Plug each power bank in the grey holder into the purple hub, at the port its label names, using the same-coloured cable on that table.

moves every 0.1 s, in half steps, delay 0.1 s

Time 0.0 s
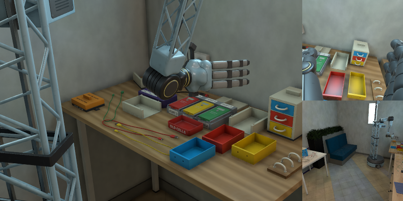C523 R551604557571515569571489430152t500408676i530590678m500590678r470590678e525481496

hold
Ri500503499r500503499
Ri500513494r500513494
Ri500521490r500521490
Ri500528482r500528482
Ri500521485r500521485
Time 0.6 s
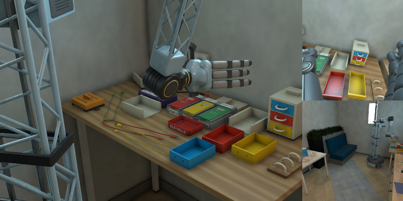C523 R551604557571515569571489430152t500408676i530606671m500590678r470606671e525481496

Ri500512490r500512490
hold
Ri500508494r500508494
Ri500507494r500507494
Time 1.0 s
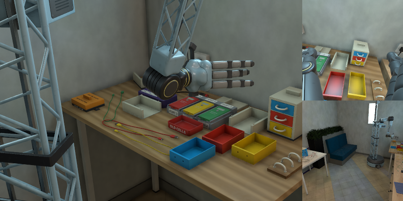C523 R551604557571515569571489430152t500407676i530618663m500590678r470618663e525481496

R492484527498490496500t500504500m500497500
R478462569497474493500t500507500m500493500
R466444602493460490500t500510500m500490500
R459438610493456488500t500511500m500489500
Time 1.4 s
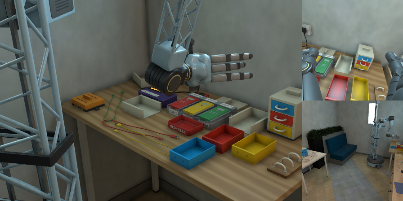C523 R548599566563514576578485439149t500412676i530625657m500585679r470625657e525478500

R454438605492454486500t500510499m500489499
R446440602491454484500t500508499m500489499
R439442599490452482500t500506499m500490499
R430442594490452482500t500506500m500490500
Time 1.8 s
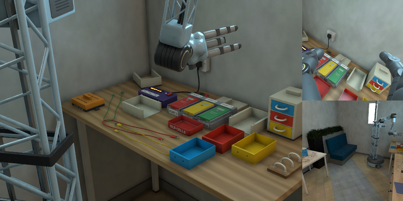C523 R538587587538514591590474466124t500424676i530625657m500571678r470625657e524464516

R422442587491450480500t500507500m500489500
R416444583490448478500t500508500m500488500
R409448577490446476500t500509500m500488500
R404450570489446474500t500509500m500488500
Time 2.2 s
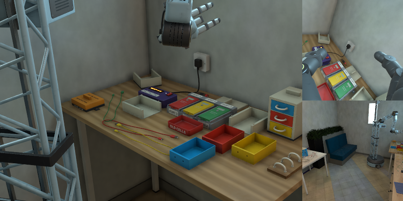C523 R521576605507517598591459501104t500431676i530625657m500558678r470625657e519450532

R402454560490446472500t500509500m500488498
R402458551489446470500t500509500m500488492
R403462543491446469500t500509500m500488488
R404464535491446469500t500509500m500489485
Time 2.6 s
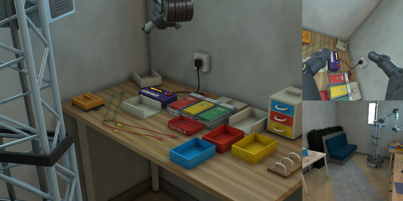C523 R501567616476526593574443535079t500440676i530625657m500543673r470625657e509435546

R406470526491446469500t500509500m500490489
R413474516492448466500t500510497m500490494
R419478509493448464500t500511492m500490498
R425480504495448463500t500512487m500494500
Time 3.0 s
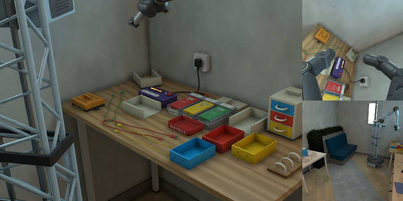C523 R482562621452540578542432560056t500451675i530625657m500530660r470625657e496422557

R432482499495450463500t500511484m500496500
R437484497495450463500t500510488m500498500
R445486494497450462500t500509493
R451486493497450462500t500507498
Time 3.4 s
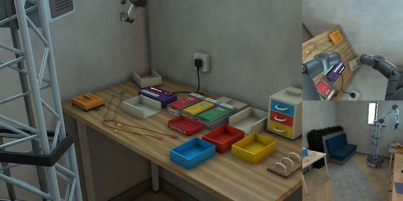C523 R468559620441556558500428570036t500465658i530625657m500525660r470625657e481410563

R457486492499452463500t500506500
R464486492499452463500t500505501
R470486491500452461500
R477486493502452460500
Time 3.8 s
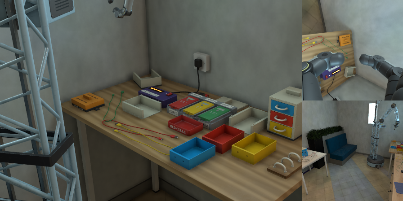C523 R460557617442572538459434563029t500472658i530625657m500524660r470625657e467400565

R481484495502452460500
R487482499503452462500
R491478504505452461500
R492476506507452462500
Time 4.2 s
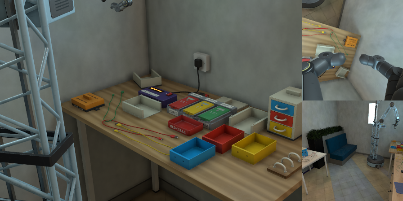C523 R457554616454586522425449541028t500473658i530625657m500524660r470625657e452392564

R492474508507454462500
R496472511507454462500
R498468516509454461500
R499464522509452461500
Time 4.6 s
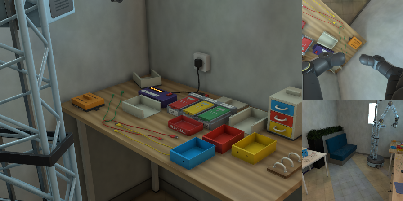C523 R456549618472595515405470509028t500473658i530625657m500524660r470625657e438386559

R496462526509452461500
R491458530512454462500
R488454533512454462500
R487452536513454464500
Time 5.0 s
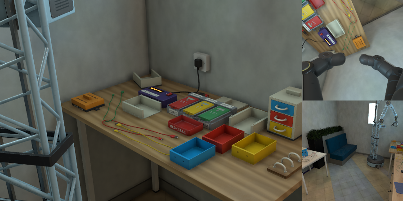C523 R456541623493598517403497475028t500473658i530625657m500524660r470625657e425381552

R486448537513452464500
R482448538514452463500
R483458531512464473500
R489480516505482487500
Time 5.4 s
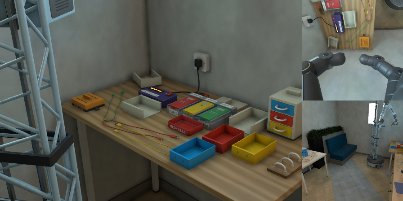C523 R453531631510596527419524446028t500473658i530625657m500524660r470625657e414378543

R500496504
hold
hold
hold
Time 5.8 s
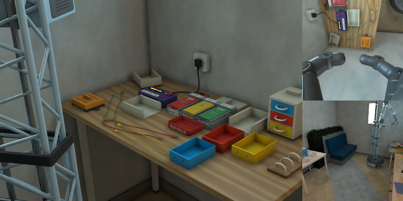C523 R453529632512595528423527443028t500473658i530625657m500524660r470625657e412378541

hold
R501502502
R502508499e498508501
R500516500e497518499
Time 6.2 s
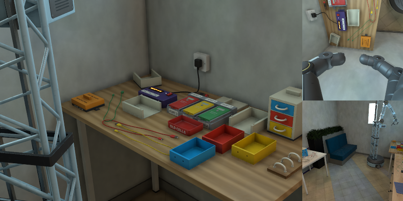C523 R453530632512595528422527443028t500473658i530625657m500524660r470625657e413378541

R497526499e498528496
R500534500e499536498
R502542499e500542500
R500550500e502546504
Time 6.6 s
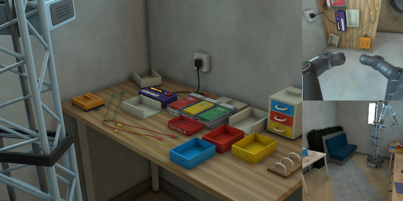C523 R453536632512595528422527443028t500473658i530625657m500524660r470625657e412383541

R500556500e504546509
R500554500e503546507
R500546500e501544502
R500542500e499544498
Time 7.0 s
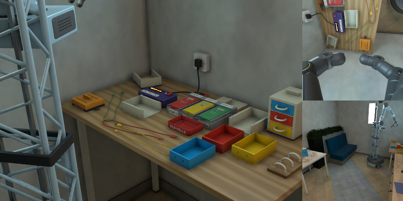C523 R453546632512595528422527443028t500473658i530625657m500524660r470625657e413392542

R499542498e499544498
R500546500e500544500
R500544500e499544498
R500544500e500544500
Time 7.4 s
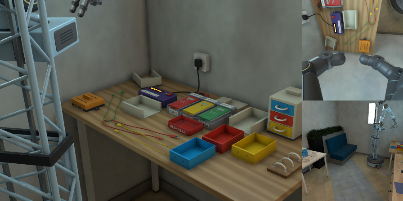C523 R453554632512595528422527443028t500473658i530625657m500524660r470625657e413401542

R500542500e499544498
R500544500e500544500
R500544500e499544498
R500542500e499544498
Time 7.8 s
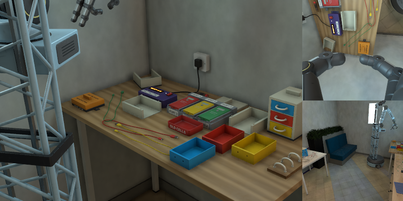C523 R453564632512595528422527443028t500473658i530625657m500524660r470625657e413410542

R500544500e500544500
R500544500e500544500
R500544500e499544498
R500544500e499544498
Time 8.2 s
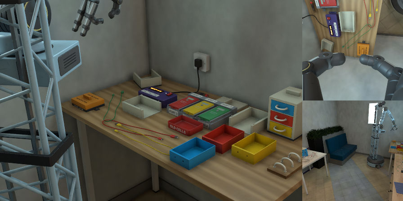C523 R453573632512595528422527443028t500473658i530625657m500524660r470625657e413419542

R500544500e500544500
R500542500e499544498
R500542500e499544498
R500542500e499544498
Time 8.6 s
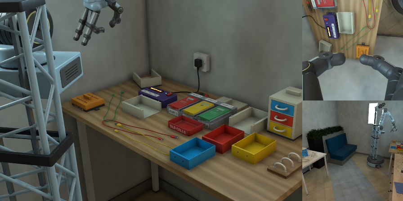C523 R453582632512595528422527443028t500473658i530625657m500524660r470625657e413428542

R500546500e501544502
R500544500e500544500
R500546500e500544500
R500544500e499546498
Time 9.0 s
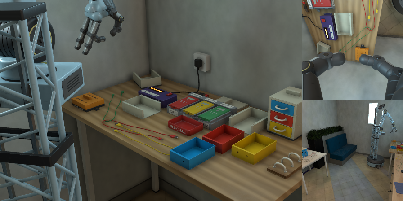C523 R453591632512595528422527443028t500473658i530625657m500524660r470625657e413437542

R500546500e499546498
R500544500e498546496
R500540500e497544493
R502532499e493542490
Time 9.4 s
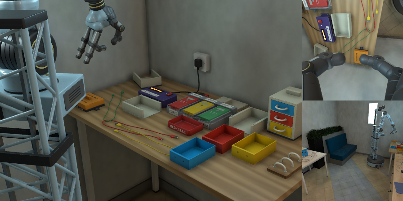C523 R452600632512595528422527443028t500473658i530625657m500524660r470625657e413447542

R502522499e495530493
R500514500e498516496
R500506500e503504501
hold
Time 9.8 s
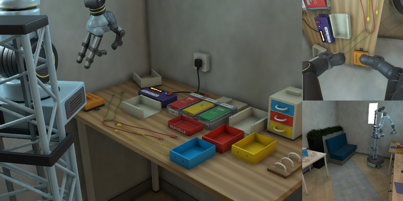C523 R453604632512595528422527443028t500473658i530625657m500524660r470625657e412453540

hold
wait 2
R500502500
R500506500e500506500
R500516500e500516500
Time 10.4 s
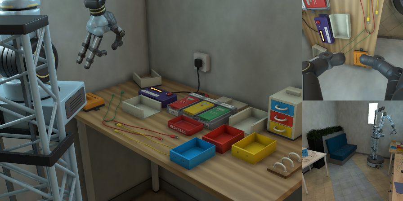C523 R453604632512595528422527443028t500473658i530625657m500524660r470625657e412453541

R500526500e500526500
R500536500e500536500
R500544500e501542502
R500554500e502546505
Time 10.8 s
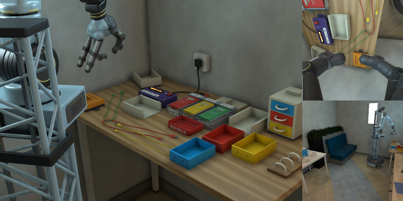C523 R453609632512595528422527443028t500473658i530625657m500524660r470625657e413458541

R500554500e503546507
R500552500e502546505
R500546500e500544500
R500544500e499546498
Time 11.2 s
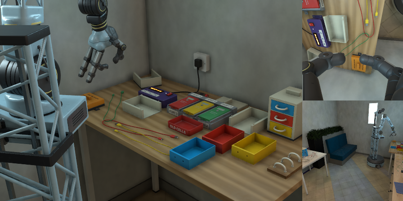C523 R453620632512595528422527443028t500473658i530625657m500524660r470625657e413467542

R500544500e499546498
R500546500e500546500
R500544500e499544498
R500546500e500544500
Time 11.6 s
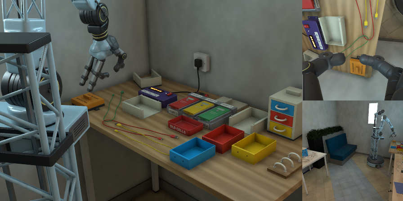C523 R453629632512595528422527443028t500473658i530625657m500524660r470625657e413476542

R502542499e499544498
R502546499e500544500
R500546500e500546500
R498544501e499546498
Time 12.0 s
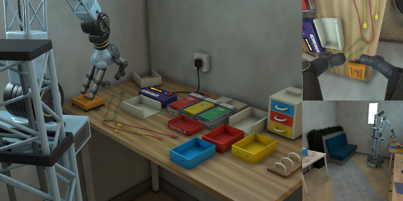C523 R453638632512595528422527443028t500473658i530625657m500524660r470625657e413485542

R500544500e498546496
R500546500e500546500
R500548500e501546502
R500544500e499544498
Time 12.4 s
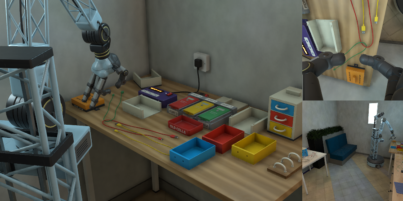C523 R453647632512595528422527443028t500473658i530625657m500524660r470625657e413495542

R499544498e499544498
R500542500e499544498
R500546500e500544500
R502544499e500544500
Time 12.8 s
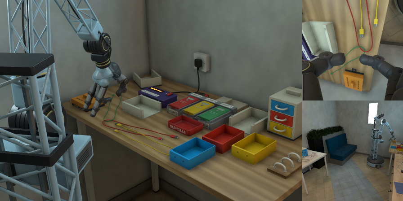C523 R453656632512595528422527443028t500473658i530625657m500524660r470625657e413504542

R500542500e499544498
R500534500e494542492
R500526500e493536490
R500514500e497522493
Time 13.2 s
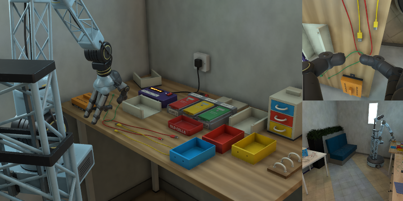C523 R453664632512595528422527443028t500473658i530625657m500524660r470625657e413513542

hold
R500502500
hold
hold
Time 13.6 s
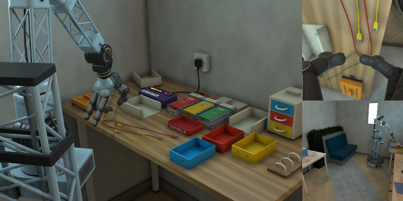C523 R453666632512595528422527443028t500473658i530625657m500524660r470625657e412516540

hold
R509522496488494512500
R515542494478488525500
R519556494472486532500
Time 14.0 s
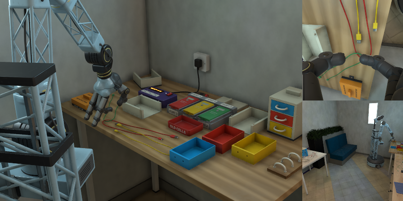C523 R453668632510596526423524441028t500473658i530625657m500524660r470625657e414516543

R516556491473486529500
R510552493482490519500
R505546498491496510500
R500528500
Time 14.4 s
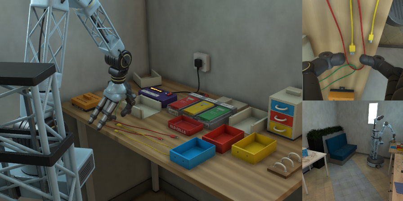C523 R456679630489599509426498433028t500473658i530625657m500524660r470625657e427521558

hold
R500502500
hold
hold
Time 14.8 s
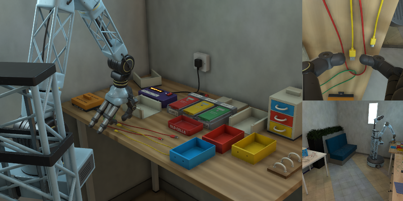C523 R456682630488599508426496432028t500473658i530625657m500524660r470625657e430522561

R500502500500502500500e507500497
R499506498500508500500e510502498
R500510496500512500500e510502498
R498512496500512500500e509502500
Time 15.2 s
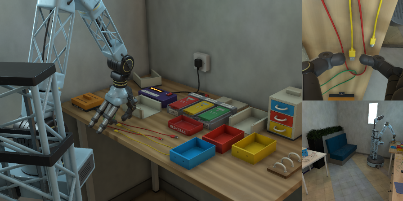C523 R455683630488599508425497434028t500473658i530625657m500524660r470625657e431522561

R499512498500512500500e510502502
R500512500
R500512500
R500510500
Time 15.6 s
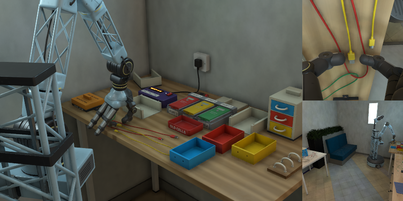C523 R455685629489599509420496440028t500473658i530625657m500524660r470625657e433523562

R500508500
R500506500
R500500500
hold
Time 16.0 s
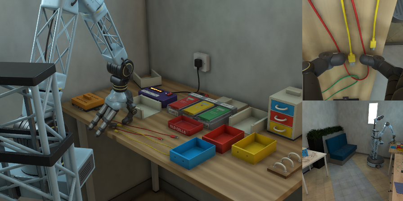C523 R455687629489599509420497440027t500474657i530625657m500524660r470625657e434523563

hold
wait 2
Rt500500501
R499500498m500498500
R501500497t500503500m500495500
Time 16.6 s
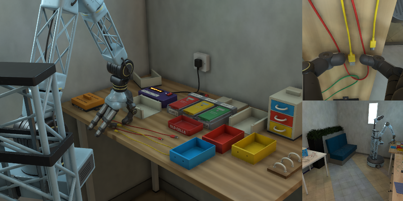C523 R455686629489599509420497440027t500474658i530625657m500524660r470625657e434523563

R503500497t500504500m500495500
R503502497t500505500m500495500
Rt500504500m500495500
Rt500504500m500495500
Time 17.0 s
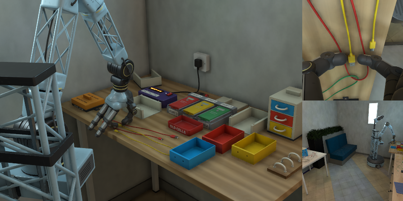C523 R456686629489599509420497440019t500477658i530625657m500519660r470625657e434523562

Rm500495500
Rt500504500m500495500
Rt500504500m500495500
Rt500504500m500495500
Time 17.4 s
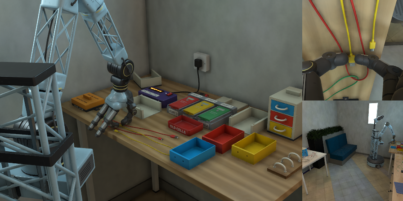C523 R456686629489599509420497440010t500480658i530625657m500513661r470625657e434523562

Rt500502499m500496498
R500502500t500504498i500497502m500494497r500497502
Ri500496503m500493496r500496503
Rt500504498i500496503r500496503
Ri500494505r500494505
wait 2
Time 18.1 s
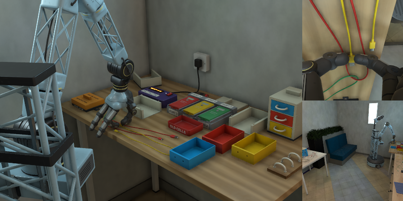C523 R456686629489599509420496440009t500481658i530619662m500513661r470619662e434523562

R500500500
Ri500498501r500498501
R500498500
R500496500t500504498i500498501m500493497r500498501
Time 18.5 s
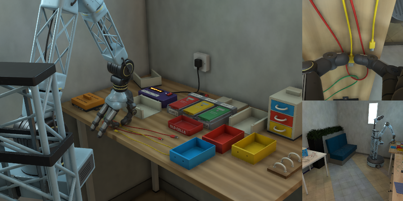C523 R456686629489599509420496440008t500481658i530615665m500512660r470615665e434523562

R500494500t500505497i500498502m500492496r500498502
R500492500t500506497i500497503r500497503
R500490500i500496503m500491495r500496503
R500486500t500507497m500490495
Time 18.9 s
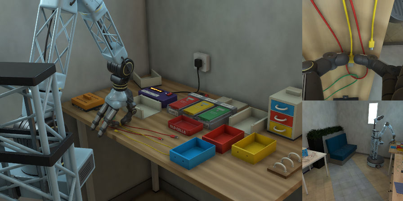C523 R456685629489599509420496440008t500481658i530613667m500512661r470613667e433523561

R500482500t500507496i500499501m500489494r500499501
R500478500t500508496i500497501m500488494r500497501
R500484500
Rt500509495i500499501m500487492r500499501
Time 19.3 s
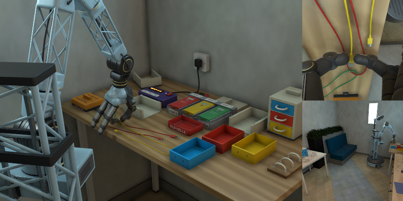C523 R456681629489599509420496440008t500481659i530609669m500512661r470609669e431522559

Ri500495503m500486492r500495503
hold
Rt500510494i500498501m500485490r500498501
Ri500510494r500510494
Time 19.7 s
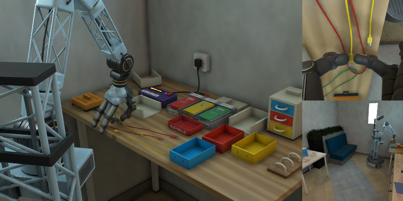C523 R456681629489599509420496440008t500481659i530605672m500512661r470605672e431521558

Ri500510494r500510494
Ri500509493m500485491r500509493
hold
Ri500504497r500504497
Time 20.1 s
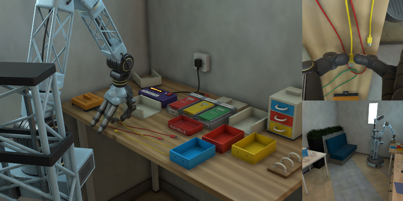C523 R456681629489599509420496440008t500481659i530612667m500512661r470612667e431521558

Ri500504497r500504497
hold
hold
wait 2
R481476530495512502500
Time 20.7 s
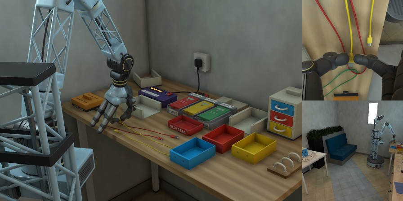C523 R456681629489599509420496440008t500481659i530613667m500512661r470613667e431521558

R459452562490522507500
R444446586484530509500
R442458587481534512500
R446468591479540511500
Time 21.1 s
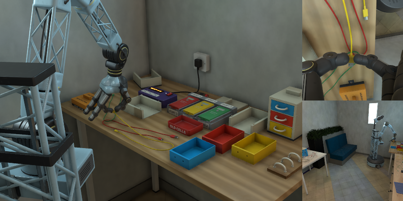C523 R448673641486599503412489454008t500481659i530613667m500512661r470613667e428522561

R451472593479542511500
R463480595476544510500
R475490592474544511500
R485496590472544510500
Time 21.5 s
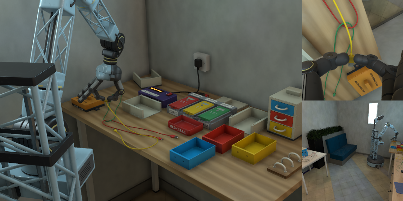C523 R439667659478597493404477485008t500481659i530613667m500512661r470613667e428527575

R494496586473544508500
R514500577471544504500
R536504567471544504500e518562586
R551508561469544503500e524570585
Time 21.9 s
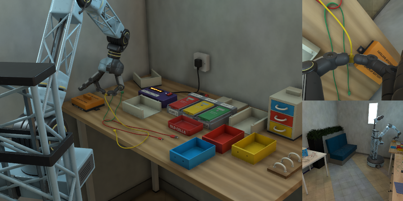C523 R439667675470594481405474520008t500481659i530613667m500512661r470613667e432537593

R556506558469542503500
R565508553467542499500
R578510544466540497500
R585512539466540497500
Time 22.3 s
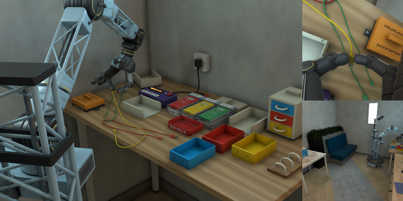C523 R450668687463588470417482552008t500481659i530613667m500512661r470613667e437552609

R589512538468538497500
R581514536472530497500
R566514532479520498500
R541510519
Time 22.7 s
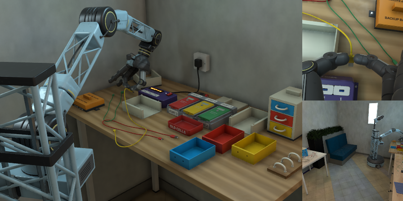C523 R466670694457581461431498572008t500481659i530613667m500512661r470613667e446571622

R518504505497504499500
hold
R500500500
hold
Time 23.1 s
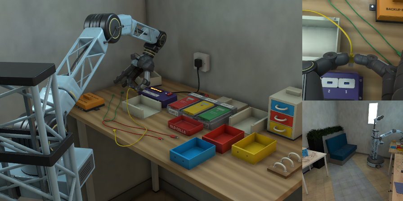C523 R470671696456581460433500575008t500481659i530613667m500512661r470613667e450578626

R503502501
R505508502
R509514505
R511516506
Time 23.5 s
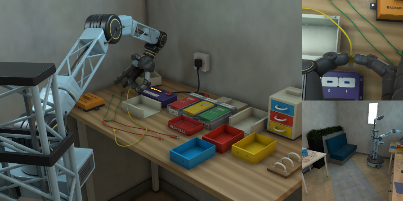C523 R470672696456581460433500575008t500481659i530613667m500512661r470613667e450579626

R511516506500502500500
R511512506
R510506507
R510502507
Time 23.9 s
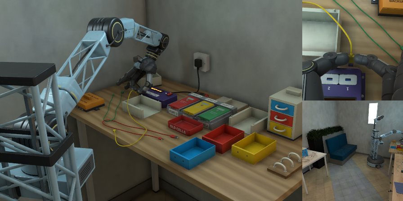C523 R473675698456581461434500575008t500481659i530613667m500512661r470613667e452583627

R510502507
R510500509
R508498509505500496500
R507498506510500489500
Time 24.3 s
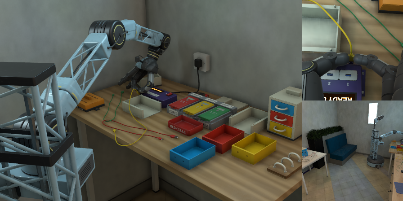C523 R474675699456581461434500575008t500481659i530613667m500512661r470613667e453585628

R503496503516500482500
R503496501522500475500
R501494502526500469500
R501494502529500467500e438408459
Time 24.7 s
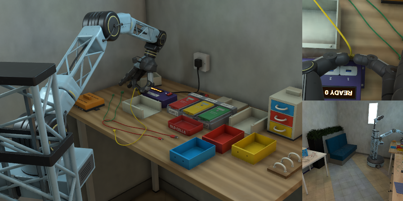C523 R476675700467590471434500575008t500481659i530613667m500512661r470613667e449576625

R501496502529500467500
R500498500528500468500
R499496498528500468500
R499496498528500468500
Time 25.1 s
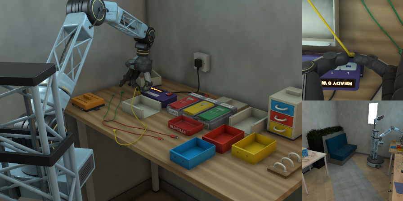C523 R476675701487599489434500575008t500481659i530613667m500512661r470613667e437559616

R499498498528500468500
R497498499527500466500
R500498500526500469500
R498496501525500472500
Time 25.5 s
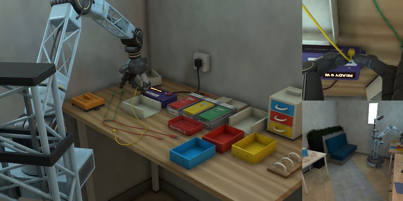C523 R476675701509599508434500575008t500481659i530613667m500512661r470613667e426547608

R499486498517500479500
R497468497
R504460500504498498500
R518466505502498505500
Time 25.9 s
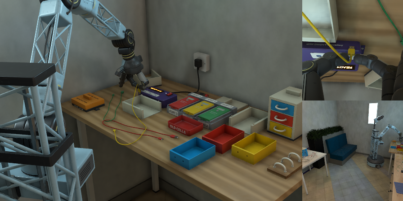C523 R476670701520596518434500575008t500481659i530613667m500512661r470613667e418541602

R530480513503498512500
R540492517503500516500
R538498516502500514500
hold
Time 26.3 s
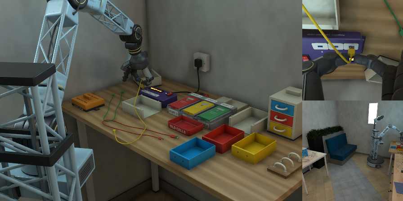C523 R481667703514597520434494575008t500481659i530613667m500512661r470613667e425541601

hold
hold
hold
R502500499
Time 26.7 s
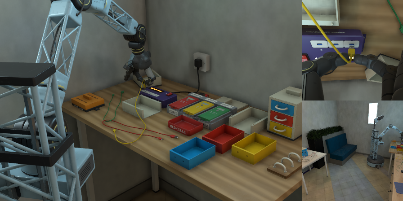C523 R483667704510597520434492574008t500481659i530613667m500512661r470613667e428543601

hold
R499500498503500497500
R494502496507500490500
R488502492509500485500
R488504492511502484500
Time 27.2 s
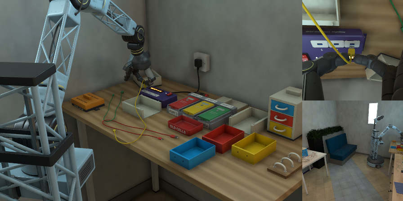C523 R483667704514596523434492574008t500481659i530613667m500512661r470613667e427541600

R491504495510502487500
R497502497
R500502500
R503504501
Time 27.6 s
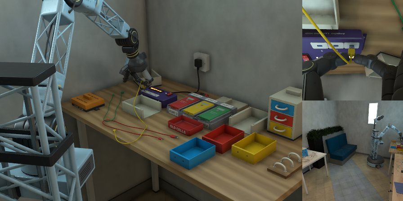C523 R482668703521594528434493574008t500481659i530613667m500512661r470613667e421539598

R503504501
R501504502
R503504503
hold
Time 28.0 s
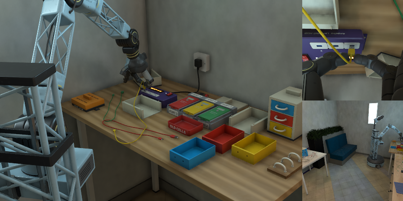C523 R482669704521594528434493574008t500481659i530613667m500512661r470613667e422539599

R503502501
R501502502
R501504502
R500500500
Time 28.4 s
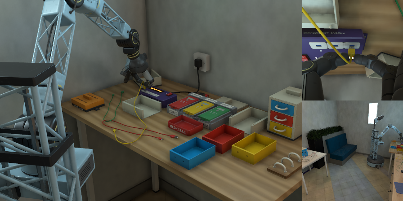C523 R483669704521594528434493574008t500481659i530613667m500512661r470613667e422540599

hold
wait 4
R497500499
R497500497
R497500497
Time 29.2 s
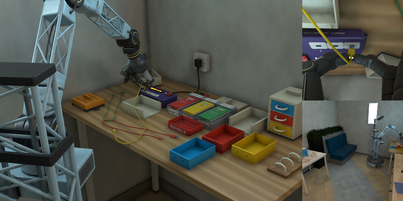C523 R483669704521594528434493574008t500481659i530613667m500512661r470613667e422540599

R498500496
hold
hold
hold
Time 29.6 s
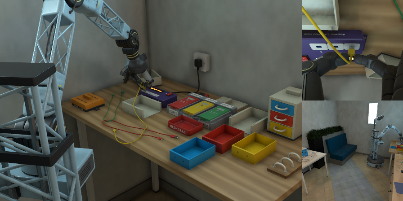C523 R482669703521594528434493574008t500481659i530613667m500512661r470613667e422540599

R500500500496500502500
R501502502491500504500
R502502505488500507500
R502502505486500508500
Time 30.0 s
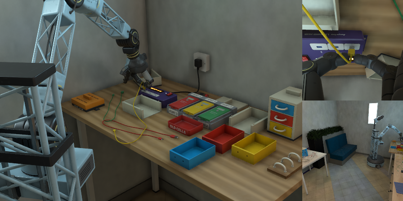C523 R482669703520595526434494575008t500481659i530613667m500512661r470613667e422540600

R504502505484500509500
R502504505484500509500
R502502505486500508500
R502502505486500508500
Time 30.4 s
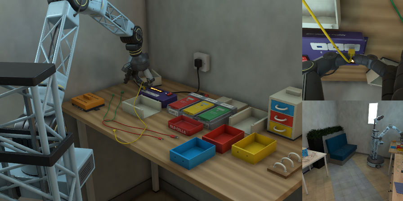C523 R483670704515598516434498575008t500481659i530613667m500512661r470613667e425544604

R502502505484500509500
R504504505484502509500
R502504504489502505500
R501502502495500502500
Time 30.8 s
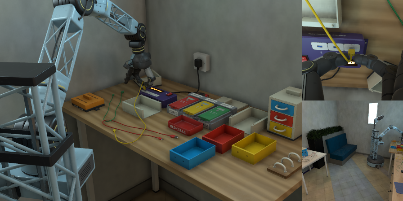C523 R483670705510599507434501575008t500481659i530613667m500512661r470613667e428549609

hold
hold
hold
R500502500502500499500
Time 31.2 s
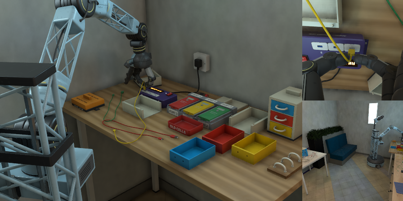C523 R483670705508600503434503575008t500481659i530613667m500512661r470613667e429551611

R500502500508500492500
R497504499512500484500
R497502497517500479500
R497504497519500479500
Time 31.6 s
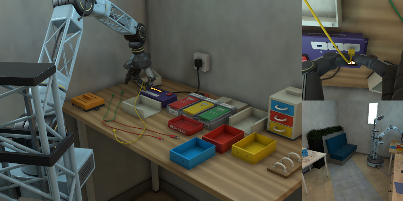C523 R483670705513599507434503575008t500481659i530613667m500512661r470613667e426548609

R499502498513500485500
hold
hold
hold
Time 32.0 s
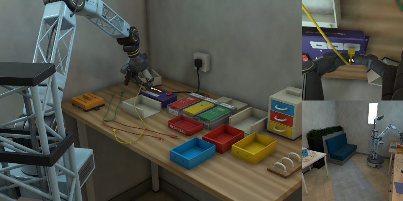C523 R483671705522596516435503576008t500481659i530613666m500512661r470613666e421545606

hold
R500502500
R500508500
R500514500
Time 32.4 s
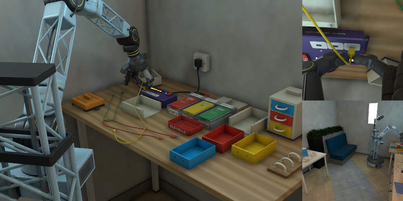C523 R483671705522596516434503575008t500481659i530613666m500512661r470613666e421545606

R501518502
R500518500
R500518500i500504497r500504497
R500520500t500509495
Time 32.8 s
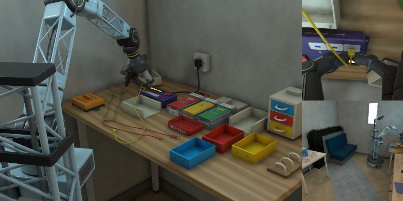C523 R483672705523596516435503576008t500481658i530613666m500512660r470613666e421545607

R500522500
R499518498i500503497r500503497
R499522498i500503497r500503497
R500524500i500504497r500504497
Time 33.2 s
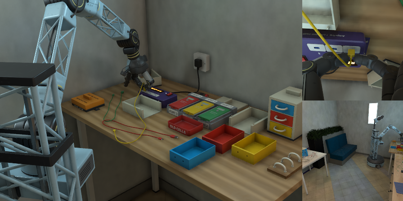C523 R483673705523596516434503575008t500481658i530616664m500512660r470616664e421546607

R500526500
hold
hold
R500504500t500509497i500503497m500486494r500503497
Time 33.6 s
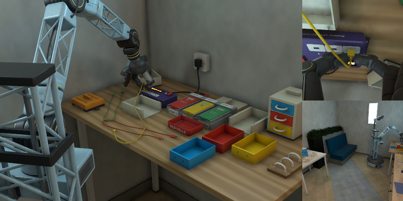C523 R483674705523596516434503576009t500480657i530619662m500512659r470619662e421546607

R499506498t500504499i500501499m500493498r500501499
Rt500500499i500499500m500500499r500499500
Rt500499499m500501499
hold
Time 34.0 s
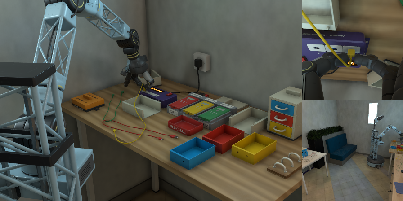C523 R483673705523596516434503575008t500480658i530617664m500512660r470617664e421546607

R499504498t500498500i500504497m500501500r500504497
R499498498t500497501m500503501
R499490498t500493501i500506495m500508501r500506495
R500484500t500492501i500506495m500513501r500506495
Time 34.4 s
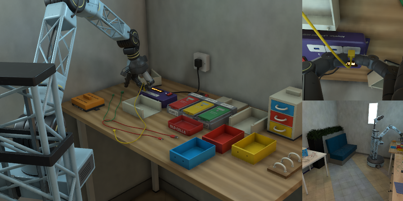C523 R483673705523596516434503575013t500478657i530617664m500514659r470617664e421546607

R500478500t500495501i500506495m500509501r500506495
R500472500t500499500i500505496r500505496
R501464502t500501500i500505496r500505496
R507450516508512503500i500504497r500504497
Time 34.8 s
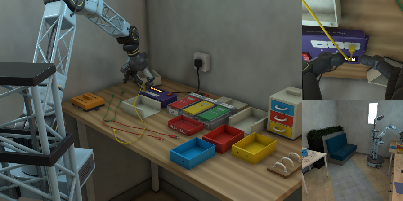C523 R483670705522596516434503575028t500473658i530621660m500524660r470621660e421544605

R511440530517526508500
R498446529525542513500
R478462520531552517500
R465482515535558520500
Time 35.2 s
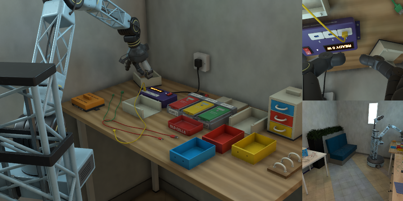C523 R484659710521595522448492585027t500474657i530624658m500524660r470624658e421542602

R465494515534560522500
R466502517530560524500
R463502516526558526500
R462500517523560527500
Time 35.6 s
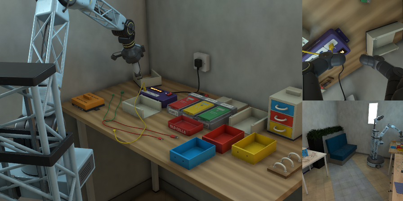C523 R476657714519591536495465593027t500474657i530624657m500524660r470624657e415539599

R463500516519560529500e460502509
R464500518515562529500
R464502518511562530500
R465500520507562530500
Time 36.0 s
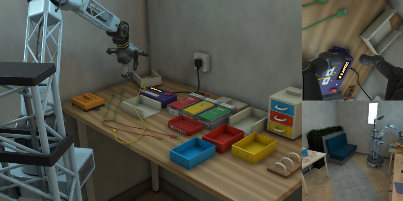C523 R468657717518590539542457580027t500474657i530624657m500524660r470624657e408539600

R465498520502562530500
R463500521498562529500
R464502522495564528500
R466506522491564528500
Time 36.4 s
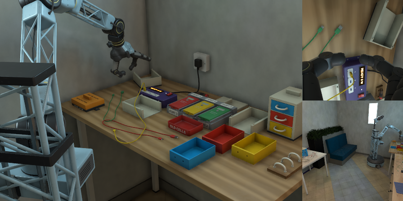C523 R461657721515593533580469552027t500474657i530624657m500524660r470624657e399543606

R466512522488564527500
R468526521484562524500
R470548517484556522500
R481584512489536514500e491564554
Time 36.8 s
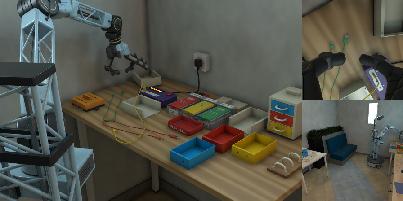C523 R454660725509598518598488513027t500474657i530624657m500524660r470624657e393553616

R493608505496516506500e495554544
R500596500
R502562499
R502526499
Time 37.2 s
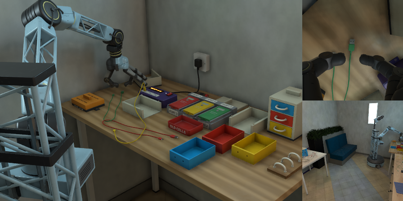C523 R452679726507599514600493502027t500474657i530624657m500524660r470624657e392564625

hold
hold
hold
hold
R500502500
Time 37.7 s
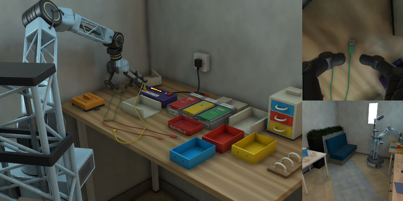C523 R452681726507599514600493502027t500474657i530624657m500524660r470625657e392565626

R500506500501498502500
R503512501502496504500
R500500500500500500500
R499496498501500502500
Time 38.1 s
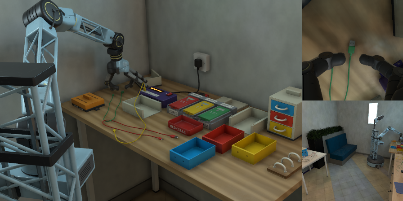C523 R453682726506599515600493503027t500474657i530624657m500524660r470628654e393565626

Rr500497503
R505498498501500502500r500499501
hold
Rr500501499
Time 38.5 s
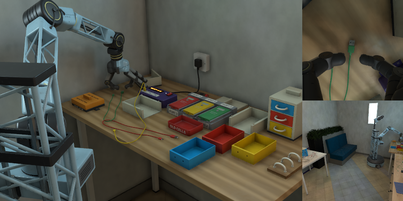C523 R453681726506599515600493503027t500474658i530624657m500524660r470624658e393565626

R500500500501500502500
R501504502502498504500
R501508502502496505500
R503512503502496505500
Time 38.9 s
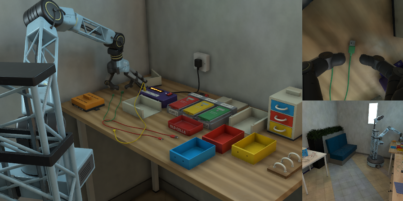C523 R453682726505599515600495504027t500474658i530624657m500524660r470624657e394565626

R502512504
R501512502502498504500
R498512501
R502510499
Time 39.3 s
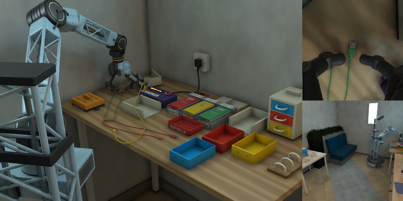C523 R453684727502599517600497506027t500474658i530624657m500524660r470625657e396565626

R500510500
R500508500
R502506499
R502506499
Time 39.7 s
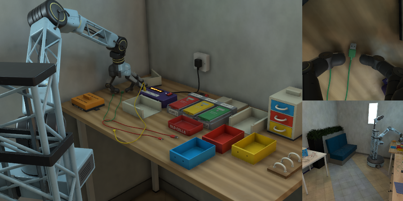C523 R453686727501599517600498506027t500474658i530624657m500524660r470625657e397566627

R500506500
R500504500
R500504500
R500504500
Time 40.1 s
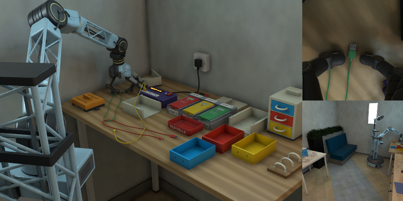C523 R453687727501599517600498506027t500474658i530624657m500524660r470625657e397566627

R500506500
R500500500
Rt500500501
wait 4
R501500497t500501500m500498500
R500500496t500505500m500495500
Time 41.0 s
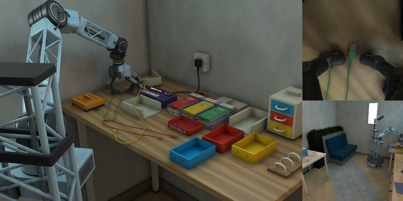C523 R453687727501599517600498506027t500474658i530624657m500524660r470625657e397566627

hold
Rm500495500
Rt500503500m500495500
Rt500503500m500495500
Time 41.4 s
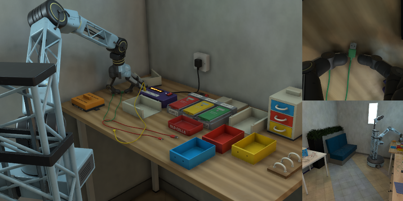C523 R453687726501599517600498506019t500478658i530624657m500520660r470625656e397566627

Rt500503500m500495500
Rt500504500m500495500
Rt500501500m500498500
Rt500502498i500498502m500495497r500497502
Ri500495504r500494505
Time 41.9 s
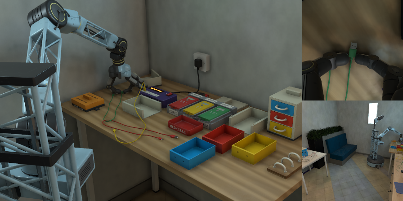C523 R453687726501599517600498506010t500481658i530624657m500514661r470625657e397566627

Rt500503498i500493506m500494497r500494505
Ri500494505m500495498
Ri500495504r500494505
hold
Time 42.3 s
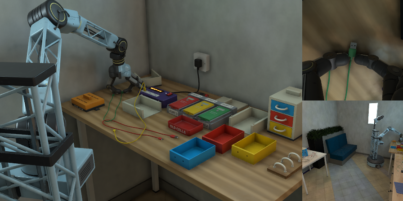C523 R453687726502599517600497506009t500481657i530619661m500513660r470623658e397566627

Ri500497502r500494505
hold
hold
R500500500r500493505
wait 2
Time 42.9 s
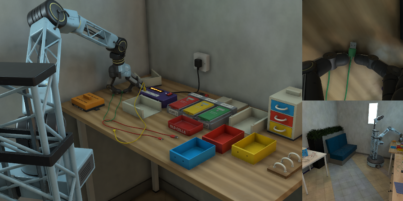C523 R453687726502599517600497506009t500481657i530614665m500513660r470620660e397566627

R498500501t500504499i500499501m500495498
Rt500504498i500498501m500494497
R497498499t500505498i500497502m500493497r500495504
Ri500496503m500492496r500495504
R500498500t500506497i500496503m500491495r500494504
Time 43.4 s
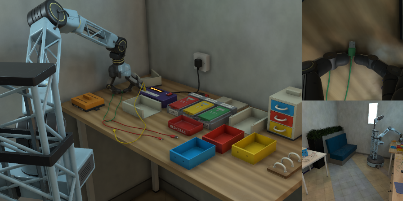C523 R453686726502599517600497506008t500481658i530612666m500513660r470618662e397566627

R500498500501500502500t500507497i500496503m500490495r500493505
R500498500i500496502r500493505
R500496500t500508496i500496502m500489494
R502496499i500496502m500487494r500494504
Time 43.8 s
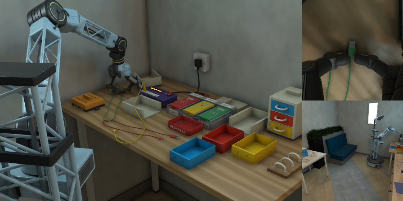C523 R453686726502599517600497506008t500482658i530607670m500513660r470613666e397565626

R502492499t500509495i500496502m500487493r500493505
R502490499i500496502m500486492r500493505
R500484500i500496503m500485491r500492505
R500476500t500510494i500496502r500492504
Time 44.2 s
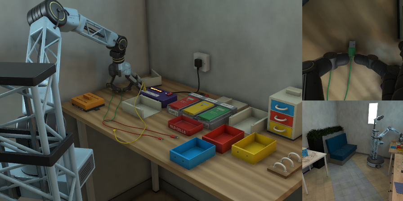C523 R453684726501599517600498506008t500482658i530603672m500513661r470607670e397565626

R500464500t500511494i500495502m500484490r500494503
R500458500i500496502m500483490r500494503
R500470500i500496502r500495502
hold
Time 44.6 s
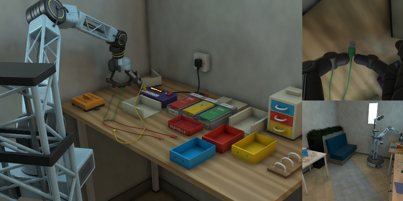C523 R453677726501599517600498506008t500482658i530598675m500513661r470599674e397562624

hold
Ri500498501r500499501
hold
Ri500510495r500510495
hold
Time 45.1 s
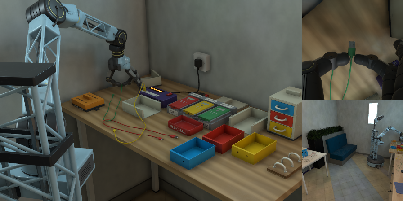C523 R453677726501599517600498506008t500482659i530595676m500513661r470596676e397562623

Ri500510495r500510495
Ri500510494r500510494
Ri500510494r500510494
Ri500509494r500509494
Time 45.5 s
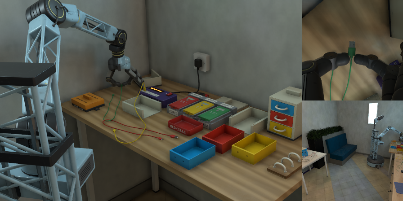C523 R453677726501599517600498506008t500482659i530608669m500513661r470608669e397562624

Ri500509493r500509493
Ri500508494r500509493
hold
hold
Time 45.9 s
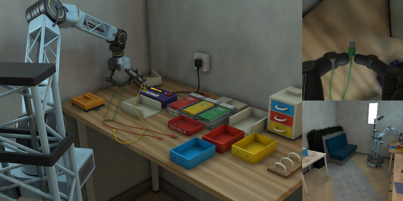C523 R453677726501599517600498506008t500482659i530620661m500513661r470620661e397562624

R499452498
R502406495498502501500
R515382478492510508500
R532402460484522514500
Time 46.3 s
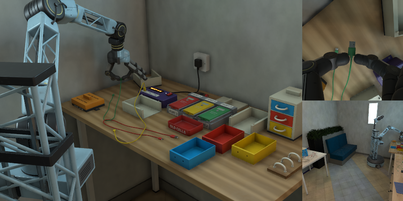C523 R453665725501599517600498505008t500482659i530621660m500513660r470622659e397558621

R555438437472536521500e540504507
R567470418463544525500
R574496411456550524500
R579504406452552521500
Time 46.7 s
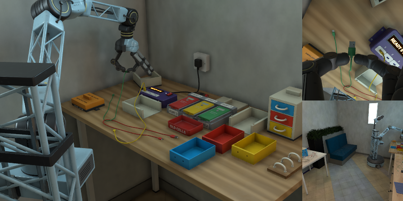C523 R463654712489599498597510479008t500482659i530621660m500513660r470622659e404557620

R576504404449550518500
R576508405448548516500
R574516409447546513500
R571530412447544508500
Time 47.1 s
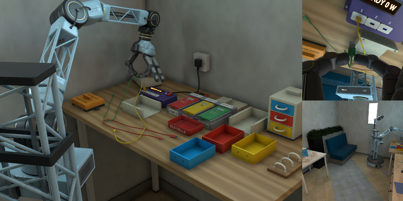C523 R478654693474592473582507444008t500482659i530621660m500513660r470622659e418566627

R561560425454536505500e559584540
R548582440462528503500
R526572465477516502500
R511546486
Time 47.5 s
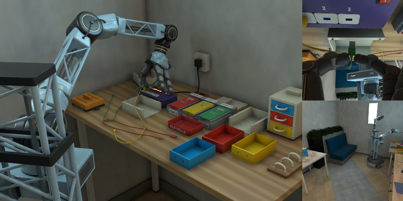C523 R489666678462581455567490426008t500482659i530621660m500513660r470622659e430581634

R499518498
hold
hold
hold
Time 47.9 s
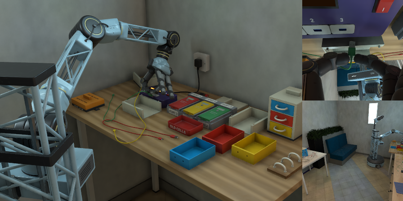C523 R489670678462580454566488426008t500482659i530621660m500513660r470622659e432585635

hold
R502508499498500501500
R502514499
R504520500497502503500
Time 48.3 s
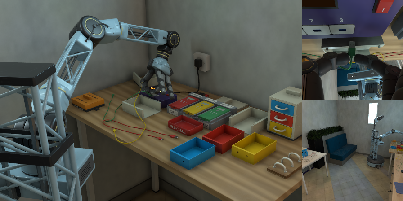C523 R489670678462580453566488426008t500482659i530621660m500513660r470622659e432585636

R505516502
R509512505
R508506508
R508500508
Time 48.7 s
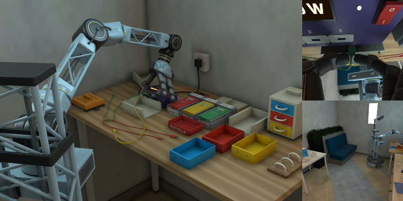C523 R491674678460579453566488426008t500482659i530621660m500513661r470622659e434589636

R508500508
R508498508505500496500
R507498506510498489500
R503496503517496479500
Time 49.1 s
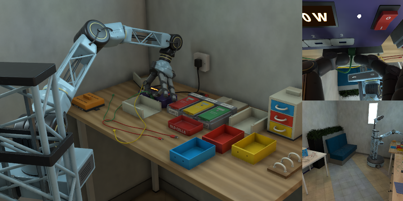C523 R492674680462580454566488425008t500482659i530621660m500513660r470622659e436590637

R501496502523496473500
R499496503526496469500
R500496500528496468500
R500496500528494468500
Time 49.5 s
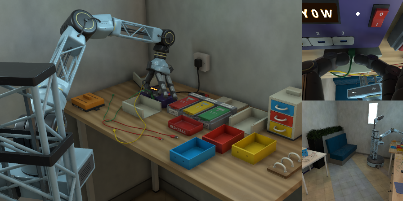C523 R493674681478592467566488425008t500482659i530621660m500512660r470622659e424579634

R500496500528494468500
R500498500526496469500e418446468
R498498501526496469500
R497500499525496467500
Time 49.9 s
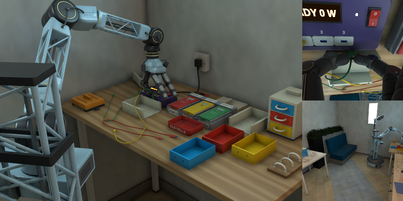C523 R493674681499599484566489425008t500482659i530621660m500512660r470622659e409566627

R499496498526496469500
R499486498518496477500
R498474501511498486500
R498466510
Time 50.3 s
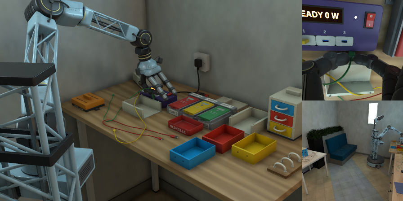C523 R493673681515599499566489426008t500482659i530621660m500512660r470622659e397557620

R495464519501500502500
R496468541499502507500
R494476557498502510500
R491488559497502508500
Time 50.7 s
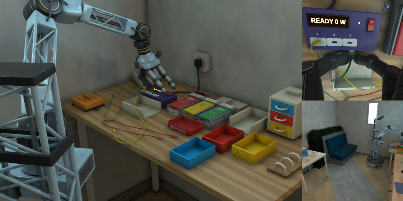C523 R493665687515599500565490425008t500482659i530621660m500512660r470622659e396556619

R487498549497500508500
R483510531
R484522518
R487518506
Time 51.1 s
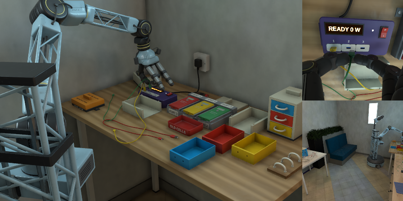C523 R490666695511599498566491425008t500482659i530621660m500512660r470622659e400561623

hold
hold
hold
hold
R500502500503500497500
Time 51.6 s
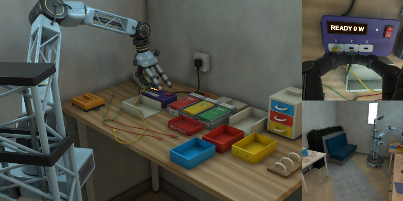C523 R489667696511599499566492425008t500482659i530621660m500512660r470622659e399562624

R500504500509500492500
R499504498517500488500e470482481
R501506497519500488500
R501506497517498488500
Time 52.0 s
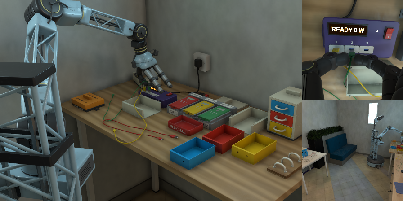C523 R489668696516599507566494425008t500482659i530621660m500512660r470622659e396559621

R501506497513498490500e488474477
R499508498509500492500e498478481
R499508498e507484486
Re508492492
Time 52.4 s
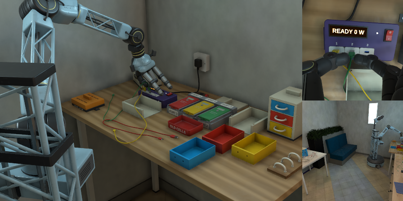C523 R489669696522596515566497425008t500482659i530621660m500512660r470622659e394554617

R501506497
R500500500500500500500
hold
hold
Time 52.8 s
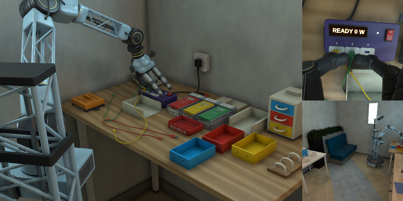C523 R488669696522596516566497425008t500482659i530621660m500512660r470622659e395553615

hold
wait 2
R503502501
hold
R502502499
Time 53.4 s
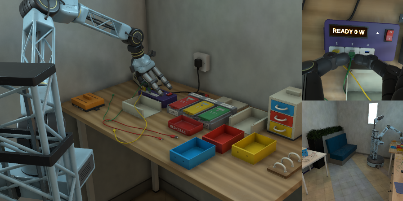C523 R489669696522596516566497425008t500482659i530621660m500512660r470622659e395553615

hold
R502502499
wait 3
R500502500
hold
R497502499
hold
hold
R499500498
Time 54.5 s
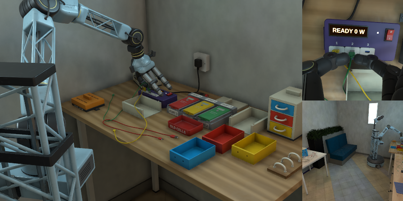C523 R488669695522596516566497425008t500482659i530621660m500512660r470622659e395553615

hold
hold
R500502500
hold
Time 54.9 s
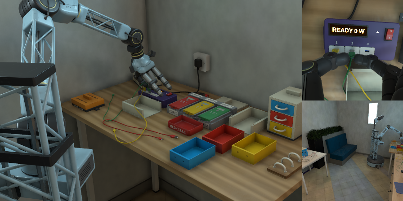C523 R488669695522596516566497425008t500482659i530621660m500512660r470622659e394553615

hold
R501502502
hold
hold
R501504502
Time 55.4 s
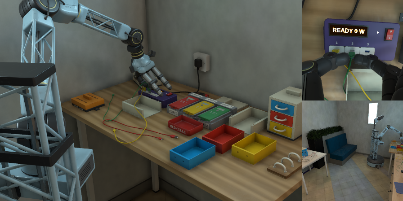C523 R488669695522596516566497425008t500482659i530621660m500512660r470622659e394553615

hold
R501506502
R500500500
hold
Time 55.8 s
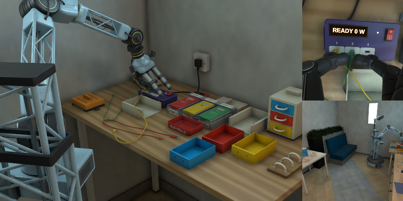C523 R488669696522596516566497425008t500481659i530621660m500512660r470622659e394553615

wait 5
R502502499
hold
hold
R503502501499500503500
R503502503497502508500
R505502502495502513500
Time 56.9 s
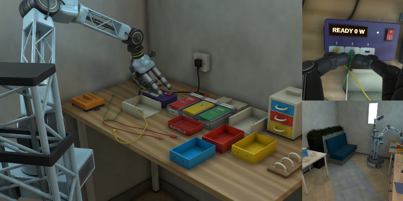C523 R488669696522596516566497425008t500481659i530621660m500512660r470622659e395553615

R507502501494502516500
R507502501494500516500
R507504501494500516500
R507504501494502516500
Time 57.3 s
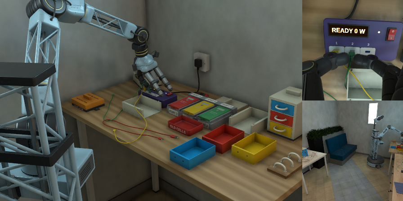C523 R489670696512599512566501425008t500481659i530621660m500512660r470622659e401554617

R507504501494502516500
R507504501494502516500
R507504501494500516500
R505504502495500513500
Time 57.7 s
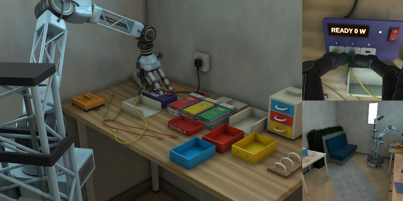C523 R490670696502600508565505424008t500481659i530621660m500512660r470622659e408557620

hold
hold
hold
R502504499
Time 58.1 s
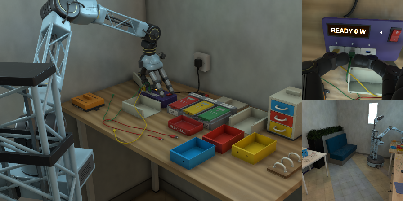C523 R490670696496600506565507424008t500481659i530621660m500512660r470622659e412559621

R502506499503502497500
R500508500508502492500
hold
R500506500502500495500
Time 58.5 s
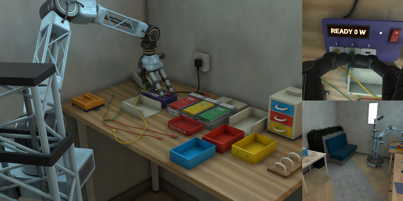C523 R490670696498600508564508424008t500481659i530621660m500512660r470622659e411557620

hold
hold
hold
R500500500500500500500t500507496i500503497m500488493r500503498
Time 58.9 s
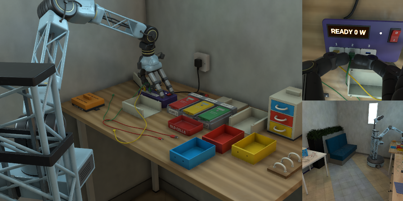C523 R490670696500600510564507424008t500481659i530621660m500512660r470622659e410557619

Rt500500499m500505500
Rt500496499i500503497m500510500
Rt500495499i500504496m500512500
R500500500497504499500t500495499m500507500r500502498
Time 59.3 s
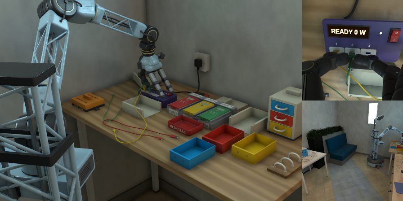C523 R490670696500600510564508424010t500481658i530621660m500515660r470623658e410557619

R500498500494518501500t500496499m500501500
R498496501489534500500i500505496
R497496499487542499500
R496496500487544499500
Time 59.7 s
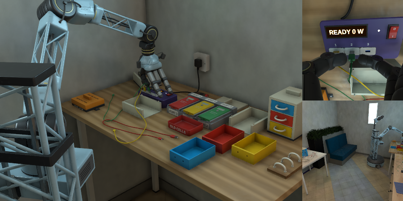C523 R490670696501600506555505417021t500477657i530622660m500521660r470623659e408559621

R497494499487544499500t500500501i500501499
R500494500487542499500t500501501
R498498501491528500500
R498500501
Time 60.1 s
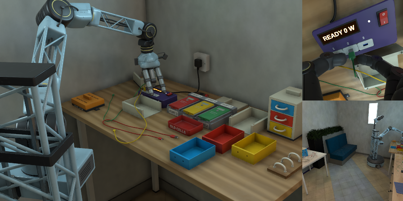C523 R490669696502600496527496404021t500476657i530625656m500520660r470623659e405565626

Rt500501500
hold
hold
Rt500503500m500497500r500502498
Rt500505500m500495500
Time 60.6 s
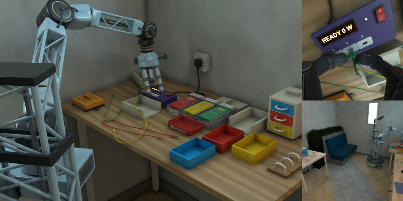C523 R490669696502600494522494403020t500477658i530625656m500520660r470623659e404566627

hold
Rt500504500m500495500r500502498
Rt500503500m500495500
Rt500503500m500495500
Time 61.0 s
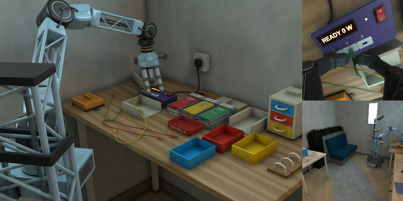C523 R490669696502600494522494403011t500481658i530625656m500516660r470622659e404566627

Rt500503500m500495500
Rt500504500m500495500
Rt500504500m500495500
Rt500504500
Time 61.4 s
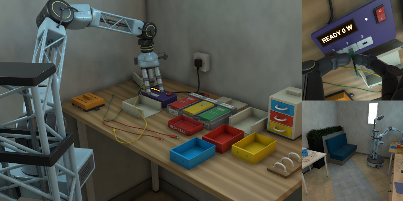C523 R490669696502600494522494403002t500484658i530625656m500510660r470622660e404566627

Rt500504500
Rt500505500
Rt500501499i500497502m500496498r500502498
Rt500501498i500494505r500499501
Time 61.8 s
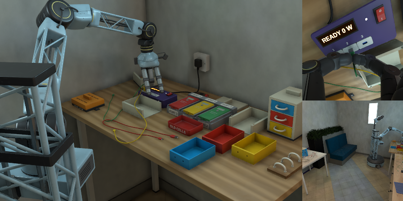C523 R490669696502600494522494403000t500488659i530625656m500508661r470622660e404566627

Rt500501498i500493506r500497502
Ri500493505r500497502
Ri500492506r500497502
Ri500493505r500495504
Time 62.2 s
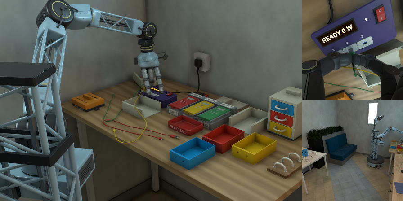C523 R490669696502600494522494403000t500488658i530618662m500507660r470618662e404566627

R500504500r500493505
R500510500t500501499i500497502r500494504
R500514500m500497498r500497502
R500514500t500502499r500499501
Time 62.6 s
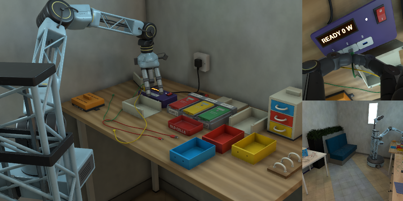C523 R490669696502600494522494403000t500488658i530612667m500507660r470612667e404566627

R500518500t500505497i500499501m500492496r500499501
R500520500t500508496i500495503m500489494r500495503
R500518500t500507496i500492505r500494504
R499512498i500492505m500489494r500493504
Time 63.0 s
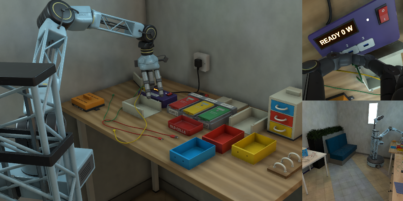C523 R490672696502600494522494403000t500488657i530610668m500506659r470610668e405567628

R500514500i500492505r500492504
R500516500i500492504r500494503
R500516500r500494503
R499516498r500494503
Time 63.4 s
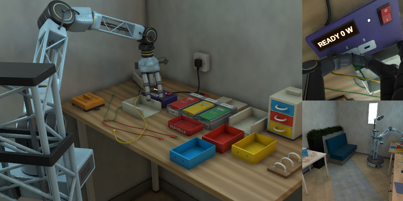C523 R490675696502600495522494403000t500488657i530600674m500506659r470601673e405568629

R498516501i500495502
R498520501r500496502
R497520499i500494503
R499522498
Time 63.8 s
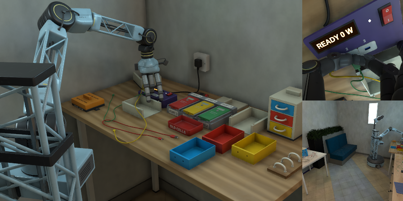C523 R490676696503600493522493403000t500489656i530601673m500506659r470596676e405569630

R499524498
hold
Rt500506498
hold
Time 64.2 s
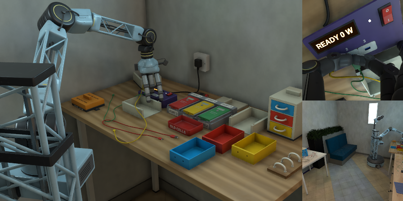C523 R490676696503600493522492403000t500489656i530601673m500506658r470595676e405570630

hold
R501502502501500502500
R500500500503500503500
R498494501
R499486498
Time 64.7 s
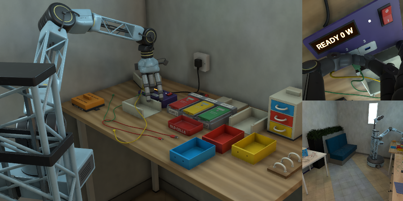C523 R490676696503600491522491403000t500488657i530599674m500506659r470595676e405570630

R499484503
R500480500m500489494
hold
R500494500
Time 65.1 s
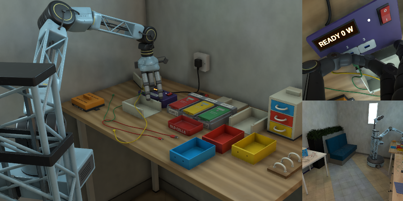C523 R490673696502600494522493403000t500488657i530595676m500506659r470595676e405568628

hold
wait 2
R500472500t500505497i500502499m500491495r500503498
R499448498500498500500t500498499i500514493m500501498r500514492
R496440495500488500500t500490500i500523486m500513500r500524486
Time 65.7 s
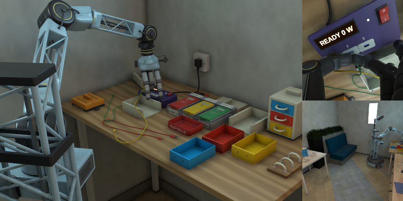C523 R490671696502600494522494403000t500488657i530595676m500506659r470595676e405567628

R490458493500478500500t500487502i500522486m500517501r500521487
R486474493499470498500t500489501i500516489r500516489
R483482490498464496500i500511491m500508501r500510492
R482488488498462496500i500506495
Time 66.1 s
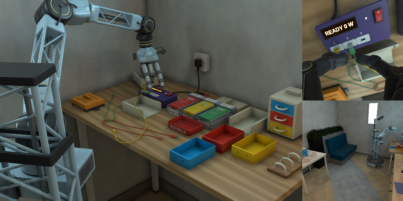C523 R488662695503600494534494406019t500478658i530618662m500520660r470618663e404561623

R484490488498462496500
R484490488498462496500
R483492490498464496500
R489494494498476496500
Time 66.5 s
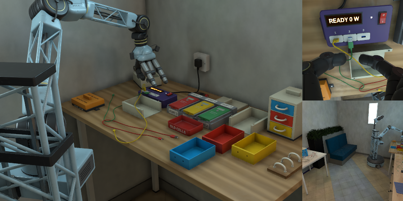C523 R485659693507600495558492419024t500475658i530624657m500523660r470624658e401556619

hold
hold
hold
hold
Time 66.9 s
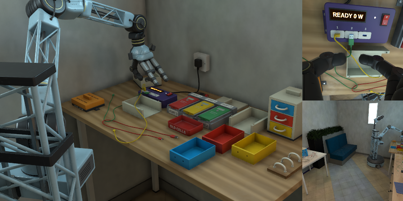C523 R483659692509599495566490426025t500475658i530625657m500523660r470624658e400554617

R503516497502500499500e496506506
R505532496502498499500
R507542495502496499500
R505540498
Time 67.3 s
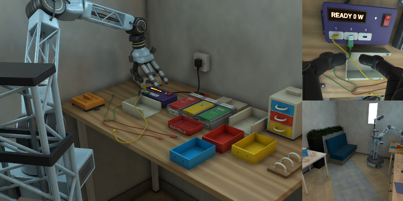C523 R484663691509599496567491426025t500475658i530625657m500523660r470624658e400555617

R504532498
R500526500
R500520500
R500518500
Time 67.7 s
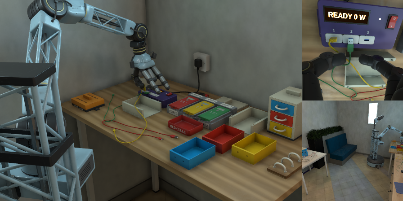C523 R485669691509599496568491427025t500475658i530625657m500523660r470624658e400557619

R500518500
R500518500
R500512500
hold
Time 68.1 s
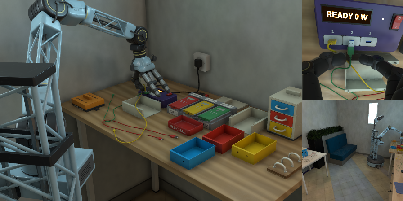C523 R484673691509599496568491427025t500475658i530625657m500523660r470624658e401558620

hold
R500502500501498497500
R500506500500498496500
R498510501
R500510500498498496500
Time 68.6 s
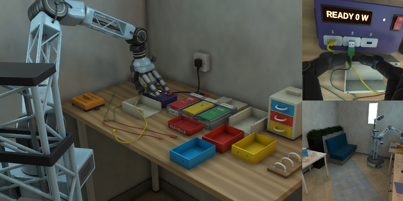C523 R484673691511599497568490428025t500475658i530625657m500523660r470624658e400558621

R500510500
R500508500
R498506501499500498500
R500502500
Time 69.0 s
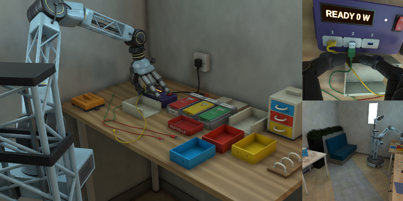C523 R484675691512599496569489428025t500475658i530625657m500523660r470624658e399559621

hold
hold
hold
R497500499t500505500m500496500
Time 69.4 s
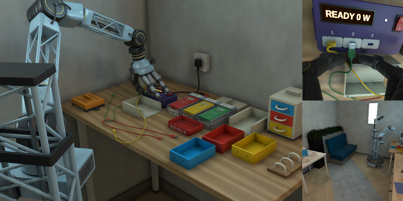C523 R484676691513599496569488428025t500475658i530625657m500523660r470624658e399559622

R497500497t500506500m500495500
Rm500495500
Rt500504500m500495500
Rt500503500m500495500
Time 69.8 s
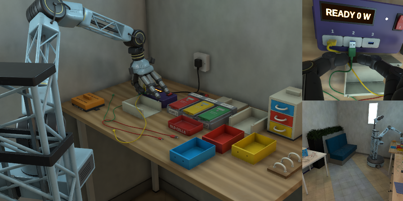C523 R484676691513599496569488428016t500480658i530625657m500519660r470624658e398559621

Rm500495500
Rt500503500m500495500
Rt500499500m500499500
Rt500503498i500498502m500494497r500499500
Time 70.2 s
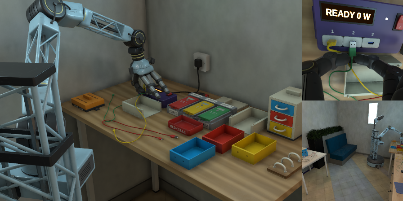C523 R484676691513599496569488428009t500482658i530625657m500514661r470624658e398559621

Ri500495505r500498502
Ri500494505r500497502
Rt500504498i500496503m500494497r500499501
Ri500498502m500493497r500499501
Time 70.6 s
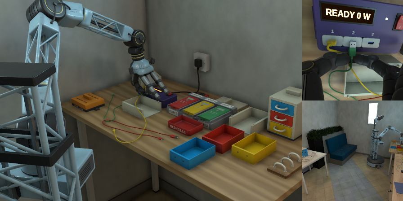C523 R484676691513599496569488428009t500482658i530618663m500514660r470619662e398559621

Rt500505498i500501499m500492496r500499500
Rt500506497i500501499r500499501
Rm500491495r500498501
Rt500507497i500496503m500490495r500495504
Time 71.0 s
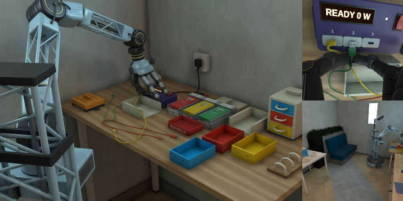C523 R484676691513599496569488428008t500482658i530617664m500513660r470617663e398559621

R500498500t500507496i500495504m500489494r500497502
Ri500494504m500488494r500500499
R500496500t500508495m500487493r500502499
hold
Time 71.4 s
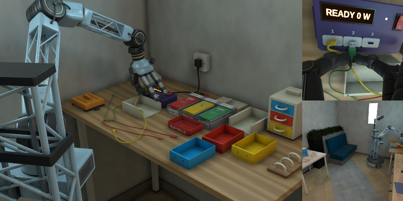C523 R484675691513599496569488428008t500482658i530611668m500513660r470610669e398559621

R500496500t500509495i500496502m500486492r500502498
R500494500t500510495i500494504m500485492r500499500
R500492500i500493504m500484491r500497502
R500490500t500511494i500493504r500493504
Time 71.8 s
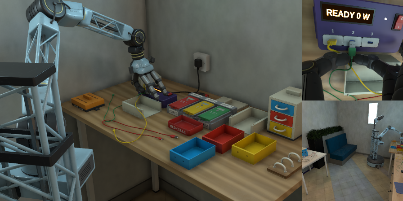C523 R484674691513599496569488428008t500482658i530606671m500513660r470611668e398559621

R500486500m500483490r500492505
R500480500i500495502
R500470500i500495502r500494503
R500458500
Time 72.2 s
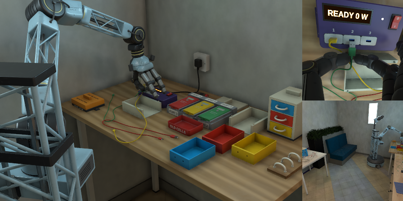C523 R484671691513599496569488428008t500482659i530599674m500513660r470603673e398558620

R502462499i500497502r500496502
R502478499r500496502
hold
hold
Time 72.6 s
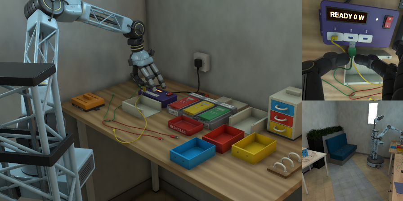C523 R484665691513599496569488428008t500482659i530596676m500513660r470598675e398555618

hold
Ri500510495r500510495
hold
Ri500510495r500510494
Ri500510494r500510494
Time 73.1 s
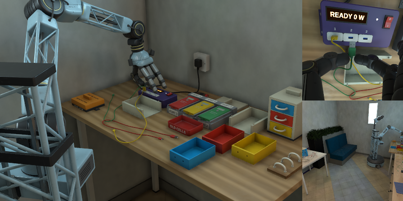C523 R484665691513599496569488428008t500482659i530604673m500513660r470605672e398555618

Ri500510494r500509494
Ri500508494r500509493
Ri500505496r500504497
Ri500504497
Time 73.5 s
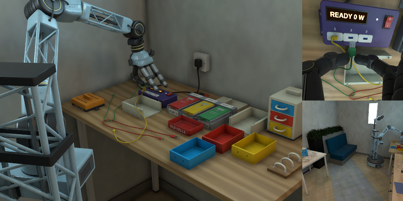C523 R484665691513599496569488428008t500482659i530612667m500513660r470613667e398555618

hold
hold
R505502491491502510500
R507504482483504521500
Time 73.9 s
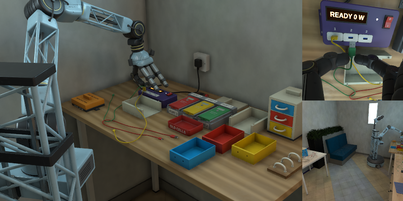C523 R484665691513599495569488428008t500482659i530617664m500513660r470617664e398555618

R513508479476506526500
R510508478476506526500
R510510478476506526500
R510510478477506527500
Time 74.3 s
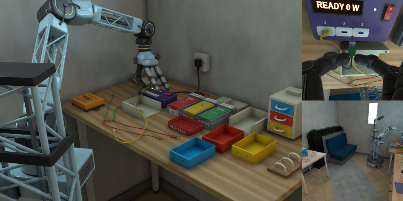C523 R485667686496598480568488427008t500482659i530617664m500513660r470617664e408561623

R510508478475506528500
R510510478474506526500
R512510477476506526500
R510510478476508526500
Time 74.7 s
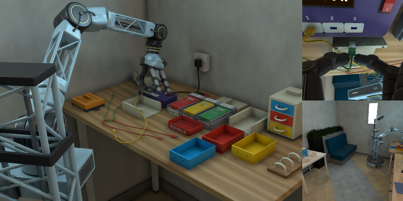C523 R487668682478591465566487426008t500482659i530617664m500513660r470617664e420570629

R512510477477508527500
R511512480476506526500
R508514488486504517500
R505516498
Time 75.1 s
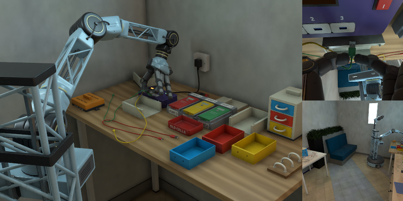C523 R489670677462579453565487425008t500482659i530617664m500513660r470617664e433581633

R503516503499500503500
R506516504
R507512506
R508504508
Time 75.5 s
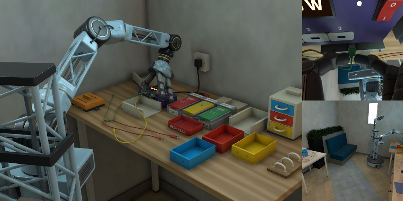C523 R490673678460578452565487425008t500482659i530617664m500513660r470617664e437586634

R508500508
R508500508502500499500
R507498506506500493500e488496503
R507498506510498487500
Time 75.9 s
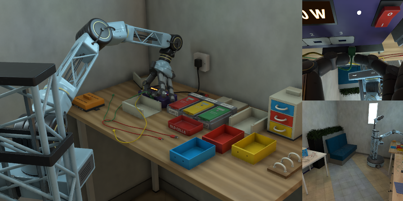C523 R491673679460578452565487425008t500482659i530617664m500513660r470617664e439588635

R504496505517496479500
R503496503524496474500
R500494500526496469500
R498496501526494469500
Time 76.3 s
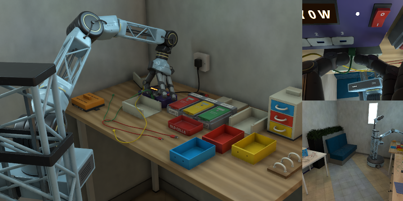C523 R493673680473588462565488425008t500482659i530617664m500513660r470617664e430580633

R498496501526494469500
R500498500526496469500
R500498500527496466500
R500498500527494466500
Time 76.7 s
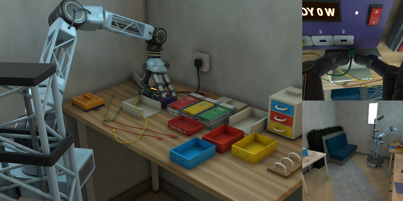C523 R493673681493597478565488425008t500482659i530617664m500513660r470617664e416567627

R497498499526494469500
R499496498524496470500
R497488499518498477500
R498476501512498484500
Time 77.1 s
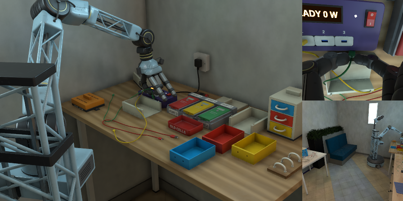C523 R493673681514599496565488425008t500482659i530617664m500513660r470617664e403556619

R499466507
R497462519502500499500
R496468537498502505500
R495478554498502510500
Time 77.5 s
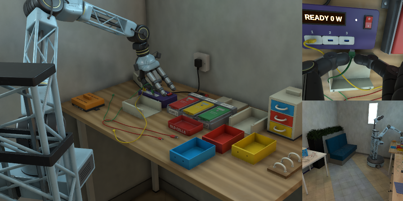C523 R493666683518598500565488425008t500482659i530617664m500513660r470617664e399552615

R492490560496502511500
R487498554497500508500
R484510538500500504500
R483518521
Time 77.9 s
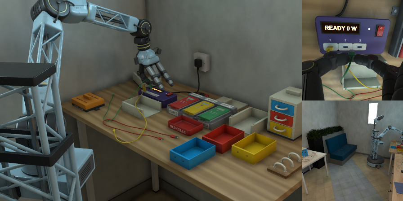C523 R491665694512599497565490425008t500482659i530617664m500513660r470617664e402558620

R488516507
hold
hold
hold
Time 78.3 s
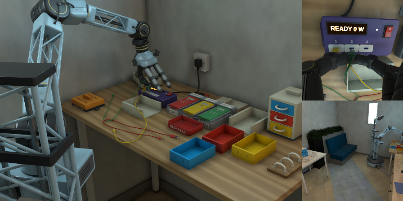C523 R489667696512599497565490424008t500482659i530617664m500513660r470617664e402559622

R501500497504500498500
R501504497511498495500e484486489
R500506496516498493500
R498506496518498490500
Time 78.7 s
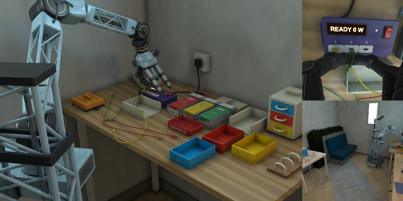C523 R489668696514599502565493425008t500482659i530617664m500513660r470617664e401558621

R500506496514498492500
R499504498
R499506498504500498500
hold
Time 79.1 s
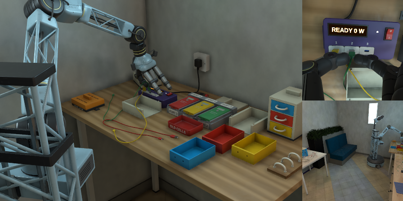C523 R489669696518598510566496425008t500482659i530617664m500513660r470617664e398554617

R499502498
R500504500
R499506498
R500500500
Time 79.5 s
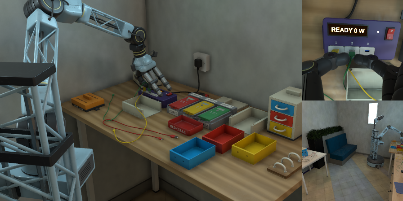C523 R488669695518598511566496425008t500482659i530617664m500513660r470617664e398554617

hold
hold
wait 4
R497500499
hold
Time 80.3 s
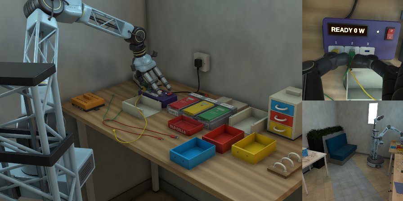C523 R488669695518598511566496425008t500482659i530617664m500513660r470617664e398554617

hold
R498500501
hold
hold
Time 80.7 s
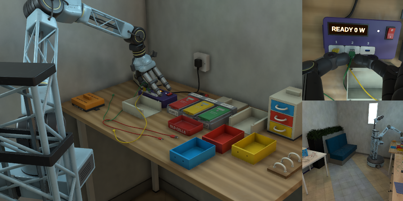C523 R488669695518598511566496425008t500482659i530617664m500513660r470617664e398554617

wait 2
R500502500
R502502499499500503500
R503502501497500508500
R505502502494500511500
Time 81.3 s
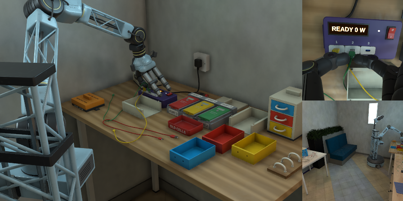C523 R488670695517598510566497425008t500482659i530617664m500513660r470617664e398554617

R505502502495500513500
R505502502495500513500
R506504499496500515500
R505504502496500515500
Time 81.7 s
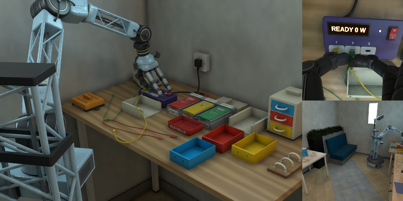C523 R489670696508599507566500425008t500482659i530617664m500512660r470617664e403556619

R505504502495500513500
R507502501495500513500
R507502501495500513500
R507504501496500511500
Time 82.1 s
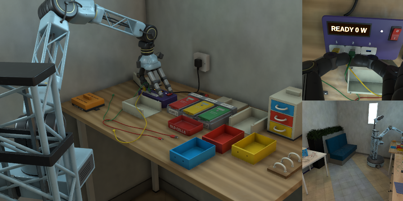C523 R489670696499600504566504425008t500482659i530617664m500512660r470617664e410558621

hold
R502504499499500503500
hold
hold
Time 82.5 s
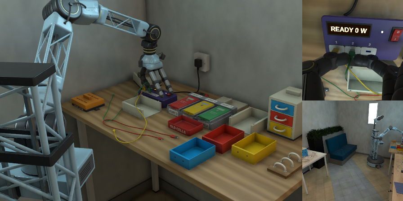C523 R490670696495600502566505425008t500482659i530617664m500512660r470617664e413559622

Ri500503497r500503497
hold
Ri500504497r500504497
Ri500504497r500504497
Ri500504497r500504497
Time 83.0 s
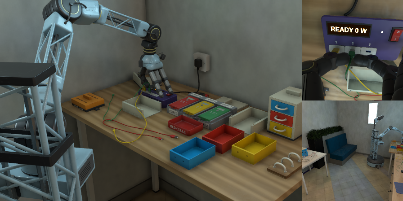C523 R490670696495600502566505425008t500482659i530616664m500512660r470616665e414559622

Ri500504497r500504497
Ri500503497r500503497
hold
hold
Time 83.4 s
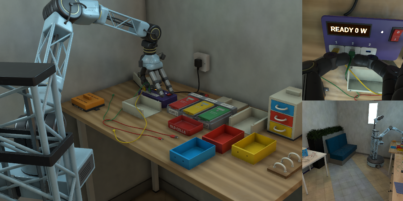C523 R490670696495600502566505425008t500482659i530620661m500512660r470620662e414559622

hold
R500506500
R500512500
R500518500
R500518500502500499500
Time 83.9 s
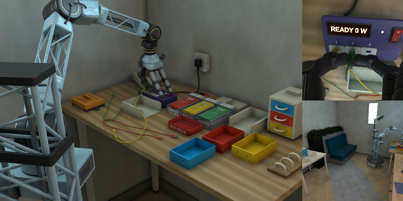C523 R490670696495600502566505425008t500482659i530618663m500512660r470617663e414560622

R499518498
R501518497502500499500
R499520498502500499500
R499522498504500500500
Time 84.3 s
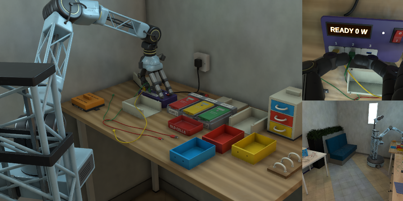C523 R490672696495600504566507425008t500481659i530618663m500512659r470617663e414559622

R499522498i500504497r500504497
R499522498502500499500m500487493
R500524500502500499500
Ri500503497r500503497
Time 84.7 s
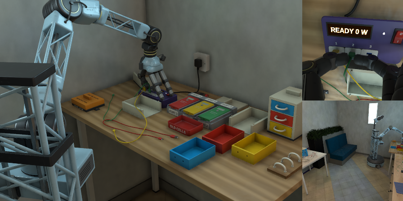C523 R490672696494600508566510425008t500481658i530620661m500512659r470619662e414558620

Rt500509496i500503497r500503497
Ri500504496r500503497
R499520498
hold
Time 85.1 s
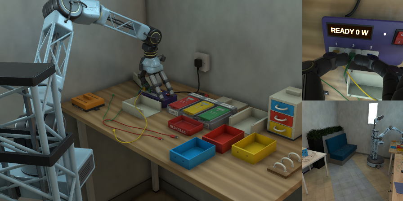C523 R490673696494599509566511426008t500481658i530623658m500513659r470618663e415557620

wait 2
R499522498
R499526498
hold
R499528498
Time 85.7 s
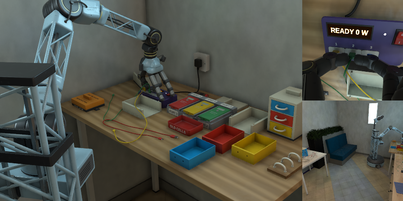C523 R490673696494599510566511426009t500481658i530625656m500513659r470618663e415557620

hold
R499528498
hold
R500530500
hold
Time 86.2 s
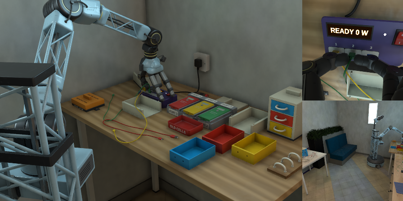C523 R490673696494599510566512426009t500481657i530625656m500513658r470618663e415557620

hold
hold
hold
R497530499496502500500
R497532499498502501500
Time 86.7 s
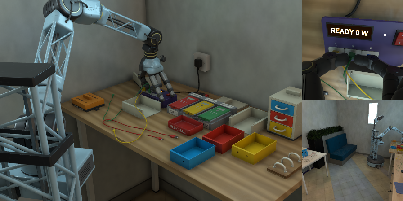C523 R490673696493599510566512426009t500481657i530625656m500513658r470618663e415557620

R499532498498500501500
R499530498498500501500
R499530498498500501500
hold
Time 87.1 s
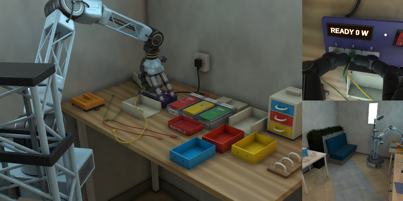C523 R490674696491599512565515426009t500481657i530625656m500512658r470618662e417557619

R497530499
Ri500501499r500504497
hold
R497532499
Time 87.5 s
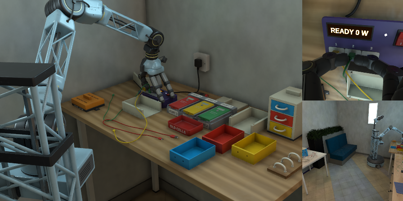C523 R490674696491599513565516426009t500480657i530625656m500512658r470619662e417556619

Rr500503497
Rr500503497
Rt500507498r500504496
hold
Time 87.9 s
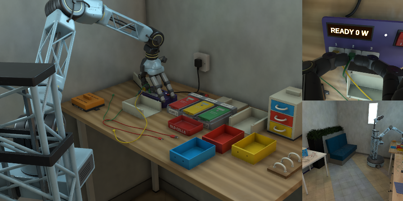C523 R490674696490599514565517426009t500480657i530626655m500512658r470624658e417556619

R501502502500500500500t500500501i500499502m500506503r500501500
R499504503497500499500t500498501m500510503
R498506501495500498500m500511503
Rm500506501
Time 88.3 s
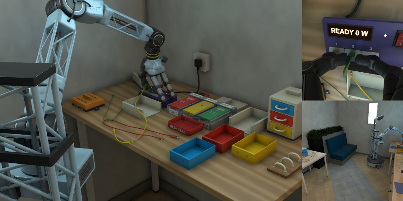C523 R490674696490599514565517426015t500479658i530626656m500517660r470626656e418556618

Rt500498501m500501500
hold
Rm500498499
R498500501
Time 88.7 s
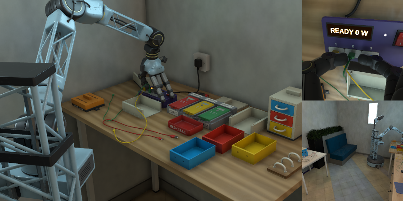C523 R490673696490599513565516426019t500479657i530624658m500521660r470624658e417556618

R498494501t500498501m500499500
R496488502
R496482502
R500474500t500499501
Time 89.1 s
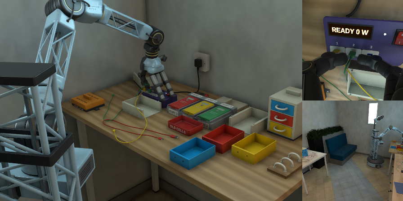C523 R490672696490599512565515426019t500478658i530624658m500520660r470624658e417556618

R502462495501502497500t500501500
R500436476506512493500
R498414451511522486500
R497428423521532482500
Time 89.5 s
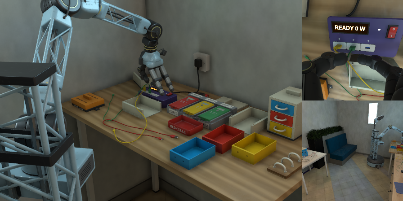C523 R490662694494599515562515423019t500478658i530624658m500520660r470624658e415551614

R499464409524538481500e435418397
R499492404525540482500
R500498410522538486500
R502502414522534490500
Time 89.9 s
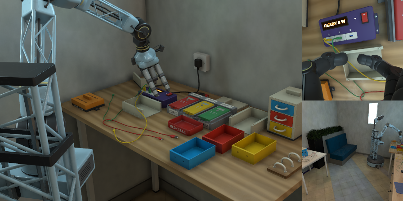C523 R490654676512594531543523413018t500478658i530624658m500520660r470624658e403535594

R502502416521532493500e507448401
R502502410519532498500e517452399
R502500405519534503500e520458397
R503502398514538507500e521464399
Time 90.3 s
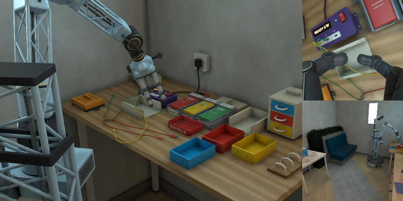C523 R491654659523589540523535409018t500478658i530624658m500520660r470624658e404524574

R504500385510540513500e524468396
R506500384504540520500e519476409
R505502397495536524500e512486433
R504502415488532523500e511492456
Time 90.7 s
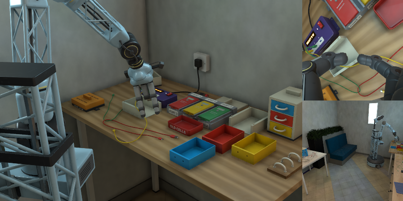C523 R491654639526588541498542409018t500478658i530624658m500520660r470624658e408517553

R506508419482532523500e505496482
R507532412474536525500
R507558412466538526500
R506572419462536523500
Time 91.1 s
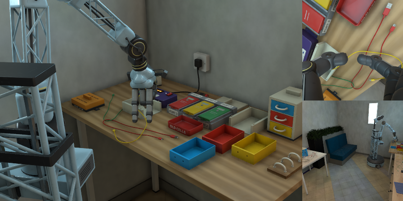C523 R492658618518596523467527410018t500478658i530624658m500520660r470624658e410516548

R507574427464534522500
R507582436467528519500
R506592445472524517500
R505578456479518511500
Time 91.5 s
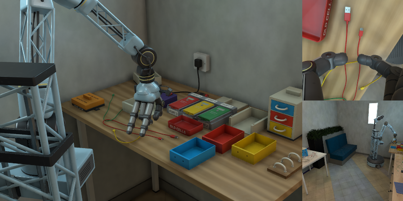C523 R493674604506600497445501416018t500478658i530624658m500520660r470624658e409524573

R503542477
R499510494496502502500
hold
hold
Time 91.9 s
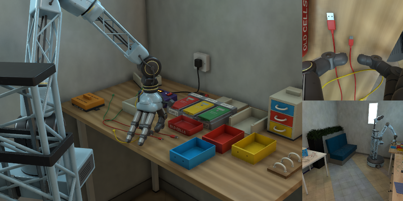C523 R493682599501599490440493420018t500478658i530624658m500520660r470624658e413530587

hold
R504502498500498500500
R505506498
R507510497500496500500
R507510495500496500500
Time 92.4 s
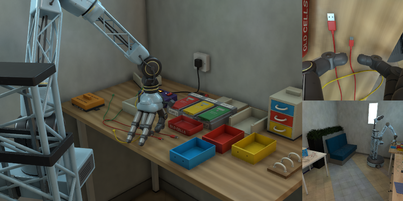C523 R494682599501599490441493420018t500478658i530624658m500520660r470624658e414531587

R507510495500496500500
R505510498500496500500
R504510498
R502512499
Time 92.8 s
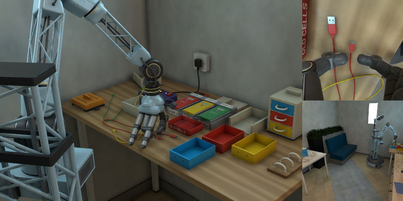C523 R495685598502599490443493418018t500478658i530624658m500520660r470624658e416532588

R501512497
R502510499
hold
R500500500
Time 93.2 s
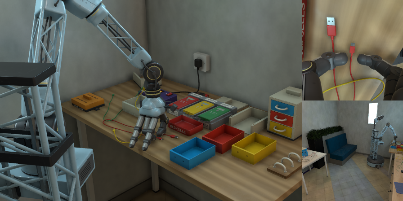C523 R495687598502599490444493418018t500478658i530624658m500520660r470624658e417533590

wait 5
Rt500501500m500498500
R500498500t500505500m500495500
Rm500495500
Rm500495500
Rt500504500m500495500
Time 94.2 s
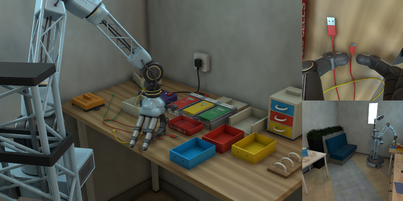C523 R495686598502599490444493418012t500481658i530624658m500516660r470624658e417532590

Rt500503500m500495500
Rt500504500m500495500
Rt500504500m500495500
Rt500504500m500496500
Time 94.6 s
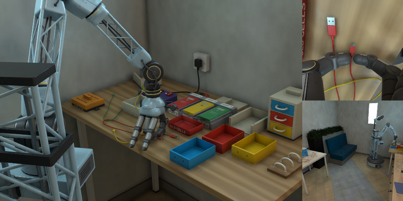C523 R495686598502599490444493418003t500485658i530624658m500511660r470624658e417533590

Rt500505500
Rt500501499m500498499
Rt500504497i500499501m500491495r500499501
Rt500508494i500495504m500485491r500495504
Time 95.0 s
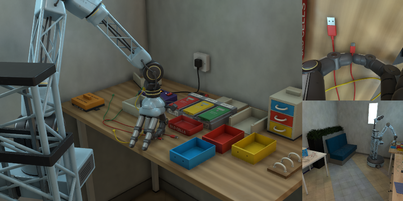C523 R495686598502599490444493418000t500488659i530624658m500508661r470624658e417533590

Rt500511493i500492507m500481488r500491507
Rt500511493i500491507r500491507
Ri500492506r500492506
Ri500492506r500492505
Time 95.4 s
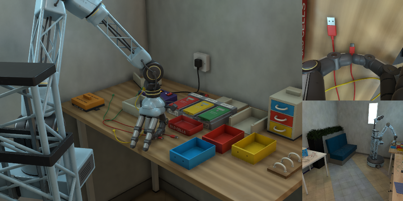C523 R495686598502599490444493418000t500488658i530618663m500507660r470618663e417533590

Ri500492505r500492505
Rt500512493i500493505r500492505
Ri500496502r500492505
Ri500496502r500492505
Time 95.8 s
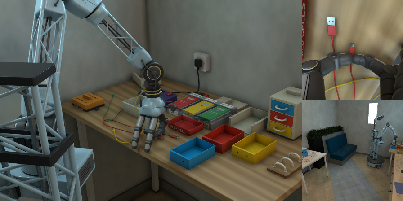C523 R495686598502599490444493418000t500488658i530607670m500507661r470607670e417533590

Ri500499500m500481487r500492504
Ri500496502r500494503
Ri500495502
R501498502i500495503r500493503
R501494502i500495502r500493504
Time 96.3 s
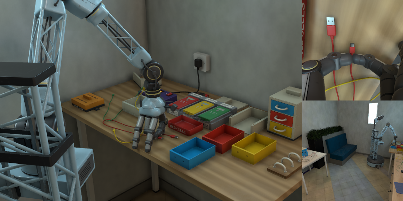C523 R495686598501599490444492418000t500489658i530603673m500507661r470604672e417533590

R501490502i500495502r500493504
R502486499r500492504
R500480500i500497501r500495502
R500474500
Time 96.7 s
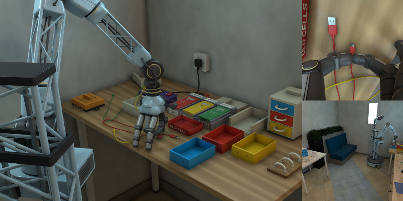C523 R496685598502599490444492418000t500489658i530597675m500507661r470598675e416532589

R500456504503494497500r500499500
R501430513510486489500
R502418525518474481500
R504438540526462474500
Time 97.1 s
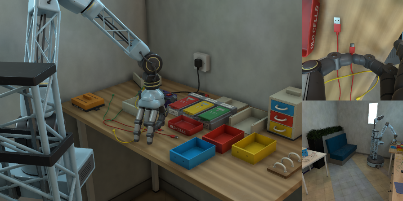C523 R496676599505600493447497415000t500489658i530595676m500507661r470595676e412527580

R509468555527452466500
R510488563523444464500
R512496571513440466500
R515500579500436470500
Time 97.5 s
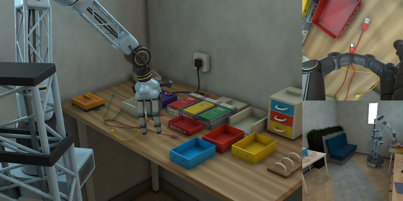C523 R497667610524596515478520405000t500489658i530595676m500507661r470595676e410519558

R515500585487436475500
R516500587470440482500
R515502585458446490500
R515506583451452498500
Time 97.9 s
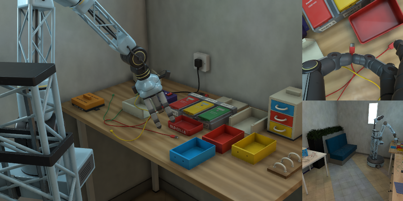C523 R501667626532593520524513404000t500489658i530595676m500507661r470595676e411521565

R515514574449460503500
R516536561456470504500
R514556546469478503500
R511554526485488500500
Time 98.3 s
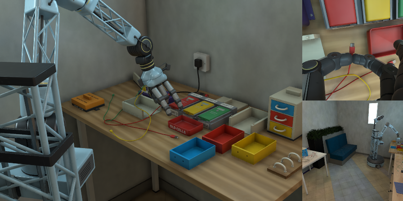C523 R504670640529596497551482416000t500489658i530595676m500507661r470595676e409532590

R509536511496496500500
R503516503
hold
hold
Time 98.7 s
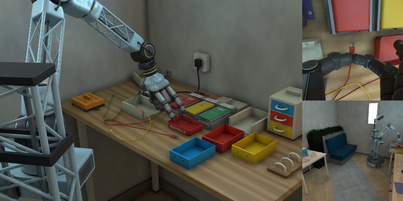C523 R505678644529595491555476420000t500489658i530595676m500507661r470595676e411539600

hold
R500500500
Ri500509496r500509496
Ri500511494r500511494
Ri500511494r500511494
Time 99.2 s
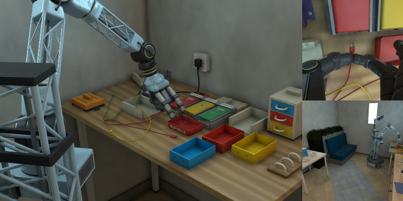C523 R506678644529595491555476420000t500489658i530596675m500507661r470596676e411539600

Ri500511494r500511494
Ri500511493r500511493
Ri500510493r500510493
Ri500510492r500510492
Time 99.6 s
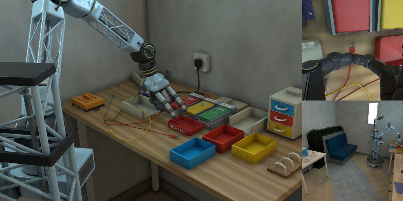C523 R506678644529595491555476420000t500489658i530611667m500507661r470611668e411539600

Ri500510492r500510492
hold
hold
R503500501
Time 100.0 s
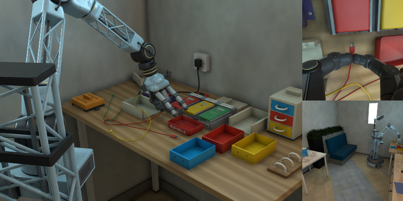C523 R506678644529595491555476420000t500489658i530622659m500507661r470622659e411539600

R505502502
R509502505498502501500
R511504504
R511504506
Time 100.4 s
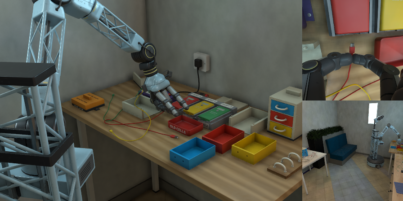C523 R506678644529595491555476420000t500489658i530624658m500507661r470623658e412539600

R511504504498500501500
R509502505
R509500505
R506500504
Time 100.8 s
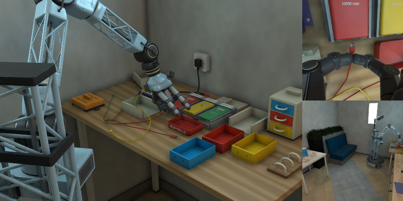C523 R509679645528595489555475420000t500489658i530624658m500507661r470623658e413541602

R506500504
hold
R503498501
R503500501
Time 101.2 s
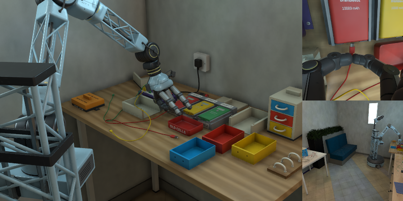C523 R510679646528595489555475420000t500489658i530624658m500507661r470623658e414542603

R503500503
hold
R501498502
R501498502
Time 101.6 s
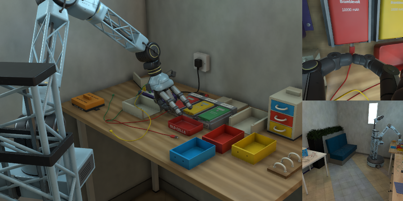C523 R510679647528595489555475420000t500489658i530624658m500507661r470623658e414542603

R503500503
R503500503
R500500500
hold
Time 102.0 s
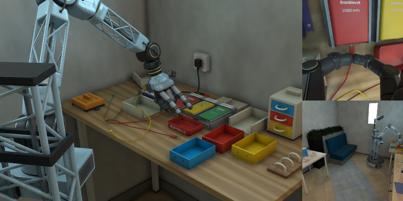C523 R510679647528595489555475420000t500489658i530624658m500507661r470623658e415542604

hold
hold
hold
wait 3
R503498501499502498500
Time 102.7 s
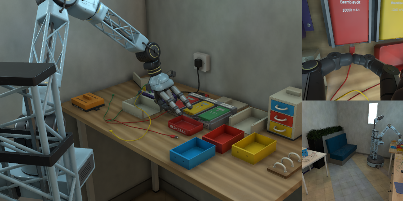C523 R510679647528595490555475420000t500489658i530624658m500507661r470623658e415542604

hold
hold
R502500499
hold
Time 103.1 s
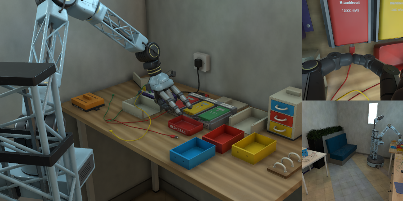C523 R510679647529595489554474420000t500489658i530624658m500507661r470623658e414542604

R501500502499498503500
R501500502496498506500
R501498502495498509500
R503498501493496510500
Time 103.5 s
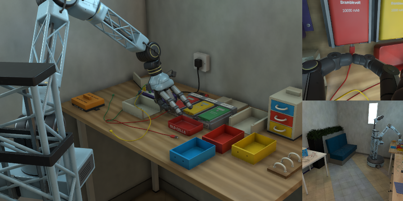C523 R510679647527596488555475420000t500489658i530624658m500507661r470623658e415543604

R502496499493494510500
R502496499493492510500
R503496501493492510500
R504496500493494510500
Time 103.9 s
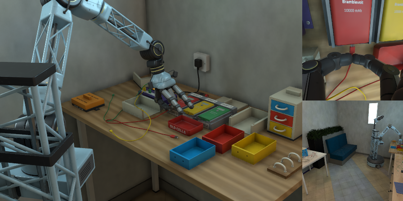C523 R510679647521596484559475424000t500489658i530624658m500507661r470623658e418543605

R502498499494496511500
R502496499499498512500
R504498498
hold
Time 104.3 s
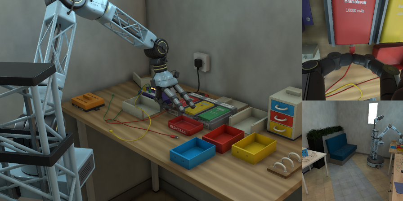C523 R511678646516597481563476427000t500489658i530624658m500507661r470623658e423544605

R501500502
hold
hold
R501498502499500503500
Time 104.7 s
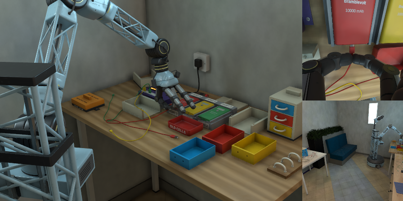C523 R511678646514597482564477427000t500489658i530624658m500507661r470623658e423544605

R501498502498500505500
R503498501495500509500
R501496502493500510500
R501496502494500507500
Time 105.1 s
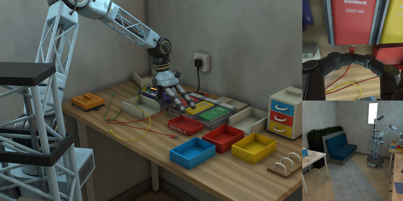C523 R511678646511597481565478427000t500489658i530624658m500507661r470623658e425545605

R500496500497502503500
hold
hold
R503500501502500499500
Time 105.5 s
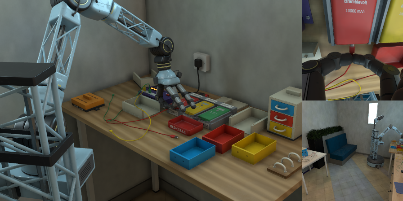C523 R511677646507597477565478427000t500489659i530624658m500507661r470623658e426546607

R502500499507500497500
R500502500508500494500
R500500500507500495500
hold
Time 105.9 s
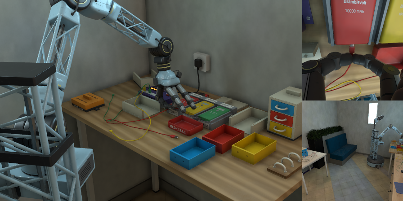C523 R511677646509598481565480426000t500489659i530624658m500507661r470623658e426545605

hold
hold
hold
R500500500503500497500
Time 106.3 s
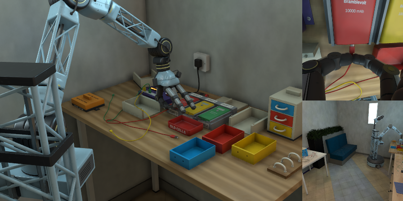C523 R511678646510598482564480426000t500489659i530624658m500507661r470623658e425544605

R500500500505502491500
R500500500505506487500
R499502503506506484500
R499504503506506484500
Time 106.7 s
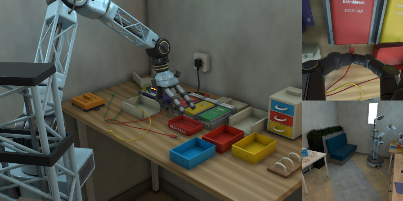C523 R511678646514598484562479425000t500489659i530624658m500507661r470623658e423543604

R499502503506506484500
R501502502506506484500
R501502502507506486500
R501500502504504489500
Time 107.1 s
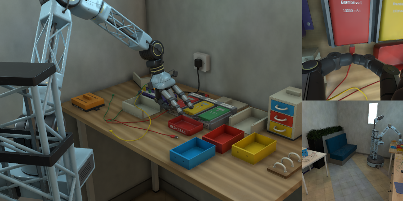C523 R511679647524596487556475421000t500489659i530624658m500507661r470623658e417542604

hold
R501500502
hold
hold
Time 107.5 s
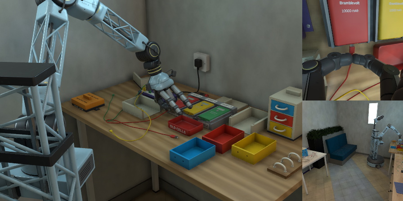C523 R511679647528595489554474420000t500489659i530624658m500507661r470623658e414542604

hold
R503500501498498505500
R503500501498496510500
R504502500499496512500
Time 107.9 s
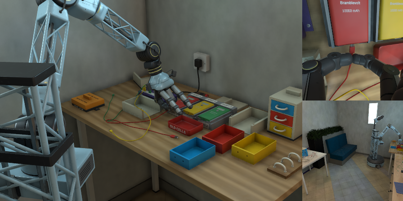C523 R511679647527596488555475420000t500489659i530624658m500507661r470623658e415542604

R503500501499496512500
R503498501497494512500
R504498500495494513500
R504498500495492513500
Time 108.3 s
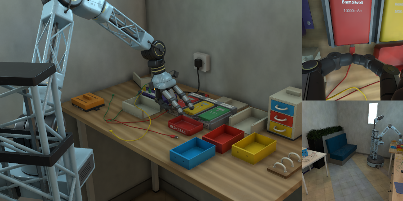C523 R511679647520597487559478422000t500489658i530624658m500507661r470623658e420542603

R504498500497494512500
R503496501497496508500
R503498501498498505500
hold
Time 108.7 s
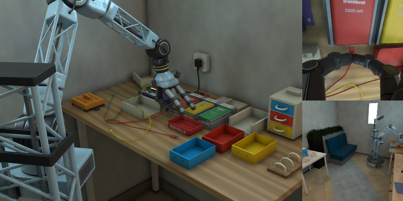C523 R511678646513598485564480426000t500489658i530624658m500507661r470623658e424543603

hold
hold
hold
R503500503502500504500
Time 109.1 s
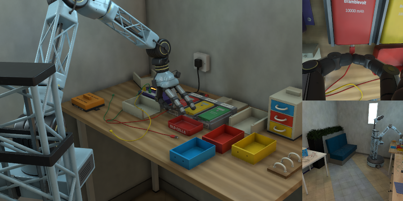C523 R511678646512598485564480426000t500489658i530624658m500507661r470623658e425543603

R506500504504500505500
R506500504501500502500
R505498507496500495500
R503500507492500492500
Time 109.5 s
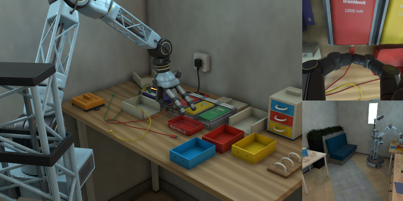C523 R511678646511598485564482426000t500489659i530624658m500507661r470623658e426543603

hold
R506498504500500500500
R506500504503500503500
R507500506503500503500
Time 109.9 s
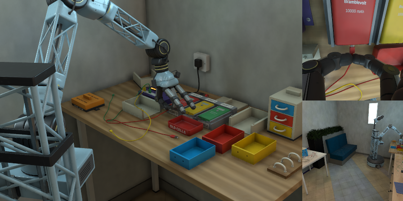C523 R511678646513598483564479426000t500489659i530624658m500507661r470623658e424544605

hold
hold
hold
R504498505501502497500
R502498504500504496500
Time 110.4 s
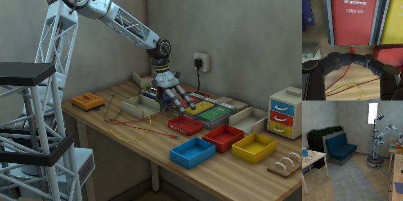C523 R511678647512598484564480426000t500489659i530624658m500507661r470623658e425544604

R501500502499504494500
R499502503499504494500
R501500502499504494500
hold
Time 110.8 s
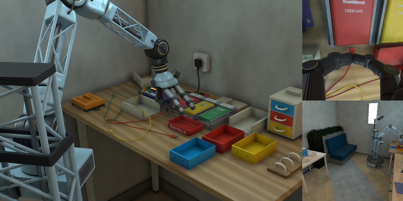C523 R511679647515597484561478424000t500489659i530624658m500507661r470623658e422544604

R502500504
R500500504499502498500
R498500505499504498500
R498500505501504497500
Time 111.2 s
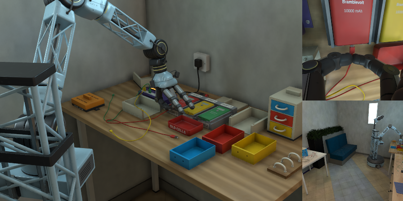C523 R511679647517597483560476424000t500489659i530624658m500507661r470623658e421544605

R499500503501502497500
hold
R501498502498498501500
R501498502497496503500
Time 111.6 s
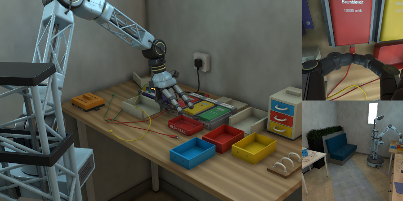C523 R510679647519597483558475422000t500489659i530624658m500507661r470623658e420544605

R503498501497494503500
R502498499497492503500
R500498500497494503500
hold
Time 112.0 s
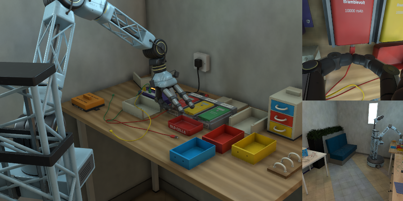C523 R511678647517597482561475425000t500489659i530624658m500507661r470623658e421544605

hold
hold
R502500499
R503500501497498499500
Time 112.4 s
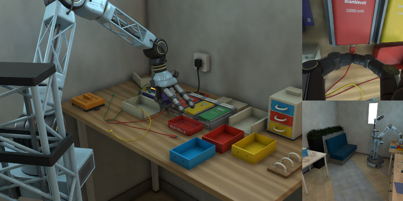C523 R510678647516597481562475426000t500489659i530624658m500507661r470623658e421544606

hold
R503500501496498500500
hold
R503500501498498501500
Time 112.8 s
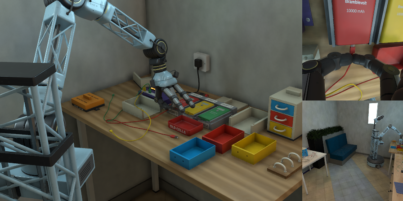C523 R511678647517596480563474427000t500489659i530624658m500507661r470623658e421545606

R503500501
hold
hold
hold
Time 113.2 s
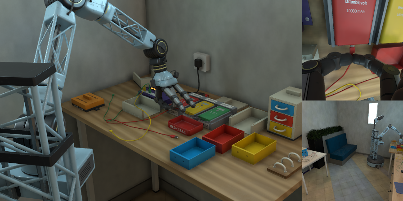C523 R511678647517596479564473428000t500489659i530624658m500507661r470623658e421545607

hold
R506498504
R509498505
R510500507
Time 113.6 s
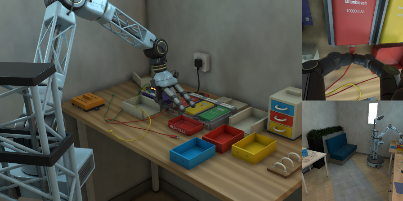C523 R511678647517596479564473428000t500489659i530624658m500507661r470623658e421545607

hold
R510498509
Ri500503498r500503498
hold
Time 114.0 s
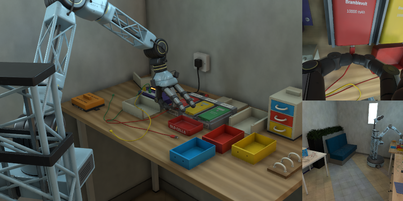C523 R511678647517596479564473428000t500489659i530624658m500507661r470623658e421546607

hold
Ri500502498
hold
hold
R510500507501500497500
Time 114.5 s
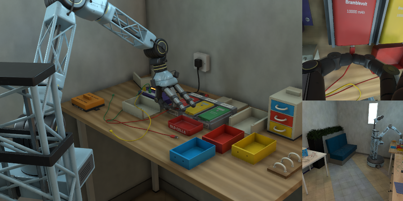C523 R511678647517596479564473428000t500489659i530626656m500507661r470626656e421546607

R506500504502502495500
R505500502503502492500
R504500500
R503502501
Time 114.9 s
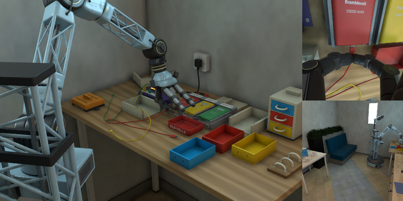C523 R511678647519596480563472427000t500489659i530627655m500507661r470626656e420545607

R503502501501502497500
R501502502504502494500
R501504502504500494500
R502504499504500494500
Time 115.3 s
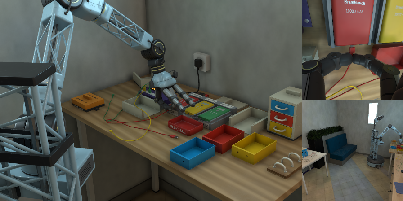C523 R511679647522596481561471426000t500489659i530627655m500507661r470626656e418545606

R502504499505500496500
R503504501505500496500
hold
R501502502
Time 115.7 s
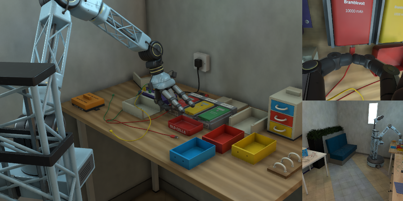C523 R511679646525595484561472426000t500489659i530627655m500507661r470626656e417544606

hold
hold
R502498499497500503500
R502496499495500504500
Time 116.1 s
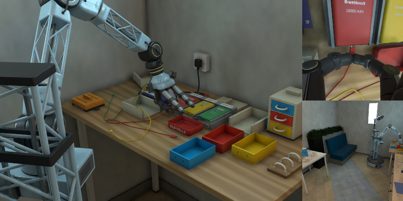C523 R511680647526595484561472426000t500489659i530627655m500507661r470626656e416544606

R503496501495500504500
R501496502496500506500
R501496502494500507500
R503496501494500507500
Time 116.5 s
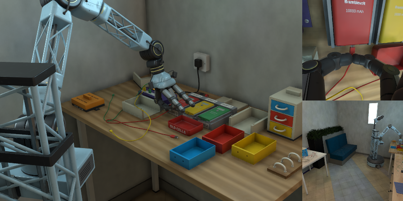C523 R511679647523596482562471427000t500489659i530627655m500507661r470626656e418544606

R501496502495500504500
R503496501495502504500
R501498502497500503500
R501500502499500503500
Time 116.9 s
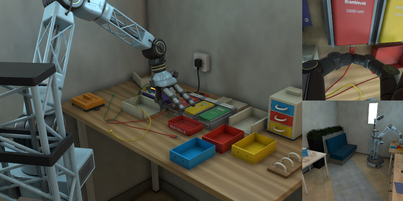C523 R511678646519596478562471427000t500489659i530627655m500507661r470626656e420546607

R499498498
R497500497502500499500
hold
R494500496501500497500
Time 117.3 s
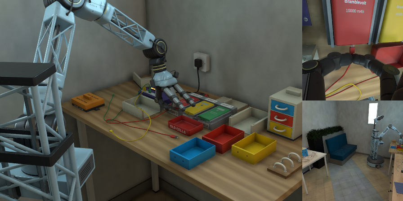C523 R511678646518596478563471428000t500489659i530627655m500507661r470626656e420546607

hold
hold
hold
R502500499
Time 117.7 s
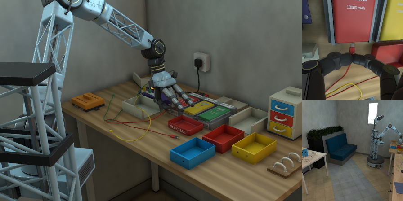C523 R510678646519596478562471427000t500489659i530627655m500507661r470626656e419545607

hold
R502500499504498498500
R502502499508494494500
R502502499511490491500
R501502497510488489500
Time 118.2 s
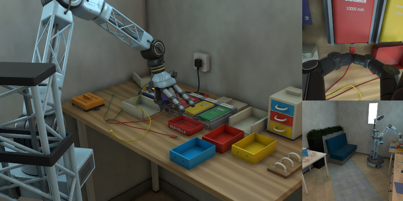C523 R511679646522596482564472428000t500489659i530627655m500507661r470626656e419544606

R502500499509490492500
R502500499
R503500501
R502500504
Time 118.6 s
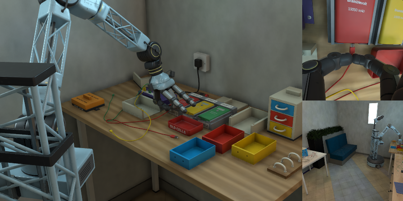C523 R511679646527596489566473430000t500489659i530627655m500507661r470626656e417541602

hold
hold
hold
R500500500
R499500498
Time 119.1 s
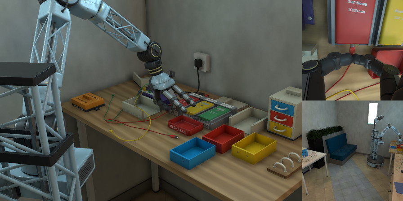C523 R511679646527596489566473430000t500489659i530627655m500507661r470626656e417541602

R497498499
hold
hold
R501500502
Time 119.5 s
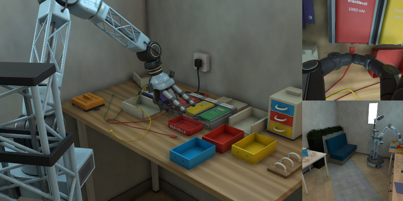C523 R511679646527596489566473430000t500489659i530627655m500507661r470626656e417541602

R503500503
hold
hold
hold
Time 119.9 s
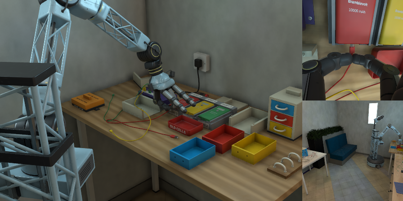C523 R511679646527596488566473430000t500489659i530627655m500507661r470626656e417541603

R501500502498500501500
R503500501493502503500
R503500501489504505500
R503498501488504507500
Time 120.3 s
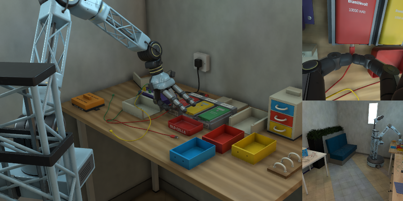C523 R511679646526596485566472431000t500489659i530627655m500507661r470626656e417542603

R501498502490504507500
R500498500492504506500
R500500500493504503500
hold
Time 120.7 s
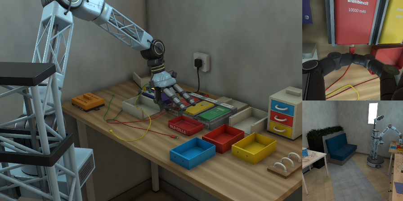C523 R511678646521595478565470431000t500489659i530627655m500507661r470626656e418545607

R501500502496502500500
R501498502494506501500
R500498504492506501500
hold
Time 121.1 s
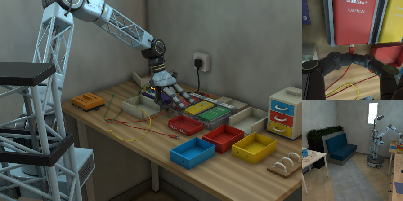C523 R511678646520594474563467430000t500489659i530627655m500507661r470626656e418547609

hold
hold
R502500499
hold
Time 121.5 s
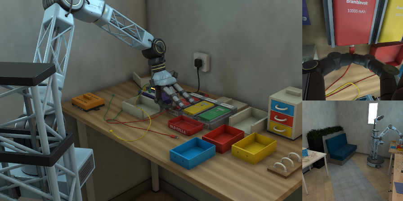C523 R511678646520594472563466430000t500489659i530627655m500507661r470626656e418548610

R501500497502500499500
R501502497
hold
R502502499
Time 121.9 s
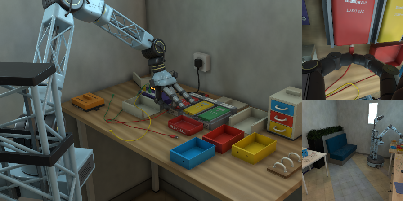C523 R511678646520594473563467430000t500489659i530627655m500507661r470626656e418548610

R503500501
hold
hold
R500500500
hold
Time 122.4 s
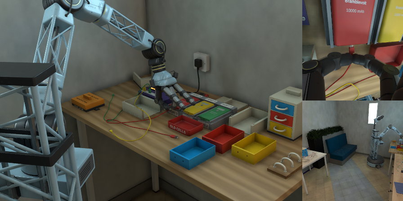C523 R511678646520594473563467430000t500489659i530627655m500507661r470626656e418548610

hold
R498502501
hold
hold
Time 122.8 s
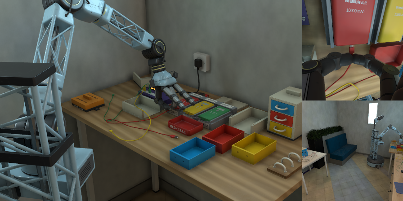C523 R511678646520594473563467430000t500489659i530627655m500507661r470626656e418548610

hold
R499500498504498500500
R498498496509498500500
R500498496512500501500
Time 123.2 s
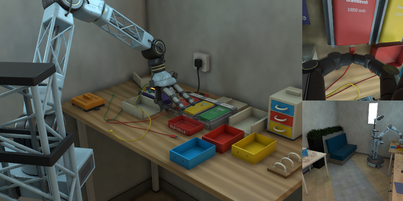C523 R511679646520594474563467430000t500489659i530627655m500507661r470626656e418547610

R498498496511502504500
hold
R500498500503500501500
hold
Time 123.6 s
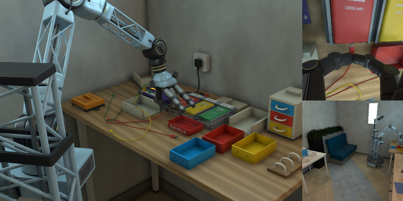C523 R511678645518596480564473428000t500489659i530627655m500507661r470626656e420544606

R500500500
hold
R492496492503502503500
R478490479509510505500
R474486470511520504500
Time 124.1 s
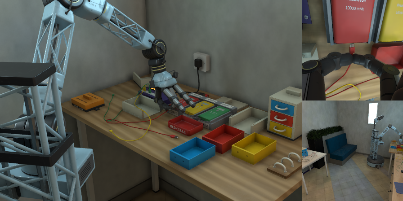C523 R510678645518597481563474427000t500489659i530627655m500507661r470626656e420544605

R479492477507530501500
R487500486504538500500
R491502489504540498500
R492500486504540498500
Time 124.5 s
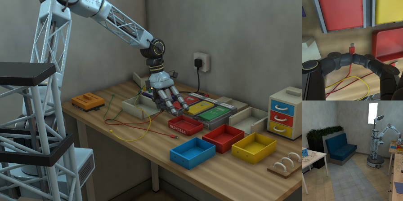C523 R506677641514598484549479415000t500489659i530627655m500507661r470626656e418540601

R490500487504540498500
R489504485504540498500
R486508482505540498500
R482518479506536499500
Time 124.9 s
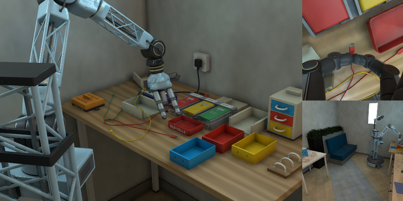C523 R504677638510598483522481404000t500489659i530627655m500507661r470626656e415541602

R478530475509530500500
R481536478512520501500
R489532485515510500500
R498522495513502499500
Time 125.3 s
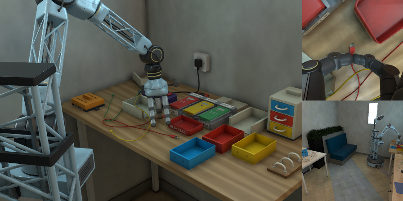C523 R500682634507599487501487401000t500489659i530627655m500507661r470626656e415540602

R502510499506500499500
R500502500
hold
hold
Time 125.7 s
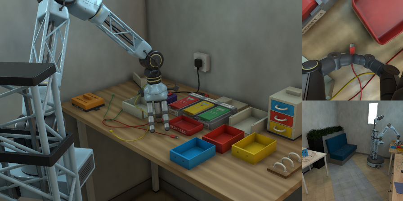C523 R499685633508599493500493400000t500489659i530627655m500507661r470626656e416539600

R500502500
R500504500
R500504500
R500504500
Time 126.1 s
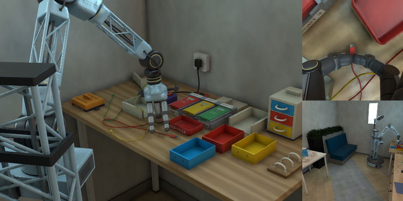C523 R499686633508599493500493400000t500489659i530627655m500507661r470626656e417539600

R500506500
R500506500
R500506500
R500504500
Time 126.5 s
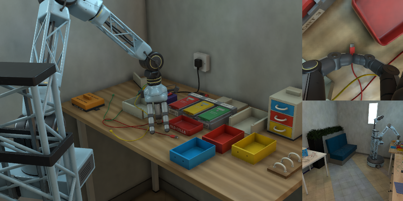C523 R499687633508599493500493400000t500489659i530627655m500507661r470626656e417540601

R500500500
hold
hold
hold
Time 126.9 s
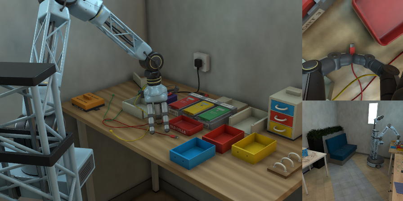C523 R499687633508599493500493400000t500489658i530627655m500507661r470626656e417540601

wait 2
Rt500503498i500498502m500489493r500499501
R500498500t500498499m500505499
Rt500493499i500498502m500510499
Rt500489499m500515499
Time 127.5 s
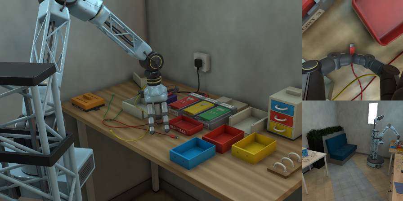C523 R499687633508599493500493400000t500489659i530627655m500507661r470626656e417540601

hold
Rt500494500m500506500
Rm500501500
hold
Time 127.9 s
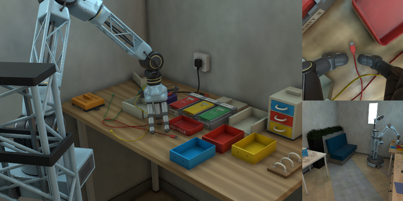C523 R499687633508599493500493400019t500479658i530625657m500521660r470625657e417540601

hold
hold
hold
R501498497500488500500
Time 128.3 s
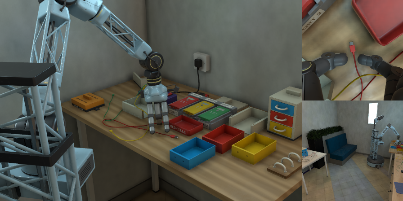C523 R499687633508599493500493400019t500478657i530625657m500520660r470625657e417540601

R502498495501478502500
R506498493501472502500
R506498493500472500500
R503498497500482500500
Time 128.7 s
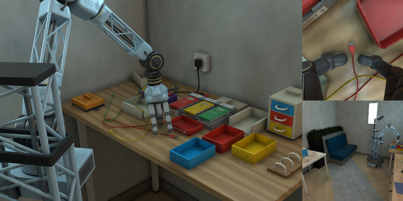C523 R500686632508600494512493401019t500478657i530625657m500520660r470625657e419538598

hold
hold
R500500500500500500500
R500500500
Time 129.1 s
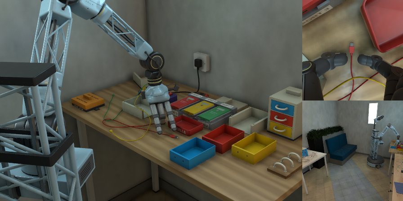C523 R500686632508600495520493402019t500478657i530625657m500520660r470625657e420538597

R500504500
hold
R499504498
R499504498
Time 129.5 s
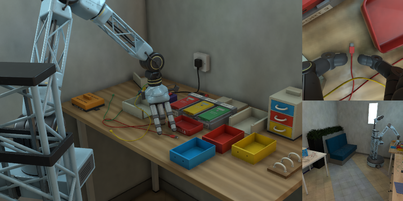C523 R500687632508600495520493402019t500478657i530625657m500520660r470625657e420538597

R500504500
R500504500
R500500500t500500501
hold
hold
Rt500500501
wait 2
R502500499t500503500m500497500
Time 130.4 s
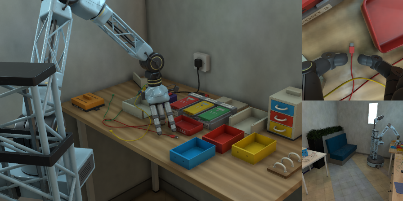C523 R500687632508600495520493402018t500478658i530625657m500520660r470625657e420538597

Rt500505500m500496500
R503500501m500496500
Rt500504500m500496500
Rt500503500m500496500
Rt500503500m500496500
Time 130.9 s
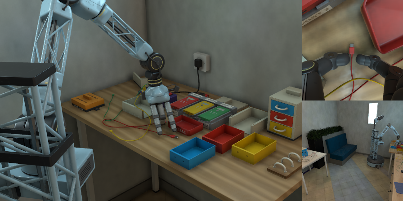C523 R501687632508600495520493402010t500483658i530625657m500516660r470625657e420538597

Rt500503500m500496500
Rt500504500m500496501
Rt500504500m500496501
Rt500504500m500495500
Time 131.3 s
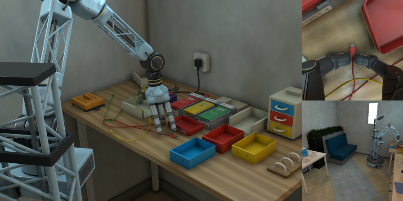C523 R501687632508600495520493402003t500486658i530625657m500511660r470625657e420538597

Rt500500499m500499499
Rt500504498i500498502m500493496r500498502
Rt500508495i500494505m500486492r500494505
Rt500511494i500490508m500482489r500491508
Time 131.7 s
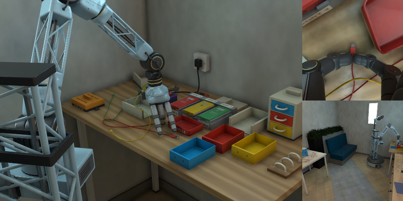C523 R501687632508600495520493402000t500488658i530625657m500509660r470625657e420538597

Rr500492507
Rt500511493i500492506r500492506
Ri500492506m500482488r500492506
Ri500510492r500504497
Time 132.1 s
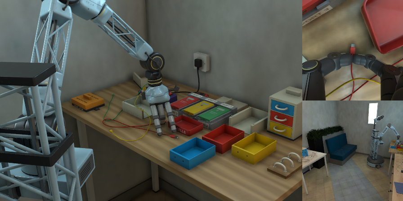C523 R501687632508600495520493402000t500489658i530615665m500508660r470616665e420538597

Ri500510492r500504497
R500500500i500508494
Ri500505496r500504497
Ri500505496r500504497
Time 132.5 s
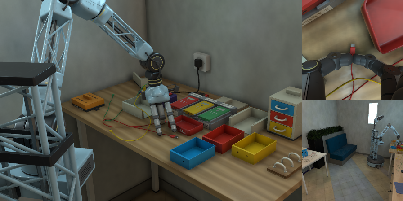C523 R500687632508600494520493402000t500489658i530622660m500508660r470616665e420538598

Rr500504496
hold
hold
hold
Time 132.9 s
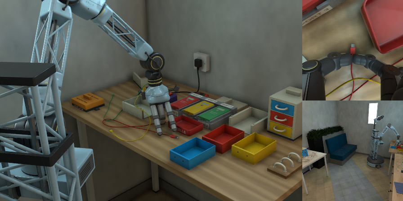C523 R501687632508600495520493402000t500489658i530626656m500508660r470617664e420538597

hold
R500496500
R500492500
R500490500
R500488500
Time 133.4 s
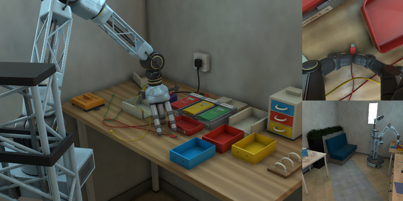C523 R501686632508600495520493402000t500489658i530626655m500508660r470615665e420538597

R500478500
R500466500500498500500
R502458504500490496500
R505458507501478493500
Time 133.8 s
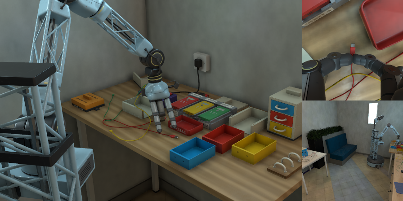C523 R501682632508600495521493402000t500489658i530626655m500508660r470615665e419536595

R507470512501470488500
R512482519501466488500
R513498525501464487500
R517504528503464486500
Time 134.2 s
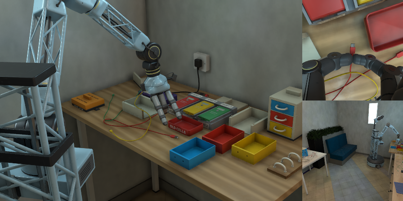C523 R502676634515599498538492408000t500489658i530626655m500508660r470615665e416532589

R518508527503464486500
R518508527503466486500
R520510526503468488500
R518512527504472489500
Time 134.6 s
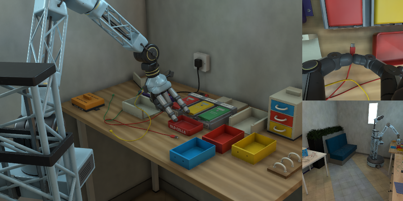C523 R506677640524597504559489420000t500489658i530626655m500508660r470615665e418532589

R520512522501482493500
R516514517
hold
R503504503502500499500
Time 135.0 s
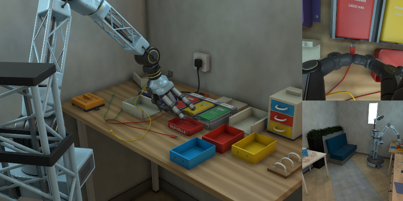C523 R510679645528596508569486429000t500489658i530626655m500508660r470615665e421534591

hold
hold
hold
R503500501
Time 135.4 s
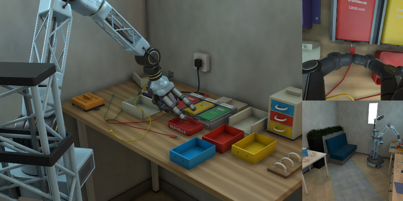C523 R510680645528596509569486429000t500489658i530626655m500508660r470615665e421534591

R504500505
R504500505
R504498505
hold
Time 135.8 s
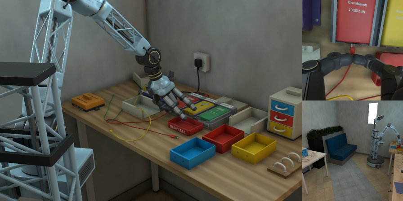C523 R511680646528596509569486429000t500489658i530626655m500508660r470615665e422534592

R503500503
hold
hold
hold
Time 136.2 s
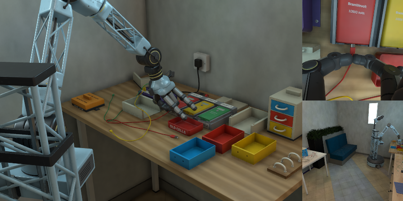C523 R511680646528596509569486429000t500489658i530626655m500508660r470615665e422535592

R500500500
hold
R498500501
hold
R500502500
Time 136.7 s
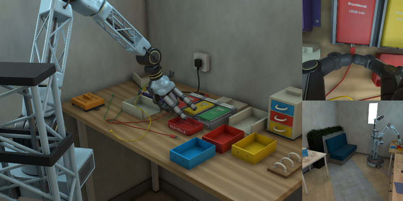C523 R511680647528596509569486429000t500489658i530626655m500508660r470615665e422535592

hold
R503500501
R501498502
hold
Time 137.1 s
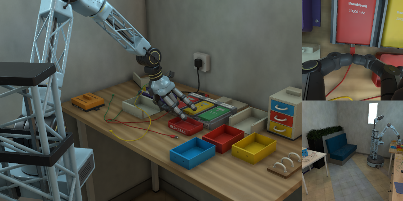C523 R511680646528596509569486429000t500489658i530626655m500508660r470615665e422535592

hold
R502500499
hold
R502500499497502503500
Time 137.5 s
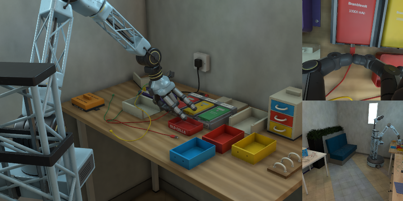C523 R511680646528596509569486429000t500489658i530626655m500508660r470615665e422535592

R502498499493502505500
R503496501489504509500
R502494504485506511500
R502496504485508511500
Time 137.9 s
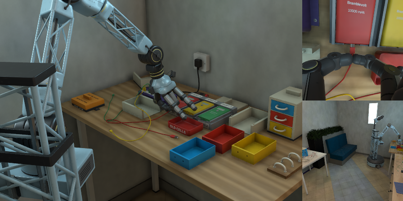C523 R511680646524597503568486428000t500489658i530626655m500508660r470615665e422536594

R500496504487508510500
R502496504492504508500
hold
hold
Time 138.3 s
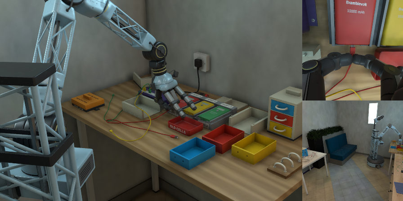C523 R511679647518598495566484427000t500489658i530626655m500508660r470615665e423539599

hold
R503500501498500501500
R503498501494500507500
R503498503492500512500
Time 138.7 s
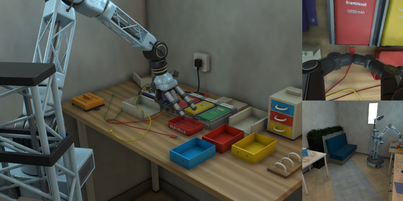C523 R511679647517598494566484427000t500489658i530626655m500508660r470615665e423539599

R503498503492500517500
R503498503491500515500
R503498503494500511500
hold
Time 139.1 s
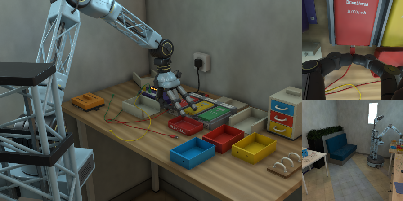C523 R511678647508599488568486428000t500489658i530626655m500508660r470615665e427542601

hold
hold
hold
R505502507505500496500
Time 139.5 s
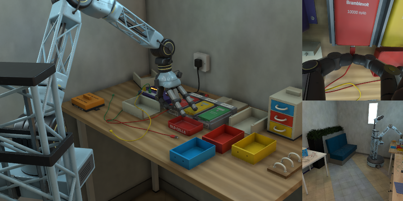C523 R511678647506599488568487428000t500489658i530626655m500508660r470615665e429543602

R508504509508500492500
R510502509506500493500
R510500509
R511498510r500504497
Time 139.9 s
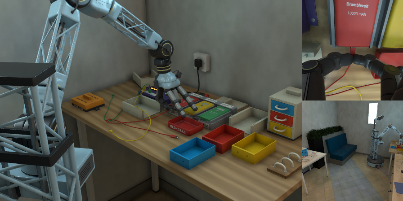C523 R511679647510599491567487427000t500489658i530626655m500508660r470615665e428542601

R514498511
hold
Rr500504497
R511500510r500504497
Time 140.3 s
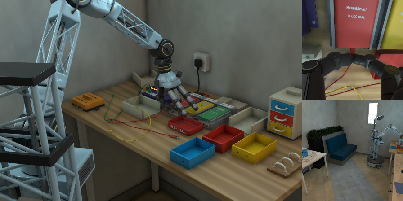C523 R512679648510599491567487427000t500489658i530626655m500508660r470618663e428542601

Rr500504497
R514500511
hold
hold
R515500513
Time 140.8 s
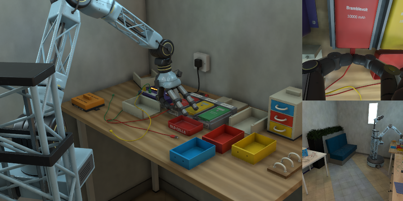C523 R512679648510599491567487427000t500489658i530626655m500508660r470621660e428542601

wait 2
R499500498t500497500i500498502m500504500r500505496
R497498497t500492500m500509500
Rt500487501m500514500
R499500498t500489500
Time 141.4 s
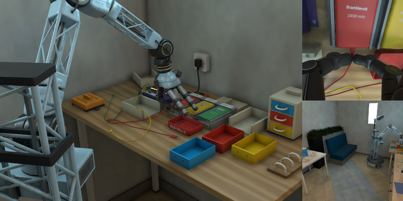C523 R512678648510599492567487427004t500485658i530625657m500512660r470624658e427541600

Rt500494500m500505500
R499498498t500499500
R499492498
R497486497t500501500
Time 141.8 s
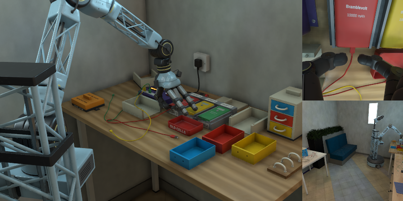C523 R512678647510599491567487427019t500478658i530624657m500520660r470625657e427541600

R496478495
R492468492500498500500
R484450489502482499500
R477436486505462498500
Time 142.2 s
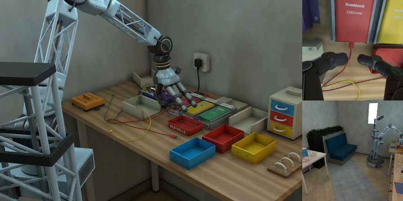C523 R511673646510599492568487428018t500478658i530624657m500520660r470625657e426539598

R471440484507444497500
R470454481508434494500
R468468481508430494500
R466474478508430492500
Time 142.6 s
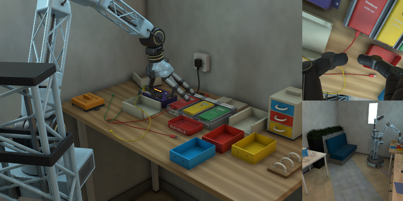C523 R505662643515599502591487460018t500478658i530624657m500520660r470625657e423529582

R465486480507432490500
R465496480506432489500
R465500480503432486500
R467500480502432484500
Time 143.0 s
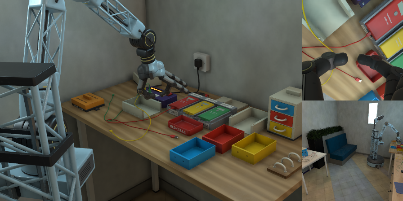C523 R498660640517597515598481507018t500478658i530624657m500520660r470625657e421522566

R465500480499432483500
R465500480498432481500
R465500480496432480500
R465500480496432480500
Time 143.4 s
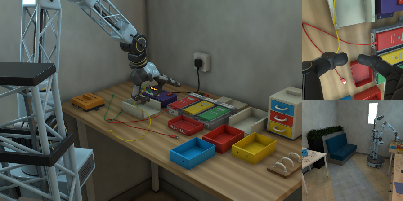C523 R491660636521595523580470551018t500478658i530624657m500520660r470625657e419519555

R467500480493434479500
R466502482491434480500
R464500483490434478500
R465500480489434479500
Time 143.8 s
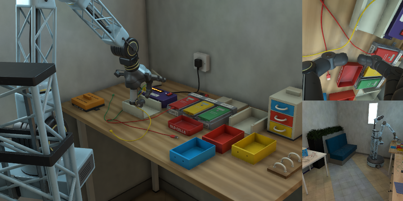C523 R485660632522593528548464580018t500478658i530624657m500520660r470625657e417517546

R465498480487434480500
R466500482485434480500
R466502482485434480500
R466500482484434483500
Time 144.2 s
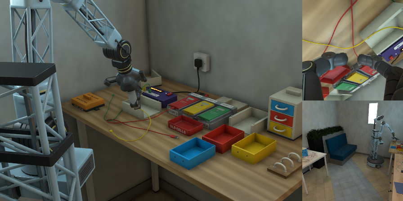C523 R477660628521593531495469595018t500478658i530624657m500520660r470625657e414515539

R466500482482434484500
R467500484480434485500
R467500484481434486500
R467498484481434486500
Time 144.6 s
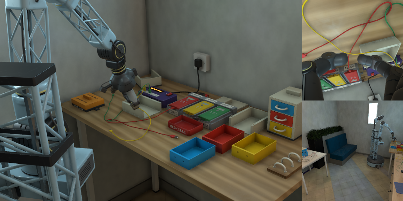C523 R470660625518594529449484585018t500478658i530624657m500520660r470625657e411515535

R466500482480434489500
R467502484479434492500
R469510483481432495500
R469518483484432498500
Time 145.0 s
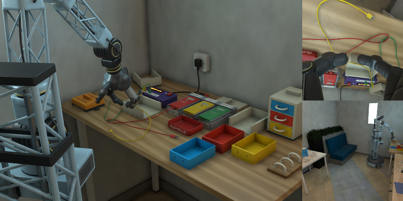C523 R464660621513596523415499553018t500478658i530624657m500520660r470625657e410515533

R469528483486432502500
R470532487486434504500
R470536487487432506500
R469536485487432506500
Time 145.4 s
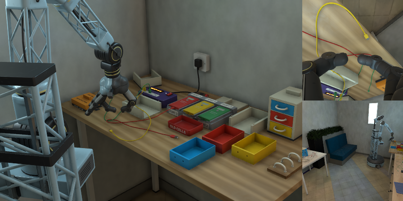C523 R457666618502599517400501508018t500478658i530624657m500520660r470625657e411515536

R469538485489430505500
R469540485488432503500
R472552486488438503500
R475562489488448503500
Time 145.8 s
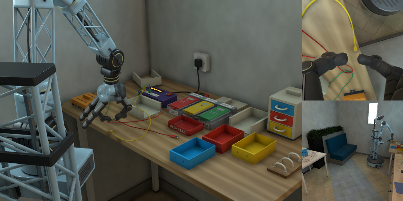C523 R450674614493599507408496461018t500478658i530624657m500520660r470625657e415516544

R484548494493468503500
R494520496498486501500
R499500498
hold
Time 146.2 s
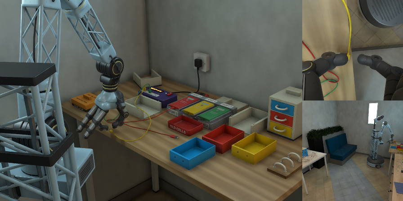C523 R448681613491600502418493444018t500478658i530624657m500520660r470625657e419518553

hold
R501502502500502500500
R502506504500506500500
R504510505500510500500
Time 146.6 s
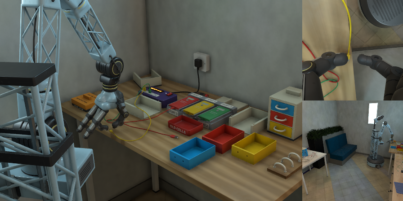C523 R448681613491600502417493444018t500478658i530624657m500520660r470625657e419518553

R504510505500510500500
R504510505500510500500
R502510504500508500500
R502510504500508500500
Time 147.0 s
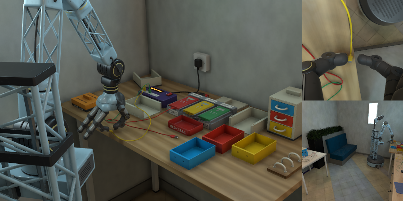C523 R449684614491600502413493451018t500478658i530624657m500520660r470625657e420519556

R501510502
R501510502
R500510500
R500508500
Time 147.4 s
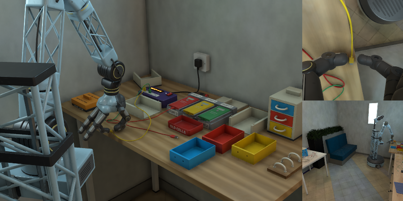C523 R449686614491600503412493453018t500478658i530624657m500520660r470625657e421520558

R502506499
R502504499
R500504500
R500504500
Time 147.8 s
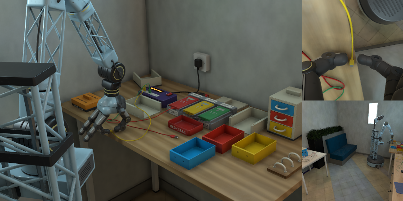C523 R449687614491600503412493453018t500479658i530624657m500520660r470625657e422520559

R500500500
hold
Rt500499501
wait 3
R499500498
Rt500503500m500496500
R501498497t500505500m500495500
Rm500495500
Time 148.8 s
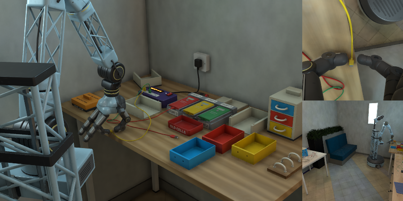C523 R449687614491600503412493453016t500479658i530624657m500518660r470625657e422520559

Rt500504500m500495500
Rt500503500m500495500
Rt500503500m500495500
Rt500504500m500495500
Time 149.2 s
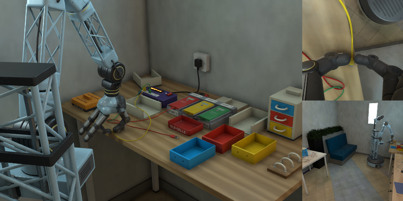C523 R449687614491600503412493453005t500484658i530624657m500512660r470625657e422520559

Rt500504500m500495500
Rt500504500
Rt500504500
Rt500501499m500497499r500499501
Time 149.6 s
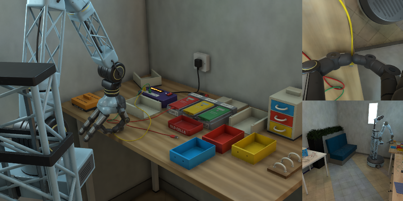C523 R449687614491600503412493453000t500487658i530624657m500508660r470625657e422520559

Rt500503497i500497503m500493496r500496503
Rt500507495i500494505m500486492r500493506
Rt500511493i500493506m500481488r500493506
Rt500510494i500492506m500483489r500492506
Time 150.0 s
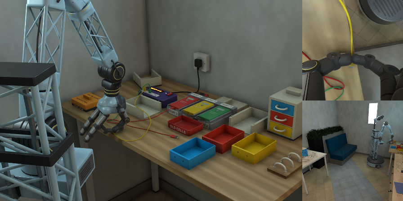C523 R449687614491600503412493453000t500488658i530621660m500507660r470620661e422520559

Rt500508495i500492506m500488492r500492506
Rt500505497i500492506m500492495r500492506
R500498500t500503498i500492505m500495497r500492505
R500494500i500495503
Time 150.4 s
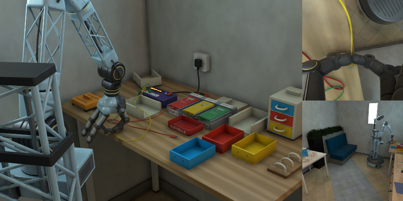C523 R449687614491600503412493453000t500488658i530612667m500507660r470612667e422520559

R500488500i500498501r500498501
R500484500i500499500r500499500
R500478500
R499474498i500500499r500501500
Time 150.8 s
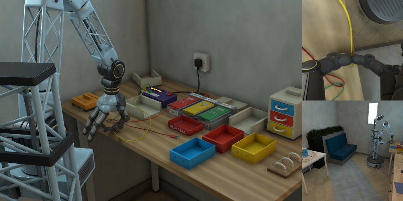C523 R449684614491600503412493453000t500488658i530607670m500507660r470607670e421519557

R509452500504504498500
R523420503509514492500
R545410504520528485500
R570436504530542478500i500501500r500502499
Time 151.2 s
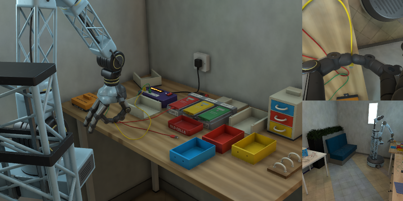C523 R452672615495600508409499458000t500488658i530608669m500507660r470609670e416517547

R595472508536552478500i500502500r500503498
R609492514538560481500i500503499r500504497
R619500513534564492500i500503499r500505496
R629502515528564503500i500503498r500504497
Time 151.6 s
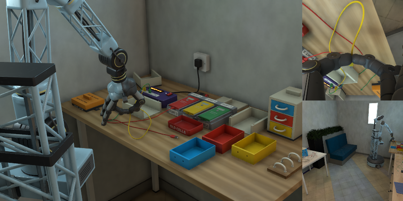C523 R471666617515595529401517496000t500488658i530610668m500507660r470612668e412515535

R636502517517564514500r500501499
R637502519507564525500i500502498
R633502520496560535500r500500499
R629504520488556538500e592538591
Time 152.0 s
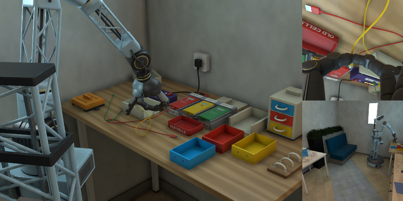C523 R498666621516594531409503541000t500488658i530613666m500507660r470613666e422517547

R614520520485550535500e603546586
R589556520485538526500e604554583
R563580518490524517500e589556579
R532560512495510509500i500501499r500501500
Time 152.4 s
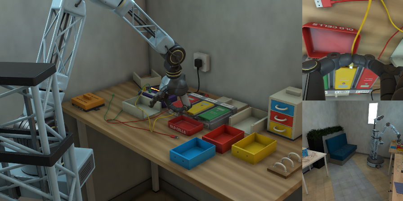C523 R517671624503598519425490566000t500488658i530614665m500507660r470614665e442526565

R510522502
hold
Ri500500501r500499501
Ri500498502r500497502
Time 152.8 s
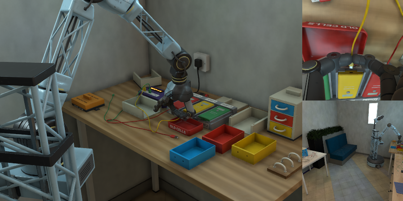C523 R521678626500599516429489569000t500488658i530615664m500507660r470615664e449531571

Ri500509492r500510492
Ri500507495r500510492
R500500500i500509493
Ri500505496r500505495
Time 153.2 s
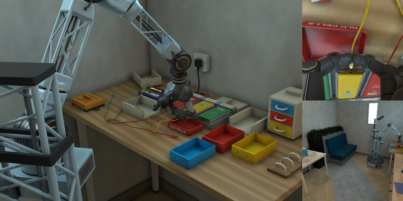C523 R521678626500599516429489569000t500488658i530621660m500507660r470623659e448531571

Ri500504496
Rr500502498
Ri500502498
hold
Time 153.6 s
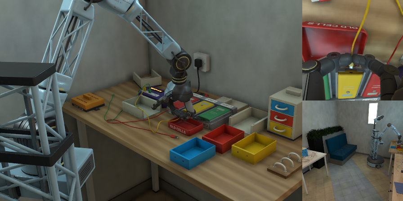C523 R521678626500599516429489569000t500488658i530625656m500507660r470626655e448531571

hold
hold
hold
hold
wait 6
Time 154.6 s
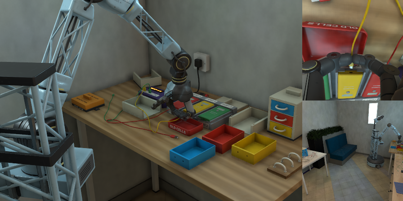C523 R521678626500599516429489569000t500488658i530627655m500507660r470626655e448531571

hold
hold
hold
hold
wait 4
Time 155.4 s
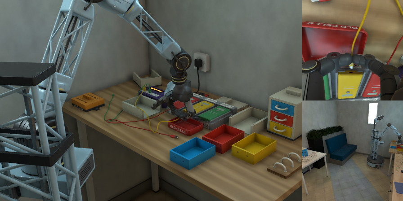C523 R521678626500599516429489569000t500488658i530627655m500507660r470626655e448531571

hold
hold
hold
R503490501
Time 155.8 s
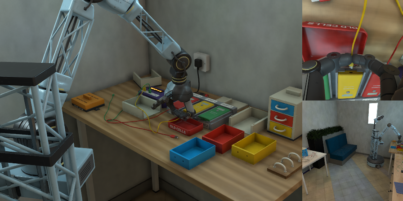C523 R521678626500599516429489569000t500488658i530627655m500507660r470626655e448531571

R503478503
R504472505
R505474507500502500500
R516480517498502501500
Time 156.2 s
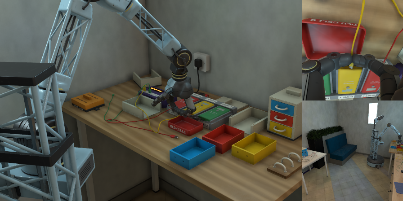C523 R522674626500599516429489569000t500488658i530626655m500507660r470626655e447530570

R525486528496504502500
R534494538495504502500
R537498540495506502500
R538498542495506502500
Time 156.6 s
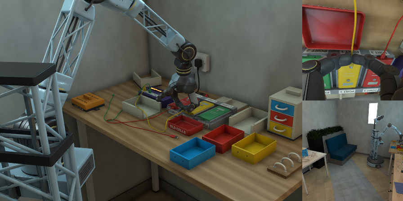C523 R527672632499599514431490571000t500488658i530626655m500507660r470626655e449532573

R537500540495506502500
R530504535496504502500
R524510524498502501500
R515512515
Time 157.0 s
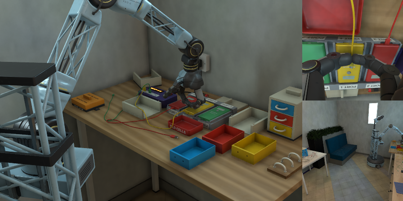C523 R534672640498599510434491574000t500488658i530626655m500507660r470626655e453538581

R510514509
hold
hold
hold
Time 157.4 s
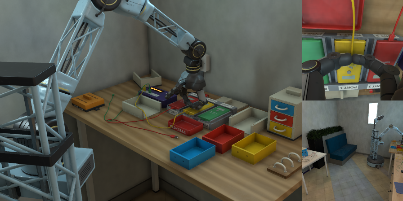C523 R536675641498599510434491574000t500488658i530626655m500507660r470626655e456540583

Rt500501500i500498502m500503500r500498502
R497502499499500498500t500496500m500508500
R497504499500502496500t500492500m500513499
R497504499t500490500
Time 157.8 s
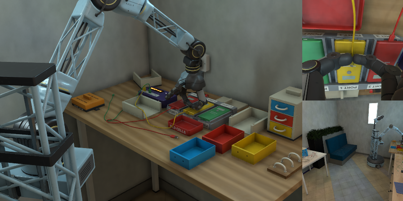C523 R536675641499599510434492574001t500487658i530625656m500511660r470625657e456540583

R500504500499500498500t500493500m500506500
hold
R500504500t500499500
hold
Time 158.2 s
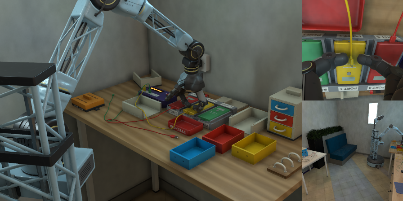C523 R536676641500600510434493574017t500479658i530625657m500519660r470624657e455540584

R500504500
R498504501
R500500500
hold
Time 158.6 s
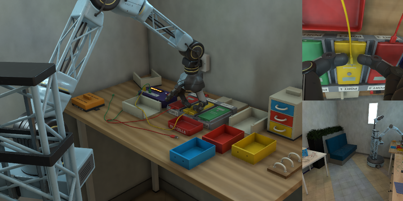C523 R536676641500600510434493574017t500479657i530625657m500519660r470624657e455540584

R500500500
hold
Rt500499501
hold
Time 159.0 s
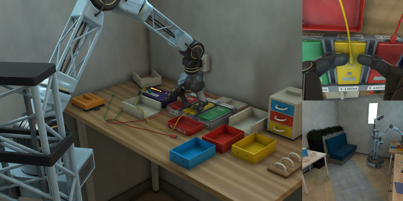C523 R536676641500600510434493574017t500479658i530625657m500519660r470624657e455540584

hold
hold
hold
hold
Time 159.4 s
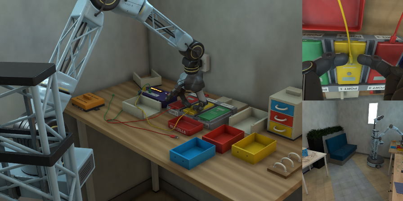C523 R536676641500600510434493574017t500479658i530625657m500519660r470624657e455540584

hold
hold
hold
hold
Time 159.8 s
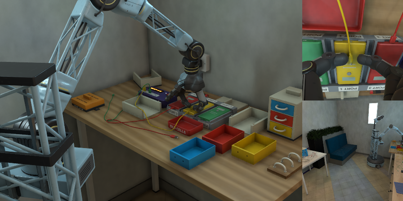C523 R536676641500600510434493574017t500479658i530625657m500519660r470624657e455540584

hold
hold
hold
R500498500
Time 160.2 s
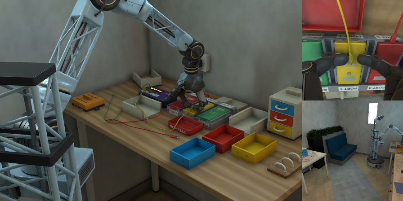C523 R536676641500600510434493574017t500479658i530625657m500519660r470624657e455540584

R503494497
R504492494
R506490493
R505488496
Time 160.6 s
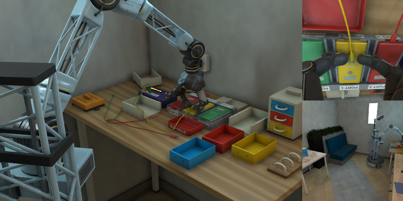C523 R536675640500600510434493574018t500478658i530625657m500519660r470624657e455540583

R504488498
R503490497
R506494493
R509498492
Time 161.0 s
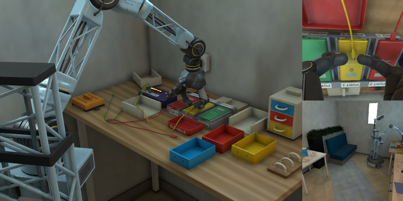C523 R537673640500600510434493574018t500478658i530625657m500519660r470624657e455539582

R509502492
R508504492
R506506493
R506506493
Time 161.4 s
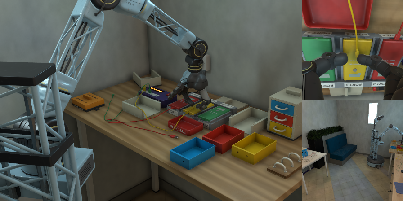C523 R539673638500600510434493574018t500478658i530625657m500519660r470624657e456539582

R504508494
R504506494
R505506496
R507504495
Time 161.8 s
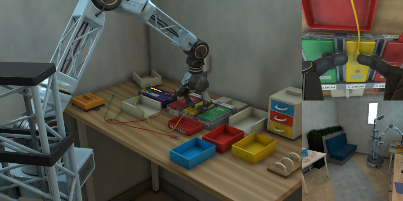C523 R540674637500600510434493574018t500478658i530625657m500519660r470624657e457540582

R505504496
R503504497
R500506500
hold
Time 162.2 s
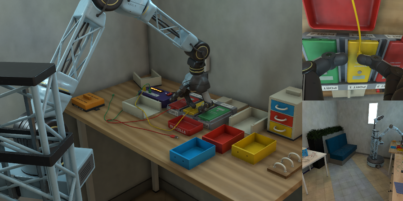C523 R541675636500600510434493574017t500478658i530625657m500519659r470624657e458540581

R500500500
hold
Rm500501502
hold
hold
hold
Rm500502501
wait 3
R498500501m500502502
R498496501
R496494502m500503502
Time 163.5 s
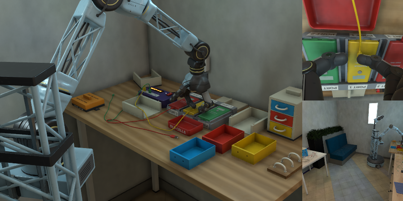C523 R541675636500600510434493574017t500478658i530625657m500519660r470624657e458540581

R494496501
R489498500m500500499
R487500501m500499499
R487500501
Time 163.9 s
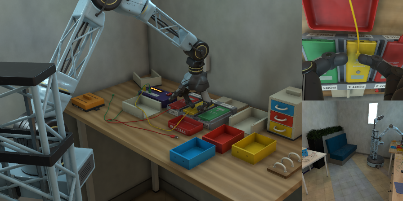C523 R539674636500600510434493574020t500478658i530625657m500521661r470624657e457540581

R487500501m500499499
R487500501
R487500501
R489500500
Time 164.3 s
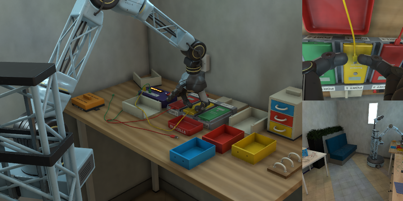C523 R537674636500600510434493574019t500478658i530625657m500520660r470624657e455539581

R489502500
R492504501
R496508502
R500506500
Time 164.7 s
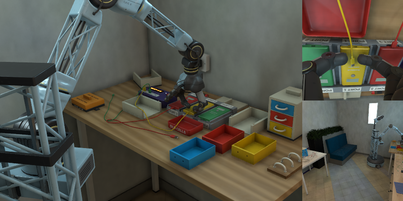C523 R535675637500600510434493574018t500478658i530625657m500520660r470624657e454538581

hold
hold
hold
hold
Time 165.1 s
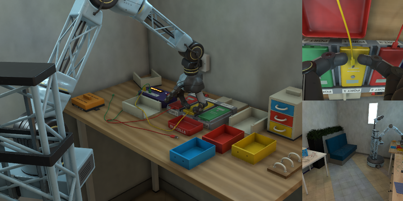C523 R535675637500600510434493574018t500478658i530625657m500520660r470624657e454538581

hold
hold
hold
hold
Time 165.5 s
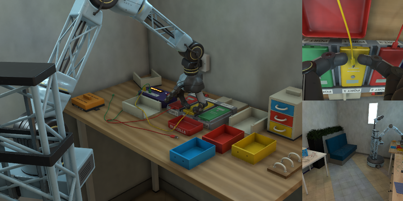C523 R535675637500600510434493574018t500478658i530625657m500520660r470624657e454538581

hold
hold
hold
hold
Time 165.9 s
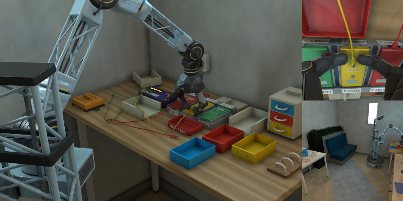C523 R535675637500600510434493574018t500478658i530625657m500520660r470624657e454538581

hold
hold
hold
R495496498497488499500t500502499m500498500
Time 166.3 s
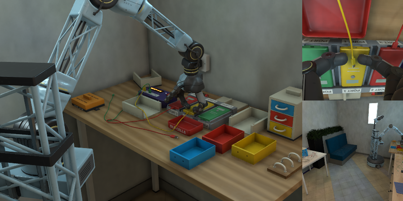C523 R535675637500600510434493574018t500478658i530625657m500520660r470624657e454538581

R491492495497480499500t500505499m500495500
R494492496498484501500
R500494496498494501500t500504500m500495500
Rt500503500m500496500
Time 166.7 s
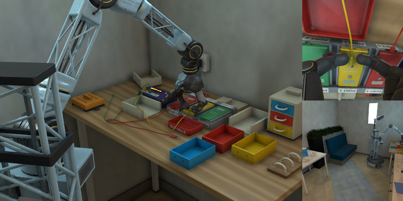C523 R534674636500600509427494568012t500481658i530625657m500516660r470624657e454538580

R502500499t500499500m500499500
R503500497t500503498i500496503m500493497r500496503
R503502497t500502500i500501500m500499500r500501500
R503502497t500502499i500499501m500496498r500499501
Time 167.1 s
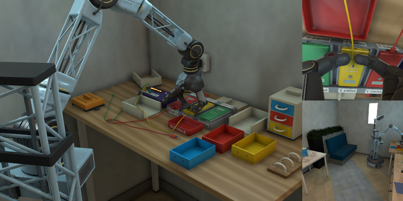C523 R534674636499600508427494568007t500483658i530624658m500513660r470624658e454538580

Rt500505497i500495504m500492496r500495504
R504504498t500501500i500501499m500502501r500501499
R503502497t500500501r500502498
R503502497
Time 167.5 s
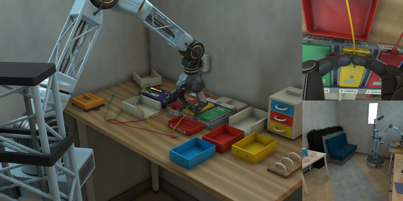C523 R535675635499600508427494568000t500486656i530620660m500507657r470620661e455538580

R503502497
Rm500502502
hold
Rm500502501
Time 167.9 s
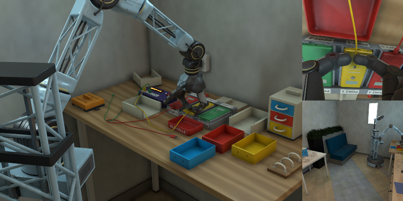C523 R535675635499600508427494568003t500485658i530624657m500511659r470624657e455538580

Rm500502501
Rm500502501
R498500501t500502500m500498500
R496502506t500505500m500495500
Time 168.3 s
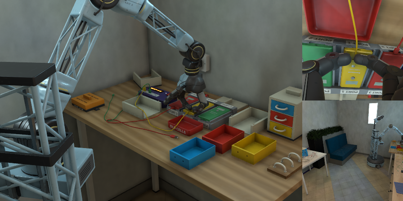C523 R535675635499600508427494568004t500485658i530624657m500512660r470624657e455538580

R493502510
R492502508t500504500m500496500
Rt500501499i500500501m500497498r500500501
R498500501t500505496i500496504m500490494r500495504
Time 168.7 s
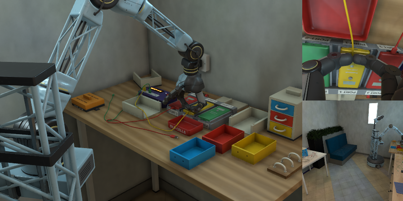C523 R534675636499600508427494568000t500489658i530624657m500509661r470624657e455538580

Rt500509494i500493506m500484490r500493506
Rt500510493i500493506m500483489r500493506
Rt500511493i500492506m500482489r500492506
Ri500492506r500492506
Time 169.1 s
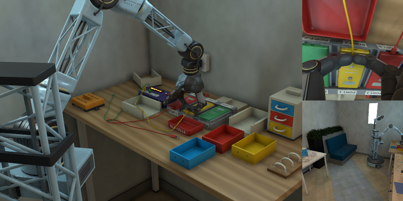C523 R534675636499600508427494568000t500488658i530618662m500509660r470618662e455538580

Ri500492506r500492506
Ri500492505r500492505
Ri500492505m500482488r500492505
Ri500492505r500492505
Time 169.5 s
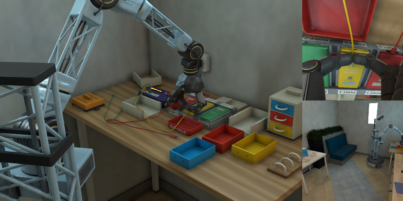C523 R534675636499600508427494568000t500488658i530610668m500509660r470610668e455538580

Ri500492505r500492505
Ri500504497r500504498
Ri500511493r500510493
Ri500511493
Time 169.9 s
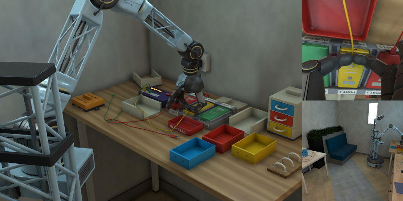C523 R534675636499600508427494568000t500488658i530604672m500509660r470606671e455538580

Ri500510493r500510493
Ri500510492r500510492
Ri500510492r500510492
Ri500510492r500509492
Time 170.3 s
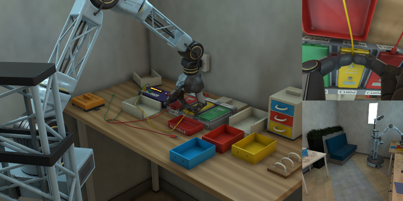C523 R534675636499600508427494568000t500488658i530616664m500509660r470617663e455538580

Ri500507494r500506495
hold
hold
R493496494
R484492488502502499500
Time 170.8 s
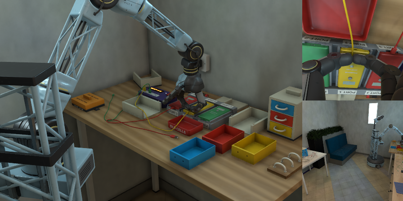C523 R534675636499600508427494568000t500488658i530625657m500509660r470626655e455538580

R471490480503504497500
R460494474502508495500
R455500472502510495500
R457504473502510495500
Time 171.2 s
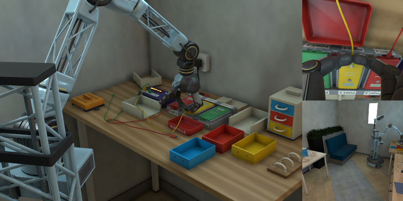C523 R529674632502600509428495570000t500488658i530625657m500509660r470626656e450534577

R473510479
R486514489
R495518498500500500500
R497518497
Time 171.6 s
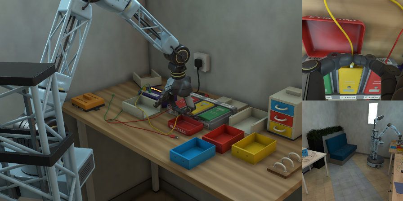C523 R523676628504599510432496573000t500488658i530625657m500509660r470626656e446531574

hold
R499504498
hold
hold
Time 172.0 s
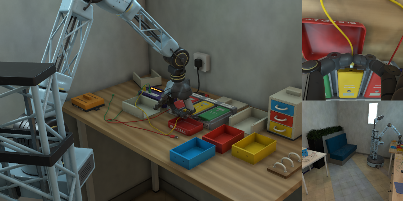C523 R522678628505599510432496573000t500488658i530625657m500509660r470626656e447532574

R503500501
R503500503502500499500
R507500506504498498500
R507500506505498498500
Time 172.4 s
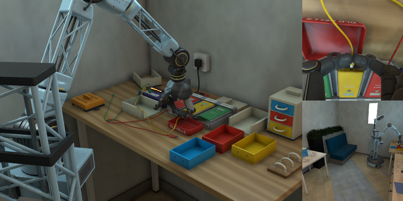C523 R523678628505599510432496573000t500488658i530625657m500509660r470626656e447532574

R509500505
R506500504504498500500
R504500505
R503502503502500499500
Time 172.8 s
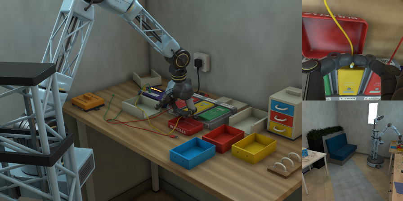C523 R524678629505599514431494572000t500488658i530625657m500509660r470626656e448532573

hold
R503502501
hold
R503502501
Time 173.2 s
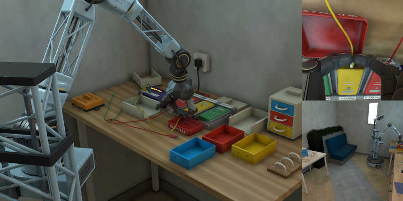C523 R525679630506599514431494572000t500488658i530625657m500509660r470626656e449532573

R501502502
R501502502
R501502502i500504496
hold
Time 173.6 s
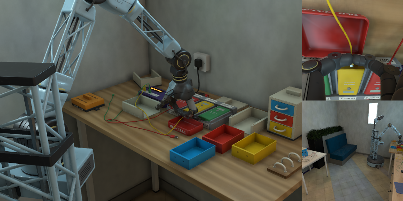C523 R525679630506599514431494572000t500490657i530625657m500507659r470626656e449532574

R503502501
Rr500500499
hold
R500500500r500500499
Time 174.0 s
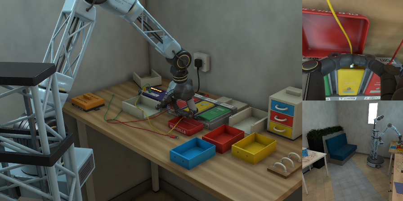C523 R525679630506599514431494572000t500490657i530626656m500507659r470626656e449533574

Rr500501500
Rr500498502
Rr500499502
Rr500500501
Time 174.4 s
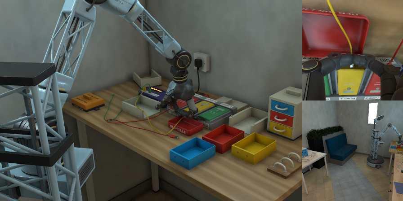C523 R525679630506599514431494572000t500490657i530626655m500507659r470626655e449533574

Rr500501499
hold
Rr500503497e491502510
Rr500504496
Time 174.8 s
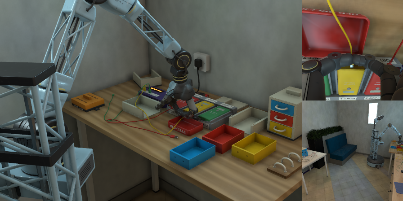C523 R525679630506599514431494572000t500490657i530626655m500507659r470624658e449533574

Rr500504496e486504519
Rt500498501i500498502m500500501r500499500
R500502500504498500500t500499500i500496504m500499500r500497503e497500503
R503502497509496500500t500499500i500494506m500499500r500496503e508496488
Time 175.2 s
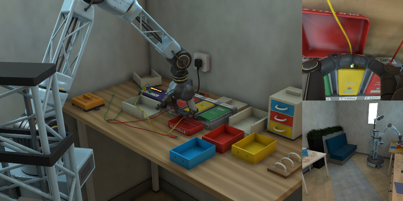C523 R525679630506599514431494572000t500490657i530626656m500507659r470624658e447533577

R504502494512496501500i500494505m500499499r500497502
R504502494512496501500i500495504r500497502e512498482
Rt500504497m500492495
R501500497503498501500t500508495i500498501m500486491r500501499
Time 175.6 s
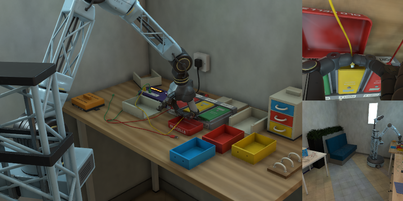C523 R526680630505598521429488569000t500488657i530617664m500508660r470614666e449532574

R500500500t500510494i500497502m500483489r500499500
Ri500497502r500499501
Ri500498501r500499501
Rt500508496i500502498m500487492r500498501
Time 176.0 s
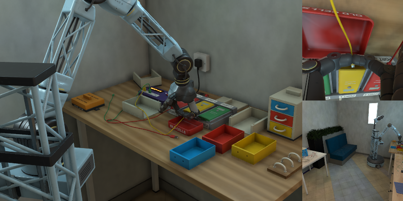C523 R526680629504597522428487569000t500489656i530609670m500506658r470609670e449533573

R501498497t500504498i500504497m500494496r500505496
Rt500498501i500516488m500503501r500509493
R503500497t500496502i500515489m500506502r500511492
Rt500496501m500506501r500512491
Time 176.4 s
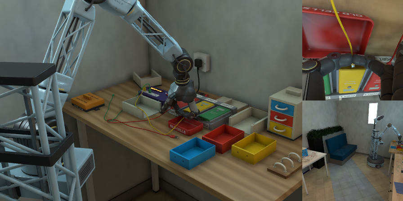C523 R526679629504597522428487569000t500489657i530607671m500508659r470612667e449532573

R502500499m500504501r500509493
Ri500505496
Ri500505496
Ri500505496
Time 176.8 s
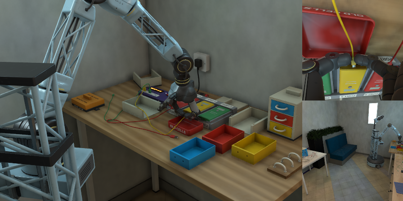C523 R526680629504597522428487569005t500485658i530618663m500513660r470623658e449533573

Ri500505495
R497500503
R493502505
R493502505
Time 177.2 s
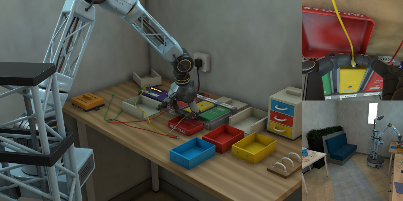C523 R526680629504597522428487569005t500485657i530623658m500513660r470624657e449532573

hold
hold
hold
Rt500503501m500496500
Rt500504501m500495500
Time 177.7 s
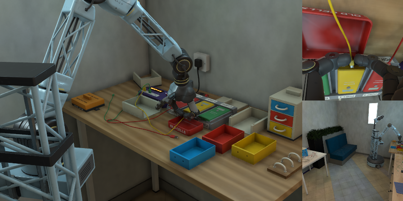C523 R526680630504597522428487569005t500485657i530624657m500513660r470625657e449532574

Rt500505500m500495499
Rt500505500m500496500
Rt500502498i500499501m500496497r500499501
Rt500505496i500495504m500490494r500494505
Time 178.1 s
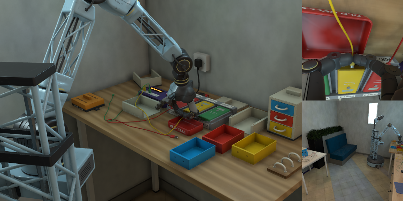C523 R526680630504597522428487569000t500489659i530624657m500509661r470625657e449532574

Rt500508494i500493506m500484490r500493506
Rt500509494i500492506m500484490r500493506
Ri500492506r500492506
Rt500510494i500492506r500492506
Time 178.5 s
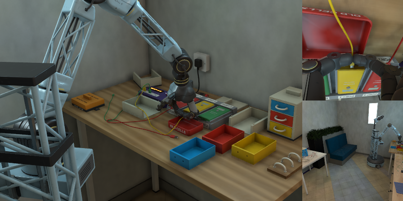C523 R525680630504597522428487569000t500489658i530617663m500509660r470618663e449532574

Ri500492505m500483490r500492506
Ri500492505r500492505
Ri500492505r500492505
Ri500492504
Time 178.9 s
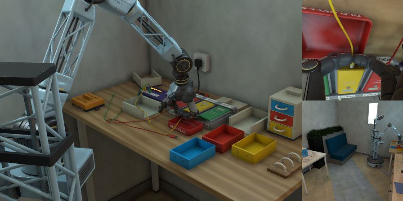C523 R525680630504597522428487568000t500489658i530608669m500509661r470608670e449532574

Ri500493504r500493504
Ri500493504m500483489
hold
Ri500494503
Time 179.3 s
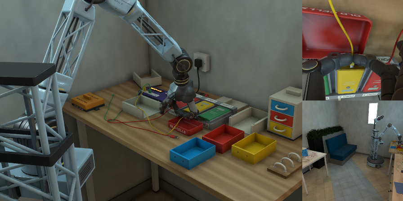C523 R525680630504597523428487568000t500489658i530600673m500509661r470603672e449532573

hold
hold
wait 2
Ri500510495r500510494
hold
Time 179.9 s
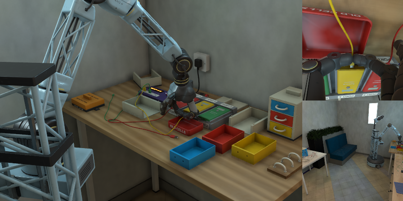C523 R525680630504597523428487568000t500489658i530596675m500509661r470603673e449532573

Ri500510495r500510494
Ri500510494r500509493
Ri500510494r500507495
Ri500509494r500504497
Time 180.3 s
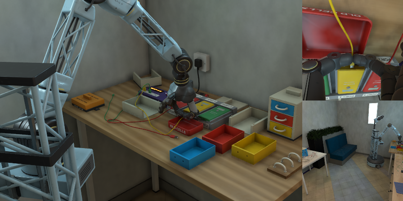C523 R526680630504597522428487568000t500489658i530608669m500509661r470615666e449532573

Ri500509493
Ri500509493r500505496
hold
hold
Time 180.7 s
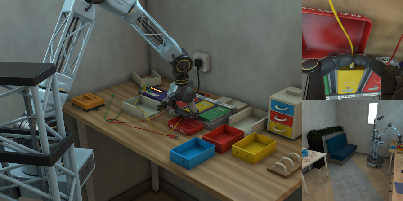C523 R525680630504597522428487568000t500489658i530619661m500509661r470619662e449532574

R500500500500500504500
R502498499501500508500
R502498499499502512500
R502496499497504512500
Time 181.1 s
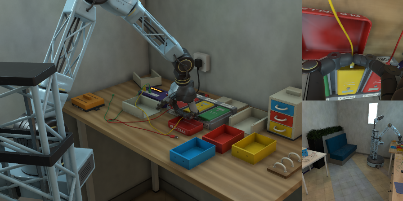C523 R526680630501597523429484569000t500489658i530622659m500509661r470621660e450533574

R499498503492506512500
R501496502491506510500
R501496502490506511500
R501496502490508511500
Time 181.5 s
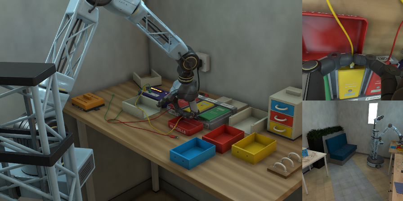C523 R525679630494598518433483572000t500489658i530622659m500509661r470621660e452535576

R500498504489508509500
R500498504490506507500
R501498502
hold
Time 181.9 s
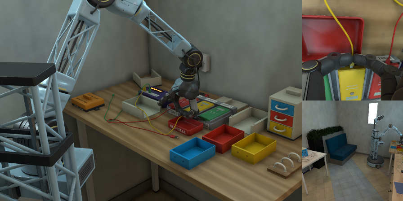C523 R525678630488599511437484576000t500489658i530622659m500509661r470621660e453538581

hold
hold
R498500501504504498500
R498502501505508496500
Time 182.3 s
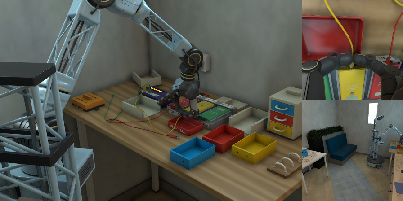C523 R525678630488599511437484576000t500489658i530622659m500509661r470621660e453538581

R497502503506508493500
R497502503504506494500
hold
hold
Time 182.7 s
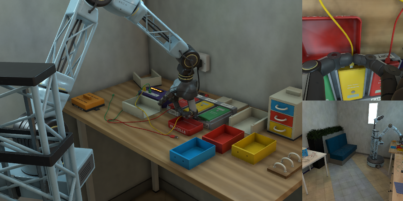C523 R525679631493599515441484579000t500489658i530622659m500509661r470621660e451536579

hold
R499500503
hold
hold
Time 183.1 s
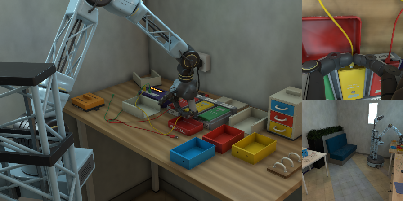C523 R525679631493599515441484579000t500489658i530622659m500509661r470621660e451536579

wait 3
R498500501
hold
hold
R499500503500498500500
hold
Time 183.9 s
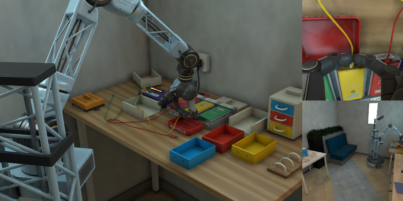C523 R525679631493599515441484579000t500488658i530622659m500508661r470621660e451536579

hold
hold
R500498500498496501500
R502498499496494500500
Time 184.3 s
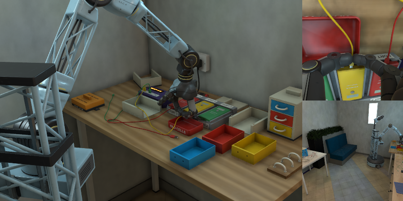C523 R525679631493599515440484579000t500488659i530622659m500508661r470621660e451536579

R502498499494492501500
R502498499492492501500
R502498499493494503500
R503500501496496502500
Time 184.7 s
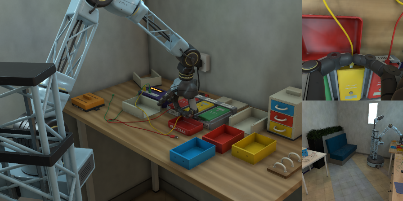C523 R525678631491599510436487576000t500488659i530622659m500508661r470621660e451537581

R503500501498498501500
hold
hold
hold
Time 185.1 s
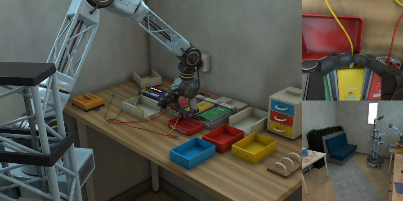C523 R525678631490599508435487575000t500488659i530622659m500508661r470621660e451538582

R503500501500498500500
R507500506500496500500
R510498507500496500500
R510498509
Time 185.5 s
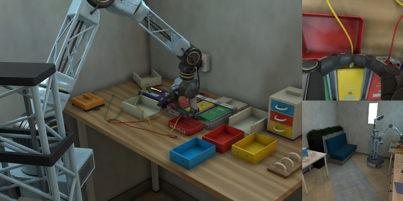C523 R525678631490599508434487574000t500488659i530622659m500508661r470621660e452538582

R510498509500498500500i500504496r500504497
R508500509
R508500509t500508495
R508500509i500501499
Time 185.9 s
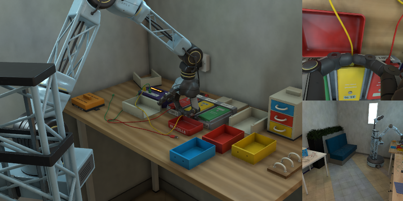C523 R526678631490599508434487574000t500489658i530625656m500508660r470623658e453539583

R511500510i500500501
R511500510
hold
R512500512500498500500
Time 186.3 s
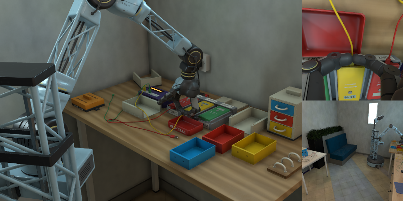C523 R526678632489599508434487574000t500488658i530626656m500508661r470624657e453539583

hold
hold
hold
hold
R500500500500500500500t500498499m500504499
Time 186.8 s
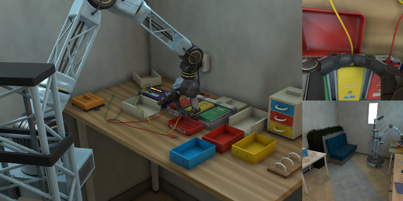C523 R526678632489599507434487574000t500488658i530625657m500508661r470624657e453539583

R498498496t500494499m500508499
Rt500489500m500514499
Rt500487500m500514500
Rt500489501m500511501
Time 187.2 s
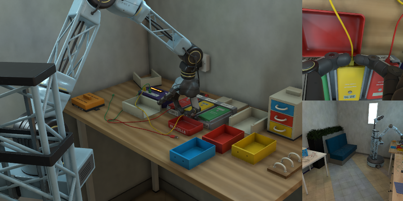C523 R526678632489599507434487574011t500482658i530625657m500516659r470624657e453538582

Rt500493500m500505501
R497494499t500497500
R497486497
R493476494
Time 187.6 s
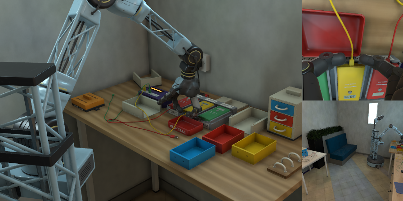C523 R526677631489599507434487574027t500474658i530625657m500524660r470624657e453538582

R492468492500502500500
R492454491503520497500
R492444486503540492500
R489450481506556489500
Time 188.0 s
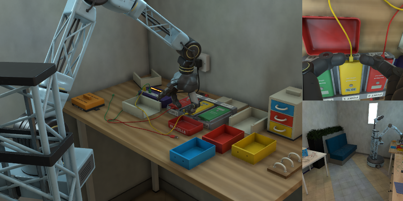C523 R525670630492599509440488579027t500474658i530625657m500524660r470624657e449535579

R488468481506564489500
R489484479509568490500
R489490479511570491500
R488494477514570492500
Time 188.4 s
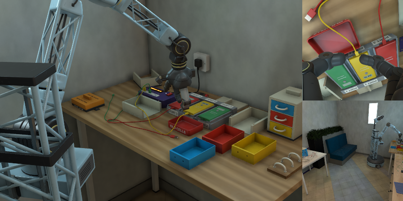C523 R523664626505599515480486597027t500474658i530625657m500524660r470624657e438528572

R488498477515568494500e454482481
R488500477518568496500e460484483
R488500477519568498500
R488500477521568502500
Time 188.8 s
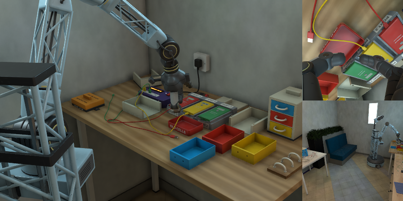C523 R521663621517596521527475593027t500474658i530625657m500524660r470624657e429524568

R489502479521566504500
R489502479522566506500
R489500479523566507500
R489500479522566510500
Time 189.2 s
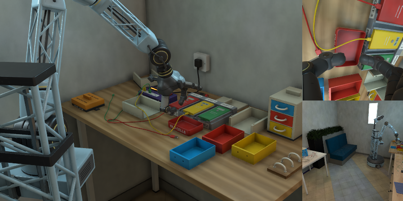C523 R519664617526593525566464566027t500474658i530625657m500524660r470624657e424522563

R490500478522566510500
R490500478521566513500
R488500477522566515500
R489500479521566517500e476500506
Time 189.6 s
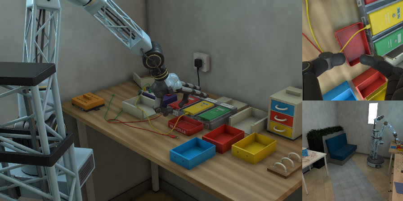C523 R517663612530592526591464522027t500474658i530625657m500524660r470624657e420520561

R489500481519566518500
R489500481517566519500
R490502478517566519500
R490502478515566520500
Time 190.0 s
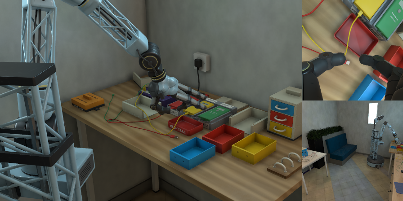C523 R515663608531592524593476474027t500474658i530625657m500524660r470624657e415520562

R491500480512566519500
R492500482509566520500e461520561
R492502482508566518500e458528573
R492508482505568515500e463530575
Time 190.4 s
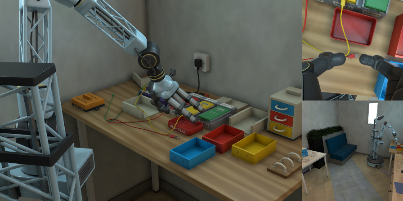C523 R513663604528594518573492432027t500474658i530625657m500524660r470624657e409522569

R490516482501568513500e475528561
R492520482500566509500e486524552
R493524484498566510500e487530556
R492522482498568510500e486538567
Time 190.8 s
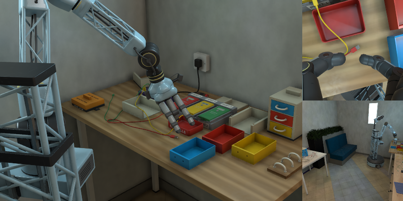C523 R511667600526596507534497406027t500474658i530625657m500524660r470624657e403528582

R492524482498570510500e490542572
R492522482498570510500e491550578
R492526482498570510500e494560586
R493542484500562509500e505564587
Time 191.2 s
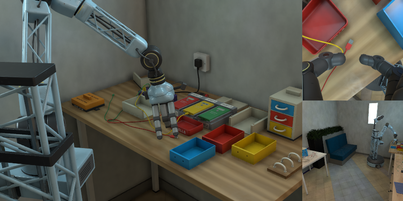C523 R509671596519598494486497401027t500474658i530625657m500524660r470624657e401536595

R496558486499550507500e523560577
R498550490500532504500
hold
hold
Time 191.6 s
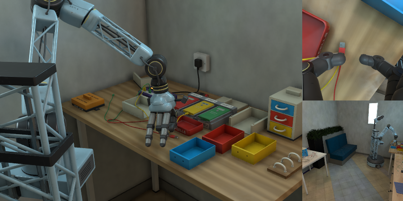C523 R508681593513598488456495410027t500474658i530625657m500524660r470624657e404547610

hold
hold
R502502499
R502506499
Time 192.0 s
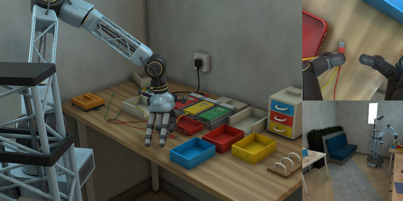C523 R508680593513598488456495410027t500474658i530625657m500524660r470625657e404547610

R504510498
R503510497
R503512497
R501512497
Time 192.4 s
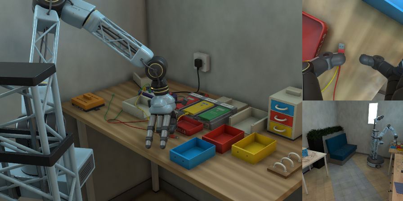C523 R509682593513598488456495410027t500474658i530625657m500524660r470625657e405548611

R500510500
R500508500
R500508500
R502506499
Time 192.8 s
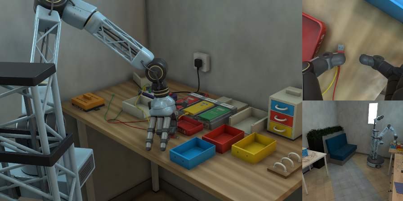C523 R509684593513598488456495410027t500474658i530625657m500524660r470625657e406548612

R502504499
R500500500
hold
hold
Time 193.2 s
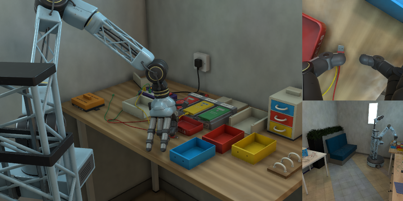C523 R509685593513599489456495410027t500474657i530625657m500524660r470625657e407548612

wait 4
Rt500499501
R499502498
R498502496
R496502495
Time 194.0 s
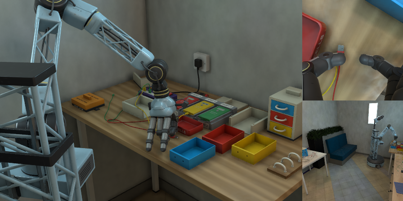C523 R509685593513598488456495410027t500474658i530625657m500524660r470625657e407548612

R495502493t500500501
R492502491
R491502489
R490502487
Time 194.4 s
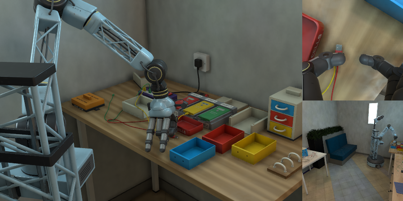C523 R508685591513599489456495410027t500473658i530625657m500524660r470625657e407548611

R491502489
R491502489
R489500490
R491500489
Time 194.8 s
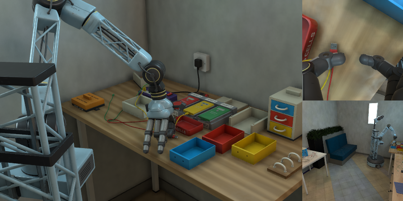C523 R506685589513599489456495410027t500473658i530625657m500524660r470625657e406546610

R492502491
R495502493
hold
hold
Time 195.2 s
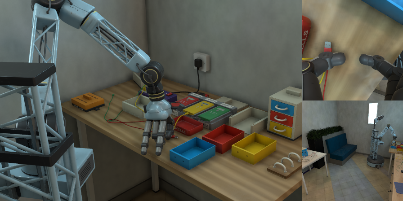C523 R504685587513598488456495410027t500473658i530625657m500524660r470625657e405546609

hold
R500478500t500498500m500503500
R501460502t500494500m500506500
R505462507501500502500t500491500m500509500
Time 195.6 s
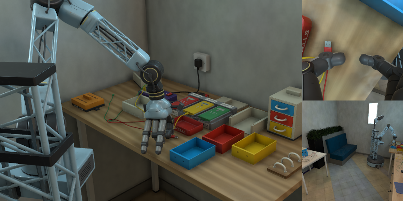C523 R504683587513598488457495410029t500473658i530625657m500525660r470625657e404545608

R510482513502498504500t500489503m500511503
R515494515t500490506m500511507
R513496514503498501500
R513498514504498500500
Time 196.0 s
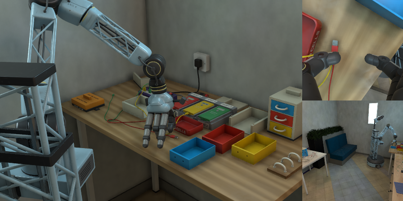C523 R506679590511599489457495410052t500462662i530625657m500537665r470625657e404544607

R513498514505498502500
R514496516503498503500
R512496517503498501500
R508498509503498501500
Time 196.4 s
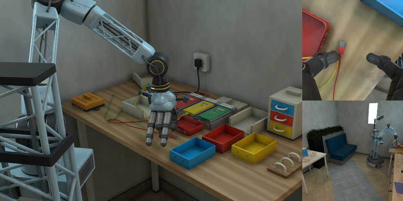C523 R509678593510599492459497409058t500459665i530625657m500540667r470625657e406544606

Rt500499500
hold
hold
Rt500498502m500501502
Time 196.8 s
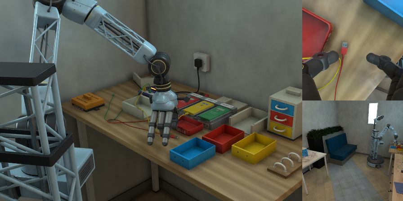C523 R509678594510599493459498409058t500459665i530625657m500540667r470625657e408543606

R498500496t500496507m500505508
R498500495t500493510m500508511
R497500493t500494508m500507508
R497502493
R496502491
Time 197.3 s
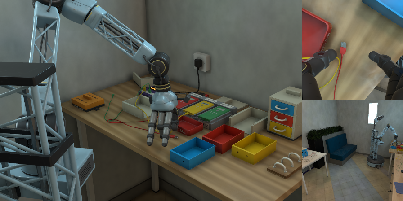C523 R509678593510599493459498409073t500452674i530625657m500548677r470625657e408543605

R497502493t500499501
R498504496
R500508500
R500510500
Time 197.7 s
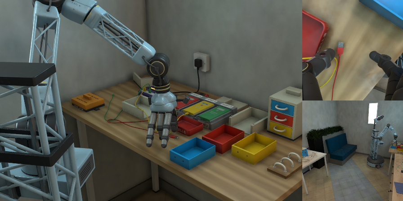C523 R508679591510599493459498409076t500449676i530625657m500549678r470625657e408542605

R500510500
R500510500
R500510500
R500508500
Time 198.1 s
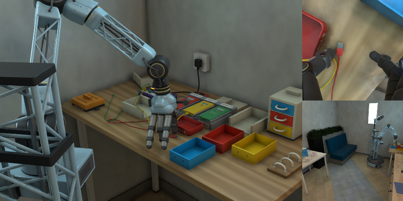C523 R508681592510599493459498409076t500449676i530625657m500549678r470625657e409543606

R500506500
R500506500
R500500500
hold
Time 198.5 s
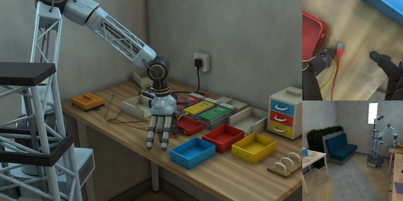C523 R508682592510599494459498409076t500449676i530625657m500549678r470625657e410543606

hold
hold
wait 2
R499500498
R498500496
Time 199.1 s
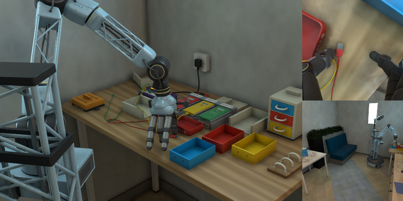C523 R508682592510599493459498409076t500449676i530625657m500549678r470625657e409543606

R498498495
R495498493t500500499
R494500492
R493500490
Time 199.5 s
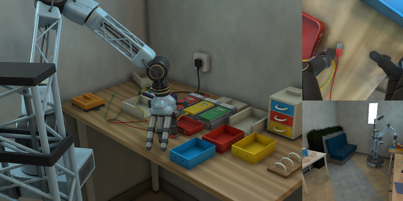C523 R508682590510599493459498409076t500449676i530625657m500549678r470625657e409543605

R493500490
R493500490
R493500490
R493500490
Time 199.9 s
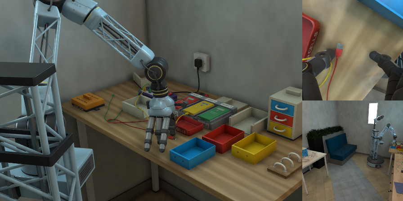C523 R506682588510599493459498409076t500449675i530625657m500549678r470625657e409542604

R493500490
R493500490
R494500492
R495500493
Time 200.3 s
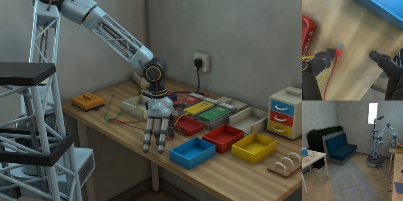C523 R505682587510599493459498409077t500449675i530625657m500549678r470625657e408541603

R496500495
hold
R499500498t500500501
hold
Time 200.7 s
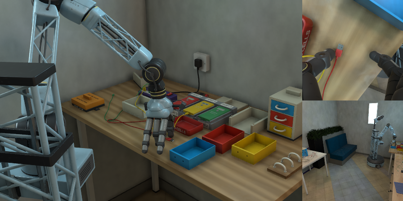C523 R504682585510599493459498409077t500449675i530625657m500549678r470625657e408540602

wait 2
R501498502500502500500m500497499
R500496504497504499500m500493494
R500496509497506499500m500490489
R500498511497508499500m500489485
R503500507499508498500m500490488
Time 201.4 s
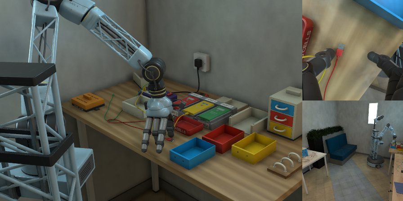C523 R504681586510599492458497409072t500449676i530625657m500544675r470625657e407542604

R501500508499508498500m500490493
R500502509500508500500m500490497
R500504511498508501500m500494499
R501506508497508499500t500499500m500494499
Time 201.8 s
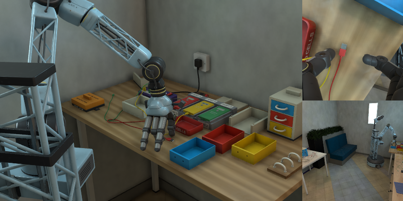C523 R505681588511599491452497412057t500449676i530625657m500529661r470625657e405544607

R501506508497508499500t500502500i500499501m500497499r500499501
R499500498501498502500t500507499i500496503m500492496r500494505
Rt500513499i500492506m500488494r500493506
Rt500514498i500493506m500488494r500492506
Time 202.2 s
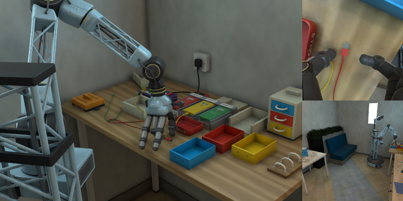C523 R505682590510599490449496414048t500452675i530624658m500523659r470623658e404546609

Ri500492506r500492506
Rt500510493i500492506m500493498r500492506
Rt500509489i500492506r500492505
Rt500508489i500492505r500492505
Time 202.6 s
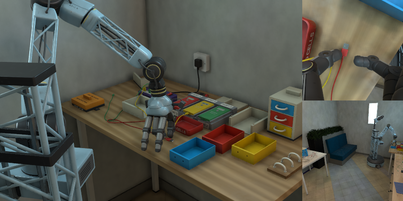C523 R505682589510599490450496413023t500466673i530614665m500511653r470614666e405545608

Rt500514489i500513490m500505507r500513490
Rt500508493i500513490m500510507r500514490
Rt500502496i500514489m500513506r500513490
Rt500496498m500510502r500506495
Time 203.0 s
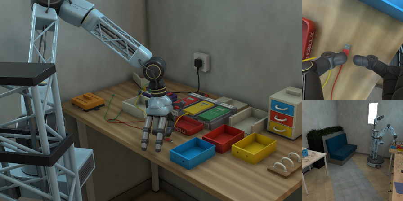C523 R505682589510599490450496413011t500478660i530619662m500513658r470619662e405545608

hold
hold
hold
R501500502499502498500
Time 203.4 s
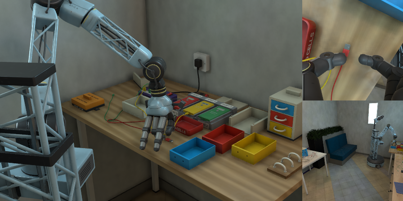C523 R505682589510599490450496413024t500475658i530624657m500522660r470625657e405545608

R500502504499508498500
R500506509497514499500
R502508510497516499500
R501508513497516499500
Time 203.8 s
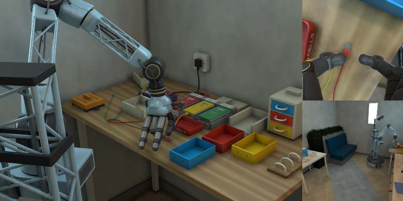C523 R505682590510599489446496416025t500475658i530624657m500523660r470625657e404547610

R500506511499516498500
R500506511497516499500
R501506508497512499500
R501508506497508499500
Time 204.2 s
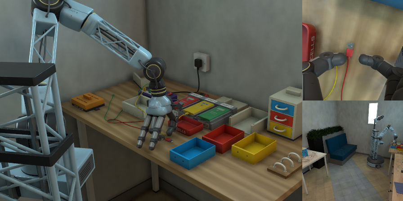C523 R505683592510599486437495423025t500475658i530624657m500523660r470625657e402552616

R501508502500504500500
R500510500
R500508500
R500506500
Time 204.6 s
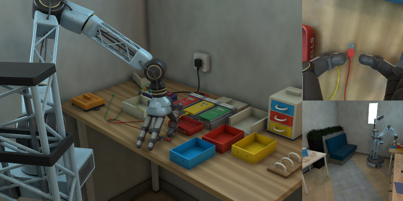C523 R505685593509598485434495425025t500475658i530624657m500523660r470625657e402555618

R500506500
R500506500
R500506500
R500504500
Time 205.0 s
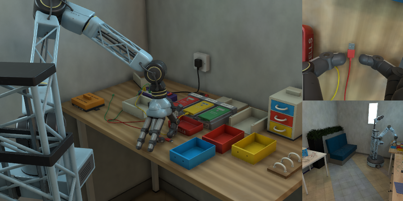C523 R505687593509598485434495425025t500475658i530624657m500523660r470625657e403555618

R500506500
R500500500
hold
hold
hold
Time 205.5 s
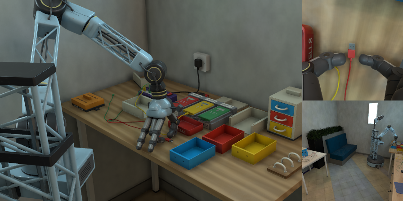C523 R505687593509598485434495425025t500475657i530624657m500523660r470625657e403555618

hold
Rt500500501
R499500498t500504501m500496500
Rt500506501m500495500
R500500500t500505500m500495500
Rt500504500m500495500
Rt500503500m500495500
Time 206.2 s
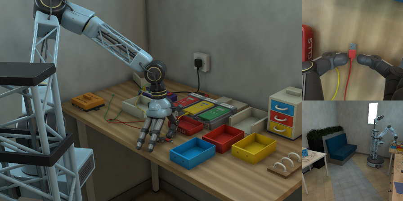C523 R505687593509598485434495425015t500480658i530624657m500518660r470625657e403555618

Rt500503500m500495500
Rt500503500m500495500
Rt500501499m500496498
Rt500503498i500496503m500494497r500497503
R500500500i500494505r500495504
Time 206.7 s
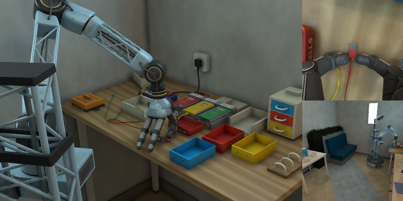C523 R505687593509598485434495425010t500481658i530624657m500514661r470625657e403555618

Ri500493506m500494497
Ri500495504
Ri500496503r500495504
hold
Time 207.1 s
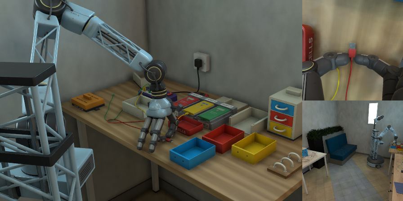C523 R505686593509598485434495425009t500482658i530618663m500513660r470620661e403555618

Rt500504498i500497502m500494497r500494505
Ri500496503m500493497r500495504
Rt500505498i500495503m500492496
R500502500i500495503m500491496r500497502
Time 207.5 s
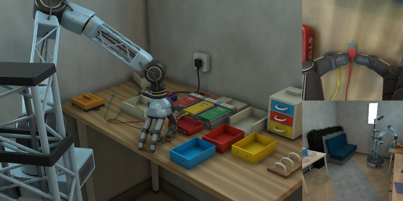C523 R505686593509598485434494425008t500482658i530613666m500513660r470616664e403555618

Rt500506497i500495503m500490495r500497502
Ri500496503r500496503
Rt500507496i500496503m500489494r500494504
Ri500496503m500488493
R500502500t500508496i500496502m500487493r500494504
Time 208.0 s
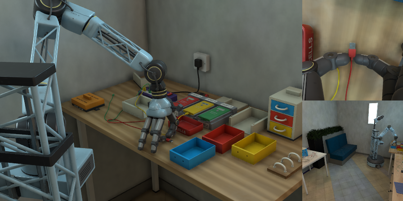C523 R505686593509598485434494425008t500482658i530608669m500513660r470615665e403555618

Ri500496502r500492505
Rt500509495i500496502m500486492
Ri500496502m500485492r500492505
Rt500510495i500496502m500484491r500492505
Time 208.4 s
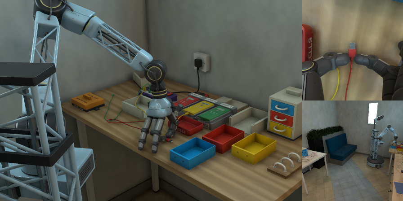C523 R505686593509598484434494425008t500482658i530603672m500513660r470613666e403555618

Ri500495502r500492505
hold
R500500500t500511494i500496502m500483490r500492505
hold
R500500500
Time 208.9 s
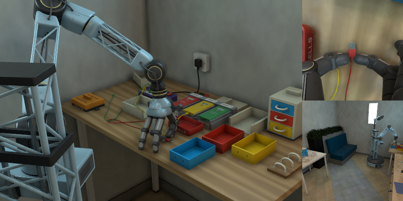C523 R505686593508598484434493425008t500482658i530597675m500513660r470611667e403555619

R501498502r500492505
R501496502
R501494502r500492505
R500492500r500492505
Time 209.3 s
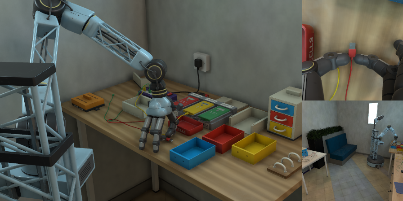C523 R505685593508598484434494425008t500482658i530595676m500513660r470609669e402555618

R499484498i500499500r500492505
R498476496r500493504
R497470497
R497470499
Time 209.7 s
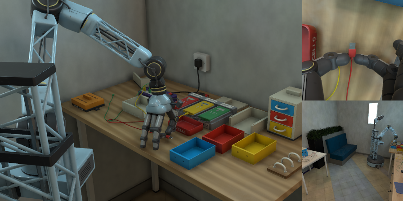C523 R505682592509598485434495425008t500482658i530594676m500513660r470600675e401554617

R497470499
R499472498r500498501
R499482498
R499492498
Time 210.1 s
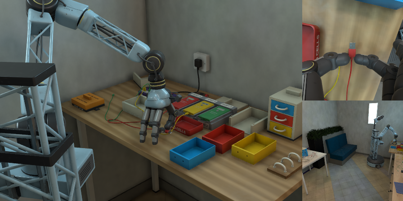C523 R504676592509598485434495425008t500482658i530594676m500513660r470598675e398551614

R500500500
hold
hold
Ri500510495r500510495
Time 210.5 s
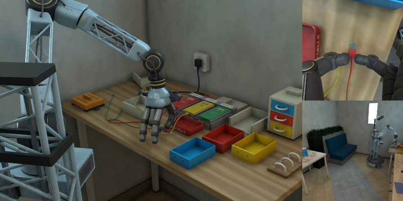C523 R504675592509598485434495425008t500482658i530594676m500513660r470597676e397551614

hold
Ri500510495r500510494
Ri500510494r500508495
Ri500510494r500507495
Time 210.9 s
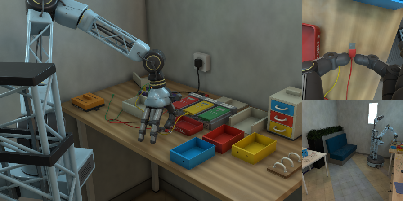C523 R504675592509598485434495425008t500482658i530604671m500513660r470607671e397551614

Ri500510494r500508494
Ri500509493r500504497
Ri500509493r500504497
hold
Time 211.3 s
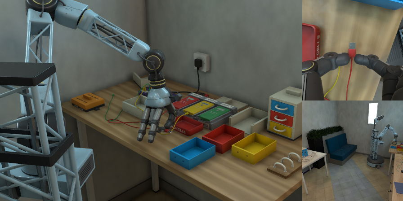C523 R504675592509598485434495425008t500482658i530615664m500513660r470612667e397551614

hold
Re503492492
Re509476476
Re517466464
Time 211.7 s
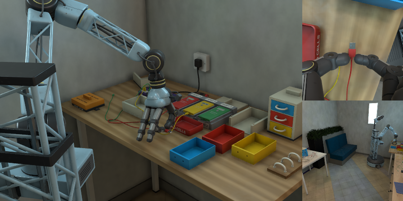C523 R504675592509598485434495425008t500482658i530621660m500513660r470614666e397550613

Re519462459
Re520464461
Re518466462
Re519470463
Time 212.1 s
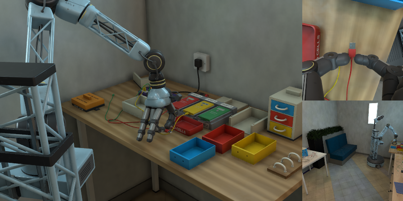C523 R504675592509598485434495425008t500482658i530621660m500513660r470614666e401543606

Re521472463
Re521472463
Re521474463
Re519476463
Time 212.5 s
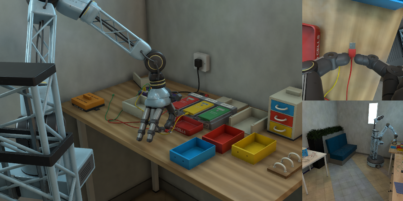C523 R504675592509598485434495425008t500482658i530621660m500513660r470614666e405538599

Re520478465
Re520478465
R500498500e520478467
R497472519498492505500e507482471
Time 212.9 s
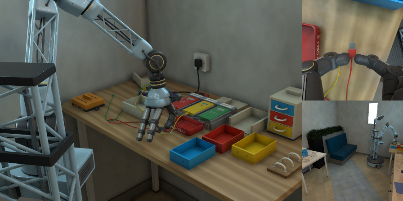C523 R504675592509598485434495425008t500482658i530621660m500513660r470614666e409533591

R492436547495480513500e491484475
R487414571490470517500e486492484
R486412583487464521500e499496492
R486428592487460525500e517506510
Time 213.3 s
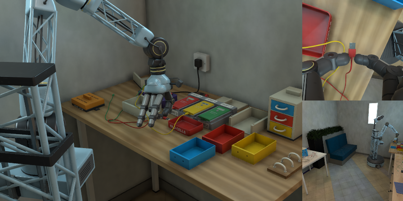C523 R502663602503598481446486417008t500482658i530621660m500513660r470614666e409530586

R485448600487456530500e529522535
R484474608488454533500
R483492615490452537500
R483500615491452539500
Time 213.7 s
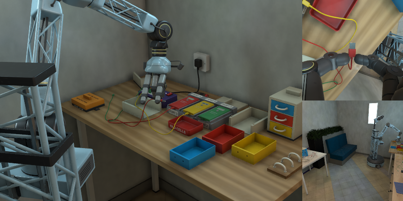C523 R499653622491595471478470407008t500482658i530621660m500513660r470614666e413533592

R481504615493452540500
R481504615496452541500
R481504615500454544500
R481504615502456545500
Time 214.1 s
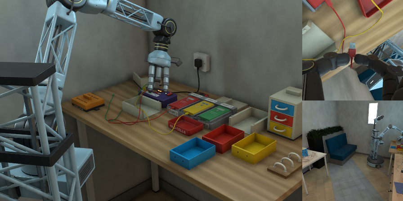C523 R495653644477589461518465408008t500482658i530621660m500513660r470614666e422545607

R483504615502458545500
R481516611505460546500
R484536608505462546500
R487564584505470537500
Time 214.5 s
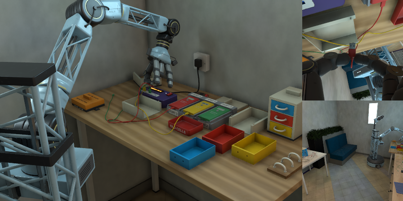C523 R491654664466582454549474417008t500482658i530621660m500513660r470614666e435562620

R490592557505482526500
R492580527504492514500
R498542510
hold
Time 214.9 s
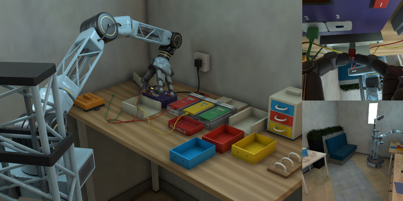C523 R489669677458575450566487426008t500482658i530621660m500513660r470614666e445580629

hold
R500502500
hold
R500500500
R507502495
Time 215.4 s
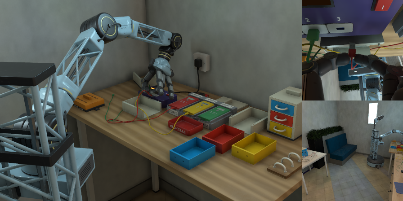C523 R489669677458576450565488425008t500482658i530621660m500513660r470614666e445581629

R513506485
R519510479497500499500
R521510478
R518512486
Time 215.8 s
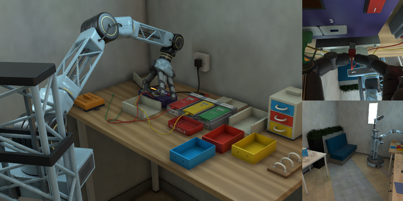C523 R491670675458576450565487425008t500482658i530621660m500513660r470614666e446580628

R512514493
R507514501
R507510506
R510504507
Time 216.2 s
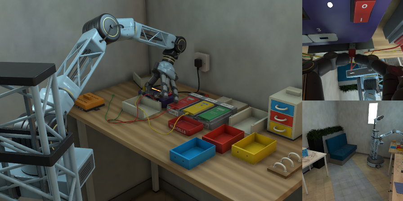C523 R494673673458575450565487425008t500482658i530621660m500513660r470614666e448582629

R510502509
R508500508501500497500
R508498508506498493500
R506496504513498485500
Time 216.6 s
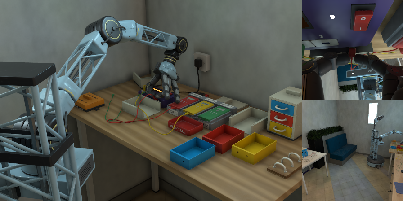C523 R496674674458576450565486425008t500482658i530621660m500513660r470614666e449584629

R503496503520496476500
R501496502524496470500
R499494503526494469500
R500494500526494469500
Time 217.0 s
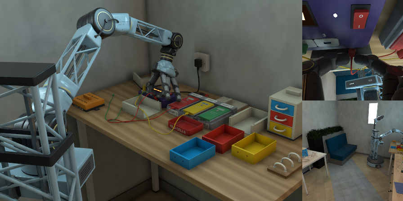C523 R497674675468584457565486426008t500482658i530621660m500513660r470614666e441574626

R500496500528494468500
R498496501528494468500
R500498500526496469500
R498498501526496469500
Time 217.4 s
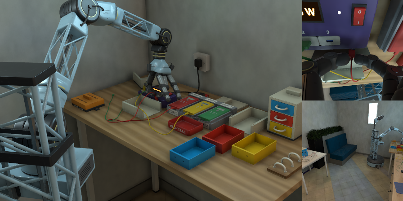C523 R497674676491596475566487426008t500482658i530621660m500513660r470614666e429559618

R499498498526494469500
R499496498524494470500
R499492498521496473500
R497480499514498483500
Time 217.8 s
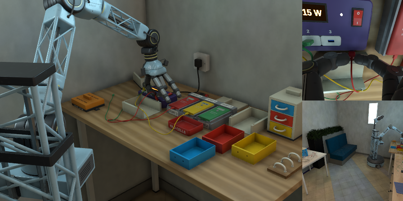C523 R498673676512599492566486426008t500482658i530621660m500513660r470614666e418548610

R497464499
R499460513502500499500
R498466536501500506500
R497476554499502512500
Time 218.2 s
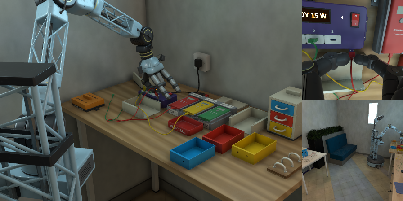C523 R498668677519598499565487425008t500482658i530621660m500513660r470614666e413543605

R498486560497502514500
R492500547
R487516525500500504500
R488518507
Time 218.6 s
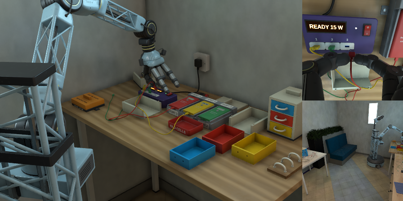C523 R496665687512599498565490425008t500482658i530621660m500513660r470614666e417548610

hold
hold
hold
hold
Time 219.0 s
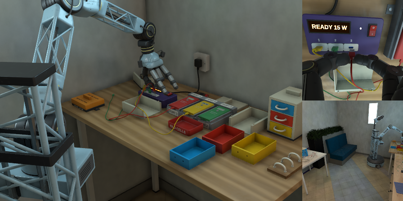C523 R495667688511599498565491425008t500482658i530621660m500513660r470614666e417549611

R500502500
R503504503501502502500
R507506506500502504500
R507506506500502504500
R503506503
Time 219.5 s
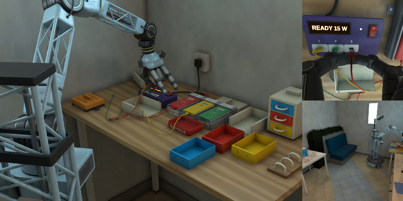C523 R496667689510599498565492424008t500482658i530621660m500513660r470614666e418550612

hold
R499504498
R499506498
R497506499
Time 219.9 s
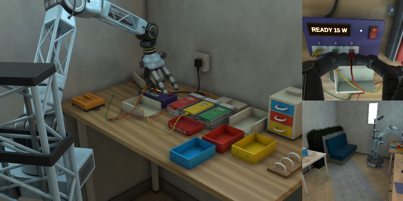C523 R496668689509600498564493424008t500482658i530621660m500513660r470614666e419550613

R497506499
hold
R500500500
hold
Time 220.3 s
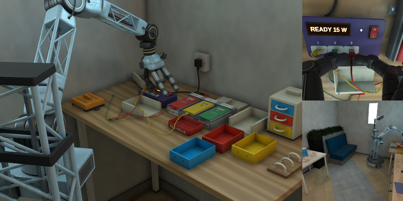C523 R496669689509600498564493424008t500482658i530621660m500513660r470614666e419550613

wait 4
R498500501
R496500502
hold
R496502502
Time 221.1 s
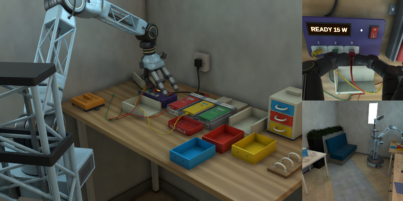C523 R496669689509600498564493424008t500482658i530621660m500513660r470614666e419550613

hold
hold
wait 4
R501502497
hold
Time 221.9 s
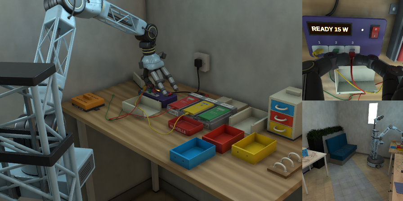C523 R495669689509600498564493424008t500482658i530621660m500513660r470614666e419550613

hold
hold
R500500500498500501500
R501502502498500505500
R503504503496500511500
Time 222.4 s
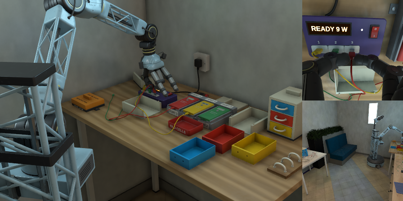C523 R495669689509600498564493424008t500482658i530621660m500513660r470614666e419550613

R505504502495500513500
R505502502495500513500
R505502502495500513500
R507504501495500513500
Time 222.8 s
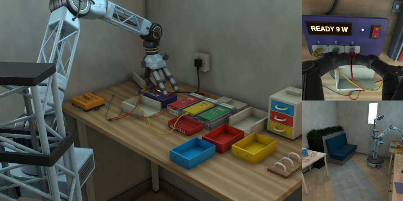C523 R496669689502600495565495424008t500482658i530621660m500513660r470614666e424553614

R508504503495500513500
R507504501495500513500
R505504502495500513500
R505502502495500513500
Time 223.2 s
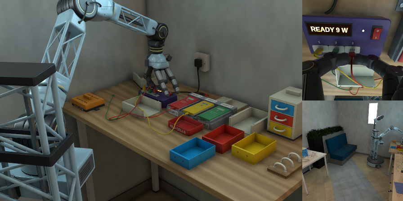C523 R497669690492599491565499424008t500482658i530621660m500513660r470614666e430557617

hold
R503504501
hold
hold
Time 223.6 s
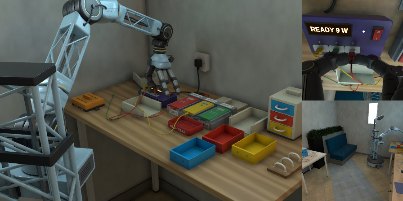C523 R497669690486598489565501424008t500482658i530621660m500513660r470614666e433559618

hold
R502502499501502502500
hold
R504502498501500502500
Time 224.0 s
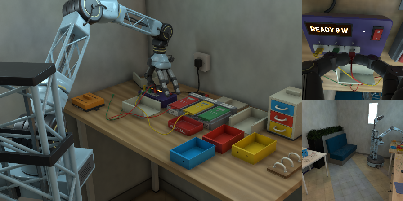C523 R497669690485598489565501424008t500482658i530621660m500513660r470614666e434559618

R502502499503500501500
R504502498503500501500
hold
hold
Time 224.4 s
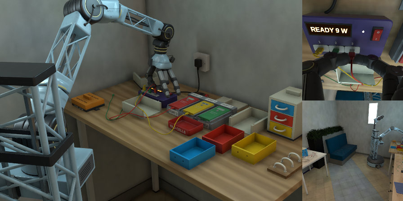C523 R497670690484598491565503424008t500482658i530621660m500513660r470614666e435559617

hold
hold
hold
R499502498505500496500
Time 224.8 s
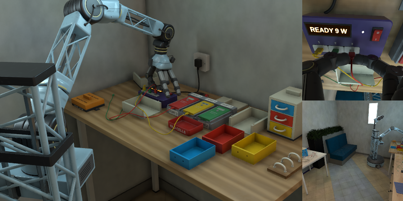C523 R498670690484598491565503424008t500482658i530621660m500513660r470614666e435559617

R499504498510500489500
R498502496514500483500
R497502499515500480500
R499502498512500484500
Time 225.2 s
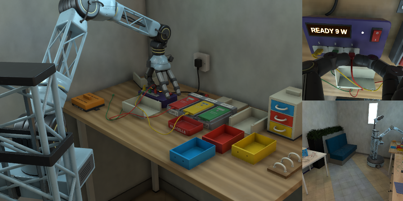C523 R498670689490599497565504424008t500482658i530621660m500513660r470614666e431555614

hold
hold
R500502500
R500504500
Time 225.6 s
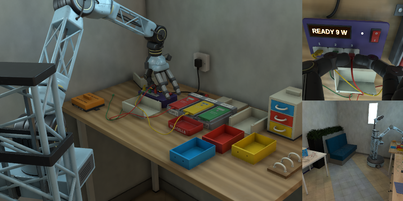C523 R498670689497600502565504424008t500482658i530621660m500513660r470614666e427551612

R500508500
R500514500
R500518500
R500518500
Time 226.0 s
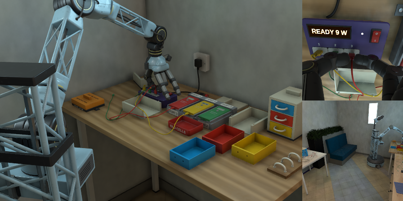C523 R498671689497600503565504424008t500482658i530621660m500513660r470614666e427551612

R499518498
R499520498t500509495i500502498r500504497
R499522498
R499522498i500502499m500486492
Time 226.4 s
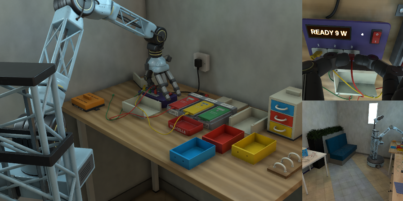C523 R498672689497600503565504424008t500482658i530621659m500513660r470615665e428552612

R497522499r500503497
R497524499r500503497
Rt500507497i500503498r500504497
R499522498
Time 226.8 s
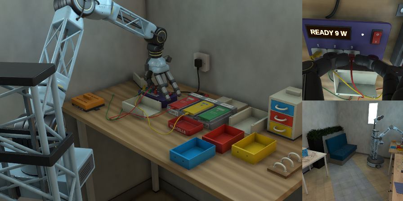C523 R498672689497600503565504424009t500482657i530623658m500513659r470615665e428552612

hold
hold
R500522500
R500524500498500501500
R499526498501500502500
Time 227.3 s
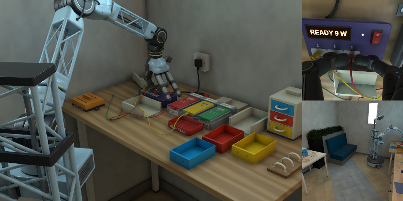C523 R498673689497600503565505424009t500481657i530625657m500513659r470619662e428552612

R499528498501500502500
R500528500501500502500
hold
R498530501499500503500
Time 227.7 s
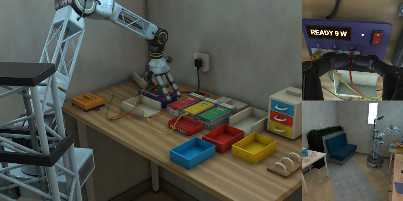C523 R498673689495600505565507424009t500481656i530625657m500513658r470619662e429551611

R498530501
R498530501498500501500
hold
hold
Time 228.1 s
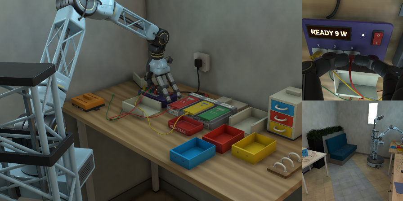C523 R498673689494600507565509425009t500480656i530625657m500513658r470619662e430551611

R500530500
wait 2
R500504500497500499500t500499502i500501499m500507502r500505496
R497504499t500497503m500510503
Rt500496502m500511502r500505496
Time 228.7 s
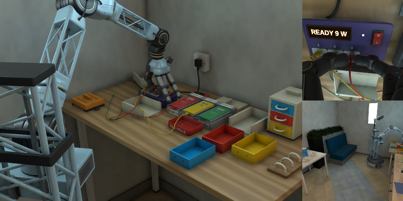C523 R498673689494600507565509425009t500480657i530625657m500513658r470620661e430551611

R497506497497500499500i500501499m500506501
R495502498t500496502m500501500
R492496497t500496502m500498500r500501499
R492492497497502499500r500502498
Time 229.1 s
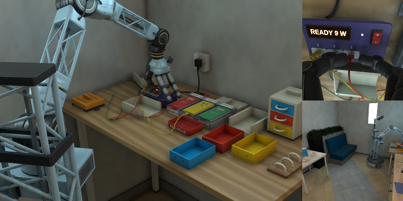C523 R498673689494600506565509424020t500479657i530624658m500522660r470623659e430551611

R490490498497508499500
R493492499494526496500
R495496498491542495500t500498501r500503497
R496498500489550494500t500501500
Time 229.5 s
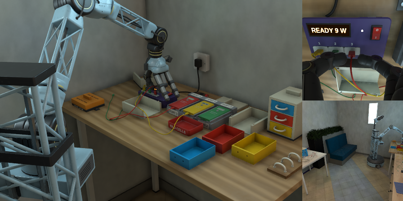C523 R496671688495600505559507419021t500476659i530624658m500520660r470623659e427550611

R497500499488552497500t500502499
R498500501488552497500
R498498501489548496500
R498500501494530496500
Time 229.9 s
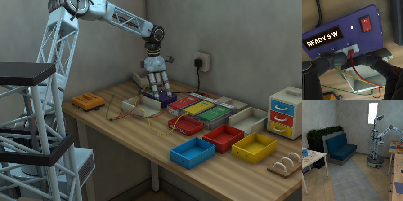C523 R496671688499600498526498403020t500477658i530624658m500520660r470623659e421554616

R498500501497512497500
hold
R500500500
hold
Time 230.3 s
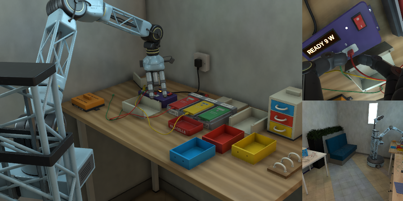C523 R496671688501600494512494401020t500477658i530624658m500520660r470623659e419556618

R500502500t500503500i500501499m500496500r500502498
R500504504t500505500m500495500
R500506504m500495500
Rt500504500m500495500
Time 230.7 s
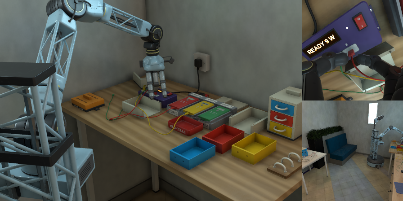C523 R496671688501600494512494401014t500480658i530623659m500517660r470622660e419556618

Rt500504500m500495500
R500500500t500499500m500495500
R500500500m500495500
Rm500495500
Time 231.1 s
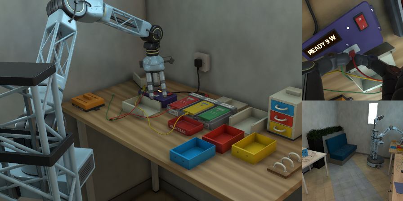C523 R496671689501600494513494401006t500482659i530623659m500512660r470622660e419556618

Rm500495500
Rt500501499m500499499
Rt500505498i500501499m500495497r500502498
Rt500508496i500497503m500491494r500498502
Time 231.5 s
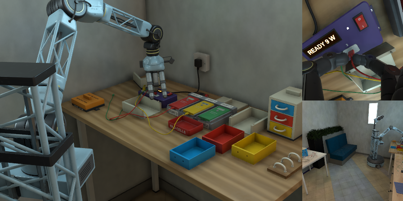C523 R496671689501600494512494401005t500481658i530622659m500509660r470621660e419556618

R500506500t500510496i500493506m500488493r500494505
R500512500i500491507r500492506
R499516498i500491507r500491507
R501518497i500492505r500493505
R501522497i500493505r500493505
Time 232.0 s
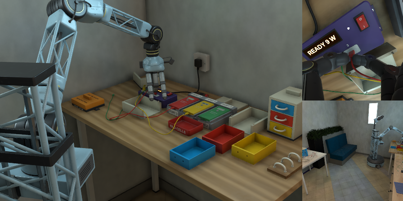C523 R496672689501600495513495401004t500481659i530614666m500508658r470614666e419556619

R502522499r500496503
R500522500i500494504r500497502
R500524500i500498501r500499500
R500526500
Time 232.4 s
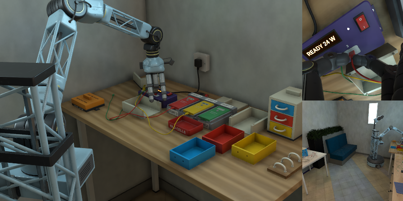C523 R496673689501600495512495401004t500482658i530607671m500509658r470608670e419557619

R499528498i500499500m500488496
Ri500497501
Ri500496502
Ri500495503
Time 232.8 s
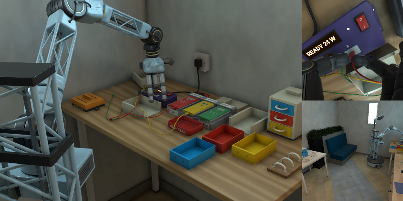C523 R496673689501600495512495401004t500482657i530605672m500509657r470602674e419557619

R499528498i500494503
hold
Ri500498501
Ri500498501
hold
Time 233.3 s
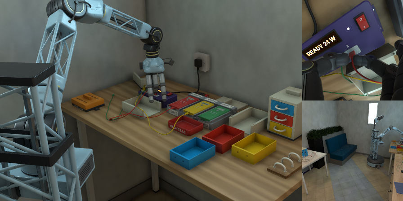C523 R496673689501600495512495401004t500482657i530597676m500509657r470602674e419557619

hold
R500504500498500501500t500507497i500502499m500490498r500508495
R499504498t500502499i500513492m500499501
Rt500496500i500517490m500509502r500516489
Rt500494500i500522485m500512502r500520485
Rt500494501i500516489m500514503r500516487
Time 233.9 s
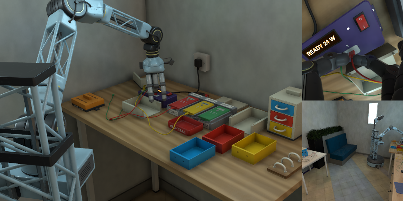C523 R496673689501600495512495401005t500482658i530602673m500509658r470606672e419557618

Rt500495500i500513490m500514503
R500498500t500496500m500511503
R500488500m500502501r500505496
R500480500m500497500
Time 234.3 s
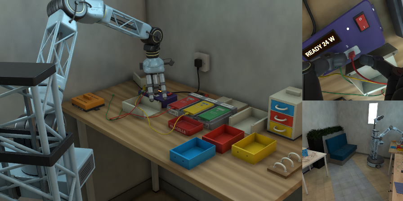C523 R496673689501600495512495401025t500476658i530624658m500524660r470620661e419557619

R500478500
R500474500t500501500
R500466500500496500500t500502500
R492450501505482498500
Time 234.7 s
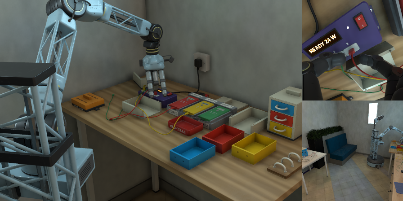C523 R496669689501600495512495401025t500474658i530625657m500522660r470625657e418555617

R483438505513466494500
R474440509520450491500
R471456513524440490500
R470474511523436488500
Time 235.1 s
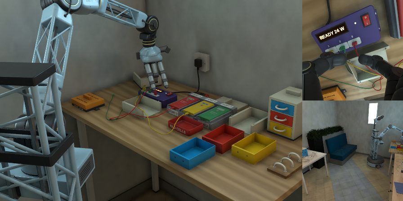C523 R493659690504600501528500404023t500476657i530625657m500522660r470625657e416546609

R470484511521436484500
R468492512520436480500
R469498514519436479500
R468500512516438476500
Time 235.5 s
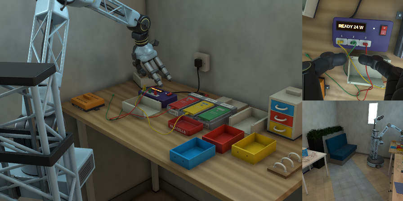C523 R487654693509597521572509431022t500476657i530625657m500522660r470625657e416536596

R469500514513438475500
R467500514511438471500
R469500514509438470500
R466502513506440469500
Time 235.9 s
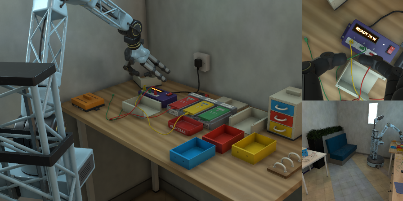C523 R480654696513593536595498470022t500476657i530625657m500522660r470625657e417531588

R467502514503440468500
R468502516501440467500
R468500516499440468500
R468500516496440467500
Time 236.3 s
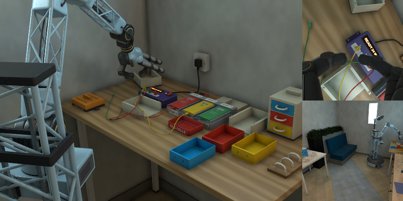C523 R474654699516588544597477512022t500476657i530625657m500522660r470625657e418529583

R468500516494440467500
R466500517490440467500
R466500517488440468500
R466500517486440469500
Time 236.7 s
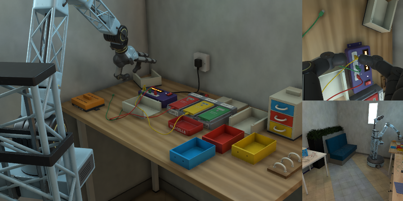C523 R467654703516586548575458551022t500476657i530625657m500522660r470625657e420528581

R469500518485440471500
R469502518482440473500
R469508518481438476500
R470518517483436481500
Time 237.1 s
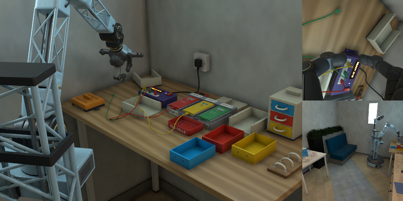C523 R460655706514588545536453580022t500476657i530625657m500522660r470625657e421529583

R472530517484436488500
R473536518483436490500
R469536520482434488500
R469534518482434488500
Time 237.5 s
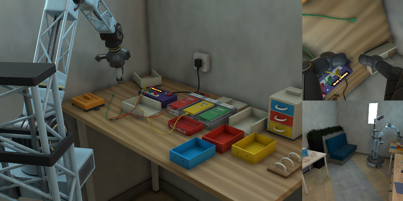C523 R454660710505592538491462592022t500476657i530625657m500522660r470625657e429533588

R469534518483434490500
R469536520481434491500
R469536520483434490500
R468536521482434488500
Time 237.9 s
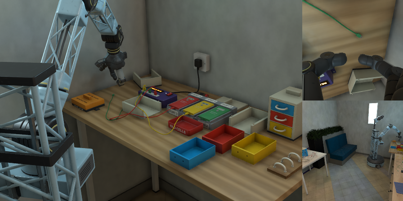C523 R448667713497596526447476581022t500476657i530625657m500522660r470625657e437541596

R469538518482436488500
R473552518484442489500
R476562515488452492500
R484544509492472497500
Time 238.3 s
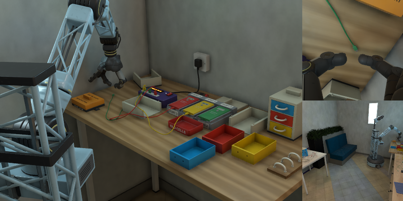C523 R441675717496599513415490552022t500476657i530625657m500522660r470624657e441551606

hold
R495502502499500498500r500504496
Rr500505496
Rr500506494
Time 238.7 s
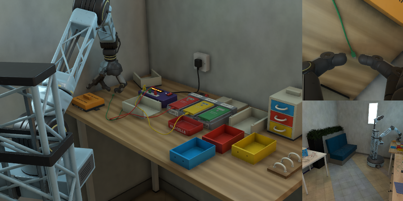C523 R440681717496599509409492541022t500476658i530625657m500522660r470620661e443555610

R497502499500498500500r500508493
R499508498500492500500r500509492
R500510496501488502500r500508493
R500512496502486504500r500508492
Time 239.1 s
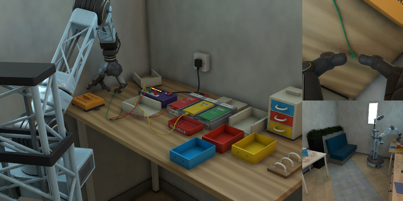C523 R440682717495599509408492538022t500476658i530625657m500522660r470621660e444555610

R503508497502490504500r500508493
R504504498501494502500
Rr500502498
Rr500502498
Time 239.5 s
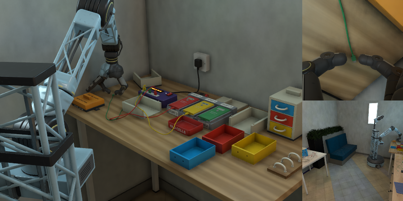C523 R441683717492599510406490531022t500476658i530625657m500522660r470629653e447556610

Rr500501499
hold
R500504500
R500510500r500501500
R500514500
R499514498r500498502
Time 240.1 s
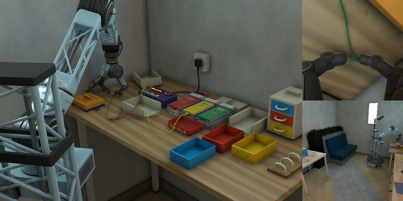C523 R441684716492599510405489531022t500476658i530625657m500522660r470629652e447556610

R497510499
R500508500r500497503
R500506500
R500506500
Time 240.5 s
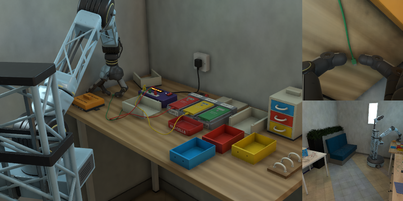C523 R440686716492599510405489531022t500476658i530625657m500522660r470625657e447557610

R500504500r500500499
R500504500
R500506500
R500500500r500504496
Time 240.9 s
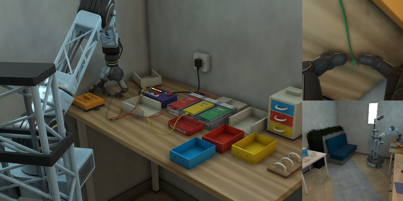C523 R441687716492599510406490531022t500477657i530625657m500522660r470622659e447558611

Rt500499501r500505496
Rt500499502
hold
Rr500501499
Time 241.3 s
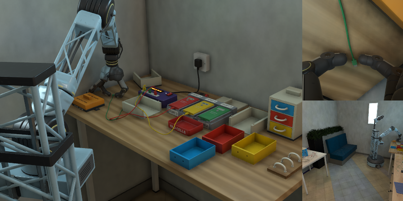C523 R440687716492599510405490531022t500477657i530625657m500522660r470624658e447558611

hold
Rt500503500m500497500
R496500502t500505500m500495500
R494500501m500495500
Rt500504500m500495500
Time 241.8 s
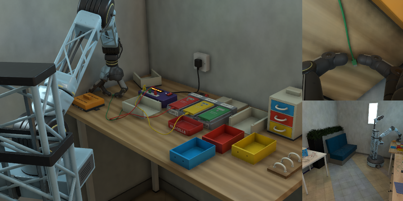C523 R440687717492599510406490531016t500479658i530625657m500519660r470624657e447558611

Rt500503500m500495500
Rt500503500m500495500
Rt500503500m500495500
Rt500504500m500495500
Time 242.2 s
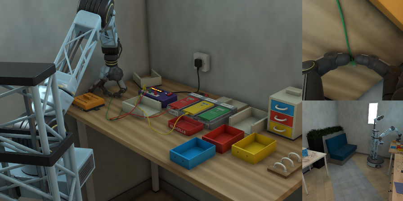C523 R440687717492599510406490531007t500483658i530625657m500513660r470624657e447558611

Rt500504500m500495500
Rt500504500m500495500
Rt500504500m500497500
Rt500505500m500496500
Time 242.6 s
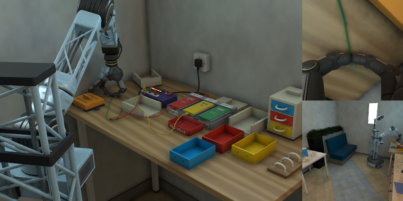C523 R440687717492599510406489531000t500487658i530625657m500508661r470624657e447558611

Rt500505499m500495499
Rt500505499m500499499
Rt500502498m500496497
Rt500504497i500498502m500493495r500497502
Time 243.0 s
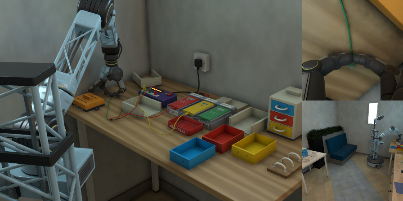C523 R440687717492599510406490531000t500489659i530625657m500508662r470624657e447557611

Ri500496503m500492496r500496503
Ri500496503r500496503
Rt500501498i500498501m500496497r500499501
R500498500t500496499i500502498m500503498r500502499
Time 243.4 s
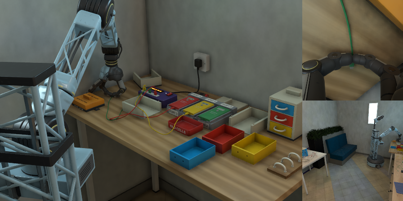C523 R440687717492599510406490531000t500489659i530621660m500508661r470621660e447558611

Rt500493500i500504497m500508499r500504497
Rt500492500m500509500
Rt500495500
Rt500497500m500503500
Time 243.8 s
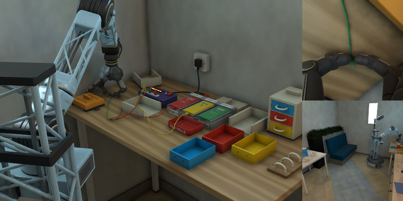C523 R440687717492599510406489531006t500484658i530625657m500513660r470624658e447557611

Rr500501499
hold
Rt500504500m500497500
R501500502t500506500m500495500
hold
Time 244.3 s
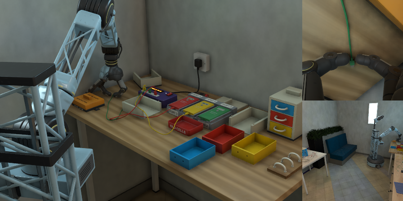C523 R440687717492599510406489531010t500483658i530625657m500515660r470623658e447557611

Rt500504500m500495500
Rt500504500m500495500
Rm500495500
Rt500504500
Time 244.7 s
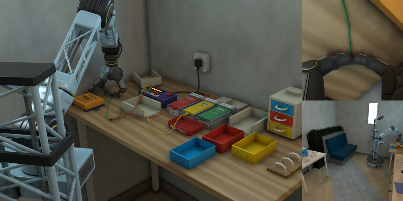C523 R440687717492599510406489531000t500488658i530625657m500510660r470623659e447558611

Rt500502499m500496498r500501499
Rt500506496i500496503m500489493r500498502
Rt500510493i500492506m500482489r500494505
Rt500511493i500492507m500481488r500491507
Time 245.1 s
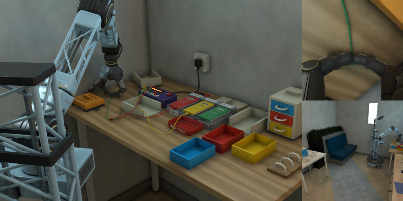C523 R440687717492599510406489531000t500489658i530622659m500508660r470622660e447558611

Rt500510494i500492506m500484490r500491507
Ri500492506m500484490r500494505
Rt500510494i500492506r500497502
Ri500497502
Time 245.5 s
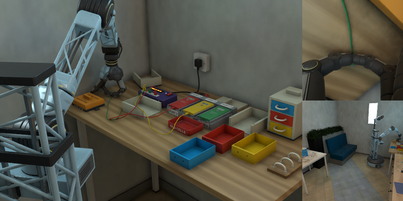C523 R440687717492599510406490531000t500490657i530609670m500507659r470610669e447558611

Rr500498501
Ri500501499r500497502
Rr500496502
Rr500496502
Ri500503498
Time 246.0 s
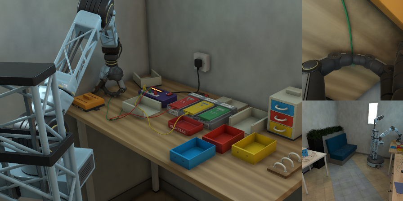C523 R440687717492599510406489531000t500490657i530605672m500507659r470607671e447558611

Rr500496502
Rr500496502
Rt500507495i500505497m500487492r500500499
R500502500t500500498i500512492m500497497r500512492
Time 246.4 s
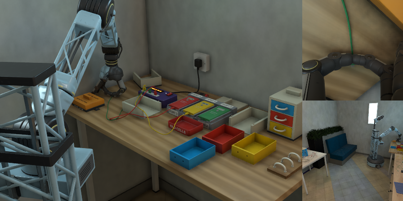C523 R440687717492599510406489531000t500490657i530605672m500507659r470601674e447558611

Rt500493500i500518486m500507500r500516490
Rt500492501i500515488m500510501r500516489
Ri500511491r500513490
Ri500508493r500510492
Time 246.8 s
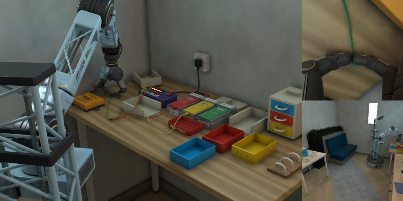C523 R440687717492599510406489531005t500484657i530617664m500513659r470616664e447558611

Ri500507494
hold
Ri500505496
Ri500502498
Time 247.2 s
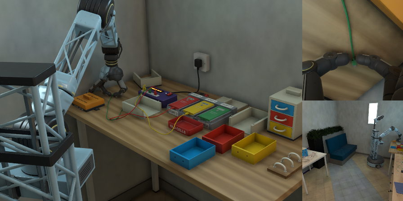C523 R440687717492599510405490531012t500482658i530624658m500516660r470625657e447558611

hold
Rt500499500
Ri500502498
Ri500503497
R498498501
hold
Rr500499500
hold
Rr500502498
Rr500502499
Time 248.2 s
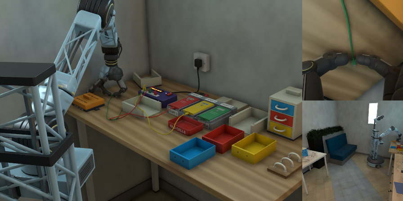C523 R440687717492599510405489531013t500481658i530622659m500517660r470623658e447558611

Rt500501500i500502498m500499500
Rt500504500m500496500
Rt500505500m500495500
Ri500503497m500495500
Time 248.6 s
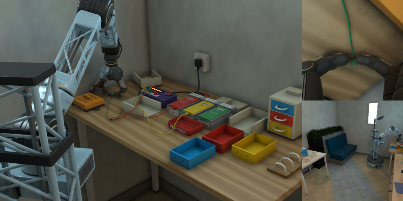C523 R440687717492599510405490531011t500482658i530622660m500516660r470624658e447558611

Rt500504500m500495500
Rt500504500m500495500
Rt500504500m500495500
Rt500504500m500497500
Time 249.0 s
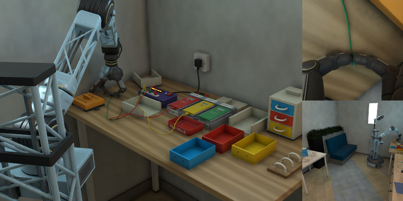C523 R440687717492599510405489531000t500486658i530621660m500510660r470623658e447558611

Rt500500499m500498499
Rt500504497i500502498m500492495r500499500
Ri500499500m500493496r500497503
Ri500499501m500492496r500496503
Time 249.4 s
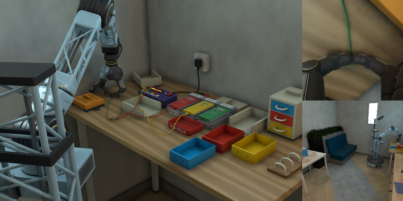C523 R440687717492599510405489531000t500488658i530620661m500508660r470623659e447558611

Ri500499501m500494497r500498502
Rm500493497
Rt500504498m500493496r500496503
Rt500505498i500499501m500492496r500497502
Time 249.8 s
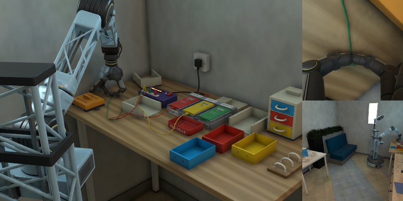C523 R440687717492599510405490531000t500488657i530618663m500507660r470619662e447558611

Ri500498501m500491495r500497502
Rt500505497i500498502r500496503
Rt500506497i500498501m500490494r500494504
Ri500495503m500489494
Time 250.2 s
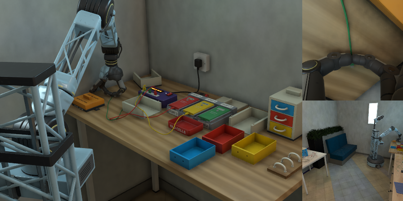C523 R440687717492599510406490531000t500489657i530616665m500507660r470614666e447558611

Rm500489493r500496503
Rt500507496i500493504m500488493r500495503
Ri500495503
Rt500502498i500502499m500495496r500503498
Rt500496500i500511492m500504499r500514490
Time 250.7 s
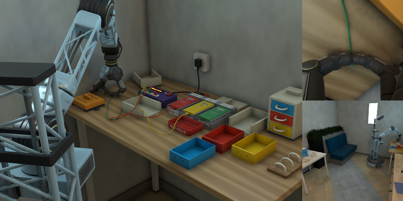C523 R440687717492599510406490531000t500489657i530608669m500506659r470607671e447558611

Rt500493501i500514489m500510501r500516489
Rt500493501i500513490m500509501r500513490
Rr500507494
R500500500
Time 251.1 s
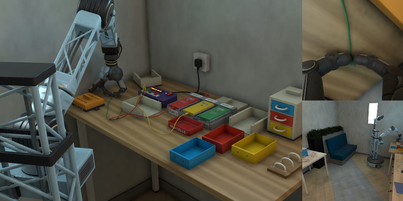C523 R440687717492599510406489531007t500484658i530621660m500514660r470622660e447558611

Rt500499500
Rr500502498
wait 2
R499500503
R498500505r500503497
hold
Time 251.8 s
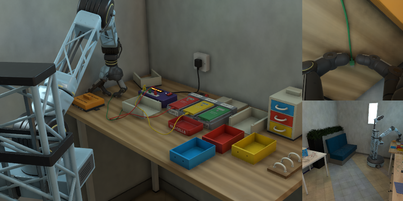C523 R440687717492599510406489531012t500481658i530625657m500516660r470623659e447558611

Rr500503497
hold
Rr500504496
Rr500505495
R500500500
R499500498r500506494
Rr500506493
hold
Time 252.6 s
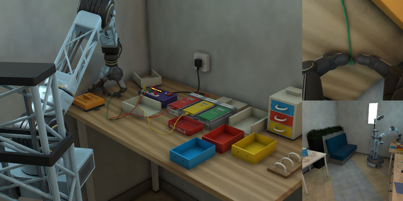C523 R439687717492599510405489531012t500481658i530625657m500516660r470621660e447558611

Rr500507493
Rr500507492
R500500500r500507492
Rt500502500m500497500r500505495
Rt500505500m500495500r500503497
Rm500495500
Rt500504500m500495500
Rt500504500m500495500
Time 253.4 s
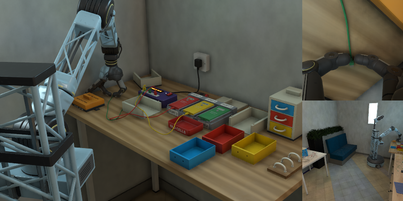C523 R439687717492599510405489531005t500484658i530625657m500512660r470621660e447558611

Rt500504500m500495500
Rt500504500
Rt500501500m500499500
Rt500503498i500498501m500493496r500502498
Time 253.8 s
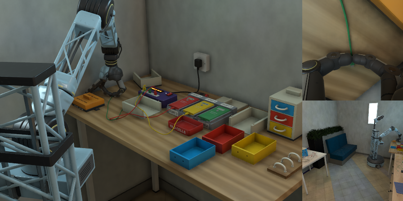C523 R439687717492599510405489531000t500487658i530625657m500509661r470621660e447558611

Rt500507495i500495504m500486491r500499501
Rt500511493i500493506m500481488r500495504
Ri500492506r500493505
Rt500508495i500492506m500486491r500493505
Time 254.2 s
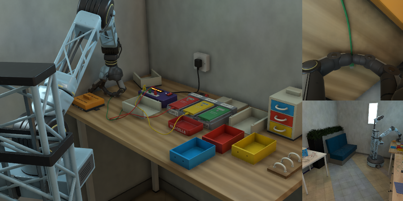C523 R439687717492599510406490531000t500488658i530621660m500507660r470618663e447558611

Rt500506497i500492506m500489494r500498502
Rt500504498i500492505m500493496r500504497
Rt500503498i500496503m500494497r500508494
Ri500500499r500507495
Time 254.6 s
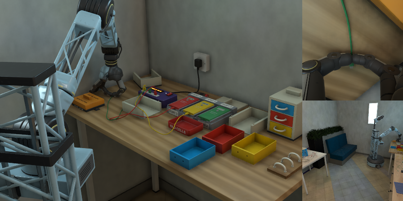C523 R439687717492599510406490531000t500488658i530611667m500507661r470610669e447558611

Ri500504498r500503497
Ri500504497r500501499
Rt500504498m500493496
Rt500505497i500499500m500492495r500497502
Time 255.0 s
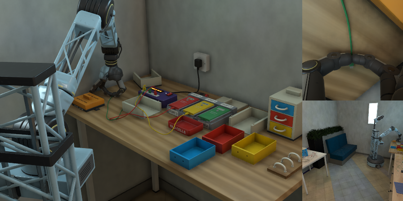C523 R439687717492599510406489531000t500488658i530613666m500507661r470616664e447558611

Ri500499501r500496503
Rt500503498i500501500m500494496r500498501
Rt500499499i500507496m500501498r500505496
Rt500494500i500511492m500508499r500511491
Rt500493500i500510492m500510500r500511491
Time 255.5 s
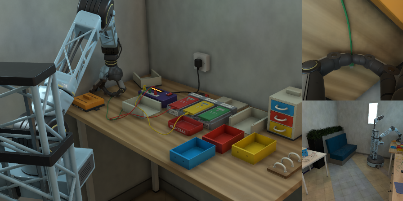C523 R439687717492599510406490531000t500488658i530615665m500507661r470613666e447558611

Rm500508500
Ri500503497
Rr500503498
Rr500503497
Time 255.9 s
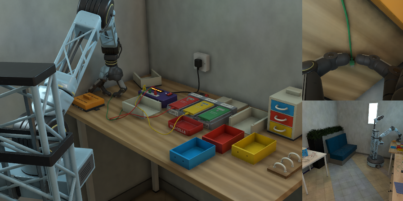C523 R440687717492599510405490531011t500482658i530624658m500516660r470622659e447558611

Rt500499500i500503497r500503498
R500498500r500503497
Rr500499501
Rr500500499
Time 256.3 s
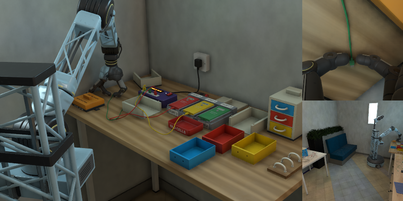C523 R439687717492599510405489531012t500481658i530622659m500517660r470622660e447558611

Rr500504496
Rr500504496
Rr500505496
Rt500502500i500502498m500498500
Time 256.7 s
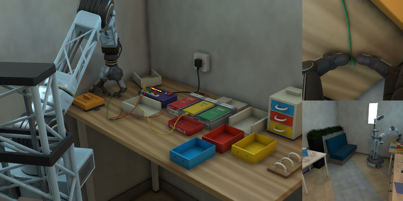C523 R440687717492599510405489531012t500481658i530622659m500517660r470621661e447558611

Rt500505500m500495500
hold
Rt500504500i500503497m500495500r500502498
Rt500504500m500495500
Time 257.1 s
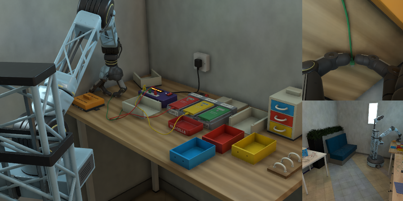C523 R440687717492599510406490531006t500484658i530621660m500513660r470623659e447558611

Rm500495500
Rt500504500m500496500
Rt500504500
Rt500501499m500497498r500501499
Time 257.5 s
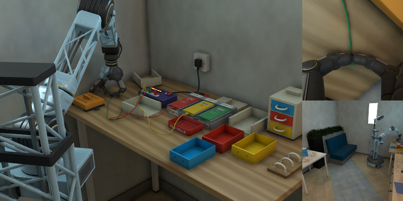C523 R440687717492599510406489531000t500487658i530621660m500509660r470623659e447558611

Rt500503497i500500499m500493496r500496503
Rt500505496i500496503m500489494r500492506
Ri500493506m500490494
Rt500504498i500494505m500493497r500492506
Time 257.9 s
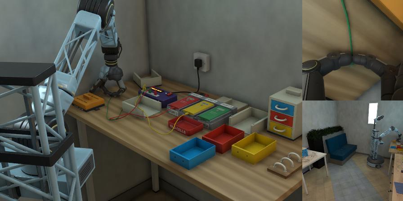C523 R440687717492599510405489531000t500488658i530619662m500508660r470621660e447558611

Ri500495503m500493496r500492505
Ri500496503r500492505
Rr500492505
Ri500501499r500492505
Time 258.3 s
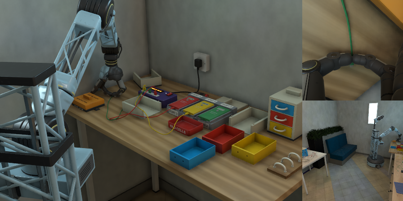C523 R440687717492599510405489531000t500488658i530607671m500508660r470610668e447558611

Rr500492504
Rr500492504
Ri500497502r500493504
Ri500495503
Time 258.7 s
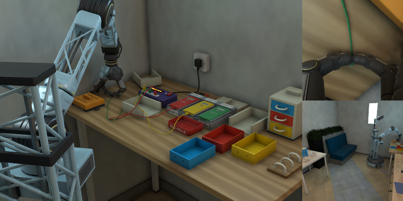C523 R440687717492599510405490531000t500488658i530608670m500508660r470601673e447558611

Rm500494497r500496502
Rt500502499i500500499m500497498r500499500
Rt500499500i500503498m500501500r500502498
hold
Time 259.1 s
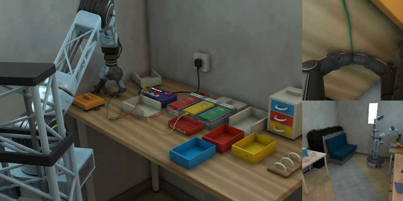C523 R440687717492599510406489531000t500488658i530604672m500508660r470596676e447558611

Rt500498500i500507496m500503500r500509496
Rt500495500i500511492m500506500r500517491
Rt500494500i500512491m500507500r500516491
Ri500511491r500517488
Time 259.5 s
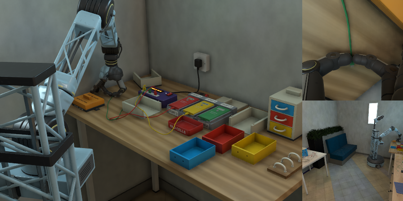C523 R440687717492599510406489531002t500486658i530611668m500511660r470605671e447558611

Ri500508493r500512491
Rt500499500i500506495r500509493
Rr500505496
R500500500505500498500
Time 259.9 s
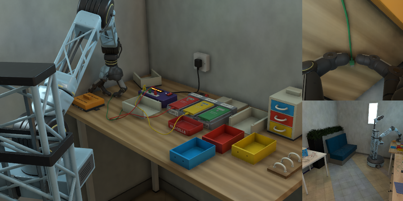C523 R440687717492599510406489531012t500481658i530622659m500516660r470622659e447558611

R500500500512500497500r500503498
R499500498512500497500
Rr500503497
R500500500502500499500r500500499
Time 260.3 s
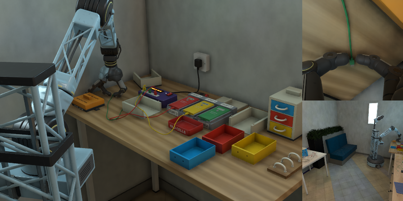C523 R440687717494599515405489530012t500481658i530625657m500516660r470624658e446556609

Rr500502498
Rr500504496
Rr500505496
hold
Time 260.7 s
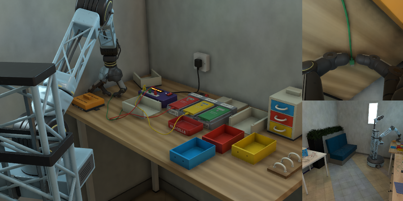C523 R440687717494599516405489530012t500481658i530625657m500516660r470622660e446555609

Rt500502500m500497500r500502498
Rt500505500m500494500
hold
Rt500505500m500494500
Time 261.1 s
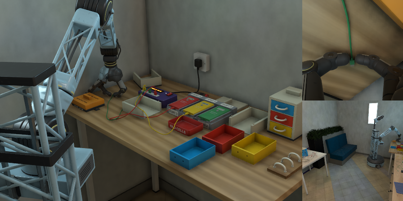C523 R440687717494599516405489530008t500483658i530625657m500514661r470624658e446555609

Rt500504500m500495500
Rt500504500
Rt500504500
R500498500t500501499m500497498
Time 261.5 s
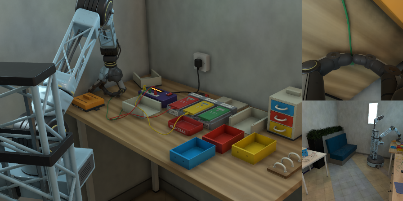C523 R440687717494598516405489530000t500487658i530625657m500509661r470624657e446555609

Rt500503497i500495504m500492495r500495504
Rt500505496i500493506m500489493r500493506
Rt500506496i500493506m500488493r500493506
Ri500492506r500492506
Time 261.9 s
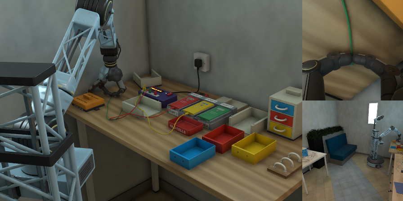C523 R440687717494599516405489530000t500488658i530621660m500508661r470621660e446555609

Ri500492506r500492506
Ri500492506r500492506
Ri500492505r500492505
Ri500492505r500492505
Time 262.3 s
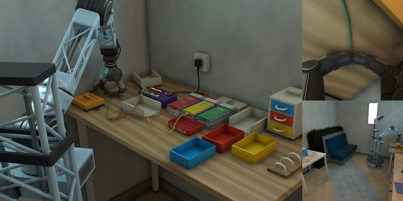C523 R440687717494599516405489530000t500488658i530612667m500508661r470612667e446555609

Ri500492505r500493504
Ri500492504r500493504
hold
Rr500495503
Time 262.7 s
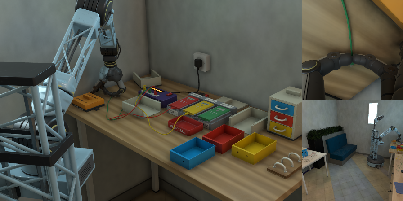C523 R440687717494598516405489530000t500488658i530604672m500508661r470602673e446555609

Rt500507495i500493503m500487492r500496502
Rt500508495i500493504m500485491
Rt500509494i500493504m500484490r500499500
R502500499r500499500
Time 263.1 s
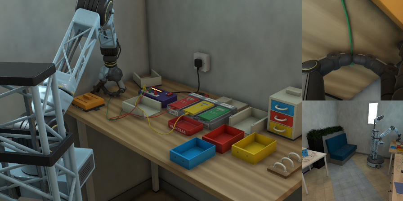C523 R440686717493598516405489530000t500488658i530601673m500508661r470597676e446555609

Ri500494503r500498500
R500498500i500495502r500497501
R500496500
R502494499
R502494499t500508495i500495502m500486491
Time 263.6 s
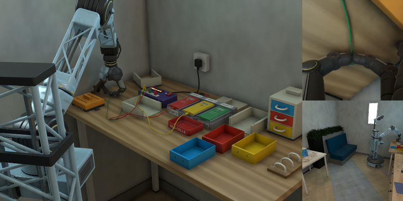C523 R440686717493598516405489530000t500488658i530598675m500508661r470595676e446555608

R501492497t500507496m500488493
R501486497t500505497m500491495r500499500
R504478494t500504497
R506474493
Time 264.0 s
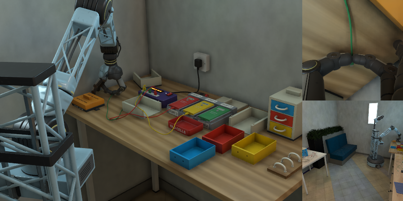C523 R440684717494599516405489530000t500488658i530594676m500508661r470594676e446554608

R506472493r500501500
R506472493m500492495
R506472493
R504480494
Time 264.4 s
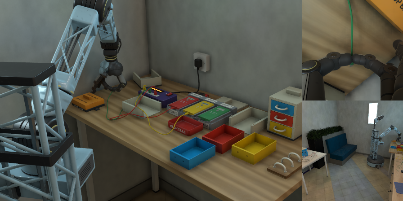C523 R441678715494598516405489530000t500487658i530594676m500508661r470595676e446551605

hold
hold
hold
hold
R512454493509504496500
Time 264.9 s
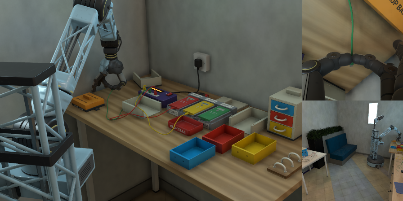C523 R442676715494599516405489530000t500487658i530594676m500508661r470595676e446550603

R524410485518510492500
R533378475525514491500t500505497i500501500m500491495
R535386476523512492500
R546394475520512491500t500506497m500489494
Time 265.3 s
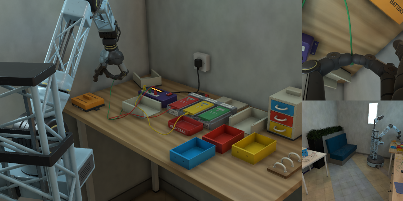C523 R447659712500596528407489536000t500488658i530594676m500508661r470595676e442540592

R555394471520512491500t500505497i500499500m500491494
R561400469518512492500i500499500m500492495
R564404467518510492500
R564406467518510490500
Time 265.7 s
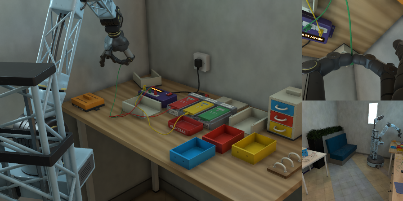C523 R458638707508591541410489541000t500488658i530594676m500508661r470595676e436529575

R568410461518512490500
R572422451514512492500e459470437
R577438438511512495500e455474441
R582456427509512496500e459478446
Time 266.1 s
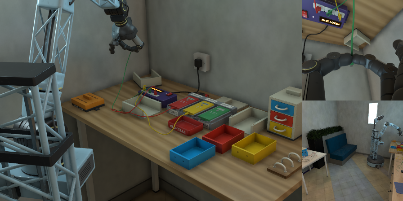C523 R472621698517585550412490547000t500488658i530594676m500508661r470595676e430522561

R585468419507512497500e469482448
R586474417505512498500e473484453
R583476416504512498500e475488458
R582480414502512499500e479490463
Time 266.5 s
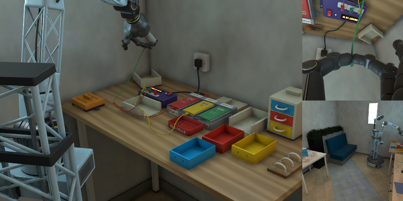C523 R489614682522582553416488553000t500488658i530594676m500508661r470595676e423518551

R581488412502510499500e484492468
R579504411499510503500e491496475
R567520414497510503500e498498486
R543520444497508503500
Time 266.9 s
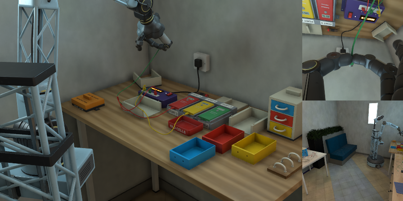C523 R505613665525582552420487559000t500488658i530594676m500508661r470595676e420517544

Rm500491494
R499502498i500501500
Rt500504498m500492495
hold
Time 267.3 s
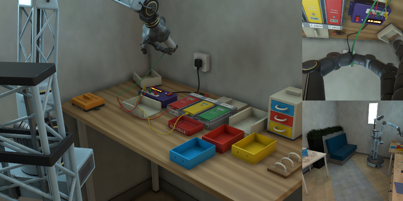C523 R509615660526582551422486561000t500487658i530595676m500508661r470595676e420516543

hold
hold
hold
R501468493501498497500
R503434486503498497500
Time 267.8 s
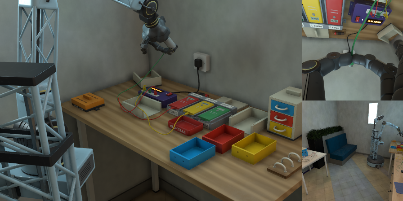C523 R509615660526582551422487561000t500487658i530595676m500508661r470595676e420516543

R502412479505498496500t500505497m500491494
R501418482503498497500m500492495
R502420484503498497500m500490494
R505420481505498496500m500492495
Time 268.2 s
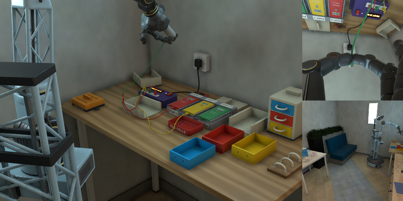C523 R509601657527580553421487560000t500487658i530595676m500508661r470595676e415515537

R515426469
R525436458502502499500
R535444450503504501500m500491494
R537452449503504501500m500492495
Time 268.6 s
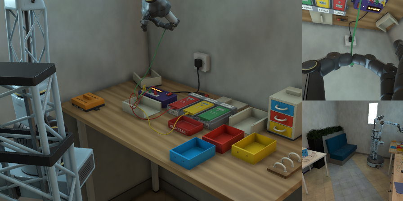C523 R512586651528579555420487559000t500487658i530595676m500508661r470595676e411515532

R525470467
R510488487500502500500
Rm500491494
Rm500492495
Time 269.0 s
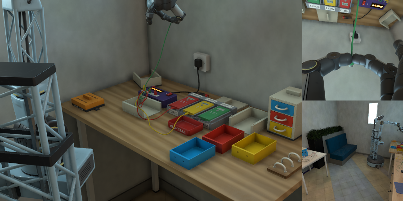C523 R517579644529578555421486560000t500487658i530595676m500508661r470595676e410514529

hold
hold
hold
hold
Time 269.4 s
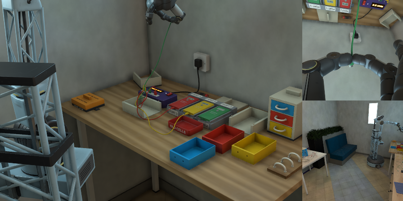C523 R517579644529578555422486561000t500487658i530595676m500508661r470595676e410514529

hold
hold
hold
hold
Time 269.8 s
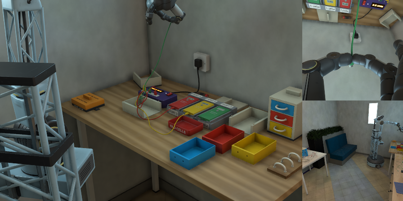C523 R517579644529578555422486561000t500487658i530595676m500508661r470595676e410514529

hold
R521532473496502506500
R542566447493506510500
R555588430490506513500m500491494
R551584432490506513500m500492495
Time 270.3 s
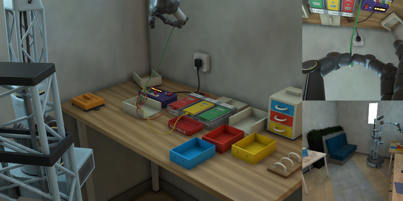C523 R521585639528580553423485562000t500487658i530595676m500508661r470595676e412515531

R549584433490506513500
R550586434490508511500e535506530
R542594442489506514500e539508540
R530606450488506516500m500491494e543510549
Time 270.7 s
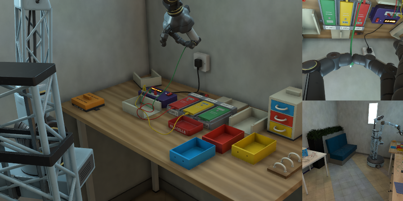C523 R531602626523585547427483566000t500487658i530595676m500508661r470595676e418515535

R525620456486506519500i500499500m500492495e550514554
R512612468486506519500m500490494
R508614473485504520500m500492495
R510616474485504520500e556524563
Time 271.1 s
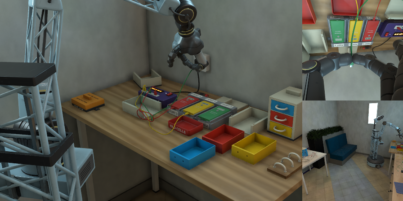C523 R535624617513591539432480571000t500487658i530594676m500508661r470595676e428518545

R509612476488504516500e555528561
R505604481490504513500e550528559
R503592486493502510500e541524550
R502578495
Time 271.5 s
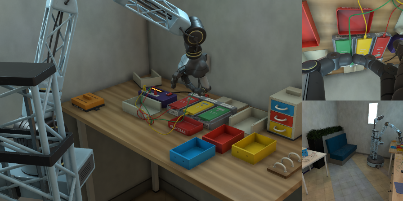C523 R536647612503595531437478574000t500487658i530594676m500508661r470595676e439523557

R499572498m500491494
R499566498i500501500e524518529
R500542500m500492495
R498516501
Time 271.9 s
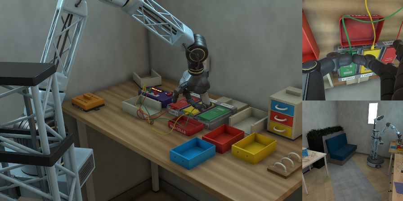C523 R536662611501596529437478575000t500487658i530594676m500508661r470595676e446528564

Rm500491494
Rm500492495
R501500502
hold
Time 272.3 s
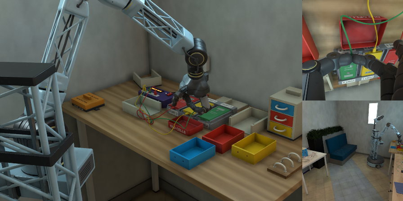C523 R536664611501596529437478575000t500487658i530595676m500508661r470595676e446528566

Ri500508496r500508496
Ri500510495r500510495
hold
Ri500509495r500509495
Ri500509494r500509494
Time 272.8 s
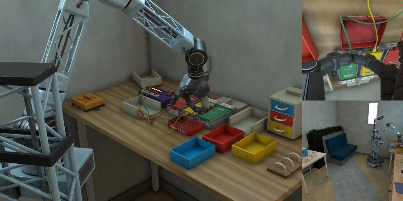C523 R536664611501596529437478575000t500487658i530602673m500508661r470602673e446528566

Ri500509494r500509494
Ri500509494r500509494
Ri500509494r500509494
hold
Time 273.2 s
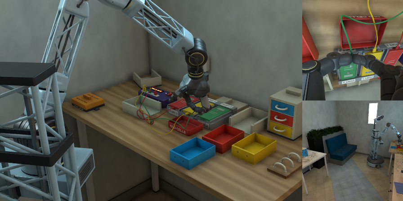C523 R536664611501596529437478575000t500487658i530613666m500508661r470613666e446528566

hold
R500518500496500502500
R500538500495500504500
R501550502493500505500
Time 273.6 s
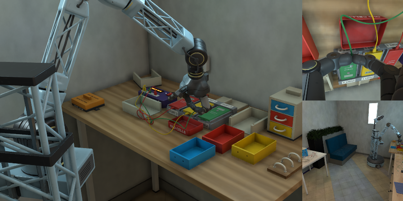C523 R536665611501596529437478575000t500487658i530620661m500508661r470619662e447529566

R502546499495500504500
R500534500
R500526500498500501500
R500518500e505510517
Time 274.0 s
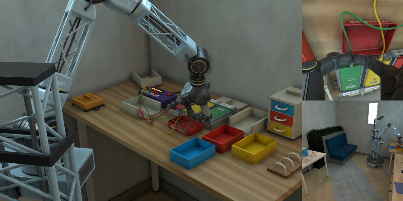C523 R536673611498597525438479575000t500487658i530620661m500508661r470619662e452532571

R498516501e500510520
Re499506513
R500504500
hold
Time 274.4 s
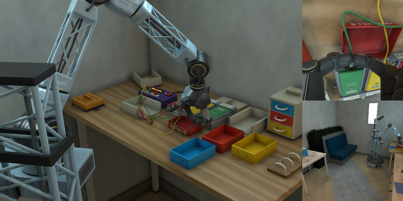C523 R536678611498597525438479576000t500487658i530620661m500508661r470619662e453534574

R500500500
hold
hold
hold
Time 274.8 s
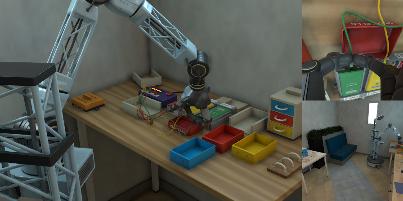C523 R536677611498597525438479576000t500487658i530620661m500508661r470619662e453534574

R503502503503500501500
R507502506504498500500
R510502507
R508500508504498498500e501506508
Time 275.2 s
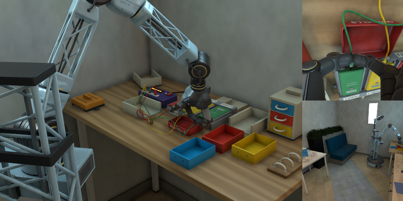C523 R537678611497596527437478575000t500487658i530620661m500508661r470619662e454535574

R508500508504498498500e501506508
R507502506504498498500e504504505
R506502504
R503502503502500499500
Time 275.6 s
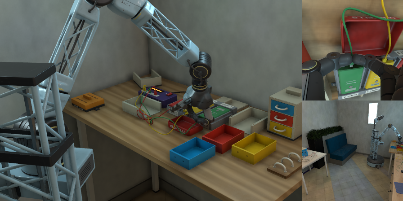C523 R539678613498596529436477573000t500487658i530620661m500508661r470619662e454536575

R502502504
R503502501
hold
R501500502
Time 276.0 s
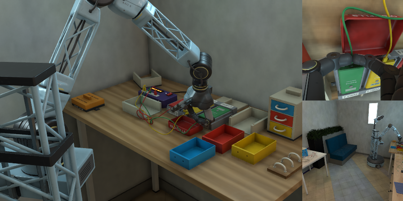C523 R539679613498596529436476573000t500487658i530620661m500508661r470619662e455536575

R501500502i500503497r500506494
hold
Ri500503497r500507494
R500500500r500502498
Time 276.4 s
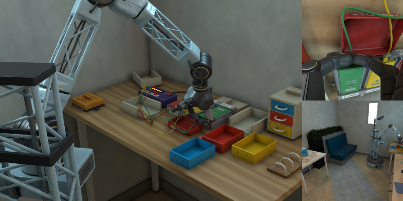C523 R540679614498596529436476573000t500487658i530619662m500508661r470623658e455536575

Ri500503497r500501499
hold
Rr500501499
Ri500504497
Ri500504497
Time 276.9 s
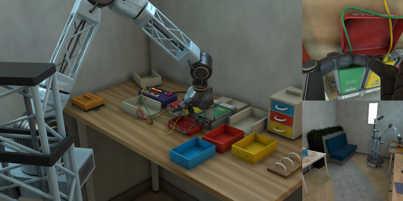C523 R540679614498596529436476573000t500487658i530618663m500508661r470625656e455536575

hold
R499500498i500503497
R497498497i500503497
R496496495i500503497
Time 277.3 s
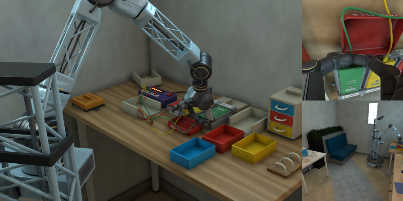C523 R540679613498596529436476573000t500487658i530621660m500508661r470626656e455536575

R497494497i500505495
R497492499
R497490499
R497486499i500501499
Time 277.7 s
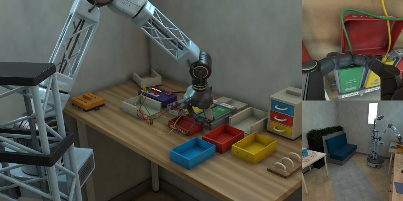C523 R539677613498596529436476573000t500487658i530625656m500508661r470626656e454535575

R499484498i500500501
R501482502
R503482501i500500501
R503482501
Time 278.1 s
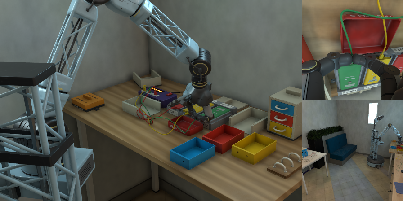C523 R539674613498596529436476573000t500487658i530626656m500508661r470626656e453534573

R503482501
R503486501
hold
hold
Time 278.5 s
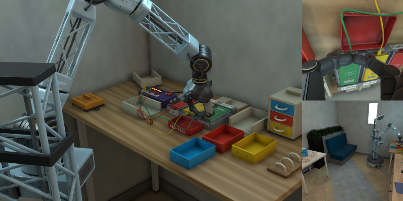C523 R539671613498596529436477573000t500487658i530624658m500508661r470626656e452533573

R501500502
R513498514496500495500
R527498527492498491500
R536498537487498486500
R538500536487498486500
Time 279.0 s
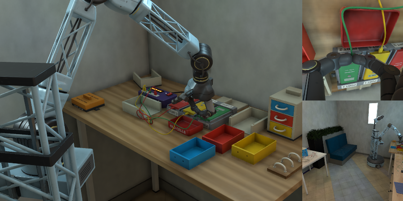C523 R541671615500596528436479574000t500487658i530624658m500508661r470626656e452534575

R533498531488500488500
R529502527492500491500
R520506520495500493500
R514508511e503514521
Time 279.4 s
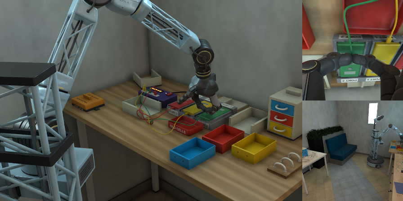C523 R549671622508598519434491574000t500487658i530624658m500508661r470626656e451538582

R508510509
R508510509
hold
hold
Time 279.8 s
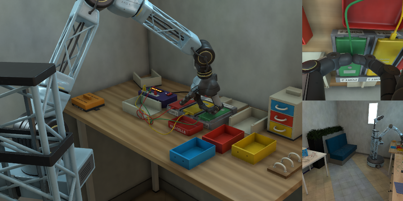C523 R551673624510598518433493574000t500487658i530624658m500508661r470626656e452540586

hold
R500500500
R500504500
R500506500
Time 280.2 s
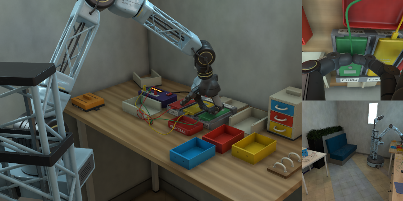C523 R552673624510598518433493574000t500487658i530624658m500508661r470626656e452540586

R500506500
R500506500
hold
R500504500
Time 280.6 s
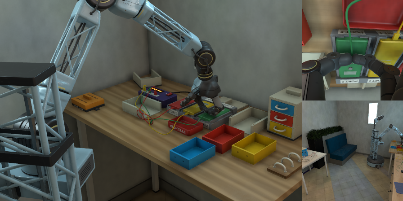C523 R552675624510598518433493574000t500487658i530624658m500508661r470626656e453541586

R500504500i500503497
R500506500
hold
Ri500503497
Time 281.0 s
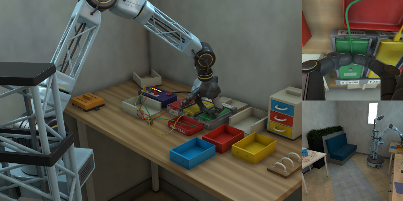C523 R552675624510598518433493574000t500487658i530624657m500508661r470626656e453541586

R500500500m500493496
Rt500502499i500501499m500497498
R500498500t500499500i500501500m500499500
Rm500501500
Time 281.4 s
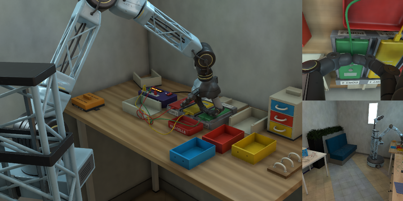C523 R552675624510598518433493574000t500487658i530624657m500508661r470626656e453541586

Rt500497500m500505500
Rt500494500m500508499r500499501
Rt500491500m500510500
Rt500493500m500508500
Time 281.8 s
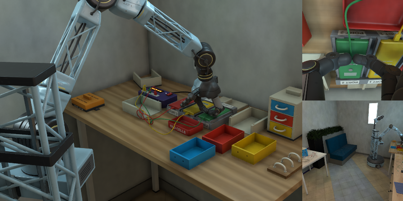C523 R552675624510598518433493574003t500485658i530624658m500511660r470626656e453541586

Rt500496500
hold
hold
hold
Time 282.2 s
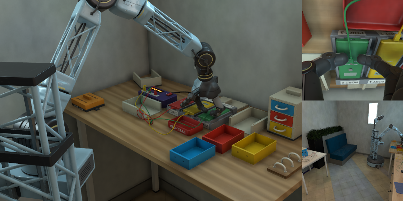C523 R552675624510598518433493574017t500479658i530624658m500519660r470625656e453541586

hold
hold
hold
hold
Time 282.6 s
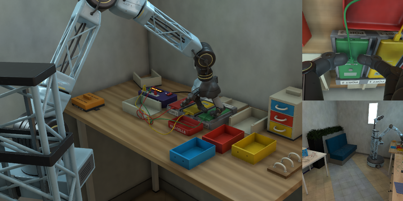C523 R552675624510598518433493574018t500478658i530624658m500519660r470625656e453541586

hold
hold
hold
hold
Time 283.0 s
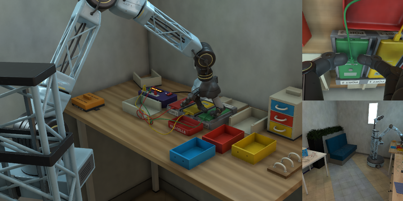C523 R552675624510598518433493574018t500478658i530624658m500519660r470625656e453541586

hold
hold
hold
R500496500t500503500m500497500
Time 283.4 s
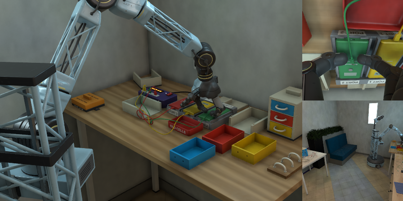C523 R552675624510598518433493574018t500478658i530624658m500519660r470625656e453541586

R500490500t500506500m500494500
R501490502498494501500
R503494501495488504500t500502500m500499500
R503500503493482505500t500502499i500499500m500496498r500498502
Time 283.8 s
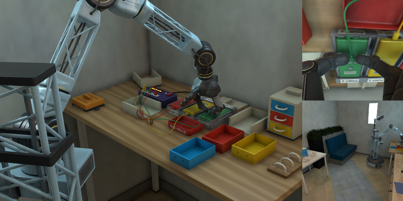C523 R552674624509598518432493573009t500482658i530624658m500515661r470625656e453541586

R504500505494482507500t500499500i500501499m500499500r500500501
R504498505494480507500t500500499i500501499m500498499
R504498505493482505500t500503498i500501499m500494497r500497503
R503500503495488504500t500501500i500503497m500500501r500500499
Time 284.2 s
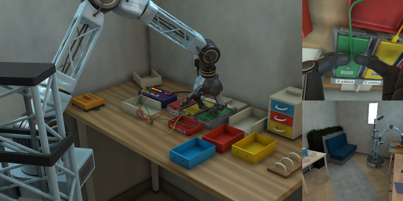C523 R553674625503599514424493565007t500483658i530622660m500513660r470625657e456543587

Rt500501500i500502498m500498500r500499500
Rt500500501i500505496m500503502r500502498
hold
hold
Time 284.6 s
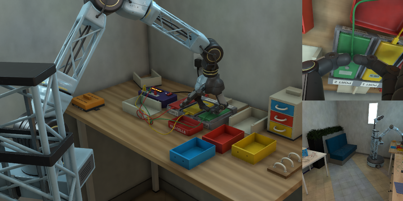C523 R553674625500599512421493560004t500484657i530621660m500511660r470623658e458544588

Ri500501499
R500504500
R500506500
R500506500
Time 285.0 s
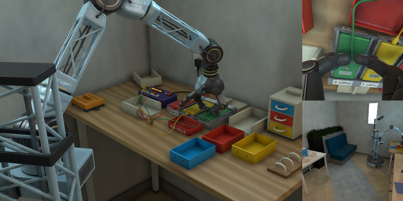C523 R553674625500599513421493561005t500484658i530625657m500513660r470625657e458544588

R499504498
hold
R500504500
hold
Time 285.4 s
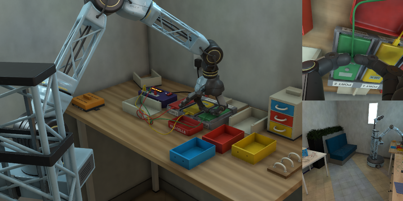C523 R553675625500599513421493561005t500484658i530625657m500513660r470625657e458545588

R500504500
R500504500
R500504500
R500504500
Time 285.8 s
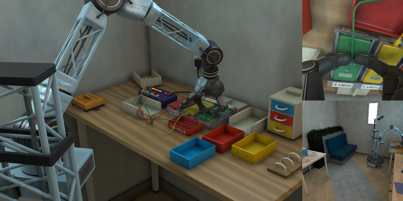C523 R553676625500599513421493561005t500484658i530625657m500513660r470625657e459545588

Rt500501500
hold
hold
hold
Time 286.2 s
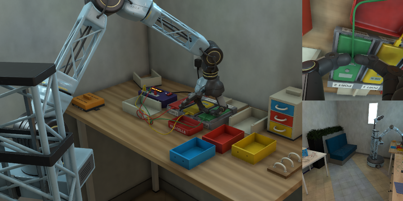C523 R553676625501599513421493561006t500485657i530625657m500513660r470625657e459545588

R500496500
R500492500t500501501
R500488500m500499499
R502488499497500499500
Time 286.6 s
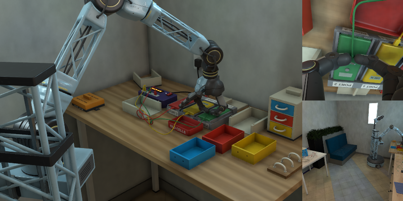C523 R553675625500599512421493561005t500485658i530625657m500513660r470625657e458545588

R504490500492500501500t500499500
R506494499490500502500
R504498500492500501500
hold
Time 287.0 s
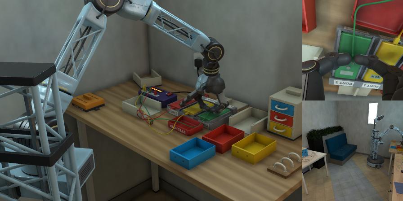C523 R554673625500600508421495561005t500485658i530625657m500513660r470625657e458546589

hold
hold
hold
R501500497
R505500496
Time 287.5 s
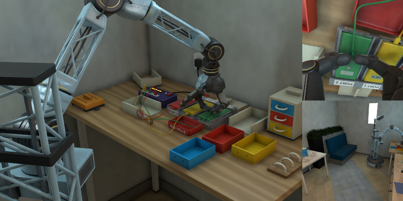C523 R554673625500600507421496561005t500484658i530625657m500513660r470625657e458546590

hold
R505500498
hold
R502502499
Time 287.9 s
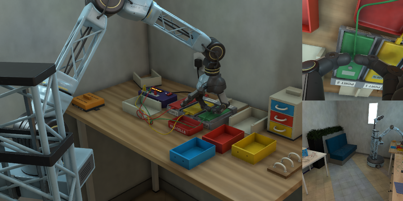C523 R555673624500600507421496561005t500484658i530625657m500513660r470625657e459546590

R500504500
R500504500m500500501
R500504500
R500504500
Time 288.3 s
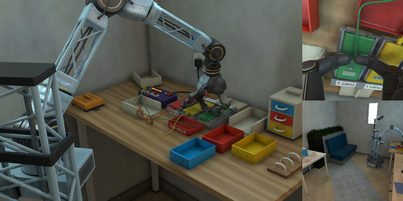C523 R555674624500600507421496561005t500484658i530625657m500513660r470625657e459547590

R500504500
R500504500
R498504501e498504510
R498504501e498506510
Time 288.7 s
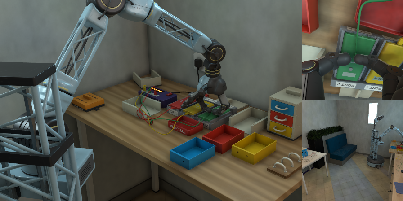C523 R555675624500600507421496561005t500484658i530625657m500513660r470625657e459547590

Re500504504
R502500499
hold
R500500500m500502501
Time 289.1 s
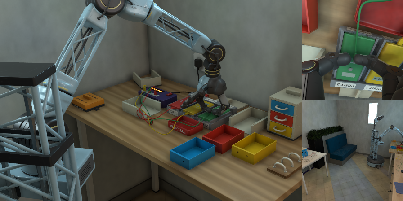C523 R555675624500600507421496561004t500484658i530625657m500512660r470625657e459547591

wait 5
R498500501501500502500
R498502501502500504500
R496502502502500504500
R497502503503500503500
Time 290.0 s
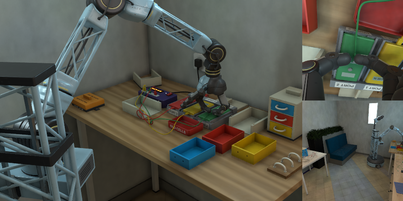C523 R555675624499600507421494561005t500484658i530625657m500513660r470625657e459547591

hold
hold
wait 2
R498502501t500502500m500499501
R496502502497500497500t500505500m500496501
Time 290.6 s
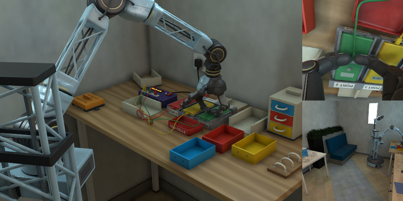C523 R554675625497600509421492561005t500484658i530625657m500513660r470625657e460547590

Rm500496501
R497502503497500497500t500505500m500496501
Rt500501498m500498499r500499501
R497502503499500498500t500504496i500495504m500494496r500494505
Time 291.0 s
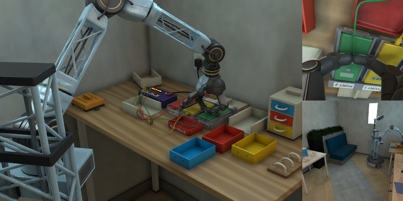C523 R554675625499600507421495561000t500488659i530625657m500509660r470625657e459547591

R498502501t500507494i500493506m500489493r500493506
Rt500510494i500493506m500487492r500493506
Ri500492506r500492506
Ri500492506r500492506
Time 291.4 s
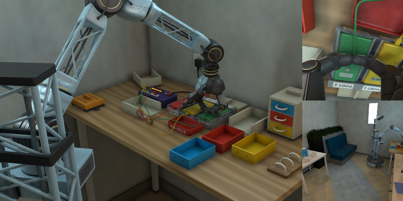C523 R554675625500600507421496561000t500489657i530619662m500507658r470619662e458547591

R498498501t500508496i500492506r500492506
R496496502i500492505r500492505
R495498504i500492505r500492505
R495498504i500492505r500492505
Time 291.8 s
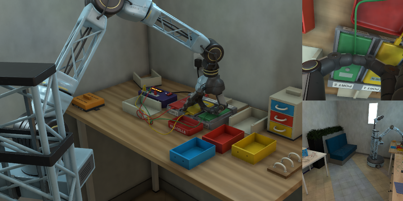C523 R553675626500600507421496561000t500490657i530610668m500507658r470610669e458547591

Ri500492505m500488493r500492505
Ri500493504r500493504
Rt500507496i500495502m500489494r500495502
Rt500508495m500488493r500497501
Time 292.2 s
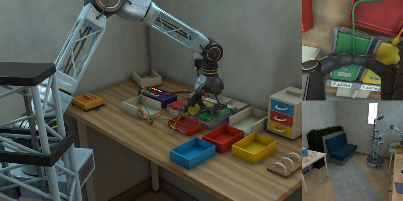C523 R553675626500600507421495561000t500490657i530602673m500507658r470602673e457547591

hold
Rt500507496i500501500m500490494r500501500
R500502500t500502498i500506497m500496498r500509495
Rt500497500i500517489m500504501r500519487
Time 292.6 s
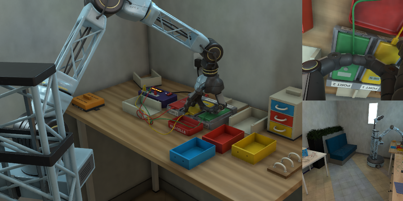C523 R553675626499600507421495561000t500490657i530601673m500507658r470601673e458547591

R498502501t500496501i500515490m500505502r500518487
Rt500496501i500516488m500505502r500515489
Ri500511491r500509493
Rr500505496
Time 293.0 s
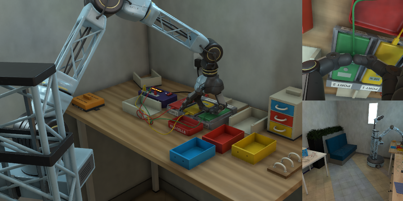C523 R553675626500600507421495561001t500486657i530617663m500511659r470620661e458547591

hold
R498502501
Rm500502501
hold
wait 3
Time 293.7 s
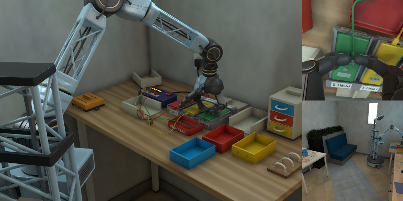C523 R552675626500600507421496561004t500485658i530624657m500512659r470624657e457547591

R497500499
Rm500502502
R497500497m500503502
R497502499
hold
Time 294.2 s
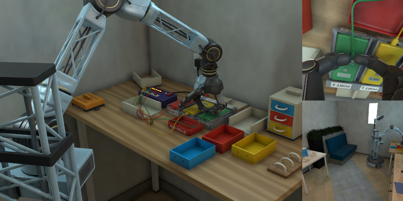C523 R552675626500600507421496561005t500485658i530624657m500513660r470624657e457546591

hold
R501502502m500499500
hold
Rm500498499
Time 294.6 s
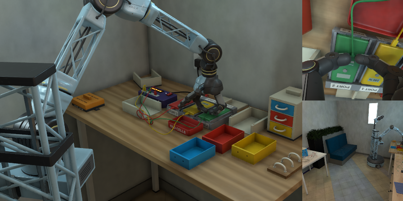C523 R552675626500600507421496561007t500485658i530624657m500515661r470624657e457546591

hold
hold
hold
Rt500502500m500498500
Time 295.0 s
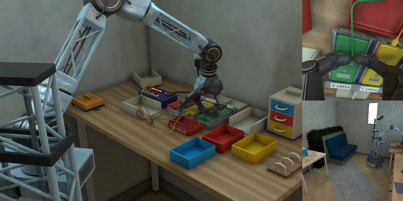C523 R552675626500600507421496561005t500485658i530624657m500513660r470624657e457547591

Rt500505500m500495500
Rm500495500
Rt500501499m500498499
Rt500502497i500495504m500496497r500496504
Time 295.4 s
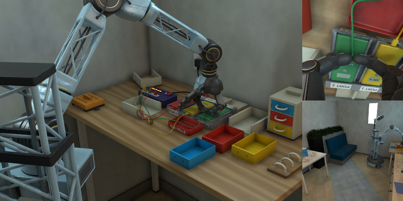C523 R552675626500600507421496561003t500486659i530624657m500512661r470624657e457546591

R498502501i500493506r500493506
Ri500492506m500497498r500493506
Ri500492506m500498499r500493506
R500502500499500498500i500492506r500494505
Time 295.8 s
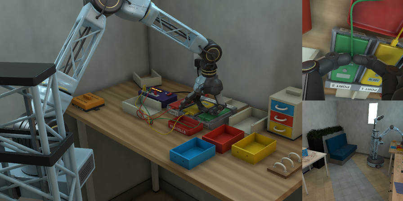C523 R552675626500600507421496561002t500485658i530618662m500510659r470619662e457546591

hold
R500504500i500494504r500498501
R500504500497500499500i500494504m500498500
hold
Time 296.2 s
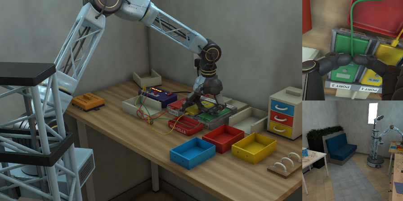C523 R552675626501600506421496561003t500485658i530611668m500511659r470613667e457546592

hold
hold
R499504498
R499506498
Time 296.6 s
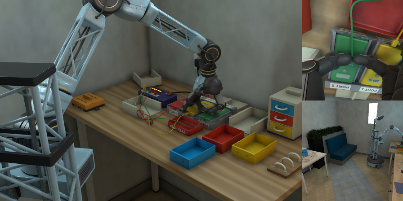C523 R552675626501600506421497561003t500485658i530606671m500511659r470610669e456547592

hold
R501508497
hold
hold
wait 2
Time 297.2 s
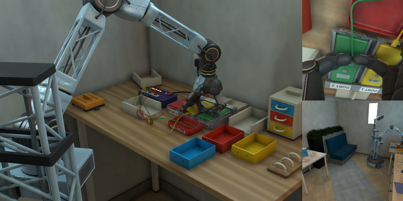C523 R552676626501600506421497561003t500485657i530606671m500511659r470610669e457547592

R500508500
hold
hold
R499510498
R499512498
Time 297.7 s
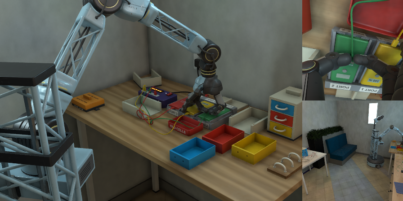C523 R552676626501600506421497561003t500485657i530606671m500511659r470610669e457547592

hold
R499514498
hold
R500514500
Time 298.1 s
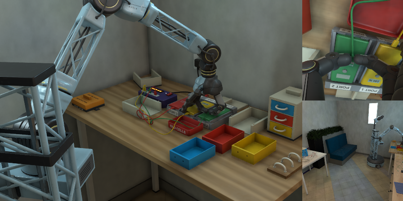C523 R552676626501600506421497561003t500486657i530606671m500512659r470610669e457547592

R500514500
hold
R499516498
hold
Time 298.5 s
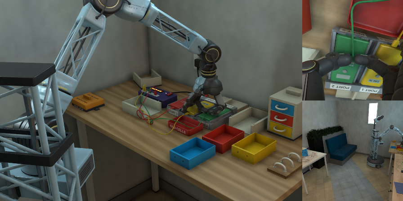C523 R552676626501600506421497561003t500486656i530606671m500513660r470611668e457547592

hold
hold
hold
R500498500t500501501m500496499r500504497
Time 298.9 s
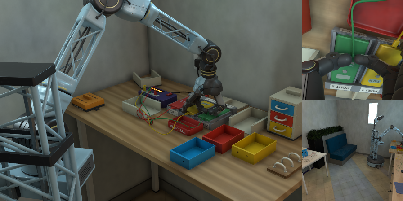C523 R552676626501600507421496561004t500486656i530606671m500513660r470611668e457547592

Rt500500501m500499500r500501499
R500498500t500500499m500501500r500501500
Rt500500499
R502496499503498501500t500499499m500502500
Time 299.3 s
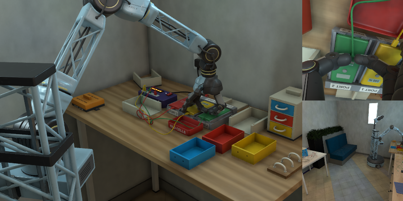C523 R552676626501600506421497561005t500485657i530606671m500513660r470611668e457547592

R502490499505498507500t500498499m500502500r500502498
R503486497506500508500t500497500m500503500r500501500
R503488497506500508500i500506496r500503498
R501492497505500507500t500498501i500512492r500508494
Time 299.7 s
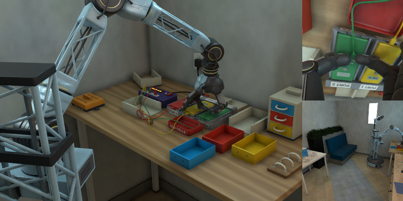C523 R552674626497600509421492561009t500484656i530606671m500516660r470612667e458546590

R502496499t500498501i500515490r500510492
Rt500498501i500512491r500509492
Ri500507494r500506495
Rt500499501i500504496r500504497
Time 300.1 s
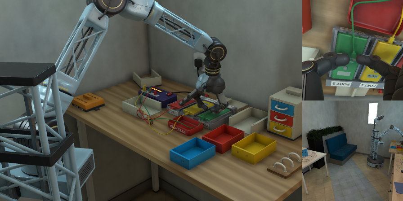C523 R552673626494599510421489560012t500482657i530620661m500517660r470621660e460546589

Ri500505496
Rt500502501m500498500
R497500499500494500500t500501500m500499499
R497500499500488500500t500502499i500499501m500496498r500499501
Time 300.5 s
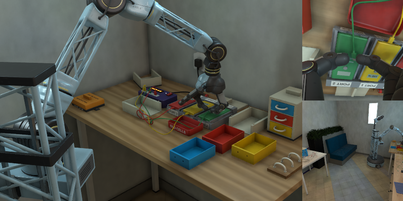C523 R552673626494599510421489560011t500482658i530624658m500516660r470623659e460546589

R497500497500486500500t500501500i500501499m500498500r500502498
R499500498500488500500m500499500r500502498
R499500498500492500500t500502499i500498501m500498499r500499500
Rt500501500i500501499m500499500r500502498
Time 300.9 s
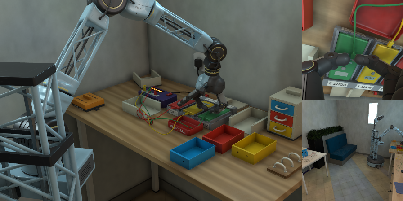C523 R552673625494599510416489553008t500483658i530623658m500514660r470622659e461546588

hold
Rt500501499i500502499m500497499r500502498
Rt500501501i500504496m500500501r500505496
Rt500501500i500502498m500499500r500504497
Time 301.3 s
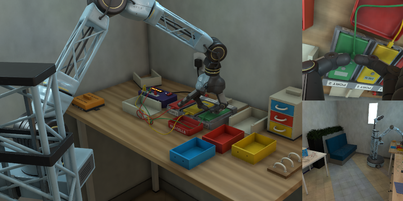C523 R552673625493599510415489552005t500484657i530622660m500512659r470620661e461546587

R502502499t500503499i500498501m500496499r500502498
Rt500501500i500501499m500499500r500503497
R500504500m500501501
R498504501
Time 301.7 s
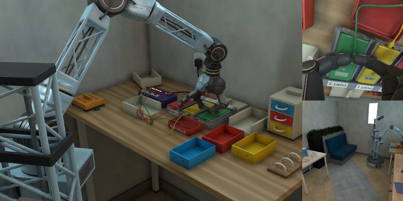C523 R552673625493599510415489552002t500485657i530622659m500510659r470623659e461546587

R498504501
R500504500i500501499r500501499
R500504500
R500504500
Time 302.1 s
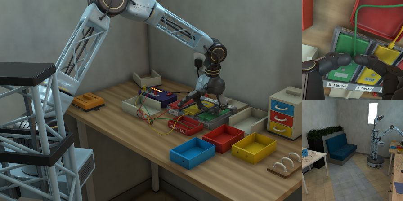C523 R552674625493599510415489552004t500485657i530624657m500512660r470624657e461546588

R500504500
R498504501
R498504501
R500504500
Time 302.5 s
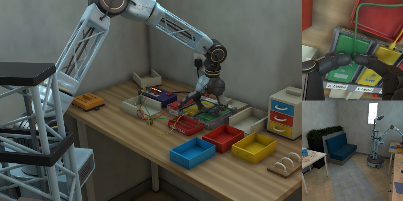C523 R552675626493599510415489552004t500485657i530625657m500512660r470625657e462547588

R500504500m500501501
R500500500
hold
hold
Rm500502501
Rm500502502
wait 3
R498502501m500502502
R496502502
R495502502
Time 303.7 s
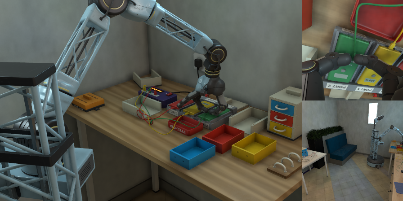C523 R552675625493599510415489552004t500485657i530625657m500512660r470625657e461547588

hold
R496502502m500503502
hold
hold
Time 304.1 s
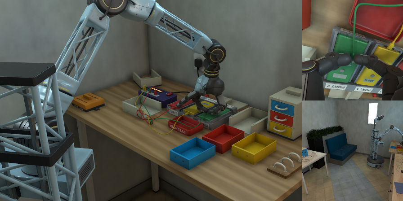C523 R551675626493599510415489552004t500485657i530625657m500512660r470625657e461546588

hold
hold
R498502501
hold
hold
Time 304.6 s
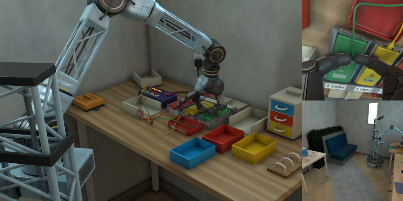C523 R551675626493599510415489552005t500485657i530625657m500513660r470625657e461546588

R498502501
hold
hold
Rm500500501
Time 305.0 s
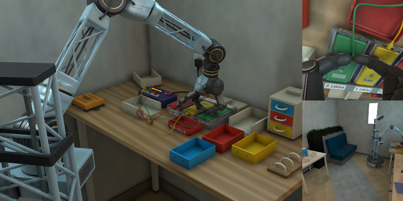C523 R550675626493599510415489552006t500485657i530625657m500514661r470625657e461546588

R500502500
Rm500498499
R500500500501500502500
R500500500502500504500
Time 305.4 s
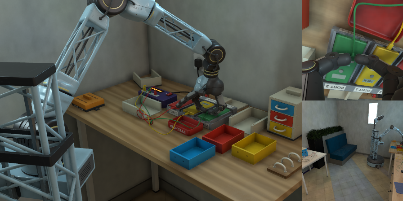C523 R550675626493599510415489552006t500485658i530625657m500514661r470625657e461546588

R500500500504500505500
R500498500505500507500
R500498500
hold
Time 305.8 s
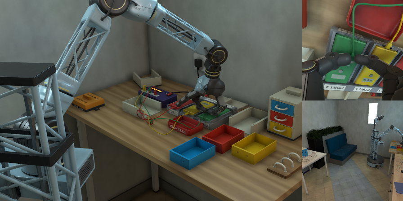C523 R550675626490599512416485552005t500485658i530625657m500513661r470625657e463547587

hold
hold
hold
Rm500499499
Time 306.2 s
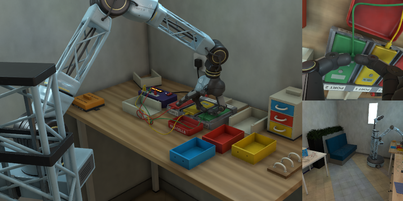C523 R550675626489599512416484552005t500485658i530625657m500513661r470625657e463547587

Rt500504500m500495499
hold
Rt500500499m500499500
Rt500503498i500497503m500494496r500496503
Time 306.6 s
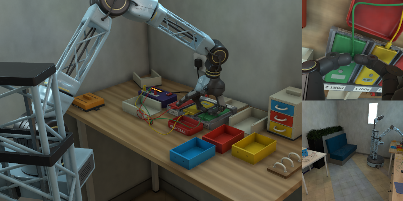C523 R550675626489599513416484552003t500486659i530625657m500513661r470625657e463547587

Rt500506496i500493506m500489493r500493506
Rt500508495i500493506m500487491r500493506
Ri500492506m500487492r500492506
Rt500509495i500492506m500486492r500492506
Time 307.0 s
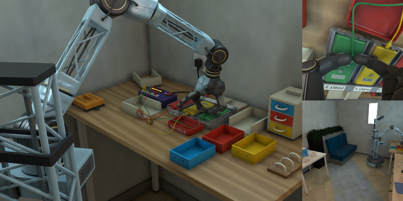C523 R550675626489599513416484552003t500485658i530619662m500512660r470619662e463547587

Ri500492506r500492506
Ri500492505r500492505
Ri500492505r500492505
Ri500492505r500492505
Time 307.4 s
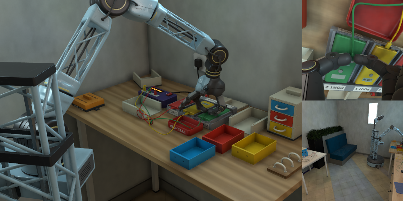C523 R550675626489599513416484552003t500485658i530609669m500512660r470609669e463547587

Ri500492505r500492505
Ri500492505r500492504
hold
R500502500t500511493i500496502m500483490r500495502
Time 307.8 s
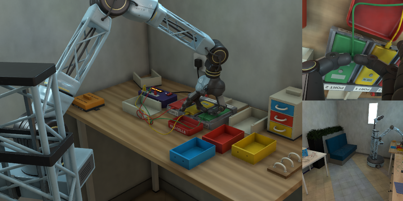C523 R550675626489599513416484552003t500485658i530600674m500512660r470599674e463547587

R500504500498500496500t500512492m500482489r500496502
R498506501496500495500i500499500m500481489
R498508501495500493500i500499500
R498508501495500493500i500498500m500481488
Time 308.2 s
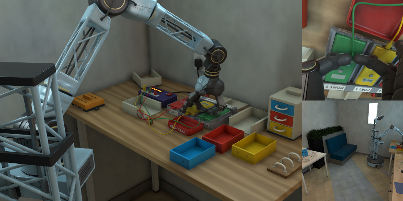C523 R550675626492599511416487552003t500486658i530597676m500512661r470595676e462547587

R498508501497500493500
R498508501496500495500
R498508501497500497500
R498510501
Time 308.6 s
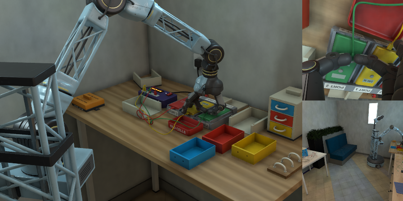C523 R550675626495599509415491552003t500486658i530595676m500512661r470596676e460546588

hold
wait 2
Ri500508496r500510495
Ri500512494r500511494
Rr500511494
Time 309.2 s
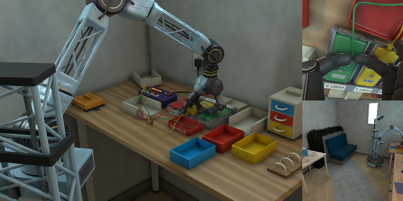C523 R550675626495599510415491552003t500486658i530596675m500512661r470597675e460546588

Ri500511493r500511493
Ri500511493r500511493
Ri500511493r500511492
Ri500511492r500510492
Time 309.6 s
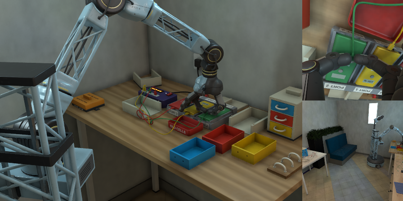C523 R550675626496600509415492552003t500486658i530610667m500512660r470612667e460546588

Ri500510492r500510492
hold
hold
R500502500
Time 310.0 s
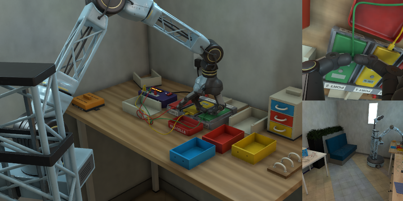C523 R550675626496600509415492552003t500486658i530623658m500512660r470625657e459546588

R500500500
R497496497500502500500
R492490492500506500500
R485488480500514500500
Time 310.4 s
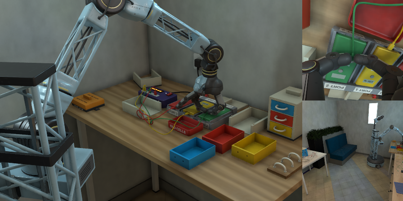C523 R550675626496600508415492553003t500486658i530624657m500512661r470625656e459546588

R478492470500520500500
R471496465500526500500
R471498463500526500500
R471500465500526500500
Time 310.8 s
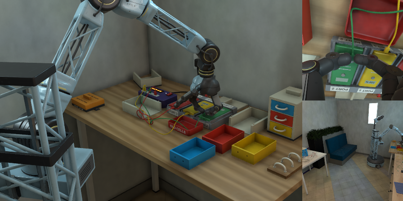C523 R546674621497600509423492563003t500486658i530624657m500512661r470625656e455542586

R474502466500524500500
R479510477500516500500
R485516487
R495518493
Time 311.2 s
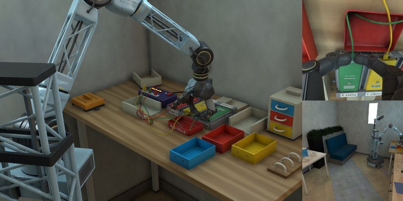C523 R541674615499600510434492574003t500486658i530624657m500512661r470625656e451538583

R499514498
R501512502
R502512504e503508512
hold
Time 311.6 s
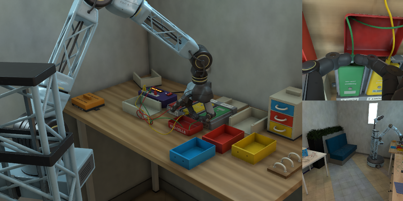C523 R540677614499600509434492575003t500486658i530624657m500512661r470625656e452539583

hold
hold
hold
hold
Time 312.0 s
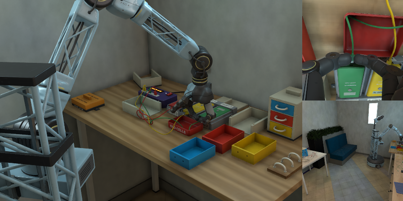C523 R541678614499600509434492575003t500486658i530624657m500512661r470625657e452539584

R502500499504498498500
R504500498509496496500
R504500498511494495500
R504500498511492495500
R505502502512492493500
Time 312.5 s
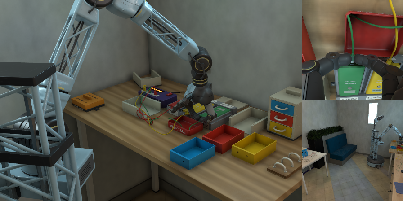C523 R541678614501599514432490573003t500486658i530624657m500512661r470625657e452538581

R504502500511494495500
R502500499507496497500
hold
hold
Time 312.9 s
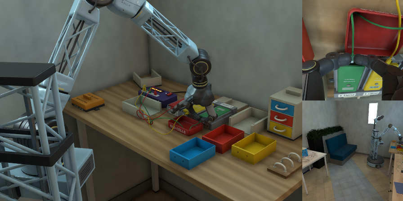C523 R542679614503598521428488569003t500486658i530624657m500512661r470625657e454536577

hold
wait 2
R501500502
hold
R501502502
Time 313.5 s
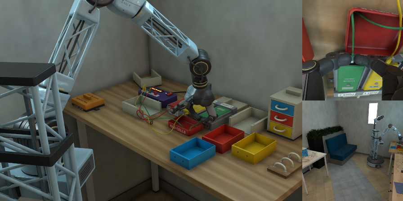C523 R542678615503598521428488568003t500486658i530624657m500512661r470625657e454536577

R501500502
hold
R500500500
hold
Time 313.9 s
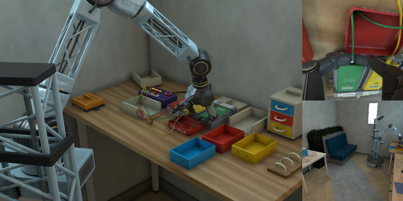C523 R542679615503598521428488568003t500486658i530624657m500512661r470625657e454536577

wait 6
R501500502
hold
hold
hold
R500500500
R499500498
hold
hold
hold
R501498502
hold
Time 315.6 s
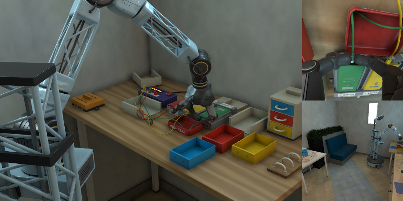C523 R542679615503598521428488568003t500486658i530624657m500512661r470625657e454536577

R503500501
R503500501
hold
hold
R501498502497502499500
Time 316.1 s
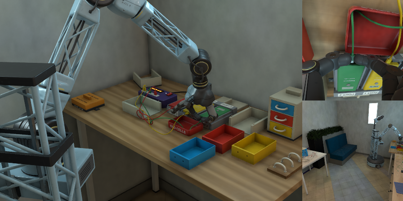C523 R542678615503598521428488568003t500486658i530624657m500512661r470625657e454537577

hold
R501498502496502500500
R501498502496502500500
R501498502494504501500
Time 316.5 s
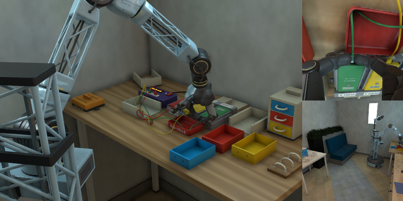C523 R542678615504598519429489570003t500486658i530624657m500512661r470625657e453537578

hold
R500500500497502499500
R500498500
hold
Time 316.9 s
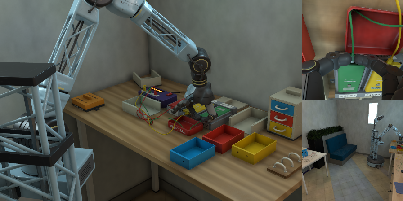C523 R542678615504599516430491571003t500486658i530624657m500512661r470625657e452537580

hold
hold
R501500502498502501500
R501500502497502503500
R501500502495504504500
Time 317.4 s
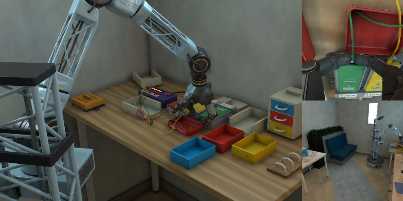C523 R542678615504599516431492571003t500486658i530624657m500512661r470625657e452537580

hold
R501498502496504502500
R503498501497504503500
R503500501497502503500
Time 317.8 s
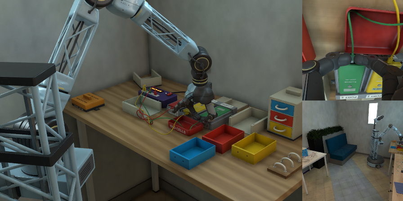C523 R542678615502599513432492573003t500486658i530624657m500512661r470625657e452538582

hold
hold
R501500502
R501500502497502499500
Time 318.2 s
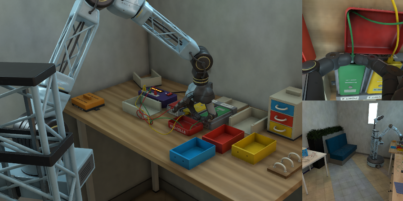C523 R542678615501599512433492574003t500486658i530624657m500512661r470625657e453539583

hold
R501500502497500499500
R501500502497500499500
hold
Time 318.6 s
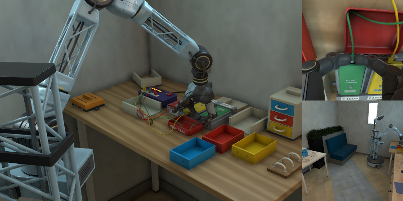C523 R542678615502599510434493575003t500486658i530624657m500512661r470625657e452539584

hold
R503500501498500501500
hold
hold
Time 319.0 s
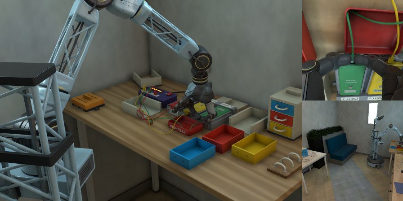C523 R542678615502600509434494575003t500486658i530624657m500512661r470625657e452539585

R503500503
hold
hold
R503500501504502498500
R501500502505504498500
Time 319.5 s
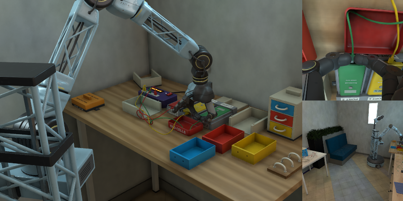C523 R542678615502600508434495575003t500486658i530624657m500512660r470625657e452540585

R501500502505506496500
R501502502505506496500
R500502500505504498500
R500502500505504498500
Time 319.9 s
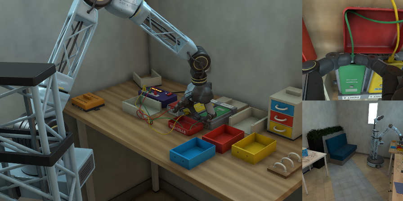C523 R542678615504599511436494577003t500486658i530624657m500512660r470625657e451538583

hold
hold
hold
hold
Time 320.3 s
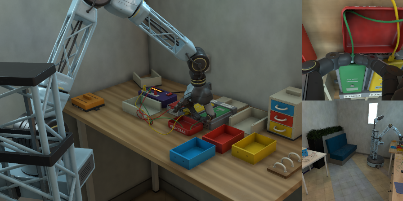C523 R542678615506599514438493578003t500486658i530624657m500512660r470625657e451538582

R499500503
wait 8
R499500503
hold
hold
R499500503
hold
hold
hold
hold
hold
R499500503498498501500
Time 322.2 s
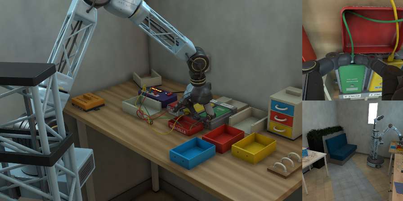C523 R542678616506599514438493578003t500486658i530624657m500512660r470625657e450538582

hold
R501500502496496502500
R501500502496496502500
R501500502496494502500
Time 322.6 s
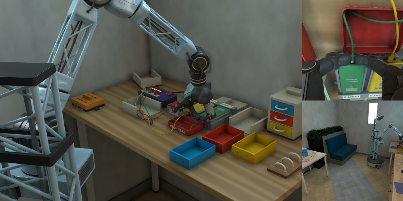C523 R542678616505599512436494577003t500486658i530624657m500512660r470625657e451538583

hold
R503500501496496502500
R503500501496496502500
hold
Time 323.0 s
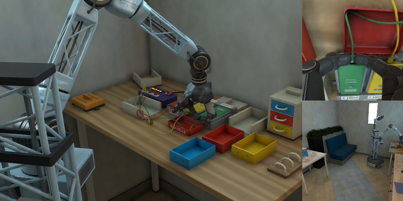C523 R542678615503599510434495575003t500486658i530624657m500512660r470625657e451539584

hold
R501500502
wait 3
R502500504
R503500503
R504500505
hold
hold
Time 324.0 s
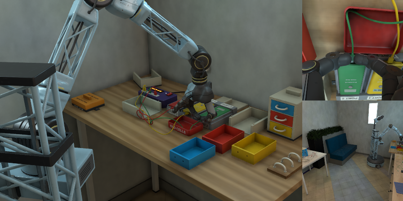C523 R542678616503600509434495575003t500486658i530624657m500512660r470625657e451539584

R503500503498500501500
R504500505
hold
hold
hold
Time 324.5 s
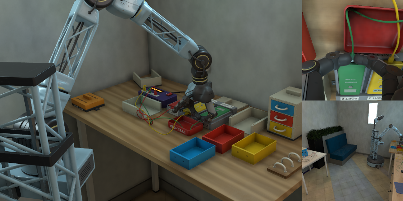C523 R543678616502600509434495575003t500486658i530624657m500512660r470625657e452540585

hold
R497498497
R496496495
R495488493
R497478497501500502500
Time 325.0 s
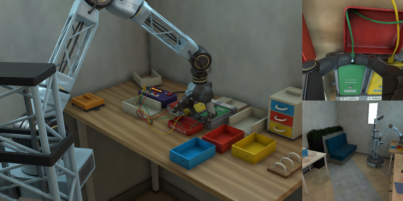C523 R542678616503600509434495575003t500486658i530624657m500512660r470625657e451539585

R503476501502498504500
R510480507500498504500
R522490516501496508500
R530496524503496512500
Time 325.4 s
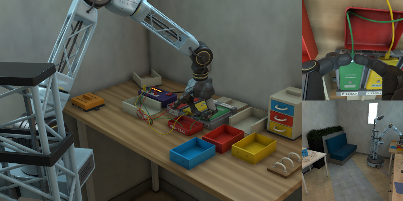C523 R543674616501600509433494574003t500486658i530624657m500512660r470625657e451538583

R538500527504496514500
R535500526504496514500
R527502523505496511500
R521506517503498507500
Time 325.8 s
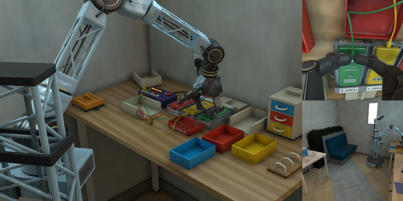C523 R549673621492599511432486572003t500486658i530624657m500512660r470625657e460544586

R510506509
R504506505503500501500
R500504500
R499504498
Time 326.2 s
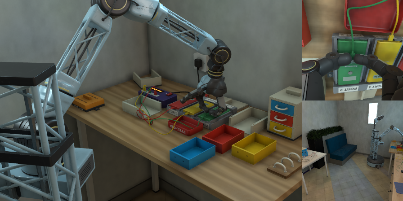C523 R552674624488599512432483571003t500486658i530624657m500512660r470625657e464547587

hold
R500500500
hold
hold
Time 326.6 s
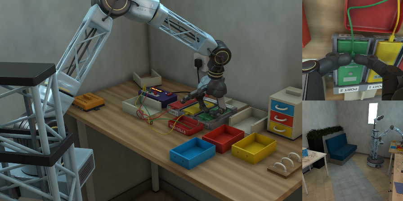C523 R552675623488598513432482571003t500486658i530624657m500512660r470625657e464547586

hold
hold
R500502500
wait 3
R500504500t500506496i500501499m500490494r500501499
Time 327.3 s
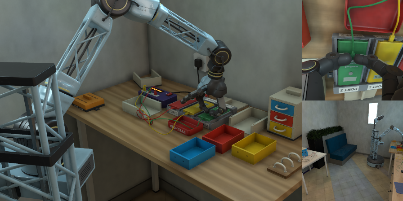C523 R552675623488598513432482571003t500486658i530624657m500512660r470625657e464547586

Rt500500501i500501500m500499500r500501500
Rt500499500m500501500r500499500
Ri500499501r500499500
Rt500499500i500499501m500501500r500500501
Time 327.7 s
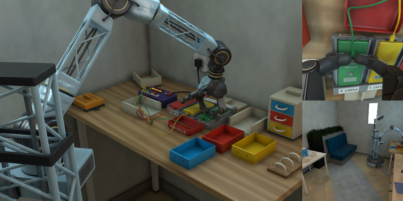C523 R552675623488598513432482571004t500486658i530625656m500512661r470624657e464548586

Rr500498502
Rt500499500
Rt500498500r500499501
Rr500500501
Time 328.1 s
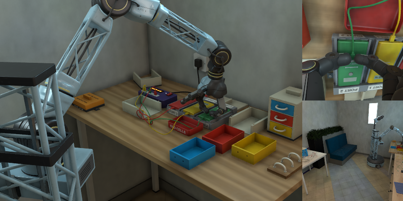C523 R552675623488598513432482571005t500485658i530624657m500513661r470623658e464548586

hold
R497498497r500501500
Rr500502498
R496498495
R497498497501500497500t500501500r500501499
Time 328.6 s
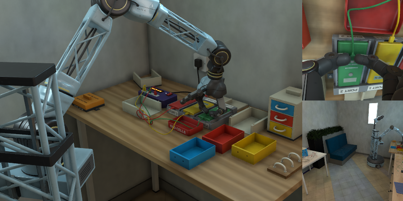C523 R551675623488598513432482571006t500484658i530624657m500513661r470623658e464547586

R496500495503502492500
R494500496506502489500
R496500495505502491500
hold
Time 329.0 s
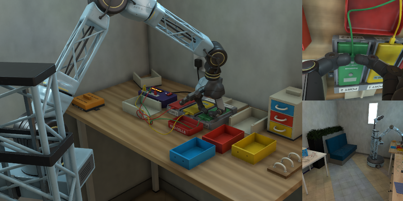C523 R551675622493599516432484571006t500484658i530624657m500513661r470623659e462545584

hold
Rm500500499
hold
R500500500501500497500
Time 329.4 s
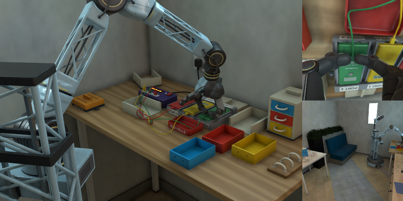C523 R551675622494599516432484571005t500485658i530624657m500513660r470623659e461544584

R497500499503500492500e482490499
R493500499506502484500
R491502500507502482500
R495500498506502480500
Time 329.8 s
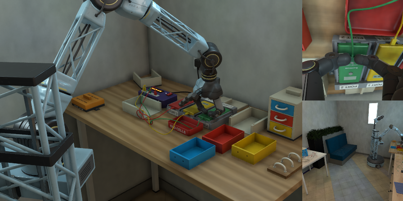C523 R550675622501598519431487572005t500485658i530624657m500513660r470623659e458542583

R497502497504502483500
R496500500503502486500
hold
R500500500
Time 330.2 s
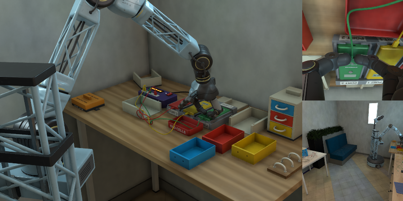C523 R550676622512597522431493572005t500485658i530624657m500513660r470623659e454538580

hold
hold
hold
Rt500504500m500496500
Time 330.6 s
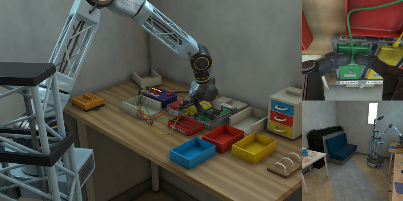C523 R550676622513597522431493572005t500485658i530624657m500513660r470623659e453538580

Rt500505500m500495500
hold
Rt500501499m500497498r500501499
Rt500502497i500495504m500494495r500498501
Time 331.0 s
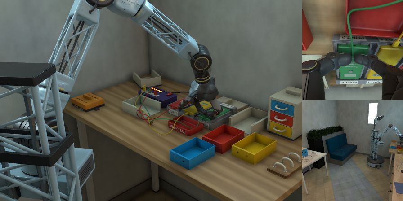C523 R550675622513597522431493572003t500486659i530624657m500513662r470623659e453538580

Rt500503497i500493506m500492494r500493505
Ri500493506m500493495r500491507
Rt500505497i500492506m500492496r500493505
Ri500492506r500497502
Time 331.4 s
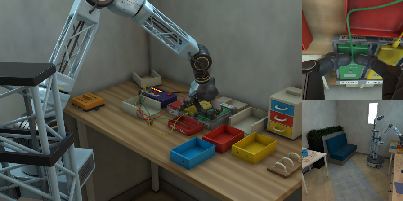C523 R550676622513597522431493572004t500485658i530618663m500512660r470611668e453538580

Ri500492506r500499501
Ri500492505
Ri500492505
hold
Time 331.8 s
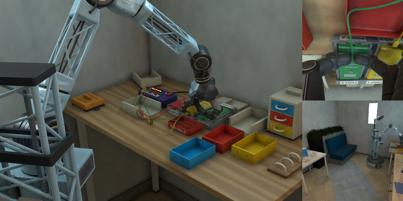C523 R550676622513597522431493572004t500486658i530610669m500512660r470607671e453538580

Ri500493504
hold
Ri500505497r500502499
Ri500505497
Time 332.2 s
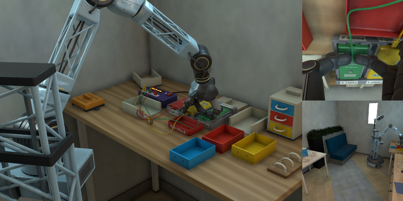C523 R550676622512597522431493572004t500486658i530603673m500512660r470608670e453538580

Rr500502499
Ri500505497
Ri500505497
Ri500505497r500502499
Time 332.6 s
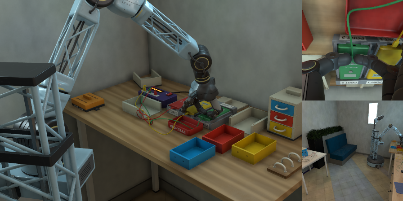C523 R550676622513597522431493572004t500486658i530610669m500512660r470610669e453538580

Ri500505497
hold
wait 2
Ri500502498
hold
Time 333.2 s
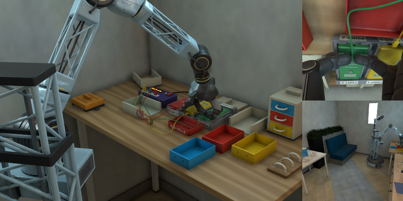C523 R550676622513597522431493572004t500486658i530614666m500512660r470610669e453538580

Ri500502498
Ri500502498
Ri500502498
Ri500502498
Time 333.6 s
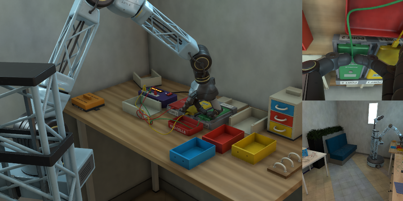C523 R550676622513597522431493572004t500486658i530610669m500512660r470609669e453538580

hold
Ri500503498
Ri500503498
Ri500503498
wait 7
R500500500503500503500t500503498i500516487m500495497r500514489
R499498498508500508500t500507496i500512490m500489494r500510492
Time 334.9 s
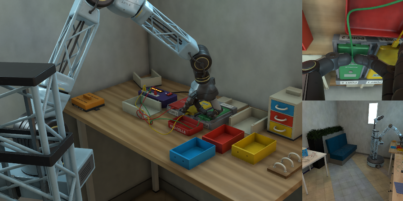C523 R550676622513597522431493572004t500486658i530608671m500512660r470610669e453538580

R501498497t500510494i500507495m500484491r500505496
R502500499503500503500i500499501r500495504
R499500503i500496503r500492506
Ri500495503r500492506
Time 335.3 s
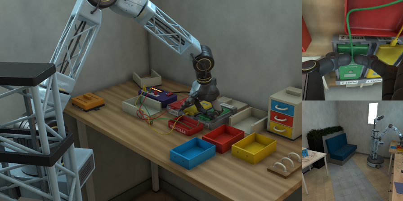C523 R550675622509596525431488572004t500486658i530614666m500512660r470616665e455538578

Ri500495503r500494504
Ri500497502r500495503
Ri500494503
Ri500494504r500496503
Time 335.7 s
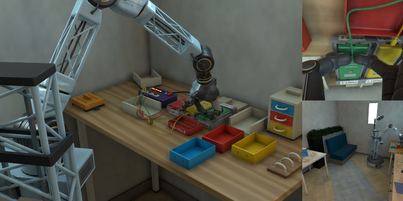C523 R550675622509596525431488572004t500486658i530609670m500512660r470607670e455538578

Ri500495503r500495503
Ri500509494r500507495
Ri500509494r500505496
Ri500509494r500508495
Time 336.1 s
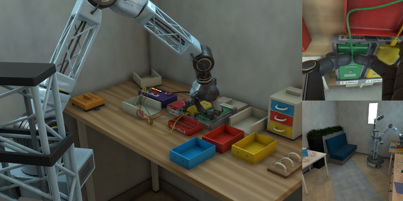C523 R550675622509596525431488572004t500486658i530607670m500512660r470607671e455538578

Ri500509494r500509494
Ri500508494r500509493
Ri500507494r500504497
Ri500505496r500503497
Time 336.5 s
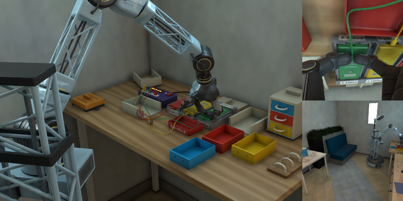C523 R550675622509596525431488572004t500486658i530618663m500512660r470616664e455538578

hold
hold
hold
R500502500496500495500
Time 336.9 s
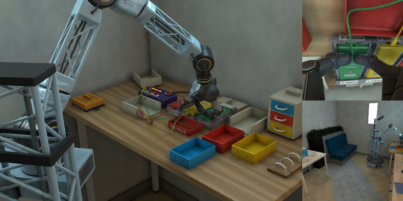C523 R550675622509596525431488572004t500486658i530622659m500512660r470614666e455538578

R498502501492500492500
R497502503492500492500
R500502500493500494500
R500502500496500495500
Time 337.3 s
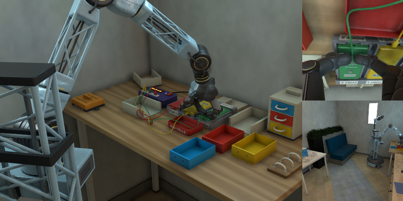C523 R550676622513597521431494572004t500486658i530622660m500512660r470614666e453537580

R498504501
hold
hold
hold
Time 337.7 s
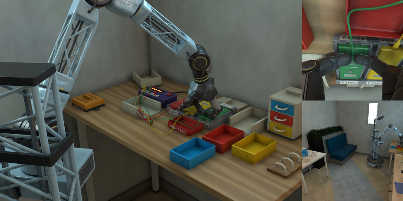C523 R550676622515597520431496572004t500486658i530622660m500512661r470614666e452537581

R500504500497500499500
hold
R498504501
R498506501499500498500
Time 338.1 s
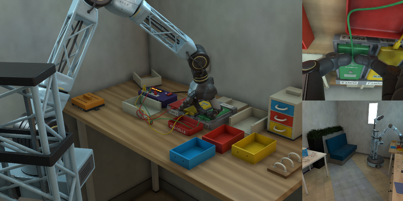C523 R550676622516597519431497572004t500486658i530622660m500512661r470614666e451538581

hold
hold
R500506500
Rt500508495i500503497r500504497
hold
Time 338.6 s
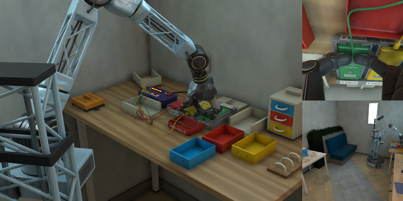C523 R550676622517597518431498572003t500486658i530622660m500512661r470614666e451537582

Ri500503497
hold
Rr500503497
R498506501497500499500r500503497
hold
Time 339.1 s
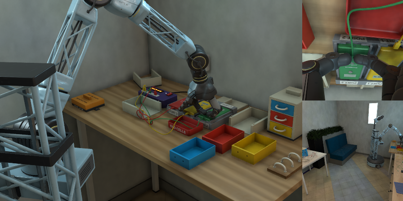C523 R550676622517597518431498572004t500486658i530622660m500512661r470616665e451537582

R499508503496500500500
R499508503
hold
hold
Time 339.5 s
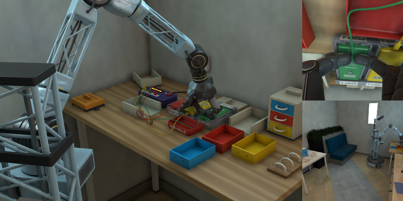C523 R550676622517597516431500572004t500485658i530622660m500512660r470614666e450538583

hold
R498502501501500502500
R498496501504500505500
R497492497507500506500
R495488493507502506500
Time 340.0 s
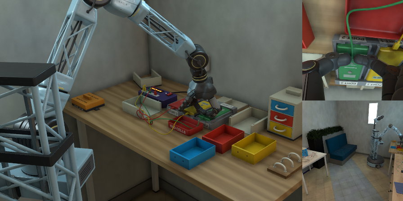C523 R549676622516597516431500572004t500485658i530622660m500512660r470614666e450538583

R485490485506504504500
R476494480503504503500
R471498473503506503500
R469498474503506503500
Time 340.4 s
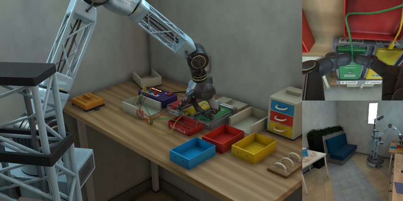C523 R547674620513597520432494573003t500485658i530622660m500512660r470614666e450535578

R471498473503506503500
R472498475503504503500
R480500485
hold
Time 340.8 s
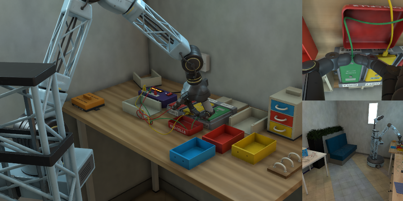C523 R541673615513597522435491576003t500485658i530622660m500512660r470614666e447532573

hold
hold
hold
Rt500505497i500501499m500493496r500509492
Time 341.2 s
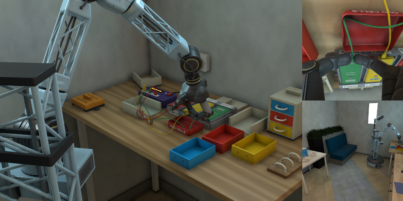C523 R540674614512597523436491576003t500485658i530622660m500512660r470614666e447531572

Rt500509495i500498502m500486492r500506495
Rt500513492i500494505m500480487r500502499
Ri500492506r500497502
Ri500491506r500495503
Ri500494504r500495504
Ri500498501r500492505
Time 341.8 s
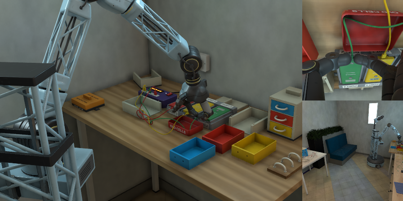C523 R540674614512597523436491576003t500485658i530611668m500512660r470613667e447531572

Rr500492505
Ri500503498r500495503
Ri500505497r500511493
Ri500505497r500511492
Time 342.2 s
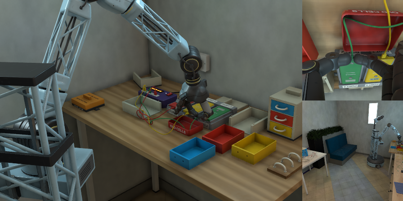C523 R540674614512597523436491576003t500485658i530604673m500512660r470605672e447531572

Rr500510493
Ri500504497r500504497
Ri500504497
Ri500504497
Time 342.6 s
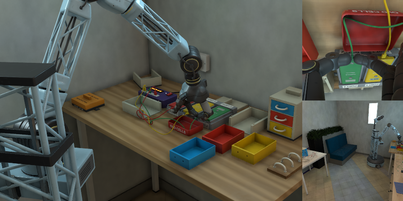C523 R540674614512597523436491576003t500485658i530608670m500512660r470614666e447531572

Rr500504497
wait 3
Ri500505497r500504496
hold
hold
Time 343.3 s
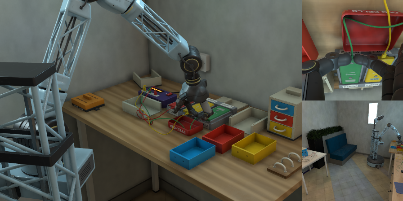C523 R540674614512597523436491576003t500485658i530609670m500512660r470619662e447531572

Ri500505496
Ri500506495r500504496
Ri500507494
Ri500508493
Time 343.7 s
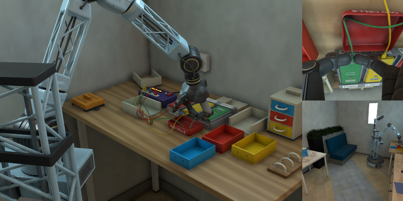C523 R540674614512597523436491576003t500485658i530615665m500512660r470617664e447531572

hold
hold
Ri500505496r500505496
hold
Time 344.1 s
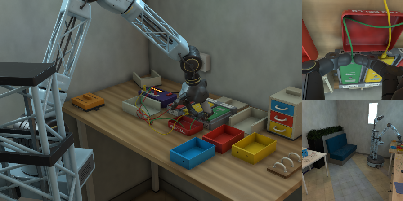C523 R540674614512597523436491576003t500485658i530622659m500512660r470616664e447531572

hold
Rr500504496
Ri500501499r500504496
Rr500504496
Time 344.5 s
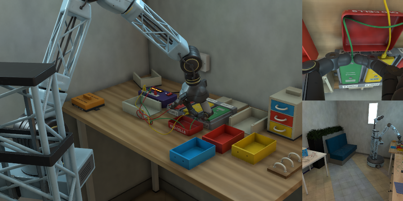C523 R540674614512597523436491576003t500485658i530626655m500512660r470620661e447531572

hold
hold
hold
Rr500504496
hold
hold
Rr500504496
Rr500504496
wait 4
Rr500504496
hold
hold
Rr500504496
hold
Rr500505496
hold
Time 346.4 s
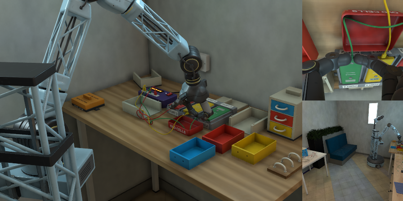C523 R540674614512597523436491576003t500485658i530627655m500512660r470616665e447531572

hold
hold
Rr500504496
Rr500504496
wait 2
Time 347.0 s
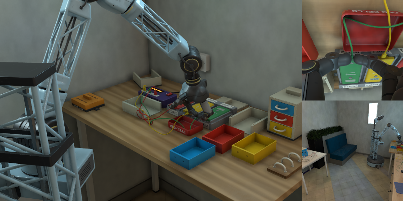C523 R540674614512597523436491576003t500485658i530627655m500512660r470620661e447531572

Rr500504496
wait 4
Rr500504496
hold
hold
Rr500504496
hold
Rr500504496
hold
hold
hold
Rr500505496
hold
hold
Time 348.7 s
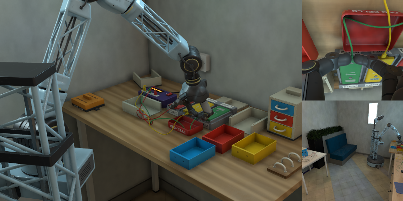C523 R540674614512597523436491576003t500485658i530627655m500512660r470615665e447531572

Rr500504496
Rr500504496
hold
hold
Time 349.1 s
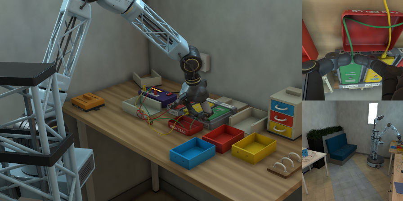C523 R540674614512597523436491576003t500485658i530627655m500512660r470616664e447531572

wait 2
R508500508497502497500
R517502514495500493500e495510528
R520504520492500492500e497514534
R521506517493500494500e498514531
R517504514493500494500
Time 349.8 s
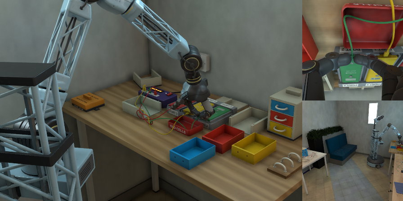C523 R542674616515597520435495576003t500485658i530627655m500512660r470616664e446533577

R514506511496500495500
R510504509
R509504505498500496500
R505504502
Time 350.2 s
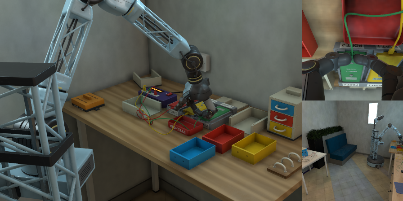C523 R545675618518597516435499576003t500485658i530627655m500512660r470616664e446535581

R501502502
hold
hold
hold
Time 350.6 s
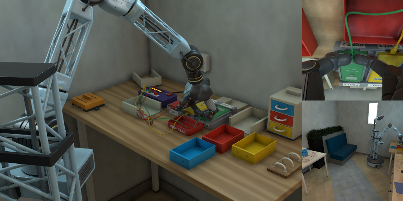C523 R546676619519597516435500576003t500485658i530627655m500512660r470616664e446535581

hold
R500502500
hold
R500504500
R500500500
hold
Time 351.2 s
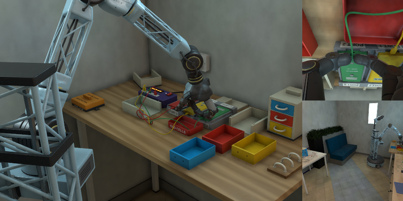C523 R546676619519597516435500576003t500485658i530627655m500512660r470616664e447536581

hold
hold
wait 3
R500504500
R500506500
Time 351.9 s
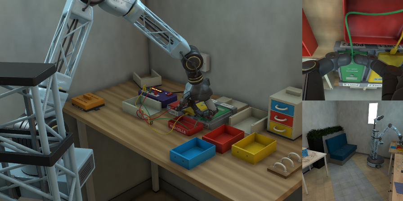C523 R546676619519597516435500576003t500485658i530627655m500512660r470616664e447536581

R500510500
hold
hold
Rm500483489r500505496
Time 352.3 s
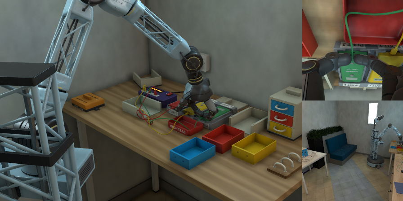C523 R546676619519597516435500576004t500485658i530627655m500512660r470616664e447536581

R498508501
hold
R496510502m500483490r500504496
R497510503r500504496
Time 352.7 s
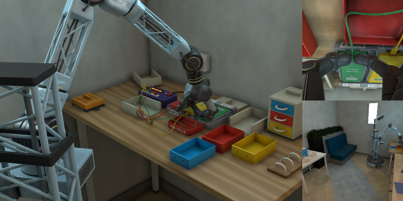C523 R546676619520597516435500576004t500486658i530627655m500512660r470620661e447536581

R495508504r500504496
hold
hold
R497510503
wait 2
R498502501
hold
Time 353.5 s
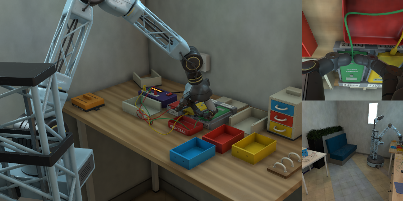C523 R546676619520597516435500576004t500486658i530627655m500512660r470619662e447536581

R498498501
R498496501
R494494496501500502500
R489494490
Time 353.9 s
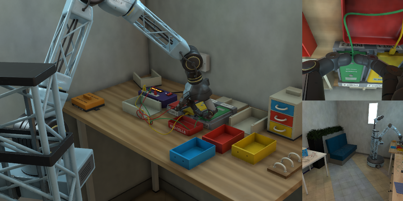C523 R546676619519597516435500576003t500486658i530627655m500512660r470619662e446535581

R484496483501500502500
R481498482503500501500
R479502481503500503500
R479502481
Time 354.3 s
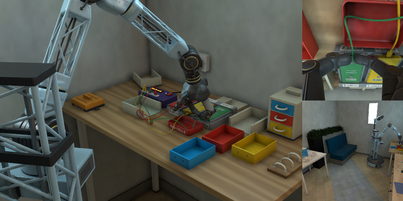C523 R543675616518597517435499576003t500486658i530627655m500512660r470619662e445533578

R486500489
hold
hold
hold
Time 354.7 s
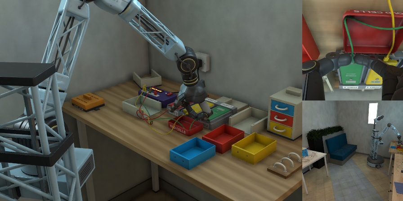C523 R540675614517597518435497576003t500486658i530627655m500512660r470619662e444532575

hold
R501506497
R501510497503500501500
R501512497
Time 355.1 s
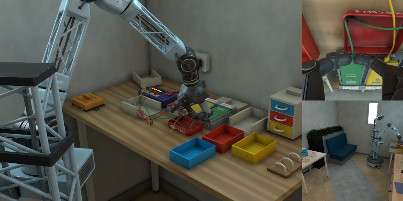C523 R540676614517597518435497576003t500486658i530627655m500512660r470619662e445532576

R500510500
R498510501
R500508500
hold
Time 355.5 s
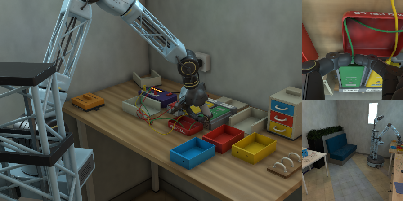C523 R540678614517597519435496576003t500486658i530627655m500512660r470619662e446533576

R500502500
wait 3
R500500500499498498500
R503500501
R503500501499498498500
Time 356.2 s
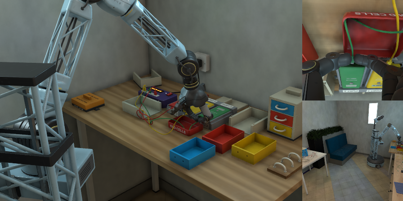C523 R540678614517597519435497576003t500486658i530627655m500512660r470619662e447533576

R503500501501500497500
R501500502500500496500
R501500502
hold
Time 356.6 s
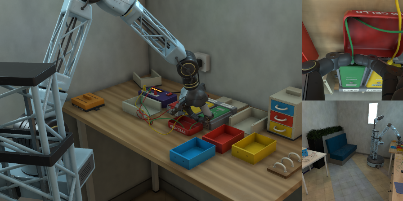C523 R541678614519596519435498576003t500486658i530627655m500512660r470620661e447533576

hold
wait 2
R501502502
hold
R501502502497500499500
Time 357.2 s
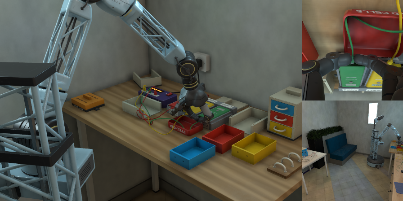C523 R541678614519596519434498575003t500486658i530627655m500512660r470620661e446533576

hold
Rm500484490
Rm500484491
hold
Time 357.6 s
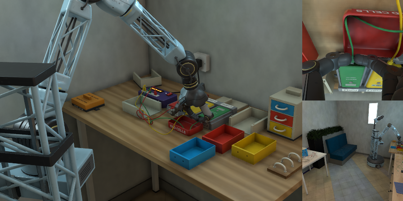C523 R541679614519596518434499575003t500486658i530627655m500512661r470620661e446533576

Rm500485491
hold
hold
hold
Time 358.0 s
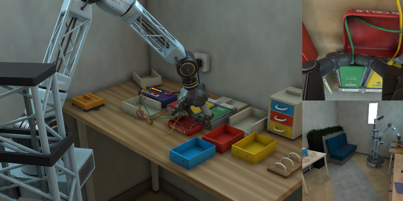C523 R541679614519596518434499575003t500486658i530627655m500513661r470620661e446533576

R500500500
hold
hold
R500500500500500500500
hold
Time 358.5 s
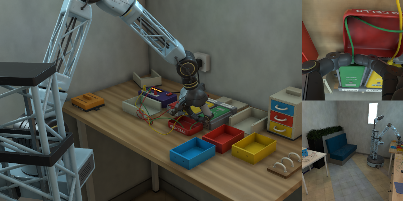C523 R541679614519596518434499575003t500486658i530627655m500513661r470620661e446533576

R499500498
R497500499500500500500
Rm500485491
R500500500
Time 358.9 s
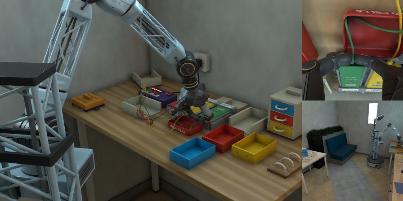C523 R540679614519596519434498575003t500486658i530627655m500513661r470620661e446533576

hold
hold
R502500499503500501500
R502500499503500503500
R504500498503500503500
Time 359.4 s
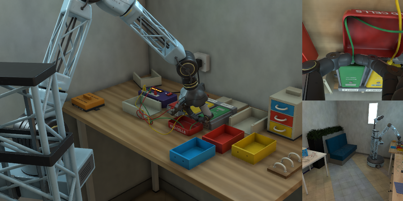C523 R541679614519596519434498575003t500487658i530627655m500513661r470620661e447533575

R500500500503500503500
R500500500
hold
hold
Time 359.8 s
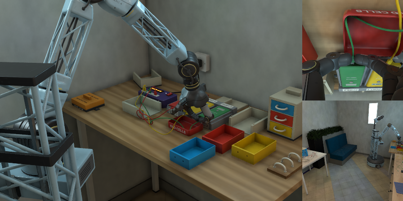C523 R541679614517596521435495575003t500487658i530627655m500513661r470620661e448533574

hold
hold
R498498501
hold
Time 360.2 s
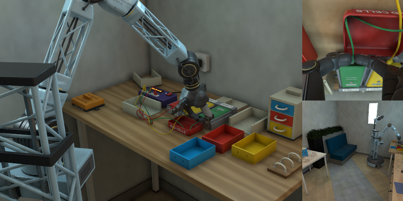C523 R541679614517596521435495575003t500487658i530627655m500513661r470620661e448533574

hold
hold
hold
hold
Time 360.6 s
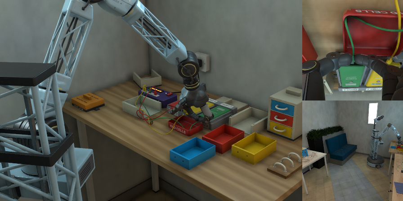C523 R541678614517596521434495575003t500487658i530627655m500513661r470620661e448532574

hold
R499498498
R498496496
R498490496
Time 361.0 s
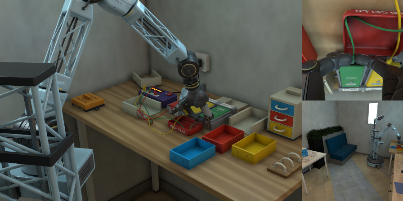C523 R541678614517596521434495575003t500487657i530627655m500514662r470620661e448532574

R500486500
R504484505
R508488508
R514492511
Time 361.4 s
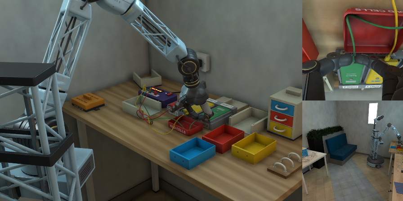C523 R541676614517596521434495575003t500488657i530627655m500514662r470620661e447532573

R516494512497500499500
R516498512496498500500e500512526
R515500513496498500500i500501499r500504496e499512529
R515502513495500498500m500486491e500512524
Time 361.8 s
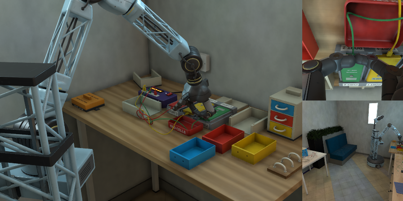C523 R544675617517597520434496575000t500494652i530627655m500512661r470620661e447533576

R511502510495500498500
R506500508r500504496
R503498503
Rr500504496
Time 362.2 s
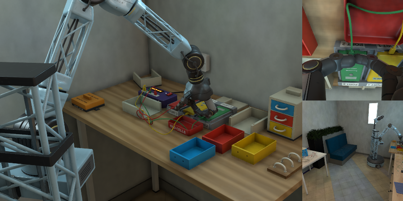C523 R546675619518597517434499575000t500494652i530627655m500512661r470618662e447535580

R500500500r500504496
hold
Rr500504496
hold
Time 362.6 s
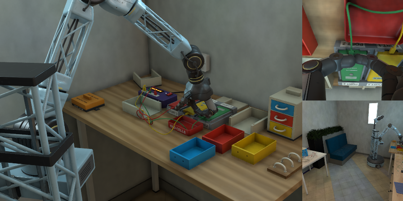C523 R546675619518597517434499575000t500494652i530627655m500512661r470617664e447535580

R500498500r500504496
R500490500
R500486500r500505496
Rr500505496
R500496500
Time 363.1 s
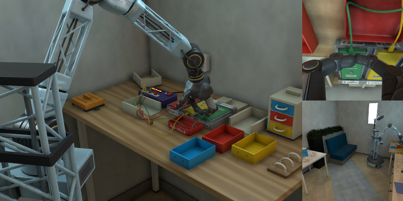C523 R546673619518597517434499575000t500494652i530627655m500512661r470617664e447535579

R500500500r500504496
Rr500504496
Rt500496504i500498502m500495497r500505496
R496502495497498508500t500490506m500503499r500506494
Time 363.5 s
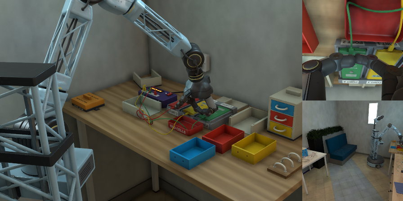C523 R546673619518597517434499575000t500494652i530627655m500512661r470618663e446534579

R491502489492498521500t500486506m500506499
R488504483489498529500t500487504m500508499
R486504482489498531500r500505496
R488502488493498523500
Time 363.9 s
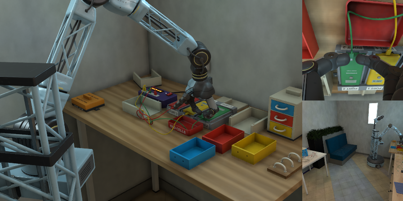C523 R544674616504599512433494574013t500481658i530625656m500517660r470619662e450537581

R495500493497498512500t500498500
Rr500504496
hold
hold
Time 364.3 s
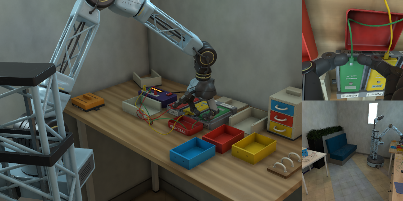C523 R543674615496599510433490574017t500479658i530625657m500519660r470623659e453539582

R501504502r500504496
R501508502501502497500
R500510500
R500506500
R500504500
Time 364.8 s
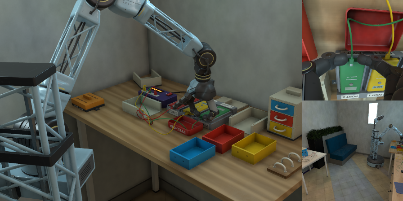C523 R543675615497599510434491574018t500478658i530625657m500519660r470622660e453539583

R500504500
hold
hold
hold
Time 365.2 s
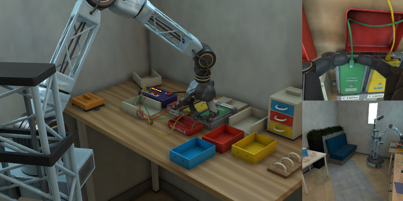C523 R543676615497599510434491574018t500478658i530625657m500519660r470622660e454539583

Rt500504500m500497500r500503497
Rt500505500m500495500
Rt500505500
Rt500504500m500495500
Rt500503500m500495500
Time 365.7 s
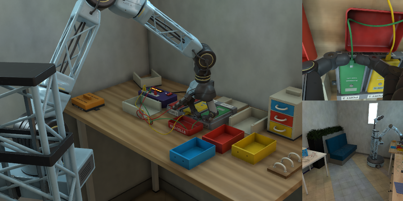C523 R543676615497599510434491574009t500483658i530625657m500515660r470621660e454539583

Rt500503500m500495500
Rt500504500m500495500
Rt500504500m500495500
Rt500504500
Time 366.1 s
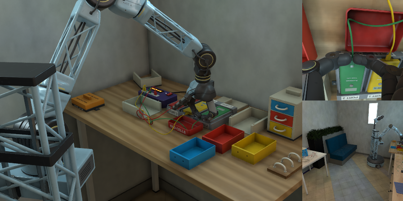C523 R543676615497599510434491574002t500485658i530625657m500510660r470621660e454539583

Rt500502498i500499501m500497498r500503497
Rt500506496i500496504m500490494r500500499
Rt500510493i500492507m500483489r500496503
Rt500508496i500491508m500487493r500493505
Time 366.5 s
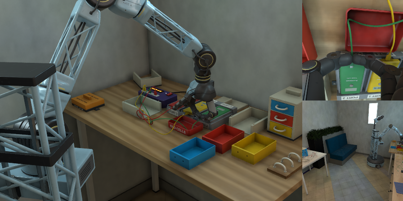C523 R543676615497599510434491574000t500488658i530623658m500508660r470619662e454539583

Ri500492507r500494504
Ri500491507m500487492r500496503
Rt500508495i500493505m500486492
Rt500509495i500494504m500486491r500501499
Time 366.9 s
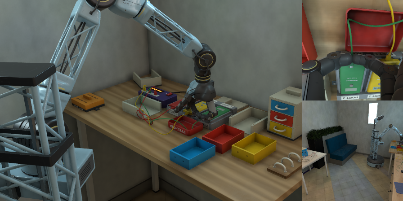C523 R543676615497599510434491574000t500488658i530613667m500507660r470607671e454539583

hold
Ri500497502m500485490
Rt500510494i500496502
Rm500484490
hold
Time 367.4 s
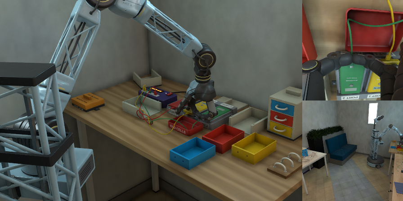C523 R543676615497599510434490574000t500488658i530606672m500507660r470604673e454539583

Ri500496502
Rt500511493i500495503m500483489
R500498500
R499496498i500496502m500482488
R494496496503500501500i500499500
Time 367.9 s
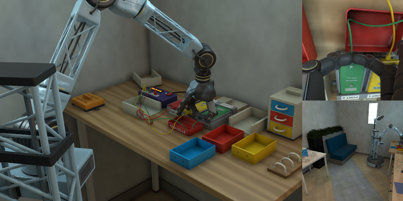C523 R543676615497599510434490574000t500488658i530600675m500507660r470604673e454539583

R489496494503502503500
R486498493503502503500i500499500r500505497
R485500491502502504500i500497501
R485502491
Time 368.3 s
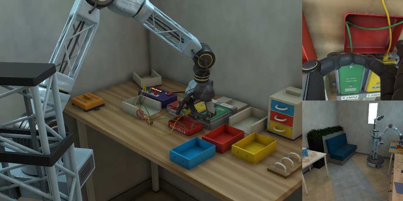C523 R540675614496599512434488575000t500488658i530598675m500507660r470604673e453538581

R486500493501502502500i500497501
R490500498500502500500
hold
hold
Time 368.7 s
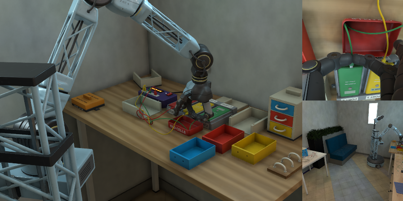C523 R538675613495599513436487575000t500488658i530595676m500507660r470608671e452537579

Ri500508496r500504497
Ri500511494
Ri500511494r500504497
Ri500511494r500504497
Ri500511493
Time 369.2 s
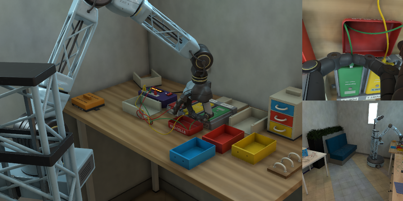C523 R538675613495599512436487575000t500488658i530604671m500507660r470608670e452537580

Ri500510493
Ri500510493
Ri500509493
hold
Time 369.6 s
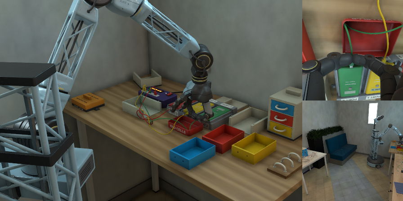C523 R538675613495599512436487575000t500488658i530615664m500507660r470608670e452537580

hold
Ri500504497
hold
Ri500503498
Ri500502498
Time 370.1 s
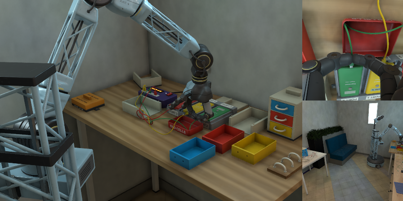C523 R538675613495599512436487575000t500488658i530624657m500507660r470608670e452537580

hold
Ri500502498
hold
hold
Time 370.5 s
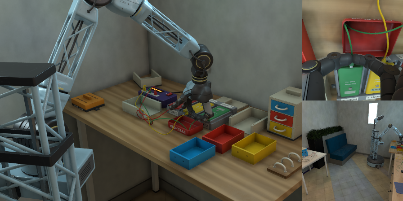C523 R538675613495599512436487575000t500488658i530624658m500507660r470608670e452537580

hold
R500504500502504499500
R500508500503506497500
R501510502503506497500
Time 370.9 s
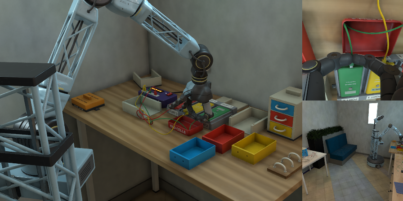C523 R538676613496599513437487576000t500488658i530627655m500507660r470608670e452537580

R499510503503506497500
R501508502501506497500
R501506502500506496500
R502504504500504496500
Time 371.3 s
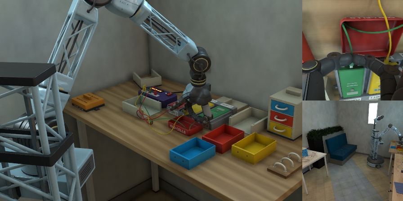C523 R539678613499599515440488579000t500488658i530627655m500507660r470608670e452537579

R502504504500504496500
R501504502i500502498r500504497
Rr500504497
Rr500504497
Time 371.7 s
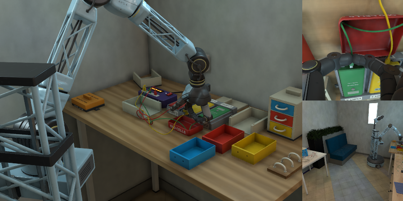C523 R539678614501599515441488580000t500488658i530627655m500507660r470610669e451536580

Ri500501499r500504497
Rr500504497
Rr500504497
R501502502e498504510
R502504504e498504510
Rr500504497e499504507
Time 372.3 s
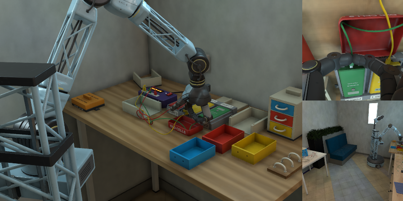C523 R539679614501599515441489580000t500488658i530628654m500507660r470613667e451537580

Rr500504497
Rr500504497
R501500502r500504497
Rr500504497
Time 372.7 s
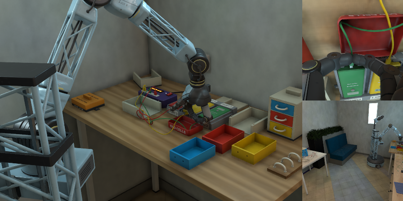C523 R539679614501599515441489580000t500488658i530628654m500507660r470617664e451537581

Rr500504497
hold
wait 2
R503498501
hold
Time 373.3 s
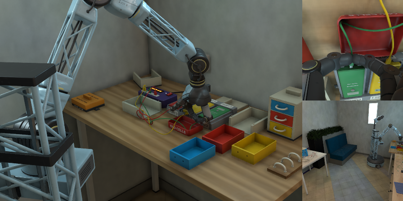C523 R539679614501599515441489580000t500488658i530628654m500507660r470619662e451537581

hold
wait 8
R501498502
hold
R501500502
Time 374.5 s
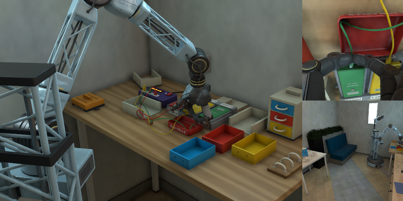C523 R539679614501599515441489580000t500488658i530628654m500507660r470619662e451537581

R501500502
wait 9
R499498503
hold
hold
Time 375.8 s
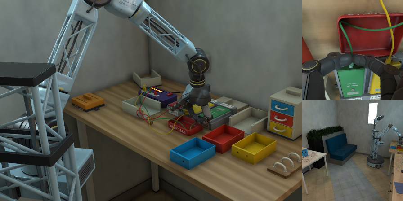C523 R539679614501599515441489580000t500488658i530628654m500507660r470619662e451537581

hold
hold
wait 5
R501500502499498503500
R501498502499496503500
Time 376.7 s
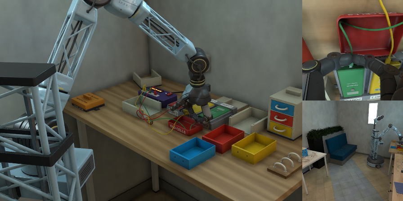C523 R539679615501599515441489580000t500488658i530628654m500507660r470619662e451537581

R501498502497496503500
R501498502497496503500
R501500502497496503500
R501500502499496503500
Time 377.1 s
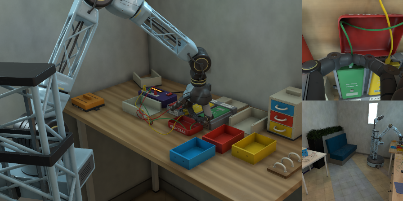C523 R539679614498599513440489579000t500488658i530628654m500507660r470619662e452538582

R501498502498496501500
R501500502498496501500
hold
R500500500
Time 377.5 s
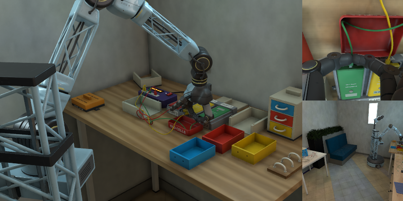C523 R539679614497599511438489578000t500488658i530628654m500507660r470619662e452539583

hold
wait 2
R501498502
R502498504499498503500
hold
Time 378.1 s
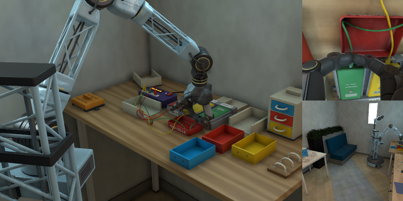C523 R539679614497599511438489578000t500488658i530628654m500507661r470619662e453539583

R504500505499498503500
R504498505499498503500
R504498505499496503500
hold
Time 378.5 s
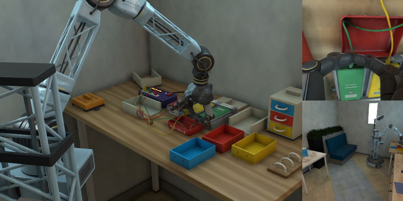C523 R539678614495599511437489577000t500488658i530628654m500507661r470619662e454540583

R504498505498498501500
R504498505498498501500
hold
hold
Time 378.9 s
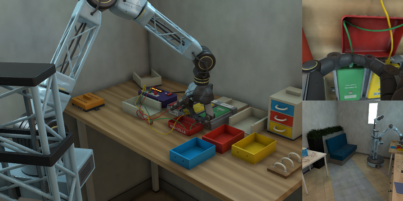C523 R540678614493599509436489576000t500488658i530628654m500507661r470619662e454540584

hold
hold
hold
R505500507
R508500508
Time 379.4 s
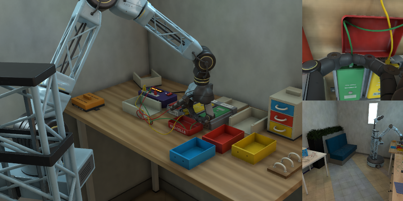C523 R540678614493599509436489576000t500488658i530628654m500507661r470619662e454540584

R510498509501500502500
R510498509
R510498509
R510498509r500504497
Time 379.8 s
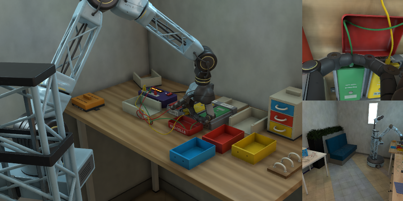C523 R540678614492599509436488576000t500488658i530628654m500507661r470619662e455541584

R511500510
hold
Rr500504496
R508498508r500504496
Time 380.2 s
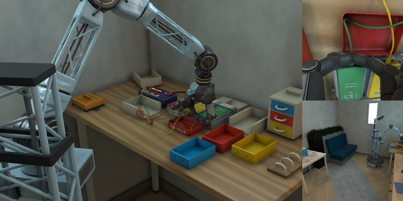C523 R541678615492599509436488576000t500488658i530628654m500507661r470623659e456542584

R510498509t500509495
R511498510
hold
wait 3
R500500500t500499499i500497503m500505499r500498502
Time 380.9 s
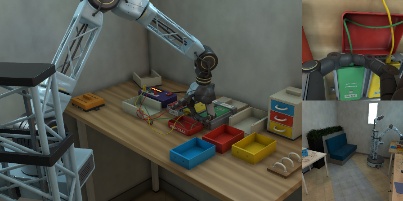C523 R541678615492599509436488576000t500488658i530628654m500507661r470626655e456542585

R497498499t500495499m500509499
Rt500490500m500515499
Rt500485501m500515500
Rt500487501m500512501
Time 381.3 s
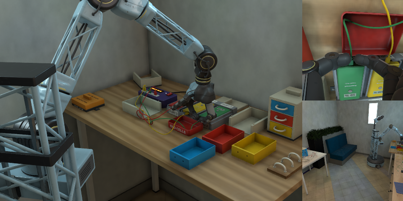C523 R541678615492599510436488576011t500483658i530625656m500516660r470624657e455541584

R499500498t500488501m500510500
R498494496t500490500m500510500
R496486495t500489500m500511501
R494476496t500488506m500511507
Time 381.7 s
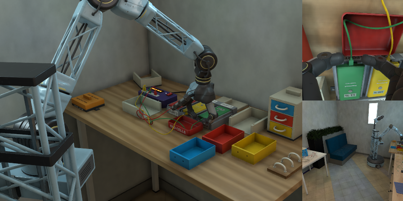C523 R541677615492599510436488576037t500469658i530625657m500529660r470624657e455541584

R493466494t500488511m500510511
R492440492503500497500t500489513m500510513
R490418491504500494500e453460462
R478418485509502485500e429450453
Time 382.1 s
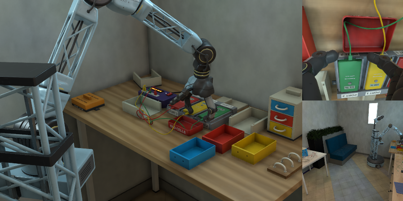C523 R539671614493599510436488576061t500457667i530625657m500541670r470624657e452537580

R467434480512504477500e415442437
R459444472514504472500t500499500
R460442469514504472500t500501499
R462446473514504472500
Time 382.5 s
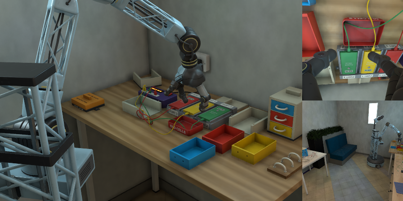C523 R533655609510598519436492576069t500452673i530625657m500544675r470624657e436526567

R462446473514504472500
R463448475514504472500
R465450474514504472500
R465452474513504475500
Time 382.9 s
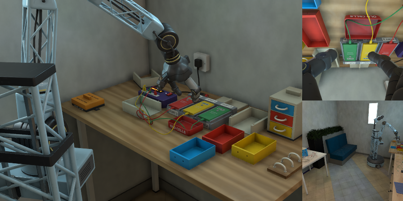C523 R526644604530591528437497578067t500454672i530625657m500544675r470624657e421517545

R464450472513504475500
R465448474514504472500
R472460482510502478500
R486480493
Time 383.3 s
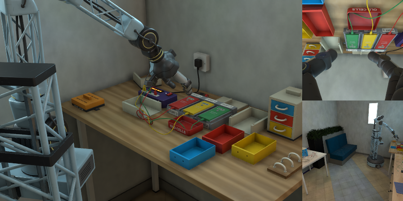C523 R520634599547581536439501579067t500454672i530625657m500544675r470624657e410515520

hold
hold
hold
hold
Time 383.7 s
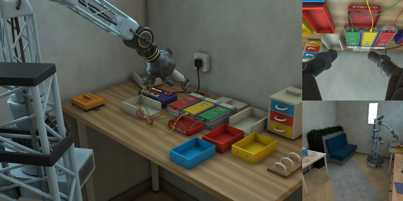C523 R519632599548580536439502579067t500454672i530625657m500544675r470624657e407515515

hold
hold
hold
hold
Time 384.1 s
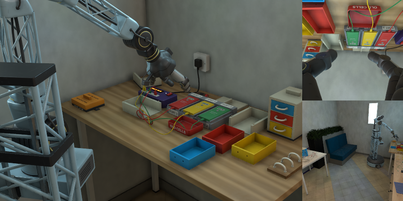C523 R519632599548580536439502579067t500454672i530625657m500544675r470624657e407515515

hold
hold
hold
hold
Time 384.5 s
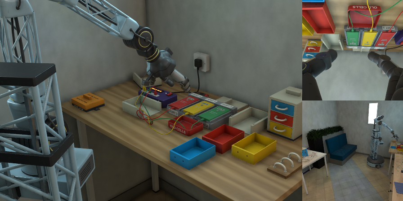C523 R519632599548580536439502579067t500454672i530625657m500544675r470624657e407515515

done
